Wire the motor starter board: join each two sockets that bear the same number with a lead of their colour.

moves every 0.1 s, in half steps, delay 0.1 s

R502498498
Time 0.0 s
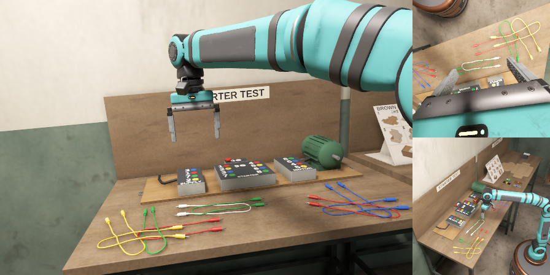C513 R491541420500600500400500497110

B504503497
B513511488
B527521476
B538530465
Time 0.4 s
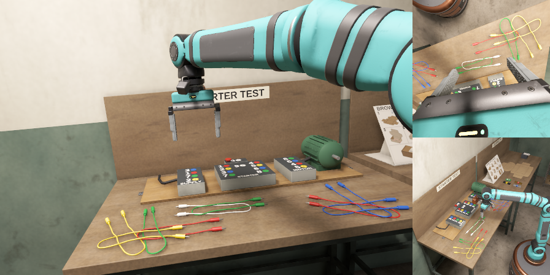C513 R492541426500600500400500500110

B545535460
B545535460
R502494494 B540531464
B529523473
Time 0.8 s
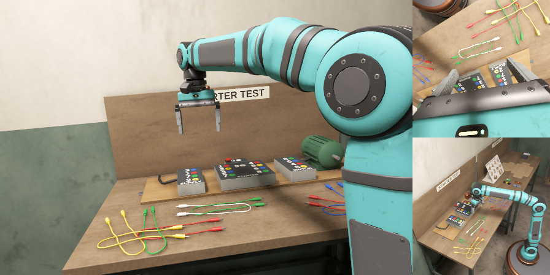C513 R493542449500600500400500510110

B515512485
hold
hold
hold
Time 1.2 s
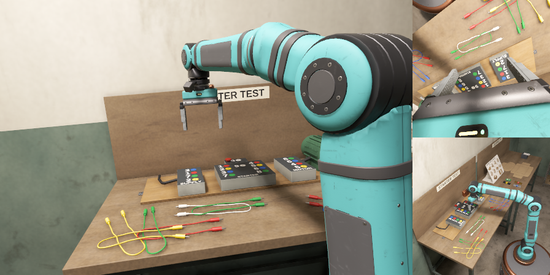C513 R496541457500600500401500513110

hold
hold
hold
hold
E501504
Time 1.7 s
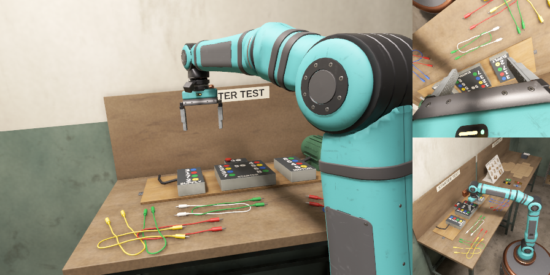C513 R495541457500600500401500513110

E505524
R502498498 E511555
E518589
E523612
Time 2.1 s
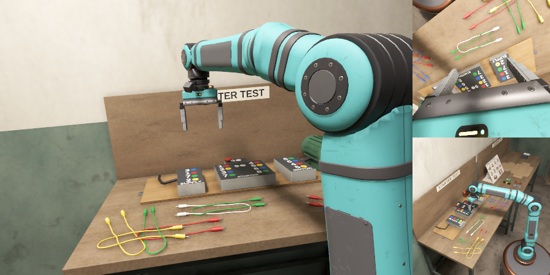C513 R495541457500600500401500513110

E524617
E521601
E514568
hold
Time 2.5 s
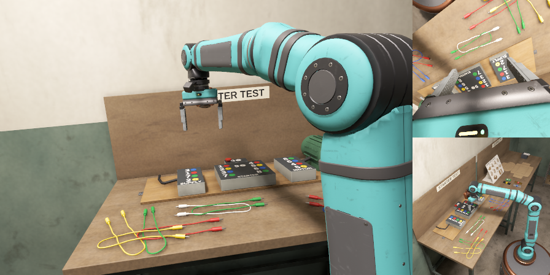C513 R495541457500600500401500513110

hold
hold
hold
hold
hold
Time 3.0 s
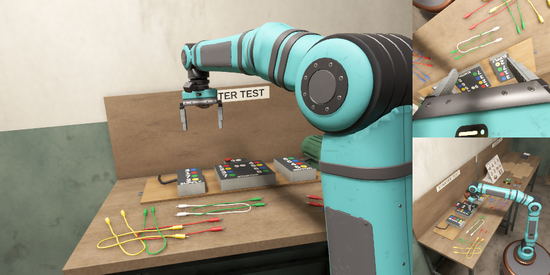C513 R495541457500600500401500513110

R496504499498490500460
R486512498496478501460
R474526499492454501460
R462536500488432499500
R454544500484412499460
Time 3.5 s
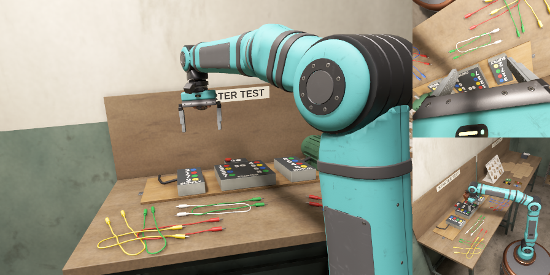C513 R494543457500600498400500505106

R450550500482402495460
R447552500483398493460
R448552499484396491475
R447552501485396489500
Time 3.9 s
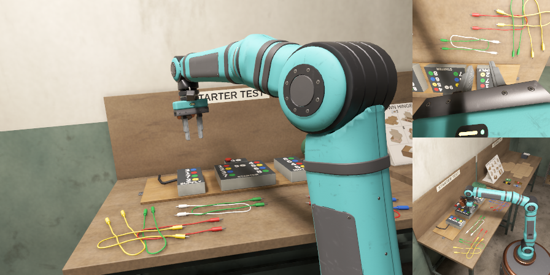C513 R487550458505599491409501459027

R448552501487396487500
R448552501487396484500
R448552499488394484500
R447554498492394481500
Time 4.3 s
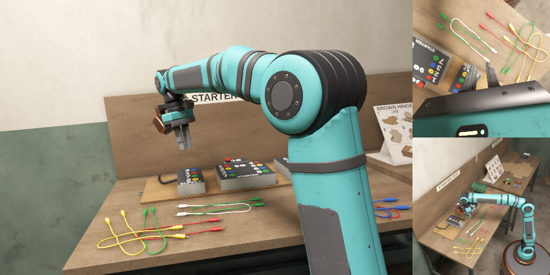C513 R479558458517598489442501418021

R448554500495394482500
R447552500498396482500
R447552501500396482500
R448554500503396482500
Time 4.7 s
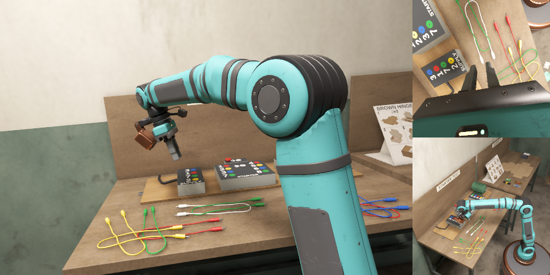C513 R470568458531595501500501400021

R448554501505394482500
R449554500508394483500
R449554499510394482500
R448554500514394485500
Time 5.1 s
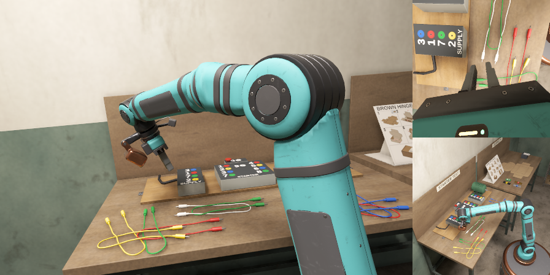C513 R463575459534592518546500411021

R451554500516394487500
R450554501517394491500
R452554498516396492500
R452556499517396494500
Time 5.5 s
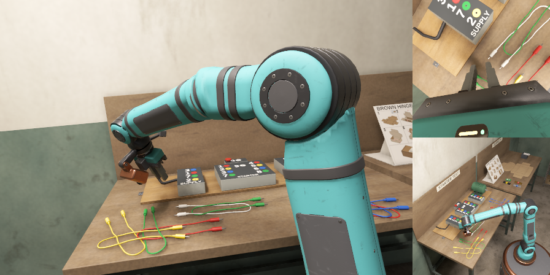C513 R454585459523587543588500453021

R453558499518396496500
R458554500518404499500
R464548499516418502500
R472538499512440504500
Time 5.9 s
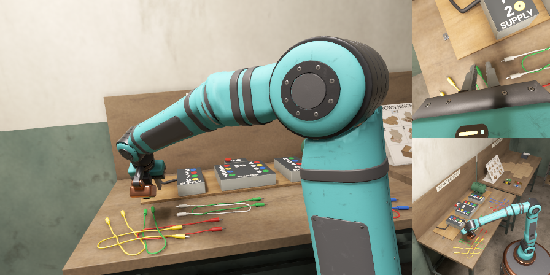C513 R448593460502583556600499498021

R480530498508460503500
R488518498504478503500
hold
hold
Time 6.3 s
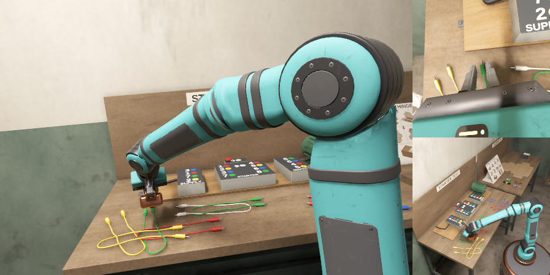C513 R444599460485580558597500525021

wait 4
R503496497
hold
hold
R503508497
R503522497502500501500
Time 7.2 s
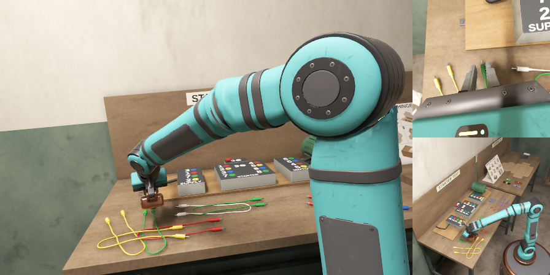C513 R444599459484580558596500526021

R503542497
R503558497
R503562497
R503560497
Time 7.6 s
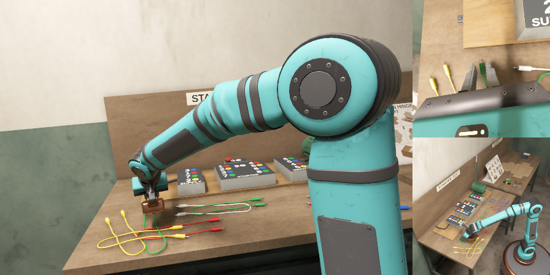C513 R444604459484579559596500526021

R503546497
R503530497
hold
R501506498
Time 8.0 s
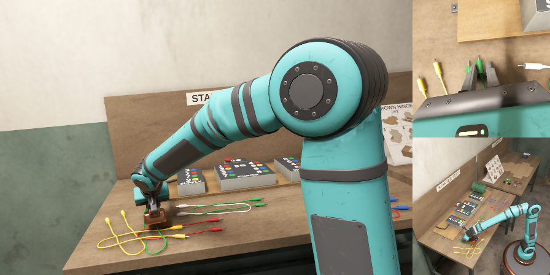C513 R444612459484579559596500526021

hold
hold
R501496498500500500479
hold
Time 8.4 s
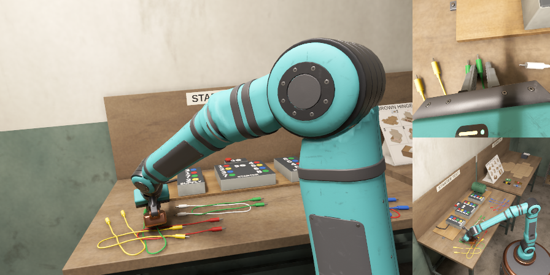C513 R444613459484579559597500526021

hold
hold
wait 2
R503478497500504500500
R504454493498510499500
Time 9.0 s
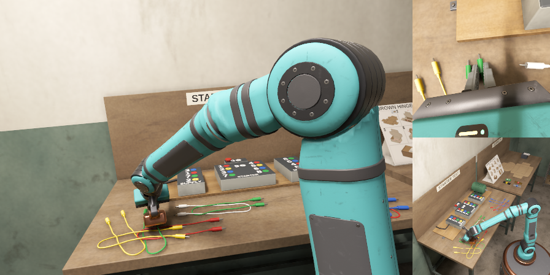C513 R444613459484580559597500526011

R508410477490526497500
R510372459482542497500
R517344436474558498500
R521330416469570501500
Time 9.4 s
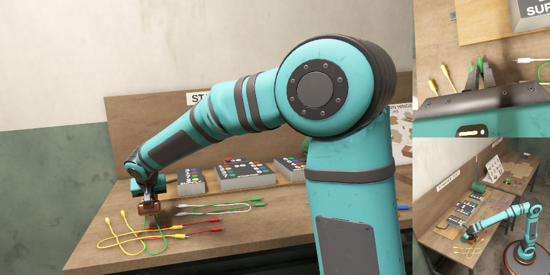C513 R445601456492582556599500513011

R526328402466576503500
R527326392464580506500
R530326391465580509500
R530326390465580511500
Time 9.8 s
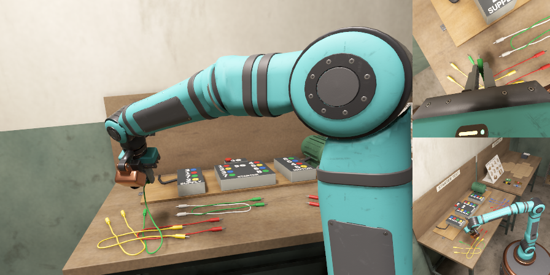C513 R449573441510592539596501471011

R527322398467580514500
R526318407468582518500
R522312424470582521500
R518306439473582524500
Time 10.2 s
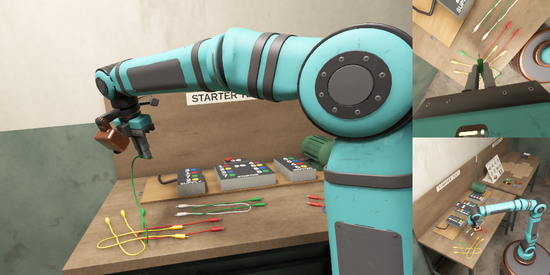C513 R452550428514597520579501439011

R513300457477580528500
R510298471480580530500
R511296483484580531500
R521300492486580531500
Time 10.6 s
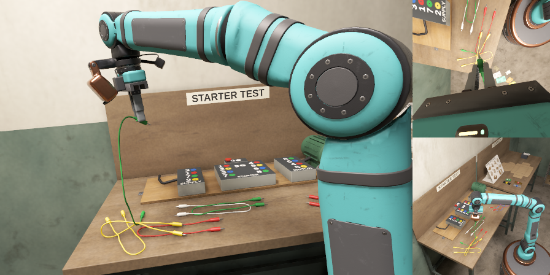C513 R454521422505600504548501412011

R553320501489582532500
R595346507493582536500
R639392512497582536500
R672432515501580536500
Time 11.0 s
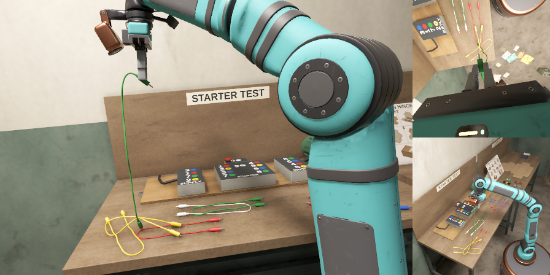C513 R461496422489599500508500400011

R690468517505578534500
R698492519508574531500
R700508520508560525500
R700518519509544516500
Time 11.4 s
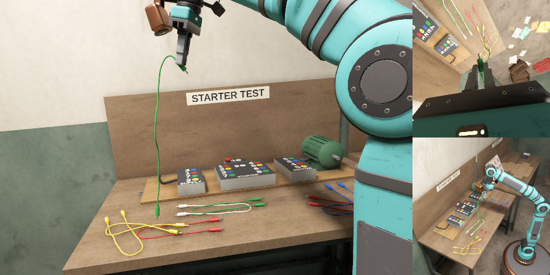C513 R488490425473596508469499405011

R701526520
R701530522
R701534522
R698536521
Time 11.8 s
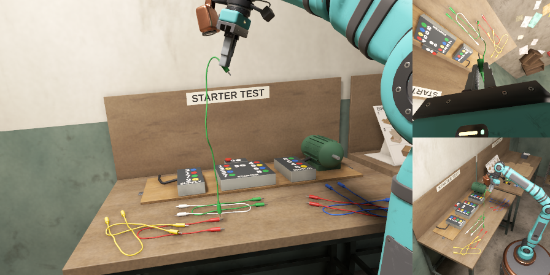C513 R518494428469594515456500410011

R692536519
R683534518
R667532517
R647530516
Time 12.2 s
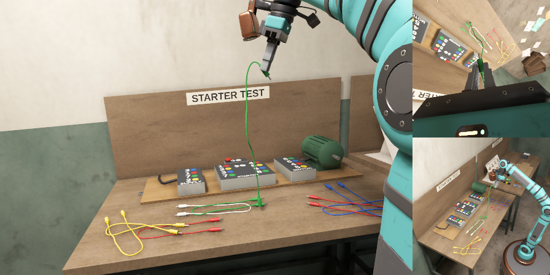C513 R548499432469594516455500411011

R623526513
R601522510
R580516507
R561512505
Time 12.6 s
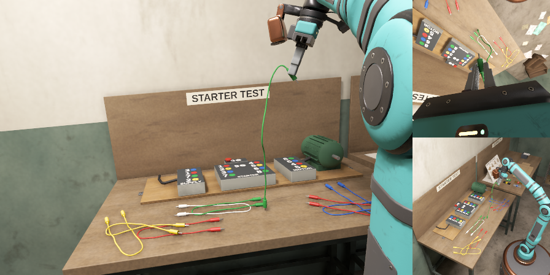C513 R564503433469594516455500411011

R542508504
R528504502
hold
hold
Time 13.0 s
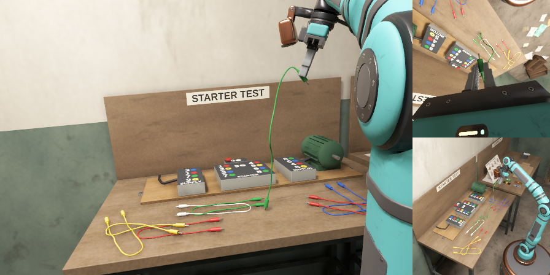C513 R571504434469594516455500410011

hold
hold
hold
hold
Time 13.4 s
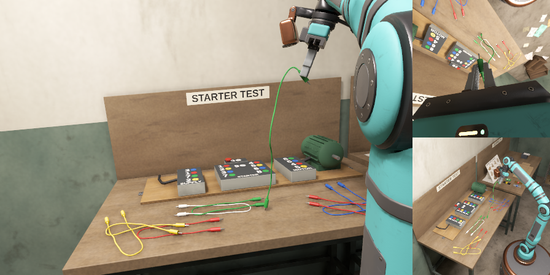C513 R571504434470594516455500410011

R498500496
R496500497
hold
hold
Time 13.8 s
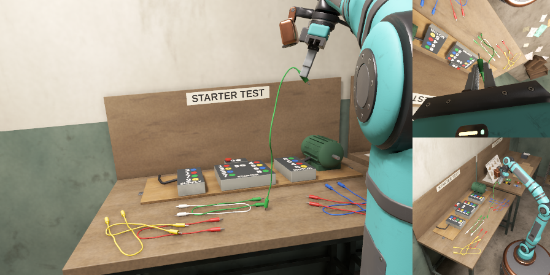C513 R571504434470594516455500410011

hold
hold
R500514500
R502534504
R506570521
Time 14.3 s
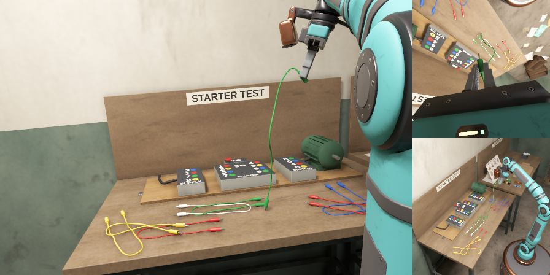C513 R571505434470594516455500410011

R512600543
R520620572502506504500
R528624598504512507500
R535618614506524513500
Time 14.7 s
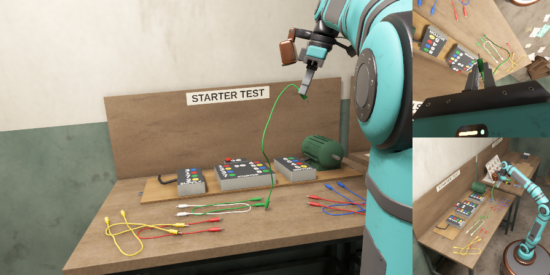C513 R573522443468593516454500411011

R539610626511534517500
R540606631515542519500
R540602635518548522500
R541600637519550521500
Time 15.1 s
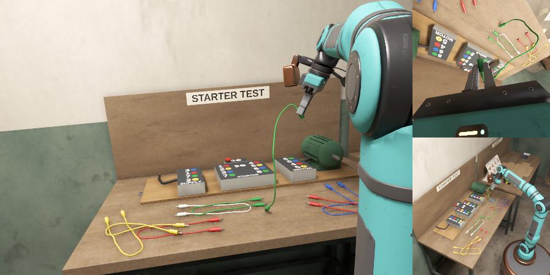C513 R578537460465590525441500419011

R541598638522550521500
R543596639522550518500
R543596638526550517500
R542596640527550515500
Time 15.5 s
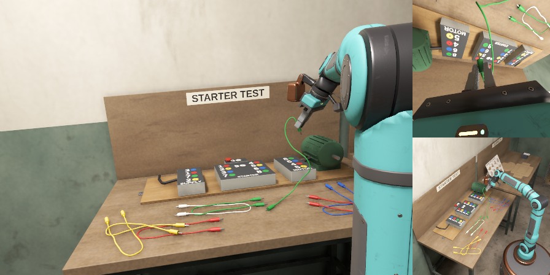C513 R584552481464583543423499436011

R543596641527550514500
R540596641527550513500
R538596641528550512500
R535598639529550510500
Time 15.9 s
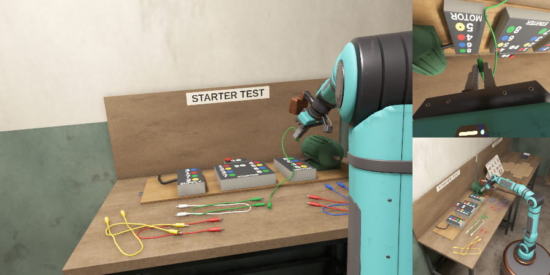C513 R591568504472573563408500460011

R533598636527550507500
R526592624526544505500
R518580605520536504500
R509560578516524502500
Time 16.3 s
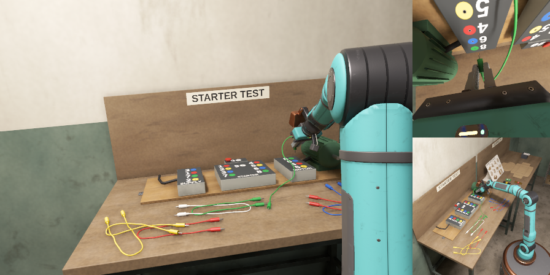C513 R595581522485564575402500480011

R503540551
hold
R498508512
hold
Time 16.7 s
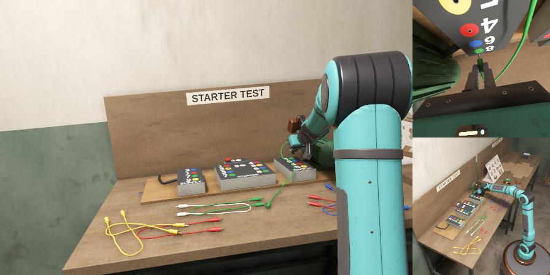C513 R596588530490560579401500488011

R498498500
hold
hold
R499502510506500501500
R498508520510502501500
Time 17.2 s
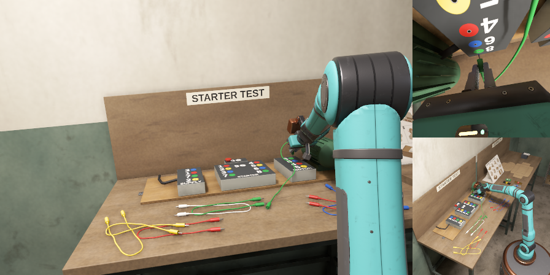C513 R596588530491560580401500488011

R497512524
R498512520506500501500
R497508512504500500500
R497508506
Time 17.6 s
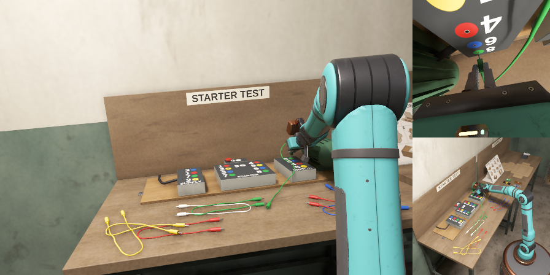C513 R596590534491557582401500489011

R498508502
R498510500500500500500
hold
hold
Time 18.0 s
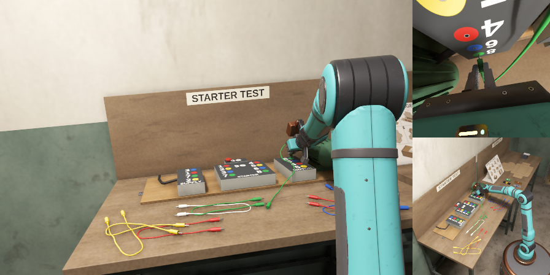C513 R596592534491556582401500489011

hold
R500508500498500500500
R500516500496500500500
R500522502
R498526502494500499500
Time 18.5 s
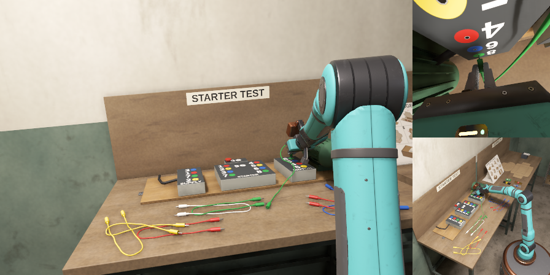C513 R596593534491556582401500489011

R498526502
R498530504
R498528504494500499500
R500520502
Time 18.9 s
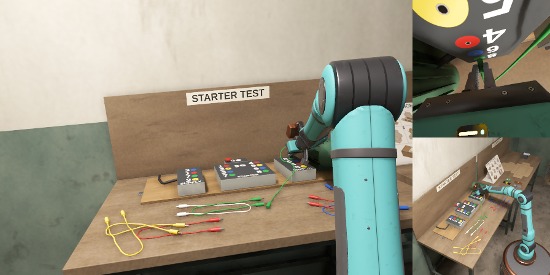C513 R596595534491557582401500489012

R500512500498500500500
R500506498500500500500
R500504498
R500504498500500500500
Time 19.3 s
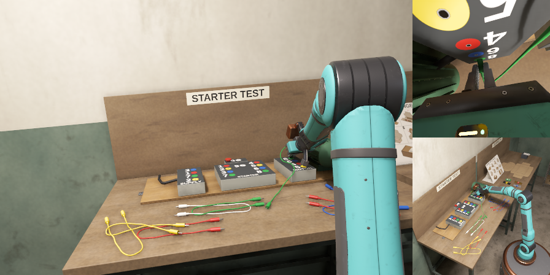C513 R596595534491556582401500489011

hold
hold
hold
hold
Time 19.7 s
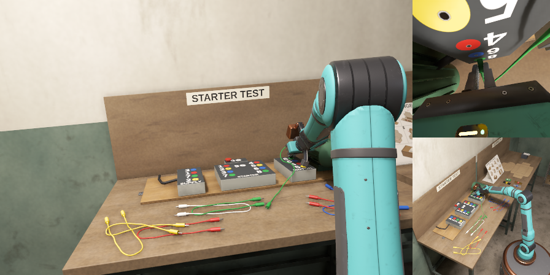C513 R596595534491556582401500489011

R498500498
R498496498500500500510
hold
hold
hold
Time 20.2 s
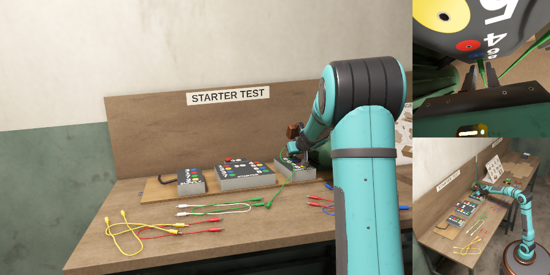C513 R596595534491556582401500489021

R500492496
R501484488
R501472476498500500500
R501454458492502499500
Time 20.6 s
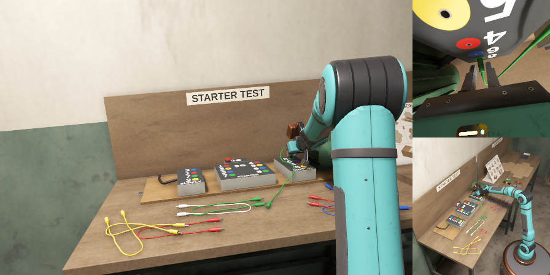C513 R596594534491556582401500489021

R500440444486504498500
R497436435476508497500
R492438429466510496500
R481446414454514497500
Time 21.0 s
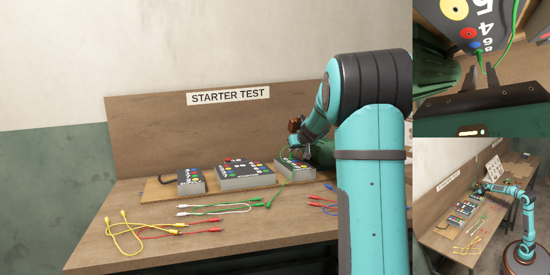C513 R596586526492562578400500491021

R471452397442520497500
R459462377432524499500
R451468363424528498508
R445474355420528500500
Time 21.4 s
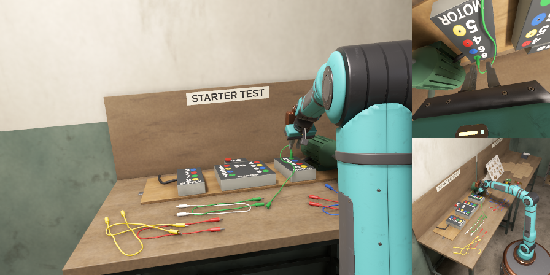C513 R591580511498581558400499499022

R438476353418528503500
R435476351418528508500
R431480351417528511500
R431494353417528514500
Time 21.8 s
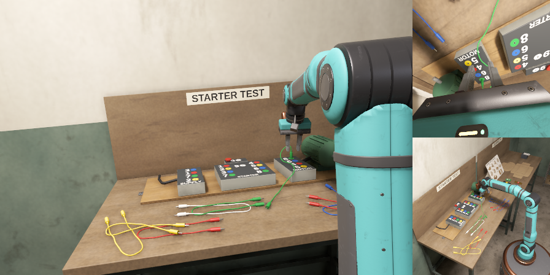C513 R582576490503598522401500514029

R433512359418526517500
R443532377426524519500
R453544398439520519500
R468544428456514514500
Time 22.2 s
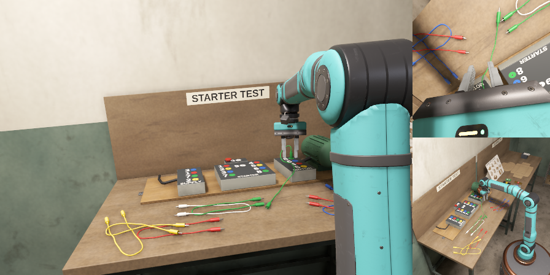C513 R572579469494598479404500529029

R477536453472508511500
R488522475
hold
hold
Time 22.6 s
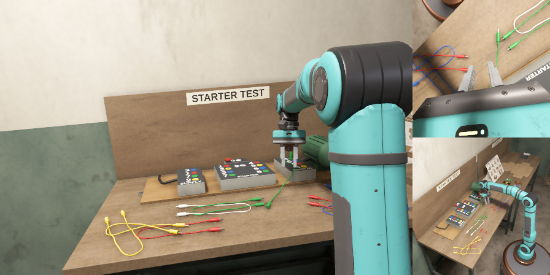C513 R570584463489594468405500532029

hold
hold
R489502491496504501493
R473506484492510503500
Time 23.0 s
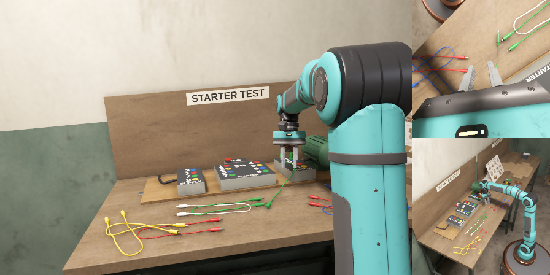C513 R570584463489594467405500532028

R448516471486522507500
R426526459478534510500
R410540449472542515500
R402552447469546518500
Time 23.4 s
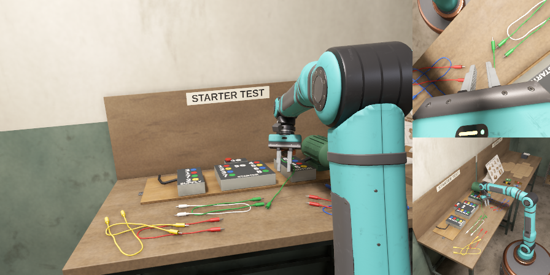C513 R562587459482591462410500543022

R413558452471544519500
R429560462475538517500
R453550473482528512500
R473538483
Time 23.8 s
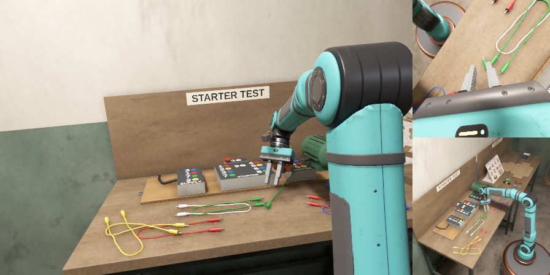C513 R550595452465583455421500561022

hold
R493510495500504503500
R497502497
hold
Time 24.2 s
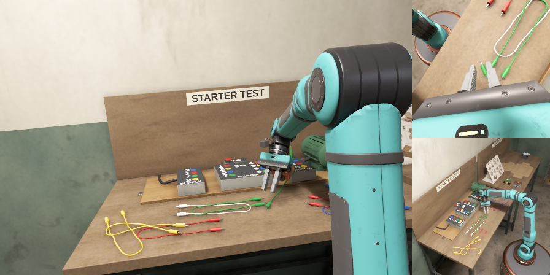C513 R547599451461580454424500565022

hold
R502506499502502499503
R501516502505504496500
R503536503508508493500
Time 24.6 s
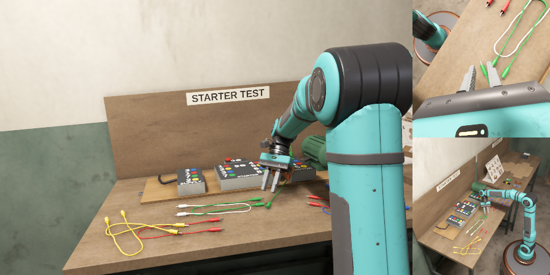C513 R547600451461580455425500566025

R503552503509512492500
R501560501507510493500
R500558500
R501546499
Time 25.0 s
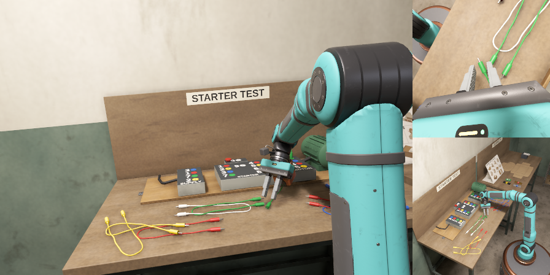C513 R548607452461583460428500569025

R501530499
R500516497
R500506497501500499500
R500504497501500499474
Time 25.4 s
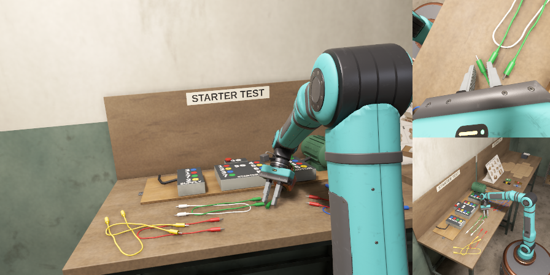C513 R548612452461584461428499570026

hold
hold
R499504496499500499500
hold
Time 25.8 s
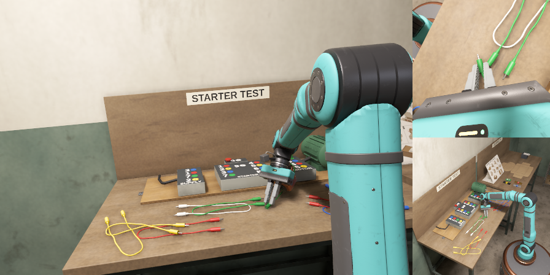C513 R548612452461584461429499570011

hold
hold
R503492494
R511482492500496500500
R531478483500482500500
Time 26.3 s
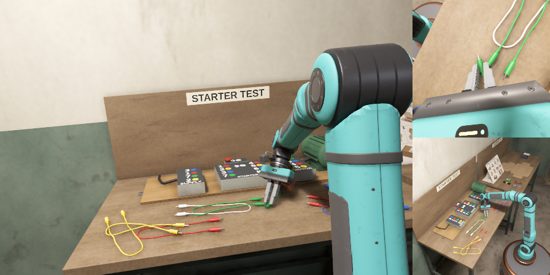C513 R548612452462584461429500570011

R553476477500464500500
R569482471500448500500
R578488467500438500500
R582494466500432500500
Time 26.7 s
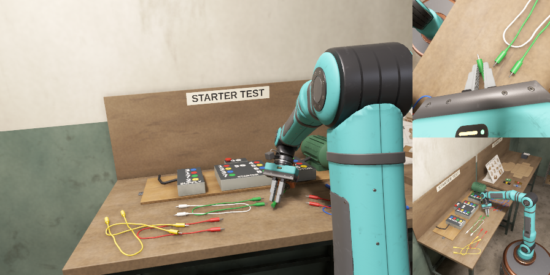C513 R555609448469584455418500557011

R582498465500430500500
R576508468499434498500
R564514472499444498500
R546518480499460498500
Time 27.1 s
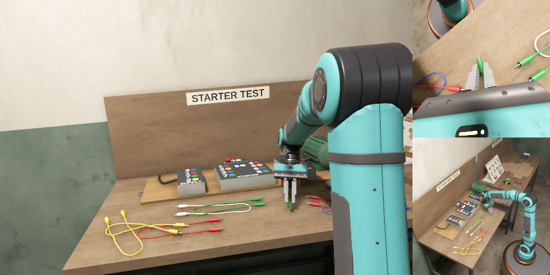C513 R567609444485584447403499526011

R526518488
hold
R504508497500496500519
hold
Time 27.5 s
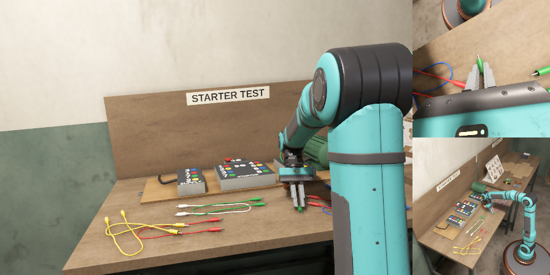C513 R571612442493584446401500513011

hold
hold
R500494498
R500482498500498500500
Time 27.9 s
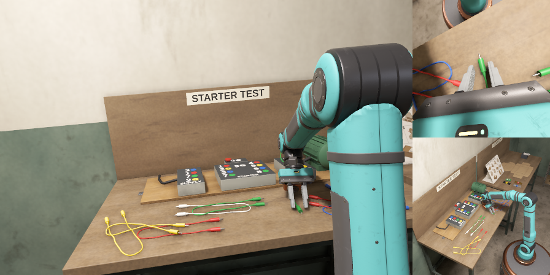C513 R571612442493584446401500512030

R500468498498492500500
R500448498494472499500
R500436498490454499500
R500438496488452499500
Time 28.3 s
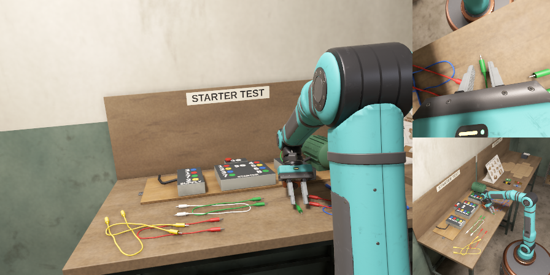C513 R572608442497583444400500506030

R500450496490464500500
R500470496494480500500
R500484498496490500500
hold
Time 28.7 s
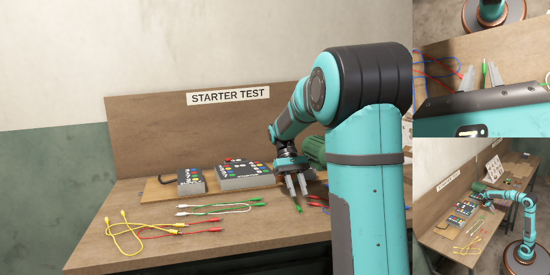C513 R572601442508580441401500487030

hold
hold
hold
R498508498500510500500
R496520497500520500500
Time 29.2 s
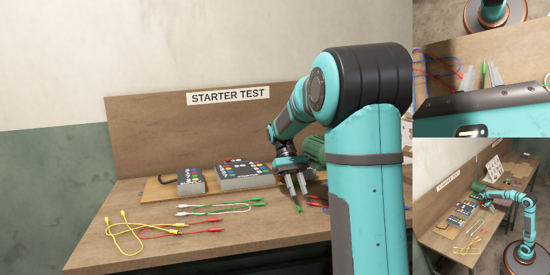C513 R571601442509580440401500486030

R497538495500530500500
R496550496500536500500
R498556496500528500500
R500552498
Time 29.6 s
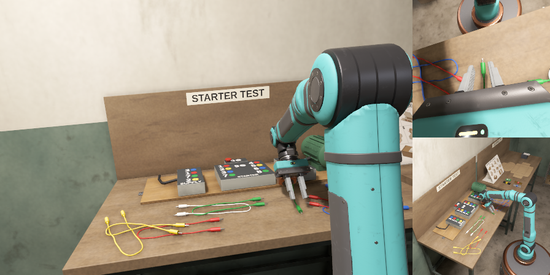C513 R571605441502580439400500497030

R500540498500508500500
R500526500
R500514498
hold
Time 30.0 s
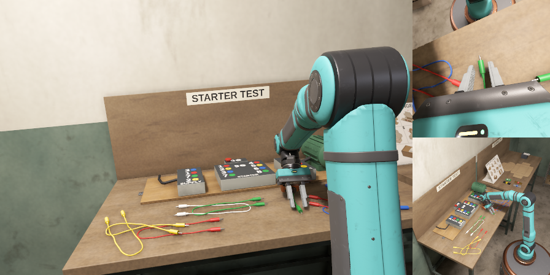C513 R571612441497579439400500505030

hold
hold
R498498498500500500469
hold
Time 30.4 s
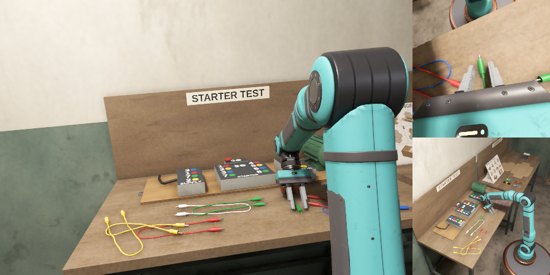C513 R571613441497580439400500505030

hold
hold
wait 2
R500482500504502500500
R500460502510504499500
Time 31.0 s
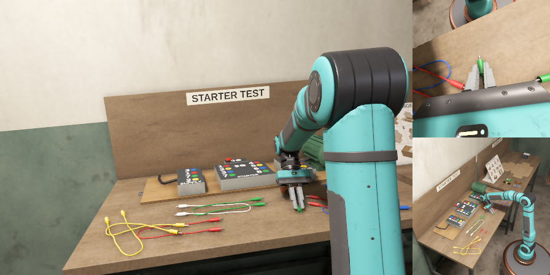C513 R571613441497579439400500505011

R497422510532512498500
R489392521556522495500
R477374540577530488500
R464372562591534483500
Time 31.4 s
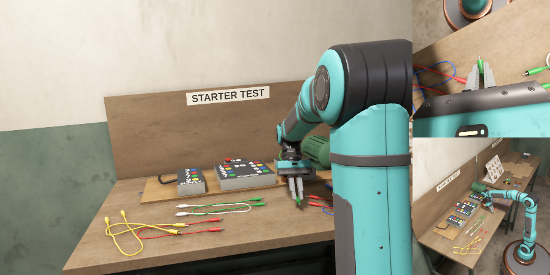C513 R570600444494590458401500514011

R446392588596536478500
R433418608597538474500
R422446623597538469500
R419468632596538466500
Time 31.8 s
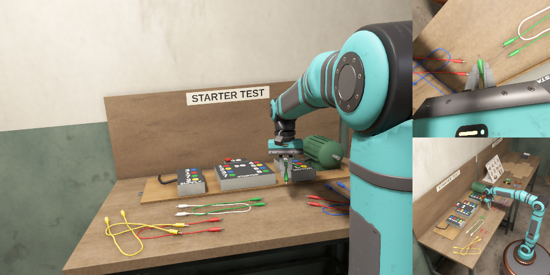C513 R561587458504600504406502533011

R422486635593536463500
R432500634588534462500
R449508631580532459500
R471516623574528460500
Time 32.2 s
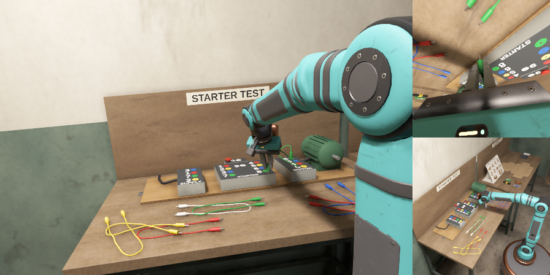C513 R553586475525588540413502550011

R494516611562522463500
R515516595551518468500
R524512571534512478500
R524508549
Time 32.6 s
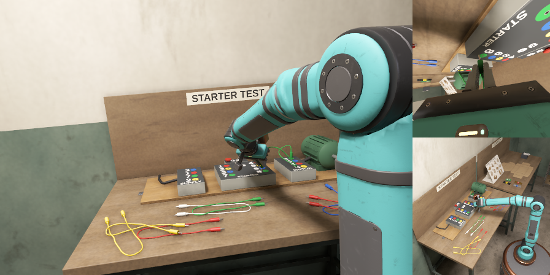C513 R552588492546566559420501561011

hold
hold
R505498503502500499500
R501498502502500499500
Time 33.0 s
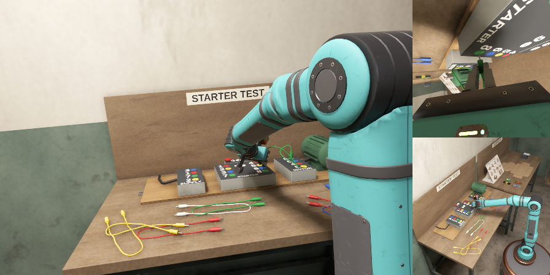C513 R554589496549561562422500562011

hold
hold
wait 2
R511502507502500499500
R517508515503500498500
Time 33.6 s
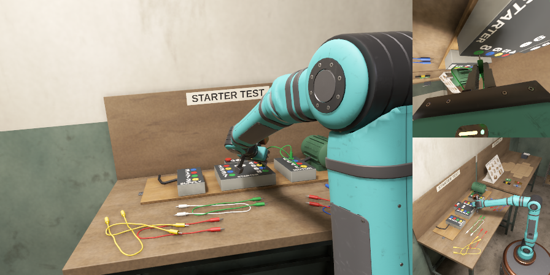C513 R554589497550560562422500562011

R519512518
R515512516
R509510508
R505508503
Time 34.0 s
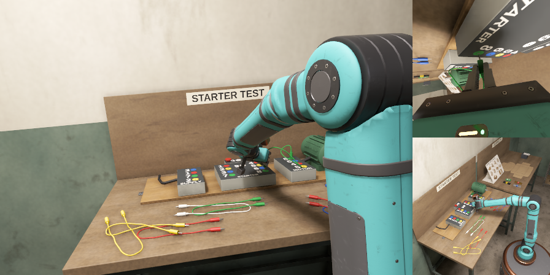C513 R557591499550559563422500562011

R503510500
R502510499
R502508499
hold
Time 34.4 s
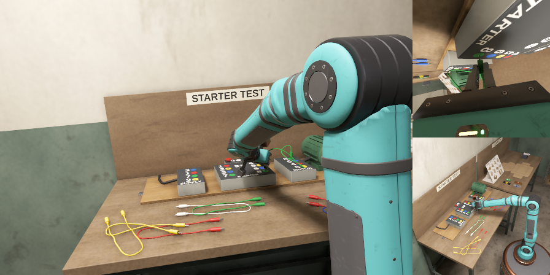C513 R557592500550559563422500562011

hold
hold
R503508500498500501500
R503516500497500502500
R503522500
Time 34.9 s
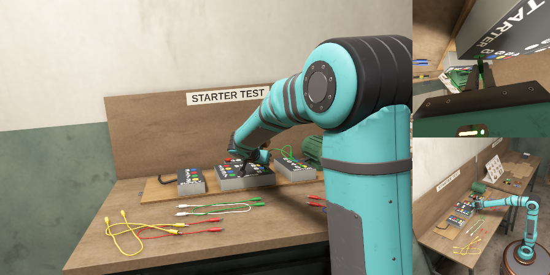C513 R557593500550559563422500562011

R504526502495500504500
R504528502
R504530502495500504500
hold
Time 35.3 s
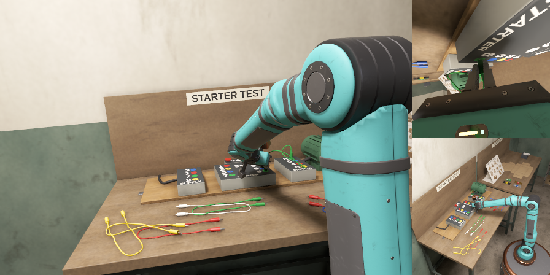C513 R557595500550560562422500562011

hold
R503514500498500501500
R502508499500500500500
R502506499
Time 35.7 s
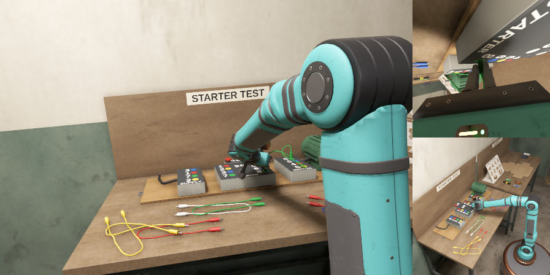C513 R557595500550559563422500562011

hold
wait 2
R502500499500500500500
R502496499500500500510
hold
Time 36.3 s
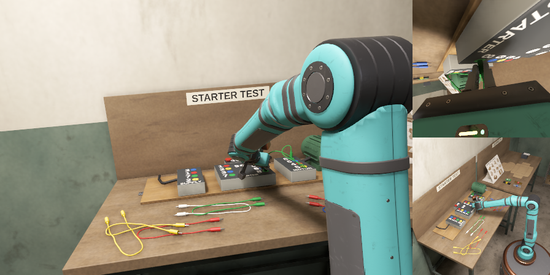C513 R557595500550559563422500562011

hold
hold
R499492496
R493484488
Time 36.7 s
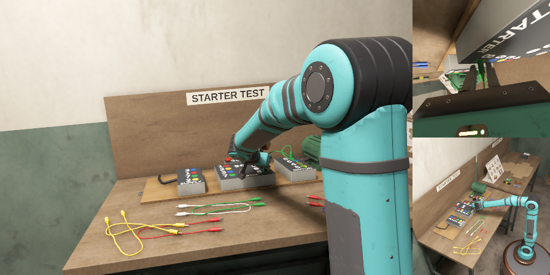C513 R557595500550559563422500562021

R483470475
R463444450498498501500
R446424426497496502500
R432416401489482509500
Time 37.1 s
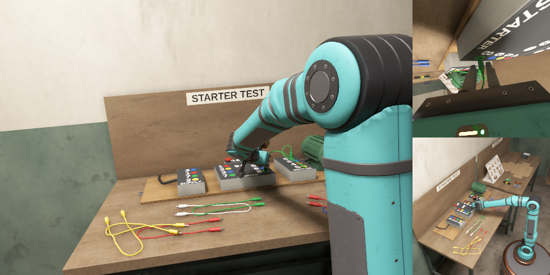C513 R554591496550559563422500562021

R434420387480468513500
R458438386471456517500
R492454391467448519500
R526472406466448517500
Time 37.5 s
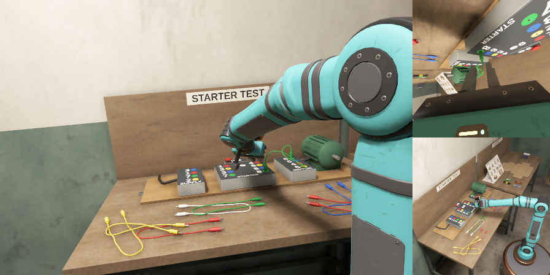C513 R545580480537568563413501550021

R552484420467448515508
R570492431466450513500
R583496442466448511500
R594500445462444507500
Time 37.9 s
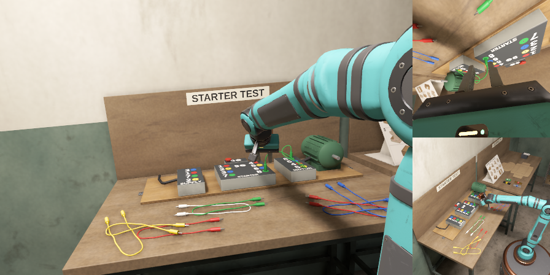C513 R551578469518579558404501529029

R607504446460440505500
R625508444454432501500
R642512442448424496500
R654514442442418490500
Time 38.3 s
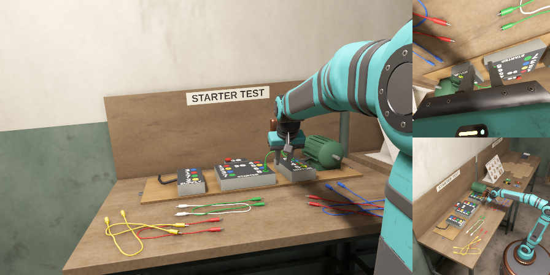C513 R566579461501590543400501500029

R662518442439414484500
R668522441442414476500
R671524440443412469500
R672528440447412462500
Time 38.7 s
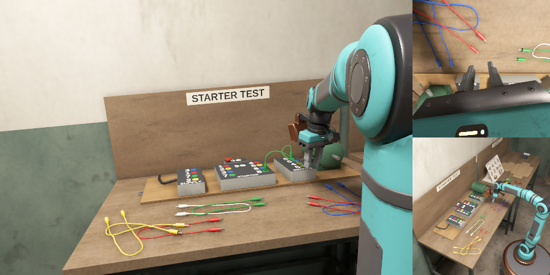C513 R589581453494599514409501458029

R672530440450412456500
R672534441455412450500
R669536441460412444500
R668542440466412440500
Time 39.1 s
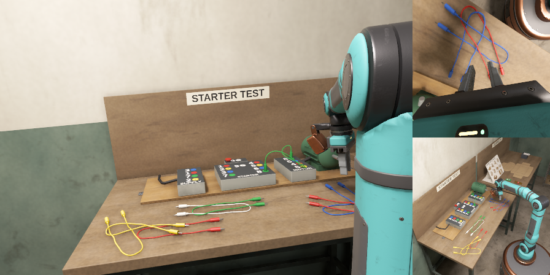C513 R618587444516598489441501419029

R662548441474414438500
R641552443480422443500
R617550448488436451500
R581542461493454465500
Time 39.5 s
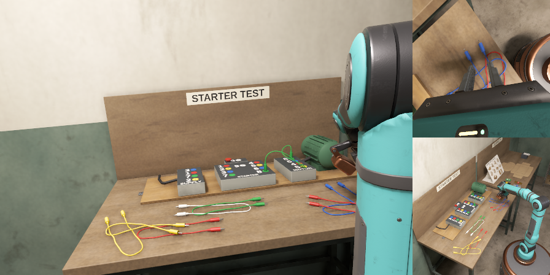C513 R641594435548587490480500402029

R550530473498470476500
R527518485
R512508493
hold
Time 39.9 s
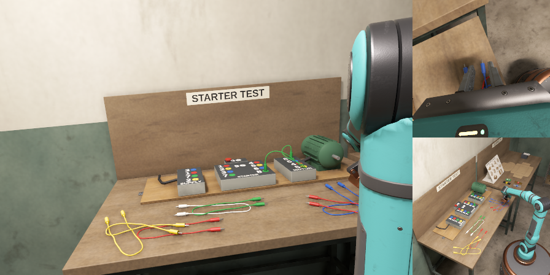C513 R650599431559580498496500400029

hold
hold
R498508500
R500522502500502500500
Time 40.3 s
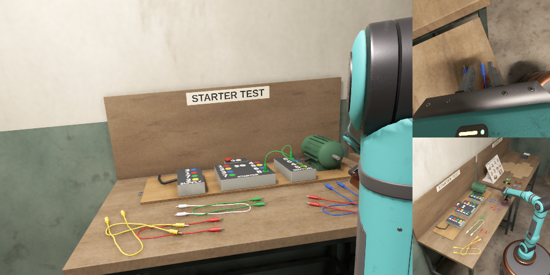C513 R650600431560580498496500400029

R500542502500504500500
R500558502500506500500
R500562502
R498558500
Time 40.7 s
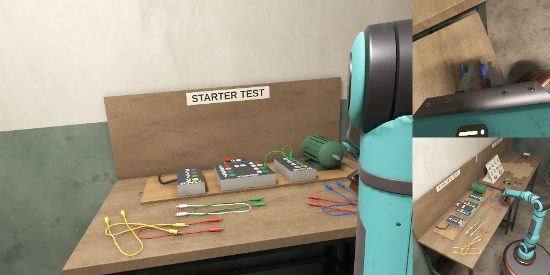C513 R650606431560580497494500400029

R498544498
R498530498
hold
hold
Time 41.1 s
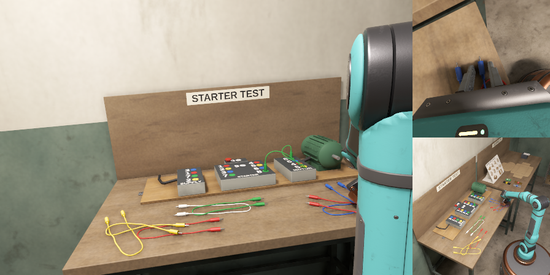C513 R650613431560580496494500400029

hold
R500500498500500502470
hold
hold
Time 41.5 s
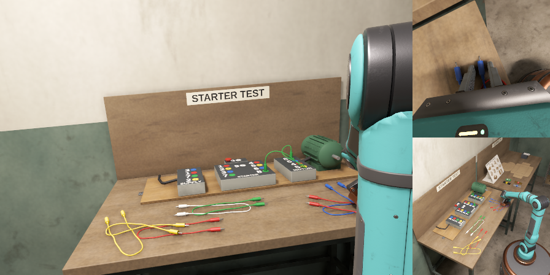C513 R650613431560580496494500400012

R500500500500500500500
hold
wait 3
R498482500500502502500
R496460500500504506500
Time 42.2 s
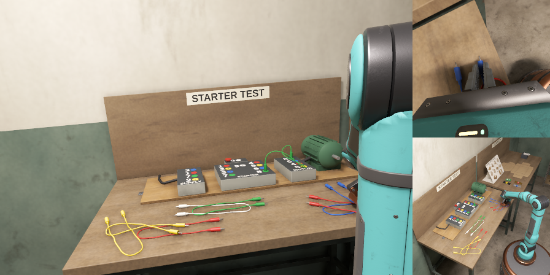C513 R650613431560580496494500400011

R486416501501510514500
R476376500504516526500
R460346501505522536500
R448330503508526543500
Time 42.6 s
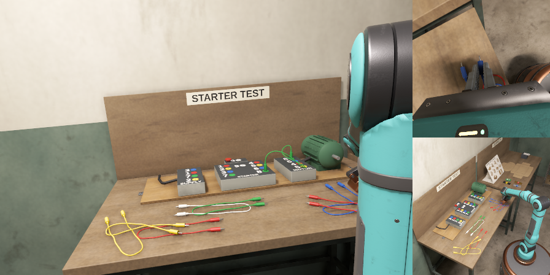C513 R648602431553584494489500401011

R438324504510530547500
R432322507512530549500
R430322506512530549500
R432322507514530548500
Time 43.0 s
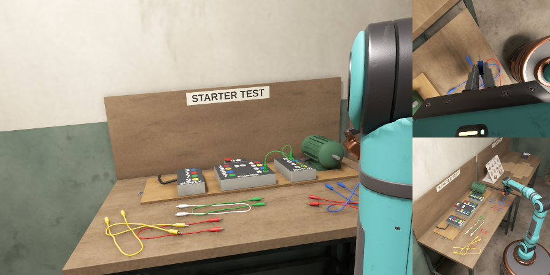C513 R639573432528596493472501404011

R435320504516530547500
R442316504518530549500
R454314502520532548500
R463312500522532547500
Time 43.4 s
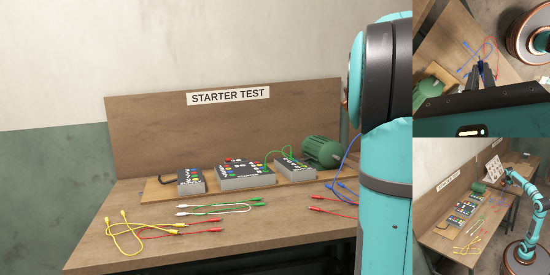C513 R631550433507600498459501409011

R473312499523532544500
R481310499525530543500
R489308497525528539500
R489310497524524534500
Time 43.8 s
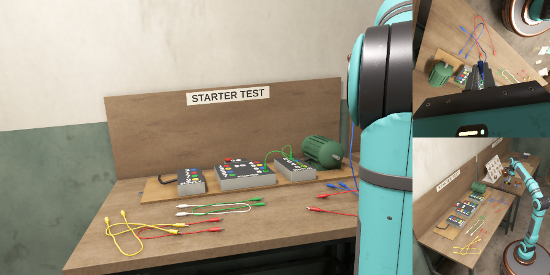C513 R627519434482598512444500417011

R472318495517518525500
R445336488
R401380483505506506500
R362428476
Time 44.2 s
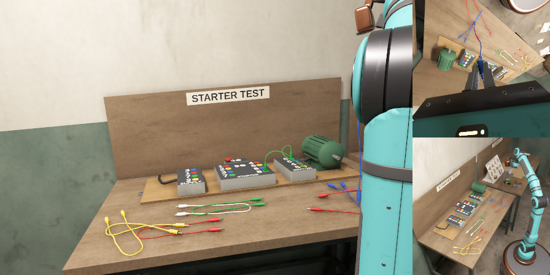C513 R621495433474594521438500422011

R334478471
R323512468
R327534470501500502500
R337546473
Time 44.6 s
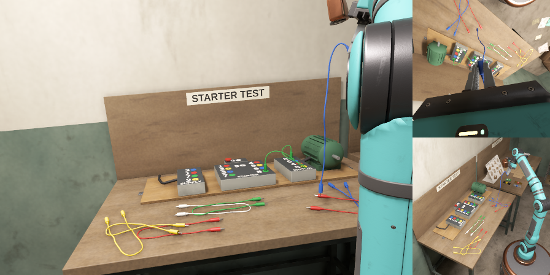C513 R596493429474594521437500422011

R355548476
R372546478
R392540481
R411534485
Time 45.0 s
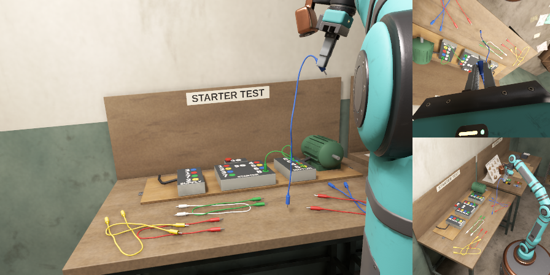C513 R578499426474594521437500422011

R432526488
R447520489
R465512492
R477508493
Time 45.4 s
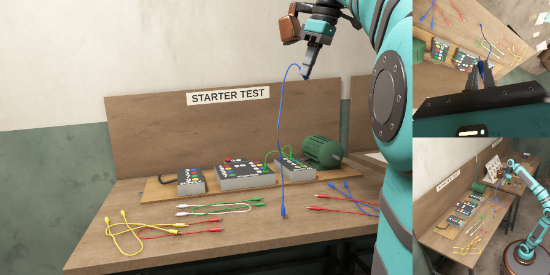C513 R567504425474594521437500422011

hold
hold
hold
hold
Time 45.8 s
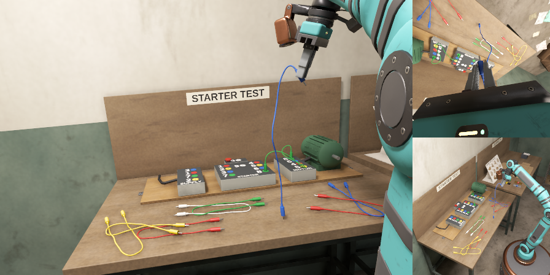C513 R565505424473594521437500422011

R500514500
R504534505
R512568518
R522598536
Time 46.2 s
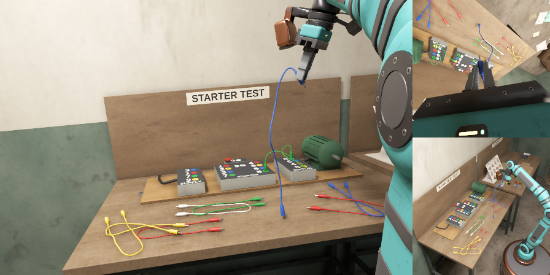C513 R565507425473594522437500422011

R535618556501502502500
R546626576504506505500
R554624590509514508500
R560618598514522514500
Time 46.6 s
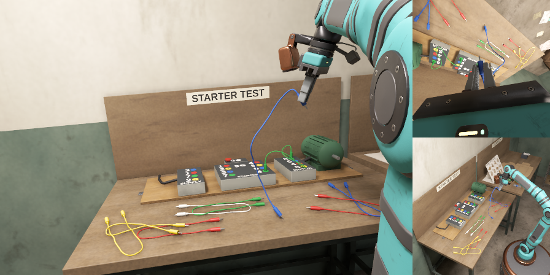C513 R570524433472593522436499423011

R561614603520528517500
R565610606520530520500
R565608609524532519500
R565606611524532518500
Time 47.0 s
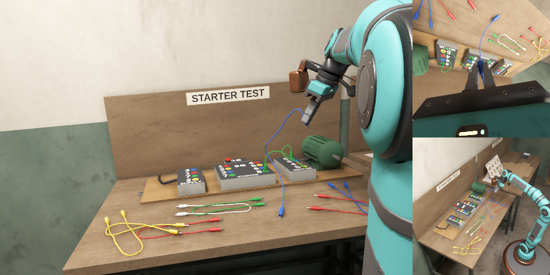C513 R579542449468589534427499432011

R566606613525532517500
R565604613526532516500
R566604615526532515500
R562604617527532514500
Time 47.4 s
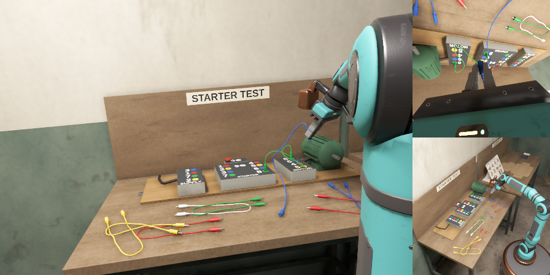C513 R589558466467581549417500444011

R558600621529532514500
R554600625530532513500
R546594629527532512500
R536590636528532511500
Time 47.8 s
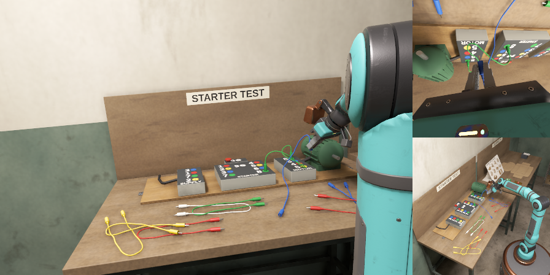C513 R598573484470570564409500458011

R520580642523526508500
R505570646517520505500
R489550638
R481534624
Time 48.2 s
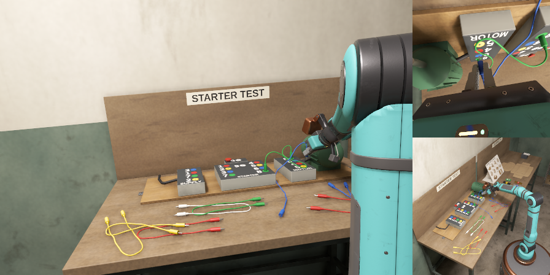C513 R601587507477562575404500471011

R477516594
R482506561
R488500534
hold
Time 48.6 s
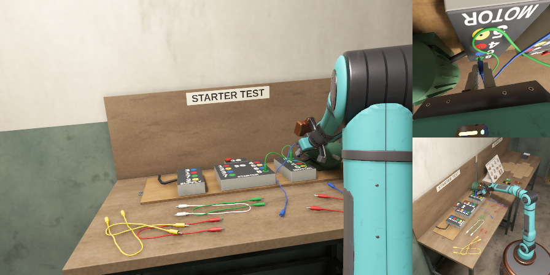C513 R599589519477561576404500471011

R496496505502500501500
hold
hold
hold
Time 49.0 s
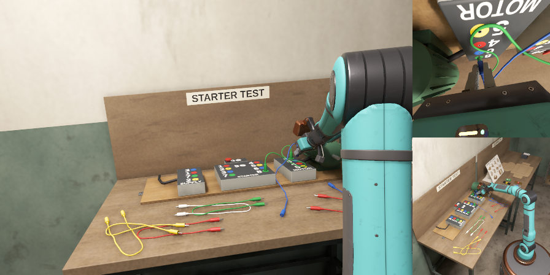C513 R598589520477560577404500471011

hold
R497504512498500499500
R494510521
R490514526
R492514521498500499500
R495510511
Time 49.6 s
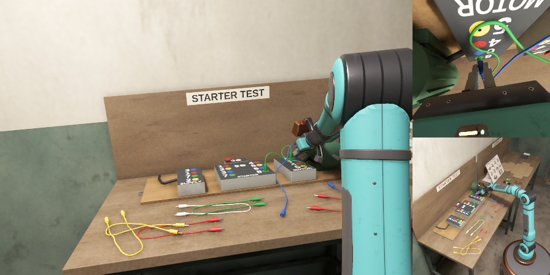C513 R597591523477561576404500471011

R497508503
R498510501
R498512499
R498514501498500499500
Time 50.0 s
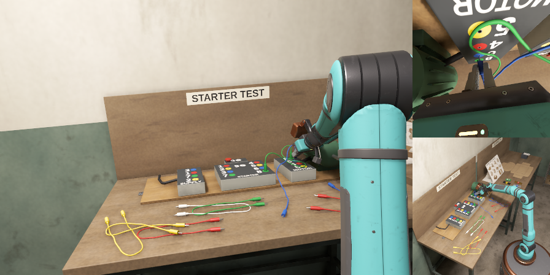C513 R597592524477561576404500471011

R498518501
R498522501496500499500
R498526501496500499500
R499526502494500498500
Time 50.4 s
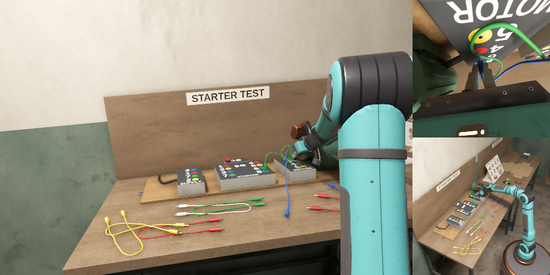C513 R597595524477562575404500471011

R499530504
hold
R499520502
R500514500498500499500
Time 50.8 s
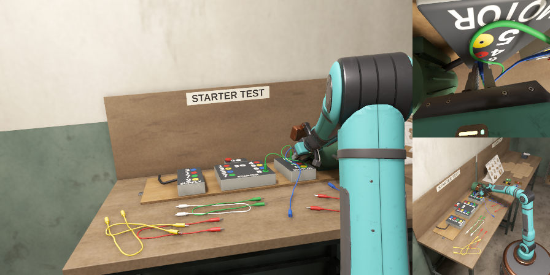C513 R597596524477562575404500471011

R501506498502500501500
R501504498
hold
hold
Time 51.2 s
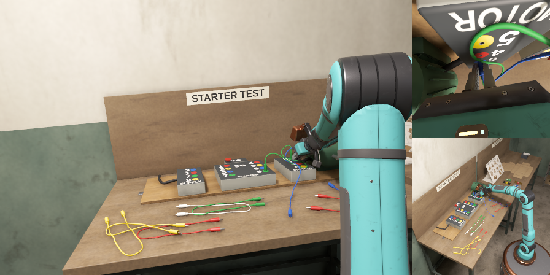C513 R597596524477561576404500471011

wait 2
R499500498
R499498498500502500510
R499496498
hold
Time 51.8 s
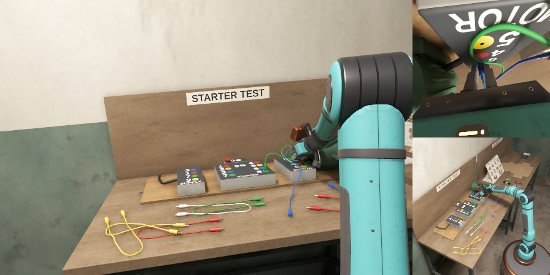C513 R597596524477561576404500471021

hold
R499494496
R501486488
R507472475498500499500
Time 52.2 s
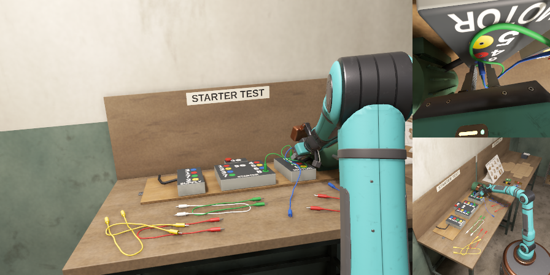C513 R597596524478561576404500472021

R515446450494502498500
R519424426488506497500
R518416409475512493500
R512420399463518492500
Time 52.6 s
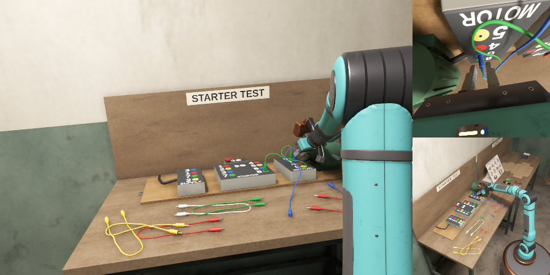C513 R599589517479564574404500473021

R493434390449526488500
R471446379441532489500
R447458370433536489500
R429464363428538491509
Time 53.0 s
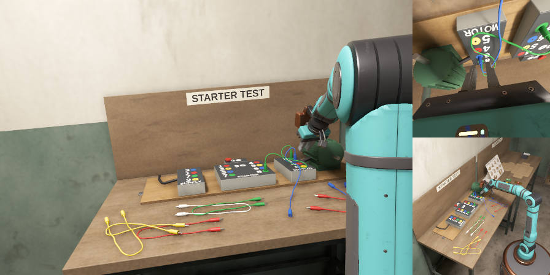C513 R597579502490580559401499485021

R419472362426540494500
R411480362424540498500
R407488361424540501500
R405498360422540508500
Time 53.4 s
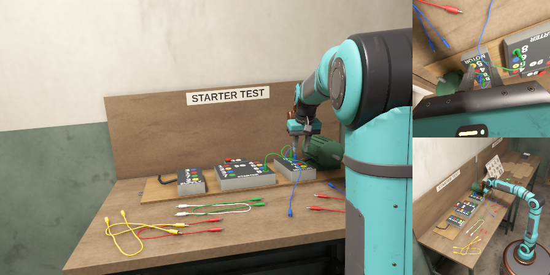C513 R584575479501598522400499507030

R406510361423540512500
R408522364425538515500
R419536378432534516500
R433544399442528516500
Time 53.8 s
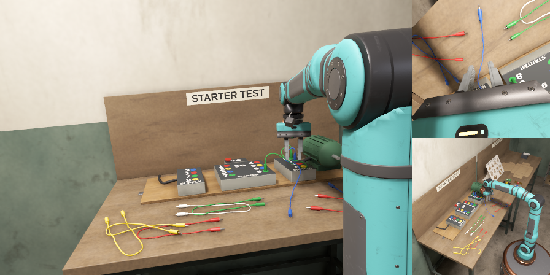C513 R571578459496599486404500527030

R454542426458520514500
R470534453473514509500
R484522472
hold
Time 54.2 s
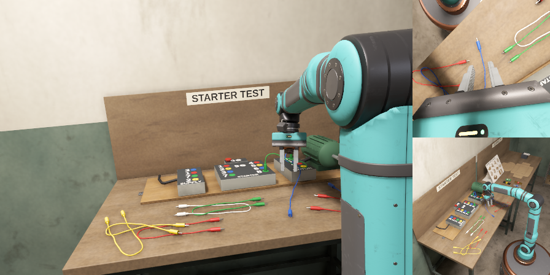C513 R565583451489595470407500536030

hold
hold
hold
R497506488495498504500
R494516474490496506500
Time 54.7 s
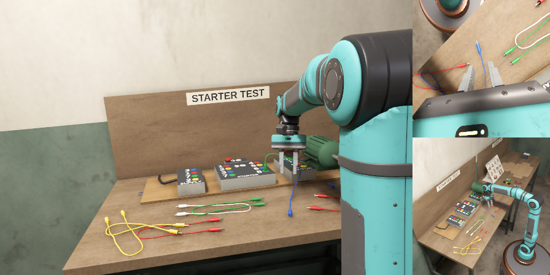C513 R565584450488594468407501537030

R488538453476492510500
R484556436465490514500
R482568430458490514500
R484570438460490514500
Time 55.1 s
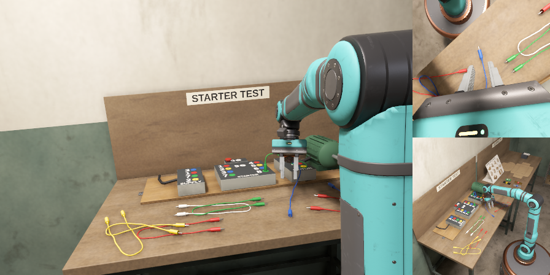C513 R564589445485590459406500534030

R489556455472492510500
R492540471483494506500
R497522484
hold
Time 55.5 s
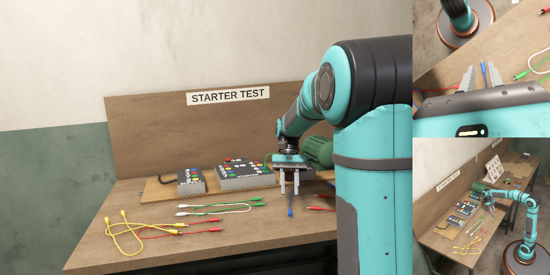C513 R562598437482581444404500530030

R501502496498500501500
hold
hold
hold
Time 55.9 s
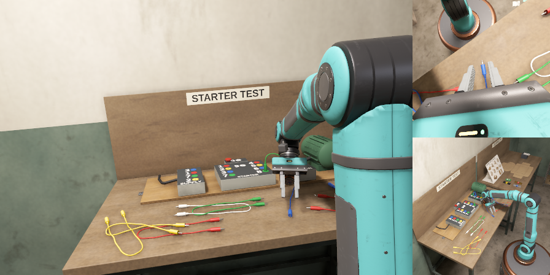C513 R561600436482580442404500529030

R500510500
R500522500
R500542500
R500556500
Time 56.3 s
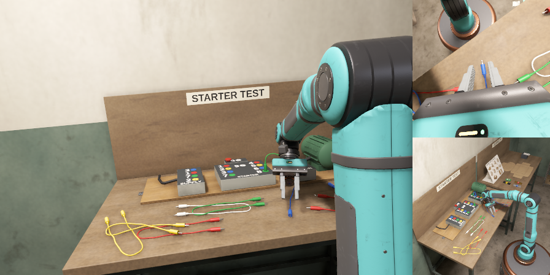C513 R561601436482580442404500529030

R500560500
R500556500
R499542498500500500500
R499528496
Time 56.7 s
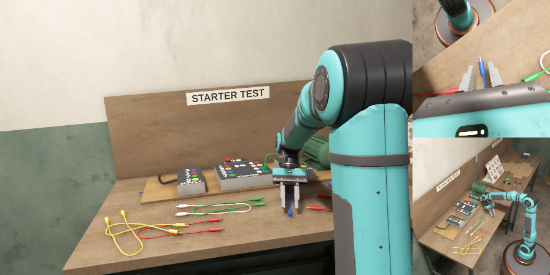C513 R561610436482579442404500529030

R499516498
hold
hold
hold
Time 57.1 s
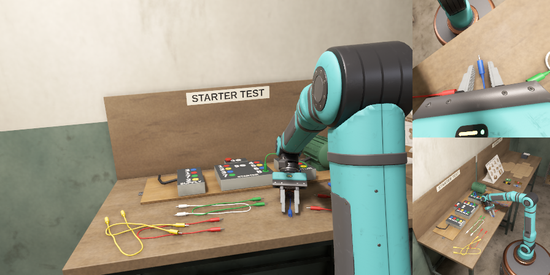C513 R561613436482579442404500529030

R501498498500500500470
hold
hold
hold
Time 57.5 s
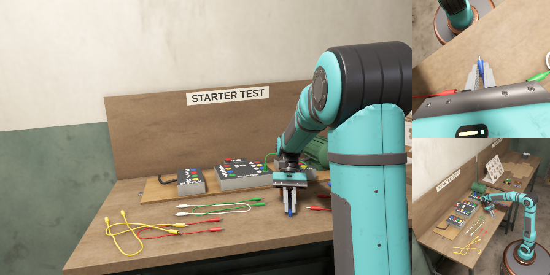C513 R562613436482579442404500529011

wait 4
R500482500502502499500
R499460502508506498500
R492422515522518491500
R485390532537532484500
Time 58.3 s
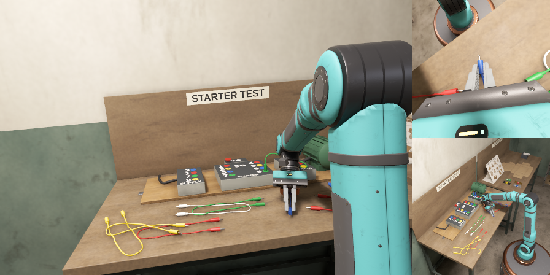C513 R562611437482580443405500530011

R469374559551544477500
R451378585560552471500
R433398611562556463500
R420420626562558458500
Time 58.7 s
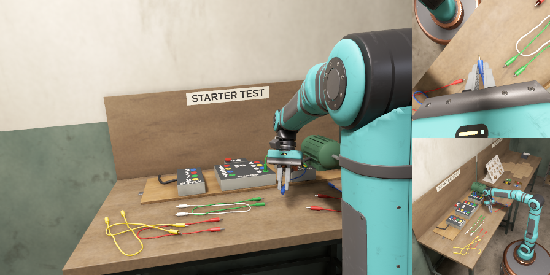C513 R557594445483593468413501550011

R409442637560560453500
R403458641558558450500
R400472647554558446500
R401482649549558442500
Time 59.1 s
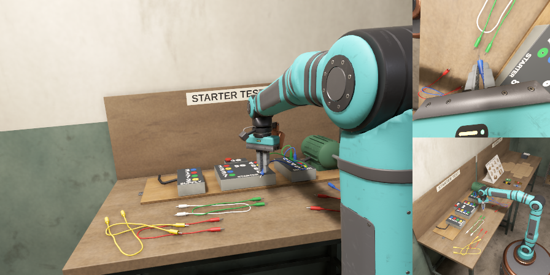C513 R545585465503600499433502574011

R405492653544558438500
R414500657540558435500
R441508659534558432500
R477516656529558429500
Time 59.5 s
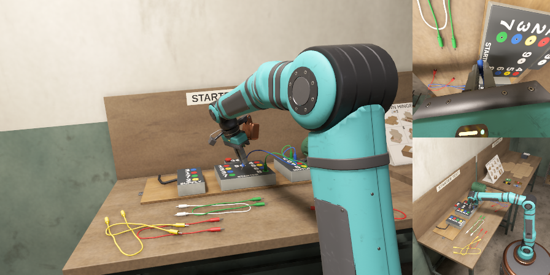C513 R531583488536592515458502591011

R540524629522558427500
R593526596517554428500
R624522557511544439500
R627516529507532457500
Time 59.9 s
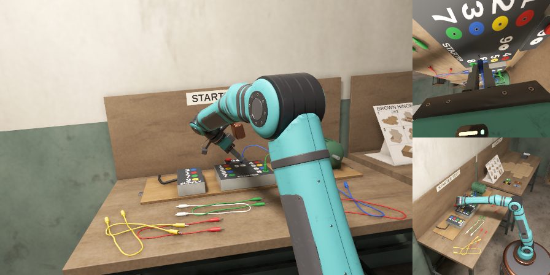C513 R538587508572569507489501599011

R601508513503518474500
R572504503
R542502500
hold
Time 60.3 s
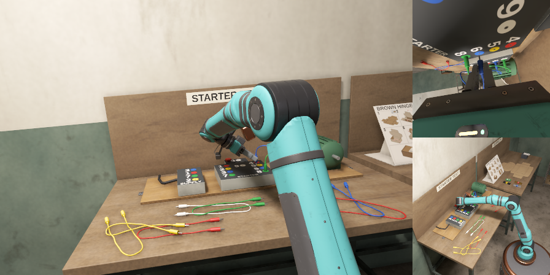C513 R551589509579561502497500600011

hold
hold
hold
hold
hold
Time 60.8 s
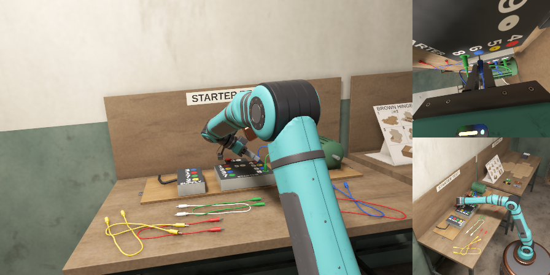C513 R552589510580560502497500600011

hold
R504496498
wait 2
R516502498
R526508497500500498500
R530512497
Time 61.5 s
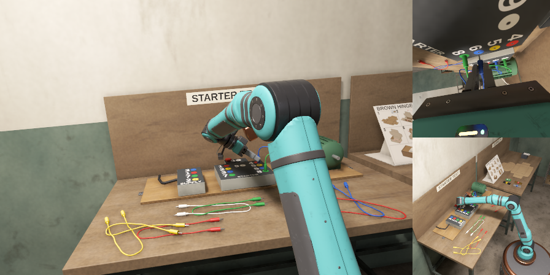C513 R553589510580560502497500600011

R524512497
R514508498
R506508498
R504510498
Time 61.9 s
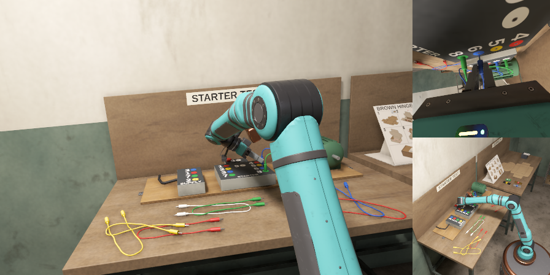C513 R556591509580560502497500600011

R502512498
R504514498500500502500
R504518498500500504500
R504522498
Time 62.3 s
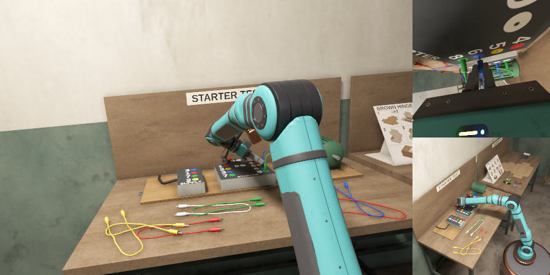C513 R556593510580560502497500600011

R506526498500500506500
R506528498
R506530498500500506500
hold
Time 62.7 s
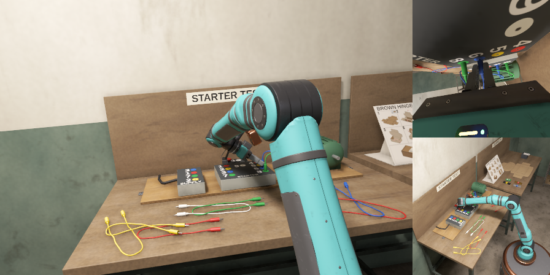C513 R556595509580561502497500600011

hold
R504510498500500502500
R502504498498500498500
R502502498
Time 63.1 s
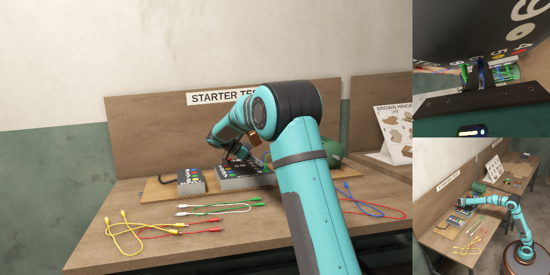C513 R556596509579561503497499600011

hold
R502500498
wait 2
R502498498
R502496498500500500510
hold
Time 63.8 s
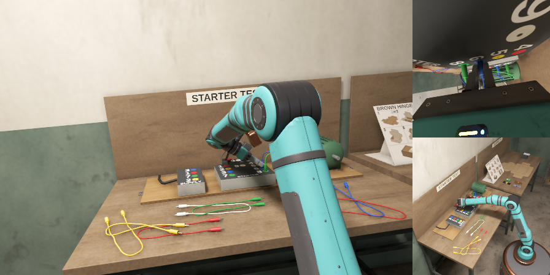C513 R556596510580560502497500600011

hold
hold
R500494498
R490484498
R476468497
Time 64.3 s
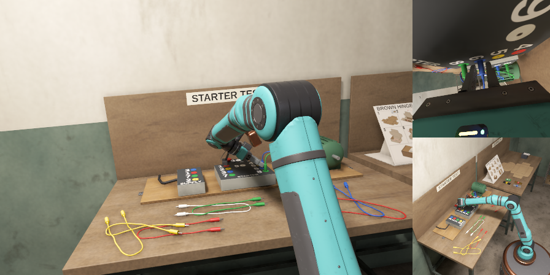C513 R556595510580560502497500600021

R454440497
R434412496
R426382496
R430362492502502502500
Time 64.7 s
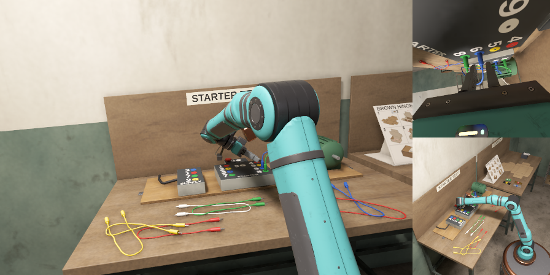C513 R549587509580560502497500600021

R455350481502504510500
R485350466501506520500
R531372441501510538500
R571400421501516554509
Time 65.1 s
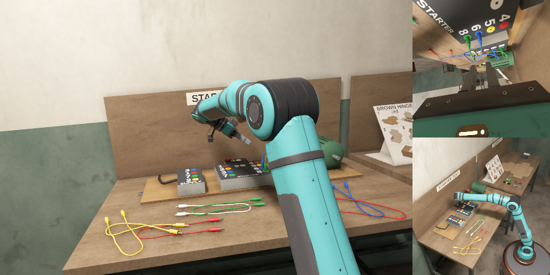C513 R542566507577564501499500600021

R604438406502520566500
R622466400503522572500
R629488398507522576500
R633502398510522575500
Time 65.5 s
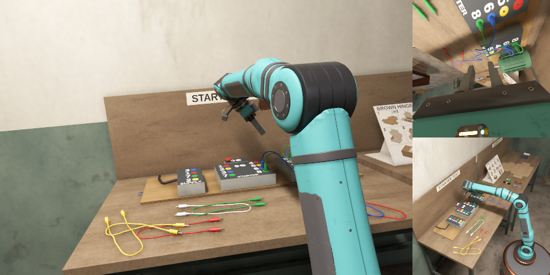C513 R557557494552585495509500600030

R632512398512522575500
R632526400514522575500
R625546405516522574500
R618568411518524574500
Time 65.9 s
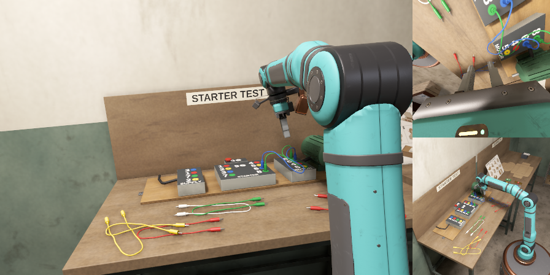C513 R576559479516599497520500598030

R602594421522524573500
R588614431524524572500
R571632443526522570500
R556640451525522568500
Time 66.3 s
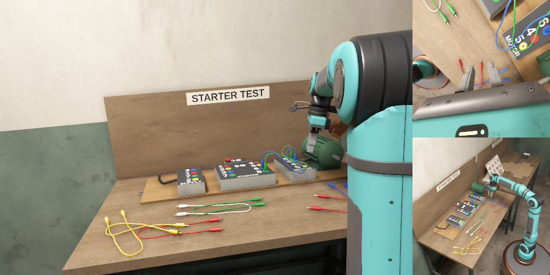C513 R593576467473596509533500595030

R541634460525520559500
R531618469521518550500
R520588479516512534500
R512558486509508522500
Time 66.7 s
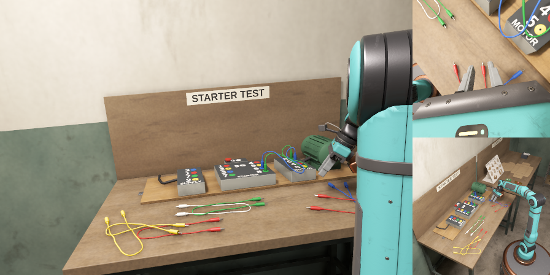C513 R598593462451584522541500591030

R505532491
hold
hold
hold
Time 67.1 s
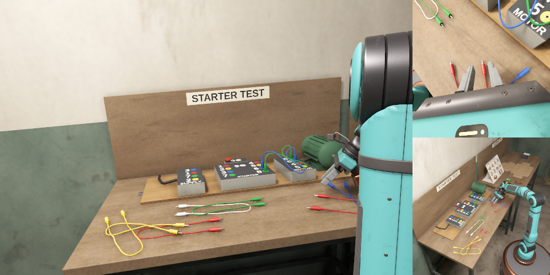C513 R600599461445580526543500590030

R497498499
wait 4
R496498500
hold
hold
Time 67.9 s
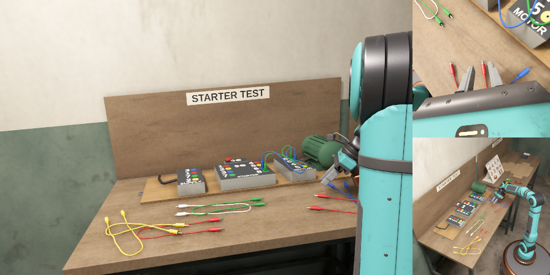C513 R599599461445580526543500590030

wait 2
R496508497
R498520496500502500500
R499540498
R499554498500504500500
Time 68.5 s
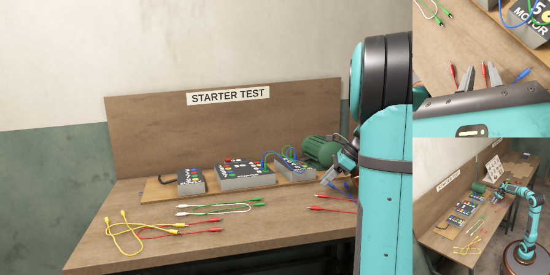C513 R599601461445580526543500590030

R499560498
R497556499
R497542499
R497528499
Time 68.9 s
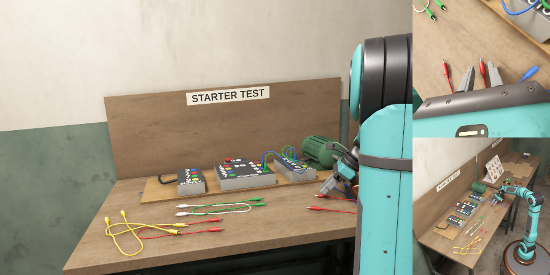C513 R599609461446580526544501590030

R499514498
hold
hold
hold
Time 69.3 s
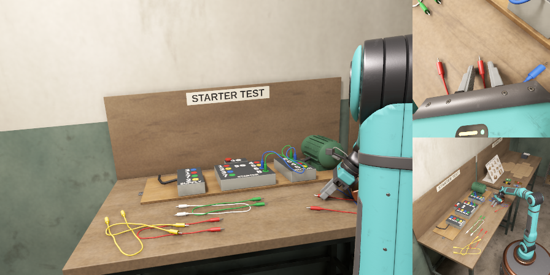C513 R599612461446580527545500590030

R497498499500500500470
hold
hold
R499498498
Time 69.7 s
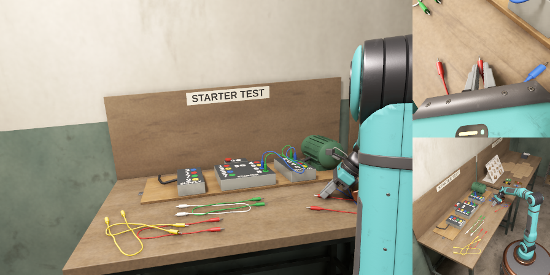C513 R599613461446580527545500590011

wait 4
R498480496501500497500
R501456493500498496500
R507412479496494488500
R513372462493488481500
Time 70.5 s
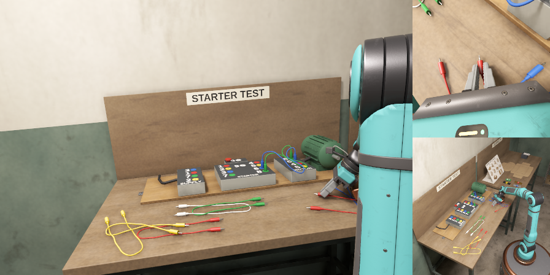C513 R599610461446580526544500590011

R523344442490482474500
R531332424486480469500
R537330411485478467500
R540330403486478465500
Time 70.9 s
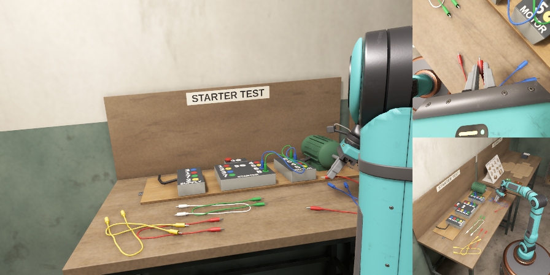C513 R604585451457589517535500594011

R541330399488478464500
R539328400489478463500
R538324406491478463500
R534320415490478463500
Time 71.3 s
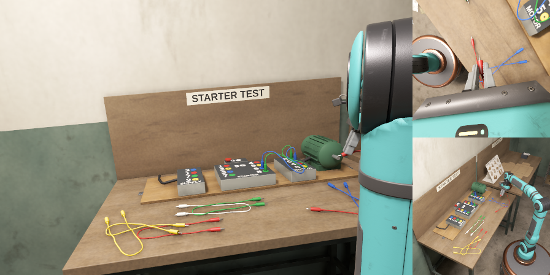C513 R609563438470595509526499597011

R529314429491478463500
R522310444492478463500
R515304460493478463500
R508300474494478463500
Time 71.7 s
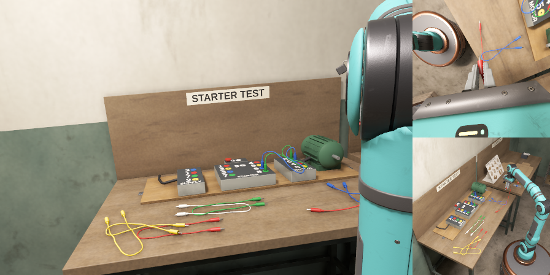C513 R614533427491600502514499599011

R502300486497478462500
R493302493498476462500
R468316503499476462500
R436342511500478462500
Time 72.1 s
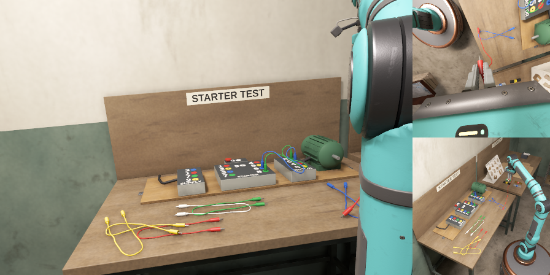C513 R614507426508600500503499600011

R398404522499478464500
R372468527500480466500
R365520527503482472500
R374546524503486478500
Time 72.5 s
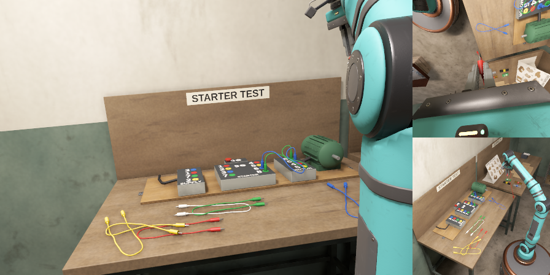C513 R601493429526597501493501600011

R396554521503490486500
R414552517
R434544515
R450534510
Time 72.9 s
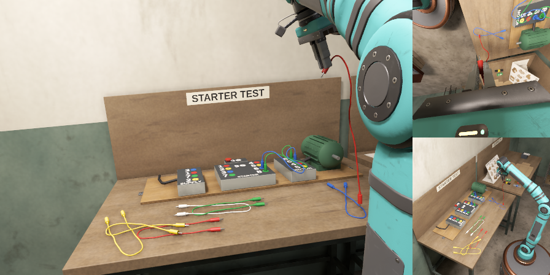C513 R585501432534594504488500599011

R465522504
R478512501
hold
hold
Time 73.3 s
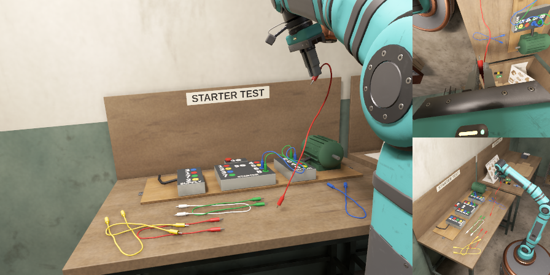C513 R579504434534594504487500599011

hold
hold
hold
hold
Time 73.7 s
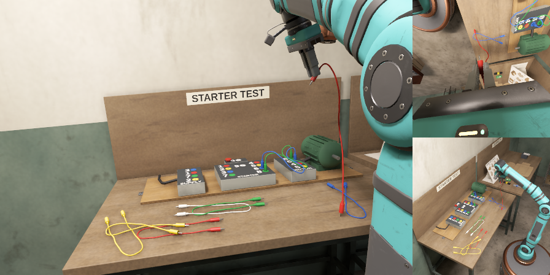C513 R579504434534594504487500599011

hold
R502500496
hold
hold
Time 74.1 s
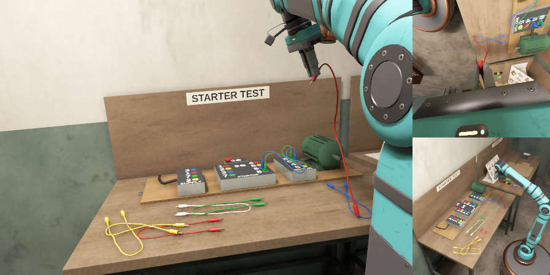C513 R579505434534594504487500599011

R500498498
hold
hold
hold
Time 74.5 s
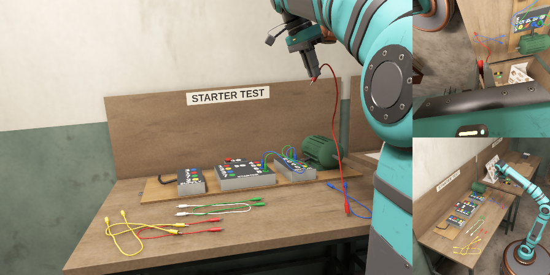C513 R579505434534594504487500599011

hold
R498514498
R494534501
R480568514
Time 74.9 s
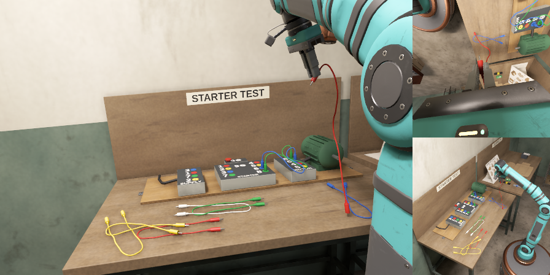C513 R579505434534594504487500599011

R464598530500500498500
R442618547501496496500
R426624561501492494500
R412620571504482486500
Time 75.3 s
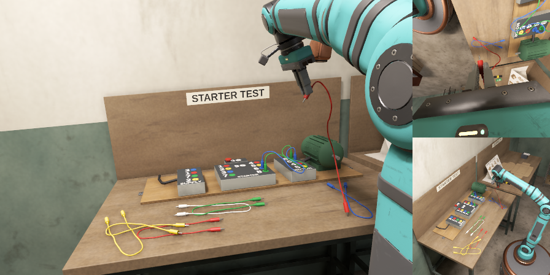C513 R574519438535594504487500599011

R404616578505474480500
R398610581508468475500
R394606584509466473500
R393604586510464474500
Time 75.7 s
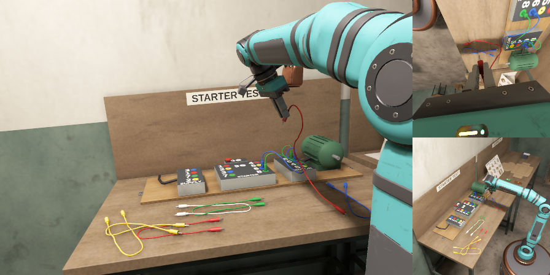C513 R560537450543590511475500597011

R394604589512464472500
R397602590513462473500
R400602593514462473500
R406602596516462474500
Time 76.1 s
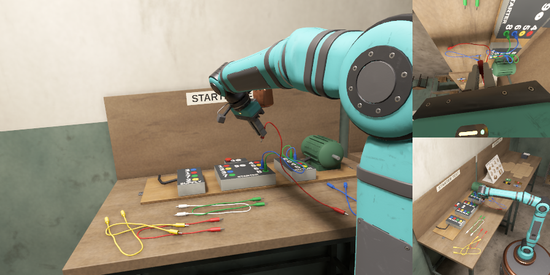C513 R545553463553582524458500591011

R411604603517462475500
R423602610518462476500
R436602618519462477500
R465596629519464476500
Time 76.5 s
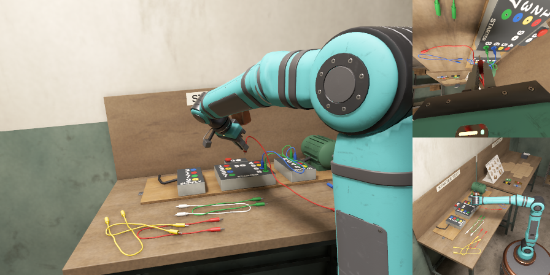C513 R531570481557570543440500580011

R493590635519466479500
R528578641514474486500
R556564640
R582548639506492497500
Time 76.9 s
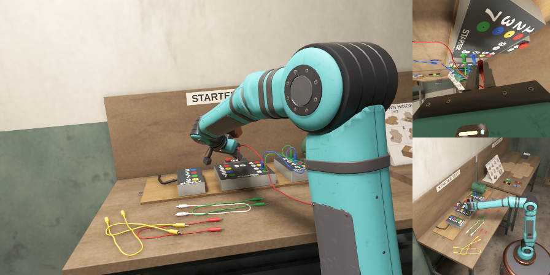C513 R531583501555562556429501570011

R598536634
R601522619
R595514600
R575504573
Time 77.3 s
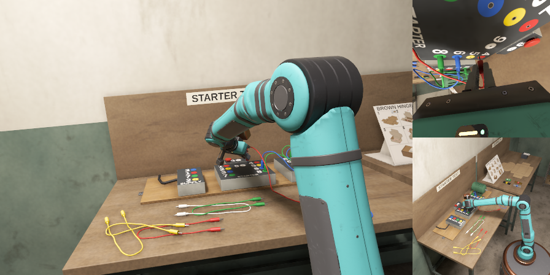C513 R542588518555561557428500569011

R554498548
R530496526
R517496512501500499500
hold
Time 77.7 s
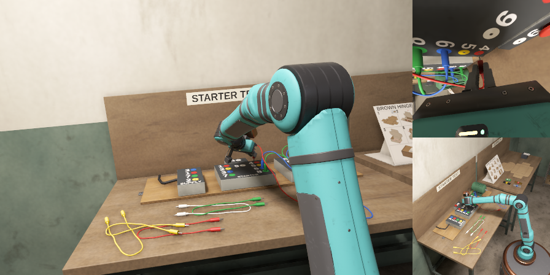C513 R550589526555561558428500569011

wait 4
R503496497
hold
R504496499
hold
hold
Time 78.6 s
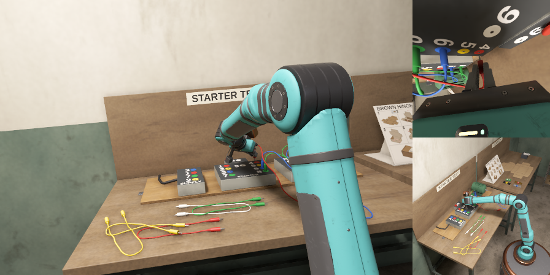C513 R551589526555560558428500569011

R501496499
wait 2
R508502506501500499500
R517508512
R519514515
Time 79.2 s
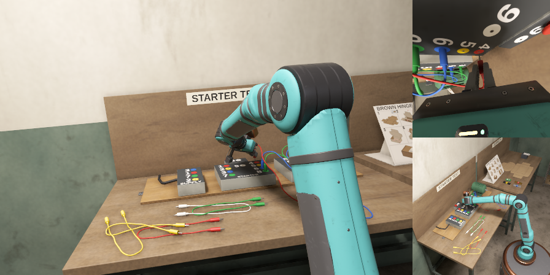C513 R551589527555560558428500569011

R517514512501500499500
R510510507
R506508503
R504510502
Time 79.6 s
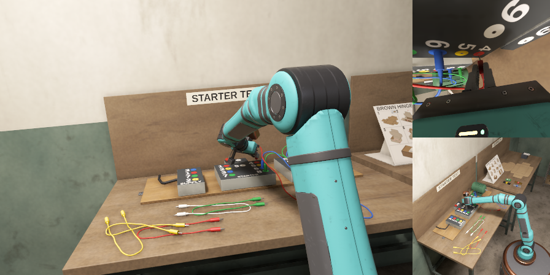C513 R553591529556559558428500569011

R504512499
R504514499499500501500
R503518500497500503500
R503522500
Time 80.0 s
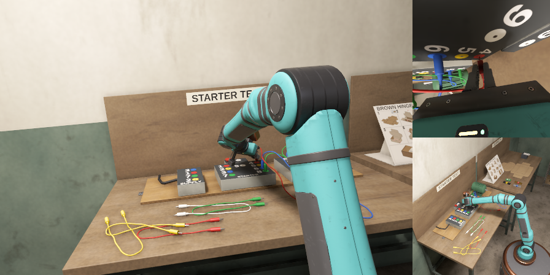C513 R553593529556559558428500569011

R504526502496500504500
R504526502
R504530502496500504500
hold
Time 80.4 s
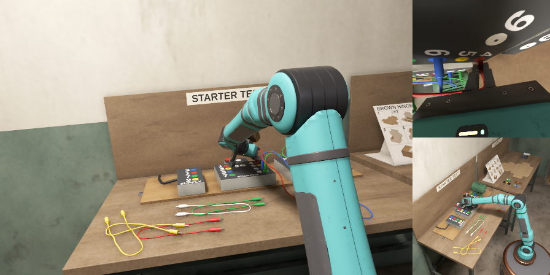C513 R554594529555560558427500569011

hold
R503512500499500501500
R501504499500500500500
hold
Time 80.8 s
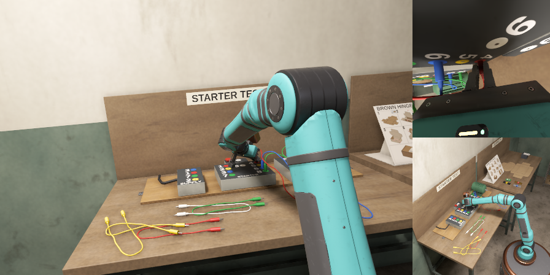C513 R554596529555560558428500569011

R500502497500500500500
hold
hold
hold
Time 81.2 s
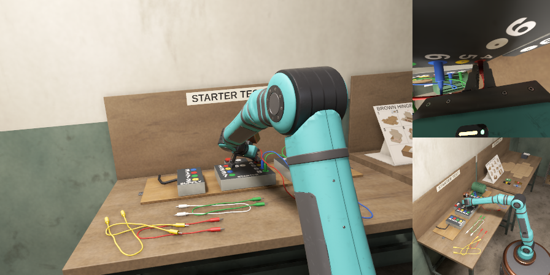C513 R554596529556559558428500569011

R503498497
R503496497500500500510
hold
hold
R500494497
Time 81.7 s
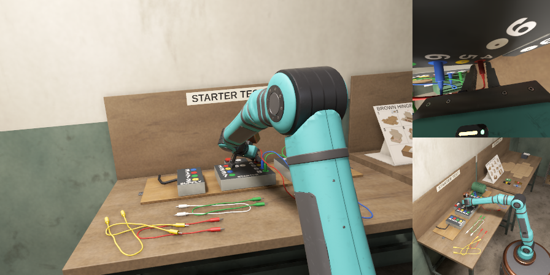C513 R554596529556559558428500569021

R499494496
R492484488
R482468478
R466436461499500501500
R452404444497498503500
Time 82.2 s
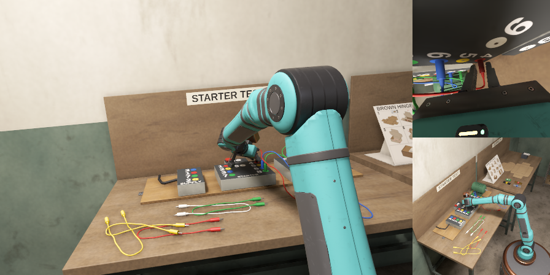C513 R553594528556559558428500569021

R442374434491490508500
R445358425484482515500
R463356417471468525500
R484368404460458530500
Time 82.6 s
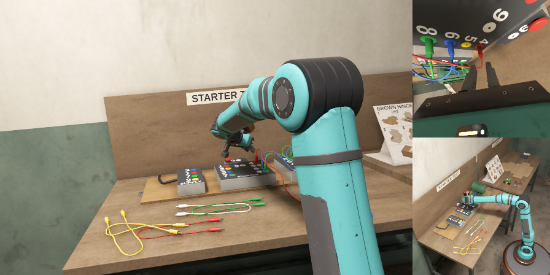C513 R545579520552562558425501567021

R520396387450450534500
R550428370444446535509
R577464359439442531500
R593494356436442529500
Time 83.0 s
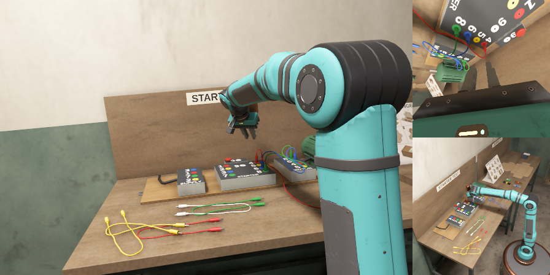C513 R545562505530581550413501549030

R603518357433440522500
R607534359430442520500
R608550362429442512500
R608558363428442507500
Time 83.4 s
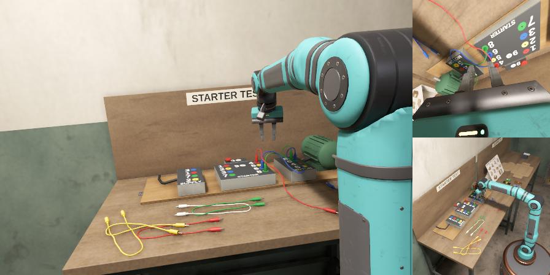C513 R559563484507596526402501520030

R605570365428442501500
R601576370428444496500
R587580382434450492500
R570576401445458490500
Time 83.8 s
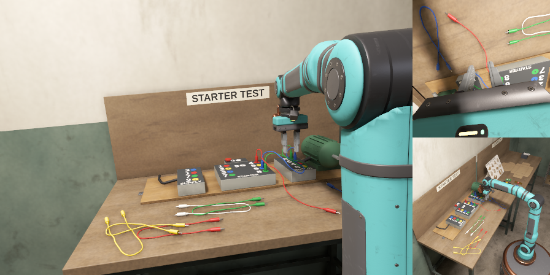C513 R576574462502599488401501486030

R549560425461470491500
R530544449475482492500
R518526472
R508512486
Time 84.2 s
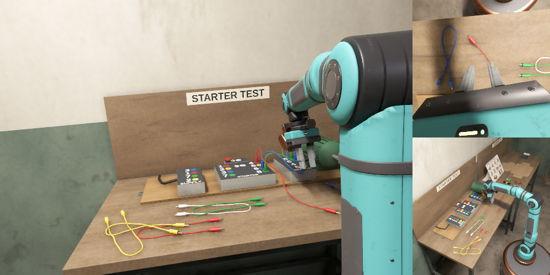C513 R583582452509595470404500471030

R504504493
hold
hold
hold
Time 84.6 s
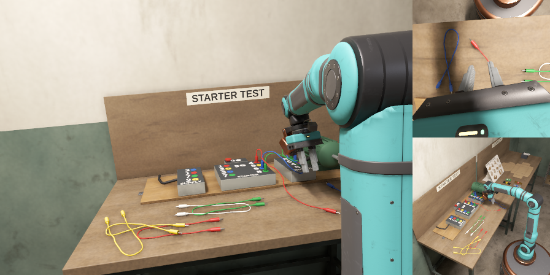C513 R584584450511594467405500470030

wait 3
R498498499
hold
hold
R506504487496494499500
R514512475492486498500
R526524458487476496500
R534534444483466494500
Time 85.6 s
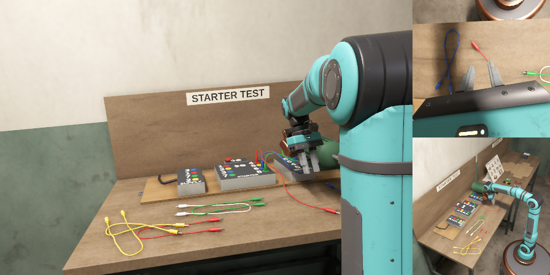C513 R586586448513593465406500465030

R539542435480460490500
R541550433479458489500
R538560440478456485500
R531570449478456486500
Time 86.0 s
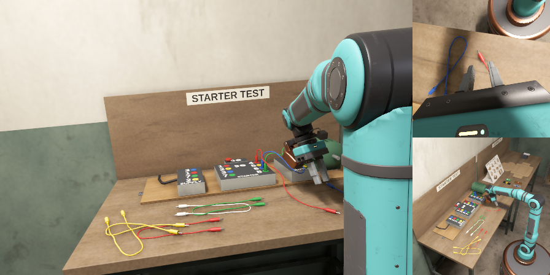C513 R591592440523589460414500449030

R520578465479456484500
R510584480482458484500
R505582491487468487500
R501574496
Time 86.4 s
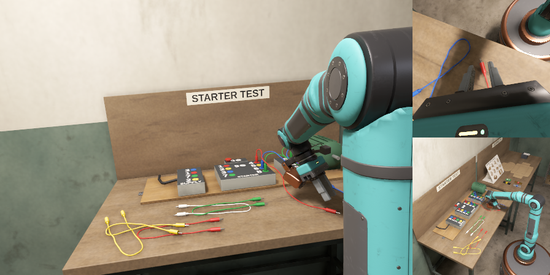C513 R594603435539582458427500431030

R500556497
R499536499
R500520497
hold
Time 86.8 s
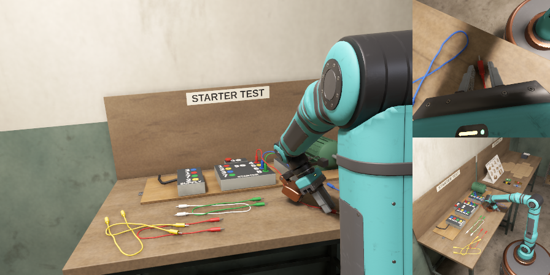C513 R594612435544580459431500427030

hold
R500498500500500500500
R500498500500500500470
hold
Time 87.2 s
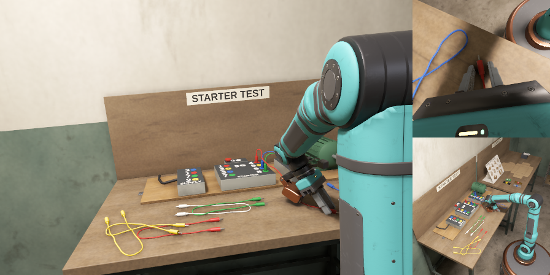C513 R594613435544580459431500427024

hold
hold
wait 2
R500480500501500501500
R500458503505502506500
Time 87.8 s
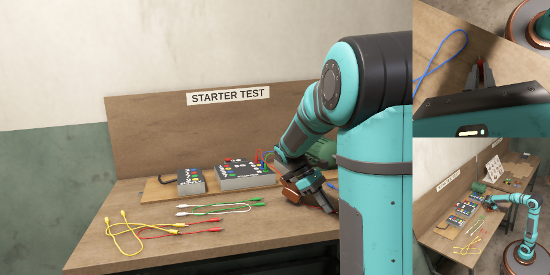C513 R594613435544580459431500427011

R502418514519506520500
R505386531537512536500
R511372564553516549500
R518372595563518558500
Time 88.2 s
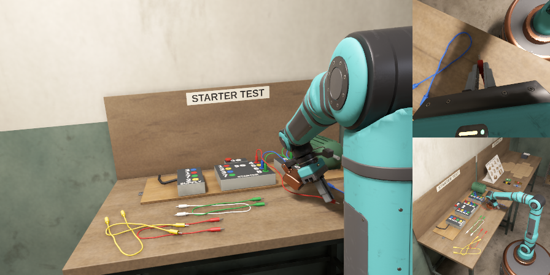C513 R595602437534588466429500430011

R525396627567520560500
R530420650572520561500
R534448665575520557500
R536470673578520557500
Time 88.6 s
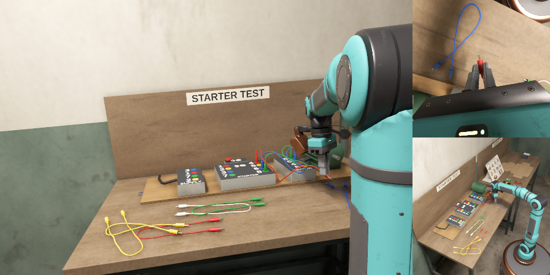C513 R598586458498600501421499438011

R535488678579522555500
R531500678580522553500
R522510680582522551500
R508516674581522547500
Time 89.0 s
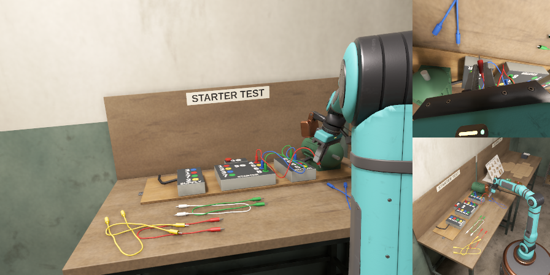C513 R602585482476591535416499445011

R494518655572520539500
R481518631559518531500
R479514594539514520500
R480512562
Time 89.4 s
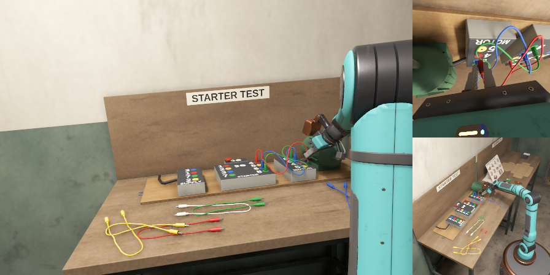C513 R602587505465566566412500453011

R484506535511504506500
hold
R493502505
hold
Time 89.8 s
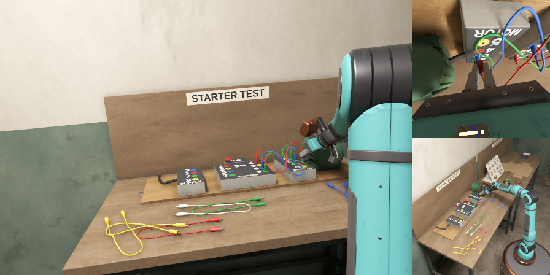C513 R600588511465560572410500456011

hold
hold
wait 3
R500494504502500501500
R501492512
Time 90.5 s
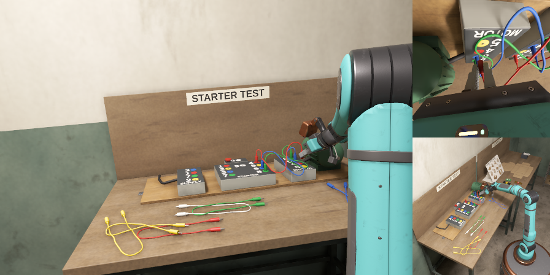C513 R600589511464560572410500456011

R498492517504500502500
R493496519
R489498517
R488500516
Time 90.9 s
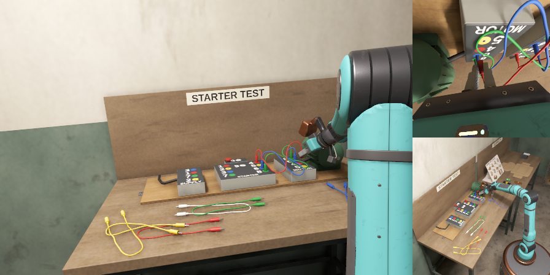C513 R600588513464559572410500456011

R488504510
R491508505
R491510500
R493510496
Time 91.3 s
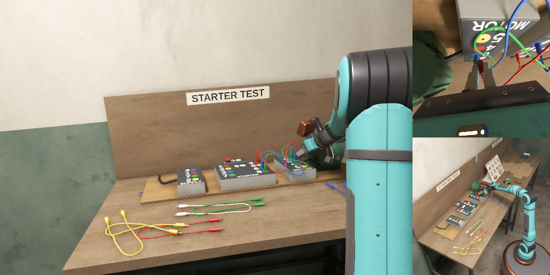C513 R598589515464559572410500456011

R493508488
R493504479
R493500470
R494498468
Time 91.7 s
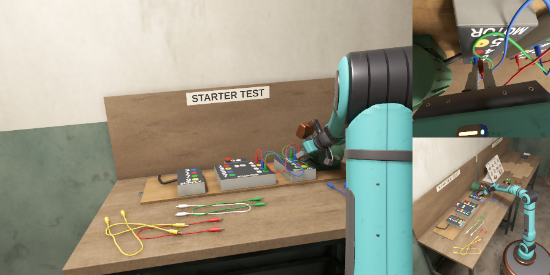C513 R597591514464559573410500456011

R498496481
R503496499
R506498514
R507498521
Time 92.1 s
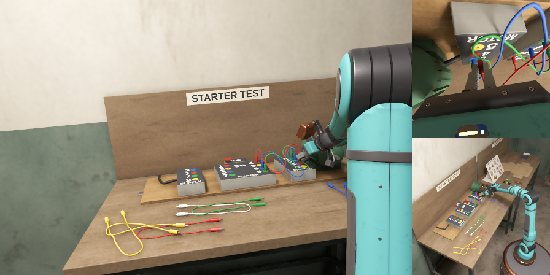C513 R597591511464559573410500456011

R505496516
hold
R501496503
hold
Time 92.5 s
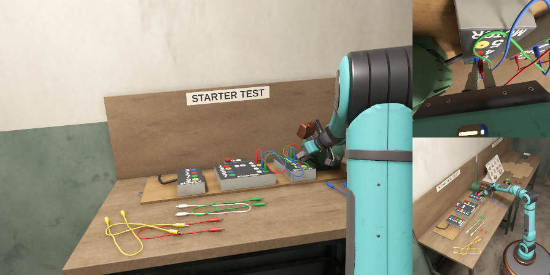C513 R598591514464559572410500456011

hold
R498500499
R497502501
R497504501
R497508501
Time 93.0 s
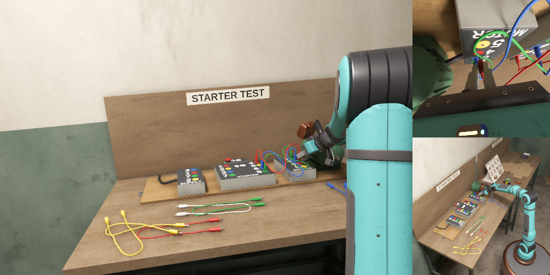C513 R598591514464559572410500456011

R498510499
R498512499498500499500
R498514499
R497518501497500496500
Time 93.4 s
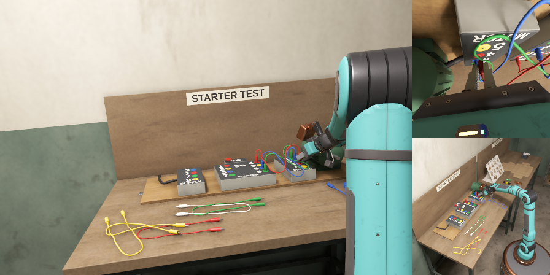C513 R598593514464559572410500456011

R497522501
R497524501495500497500
R496526503
R496528503495500497500
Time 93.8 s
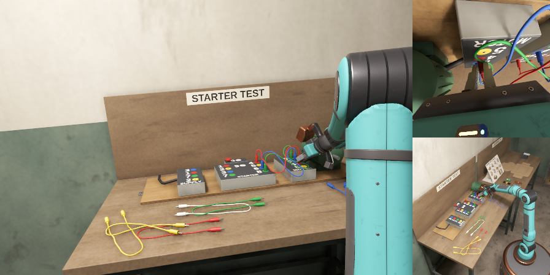C513 R598595514465560572410500456011

R496522503
R496520503
R497512501498500499500
R498506499500500500500
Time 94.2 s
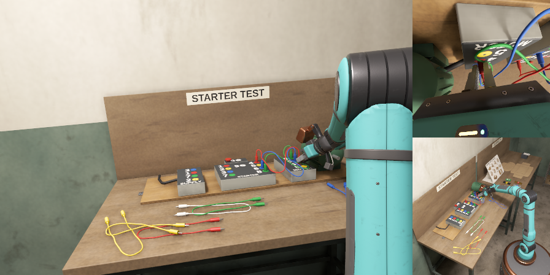C513 R598595514465559572410500456011

R499504497
hold
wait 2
R499500497500500500500
R499496497500500500510
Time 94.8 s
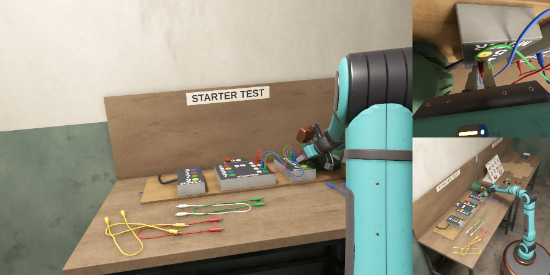C513 R598595514464559573410500456011

hold
hold
hold
R499492497
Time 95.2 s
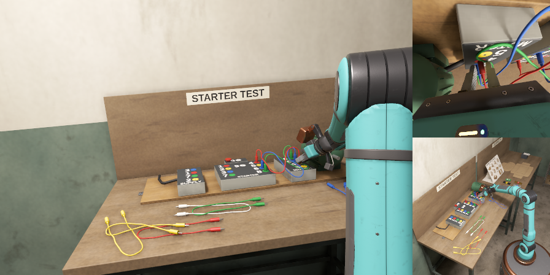C513 R598595514464559573410500456021

R503484488
R510470476
R524446447
R537426420
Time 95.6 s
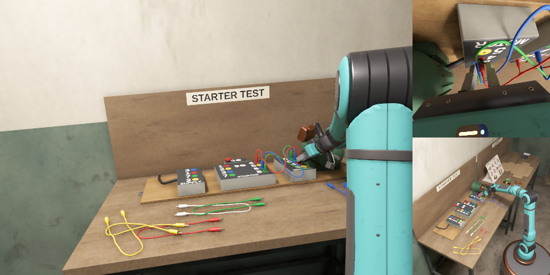C513 R599593513464559572410500456021

R545416391
R539420370498498499500
R508436361495498497500
R467452359489496495500
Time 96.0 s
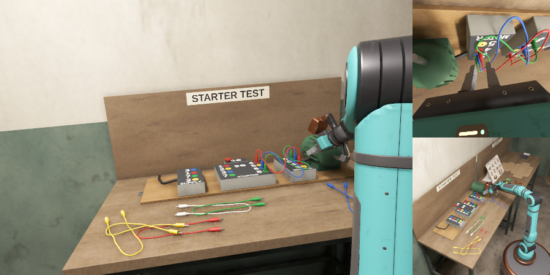C513 R605582497464559572410500456021

R420470369479492489500
R387484381471486483508
R367494396462484478500
R354500409459482476500
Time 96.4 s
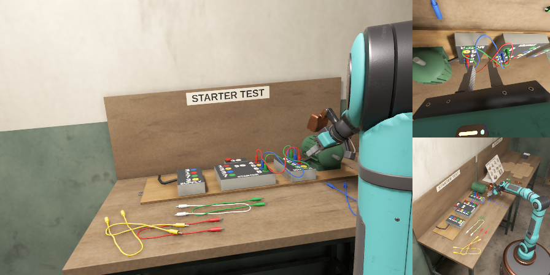C513 R595577478465567565412500452029

R347504416457480474500
R344506422458480473500
R344508426459480472500
R341510428458480470500
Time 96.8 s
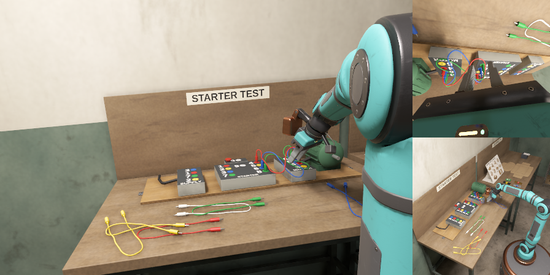C513 R572578466469584545417500444029

R338512431459480469500
R338512433459480468500
R338514435462480468500
R339516435461480468500
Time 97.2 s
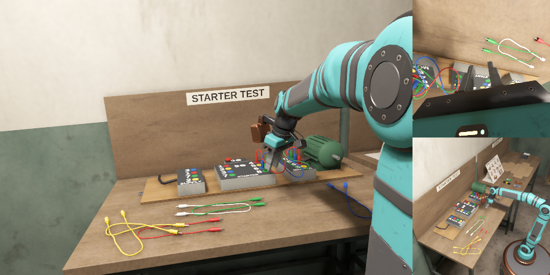C513 R546581455483596521424501435029

R339518435462480467500
R337518436463480466500
R337520436464480465500
R336522435466480463500
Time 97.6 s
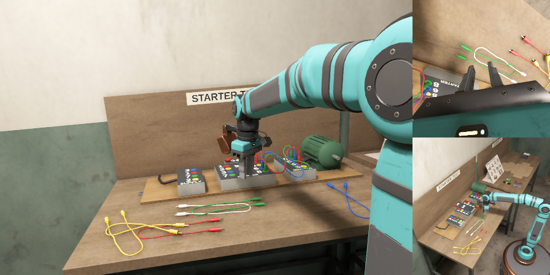C513 R523584445499600502431501427029

R336526435466480461500
R336528435465480461500
R338532433466482460500
R339534434469482461500
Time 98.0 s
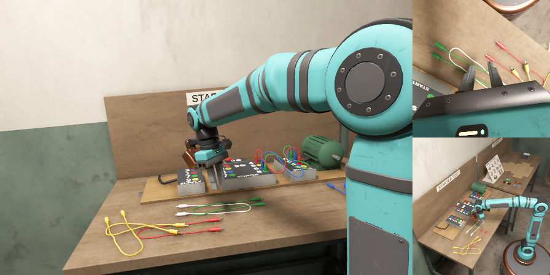C513 R499588436519597486439501421029

R342538432470482460500
R348542431472482461500
R363546432475484464500
R384546440480486470500
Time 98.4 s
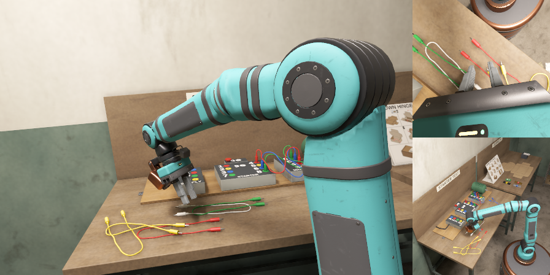C513 R479593428538589477446501416029

R415538452486490481500
R444528466490494487500
R470514480
hold
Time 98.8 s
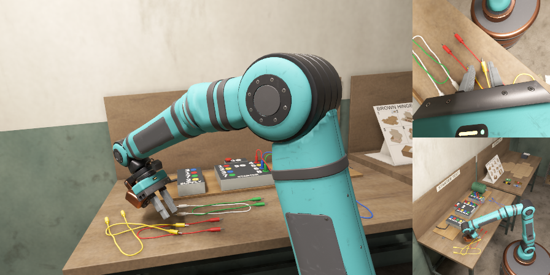C513 R466599421549583473451501413029

hold
hold
hold
R506508499499498498491
R512518498498496497500
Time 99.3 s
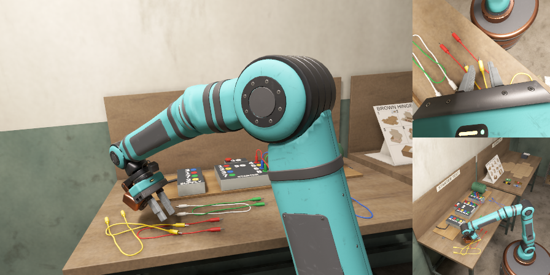C513 R465599420550582472451500413029

R517536497496494493500
R517550497495492491500
R512556498
R506554499
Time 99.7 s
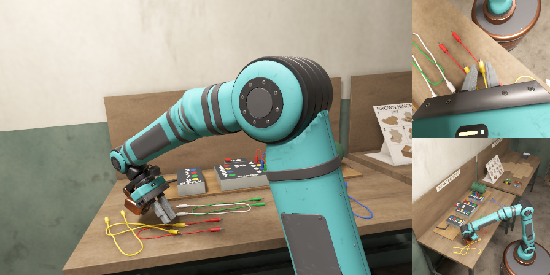C513 R467605420554580472453500412020

R504540498
R503528496
hold
hold
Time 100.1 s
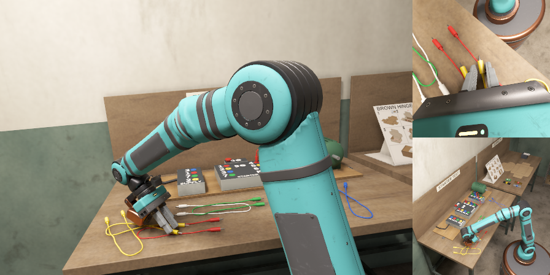C513 R467611420555579472454500411020

hold
R502498499500500500479
hold
hold
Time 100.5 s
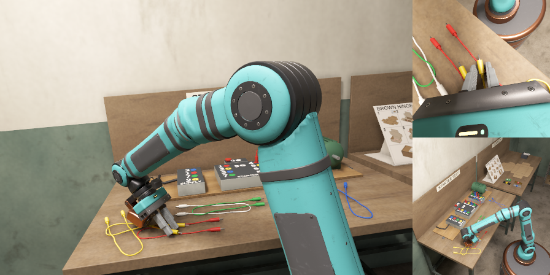C513 R467612420555579472454500411012

hold
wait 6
R501478497501500502500
R496454497502498504500
R484412499505498511500
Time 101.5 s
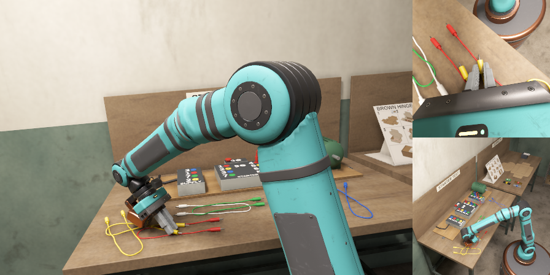C513 R467612420555579472454500411011

R469376500509496518500
R449348501512494523500
R431332501514492529500
R417328503515492531500
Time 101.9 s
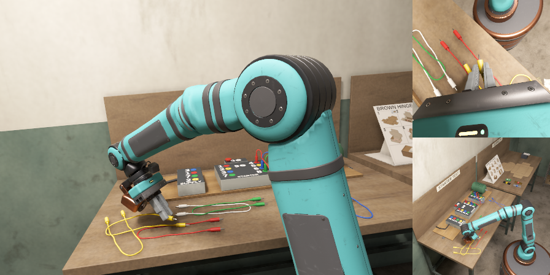C513 R464597421550583476456500410011

R410328501516492532500
R409328503513492534500
R409328502513492534500
R416324502513492534500
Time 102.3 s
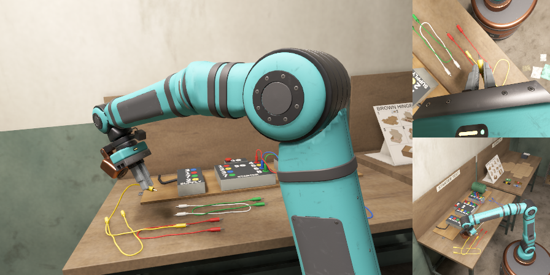C513 R451572421537592484460500409011

R425320502514492533500
R440314501514492533500
R452310500513492533500
R469308497513492534500
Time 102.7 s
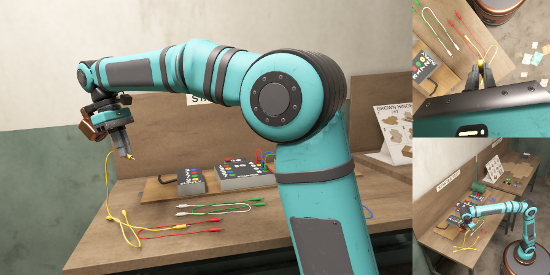C513 R439546422521597492463500407011

R482306498511492534500
R495304498511492534500
R510308499510492535500
R546324497512492534500
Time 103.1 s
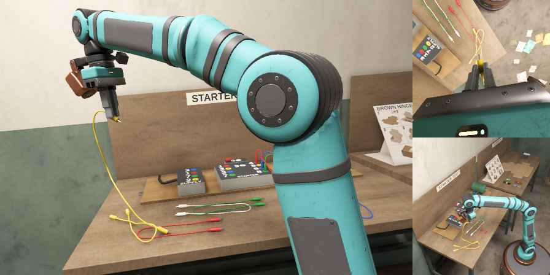C513 R435518422504600498467500405011

R585348497512492536500
R632390498512492536500
R665430497511492536500
R683468498510492533500
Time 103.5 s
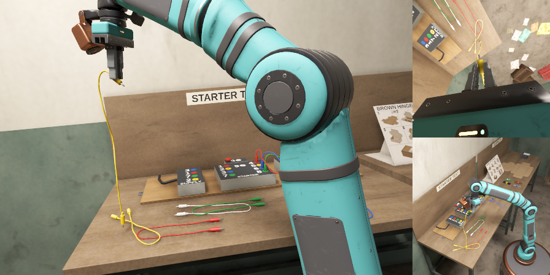C513 R446492422484599504472499404011

R691492497511494530500
R692508497508496523500
R694518497
R693524496
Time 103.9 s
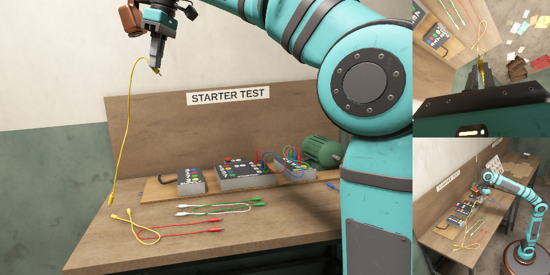C513 R471491423470595507475499403011

R693528496
R693530497
R691532497
R685534497
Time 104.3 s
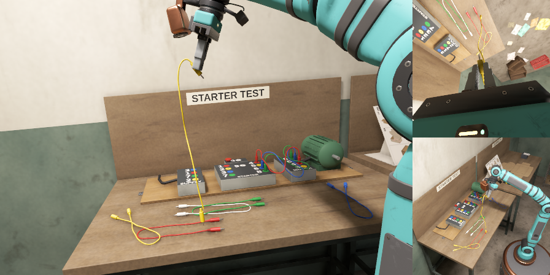C513 R499495422466594508476500403011

R675534497500500498500
R658532497
R640528498
R617524499
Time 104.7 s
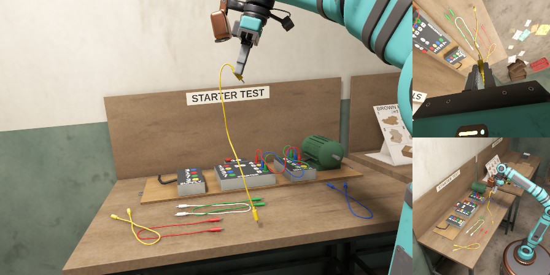C513 R525500422466594509476500403011

R599520500
R576516499
R559512497
R541508498
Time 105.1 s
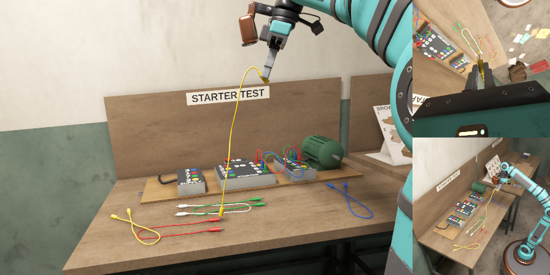C513 R542503422466594508476500403011

R526504497
hold
hold
hold
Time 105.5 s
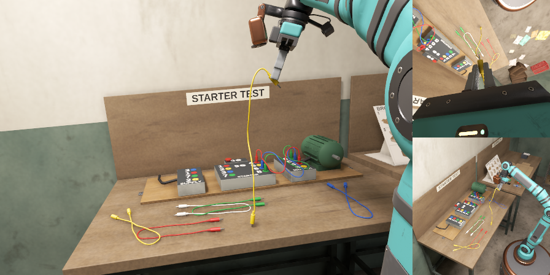C513 R547504422467594508476500403011

hold
hold
hold
R500498498
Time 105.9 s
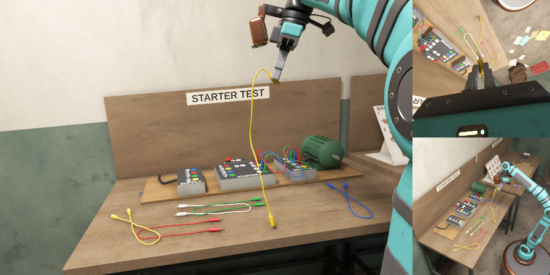C513 R547504422467594508476500403011

R498498499
hold
hold
hold
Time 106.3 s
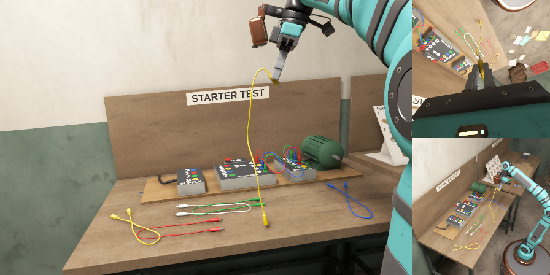C513 R547504422467594508475500403011

hold
hold
R502516500
R505536503
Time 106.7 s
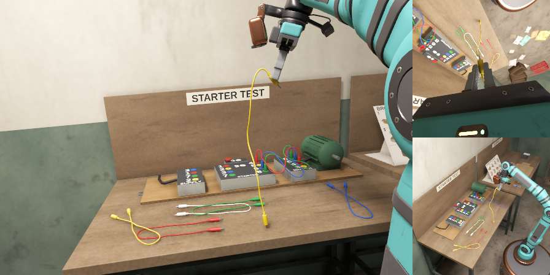C513 R547504422467594508476500403011

R518572516
R533600533
R552622553501506504500
R569628569504512507500
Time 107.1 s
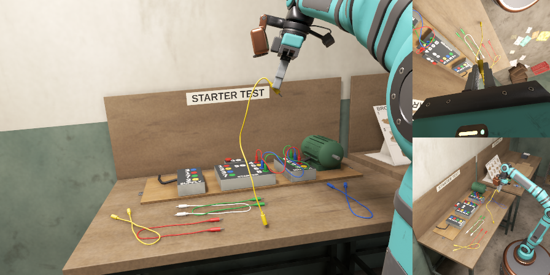C513 R549515425467594508476500403011

R580626581505526513500
R588622588509540518500
R591618594511550524500
R594614596513554525500
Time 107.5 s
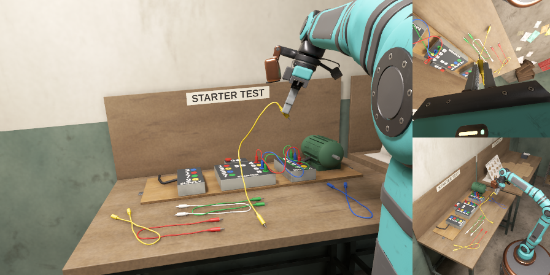C513 R561534437461591515463500407011

R594610597517556525500
R596608599519556524500
R596608601521556523500
R596608601522558521500
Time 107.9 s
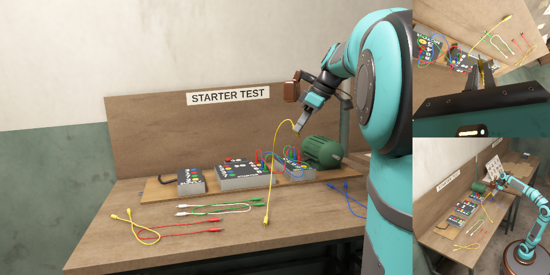C513 R573549450457585530442500418011

R595608603522558521500
R593608604524558519500
R590606609528558517500
R586604614529556515500
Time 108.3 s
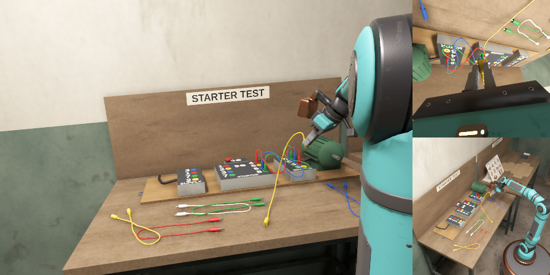C513 R587565466459576551422499438011

R575600621528554512500
R561594626525550510500
R538578626519538507500
R514558616
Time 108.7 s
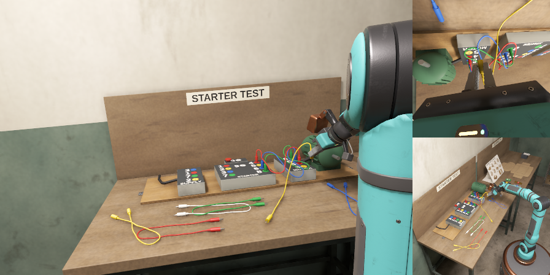C513 R599581483471565570408500462011

R498534590
R492516563
R491504535
hold
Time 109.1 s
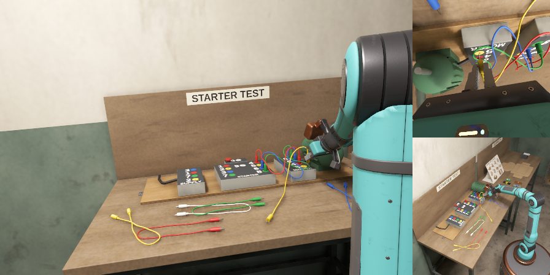C513 R601589498477561576404500471011

hold
hold
hold
hold
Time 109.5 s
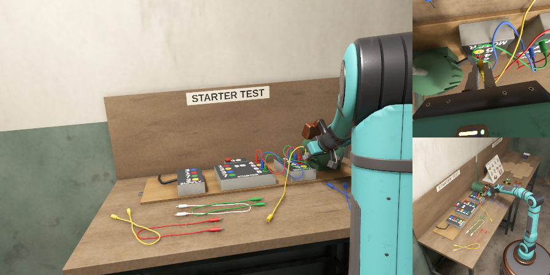C513 R600589501477561576404500471011

hold
hold
R498496499
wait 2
R495502509510500503500
R492508519515502505500
R492514520515502505500
R493514517
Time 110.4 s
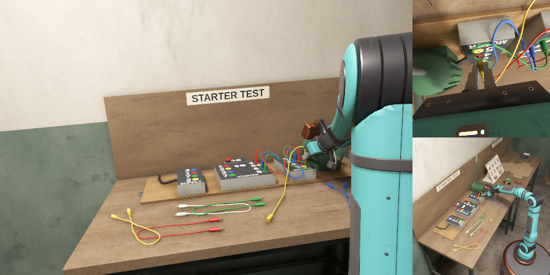C513 R600589502476558578404500471011

R496510507506500502500
R497508503
R498510499
R498510499500500500500
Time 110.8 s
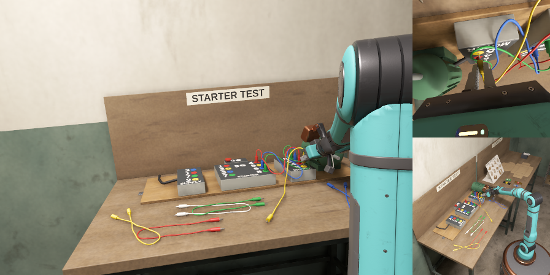C513 R599591504476554581404500472011

R498508499
hold
R498502499
hold
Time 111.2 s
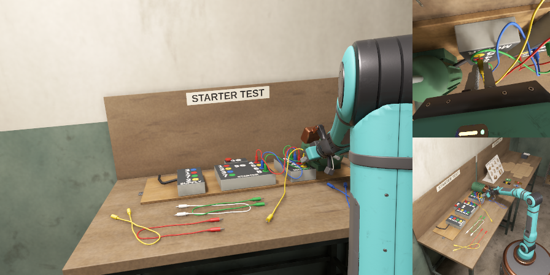C513 R599592504476554581404500472011

hold
R498508499498500499500
R498514501496500499500
R498522501
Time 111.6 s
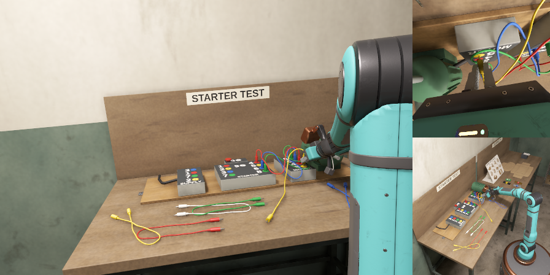C513 R599593504476554581404500472011

R497526503494500498500
R497526503
R497530503
R497528503494500498500
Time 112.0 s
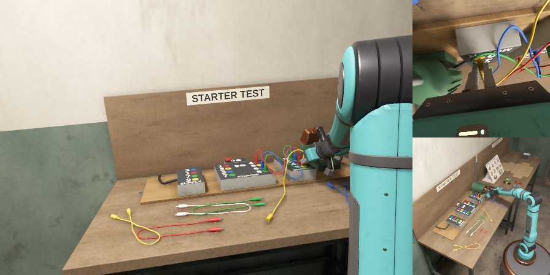C513 R599594504477555580404500472012

R498524501
R498512499498500499500
R499502498500500500500
R499500498502500501500
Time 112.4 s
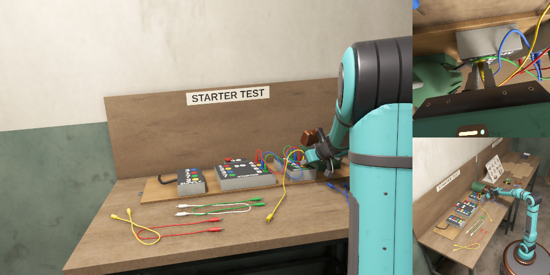C513 R599596504477555580404500472012

hold
hold
hold
hold
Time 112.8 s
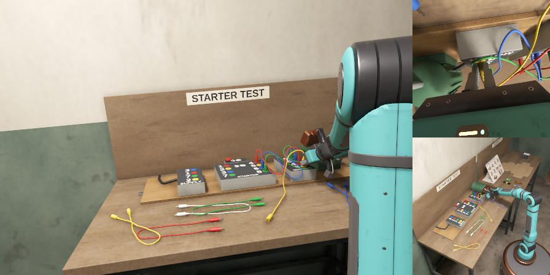C513 R599596504476554581404500472011

R499498498504500501500
R499496498506500502510
R499496498506500502508
hold
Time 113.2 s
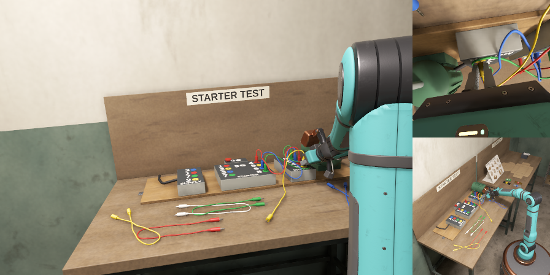C513 R599596504476553581404500472011

hold
R498494499
R498482501
R497468503
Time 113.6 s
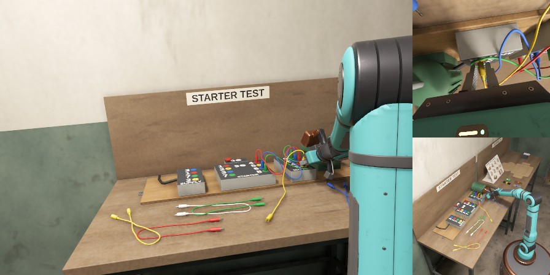C513 R599596504476552582404500472019

R496454505
R496450505
R497460503
hold
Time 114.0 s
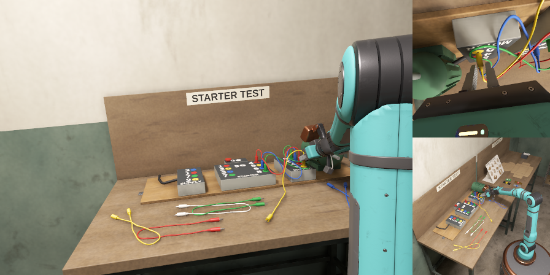C513 R599590505476552582404500472019

hold
R498494499500500500490
hold
hold
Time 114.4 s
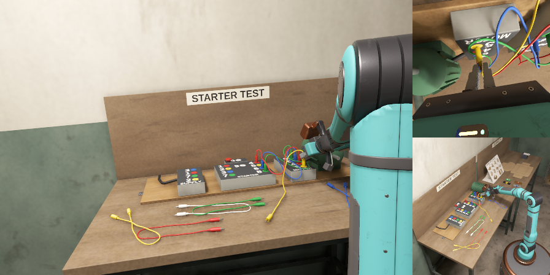C513 R599588505476552582404500472009

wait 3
R499498498
R499504498
R498510499
R498514499
R498518501498500499500
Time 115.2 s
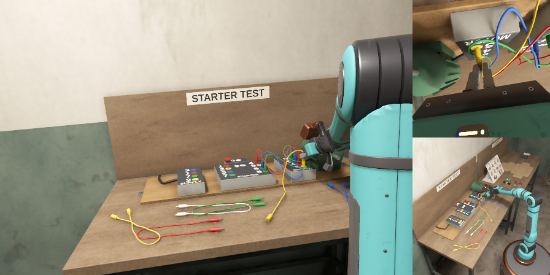C513 R599589506476552582404500472009

R498520499
R498526501494500498500
R497530503
R497530503
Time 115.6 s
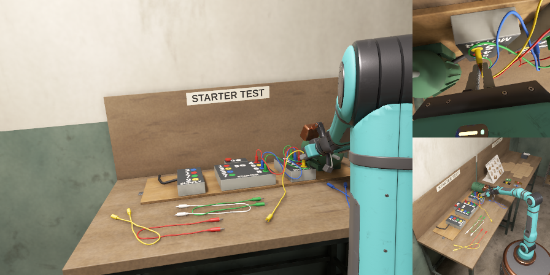C513 R599590505476552582404500472009

R497530503
R499528504
R499514502496500501500
R500502500499500502500
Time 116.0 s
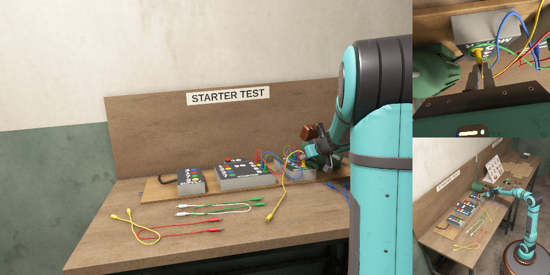C513 R599590505476551582404501472010

R499498498
hold
hold
hold
R498498499
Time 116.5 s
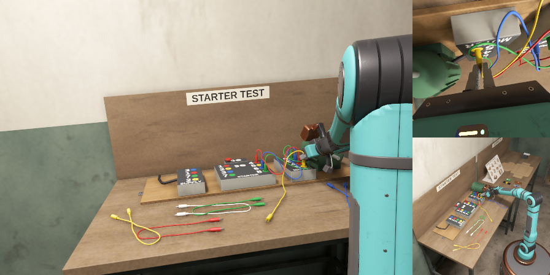C513 R599590505476551583404500472009

R498496499498500499512
hold
hold
hold
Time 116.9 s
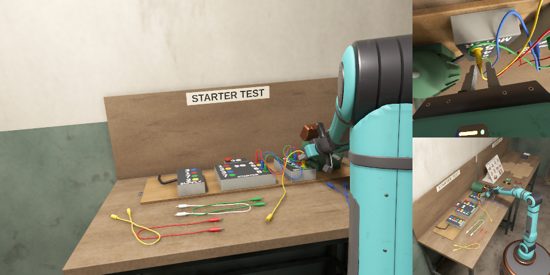C513 R599590506476552582404500472021

R499494496
R502484486
R508470473
R515444448496502499500
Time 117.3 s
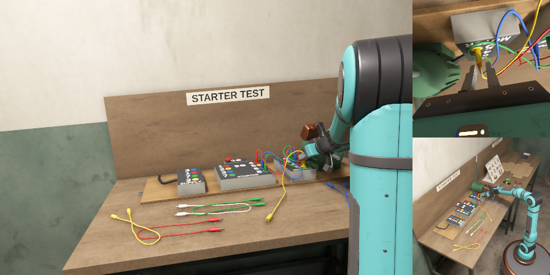C513 R599589505476552582404500472021

R520424425488506497500
R517418411476514495500
R510426407467522493500
R489444410459528491500
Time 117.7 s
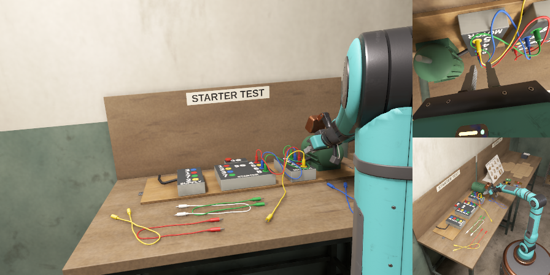C513 R601579495479557579403499475021

R468458412453530491500
R443470411449534492500
R424478408444536495509
R405488403438540498500
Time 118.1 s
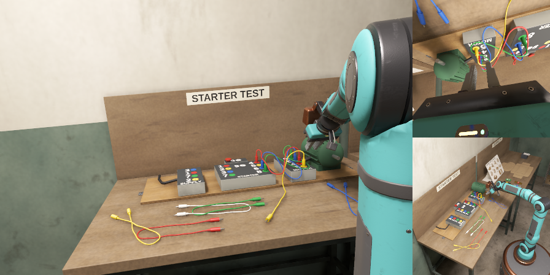C513 R595573480494577563400499492023

R392490399432544501500
R381496394428548504500
R373500391424550508500
R370508391423550513500
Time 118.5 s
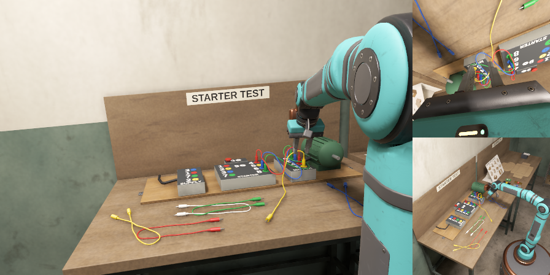C513 R580572468503593538401498512030

R368516389422550518500
R367528390424550525500
R372536391425548530500
R388548403434544530500
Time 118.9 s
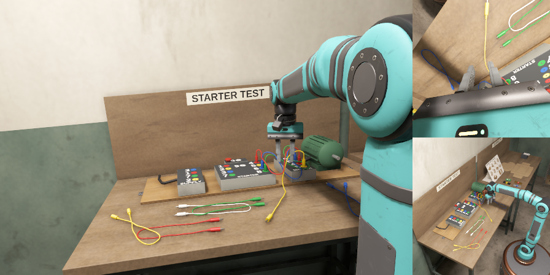C513 R561575452499600500407499538030

R408552416445536529500
R434544437462526522500
R457534458475516517500
R476520477
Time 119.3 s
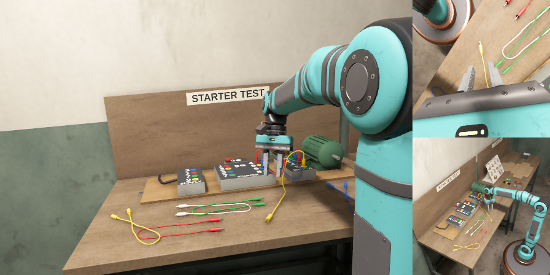C513 R548582440484596475416500554030

hold
R497504495
hold
hold
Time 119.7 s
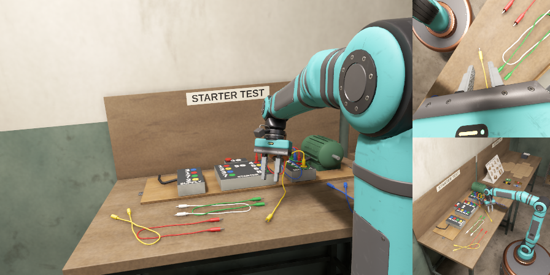C513 R546584438481594472417500556030

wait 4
R501500497
hold
hold
hold
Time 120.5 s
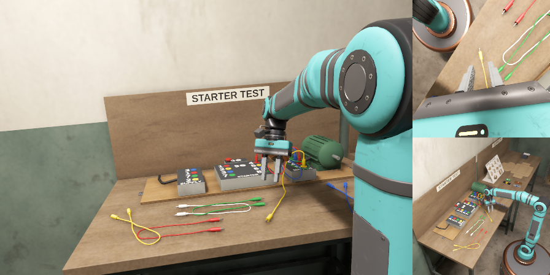C513 R546584438481594472417500556030

hold
R497508492497500502500
R493520483493502504500
R488542472485502510500
R484558465480504513500
R484574465475504517500
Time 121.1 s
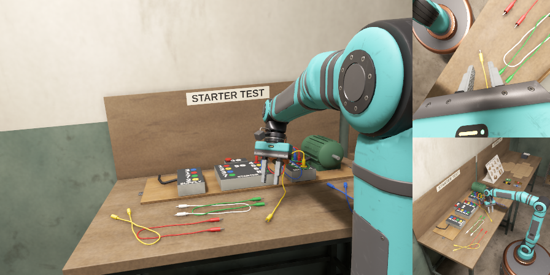C513 R545587436479593469417500556030

R487582470474504518500
R492588479474504518500
R498588490475504517500
R498584494480502514500
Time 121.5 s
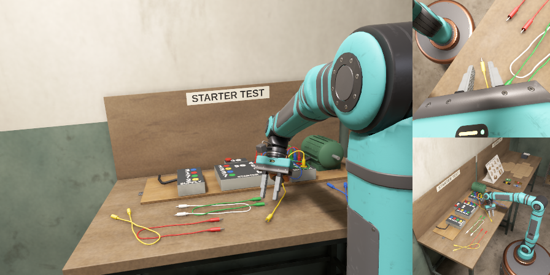C513 R543598432470586458419500558030

R499572498
R499554498
R500536497
hold
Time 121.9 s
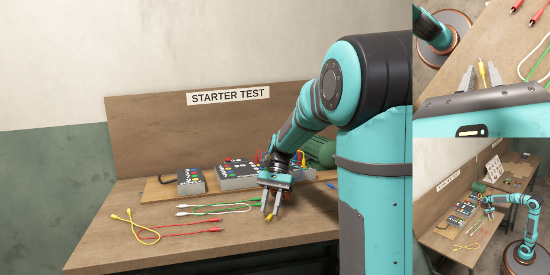C513 R543611431465580451419500559030

R500508497
hold
hold
R500498500500500500469
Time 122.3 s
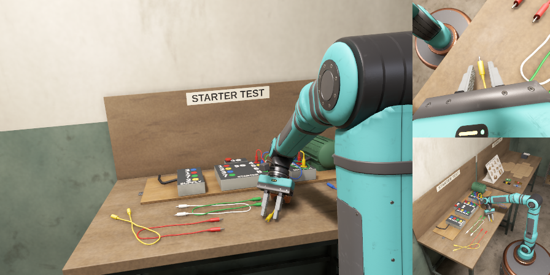C513 R543613431465580451419500559030

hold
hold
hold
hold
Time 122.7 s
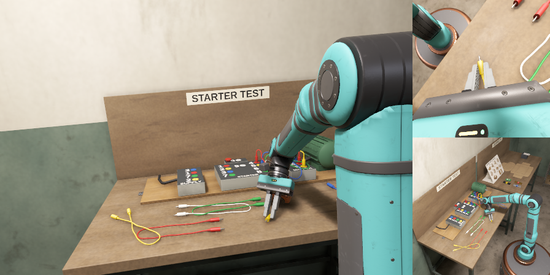C513 R543613431465580451419500559011

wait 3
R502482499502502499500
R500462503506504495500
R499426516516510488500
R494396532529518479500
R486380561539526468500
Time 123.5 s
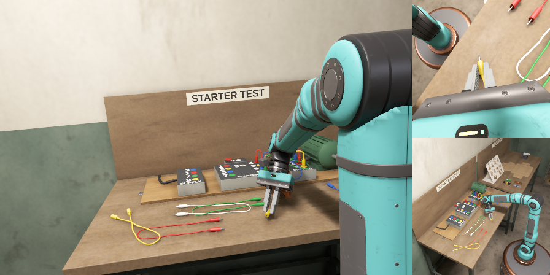C513 R543605433467584457421500562012

R477380587545532460500
R466398615546534456500
R456418633546534453500
R449440644545534452500
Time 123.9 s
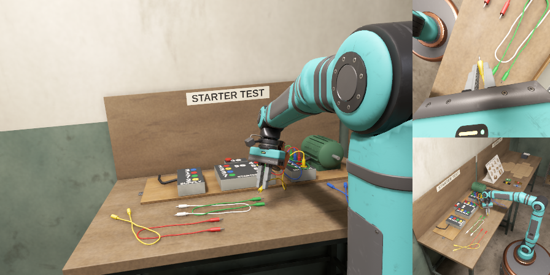C513 R540591445479595479431501572011

R443456651543534450500
R441470654541536448500
R441478656540536445500
R444488658535536442500
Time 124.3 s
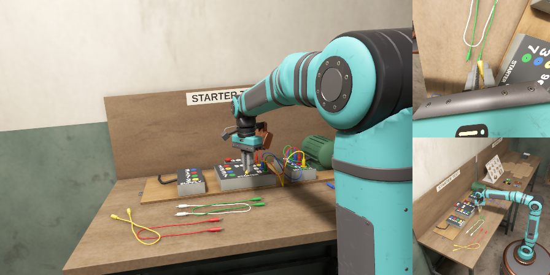C513 R531584470507600503447501585011

R449494662532534440500
R459500665530534439500
R474506664528534438500
R507514658526534437500
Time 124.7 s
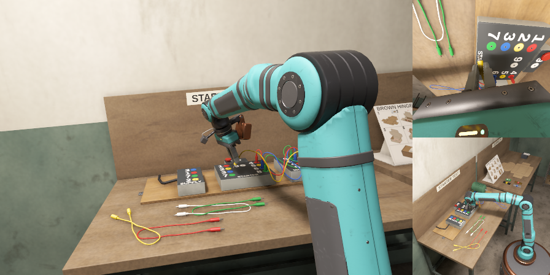C513 R525583491534593513462501592011

R542520645523534436500
R587524618518534434500
R618524588515532435500
R630520556511526447500
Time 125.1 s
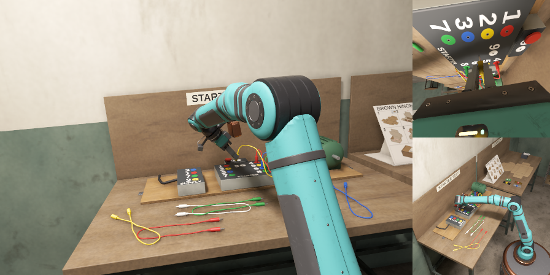C513 R532586514567573513481500598011

R626514535505518462500
R598508518503510478500
R570504507
hold
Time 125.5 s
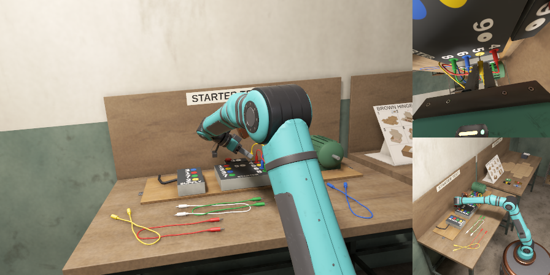C513 R548588519579561509488500599011

hold
R508500499
hold
R504498498
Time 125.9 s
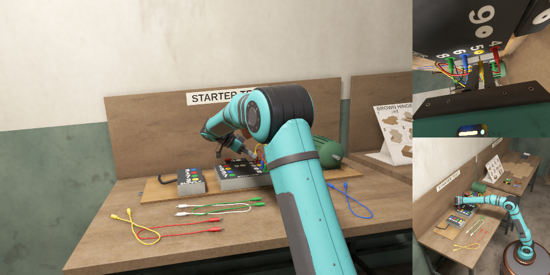C513 R550589519579560509488500599011

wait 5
R502496498
hold
hold
R514504498501500494500
R524510499502500486500
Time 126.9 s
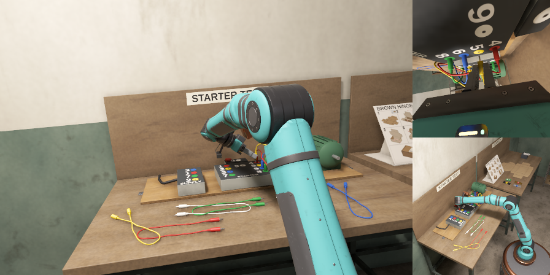C513 R551589519579560509489500599011

R528516501
R524516501
R514514500
R508512499
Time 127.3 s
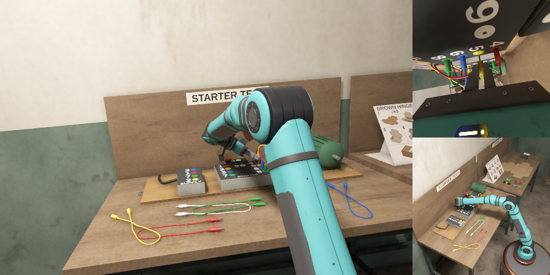C513 R554591519583555510489500599011

R504510498
R502510498
hold
R502504498
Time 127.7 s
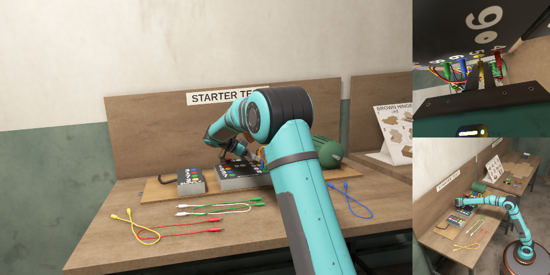C513 R555593519583555509489500599011

hold
hold
R502508498500500502500
R504514498500500504500
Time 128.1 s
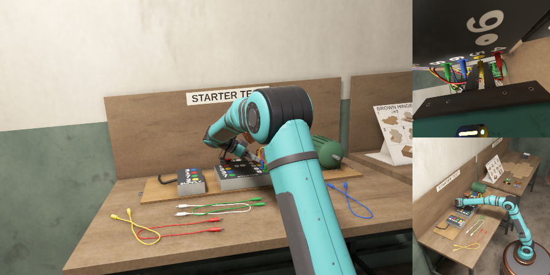C513 R555593519583555510489500599011

R504520498
R506524499499500506500
R506526499
R506528499
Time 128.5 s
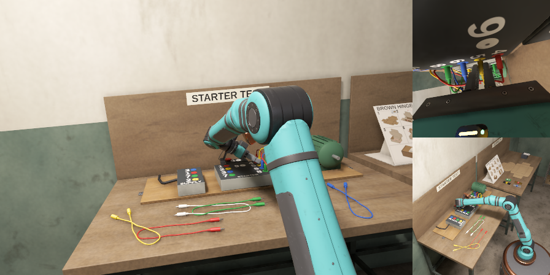C513 R555595519582556510488500599011

R506524499
R506520499
R504512498500500502500
R500502498500500500500
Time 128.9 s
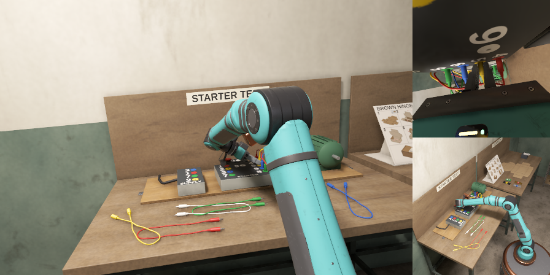C513 R555596519583556510489500599012

R500500498
hold
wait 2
R502498498500500498500
R502496498501500494510
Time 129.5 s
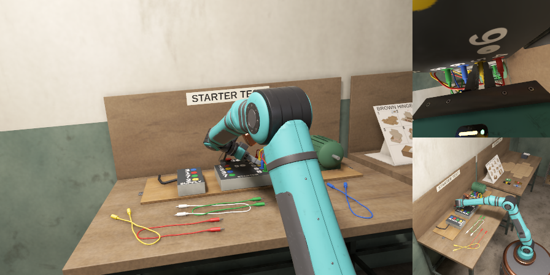C513 R555596519583555510489500599011

R502494498
hold
hold
R500494496
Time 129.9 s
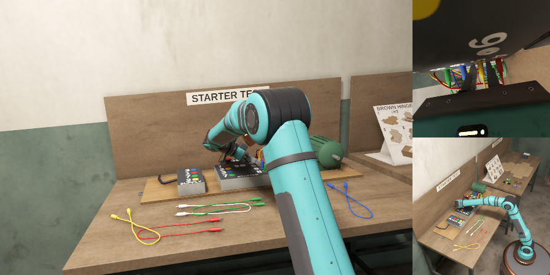C513 R555596520584553510489500599021

R490484497500500504500
R474470495499500506500
R445444492499496510500
R417424487499486512500
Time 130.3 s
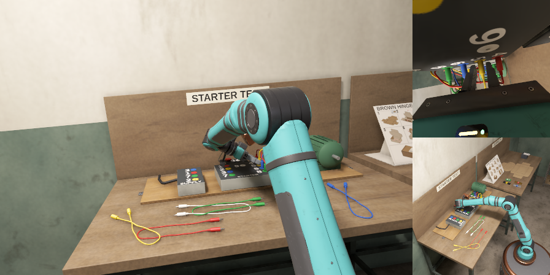C513 R553594519583554509489500599021

R399418482496464522500
R394428476492440531500
R403444463485422538500
R412460449481412543500
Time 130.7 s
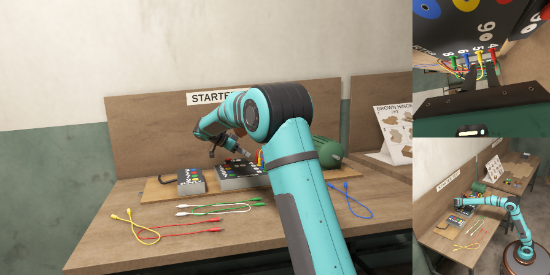C513 R541585518577561518476501597021

R424474434476408543500
R431484422471406541508
R442492413466406538500
R449496405463406535500
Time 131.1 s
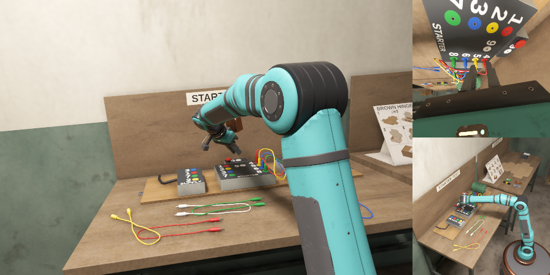C513 R528580510549578539436502577029

R455502402461406529500
R459504401458406524500
R463506399454406517500
R466508399451406512500
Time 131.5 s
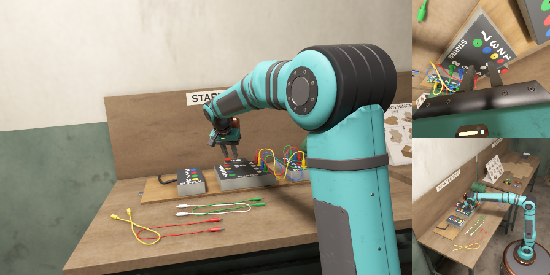C513 R521580496517591537408502539029

R467510397450406506500
R468512398449406500500
R468514397450406494500
R469516397449406488500
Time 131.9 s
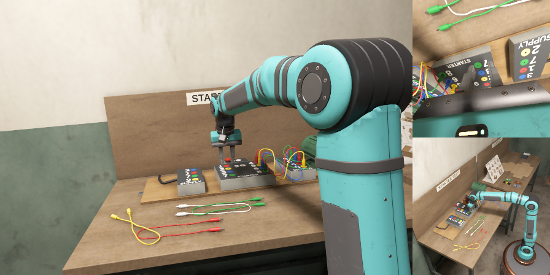C513 R515582479500599515401502486029

R468518397451408482500
R469520397453408476500
R472522398458408471500
R470524398462406466500
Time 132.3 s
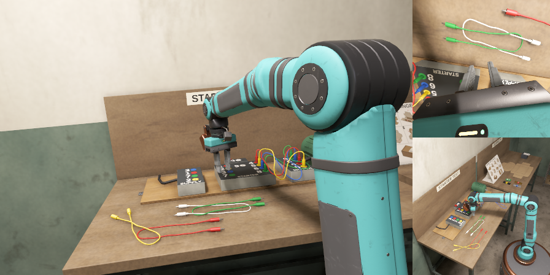C513 R510585465508599492419502442029

R471528399466406462500
R471530400470408457500
R470534403477408455500
R468538408480410454500
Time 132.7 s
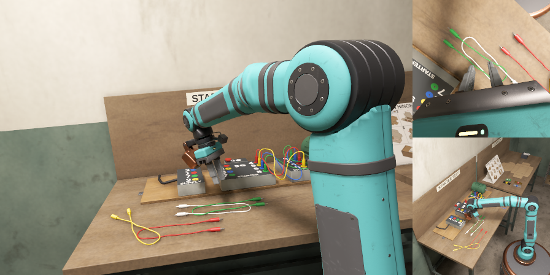C513 R506589452529594485450502413029

R469542416488418457500
R471542427493430462500
R477536445497448472500
R483528461499466482500
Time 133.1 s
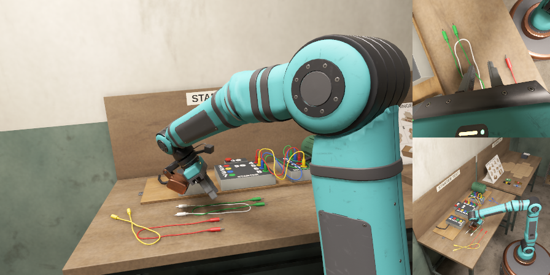C513 R500596438556583498496501400029

R490516478
R497508488500492496500
hold
R500498496
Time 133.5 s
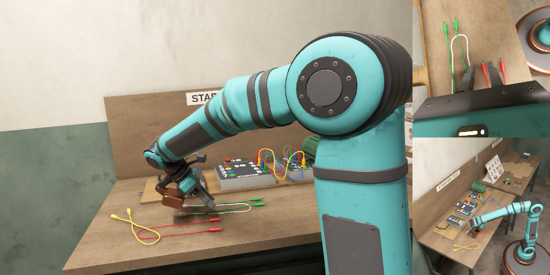C513 R499599435561579505508500400029

hold
hold
R502508498
R504522498500500502500
R504542498
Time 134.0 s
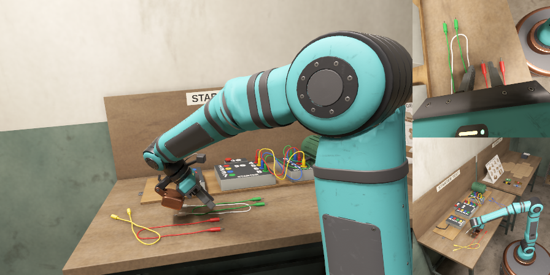C513 R499599434561579505508500400029

R504556498
R502562498500500502500
R502558498
R500544498
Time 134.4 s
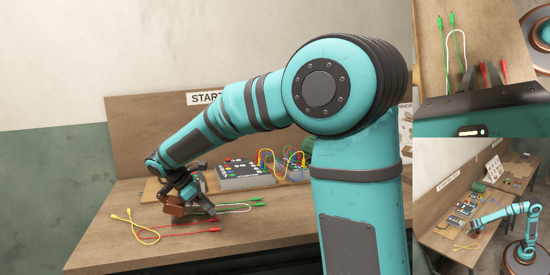C513 R499607434560580505508500400029

R500530498
hold
R502506498
hold
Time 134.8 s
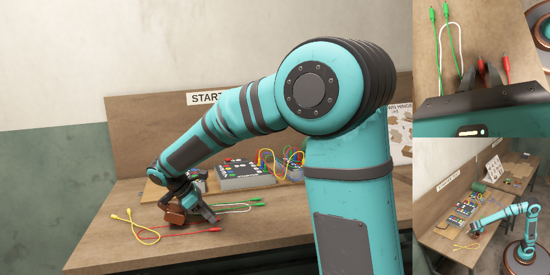C513 R499612434560580505508500400029

R502498498500500500470
hold
hold
hold
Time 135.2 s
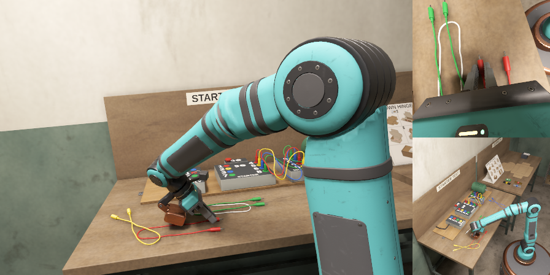C513 R499613434560580505508500400012

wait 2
R502482500500500502500
R502462502499502508500
R501426512500506524500
R500396526499512544500
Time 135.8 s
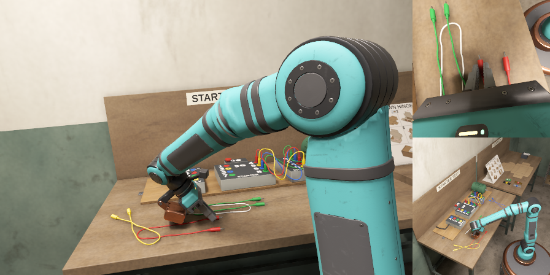C513 R499610435559581504507500400011

R498380554500518562500
R497378582500522574500
R498396610502524578500
R500418632506526580500
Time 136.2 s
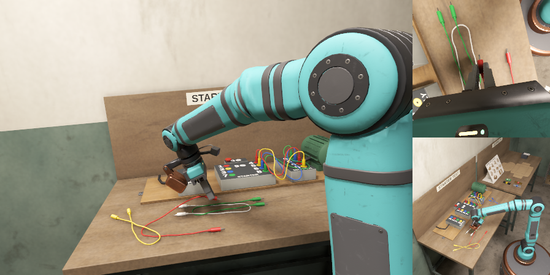C513 R498592445528596499497500400011

R501442646508526580500
R502460656511526581500
R500476661514526581500
R499486662517526581500
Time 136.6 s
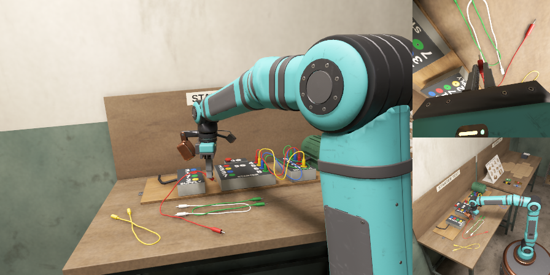C513 R498585464492600500485499401011

R494496663521526580500
R489504661522526579500
R475512658527526580500
R458518648527526578500
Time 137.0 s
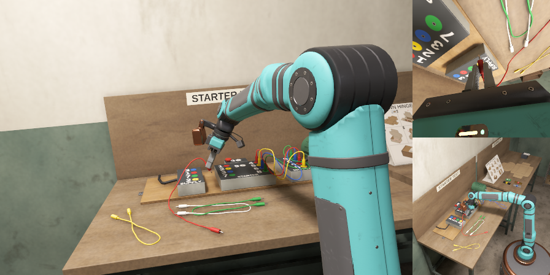C513 R497584488454588512473499404011

R442520622526524567500
R432520594522520554500
R439514559515514535500
R451510533
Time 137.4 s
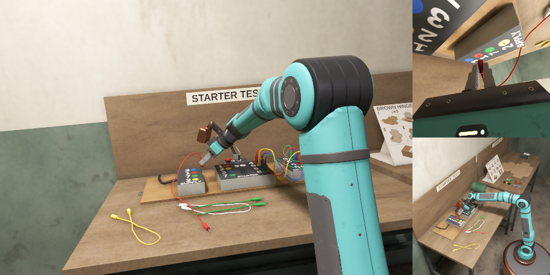C513 R489587506430565529462500407011

hold
R485502505
hold
hold
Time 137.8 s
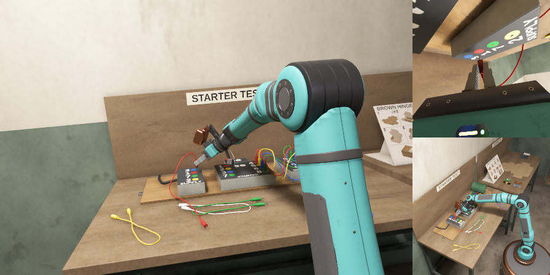C513 R484588510427561532460500408011

hold
hold
R492504501501500502500
R483508505502500504500
R481512506
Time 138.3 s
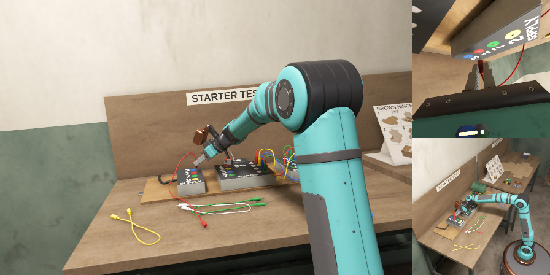C513 R483589510427560532460500408011

R483512505
R490510502
R496510500
R499510498
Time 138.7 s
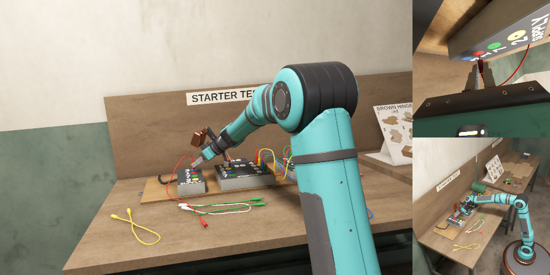C513 R480591511426559532460500408011

R501512497
R500514500499500498500
R500516500
R498520501498500496500
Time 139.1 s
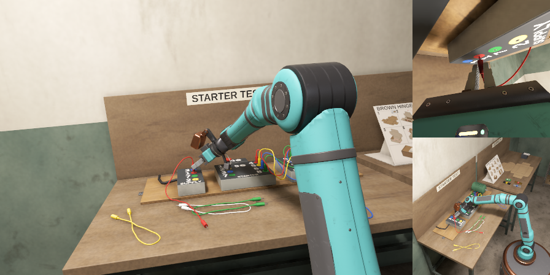C513 R480593511427560532460500408011

R497524499498500496500
R497524499498500496500
R496526500498500495500
R498522501
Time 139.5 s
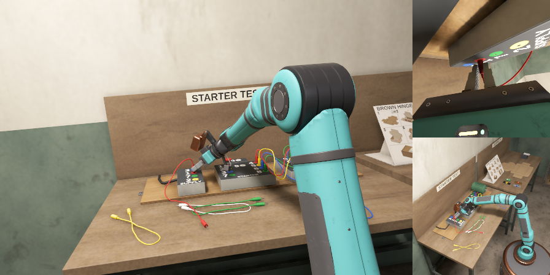C513 R480595511427560532460500408011

R498520501
R500512500499500498500
R502506499500500500500
R501504497501500502500
R501504497500500500500
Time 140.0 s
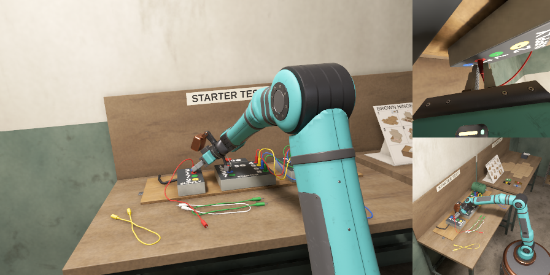C513 R480595511426559532460500408011

hold
hold
R501500497
R501496497500500500510
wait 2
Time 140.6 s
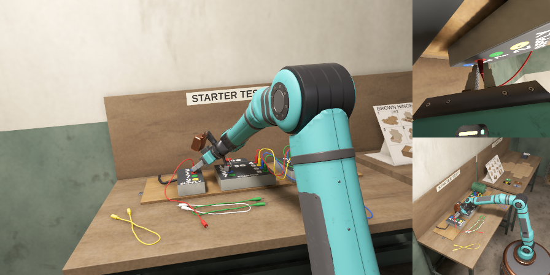C513 R480595511426559532460500408012

R501494497
R503492497
R510484493499500498500
R523468488498500496500
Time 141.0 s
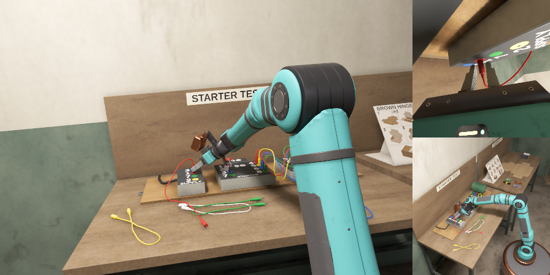C513 R480595511426559532460500408021

R541442469494506487500
R556420447487512475500
R558414413480518459500
R551422382471526447500
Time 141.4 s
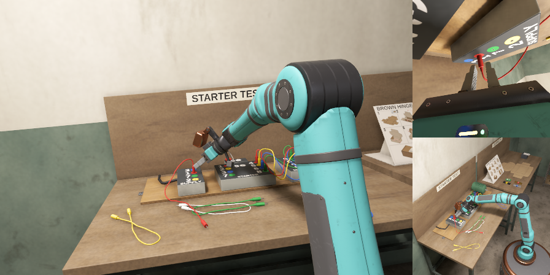C513 R485589508430563532458500409021

R537442357465530437500
R524458343460534433500
R514470335457534433500
R509474334453536433509
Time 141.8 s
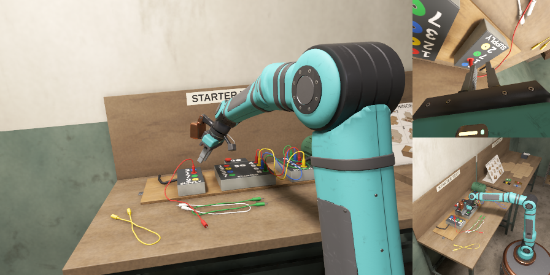C513 R491579486458587526445499417021

R506476330450536435500
R503478329447536437500
R502490328443534441500
R504506333441534445500
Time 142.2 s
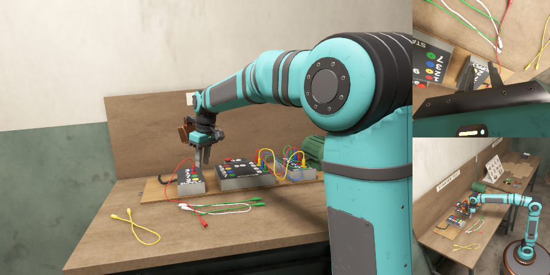C513 R491576465488599510432500427030

R505528353445530451500
R507544379451526459500
R506544414463518472500
R506538444475510483500
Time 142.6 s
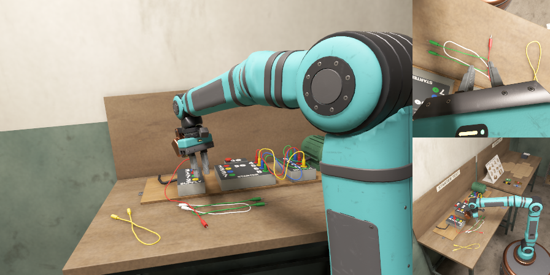C513 R492580441515597480420501440030

hold
hold
hold
R501500496
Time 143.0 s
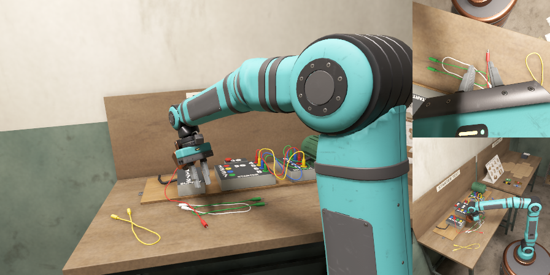C513 R492584436520594472418500442030

hold
hold
hold
R499508492497504498500
R497522483492508494500
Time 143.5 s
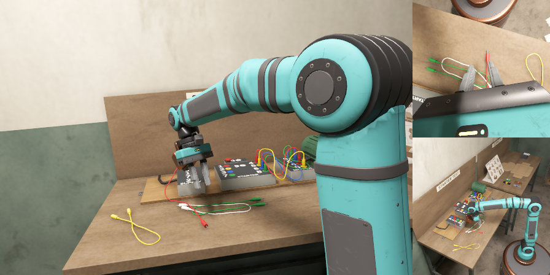C513 R492584436520594472418500442030

R494544474485514490500
R491562467480518486500
R491576470474520485500
R493584474472522485500
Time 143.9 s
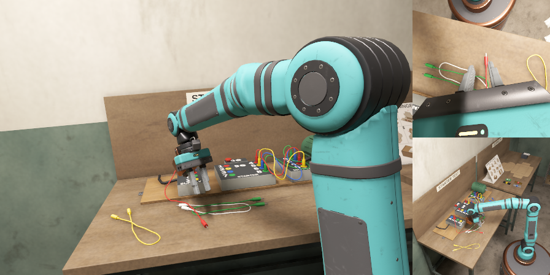C513 R491590432522591464415500448030

R496588484471522485500
R499590490471522486500
R501582494479516489500
R501572498
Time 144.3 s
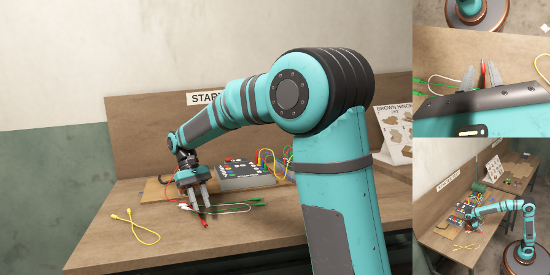C513 R490602430524583450410500456030

R503554497495506498500
R503534497
R503518499
hold
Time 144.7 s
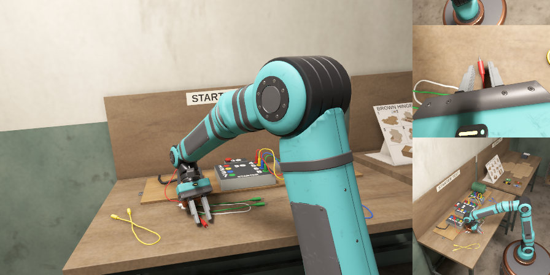C513 R491612430524580444408500461030

R501502498
hold
R501498498500500500470
hold
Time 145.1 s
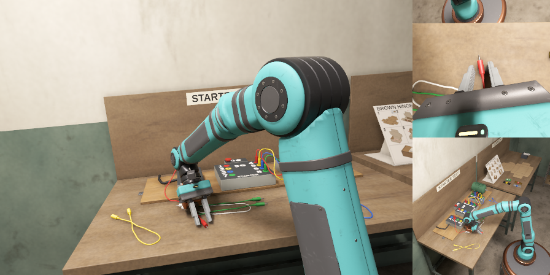C513 R491613430523580444408500461029

hold
hold
hold
hold
hold
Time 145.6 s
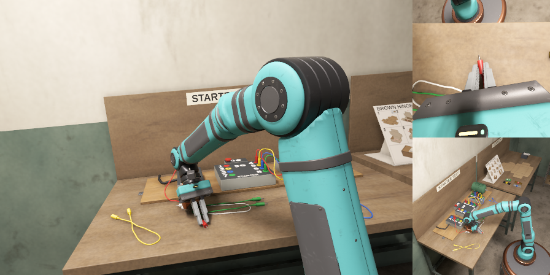C513 R490613430523580444408500461011

R503480499502498501500
R503460503507498503500
R508422517522494509500
R517392536540492519500
R531378564554488526500
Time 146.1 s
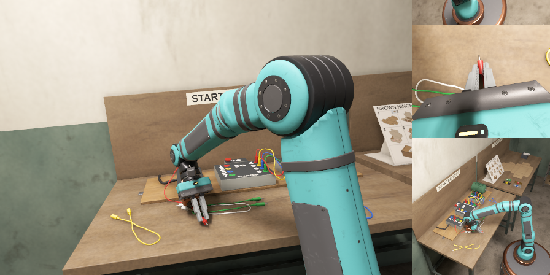C513 R491609431523581447408500460011

R545380590565486531500
R558400617570484535500
R569422636571484537500
R576444646572484539500
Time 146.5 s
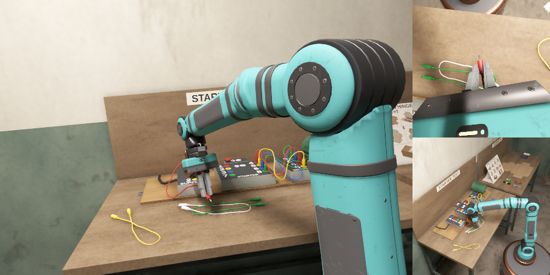C513 R497591444511597478411499454011

R581460653572484539500
R582474655571484540500
R584482657571484542500
R582490660570484543500
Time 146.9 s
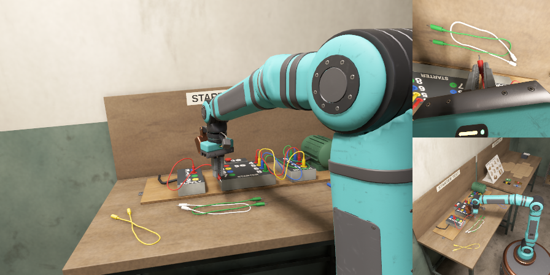C513 R507585464493599509415499447011

R579496660568484545500
R574502661566486546500
R569506660563486546500
R557510659559488545500
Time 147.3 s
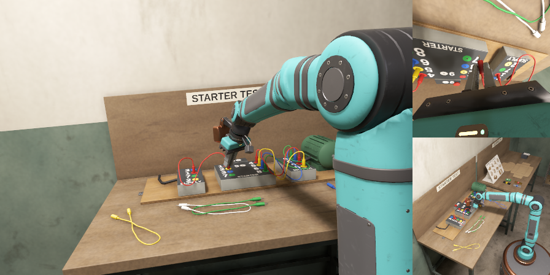C513 R517584487469587538421499439011

R541516656553490540500
R514518642538494529500
R489518623524498518500
R476514588
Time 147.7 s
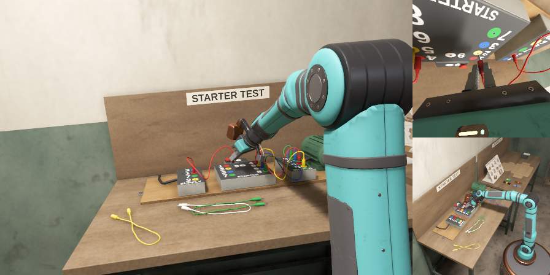C513 R524587513449564558425500434011

R474508557
R482502529
hold
hold
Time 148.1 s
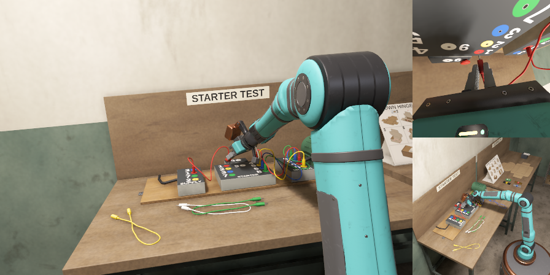C513 R520588522447560560425500434011

hold
hold
R493504508503500503500
R487510515506500505500
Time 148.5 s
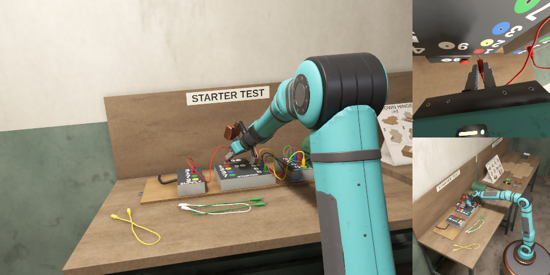C513 R520588522447560560425500434011

R484514518508500507500
R487514515
R493510507
R497510503
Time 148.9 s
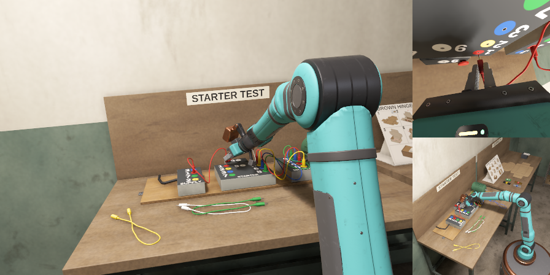C513 R518591525446557562425500434011

R500510500500500500500
R500512500498500499500
R500516500
R500518500497500497500
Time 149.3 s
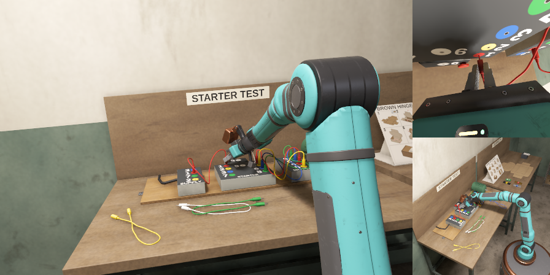C513 R518592525446557562425500434011

R499524502
R499526502497500497500
R499526501497500497500
R497530503496500496500
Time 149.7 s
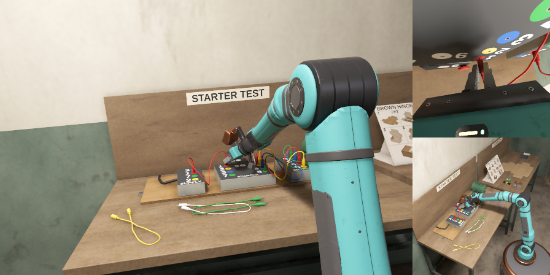C513 R517594525446557561425500434011

hold
hold
R500512500499500499500
R501506499500500500500
R501504499501500501500
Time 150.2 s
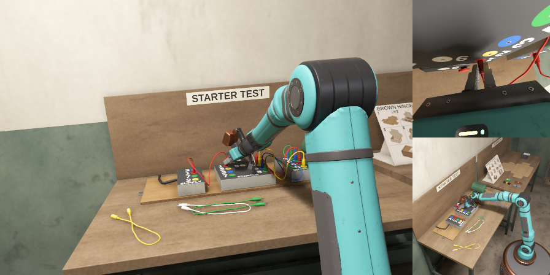C513 R517595525446558561425500434011

hold
hold
hold
hold
R500500497
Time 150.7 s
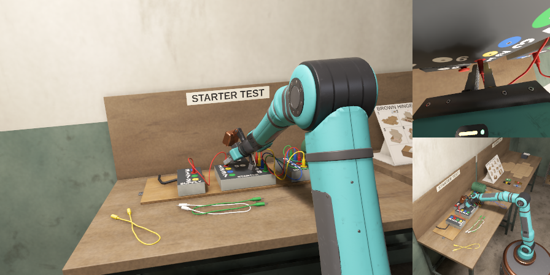C513 R517595525445557561425500433011

R500496497500502500510
hold
hold
R501492498500500500500
R503492497
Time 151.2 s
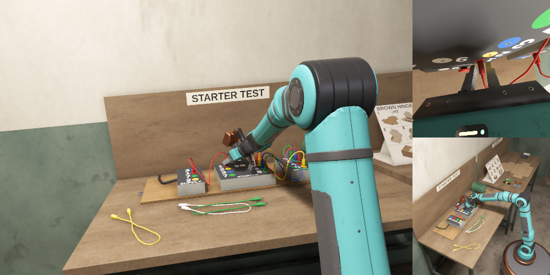C513 R517595525446557562425500434021

R509484489
R520470477
R540444455
R558422431498500499500
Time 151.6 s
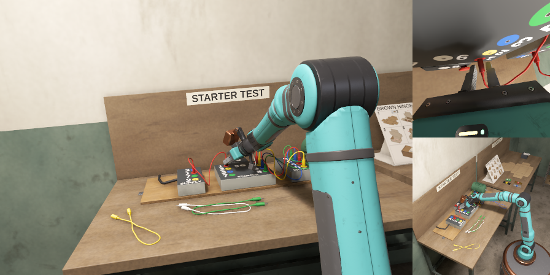C513 R518594525446557562425500434021

R566410404498496499500
R562412384495488496500
R519428376489468488500
R470446378482446478500
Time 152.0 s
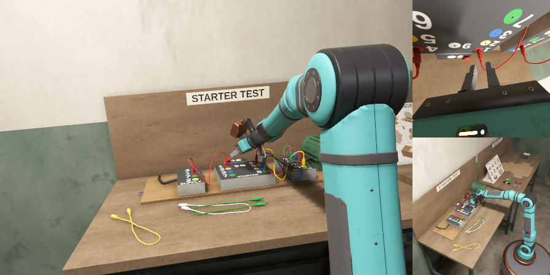C513 R527583513445558560426500433021

R419466391478426468500
R390480405476414462508
R375488419478408457500
R367492427483406455500
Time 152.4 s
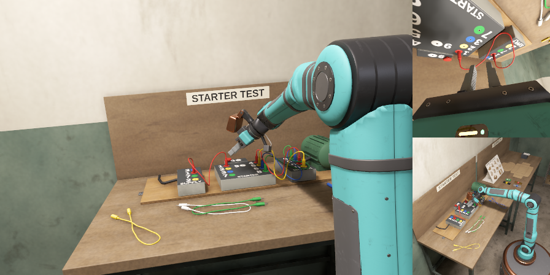C513 R517576495438571533455501411029

R362494434488404453500
R360496438494404452500
R358496441500402451500
R357496443506404452500
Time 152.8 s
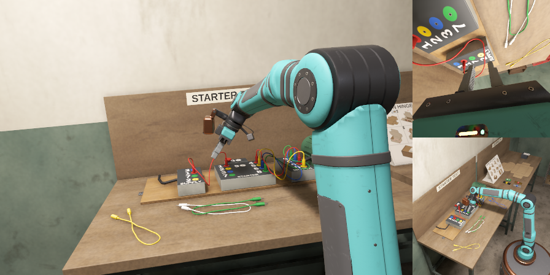C513 R500575486447585504495501400029

R356498445511404455500
R356496446517404457500
R355498447522404459500
R357496447527404462500
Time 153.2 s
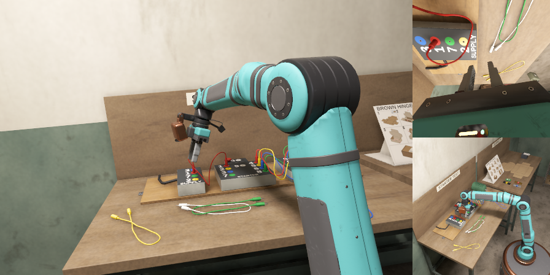C513 R479575478472595488543501410029

R358498447533406467500
R359502447537406471500
R359504448541406476500
R360510446543406481500
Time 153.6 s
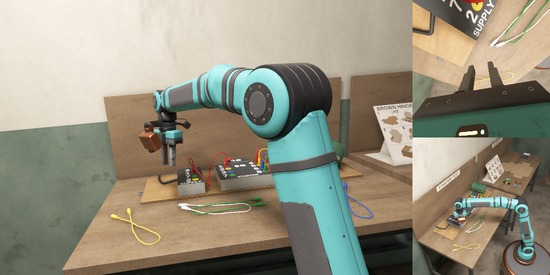C513 R458575471496600495581501441029

R361518447545406486500
R364526445546406492500
R367536444547406498500
R371550445547404504500
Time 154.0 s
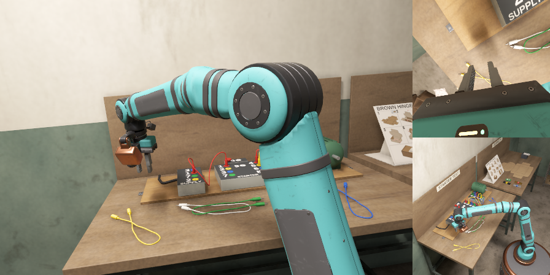C513 R435579463501598521600500492029

R379564444546404509500
R389576444545406515500
R406582447539416517500
R423582454532430518500
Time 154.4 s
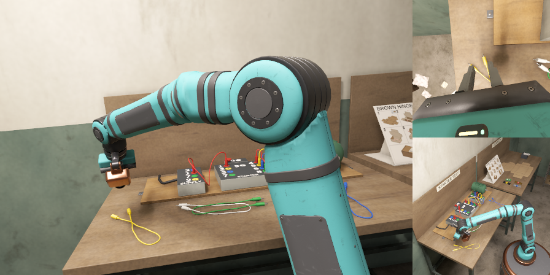C513 R418587456486592538594500535029

R447566467523450516500
R467546477514468511500
R483524485
R493510492
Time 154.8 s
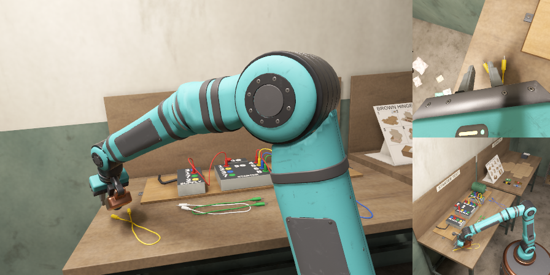C513 R408598450466584543578499562029

hold
hold
hold
hold
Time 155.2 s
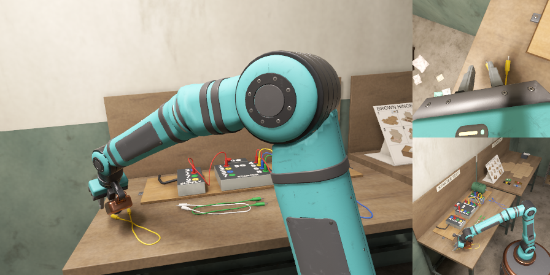C513 R407599449464583543576500565029

R510506503502500501500
R518516507503500503500
R524534512506500505500
R527550512508500506500
R519558508
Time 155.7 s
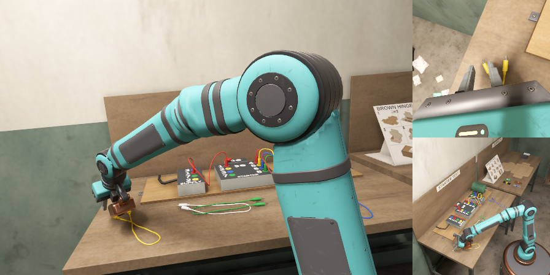C513 R410604451463581545576500565029

R512558505
R507546501
R503530500
R504516498
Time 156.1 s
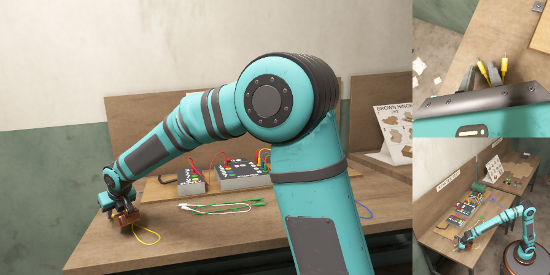C513 R411611452462580546576500565029

R501504498
hold
hold
R501496498500500500470
hold
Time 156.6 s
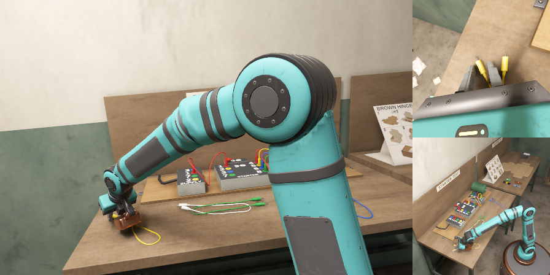C513 R411613452462580546576500565029

hold
hold
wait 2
R503474497500508500500
R502448494496520499500
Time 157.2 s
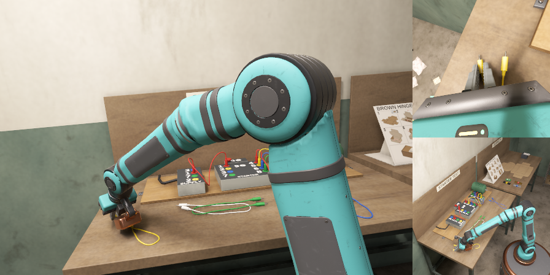C513 R411613452462580546576500565011

R506410487491544495500
R510380478483570492500
R515360466480594490500
R520348459475612492500
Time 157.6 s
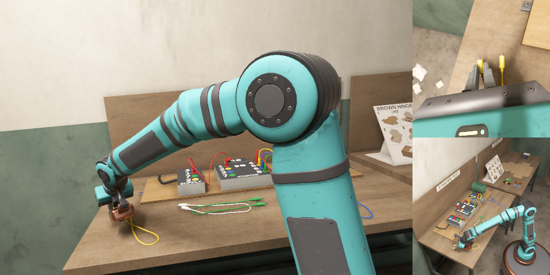C513 R412601450474583548589501546011

R524342452472620494500
R526340445470624498500
R527340441468626502500
R528342439468626507500
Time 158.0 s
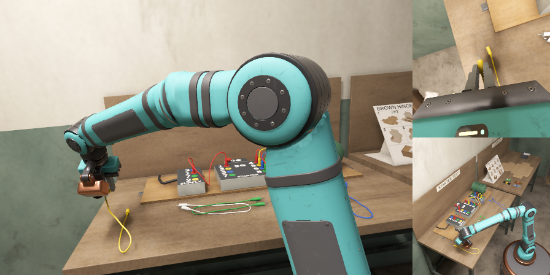C513 R414581444501590544600501496011

R525342442470626514500
R523340447473626519500
R522338453476626523500
R517336461479626525500
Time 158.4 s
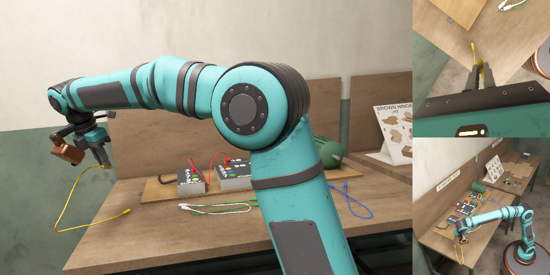C513 R418558436517596523578501437011

R515334468483626528500
R511334476488626530500
R510334482493624532500
R507332489498624533500
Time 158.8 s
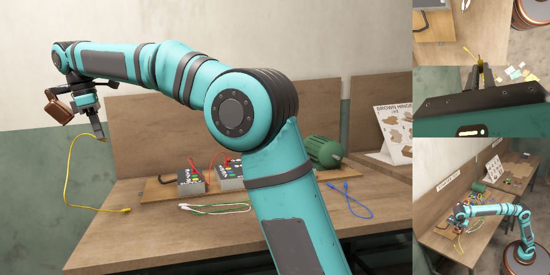C513 R420534431512599504524501403011

R509332493505624533500
R514334497511626531500
R539348501515626529500
R569366503520626526500
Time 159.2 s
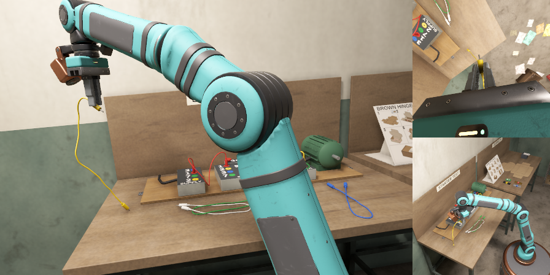C513 R421507430496600503454501411011

R606396506524624523500
R634426509527624519500
R652454513530624514500
R662474515532626509500
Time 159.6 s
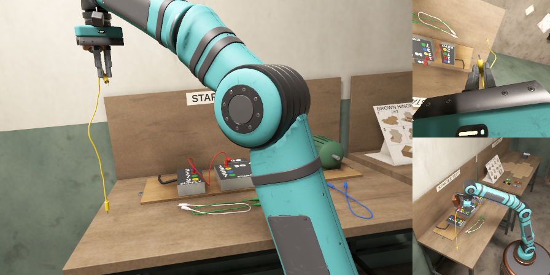C513 R433493431491598517413501450011

R665490516533626504500
R666500516533624497500
R666506514534624491500
R667510516533624486500
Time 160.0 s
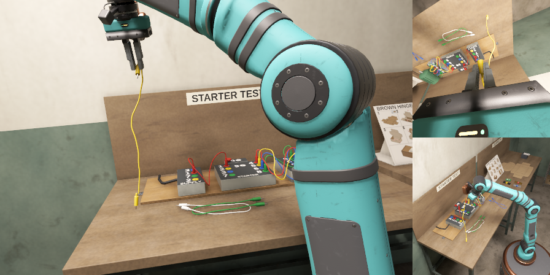C513 R456490434504594534401500512011

R673512515530624481500
R684516515526620479500
R701520518518596480500
R719526519510566485500
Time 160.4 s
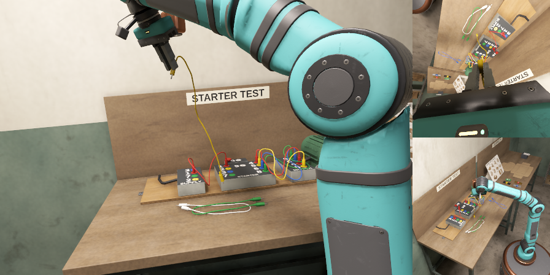C513 R481492437534587536427500569011

R731528520506536489500
R738532519
R732534519
R720534519501502498500
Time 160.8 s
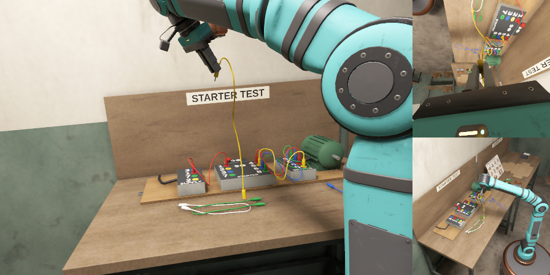C513 R514496440548583528450500586011

R700532517
R678528514
R650524511
R625520511
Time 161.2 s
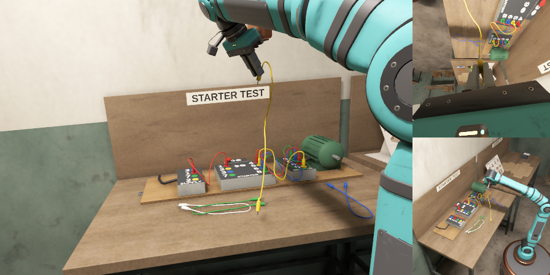C513 R544501443549583528451500587011

R599514508
R577512506
R553508504
R533506503
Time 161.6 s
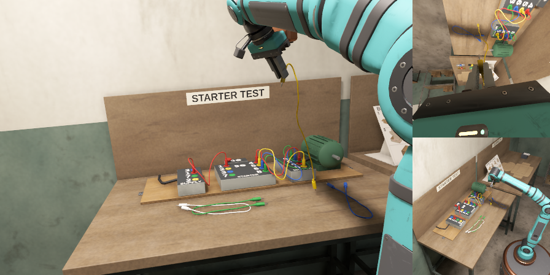C513 R561504445549583528451500587011

hold
R508500498
hold
hold
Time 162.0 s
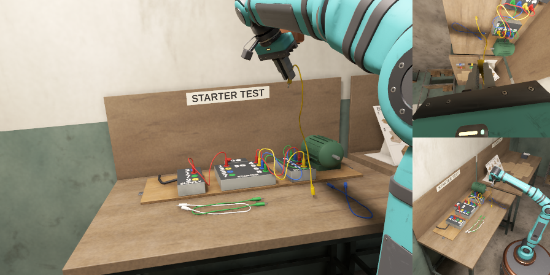C513 R565505445549583528451500587011

hold
hold
R498514499
R493534501
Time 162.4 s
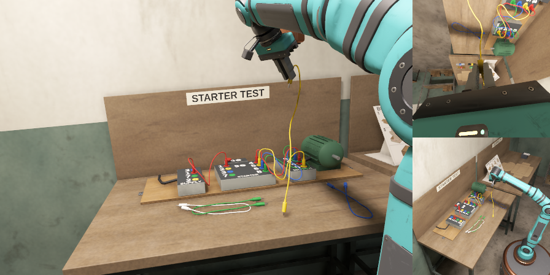C513 R565505445549583528450500587011

R478568506
R460598514
R434616527501494498500
R411622535501488498500
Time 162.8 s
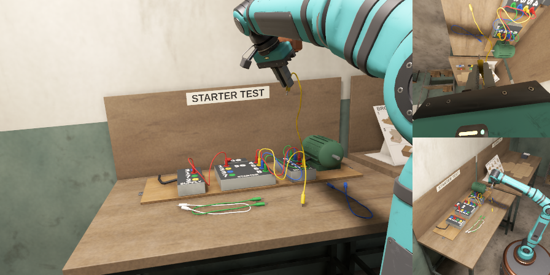C513 R562515446549582528451500587011

R393618542503474495500
R382610546507460492500
R376606550508450491500
R374602551511444491500
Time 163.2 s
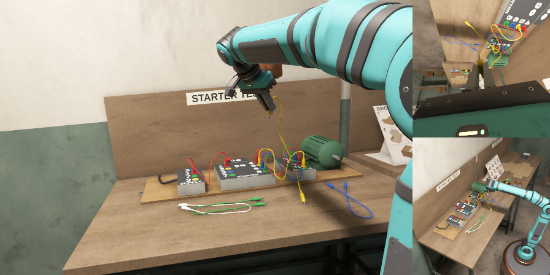C513 R549530452549581533443501582011

R372600551512442492500
R370598552512440492500
R370596551513440493500
R369596554513440494500
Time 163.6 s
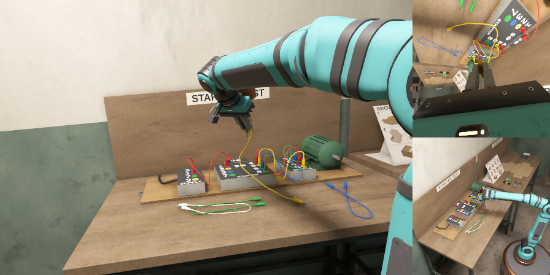C513 R528547461539576552420501560011

R369598553514440495500
R370598555514440496500
R371598556514440497500
R375598558516440498500
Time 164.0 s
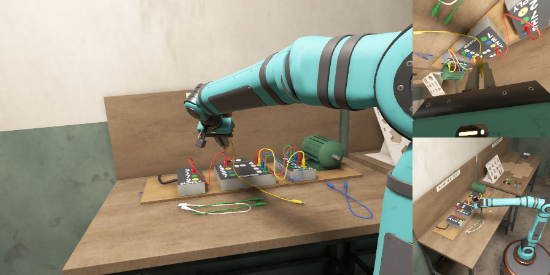C513 R509562469524571567406500533011

R377600563516440497500
R386602565516442498500
R403596566514450500500
R425584562512458501500
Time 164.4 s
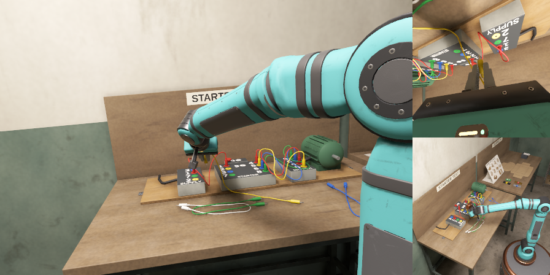C513 R493576478506566575400501508011

R453564551508472502500
R475542537
R490522521
R497508510
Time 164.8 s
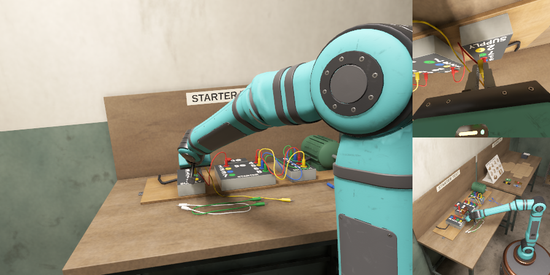C513 R483588486492562578401500490011

hold
hold
hold
hold
R501502508504498500500
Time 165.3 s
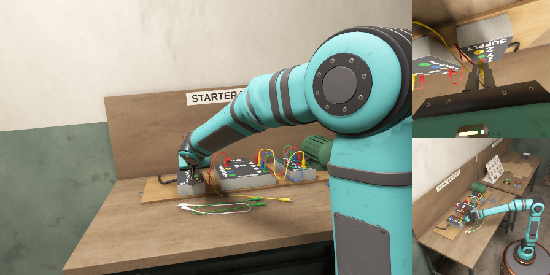C513 R483589487491562578401500489011

R500508518510498501500
R500512522
R500512518
R501510508
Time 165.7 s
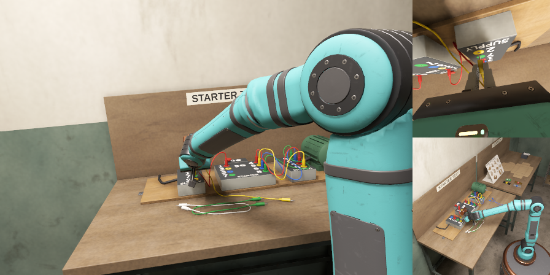C513 R482590490491559580401500488011

R502508502
R500510500
R500512500
R500516500498502500500
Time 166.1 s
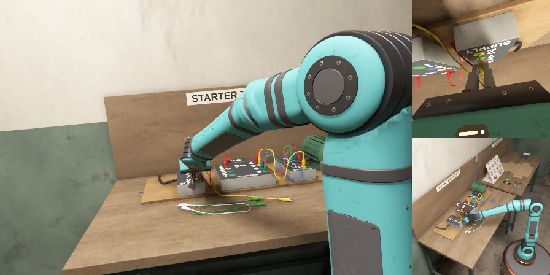C513 R482592491491558581401500488011

R500518500
R500522502496500500500
R500526502496500500500
R500526502494500499500
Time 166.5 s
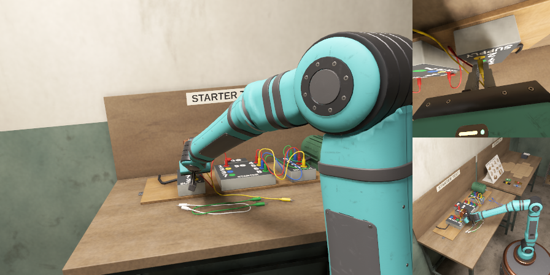C513 R482594491491559581401500489011

R502530502
hold
hold
R500514500498500500500
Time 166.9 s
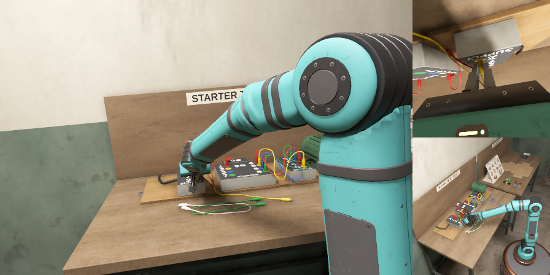C513 R482595491491559580401500489011

R500506498500500500500
R500504498
hold
hold
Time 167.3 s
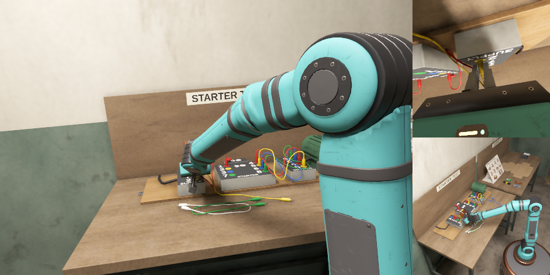C513 R482595491491558581401500489011

hold
R500500498500500500500
R500496496500500500510
hold
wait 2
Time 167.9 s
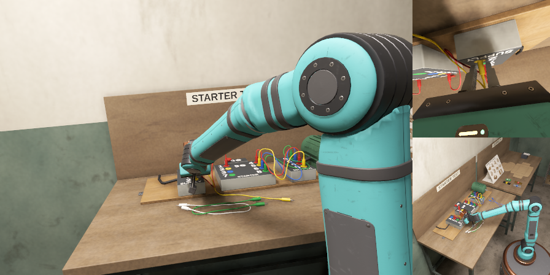C513 R482596491491558581401501489021

R502492496
R503484488
R507470477498498500500
R510452461494496499500
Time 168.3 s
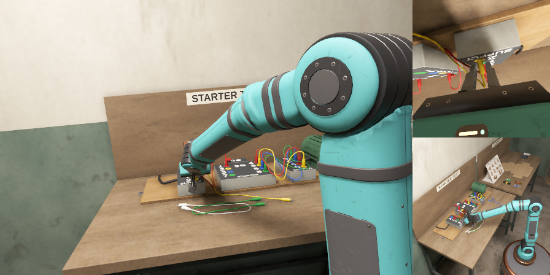C513 R482595491491558581401500489021

R518440450488492499500
R526438447482486498500
R533444450476482497500
R543452454470478496500
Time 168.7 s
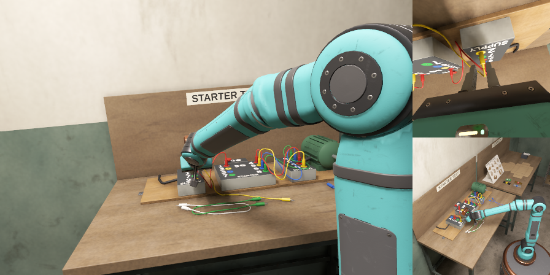C513 R484588485489562578401501486021

R556460456467474493500
R578464456459468488500
R599470452452460485509
R623474449443452479500
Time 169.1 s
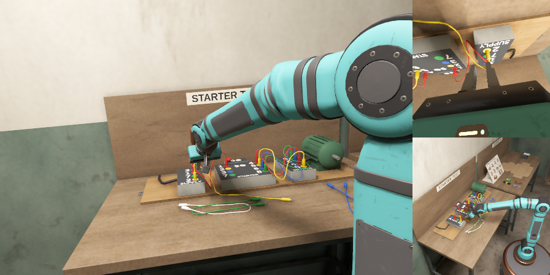C513 R492582478484574566403501475021

R642476448437446474500
R655476447436444467500
R662476449434442461500
R667478451436442455500
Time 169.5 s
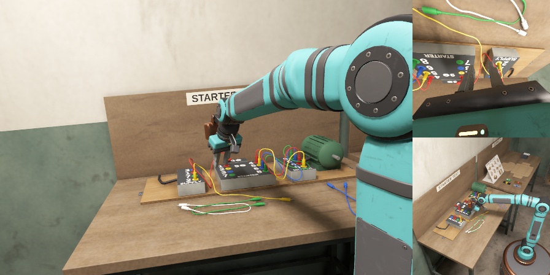C513 R511578471481591537413501451030

R671480452438442449500
R671494453442444444500
R668510453448444441500
R647530455456450445500
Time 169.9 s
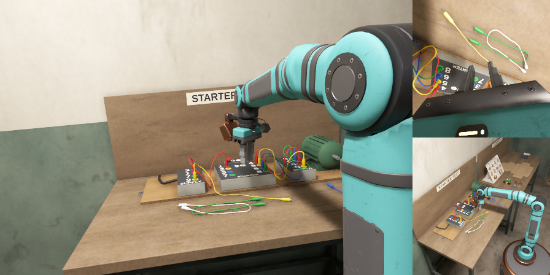C513 R535576465497600503432501427030

R621544461467458450500
R584544470476470463500
R554536481486482473500
R531522489
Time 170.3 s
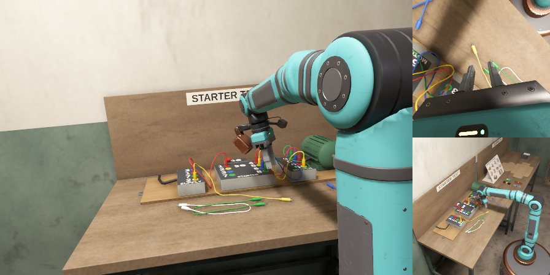C513 R556582458525596486452500412030

R515510494
hold
hold
hold
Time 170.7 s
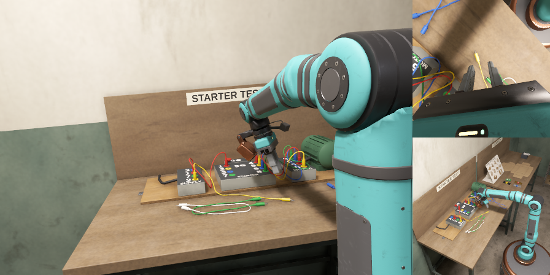C513 R558584457530594484454500411030

R509508500498498496500
R520522503497496495500
R532542506495494489500
R539560507493492486500
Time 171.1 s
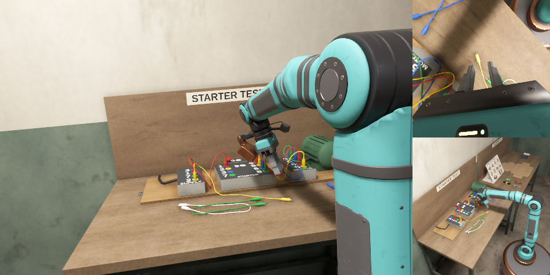C513 R560586458532593484455500411030

R537576506491490482500
R531584505492488479500
R521590503492488479500
R511592500493490479500
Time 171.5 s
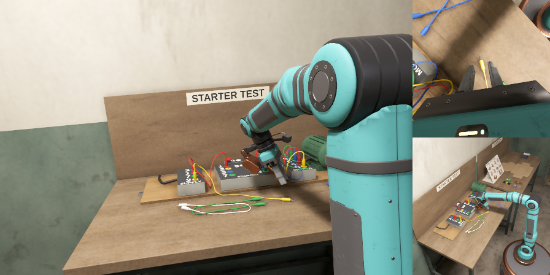C513 R565597459541589482459500409030

R504586500
R501574497496496491500
R499556498
R499536498
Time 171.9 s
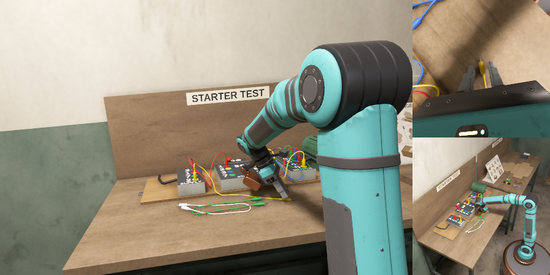C513 R566610459548585481463500407030

R501518497
R501508497
hold
hold
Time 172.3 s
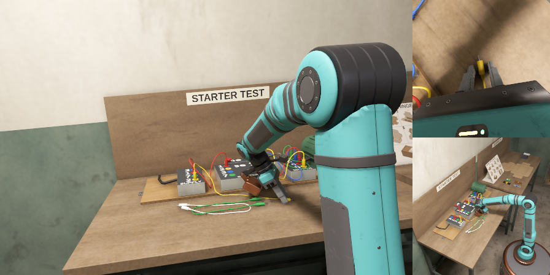C513 R566613459549585480463500407030

R502500499500500500470
hold
hold
hold
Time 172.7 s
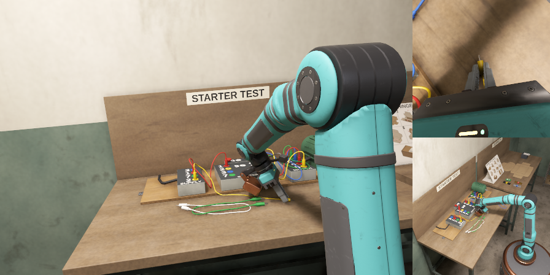C513 R566613459549585480463500407011

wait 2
R499484498501500502500
R498462501503502507500
R493424505512512525500
R487390510523522547500
R473364520534530566500
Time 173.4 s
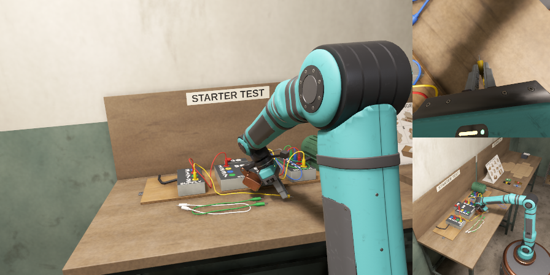C513 R565606460540590482459500409011

R458356530541534576500
R433372545548536579500
R408400558553536578500
R393440578557538578500
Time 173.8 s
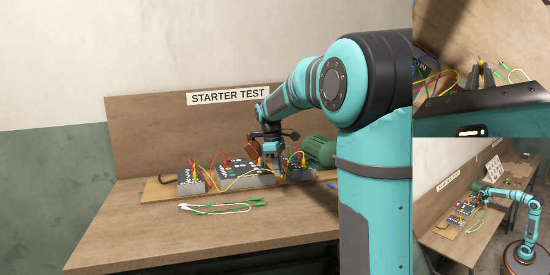C513 R559588464506600496445500416011

R387474597561538575500
R391500615566538573500
R398514624568538569500
R410518624570536564500
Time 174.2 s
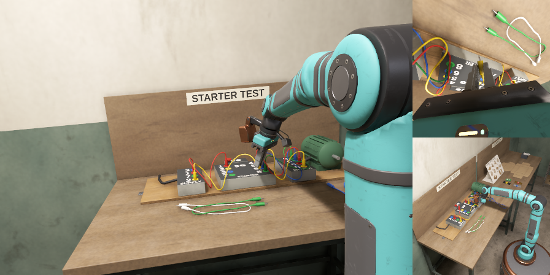C513 R542584478471592528431500428011

R421518619567536558500
R432518608562532548500
R441516599553530539500
R446516594538522526500
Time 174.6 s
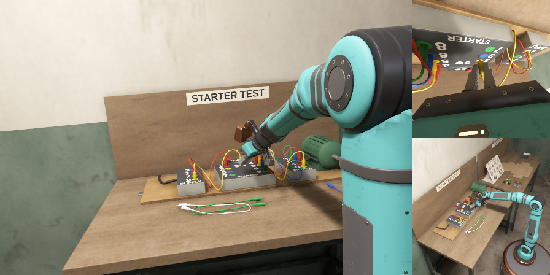C513 R530586496455565561419500441011

R449512589524516515500
R456510574512508508500
R466506554
R479502530
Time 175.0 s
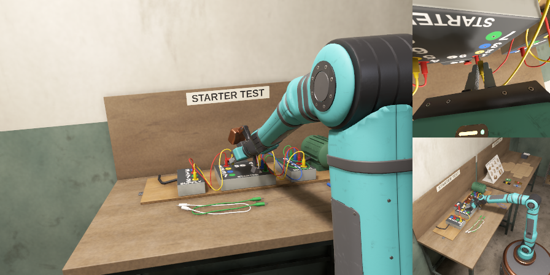C513 R522589510456553572415500448011

hold
hold
hold
hold
hold
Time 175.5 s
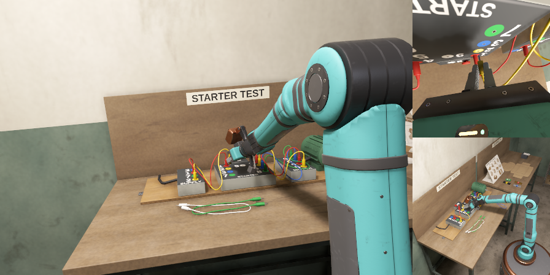C513 R520589512455552573415500448011

hold
R495504509502500501500
R489510519
R486514522
R489514519
R495510509
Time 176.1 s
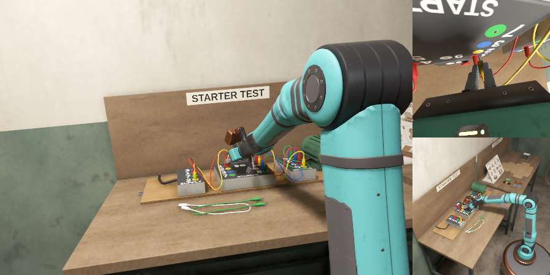C513 R519590514455552573415500448011

R498508503
R502510501
R502512501
R500516500498500499500
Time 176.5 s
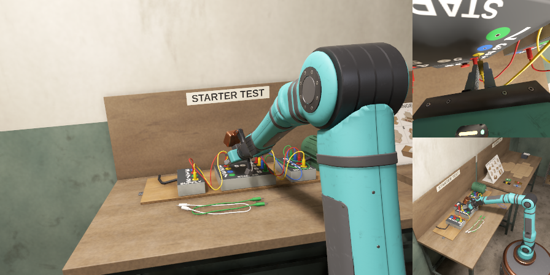C513 R518592516455551573415500448011

R500518500
R499524502497500498500
R499528502495500497500
R499528502
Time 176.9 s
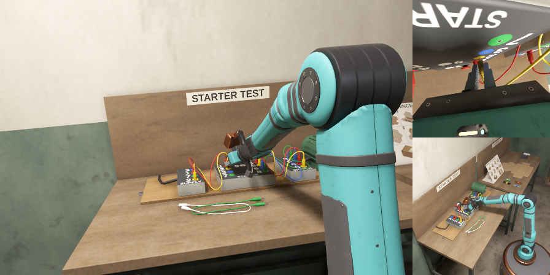C513 R519594516455552573415500448011

R498530503
R498530503
R499520502
R500514500498500499500
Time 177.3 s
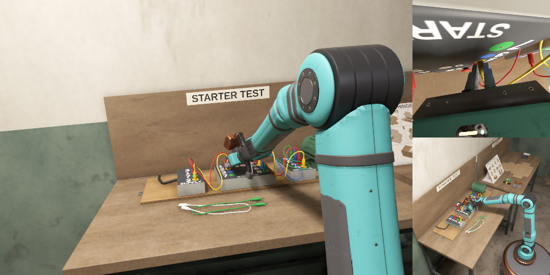C513 R518596516455552573415500448011

R501506498500500500500
hold
R501504498
hold
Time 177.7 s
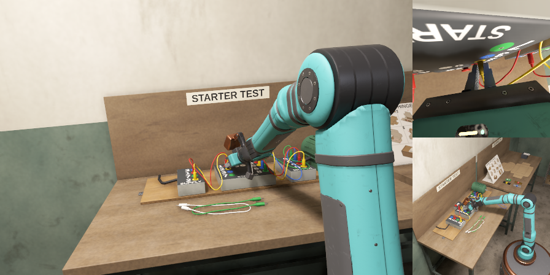C513 R519596516455551573415500447011

hold
R501500498500502500500
R501498498500502500510
R501496498
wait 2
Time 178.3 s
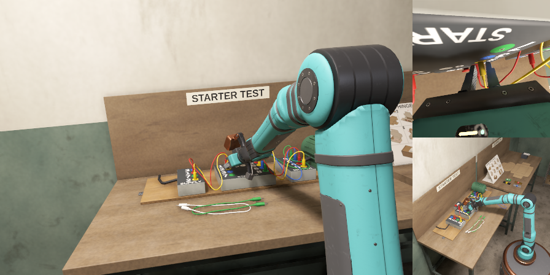C513 R519596516455551573415500448021

R500494496
R506484487
R514470476
R527438455
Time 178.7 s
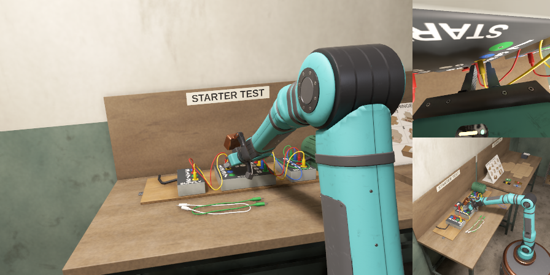C513 R519595515456551573414500448021

R537412438498502499500
R541392432497508498500
R539392435493518496500
R531406448490526494500
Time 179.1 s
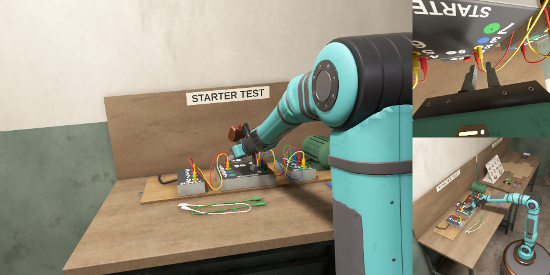C513 R524583507457552574414500450021

R524424461486532492500
R517440471486534493500
R517448477486536493508
R517450479484538496500
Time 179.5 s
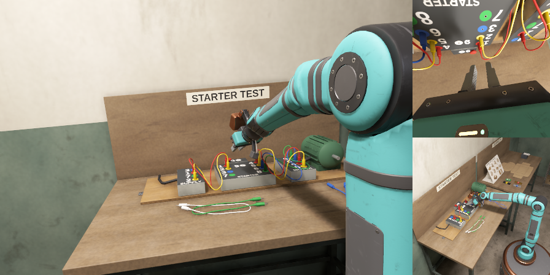C513 R527572501470559575407500463022

R518452479482540496500
R524446478480548496500
R531438475476556496500
R545430471472568498500
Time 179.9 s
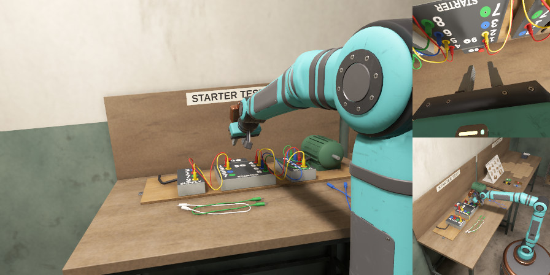C513 R530565498487566574401499483029

R561424468468578500500
R578426466464588504500
R595434468460594508500
R605448470462596514500
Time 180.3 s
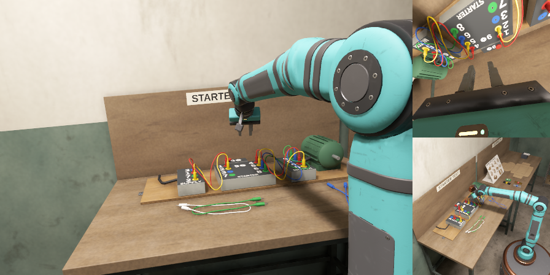C513 R538555494512578562402499521029

R613462473462596519500
R617478475464596524500
R621488477465596527500
R621500482468596531500
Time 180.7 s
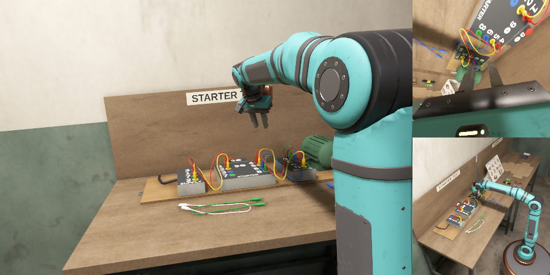C513 R554549490528589535424498565029

R621508484472596535500
R619516486478594539500
R619522487483594542500
R618530489490594541500
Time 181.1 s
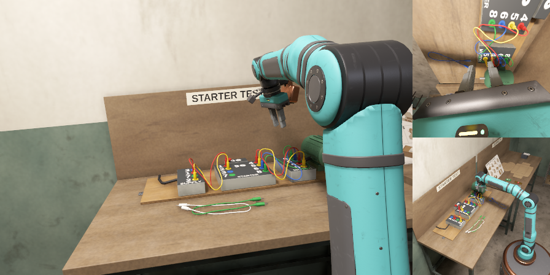C513 R574551488520598508469499595029

R615536489493594542500
R610546489498594542500
R605554487503594542500
R598566489510594542500
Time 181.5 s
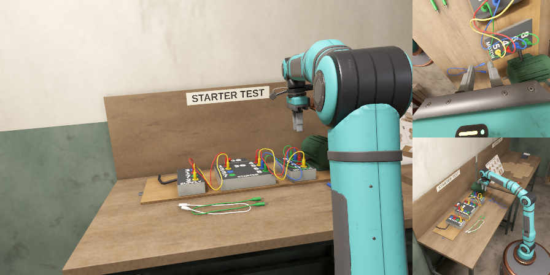C513 R589556487502600500511499599029

R591574488515594540500
R582582488522594537500
R575588486524594535500
R566596486528594532500
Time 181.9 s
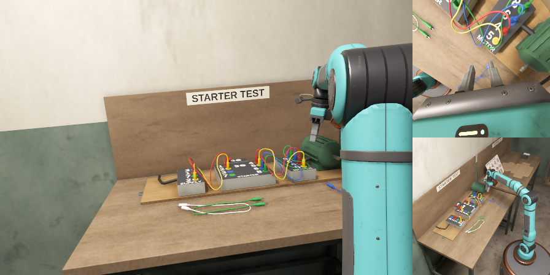C513 R604570485483597514561500579029

R560600486532594528500
R555602487537594523500
R551604487538592517500
R543598487537584513500
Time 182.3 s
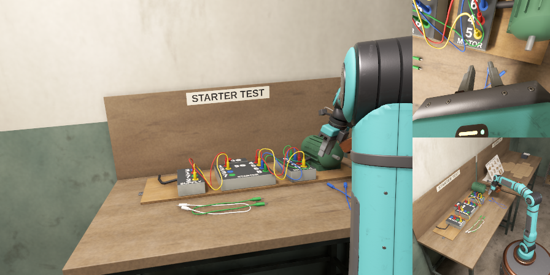C513 R612583484481591536588500547029

R537592486532572508500
R527572488524552504500
R519552490516534502500
hold
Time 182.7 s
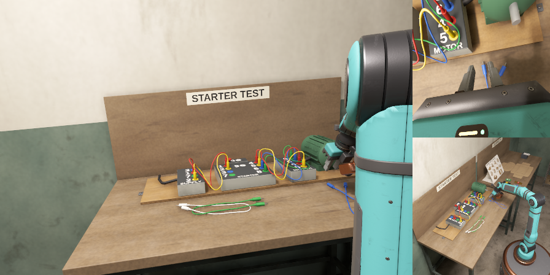C513 R618597482494583555599500510029

R504512496504510500500
hold
R498500498
hold
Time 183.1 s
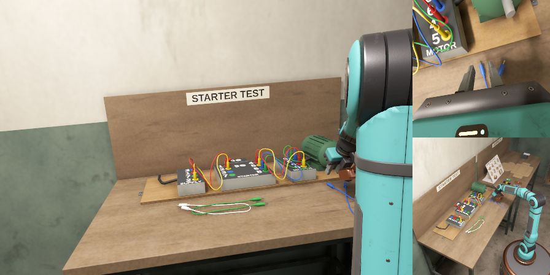C513 R618599482496582557600500506029

hold
hold
hold
R498498500
R496498500
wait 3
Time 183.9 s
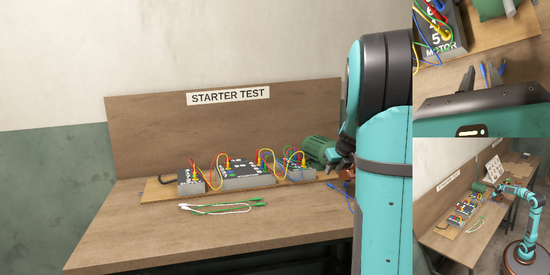C513 R618599482497582557600500506029

hold
R496508498500496500500
R494520496502492500500
R492540496502488500500
R494556496504486500500
R494560497502488500500
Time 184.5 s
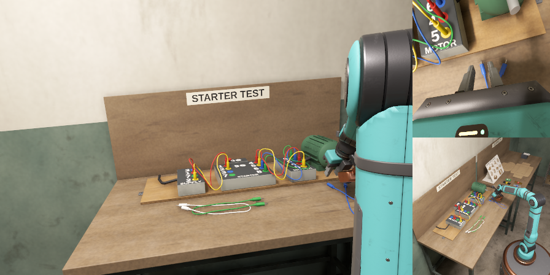C513 R617603482494582557600500510029

R496558498502492500500
R498544498
R498530498
hold
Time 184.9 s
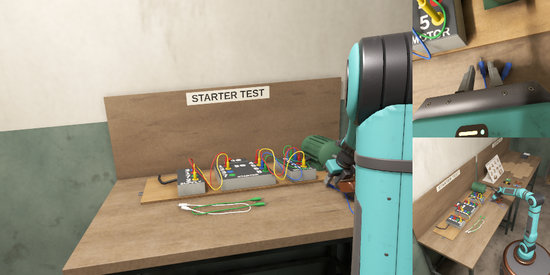C513 R617611482492581558599500514029

hold
hold
hold
R498498500500500500470
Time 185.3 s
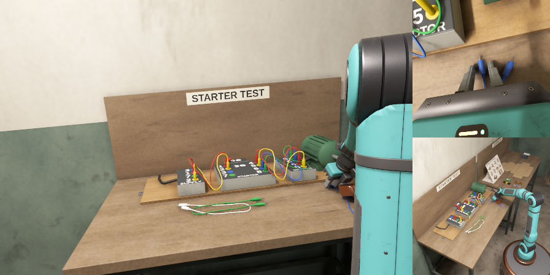C513 R617613481492581558599500514029

hold
hold
hold
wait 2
R501474496498494498500
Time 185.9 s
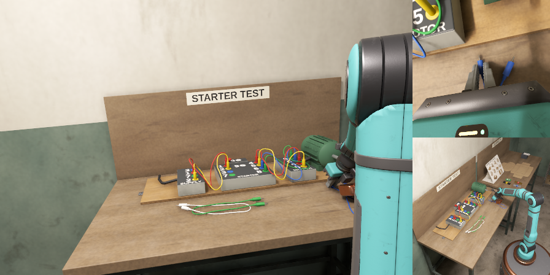C513 R617613482491581558599500514011

R501448492496484497500
R509402483488458496500
R515364470483430493500
R525338458478404489500
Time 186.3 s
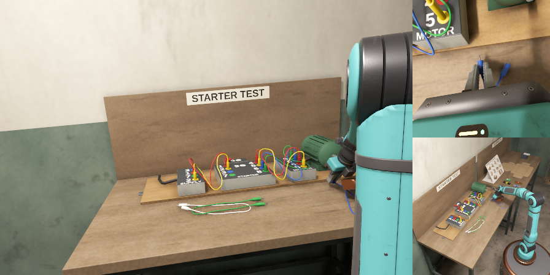C513 R618603480485584553596499529011

R533328445475390486500
R537326436475382482500
R539326430476380478500
R539326430480380475500
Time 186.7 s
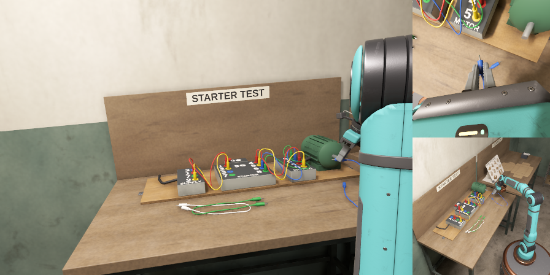C513 R622581473470590532571499571011

R538324431484380472500
R534320437488380470500
R531318444493378468500
R523316453498378467500
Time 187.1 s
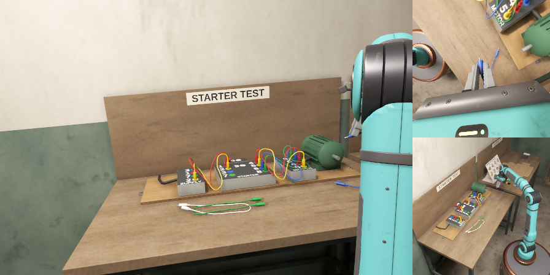C513 R628556464472596506517499599011

R517314462503378468500
R510312473508378468500
R504310482512378472500
R498310488517380474500
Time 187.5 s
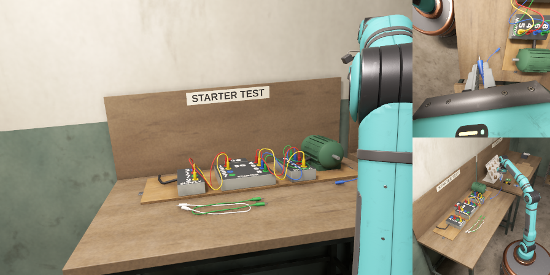C513 R631528459489599495456499590011

R486314492520380477500
R453330487527380480500
R416352481529378485500
R375388474531378489500
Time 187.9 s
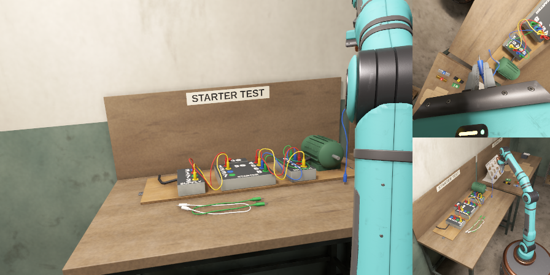C513 R629502458501600503412499548011

R344422469532378494500
R327456465533380499500
R317478463533380505500
R316492463531380512500
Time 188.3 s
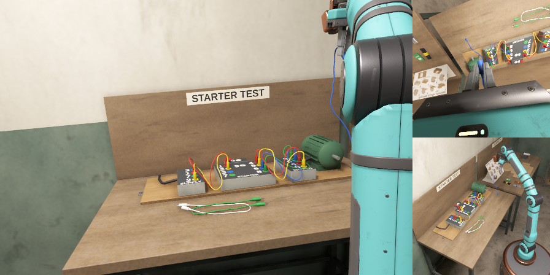C513 R607490454498598519401500487011

R314500464529380516500
R315506465526380521500
R314510464523380524500
R313512463521380529500
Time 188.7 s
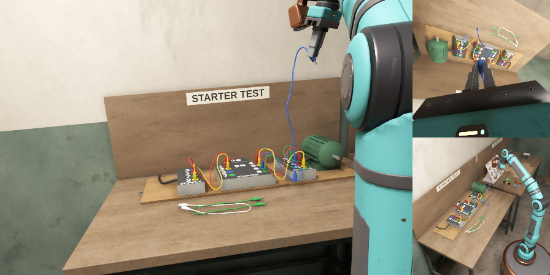C513 R580490448477594525426500432011

R313516461516380532500
R306518461510384532500
R297520460506394531500
R287524458503420524500
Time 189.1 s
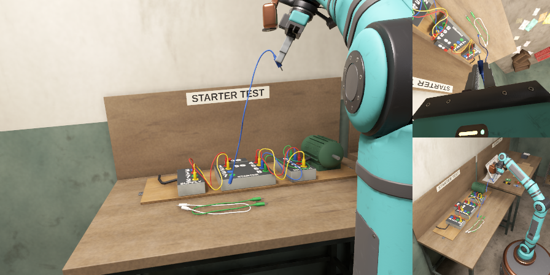C513 R552493443452587511478500402011

R278526456501448516500
R274528454
R275528452
R280528453
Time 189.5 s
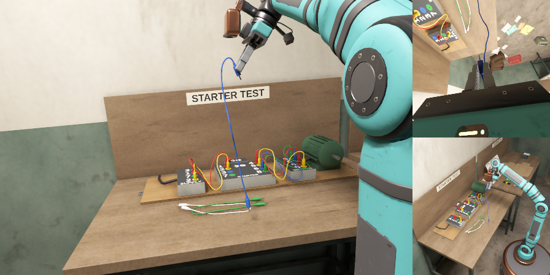C513 R520497437445583496507500400011

R292528457
R312526462
R332524465
R360520469
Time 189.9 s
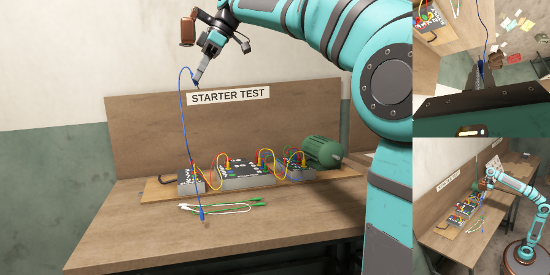C513 R487502431445583496508500400011

R384516475
R409512479
R431510485
R453506488
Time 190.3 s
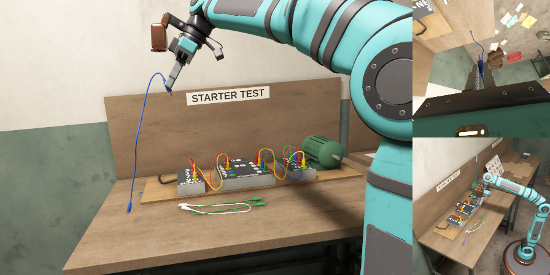C513 R471504428444583496507500400011

R471504492
hold
hold
hold
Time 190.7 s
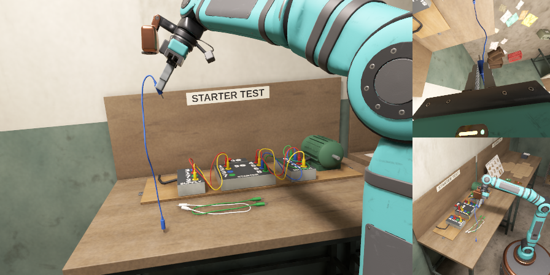C513 R467505427444583496507500400011

hold
hold
hold
hold
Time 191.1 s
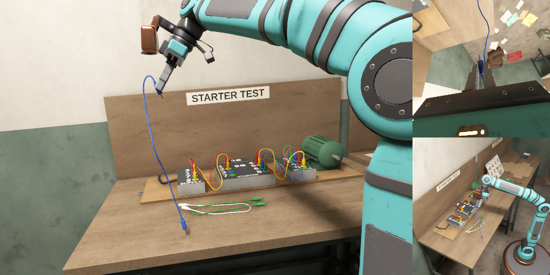C513 R467505427444583496507500400011

R504498496
hold
hold
R504496496
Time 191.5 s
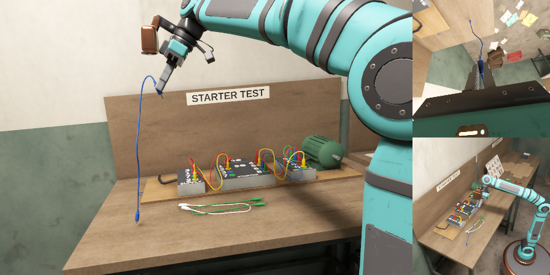C513 R467505427444583496507500400011

hold
hold
hold
R504514498
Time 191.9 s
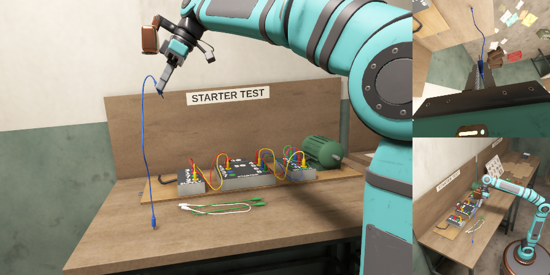C513 R468505427444583496507500400011

R508536503
R521574514
R538604527
R559624544500508502500
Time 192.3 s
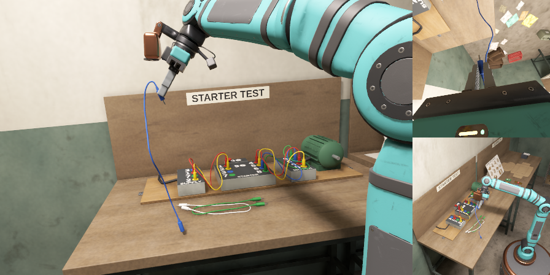C513 R469511428444583496507500400011

R578632558500520506500
R592628568501540510500
R601626575503556514500
R606622578504568518500
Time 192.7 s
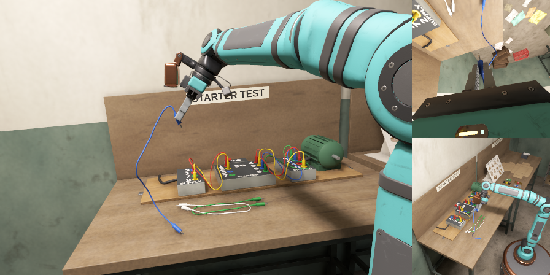C513 R479530437441581501497499400011

R608618580507576520500
R611618584509578519500
R609616586511580518500
R609614588513580517500
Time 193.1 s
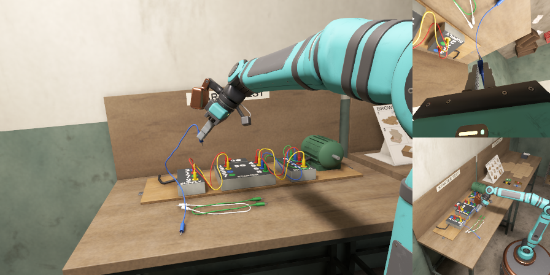C513 R495548449438574526461500408011

R608614590513580518500
R604612593517580516500
R600612598518580514500
R591610606518580511500
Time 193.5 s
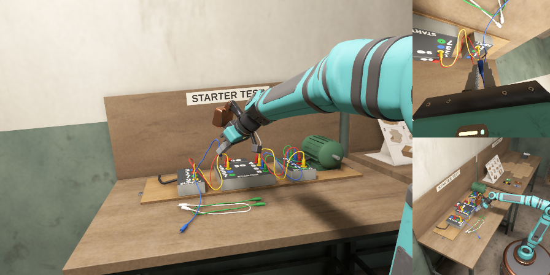C513 R512568465450565557425500434011

R582606616518578510500
R559594630517566507500
R534582642515550506500
R509562640510532502500
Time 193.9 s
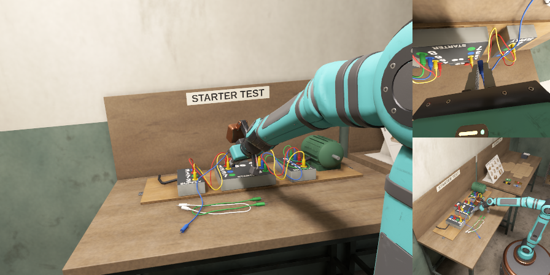C513 R523583483471558576407500464011

R491542629
R484522598
R484508566
R490500534
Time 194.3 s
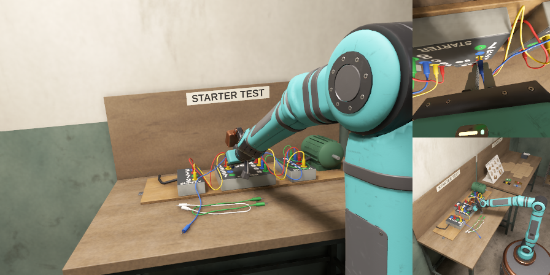C513 R521589500477557579404500472011

hold
hold
hold
hold
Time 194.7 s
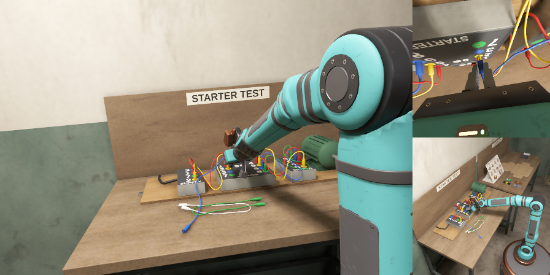C513 R521589502477556579404500472011

hold
hold
R500496500
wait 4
R497502510
R494508519498500499500
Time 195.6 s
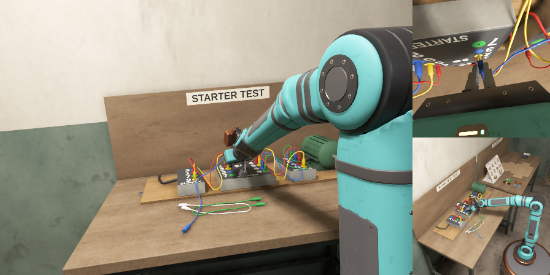C513 R521589502477556579404500472011

R494512521
R495512517
R498510508
R499510504
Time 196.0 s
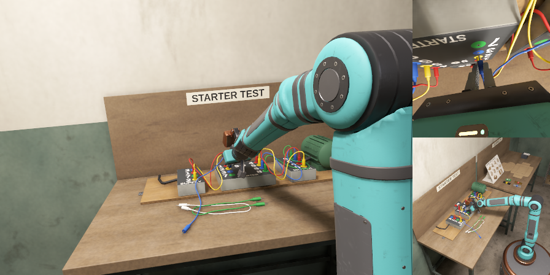C513 R520591505477557579404500472011

R500512500498500499500
R500512500
R500514500
R500518500498500499500
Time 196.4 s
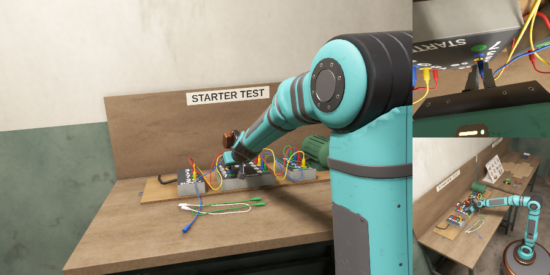C513 R520592506477557578404500472011

R500522500496500499500
R499524502
R499526502494500498500
R499528502
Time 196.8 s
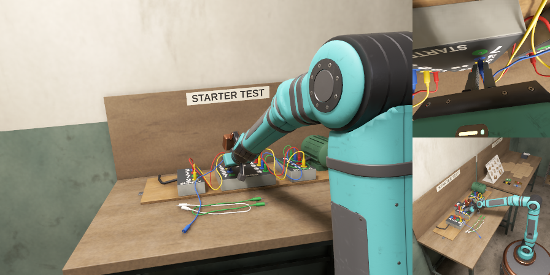C513 R520594506477558578404500472011

hold
hold
R500512500498500499500
R501506498500500500500
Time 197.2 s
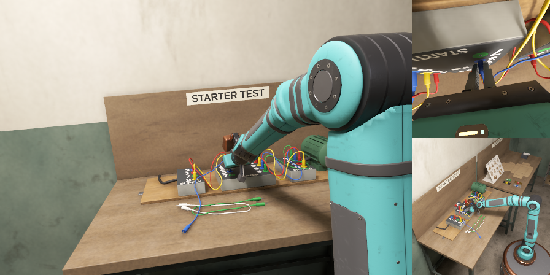C513 R520596506477558578404500472011

R501504498
R501504498500500500500
hold
hold
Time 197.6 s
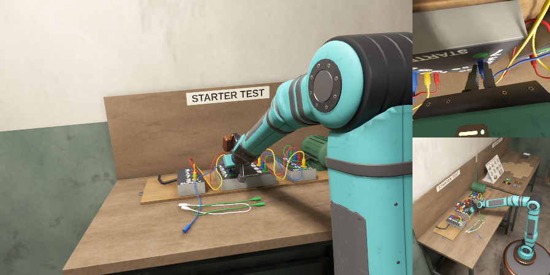C513 R520596506477558579404501472011

hold
hold
R501500498
R501496498499498502510
hold
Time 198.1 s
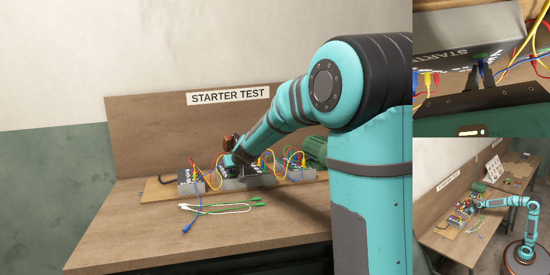C513 R520596506477557579404501472015

R501492496
R504482487500500500500
R507470475
R514450454496502499500
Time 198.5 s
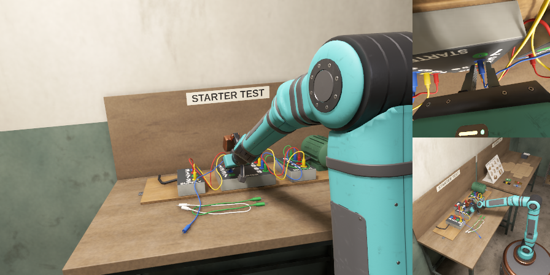C513 R520595505476558578404500471021

R519434437494504498500
R519430430487508496500
R516434430479514494500
R503442424467522493500
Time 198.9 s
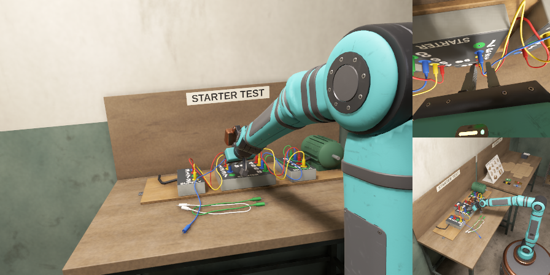C513 R522586497478560577404500473021

R487448416456530492500
R456452403447540491500
R428458395438546491509
R402464391432550495500
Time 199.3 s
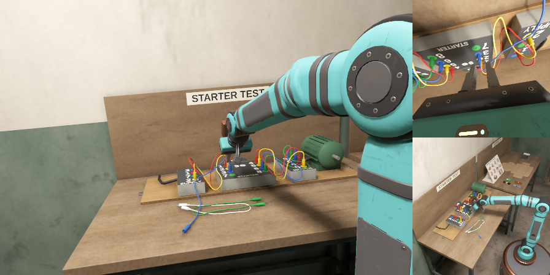C513 R517578482493579561400499490022

R386472392428550499500
R375478392426550504500
R368486395424548509500
R364494393425548516500
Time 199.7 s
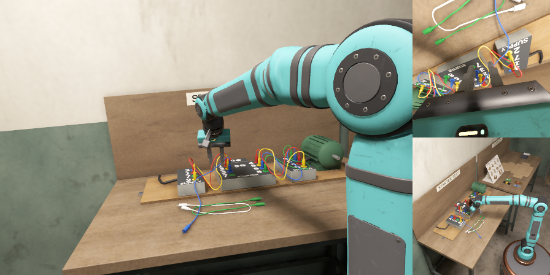C513 R503575469504594534401499513030

R365502395426548521500
R366514394428548525500
R372526397431546527500
R388538405438542529500
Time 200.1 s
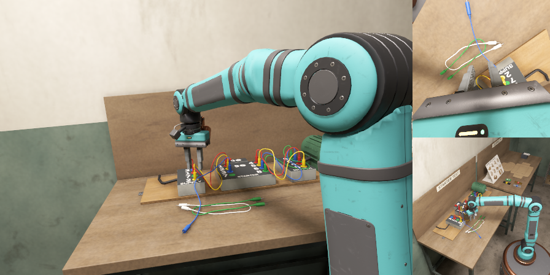C513 R483576454499600498408500538030

R409544420449536527500
R436540441464526521500
R458532460477516516500
hold
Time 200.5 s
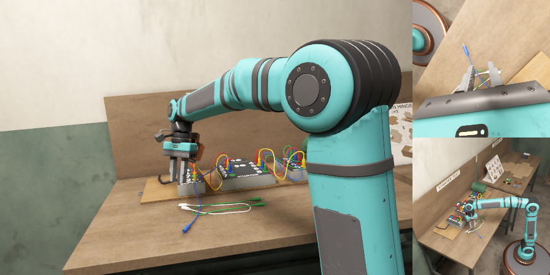C513 R470582443484596475416501554030

R490510488
hold
hold
hold
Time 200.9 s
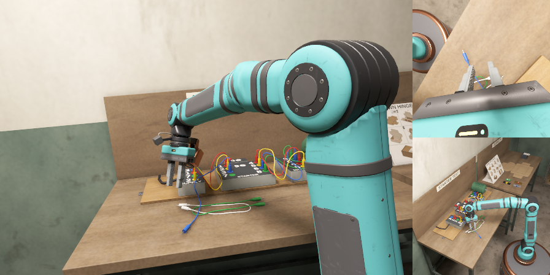C513 R468584441481594472417500556030

hold
R507502488497498502500
R514510474495496503500
R523522456490492507500
R531532441487490509500
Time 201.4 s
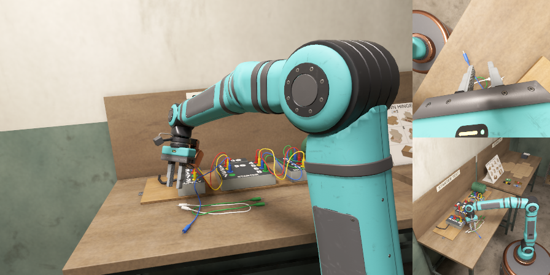C513 R469585439480593470417500555030

R536542434485488510500
R537550432483486511500
R533560440481486511500
R528570449481486511500
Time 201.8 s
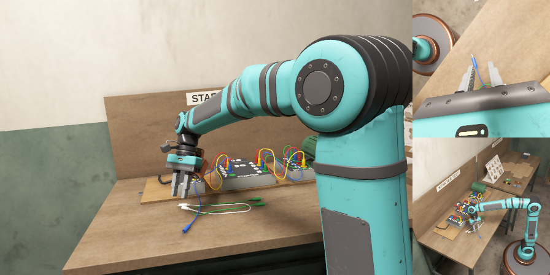C513 R473591431478590463414500551030

R520580466481486511500
R512586480481488508500
R506582490487490505500
R503574496
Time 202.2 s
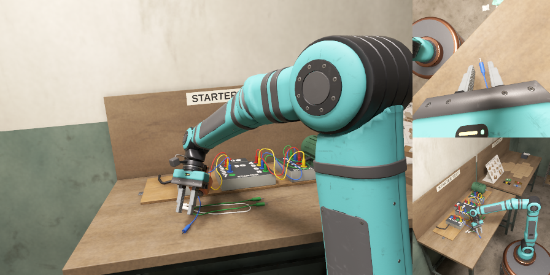C513 R476604425476584452410500544030

R501554497
R501536497
hold
R501508497501500502500
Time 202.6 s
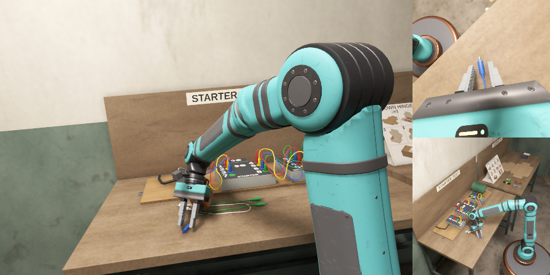C513 R476612425477583449409501542030

hold
hold
hold
R502498499500500500470
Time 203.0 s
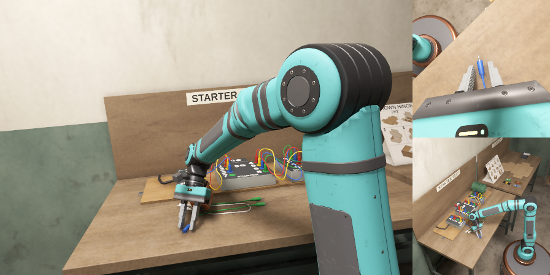C513 R476613425476583449409500542030

hold
hold
hold
hold
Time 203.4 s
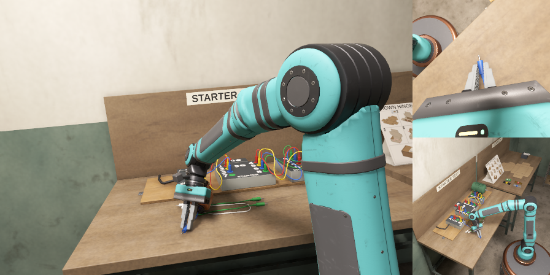C513 R476613425476583449409500542011

hold
R502482499502502499500
R501462502505504497500
R499426516516512492500
R494396534528522485500
R484382563538532477500
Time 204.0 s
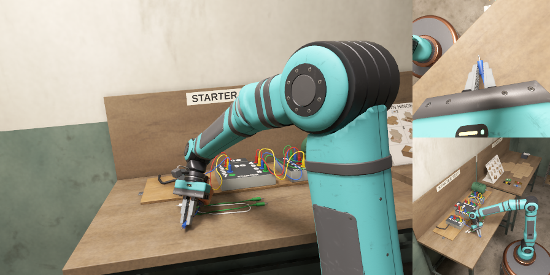C513 R476608426477585453411500545011

R474384588546538472500
R461402612548540468500
R452420628548542464500
R445440639546542462500
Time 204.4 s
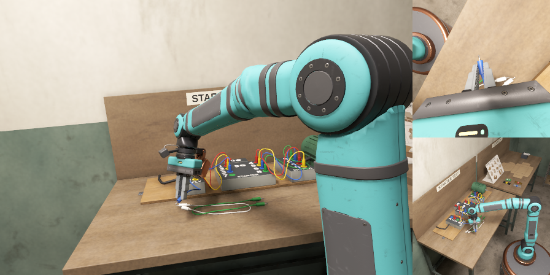C513 R471590441485597480422501563011

R439454644544542459500
R437466648542542457500
R435476650541542453500
R437484652538542451500
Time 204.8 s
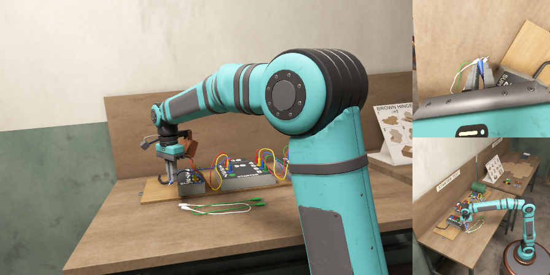C513 R464585460502600500436501577011

R438488652537542450500
R442492655533542447500
R445496655530542445500
R456502654526540446500
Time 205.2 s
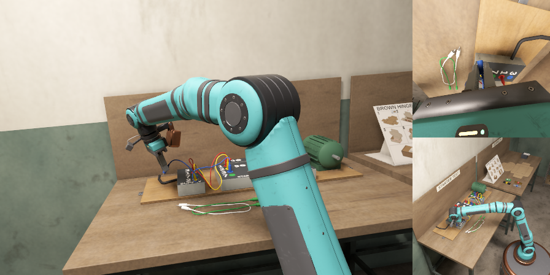C513 R454583483529595514454501589011

R467508651523540444500
R494514647519540445500
R527518642517540442500
R570524620514542441500
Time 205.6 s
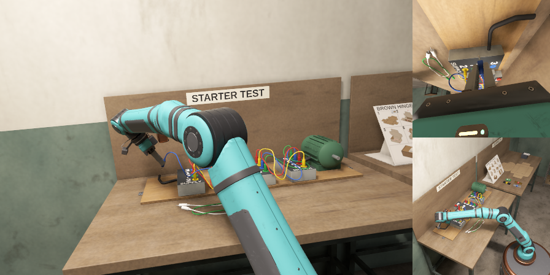C513 R449584506556581515473500596011

R610526589511540441500
R626522555506534450500
R627514530503524462500
R601508513
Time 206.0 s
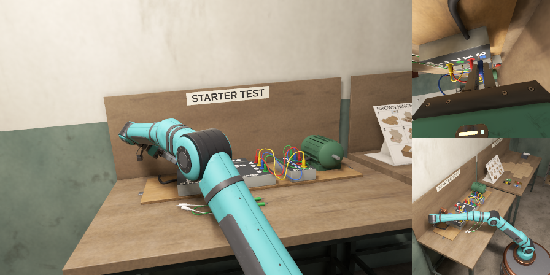C513 R464588520579562506493500600011

R572504504
R542502500500504496500
hold
hold
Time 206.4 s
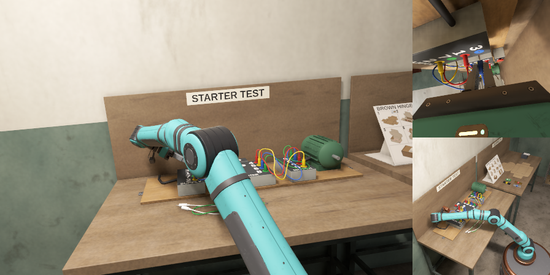C513 R474589521583556503497500600011

hold
hold
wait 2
R514502498500500498500
R526508499
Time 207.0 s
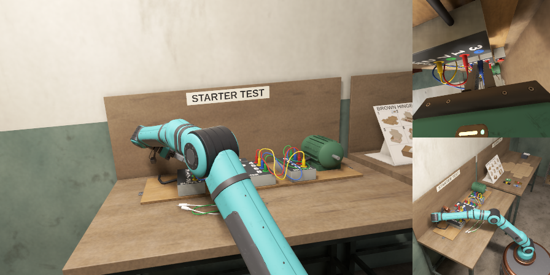C513 R475589521583556502498500600011

R530512499
R526512499500500498500
R514510498
R506510498
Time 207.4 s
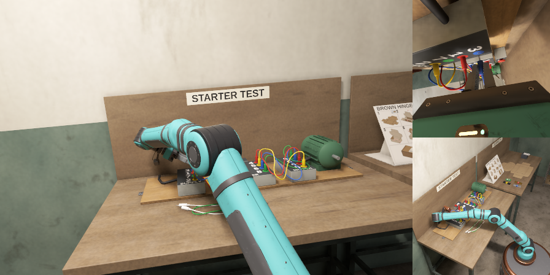C513 R479591521584555502498500600011

R504510498
R502512498
R504514498500500502500
R502516498500500504500
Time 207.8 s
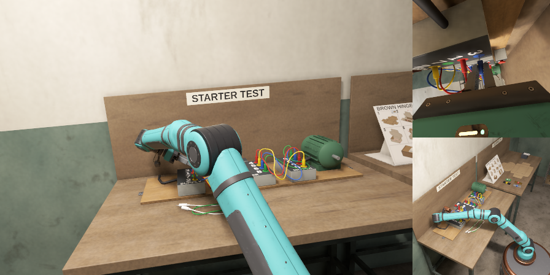C513 R479593521584555502498500600011

R504520498500500506500
R504524498
R506524498500500506500
R506528498
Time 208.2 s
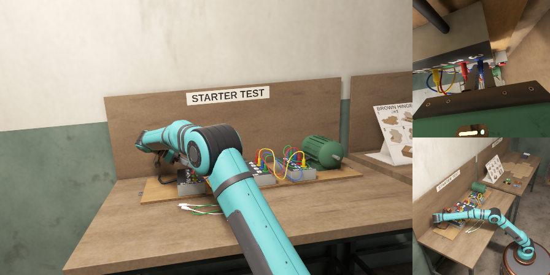C513 R479595521583556502498499600011

hold
R504518498
R502512498498500502500
R500506498498500500500
R500504498
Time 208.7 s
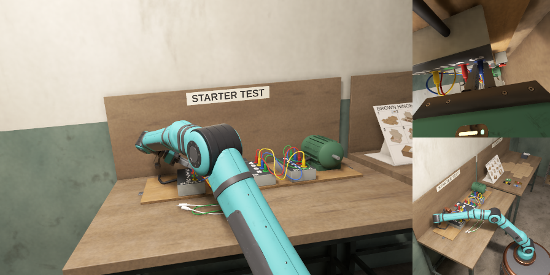C513 R479596521583556502497500600011

R500504498500500500500
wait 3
R502500498
R500496498500500500510
hold
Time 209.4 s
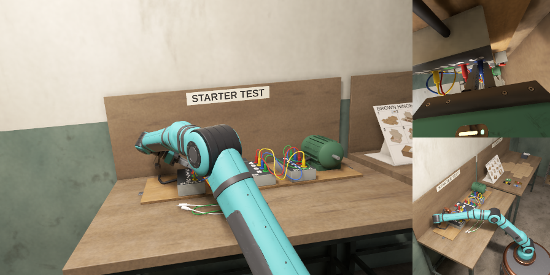C513 R479596521584555502498500600012

hold
hold
R500490498
R490482498
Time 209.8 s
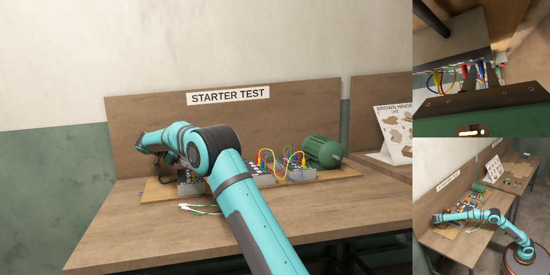C513 R479596521584555502497500600021

R476466497500500502500
R452436497500498502500
R432404494500492506500
R426376494498470514500
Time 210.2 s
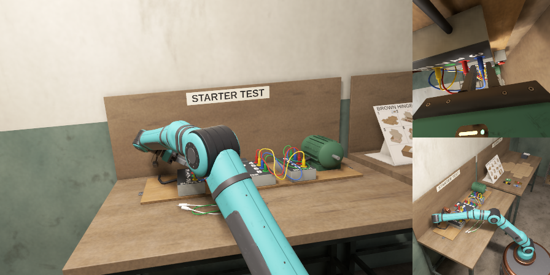C513 R476592521583555502497500600021

R432358490495448526500
R459356478492426536500
R488360464489416541500
R524386448485412540500
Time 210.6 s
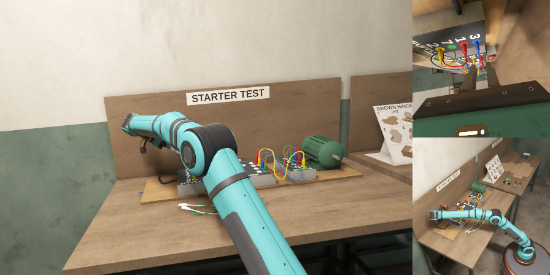C513 R466574520576563516478501598021

R550412435481414538500
R572438423477414535508
R590458412472410534500
R601474406467406533500
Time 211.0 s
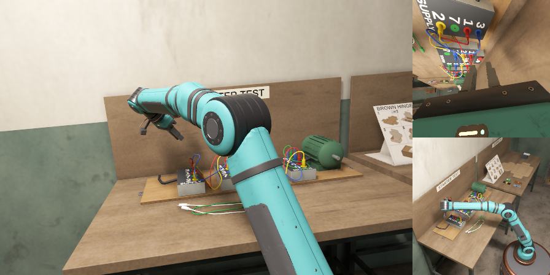C513 R470559512550578537439502579029

R609484403462404530500
R612492403459404525500
R612498404455404518500
R613502405453404512500
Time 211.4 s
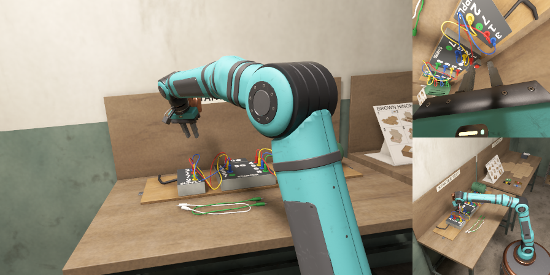C513 R488556497515592536406501535029

R613506404452404507500
R611510407451404501500
R611516406452402495500
R611526408453402487500
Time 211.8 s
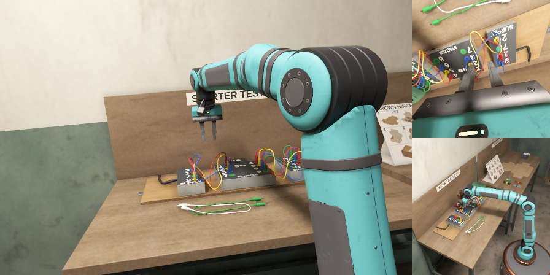C513 R504558484499599515401501487029

R610538410455402481500
R605552413456404475500
R597568418459404469500
R590584425464404464500
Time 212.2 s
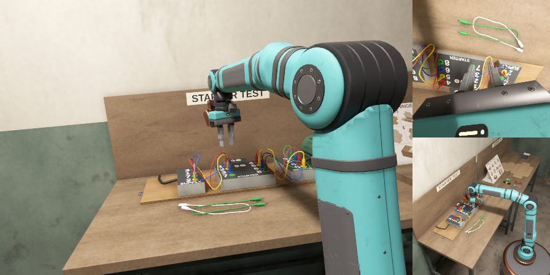C513 R520564471506600494420501441029

R579598431468404460500
R570608438473402457500
R559618445479402454500
R549618453484408454500
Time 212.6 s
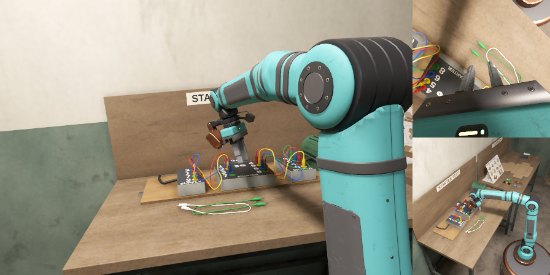C513 R530576462527595486452501412029

R539614461490420459500
R530594470496436466500
R519568479499456478500
R511544487499474488500
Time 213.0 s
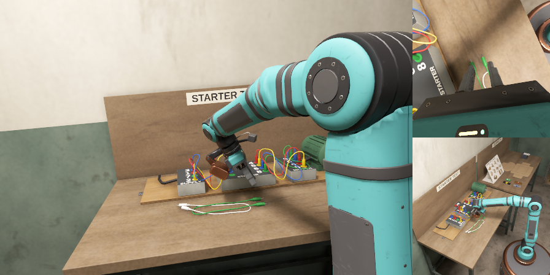C513 R537595455552585499497500400029

R506522492500488494500
hold
hold
hold
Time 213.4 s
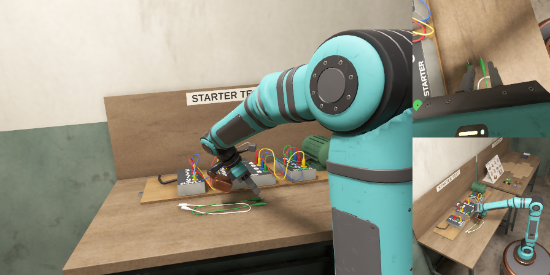C513 R538599454556583503506500400029

hold
R506506500500500498500
R512518501500500496500
R516538501500498494500
R516554501502498492500
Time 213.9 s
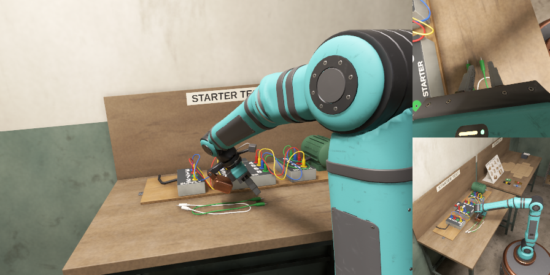C513 R539601454557582503506500400029

R512560501502498492500
R506558500
R504544498
R502530498500500500500
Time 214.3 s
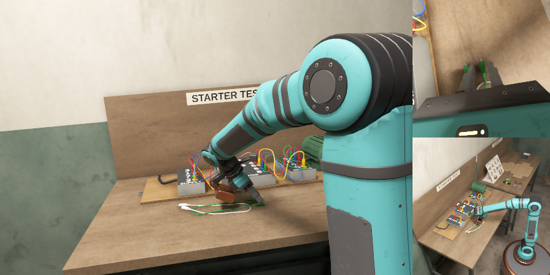C513 R541610455560580504507500400029

hold
hold
hold
R500498498500500500470
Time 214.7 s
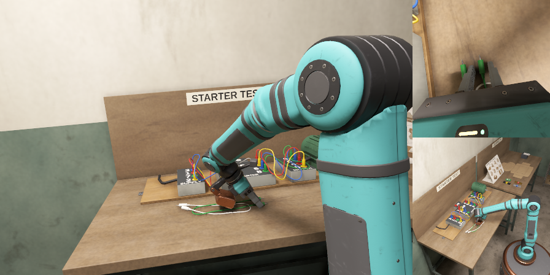C513 R541613455560580504507500400029

hold
R500498498
hold
hold
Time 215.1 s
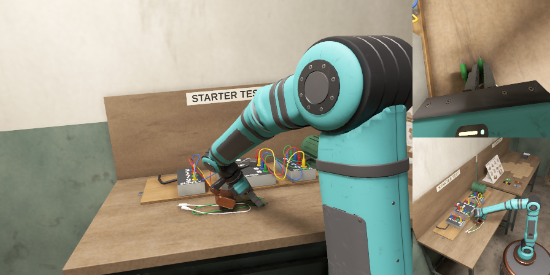C513 R541613454560580504507500400011

hold
R500480498500500502500
R496456498500500506500
R480412499499498518500
R462374497498498530500
R440344500497498542500
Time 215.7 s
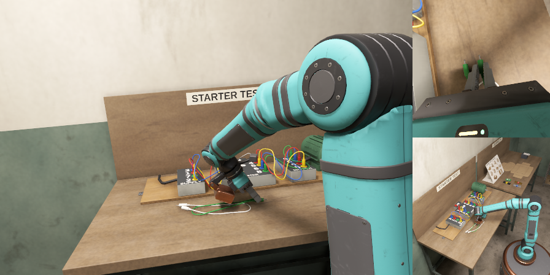C513 R539606455557582504507500400011

R422332498497498548500
R406330499496498552500
R398332498496498554500
R394330500496496556500
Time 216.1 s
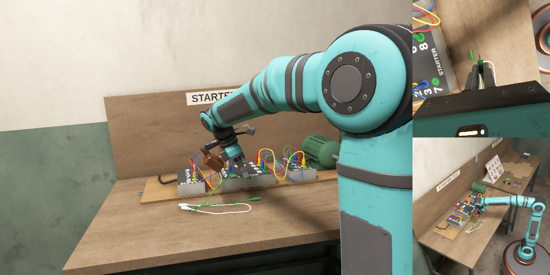C513 R526579455532595503508500400011

R396330500495496556500
R402324500495496556500
R410322498495498556500
R426314497495498556500
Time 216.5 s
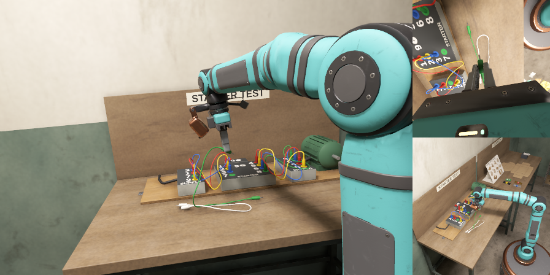C513 R511554455505600501510500400011

R440310498495498556500
R458304498495496554500
R474302497495496552500
R486300497496498540500
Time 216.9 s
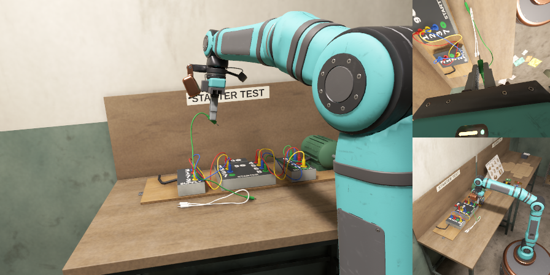C513 R503526455478597498511501401011

R489302493497498528500
R472314481
R444340463
R404394440
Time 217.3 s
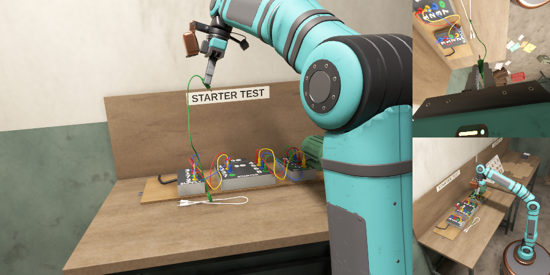C513 R500501454467594497512501401011

R373450420498500502500
R355502412
R356532410
R369548420
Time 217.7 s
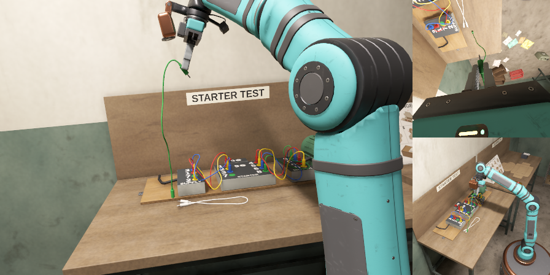C513 R480493442466594496512500401011

R386552430
R405548440
R421540450
R440532461
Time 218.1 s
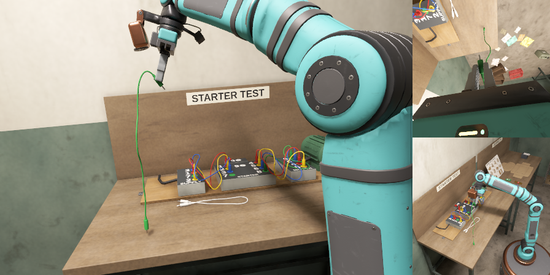C513 R465500433466594496512500401011

R455524470
R470516478
R482510486
R491504491
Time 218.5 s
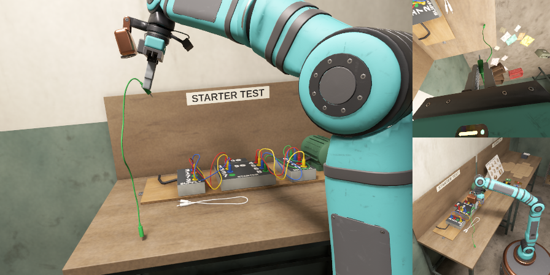C513 R458504429466594496512500401011

hold
R500498496
hold
hold
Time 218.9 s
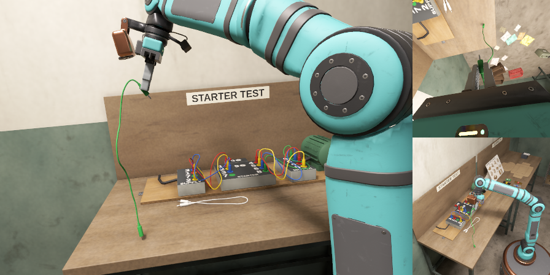C513 R457505428466594496512500401011

hold
hold
hold
hold
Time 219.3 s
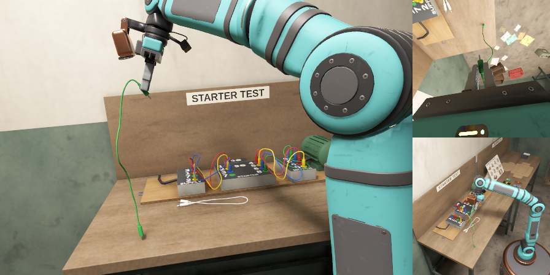C513 R457505428466594496512500401011

hold
R504514497
R510534501
R525570511
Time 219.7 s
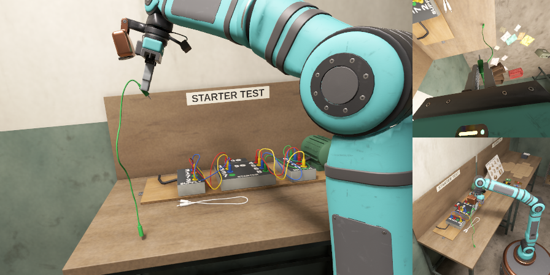C513 R457505428466594496512500401011

R542598523500502500500
R564620540500508502500
R581626550501518506500
R596624559500534514500
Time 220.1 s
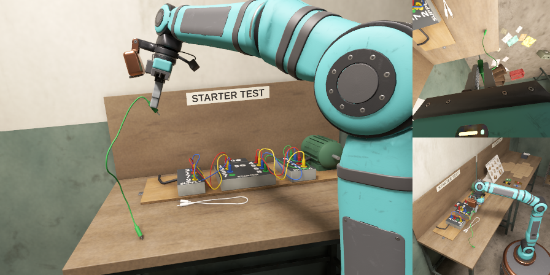C513 R464522433465594496509500400011

R606620566502552520500
R611614570505566526500
R615612573506574528500
R616608573511576529500
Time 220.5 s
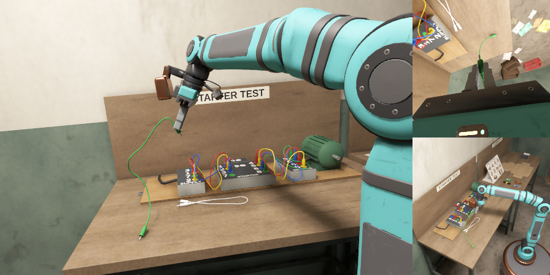C513 R480540444455589508481500402011

R616608573512576528500
R616608576516576526500
R617606576517576526500
R615606578520578526500
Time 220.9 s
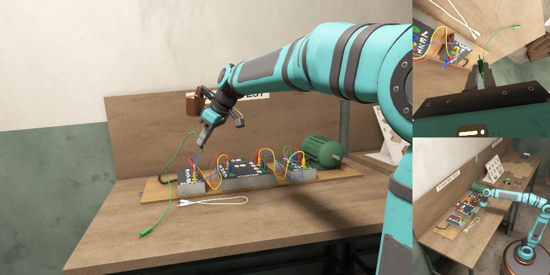C513 R496557455450580532446500416011

R614606581522578524500
R610606584526578520500
R605606591527576516500
R594602600527574515500
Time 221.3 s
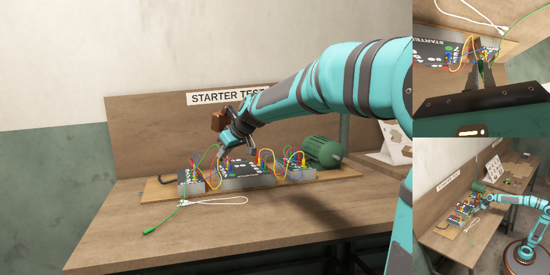C513 R511571466457571556421499439011

R580596609525566510500
R553578614518550508500
R526558608514530504500
R504534587
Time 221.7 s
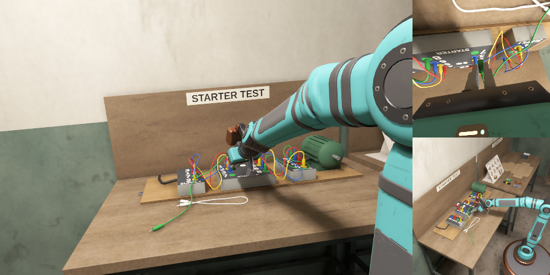C513 R523586484475561575405500469011

R495518561
R494504534
hold
hold
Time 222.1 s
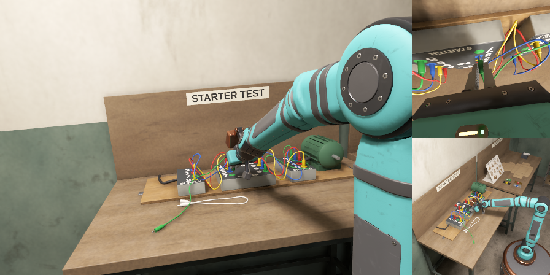C513 R522588491477560577404500471011

hold
hold
hold
hold
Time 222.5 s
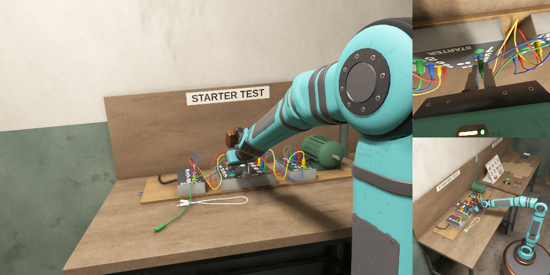C513 R522588492477560577404500471011

R500498500
R498498499
hold
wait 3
R497502510
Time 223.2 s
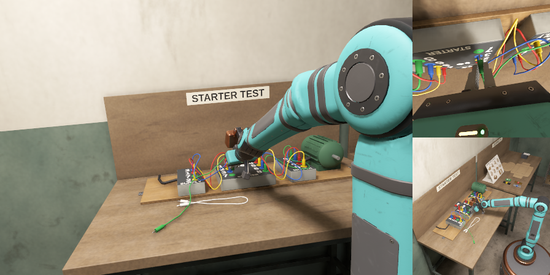C513 R522589492477560577404500471011

R497508518502500501500
R496514522
R497514518
R497510510
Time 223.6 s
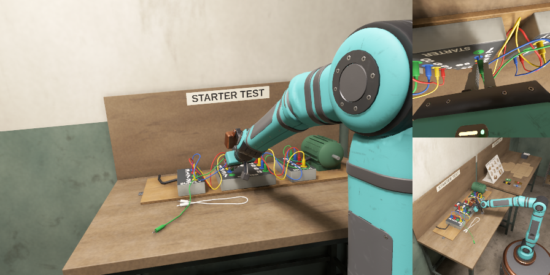C513 R521590494477560577404500471011

R499510504
R500510500
R500512500
R500514500498500499500
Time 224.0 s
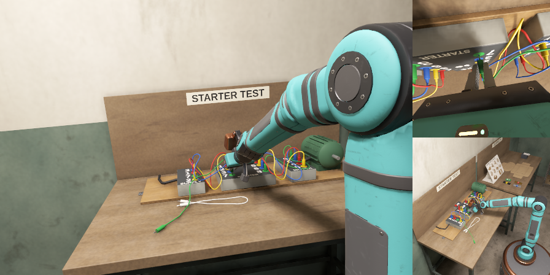C513 R521592495477559577404500471011

R500518500
R499522502496500499500
R499524502
R499524502496500499500
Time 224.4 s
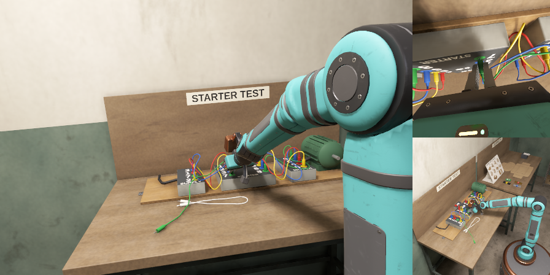C513 R521594495477560577404500471011

R499526502
R499522502496500499500
R499520502
R500512500498500499500
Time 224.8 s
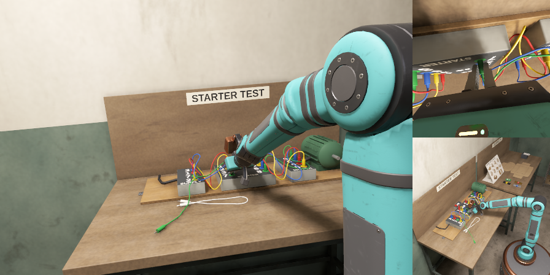C513 R521595496477560577404500471012

R501504498500500500500
R501502498
hold
hold
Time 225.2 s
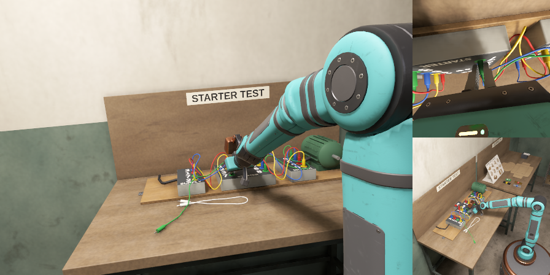C513 R521596495477559577404500471011

hold
R501498498500500500500
R501496498500500500510
hold
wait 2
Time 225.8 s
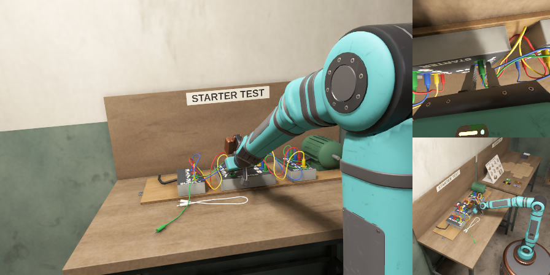C513 R521596496477559577404500471021

R502492494
R504484487
R508470473
R514450454496502499500
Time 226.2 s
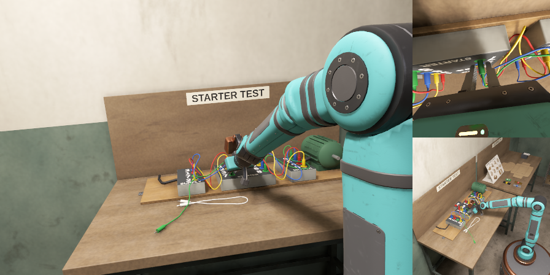C513 R521595495477559577404500471021

R517434436492506500500
R519430429484512497500
R516434425478518496500
R499442423467528493500
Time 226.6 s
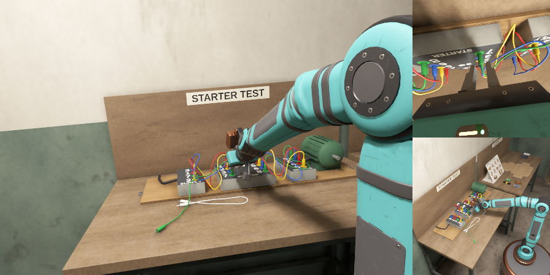C513 R523587488479562576404500473021

R476448417456536493500
R440452413446546492500
R408458410440552495508
R382466411434556498500
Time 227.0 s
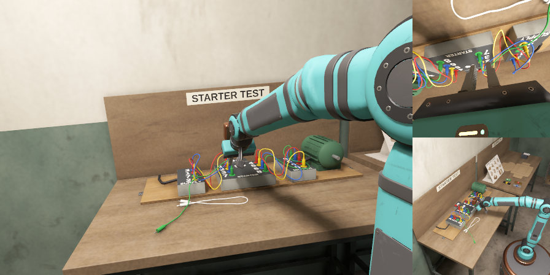C513 R520580476491576564401499488021

R364474413430558504500
R354482415428558509500
R349488416429558515500
R347494417429558521500
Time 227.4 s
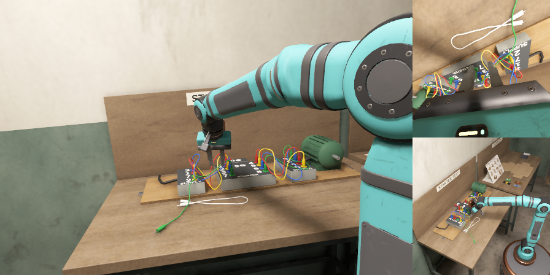C513 R503575464505593536402499518029

R348502417430558526500
R349514416433556532500
R353526417435556537500
R372538425444550536500
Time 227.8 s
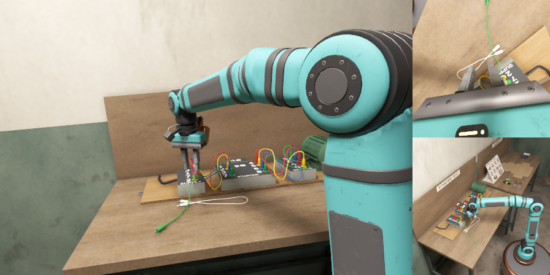C513 R481575452500600502411499546029

R394544436453542534500
R426540452467530526500
R452532466479518519500
hold
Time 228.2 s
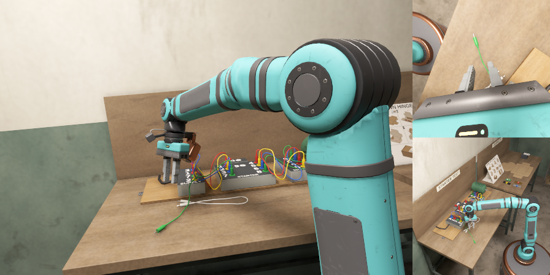C513 R463582441480595478426501567029

R488510490
hold
hold
hold
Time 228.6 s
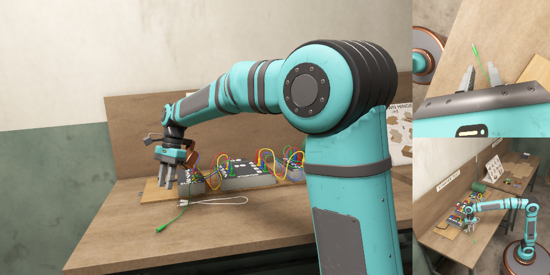C513 R460584440477594475427500569029

hold
R498506486497498503500
R494516473494496506500
R486534453490490510500
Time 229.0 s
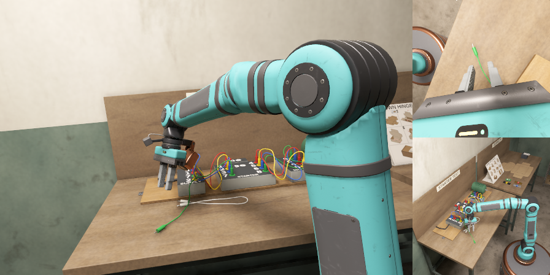C513 R460585439476594475427500569029

R479548440485486514500
R479564435482482516500
R481576442479482519500
R488588458479480518500
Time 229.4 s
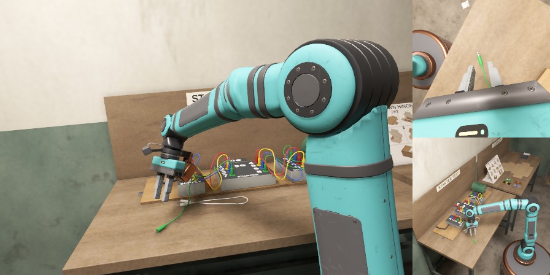C513 R457594430472589465422500562029

R493594475478482515500
R498590487484486512500
R500580493489490508500
R502560496
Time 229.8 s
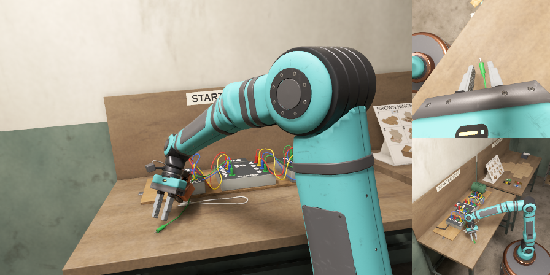C513 R456606427469584455417500556029

R502540499
R502520499500500500500
hold
hold
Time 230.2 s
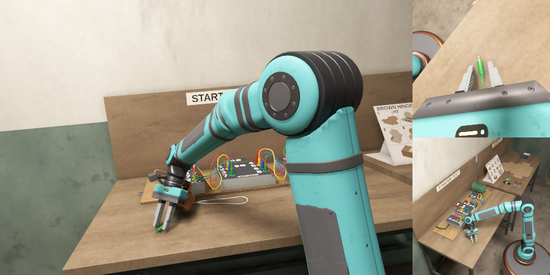C513 R456613427469582453416500555029

hold
R502498499500500500470
hold
hold
hold
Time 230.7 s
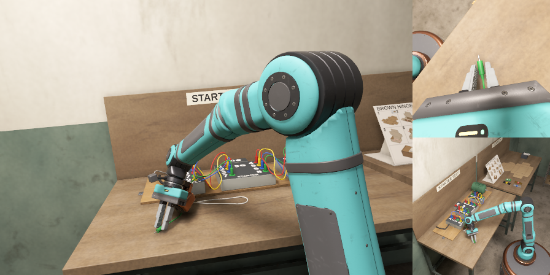C513 R456613427469582453417500555012

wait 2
R502482499502502499500
R501462502507504496500
R502424513518512488500
R502394528532522476500
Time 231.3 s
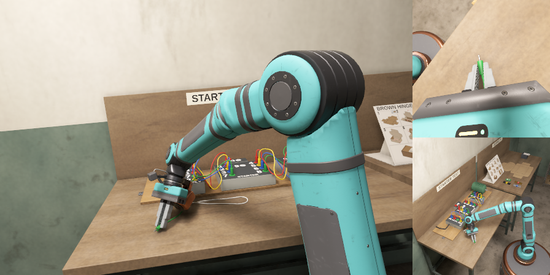C513 R456611428469583454417500556011

R498376554544530465500
R492376580553536457500
R483392610554540452500
R474414631553542448500
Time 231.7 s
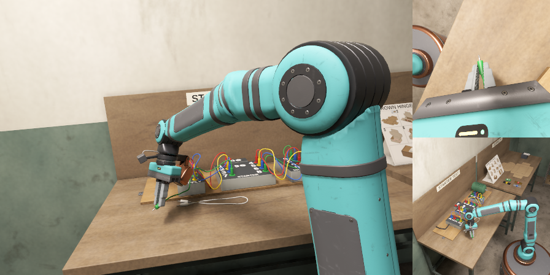C513 R455594436480595477426501567011

R466436646551542443500
R463456654547542440500
R463472660544542438500
R468484663542542437500
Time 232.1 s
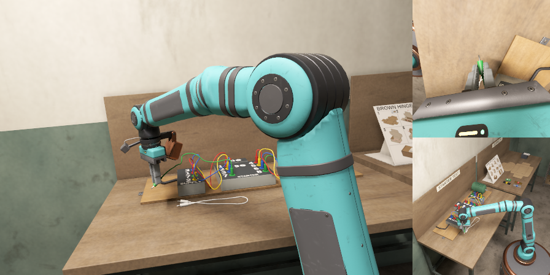C513 R450584460510599505445501583011

R480494664540540433500
R497502663536540431500
R532512652530540428500
R566520635527542426500
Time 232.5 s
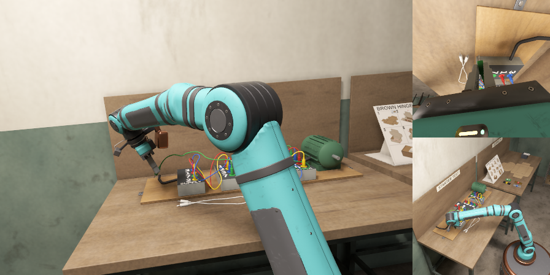C513 R448583481540590517461500592011

R607524606523542425500
R630524577518540428500
R636520549512532441500
R625514529507522459500
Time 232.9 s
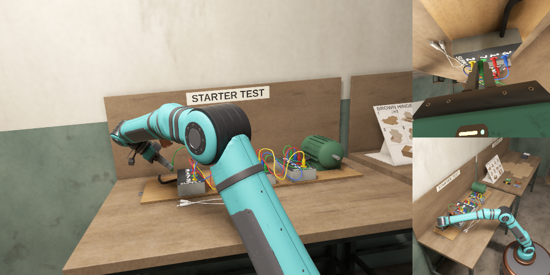C513 R462587497573567514481500598011

R597508516
R568504507502506488500
R538502503
R520500500
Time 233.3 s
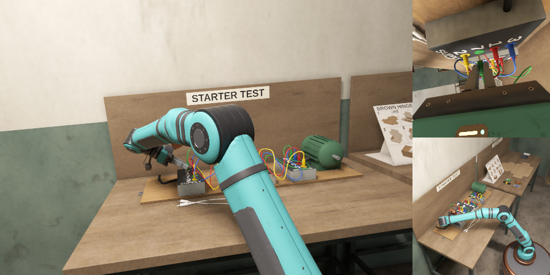C513 R476588500582557510489500599011

hold
hold
hold
hold
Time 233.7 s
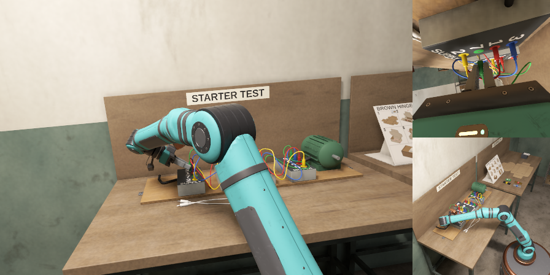C513 R477589501582556509489500599011

hold
R514504500500500496500
R524510501501500492500
R528514501501500490500
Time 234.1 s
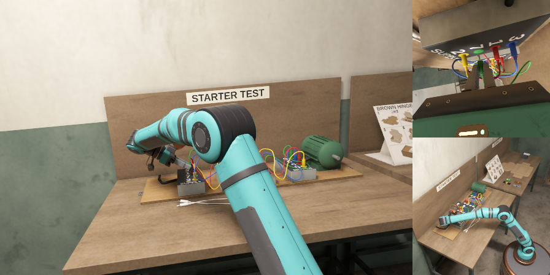C513 R478589501583555509489500599011

R524514501
R514512500
R508510499
R504510498
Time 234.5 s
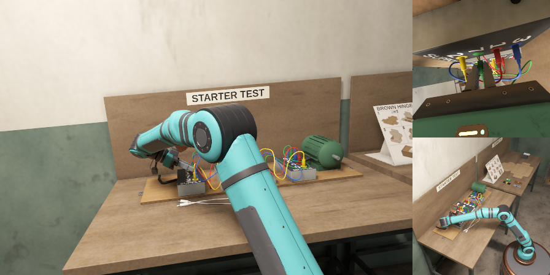C513 R481592501585552510489500599011

R504512498500500502500
R504514498500500504500
R504518498
R504522498500500504500
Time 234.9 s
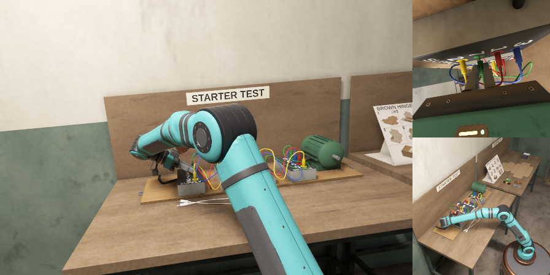C513 R481593501585553509489500599011

R504524498500500504500
R506526499499500506500
R506526499
R506522499
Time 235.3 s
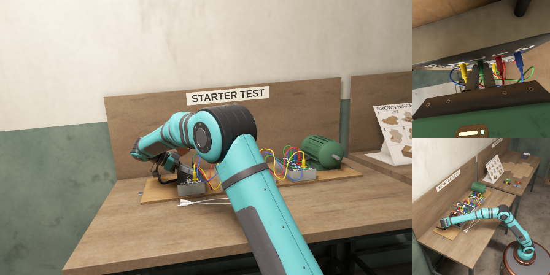C513 R481596501584553510489500599011

R506520499
R504512498500500502500
R502504498500500500500
R500502498500500498500
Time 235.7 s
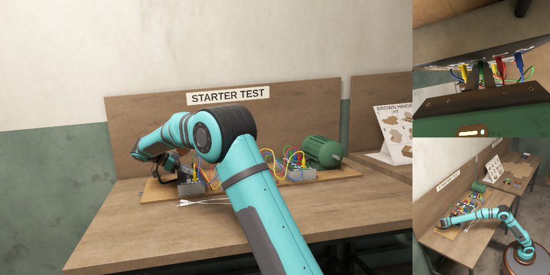C513 R481596501584553510489500599011

hold
hold
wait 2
R502498498
R502496498500500500510
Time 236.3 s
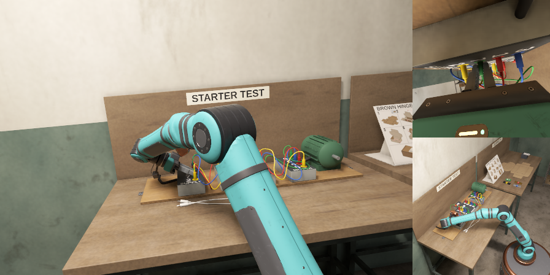C513 R481596501585552510489500599011

hold
hold
hold
R498492498
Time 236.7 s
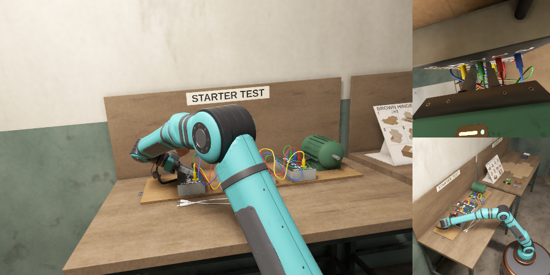C513 R481596501585552510489500599021

R490484497
R474470495500500502500
R447448492
R419428487499500506500
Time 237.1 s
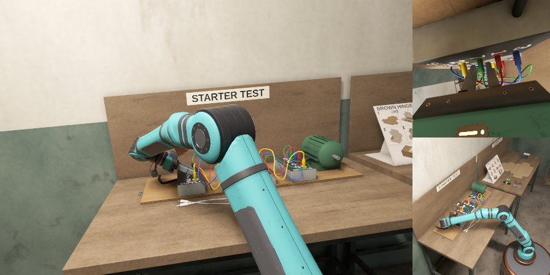C513 R480594501585552510489500599021

R393420484498502522500
R381422481495506542500
R382434473495508566500
R395448461493510584500
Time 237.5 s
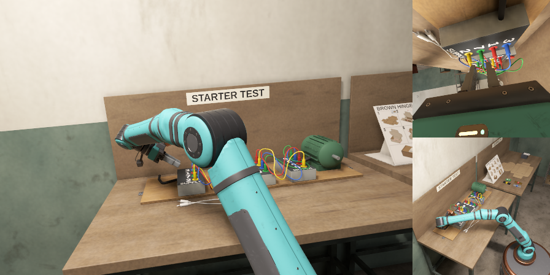C513 R464583499578562508490500600021

R429468437493510594500
R469488415494510600500
R509508402495512602500
R538522398498512604500
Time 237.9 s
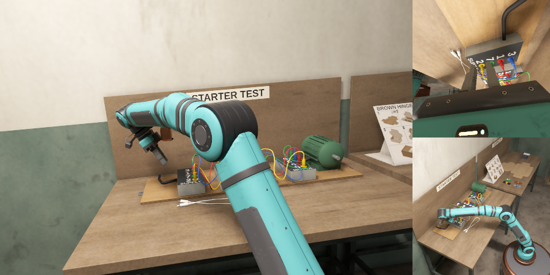C513 R454579491543590502495500600021

R557534403499514604500
R563544408501514604500
R563556413502514604500
R558564418504512602500
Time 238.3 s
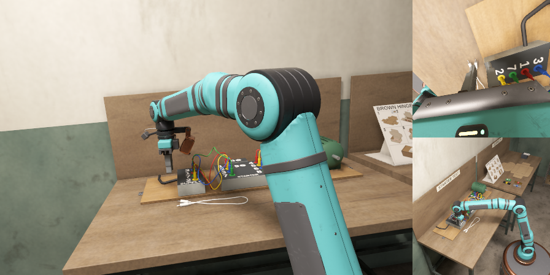C513 R462586475486599500501500600021

R549568429505512590500
R537566443506512576500
R524556459504510554500
R513542473502506534500
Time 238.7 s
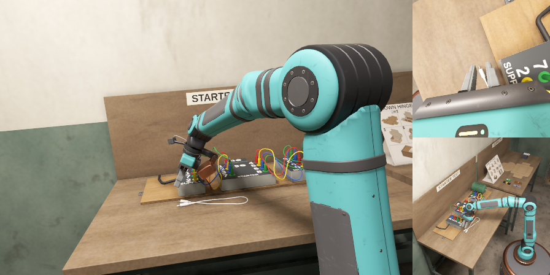C513 R467595466449586503506500600021

R507524486501504518500
hold
R504502496
hold
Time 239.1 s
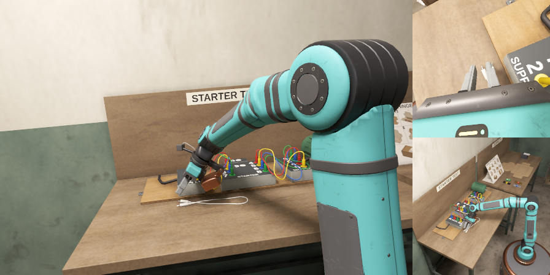C513 R468599464440580505508500600021

hold
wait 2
R498508496
R492520497
R488538495
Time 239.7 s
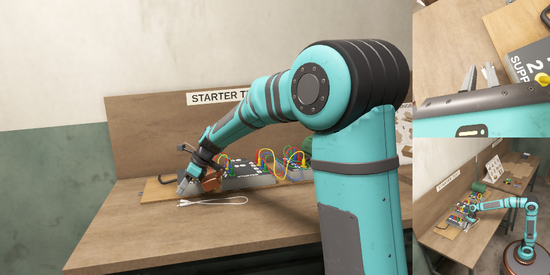C513 R468599464440580505509500600021

R486548495
R486554495
R490550497
R494542497500502500500
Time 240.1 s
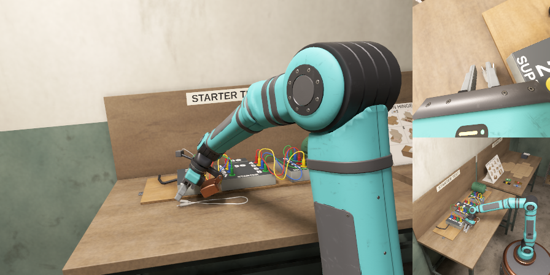C513 R466606464440580505509500600021

R498530498
R504518498
R510508499
R520502502
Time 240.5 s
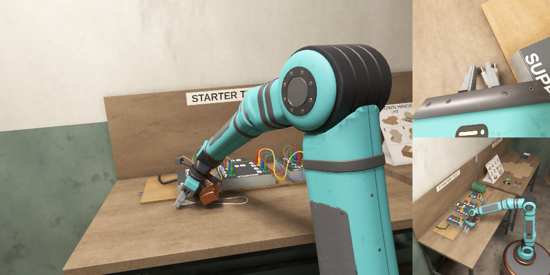C513 R465612464440580506509500600021

R528498503
R532498503
R534498503
R528500501
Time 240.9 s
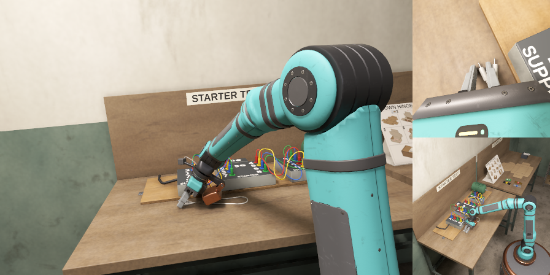C513 R469612464440580506509500600021

hold
R510500499
R506498499
R504498500500500500478
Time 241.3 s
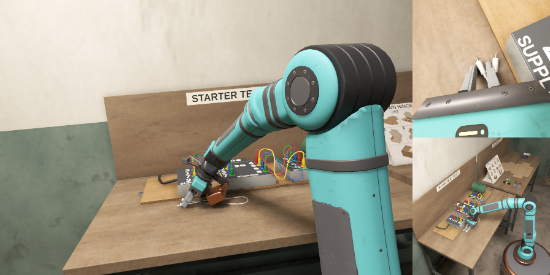C513 R472613465440580506509500600021

hold
hold
hold
hold
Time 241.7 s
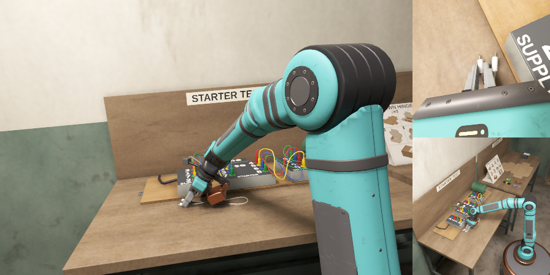C513 R472613465440580505509500600012

hold
R504478498500494500500
R506456495502486496500
R515420491501464490500
R527390484503442482500
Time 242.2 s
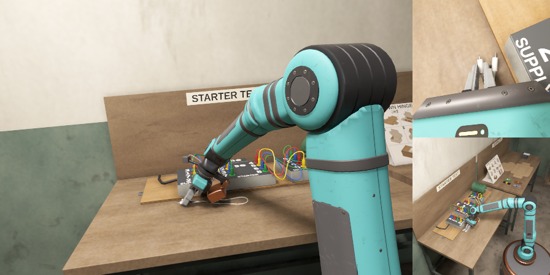C513 R472610465441580504506500600011

R541372479503420476500
R553364472505408472500
R563364467510400471500
R570366463514398473500
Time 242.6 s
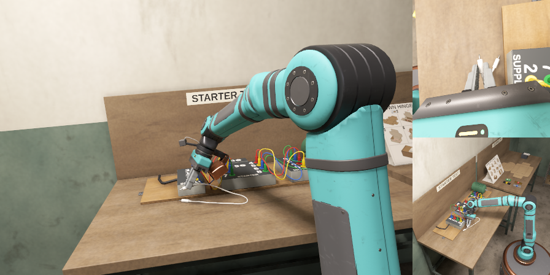C513 R477592462453587485468499595011

R574368461517398475500
R576368460518398476500
R576368460521398479500
R573368460525398480500
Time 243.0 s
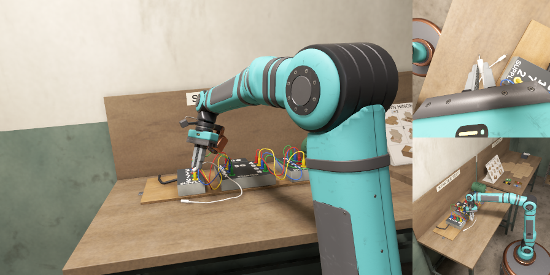C513 R489571456479594474421499561011

R571366460529396485500
R565364464531396489500
R559360469530398494500
R551356472530398496500
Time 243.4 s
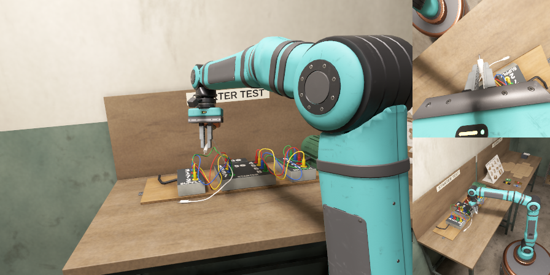C513 R498554451495598481402499519011

R541354477530398500500
R532352480530398504500
R524350485529398510500
R517348490527398514500
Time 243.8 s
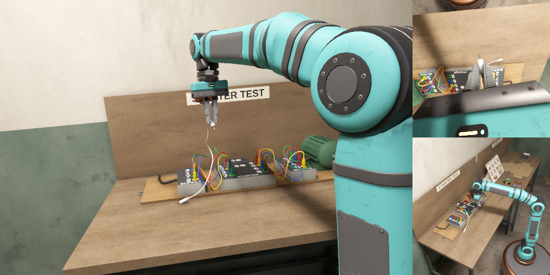C513 R504533448501600496406500467011

R509348493527398518500
R506346494525398521500
R503346492522400524500
R506352489517400526500
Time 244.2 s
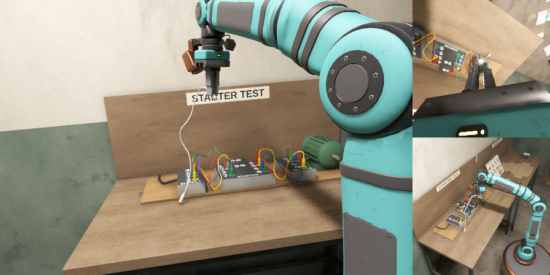C513 R505510448491599508435500424011

R513382468513402528500
R520420442509406527500
R524474423506418526500
R527518416504434522500
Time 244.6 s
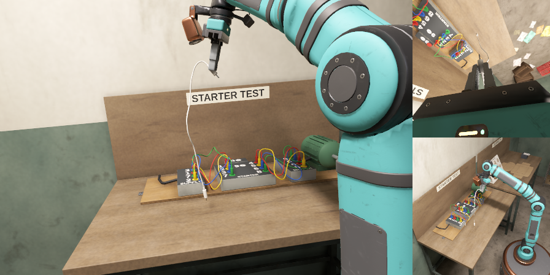C513 R507493443474596505479500402011

R524548423502456514500
R522558436501474508500
R517552450
R513542460
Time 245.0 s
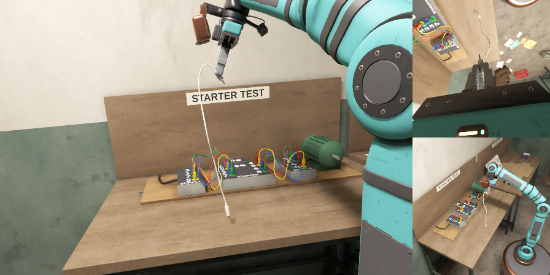C513 R510499432466594499503500400011

R509528472
R505518482
hold
R502502494
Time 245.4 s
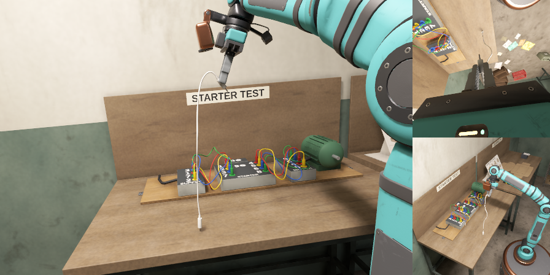C513 R512504428466594499504500400011

hold
hold
hold
hold
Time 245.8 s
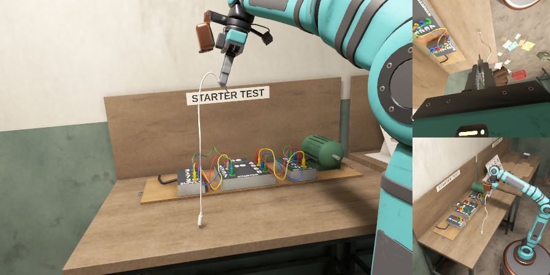C513 R512505428466594499504500400011

hold
hold
R502514498
R504536502
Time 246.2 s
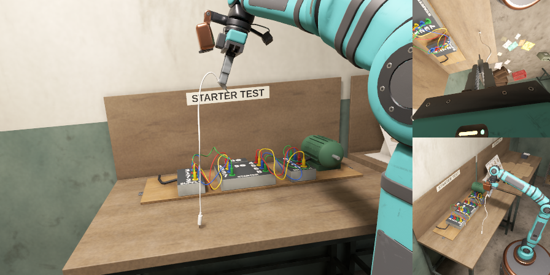C513 R512505428466594499504500400011

R514572511
R525604523
R540628540500506504500
R556638552500518508500
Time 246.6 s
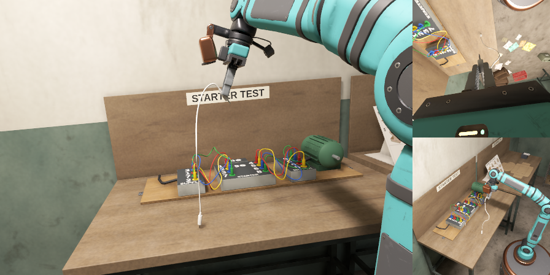C513 R514515430466594499504500400011

R568638563501538516500
R575636570504556524500
R580632574507572530500
R582630579511578533500
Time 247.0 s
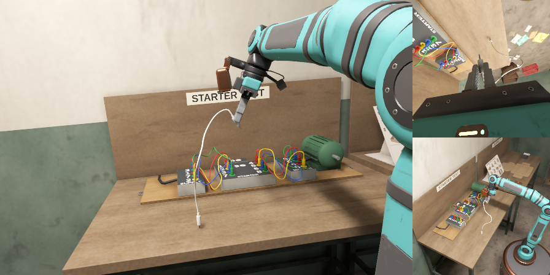C513 R523536440458591505486500401011

R581626583514582532500
R580626587518584532500
R576622592521584530500
R571620598524584528500
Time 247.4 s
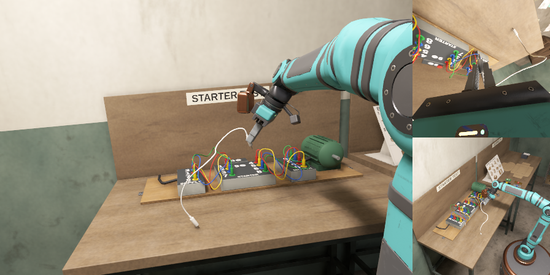C513 R534555452450582530448500415011

R562614608527584525500
R551610619529584522500
R536598631530582518500
R520588641529576515500
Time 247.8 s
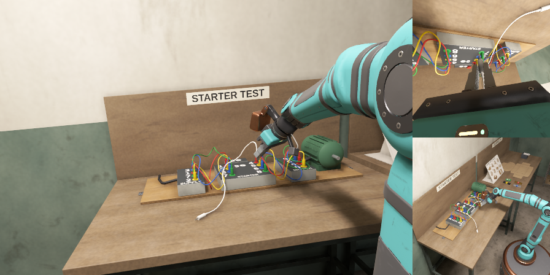C513 R543573469459570559418499443011

R501572651523558509500
R486558658517538506500
R472544661
R463534663
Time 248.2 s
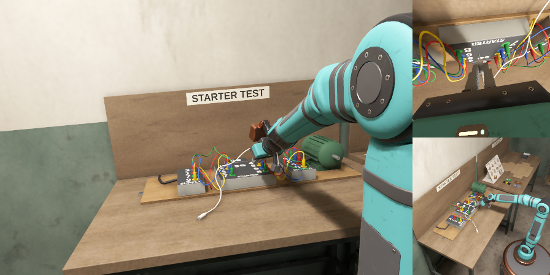C513 R544584491476561576405500470011

R460522649
R462514628
R472506596
R479500563
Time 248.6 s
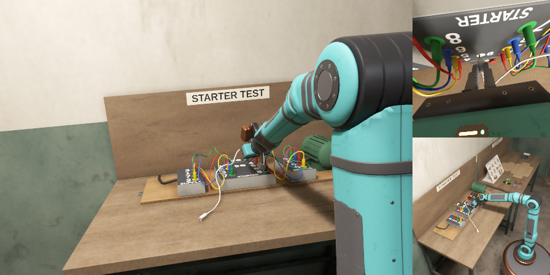C513 R539589514477560577404500472011

R488496534
R494496515
hold
hold
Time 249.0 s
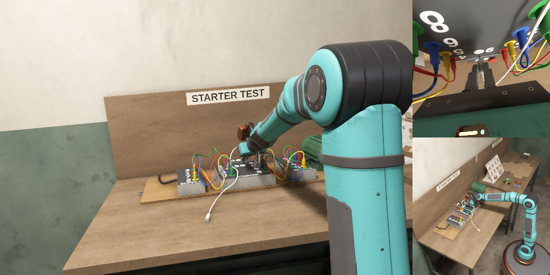C513 R537589519477559577404500472011

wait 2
R500502508
R497508518
R496512522
R495512517
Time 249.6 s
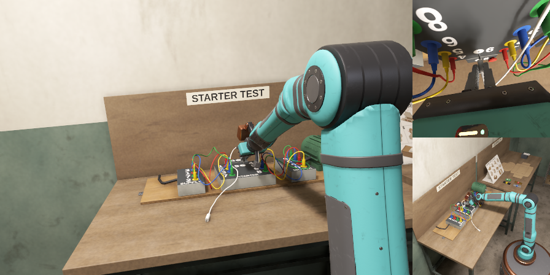C513 R537589520477559577404500472011

R497510510
R499508504
R500510500
R500510500
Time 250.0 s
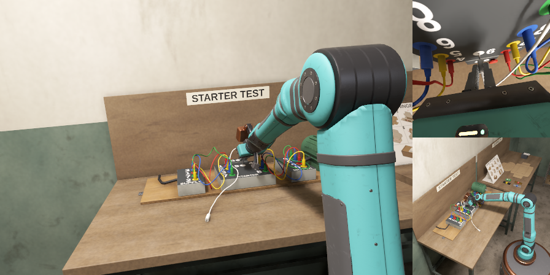C513 R536591522477559577404500472011

R500514500
R500518500498500499500
R499524502496500499500
R499528502
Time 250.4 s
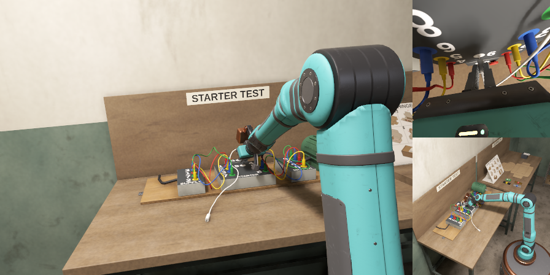C513 R536593522477559577404500472011

R499526502494500498500
R499530504
hold
R499520502
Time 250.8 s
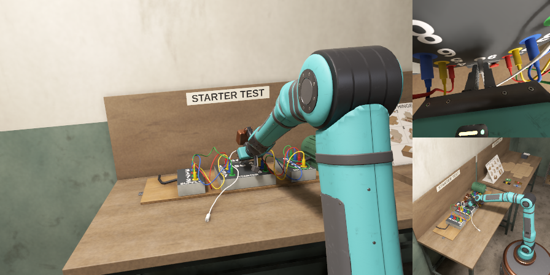C513 R536595523477560577404500472012

R500514500498500499500
R501506498500500500500
R502506499502500501500
R502504499
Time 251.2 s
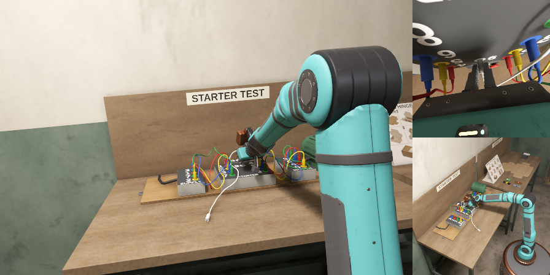C513 R536595522477559577404500472011

hold
hold
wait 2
R501500498
R501496498498500499510
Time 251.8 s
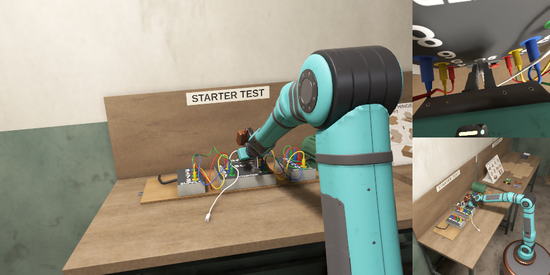C513 R536595522477559578404500472011

hold
hold
hold
R501492496
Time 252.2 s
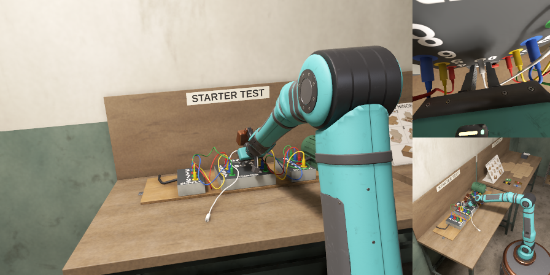C513 R536595523477559577404500472021

R504484487
R507470475
R514440452
R520414431
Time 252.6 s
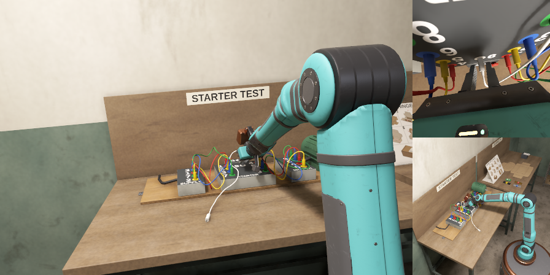C513 R537592520477559577404500472021

R523392421494502498500
R521382421488506497500
R516384425475512493500
R510390430463518491500
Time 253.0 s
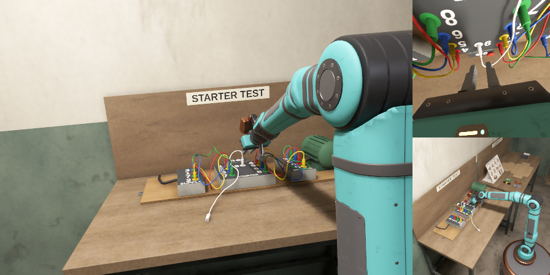C513 R540576509479563575404499473021

R496398416447524487500
R483406398437530488508
R462432378431536488500
R442462365427538490500
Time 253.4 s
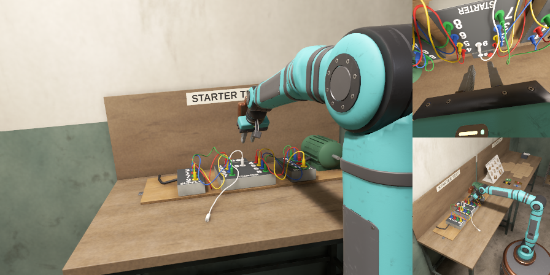C513 R538562496491582556401499486029

R425496362426538493500
R414524364424536497500
R411546368424536503500
R411560371422534507500
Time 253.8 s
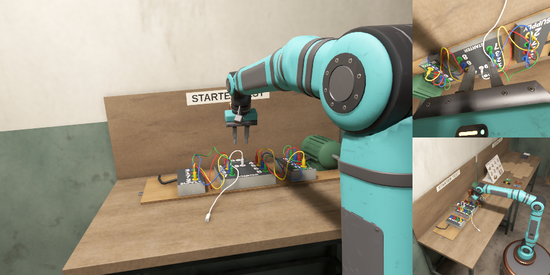C513 R528562478500596528400500503029

R413574375422534510500
R417584380423534512500
R429586391431530514500
R444582409442526515500
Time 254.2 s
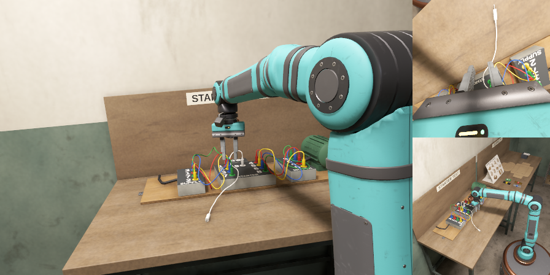C513 R514575458497599486403500523029

R461564431458518512500
R475546453474512509500
R486528473485506507500
hold
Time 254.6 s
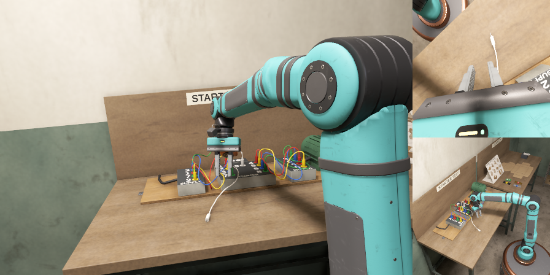C513 R510583450491595469405501531029

hold
hold
hold
hold
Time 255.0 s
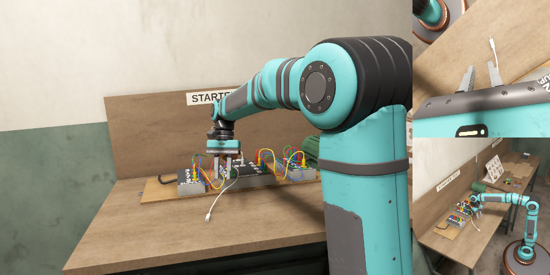C513 R509584449489594468405500532029

R491504491496498501500
R479510482494498502500
R461522471489496504500
R447532461485494505500
R439542455483492506500
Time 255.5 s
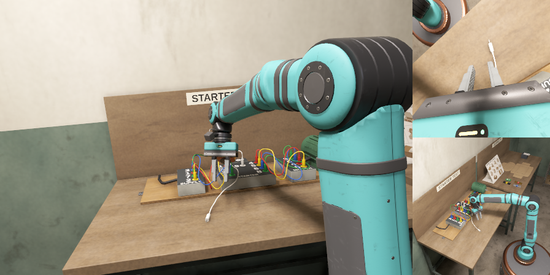C513 R506586447489593465405500531029

R437550455481492506500
R444558459481492506500
R453568466479492506500
R468578476479492506500
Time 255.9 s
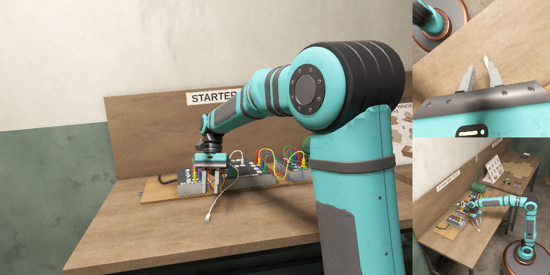C513 R496594441488589455404500527029

R484586486481492505500
R494582493484494504500
R499574496
R501556498
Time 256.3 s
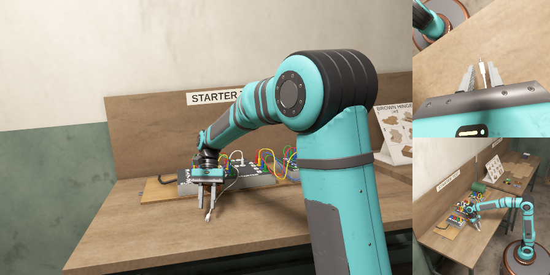C513 R493607439488583446403500523029

R502536498
R502520498
hold
hold
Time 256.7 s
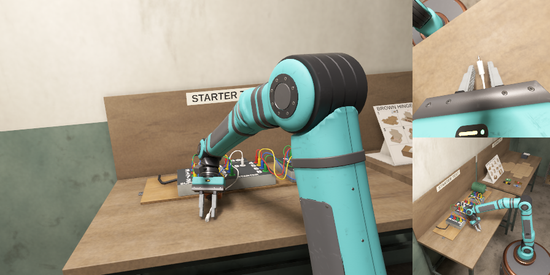C513 R493613439488583445402500522029

hold
R502496500500500500470
hold
hold
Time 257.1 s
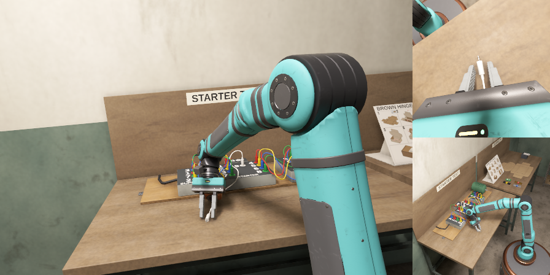C513 R493613439488583445403500522011

R502498498
hold
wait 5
R503482497502498502500
R504460501506492501500
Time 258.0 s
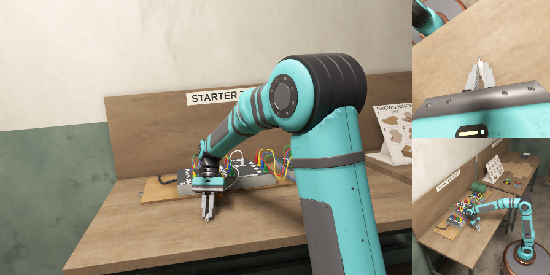C513 R493613439488583445403500522011

R508422508518478498500
R512386520530464496500
R519360537542448498500
R528348553550438499500
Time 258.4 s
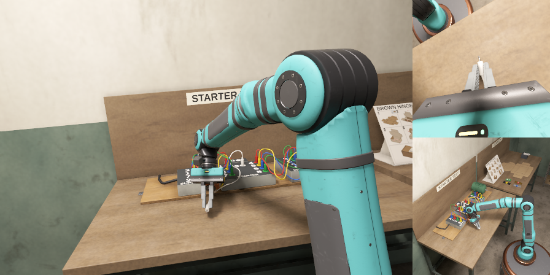C513 R494603441494587452401500511011

R538350569554432504500
R546358584556432506500
R555370598555430513500
R563384611556430518500
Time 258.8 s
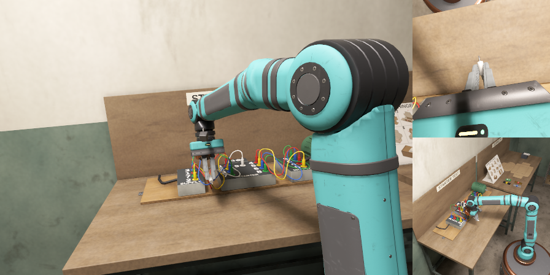C513 R500579453504598481404499473011

R569400623554430523500
R574416631552430526500
R579432639549430531500
R583444644546430535500
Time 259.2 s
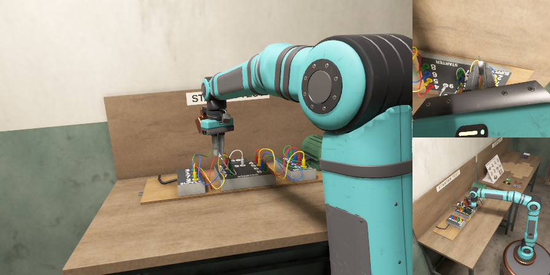C513 R509566469496600504417499444011

R585456648543430539500
R586466650539430543500
R586474652535432547500
R585480654531432550500
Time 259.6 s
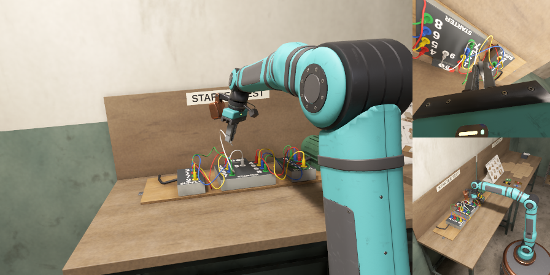C513 R521560491472594518443499418011

R584488655524432553500
R582498654520430555500
R577506646516434554500
R570514638510438553500
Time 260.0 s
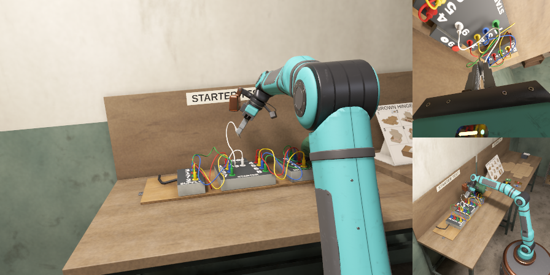C513 R533558513443581514475499403011

R560524626506442548500
R548542621502448544500
R534562610498454538500
R511596590498466528500
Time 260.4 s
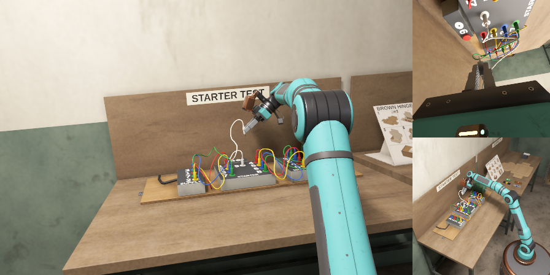C513 R542562533424565497504500400011

R487620565497478518500
R470628535
R463616515499496504500
R469588503
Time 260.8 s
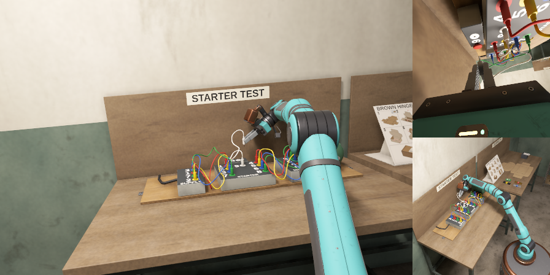C513 R540581544418556486516500401011

R478558498
R488532498
R494514497
hold
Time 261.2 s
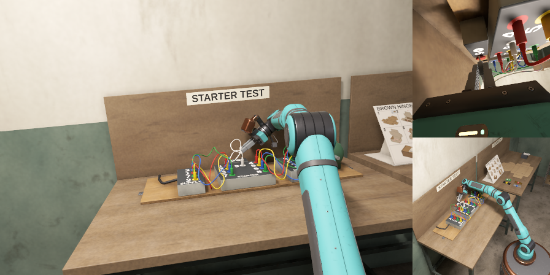C513 R538588544418556486517500401011

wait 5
R498496500
hold
hold
R500496498
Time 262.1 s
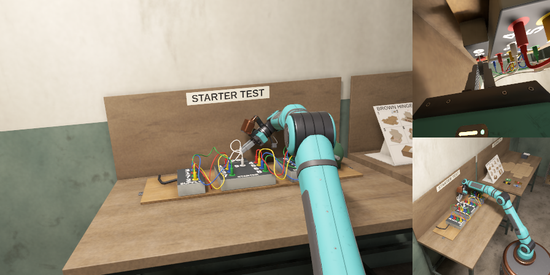C513 R537589544418556486516500401011

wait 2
R488504496499500504500
R479512494499500506500
R475518494
R481516495
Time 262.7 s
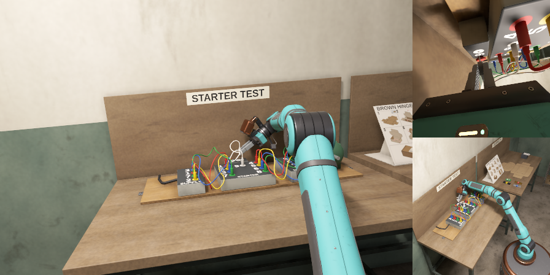C513 R535590543417554486517500401011

R488514496
R494512497
R496512497
R498512498
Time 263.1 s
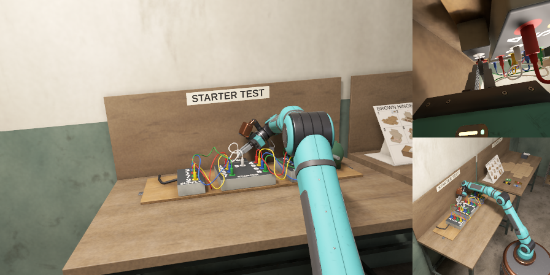C513 R534592543417554486516500401011

R498514498500500498500
R498516498
R496522497501500496500
R496526497501500494500
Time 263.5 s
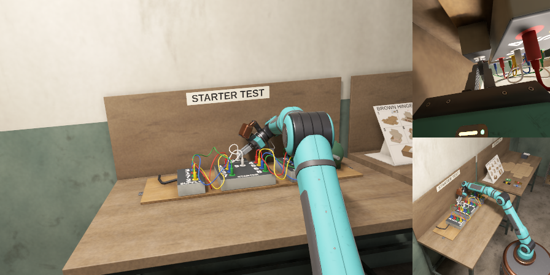C513 R534594543417554486516500401011

R496526497
R494530497
hold
R496520497
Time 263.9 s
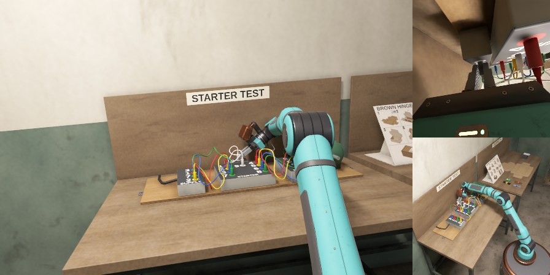C513 R534596543417555487516501401011

R498512498498500498500
R500506498498500500500
R500504498
hold
hold
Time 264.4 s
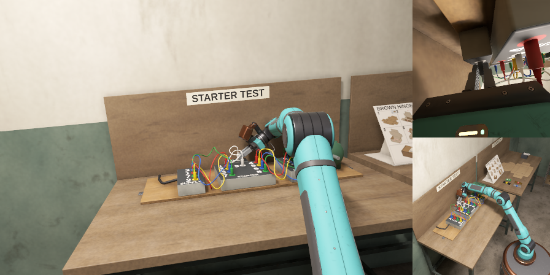C513 R534596543417554487516500401011

hold
R500500498500500500500
R500496498500500500510
hold
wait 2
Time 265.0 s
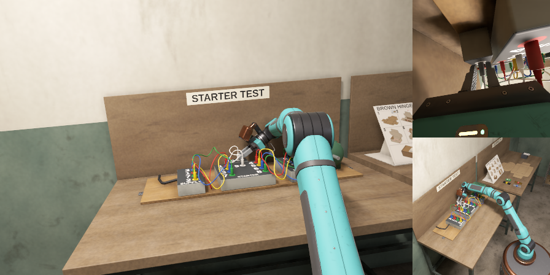C513 R534596543417554487516500401021

R502494498
R510484500
R524470502
R548440506
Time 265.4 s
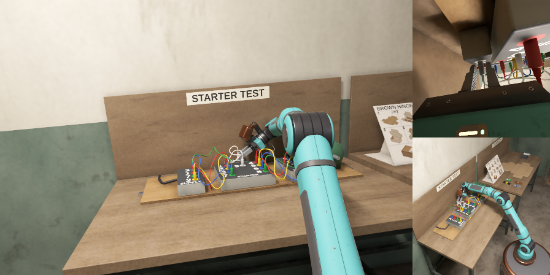C513 R534596543417554487516500401021

R569412509
R581384511
R584368509
R579356503
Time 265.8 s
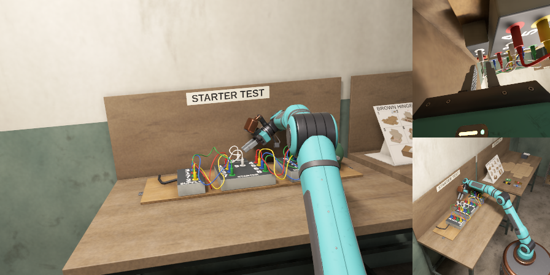C513 R542585544417554487516500401021

R572352491500502500500
R558354467500516498500
R546366443501532496519
R526390419501546496500
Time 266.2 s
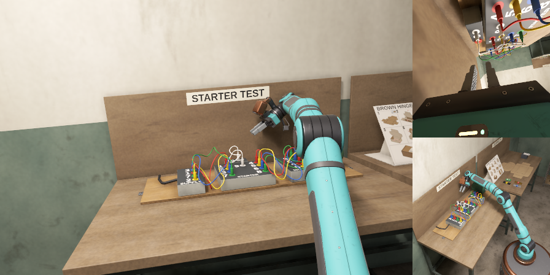C513 R553565545417554488515500401021

R510418405500554496500
R497448398500558496500
R487468392500562494500
R480478383499564494500
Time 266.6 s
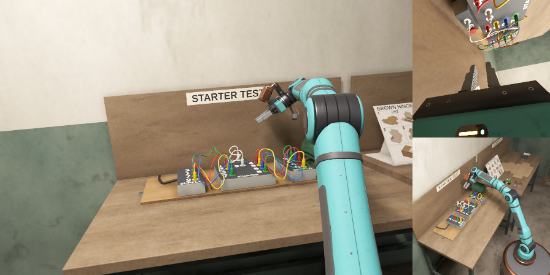C513 R557551532417556508490500400021

R476484378499566492500
R474486372498568492500
R470488370497572492500
R467490366497574493500
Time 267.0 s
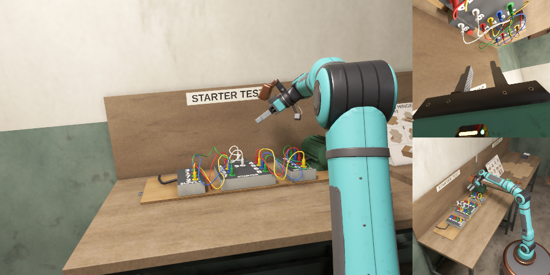C513 R553548515426558534458500409040

R465490359496578493500
R463492352495580493500
R465496350495580494500
R466504354496578496500
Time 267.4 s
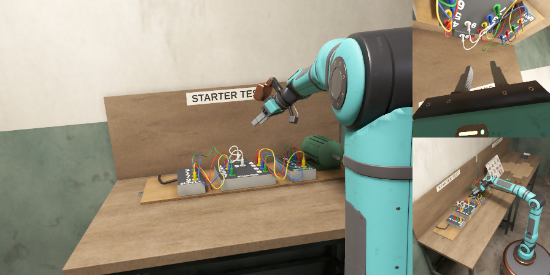C513 R548547495446562558427500432040

R472514367495574496500
R479526380495568497500
R486534400496558498500
R493540416496548499500
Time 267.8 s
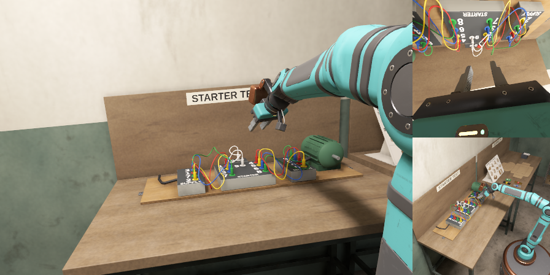C513 R544549475473565572406500465040

R497538439498534499500
R500532455498524500500
R501522474
hold
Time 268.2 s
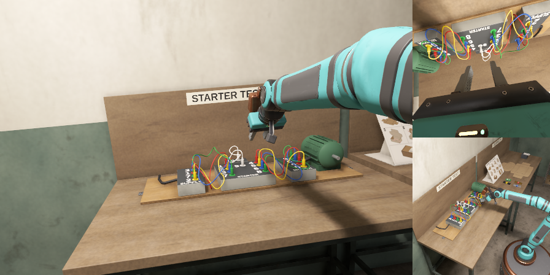C513 R543555464490566575401500487040

R501504492
hold
hold
hold
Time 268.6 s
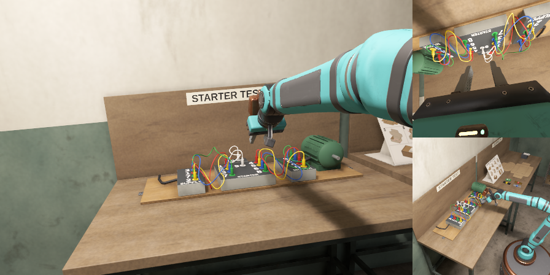C513 R543556463491566575401500489040

hold
hold
hold
hold
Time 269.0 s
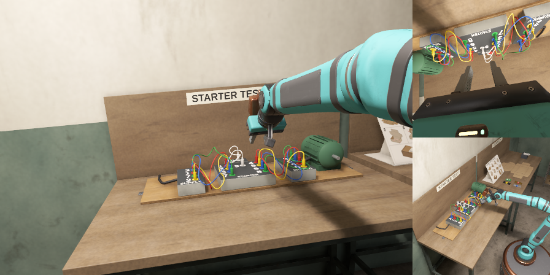C513 R543556463491566575401500489040

hold
hold
hold
hold
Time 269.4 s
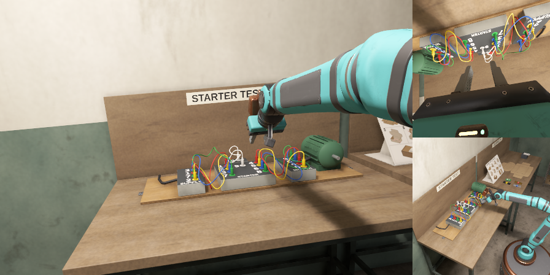C513 R543556463491566575401500489040

done
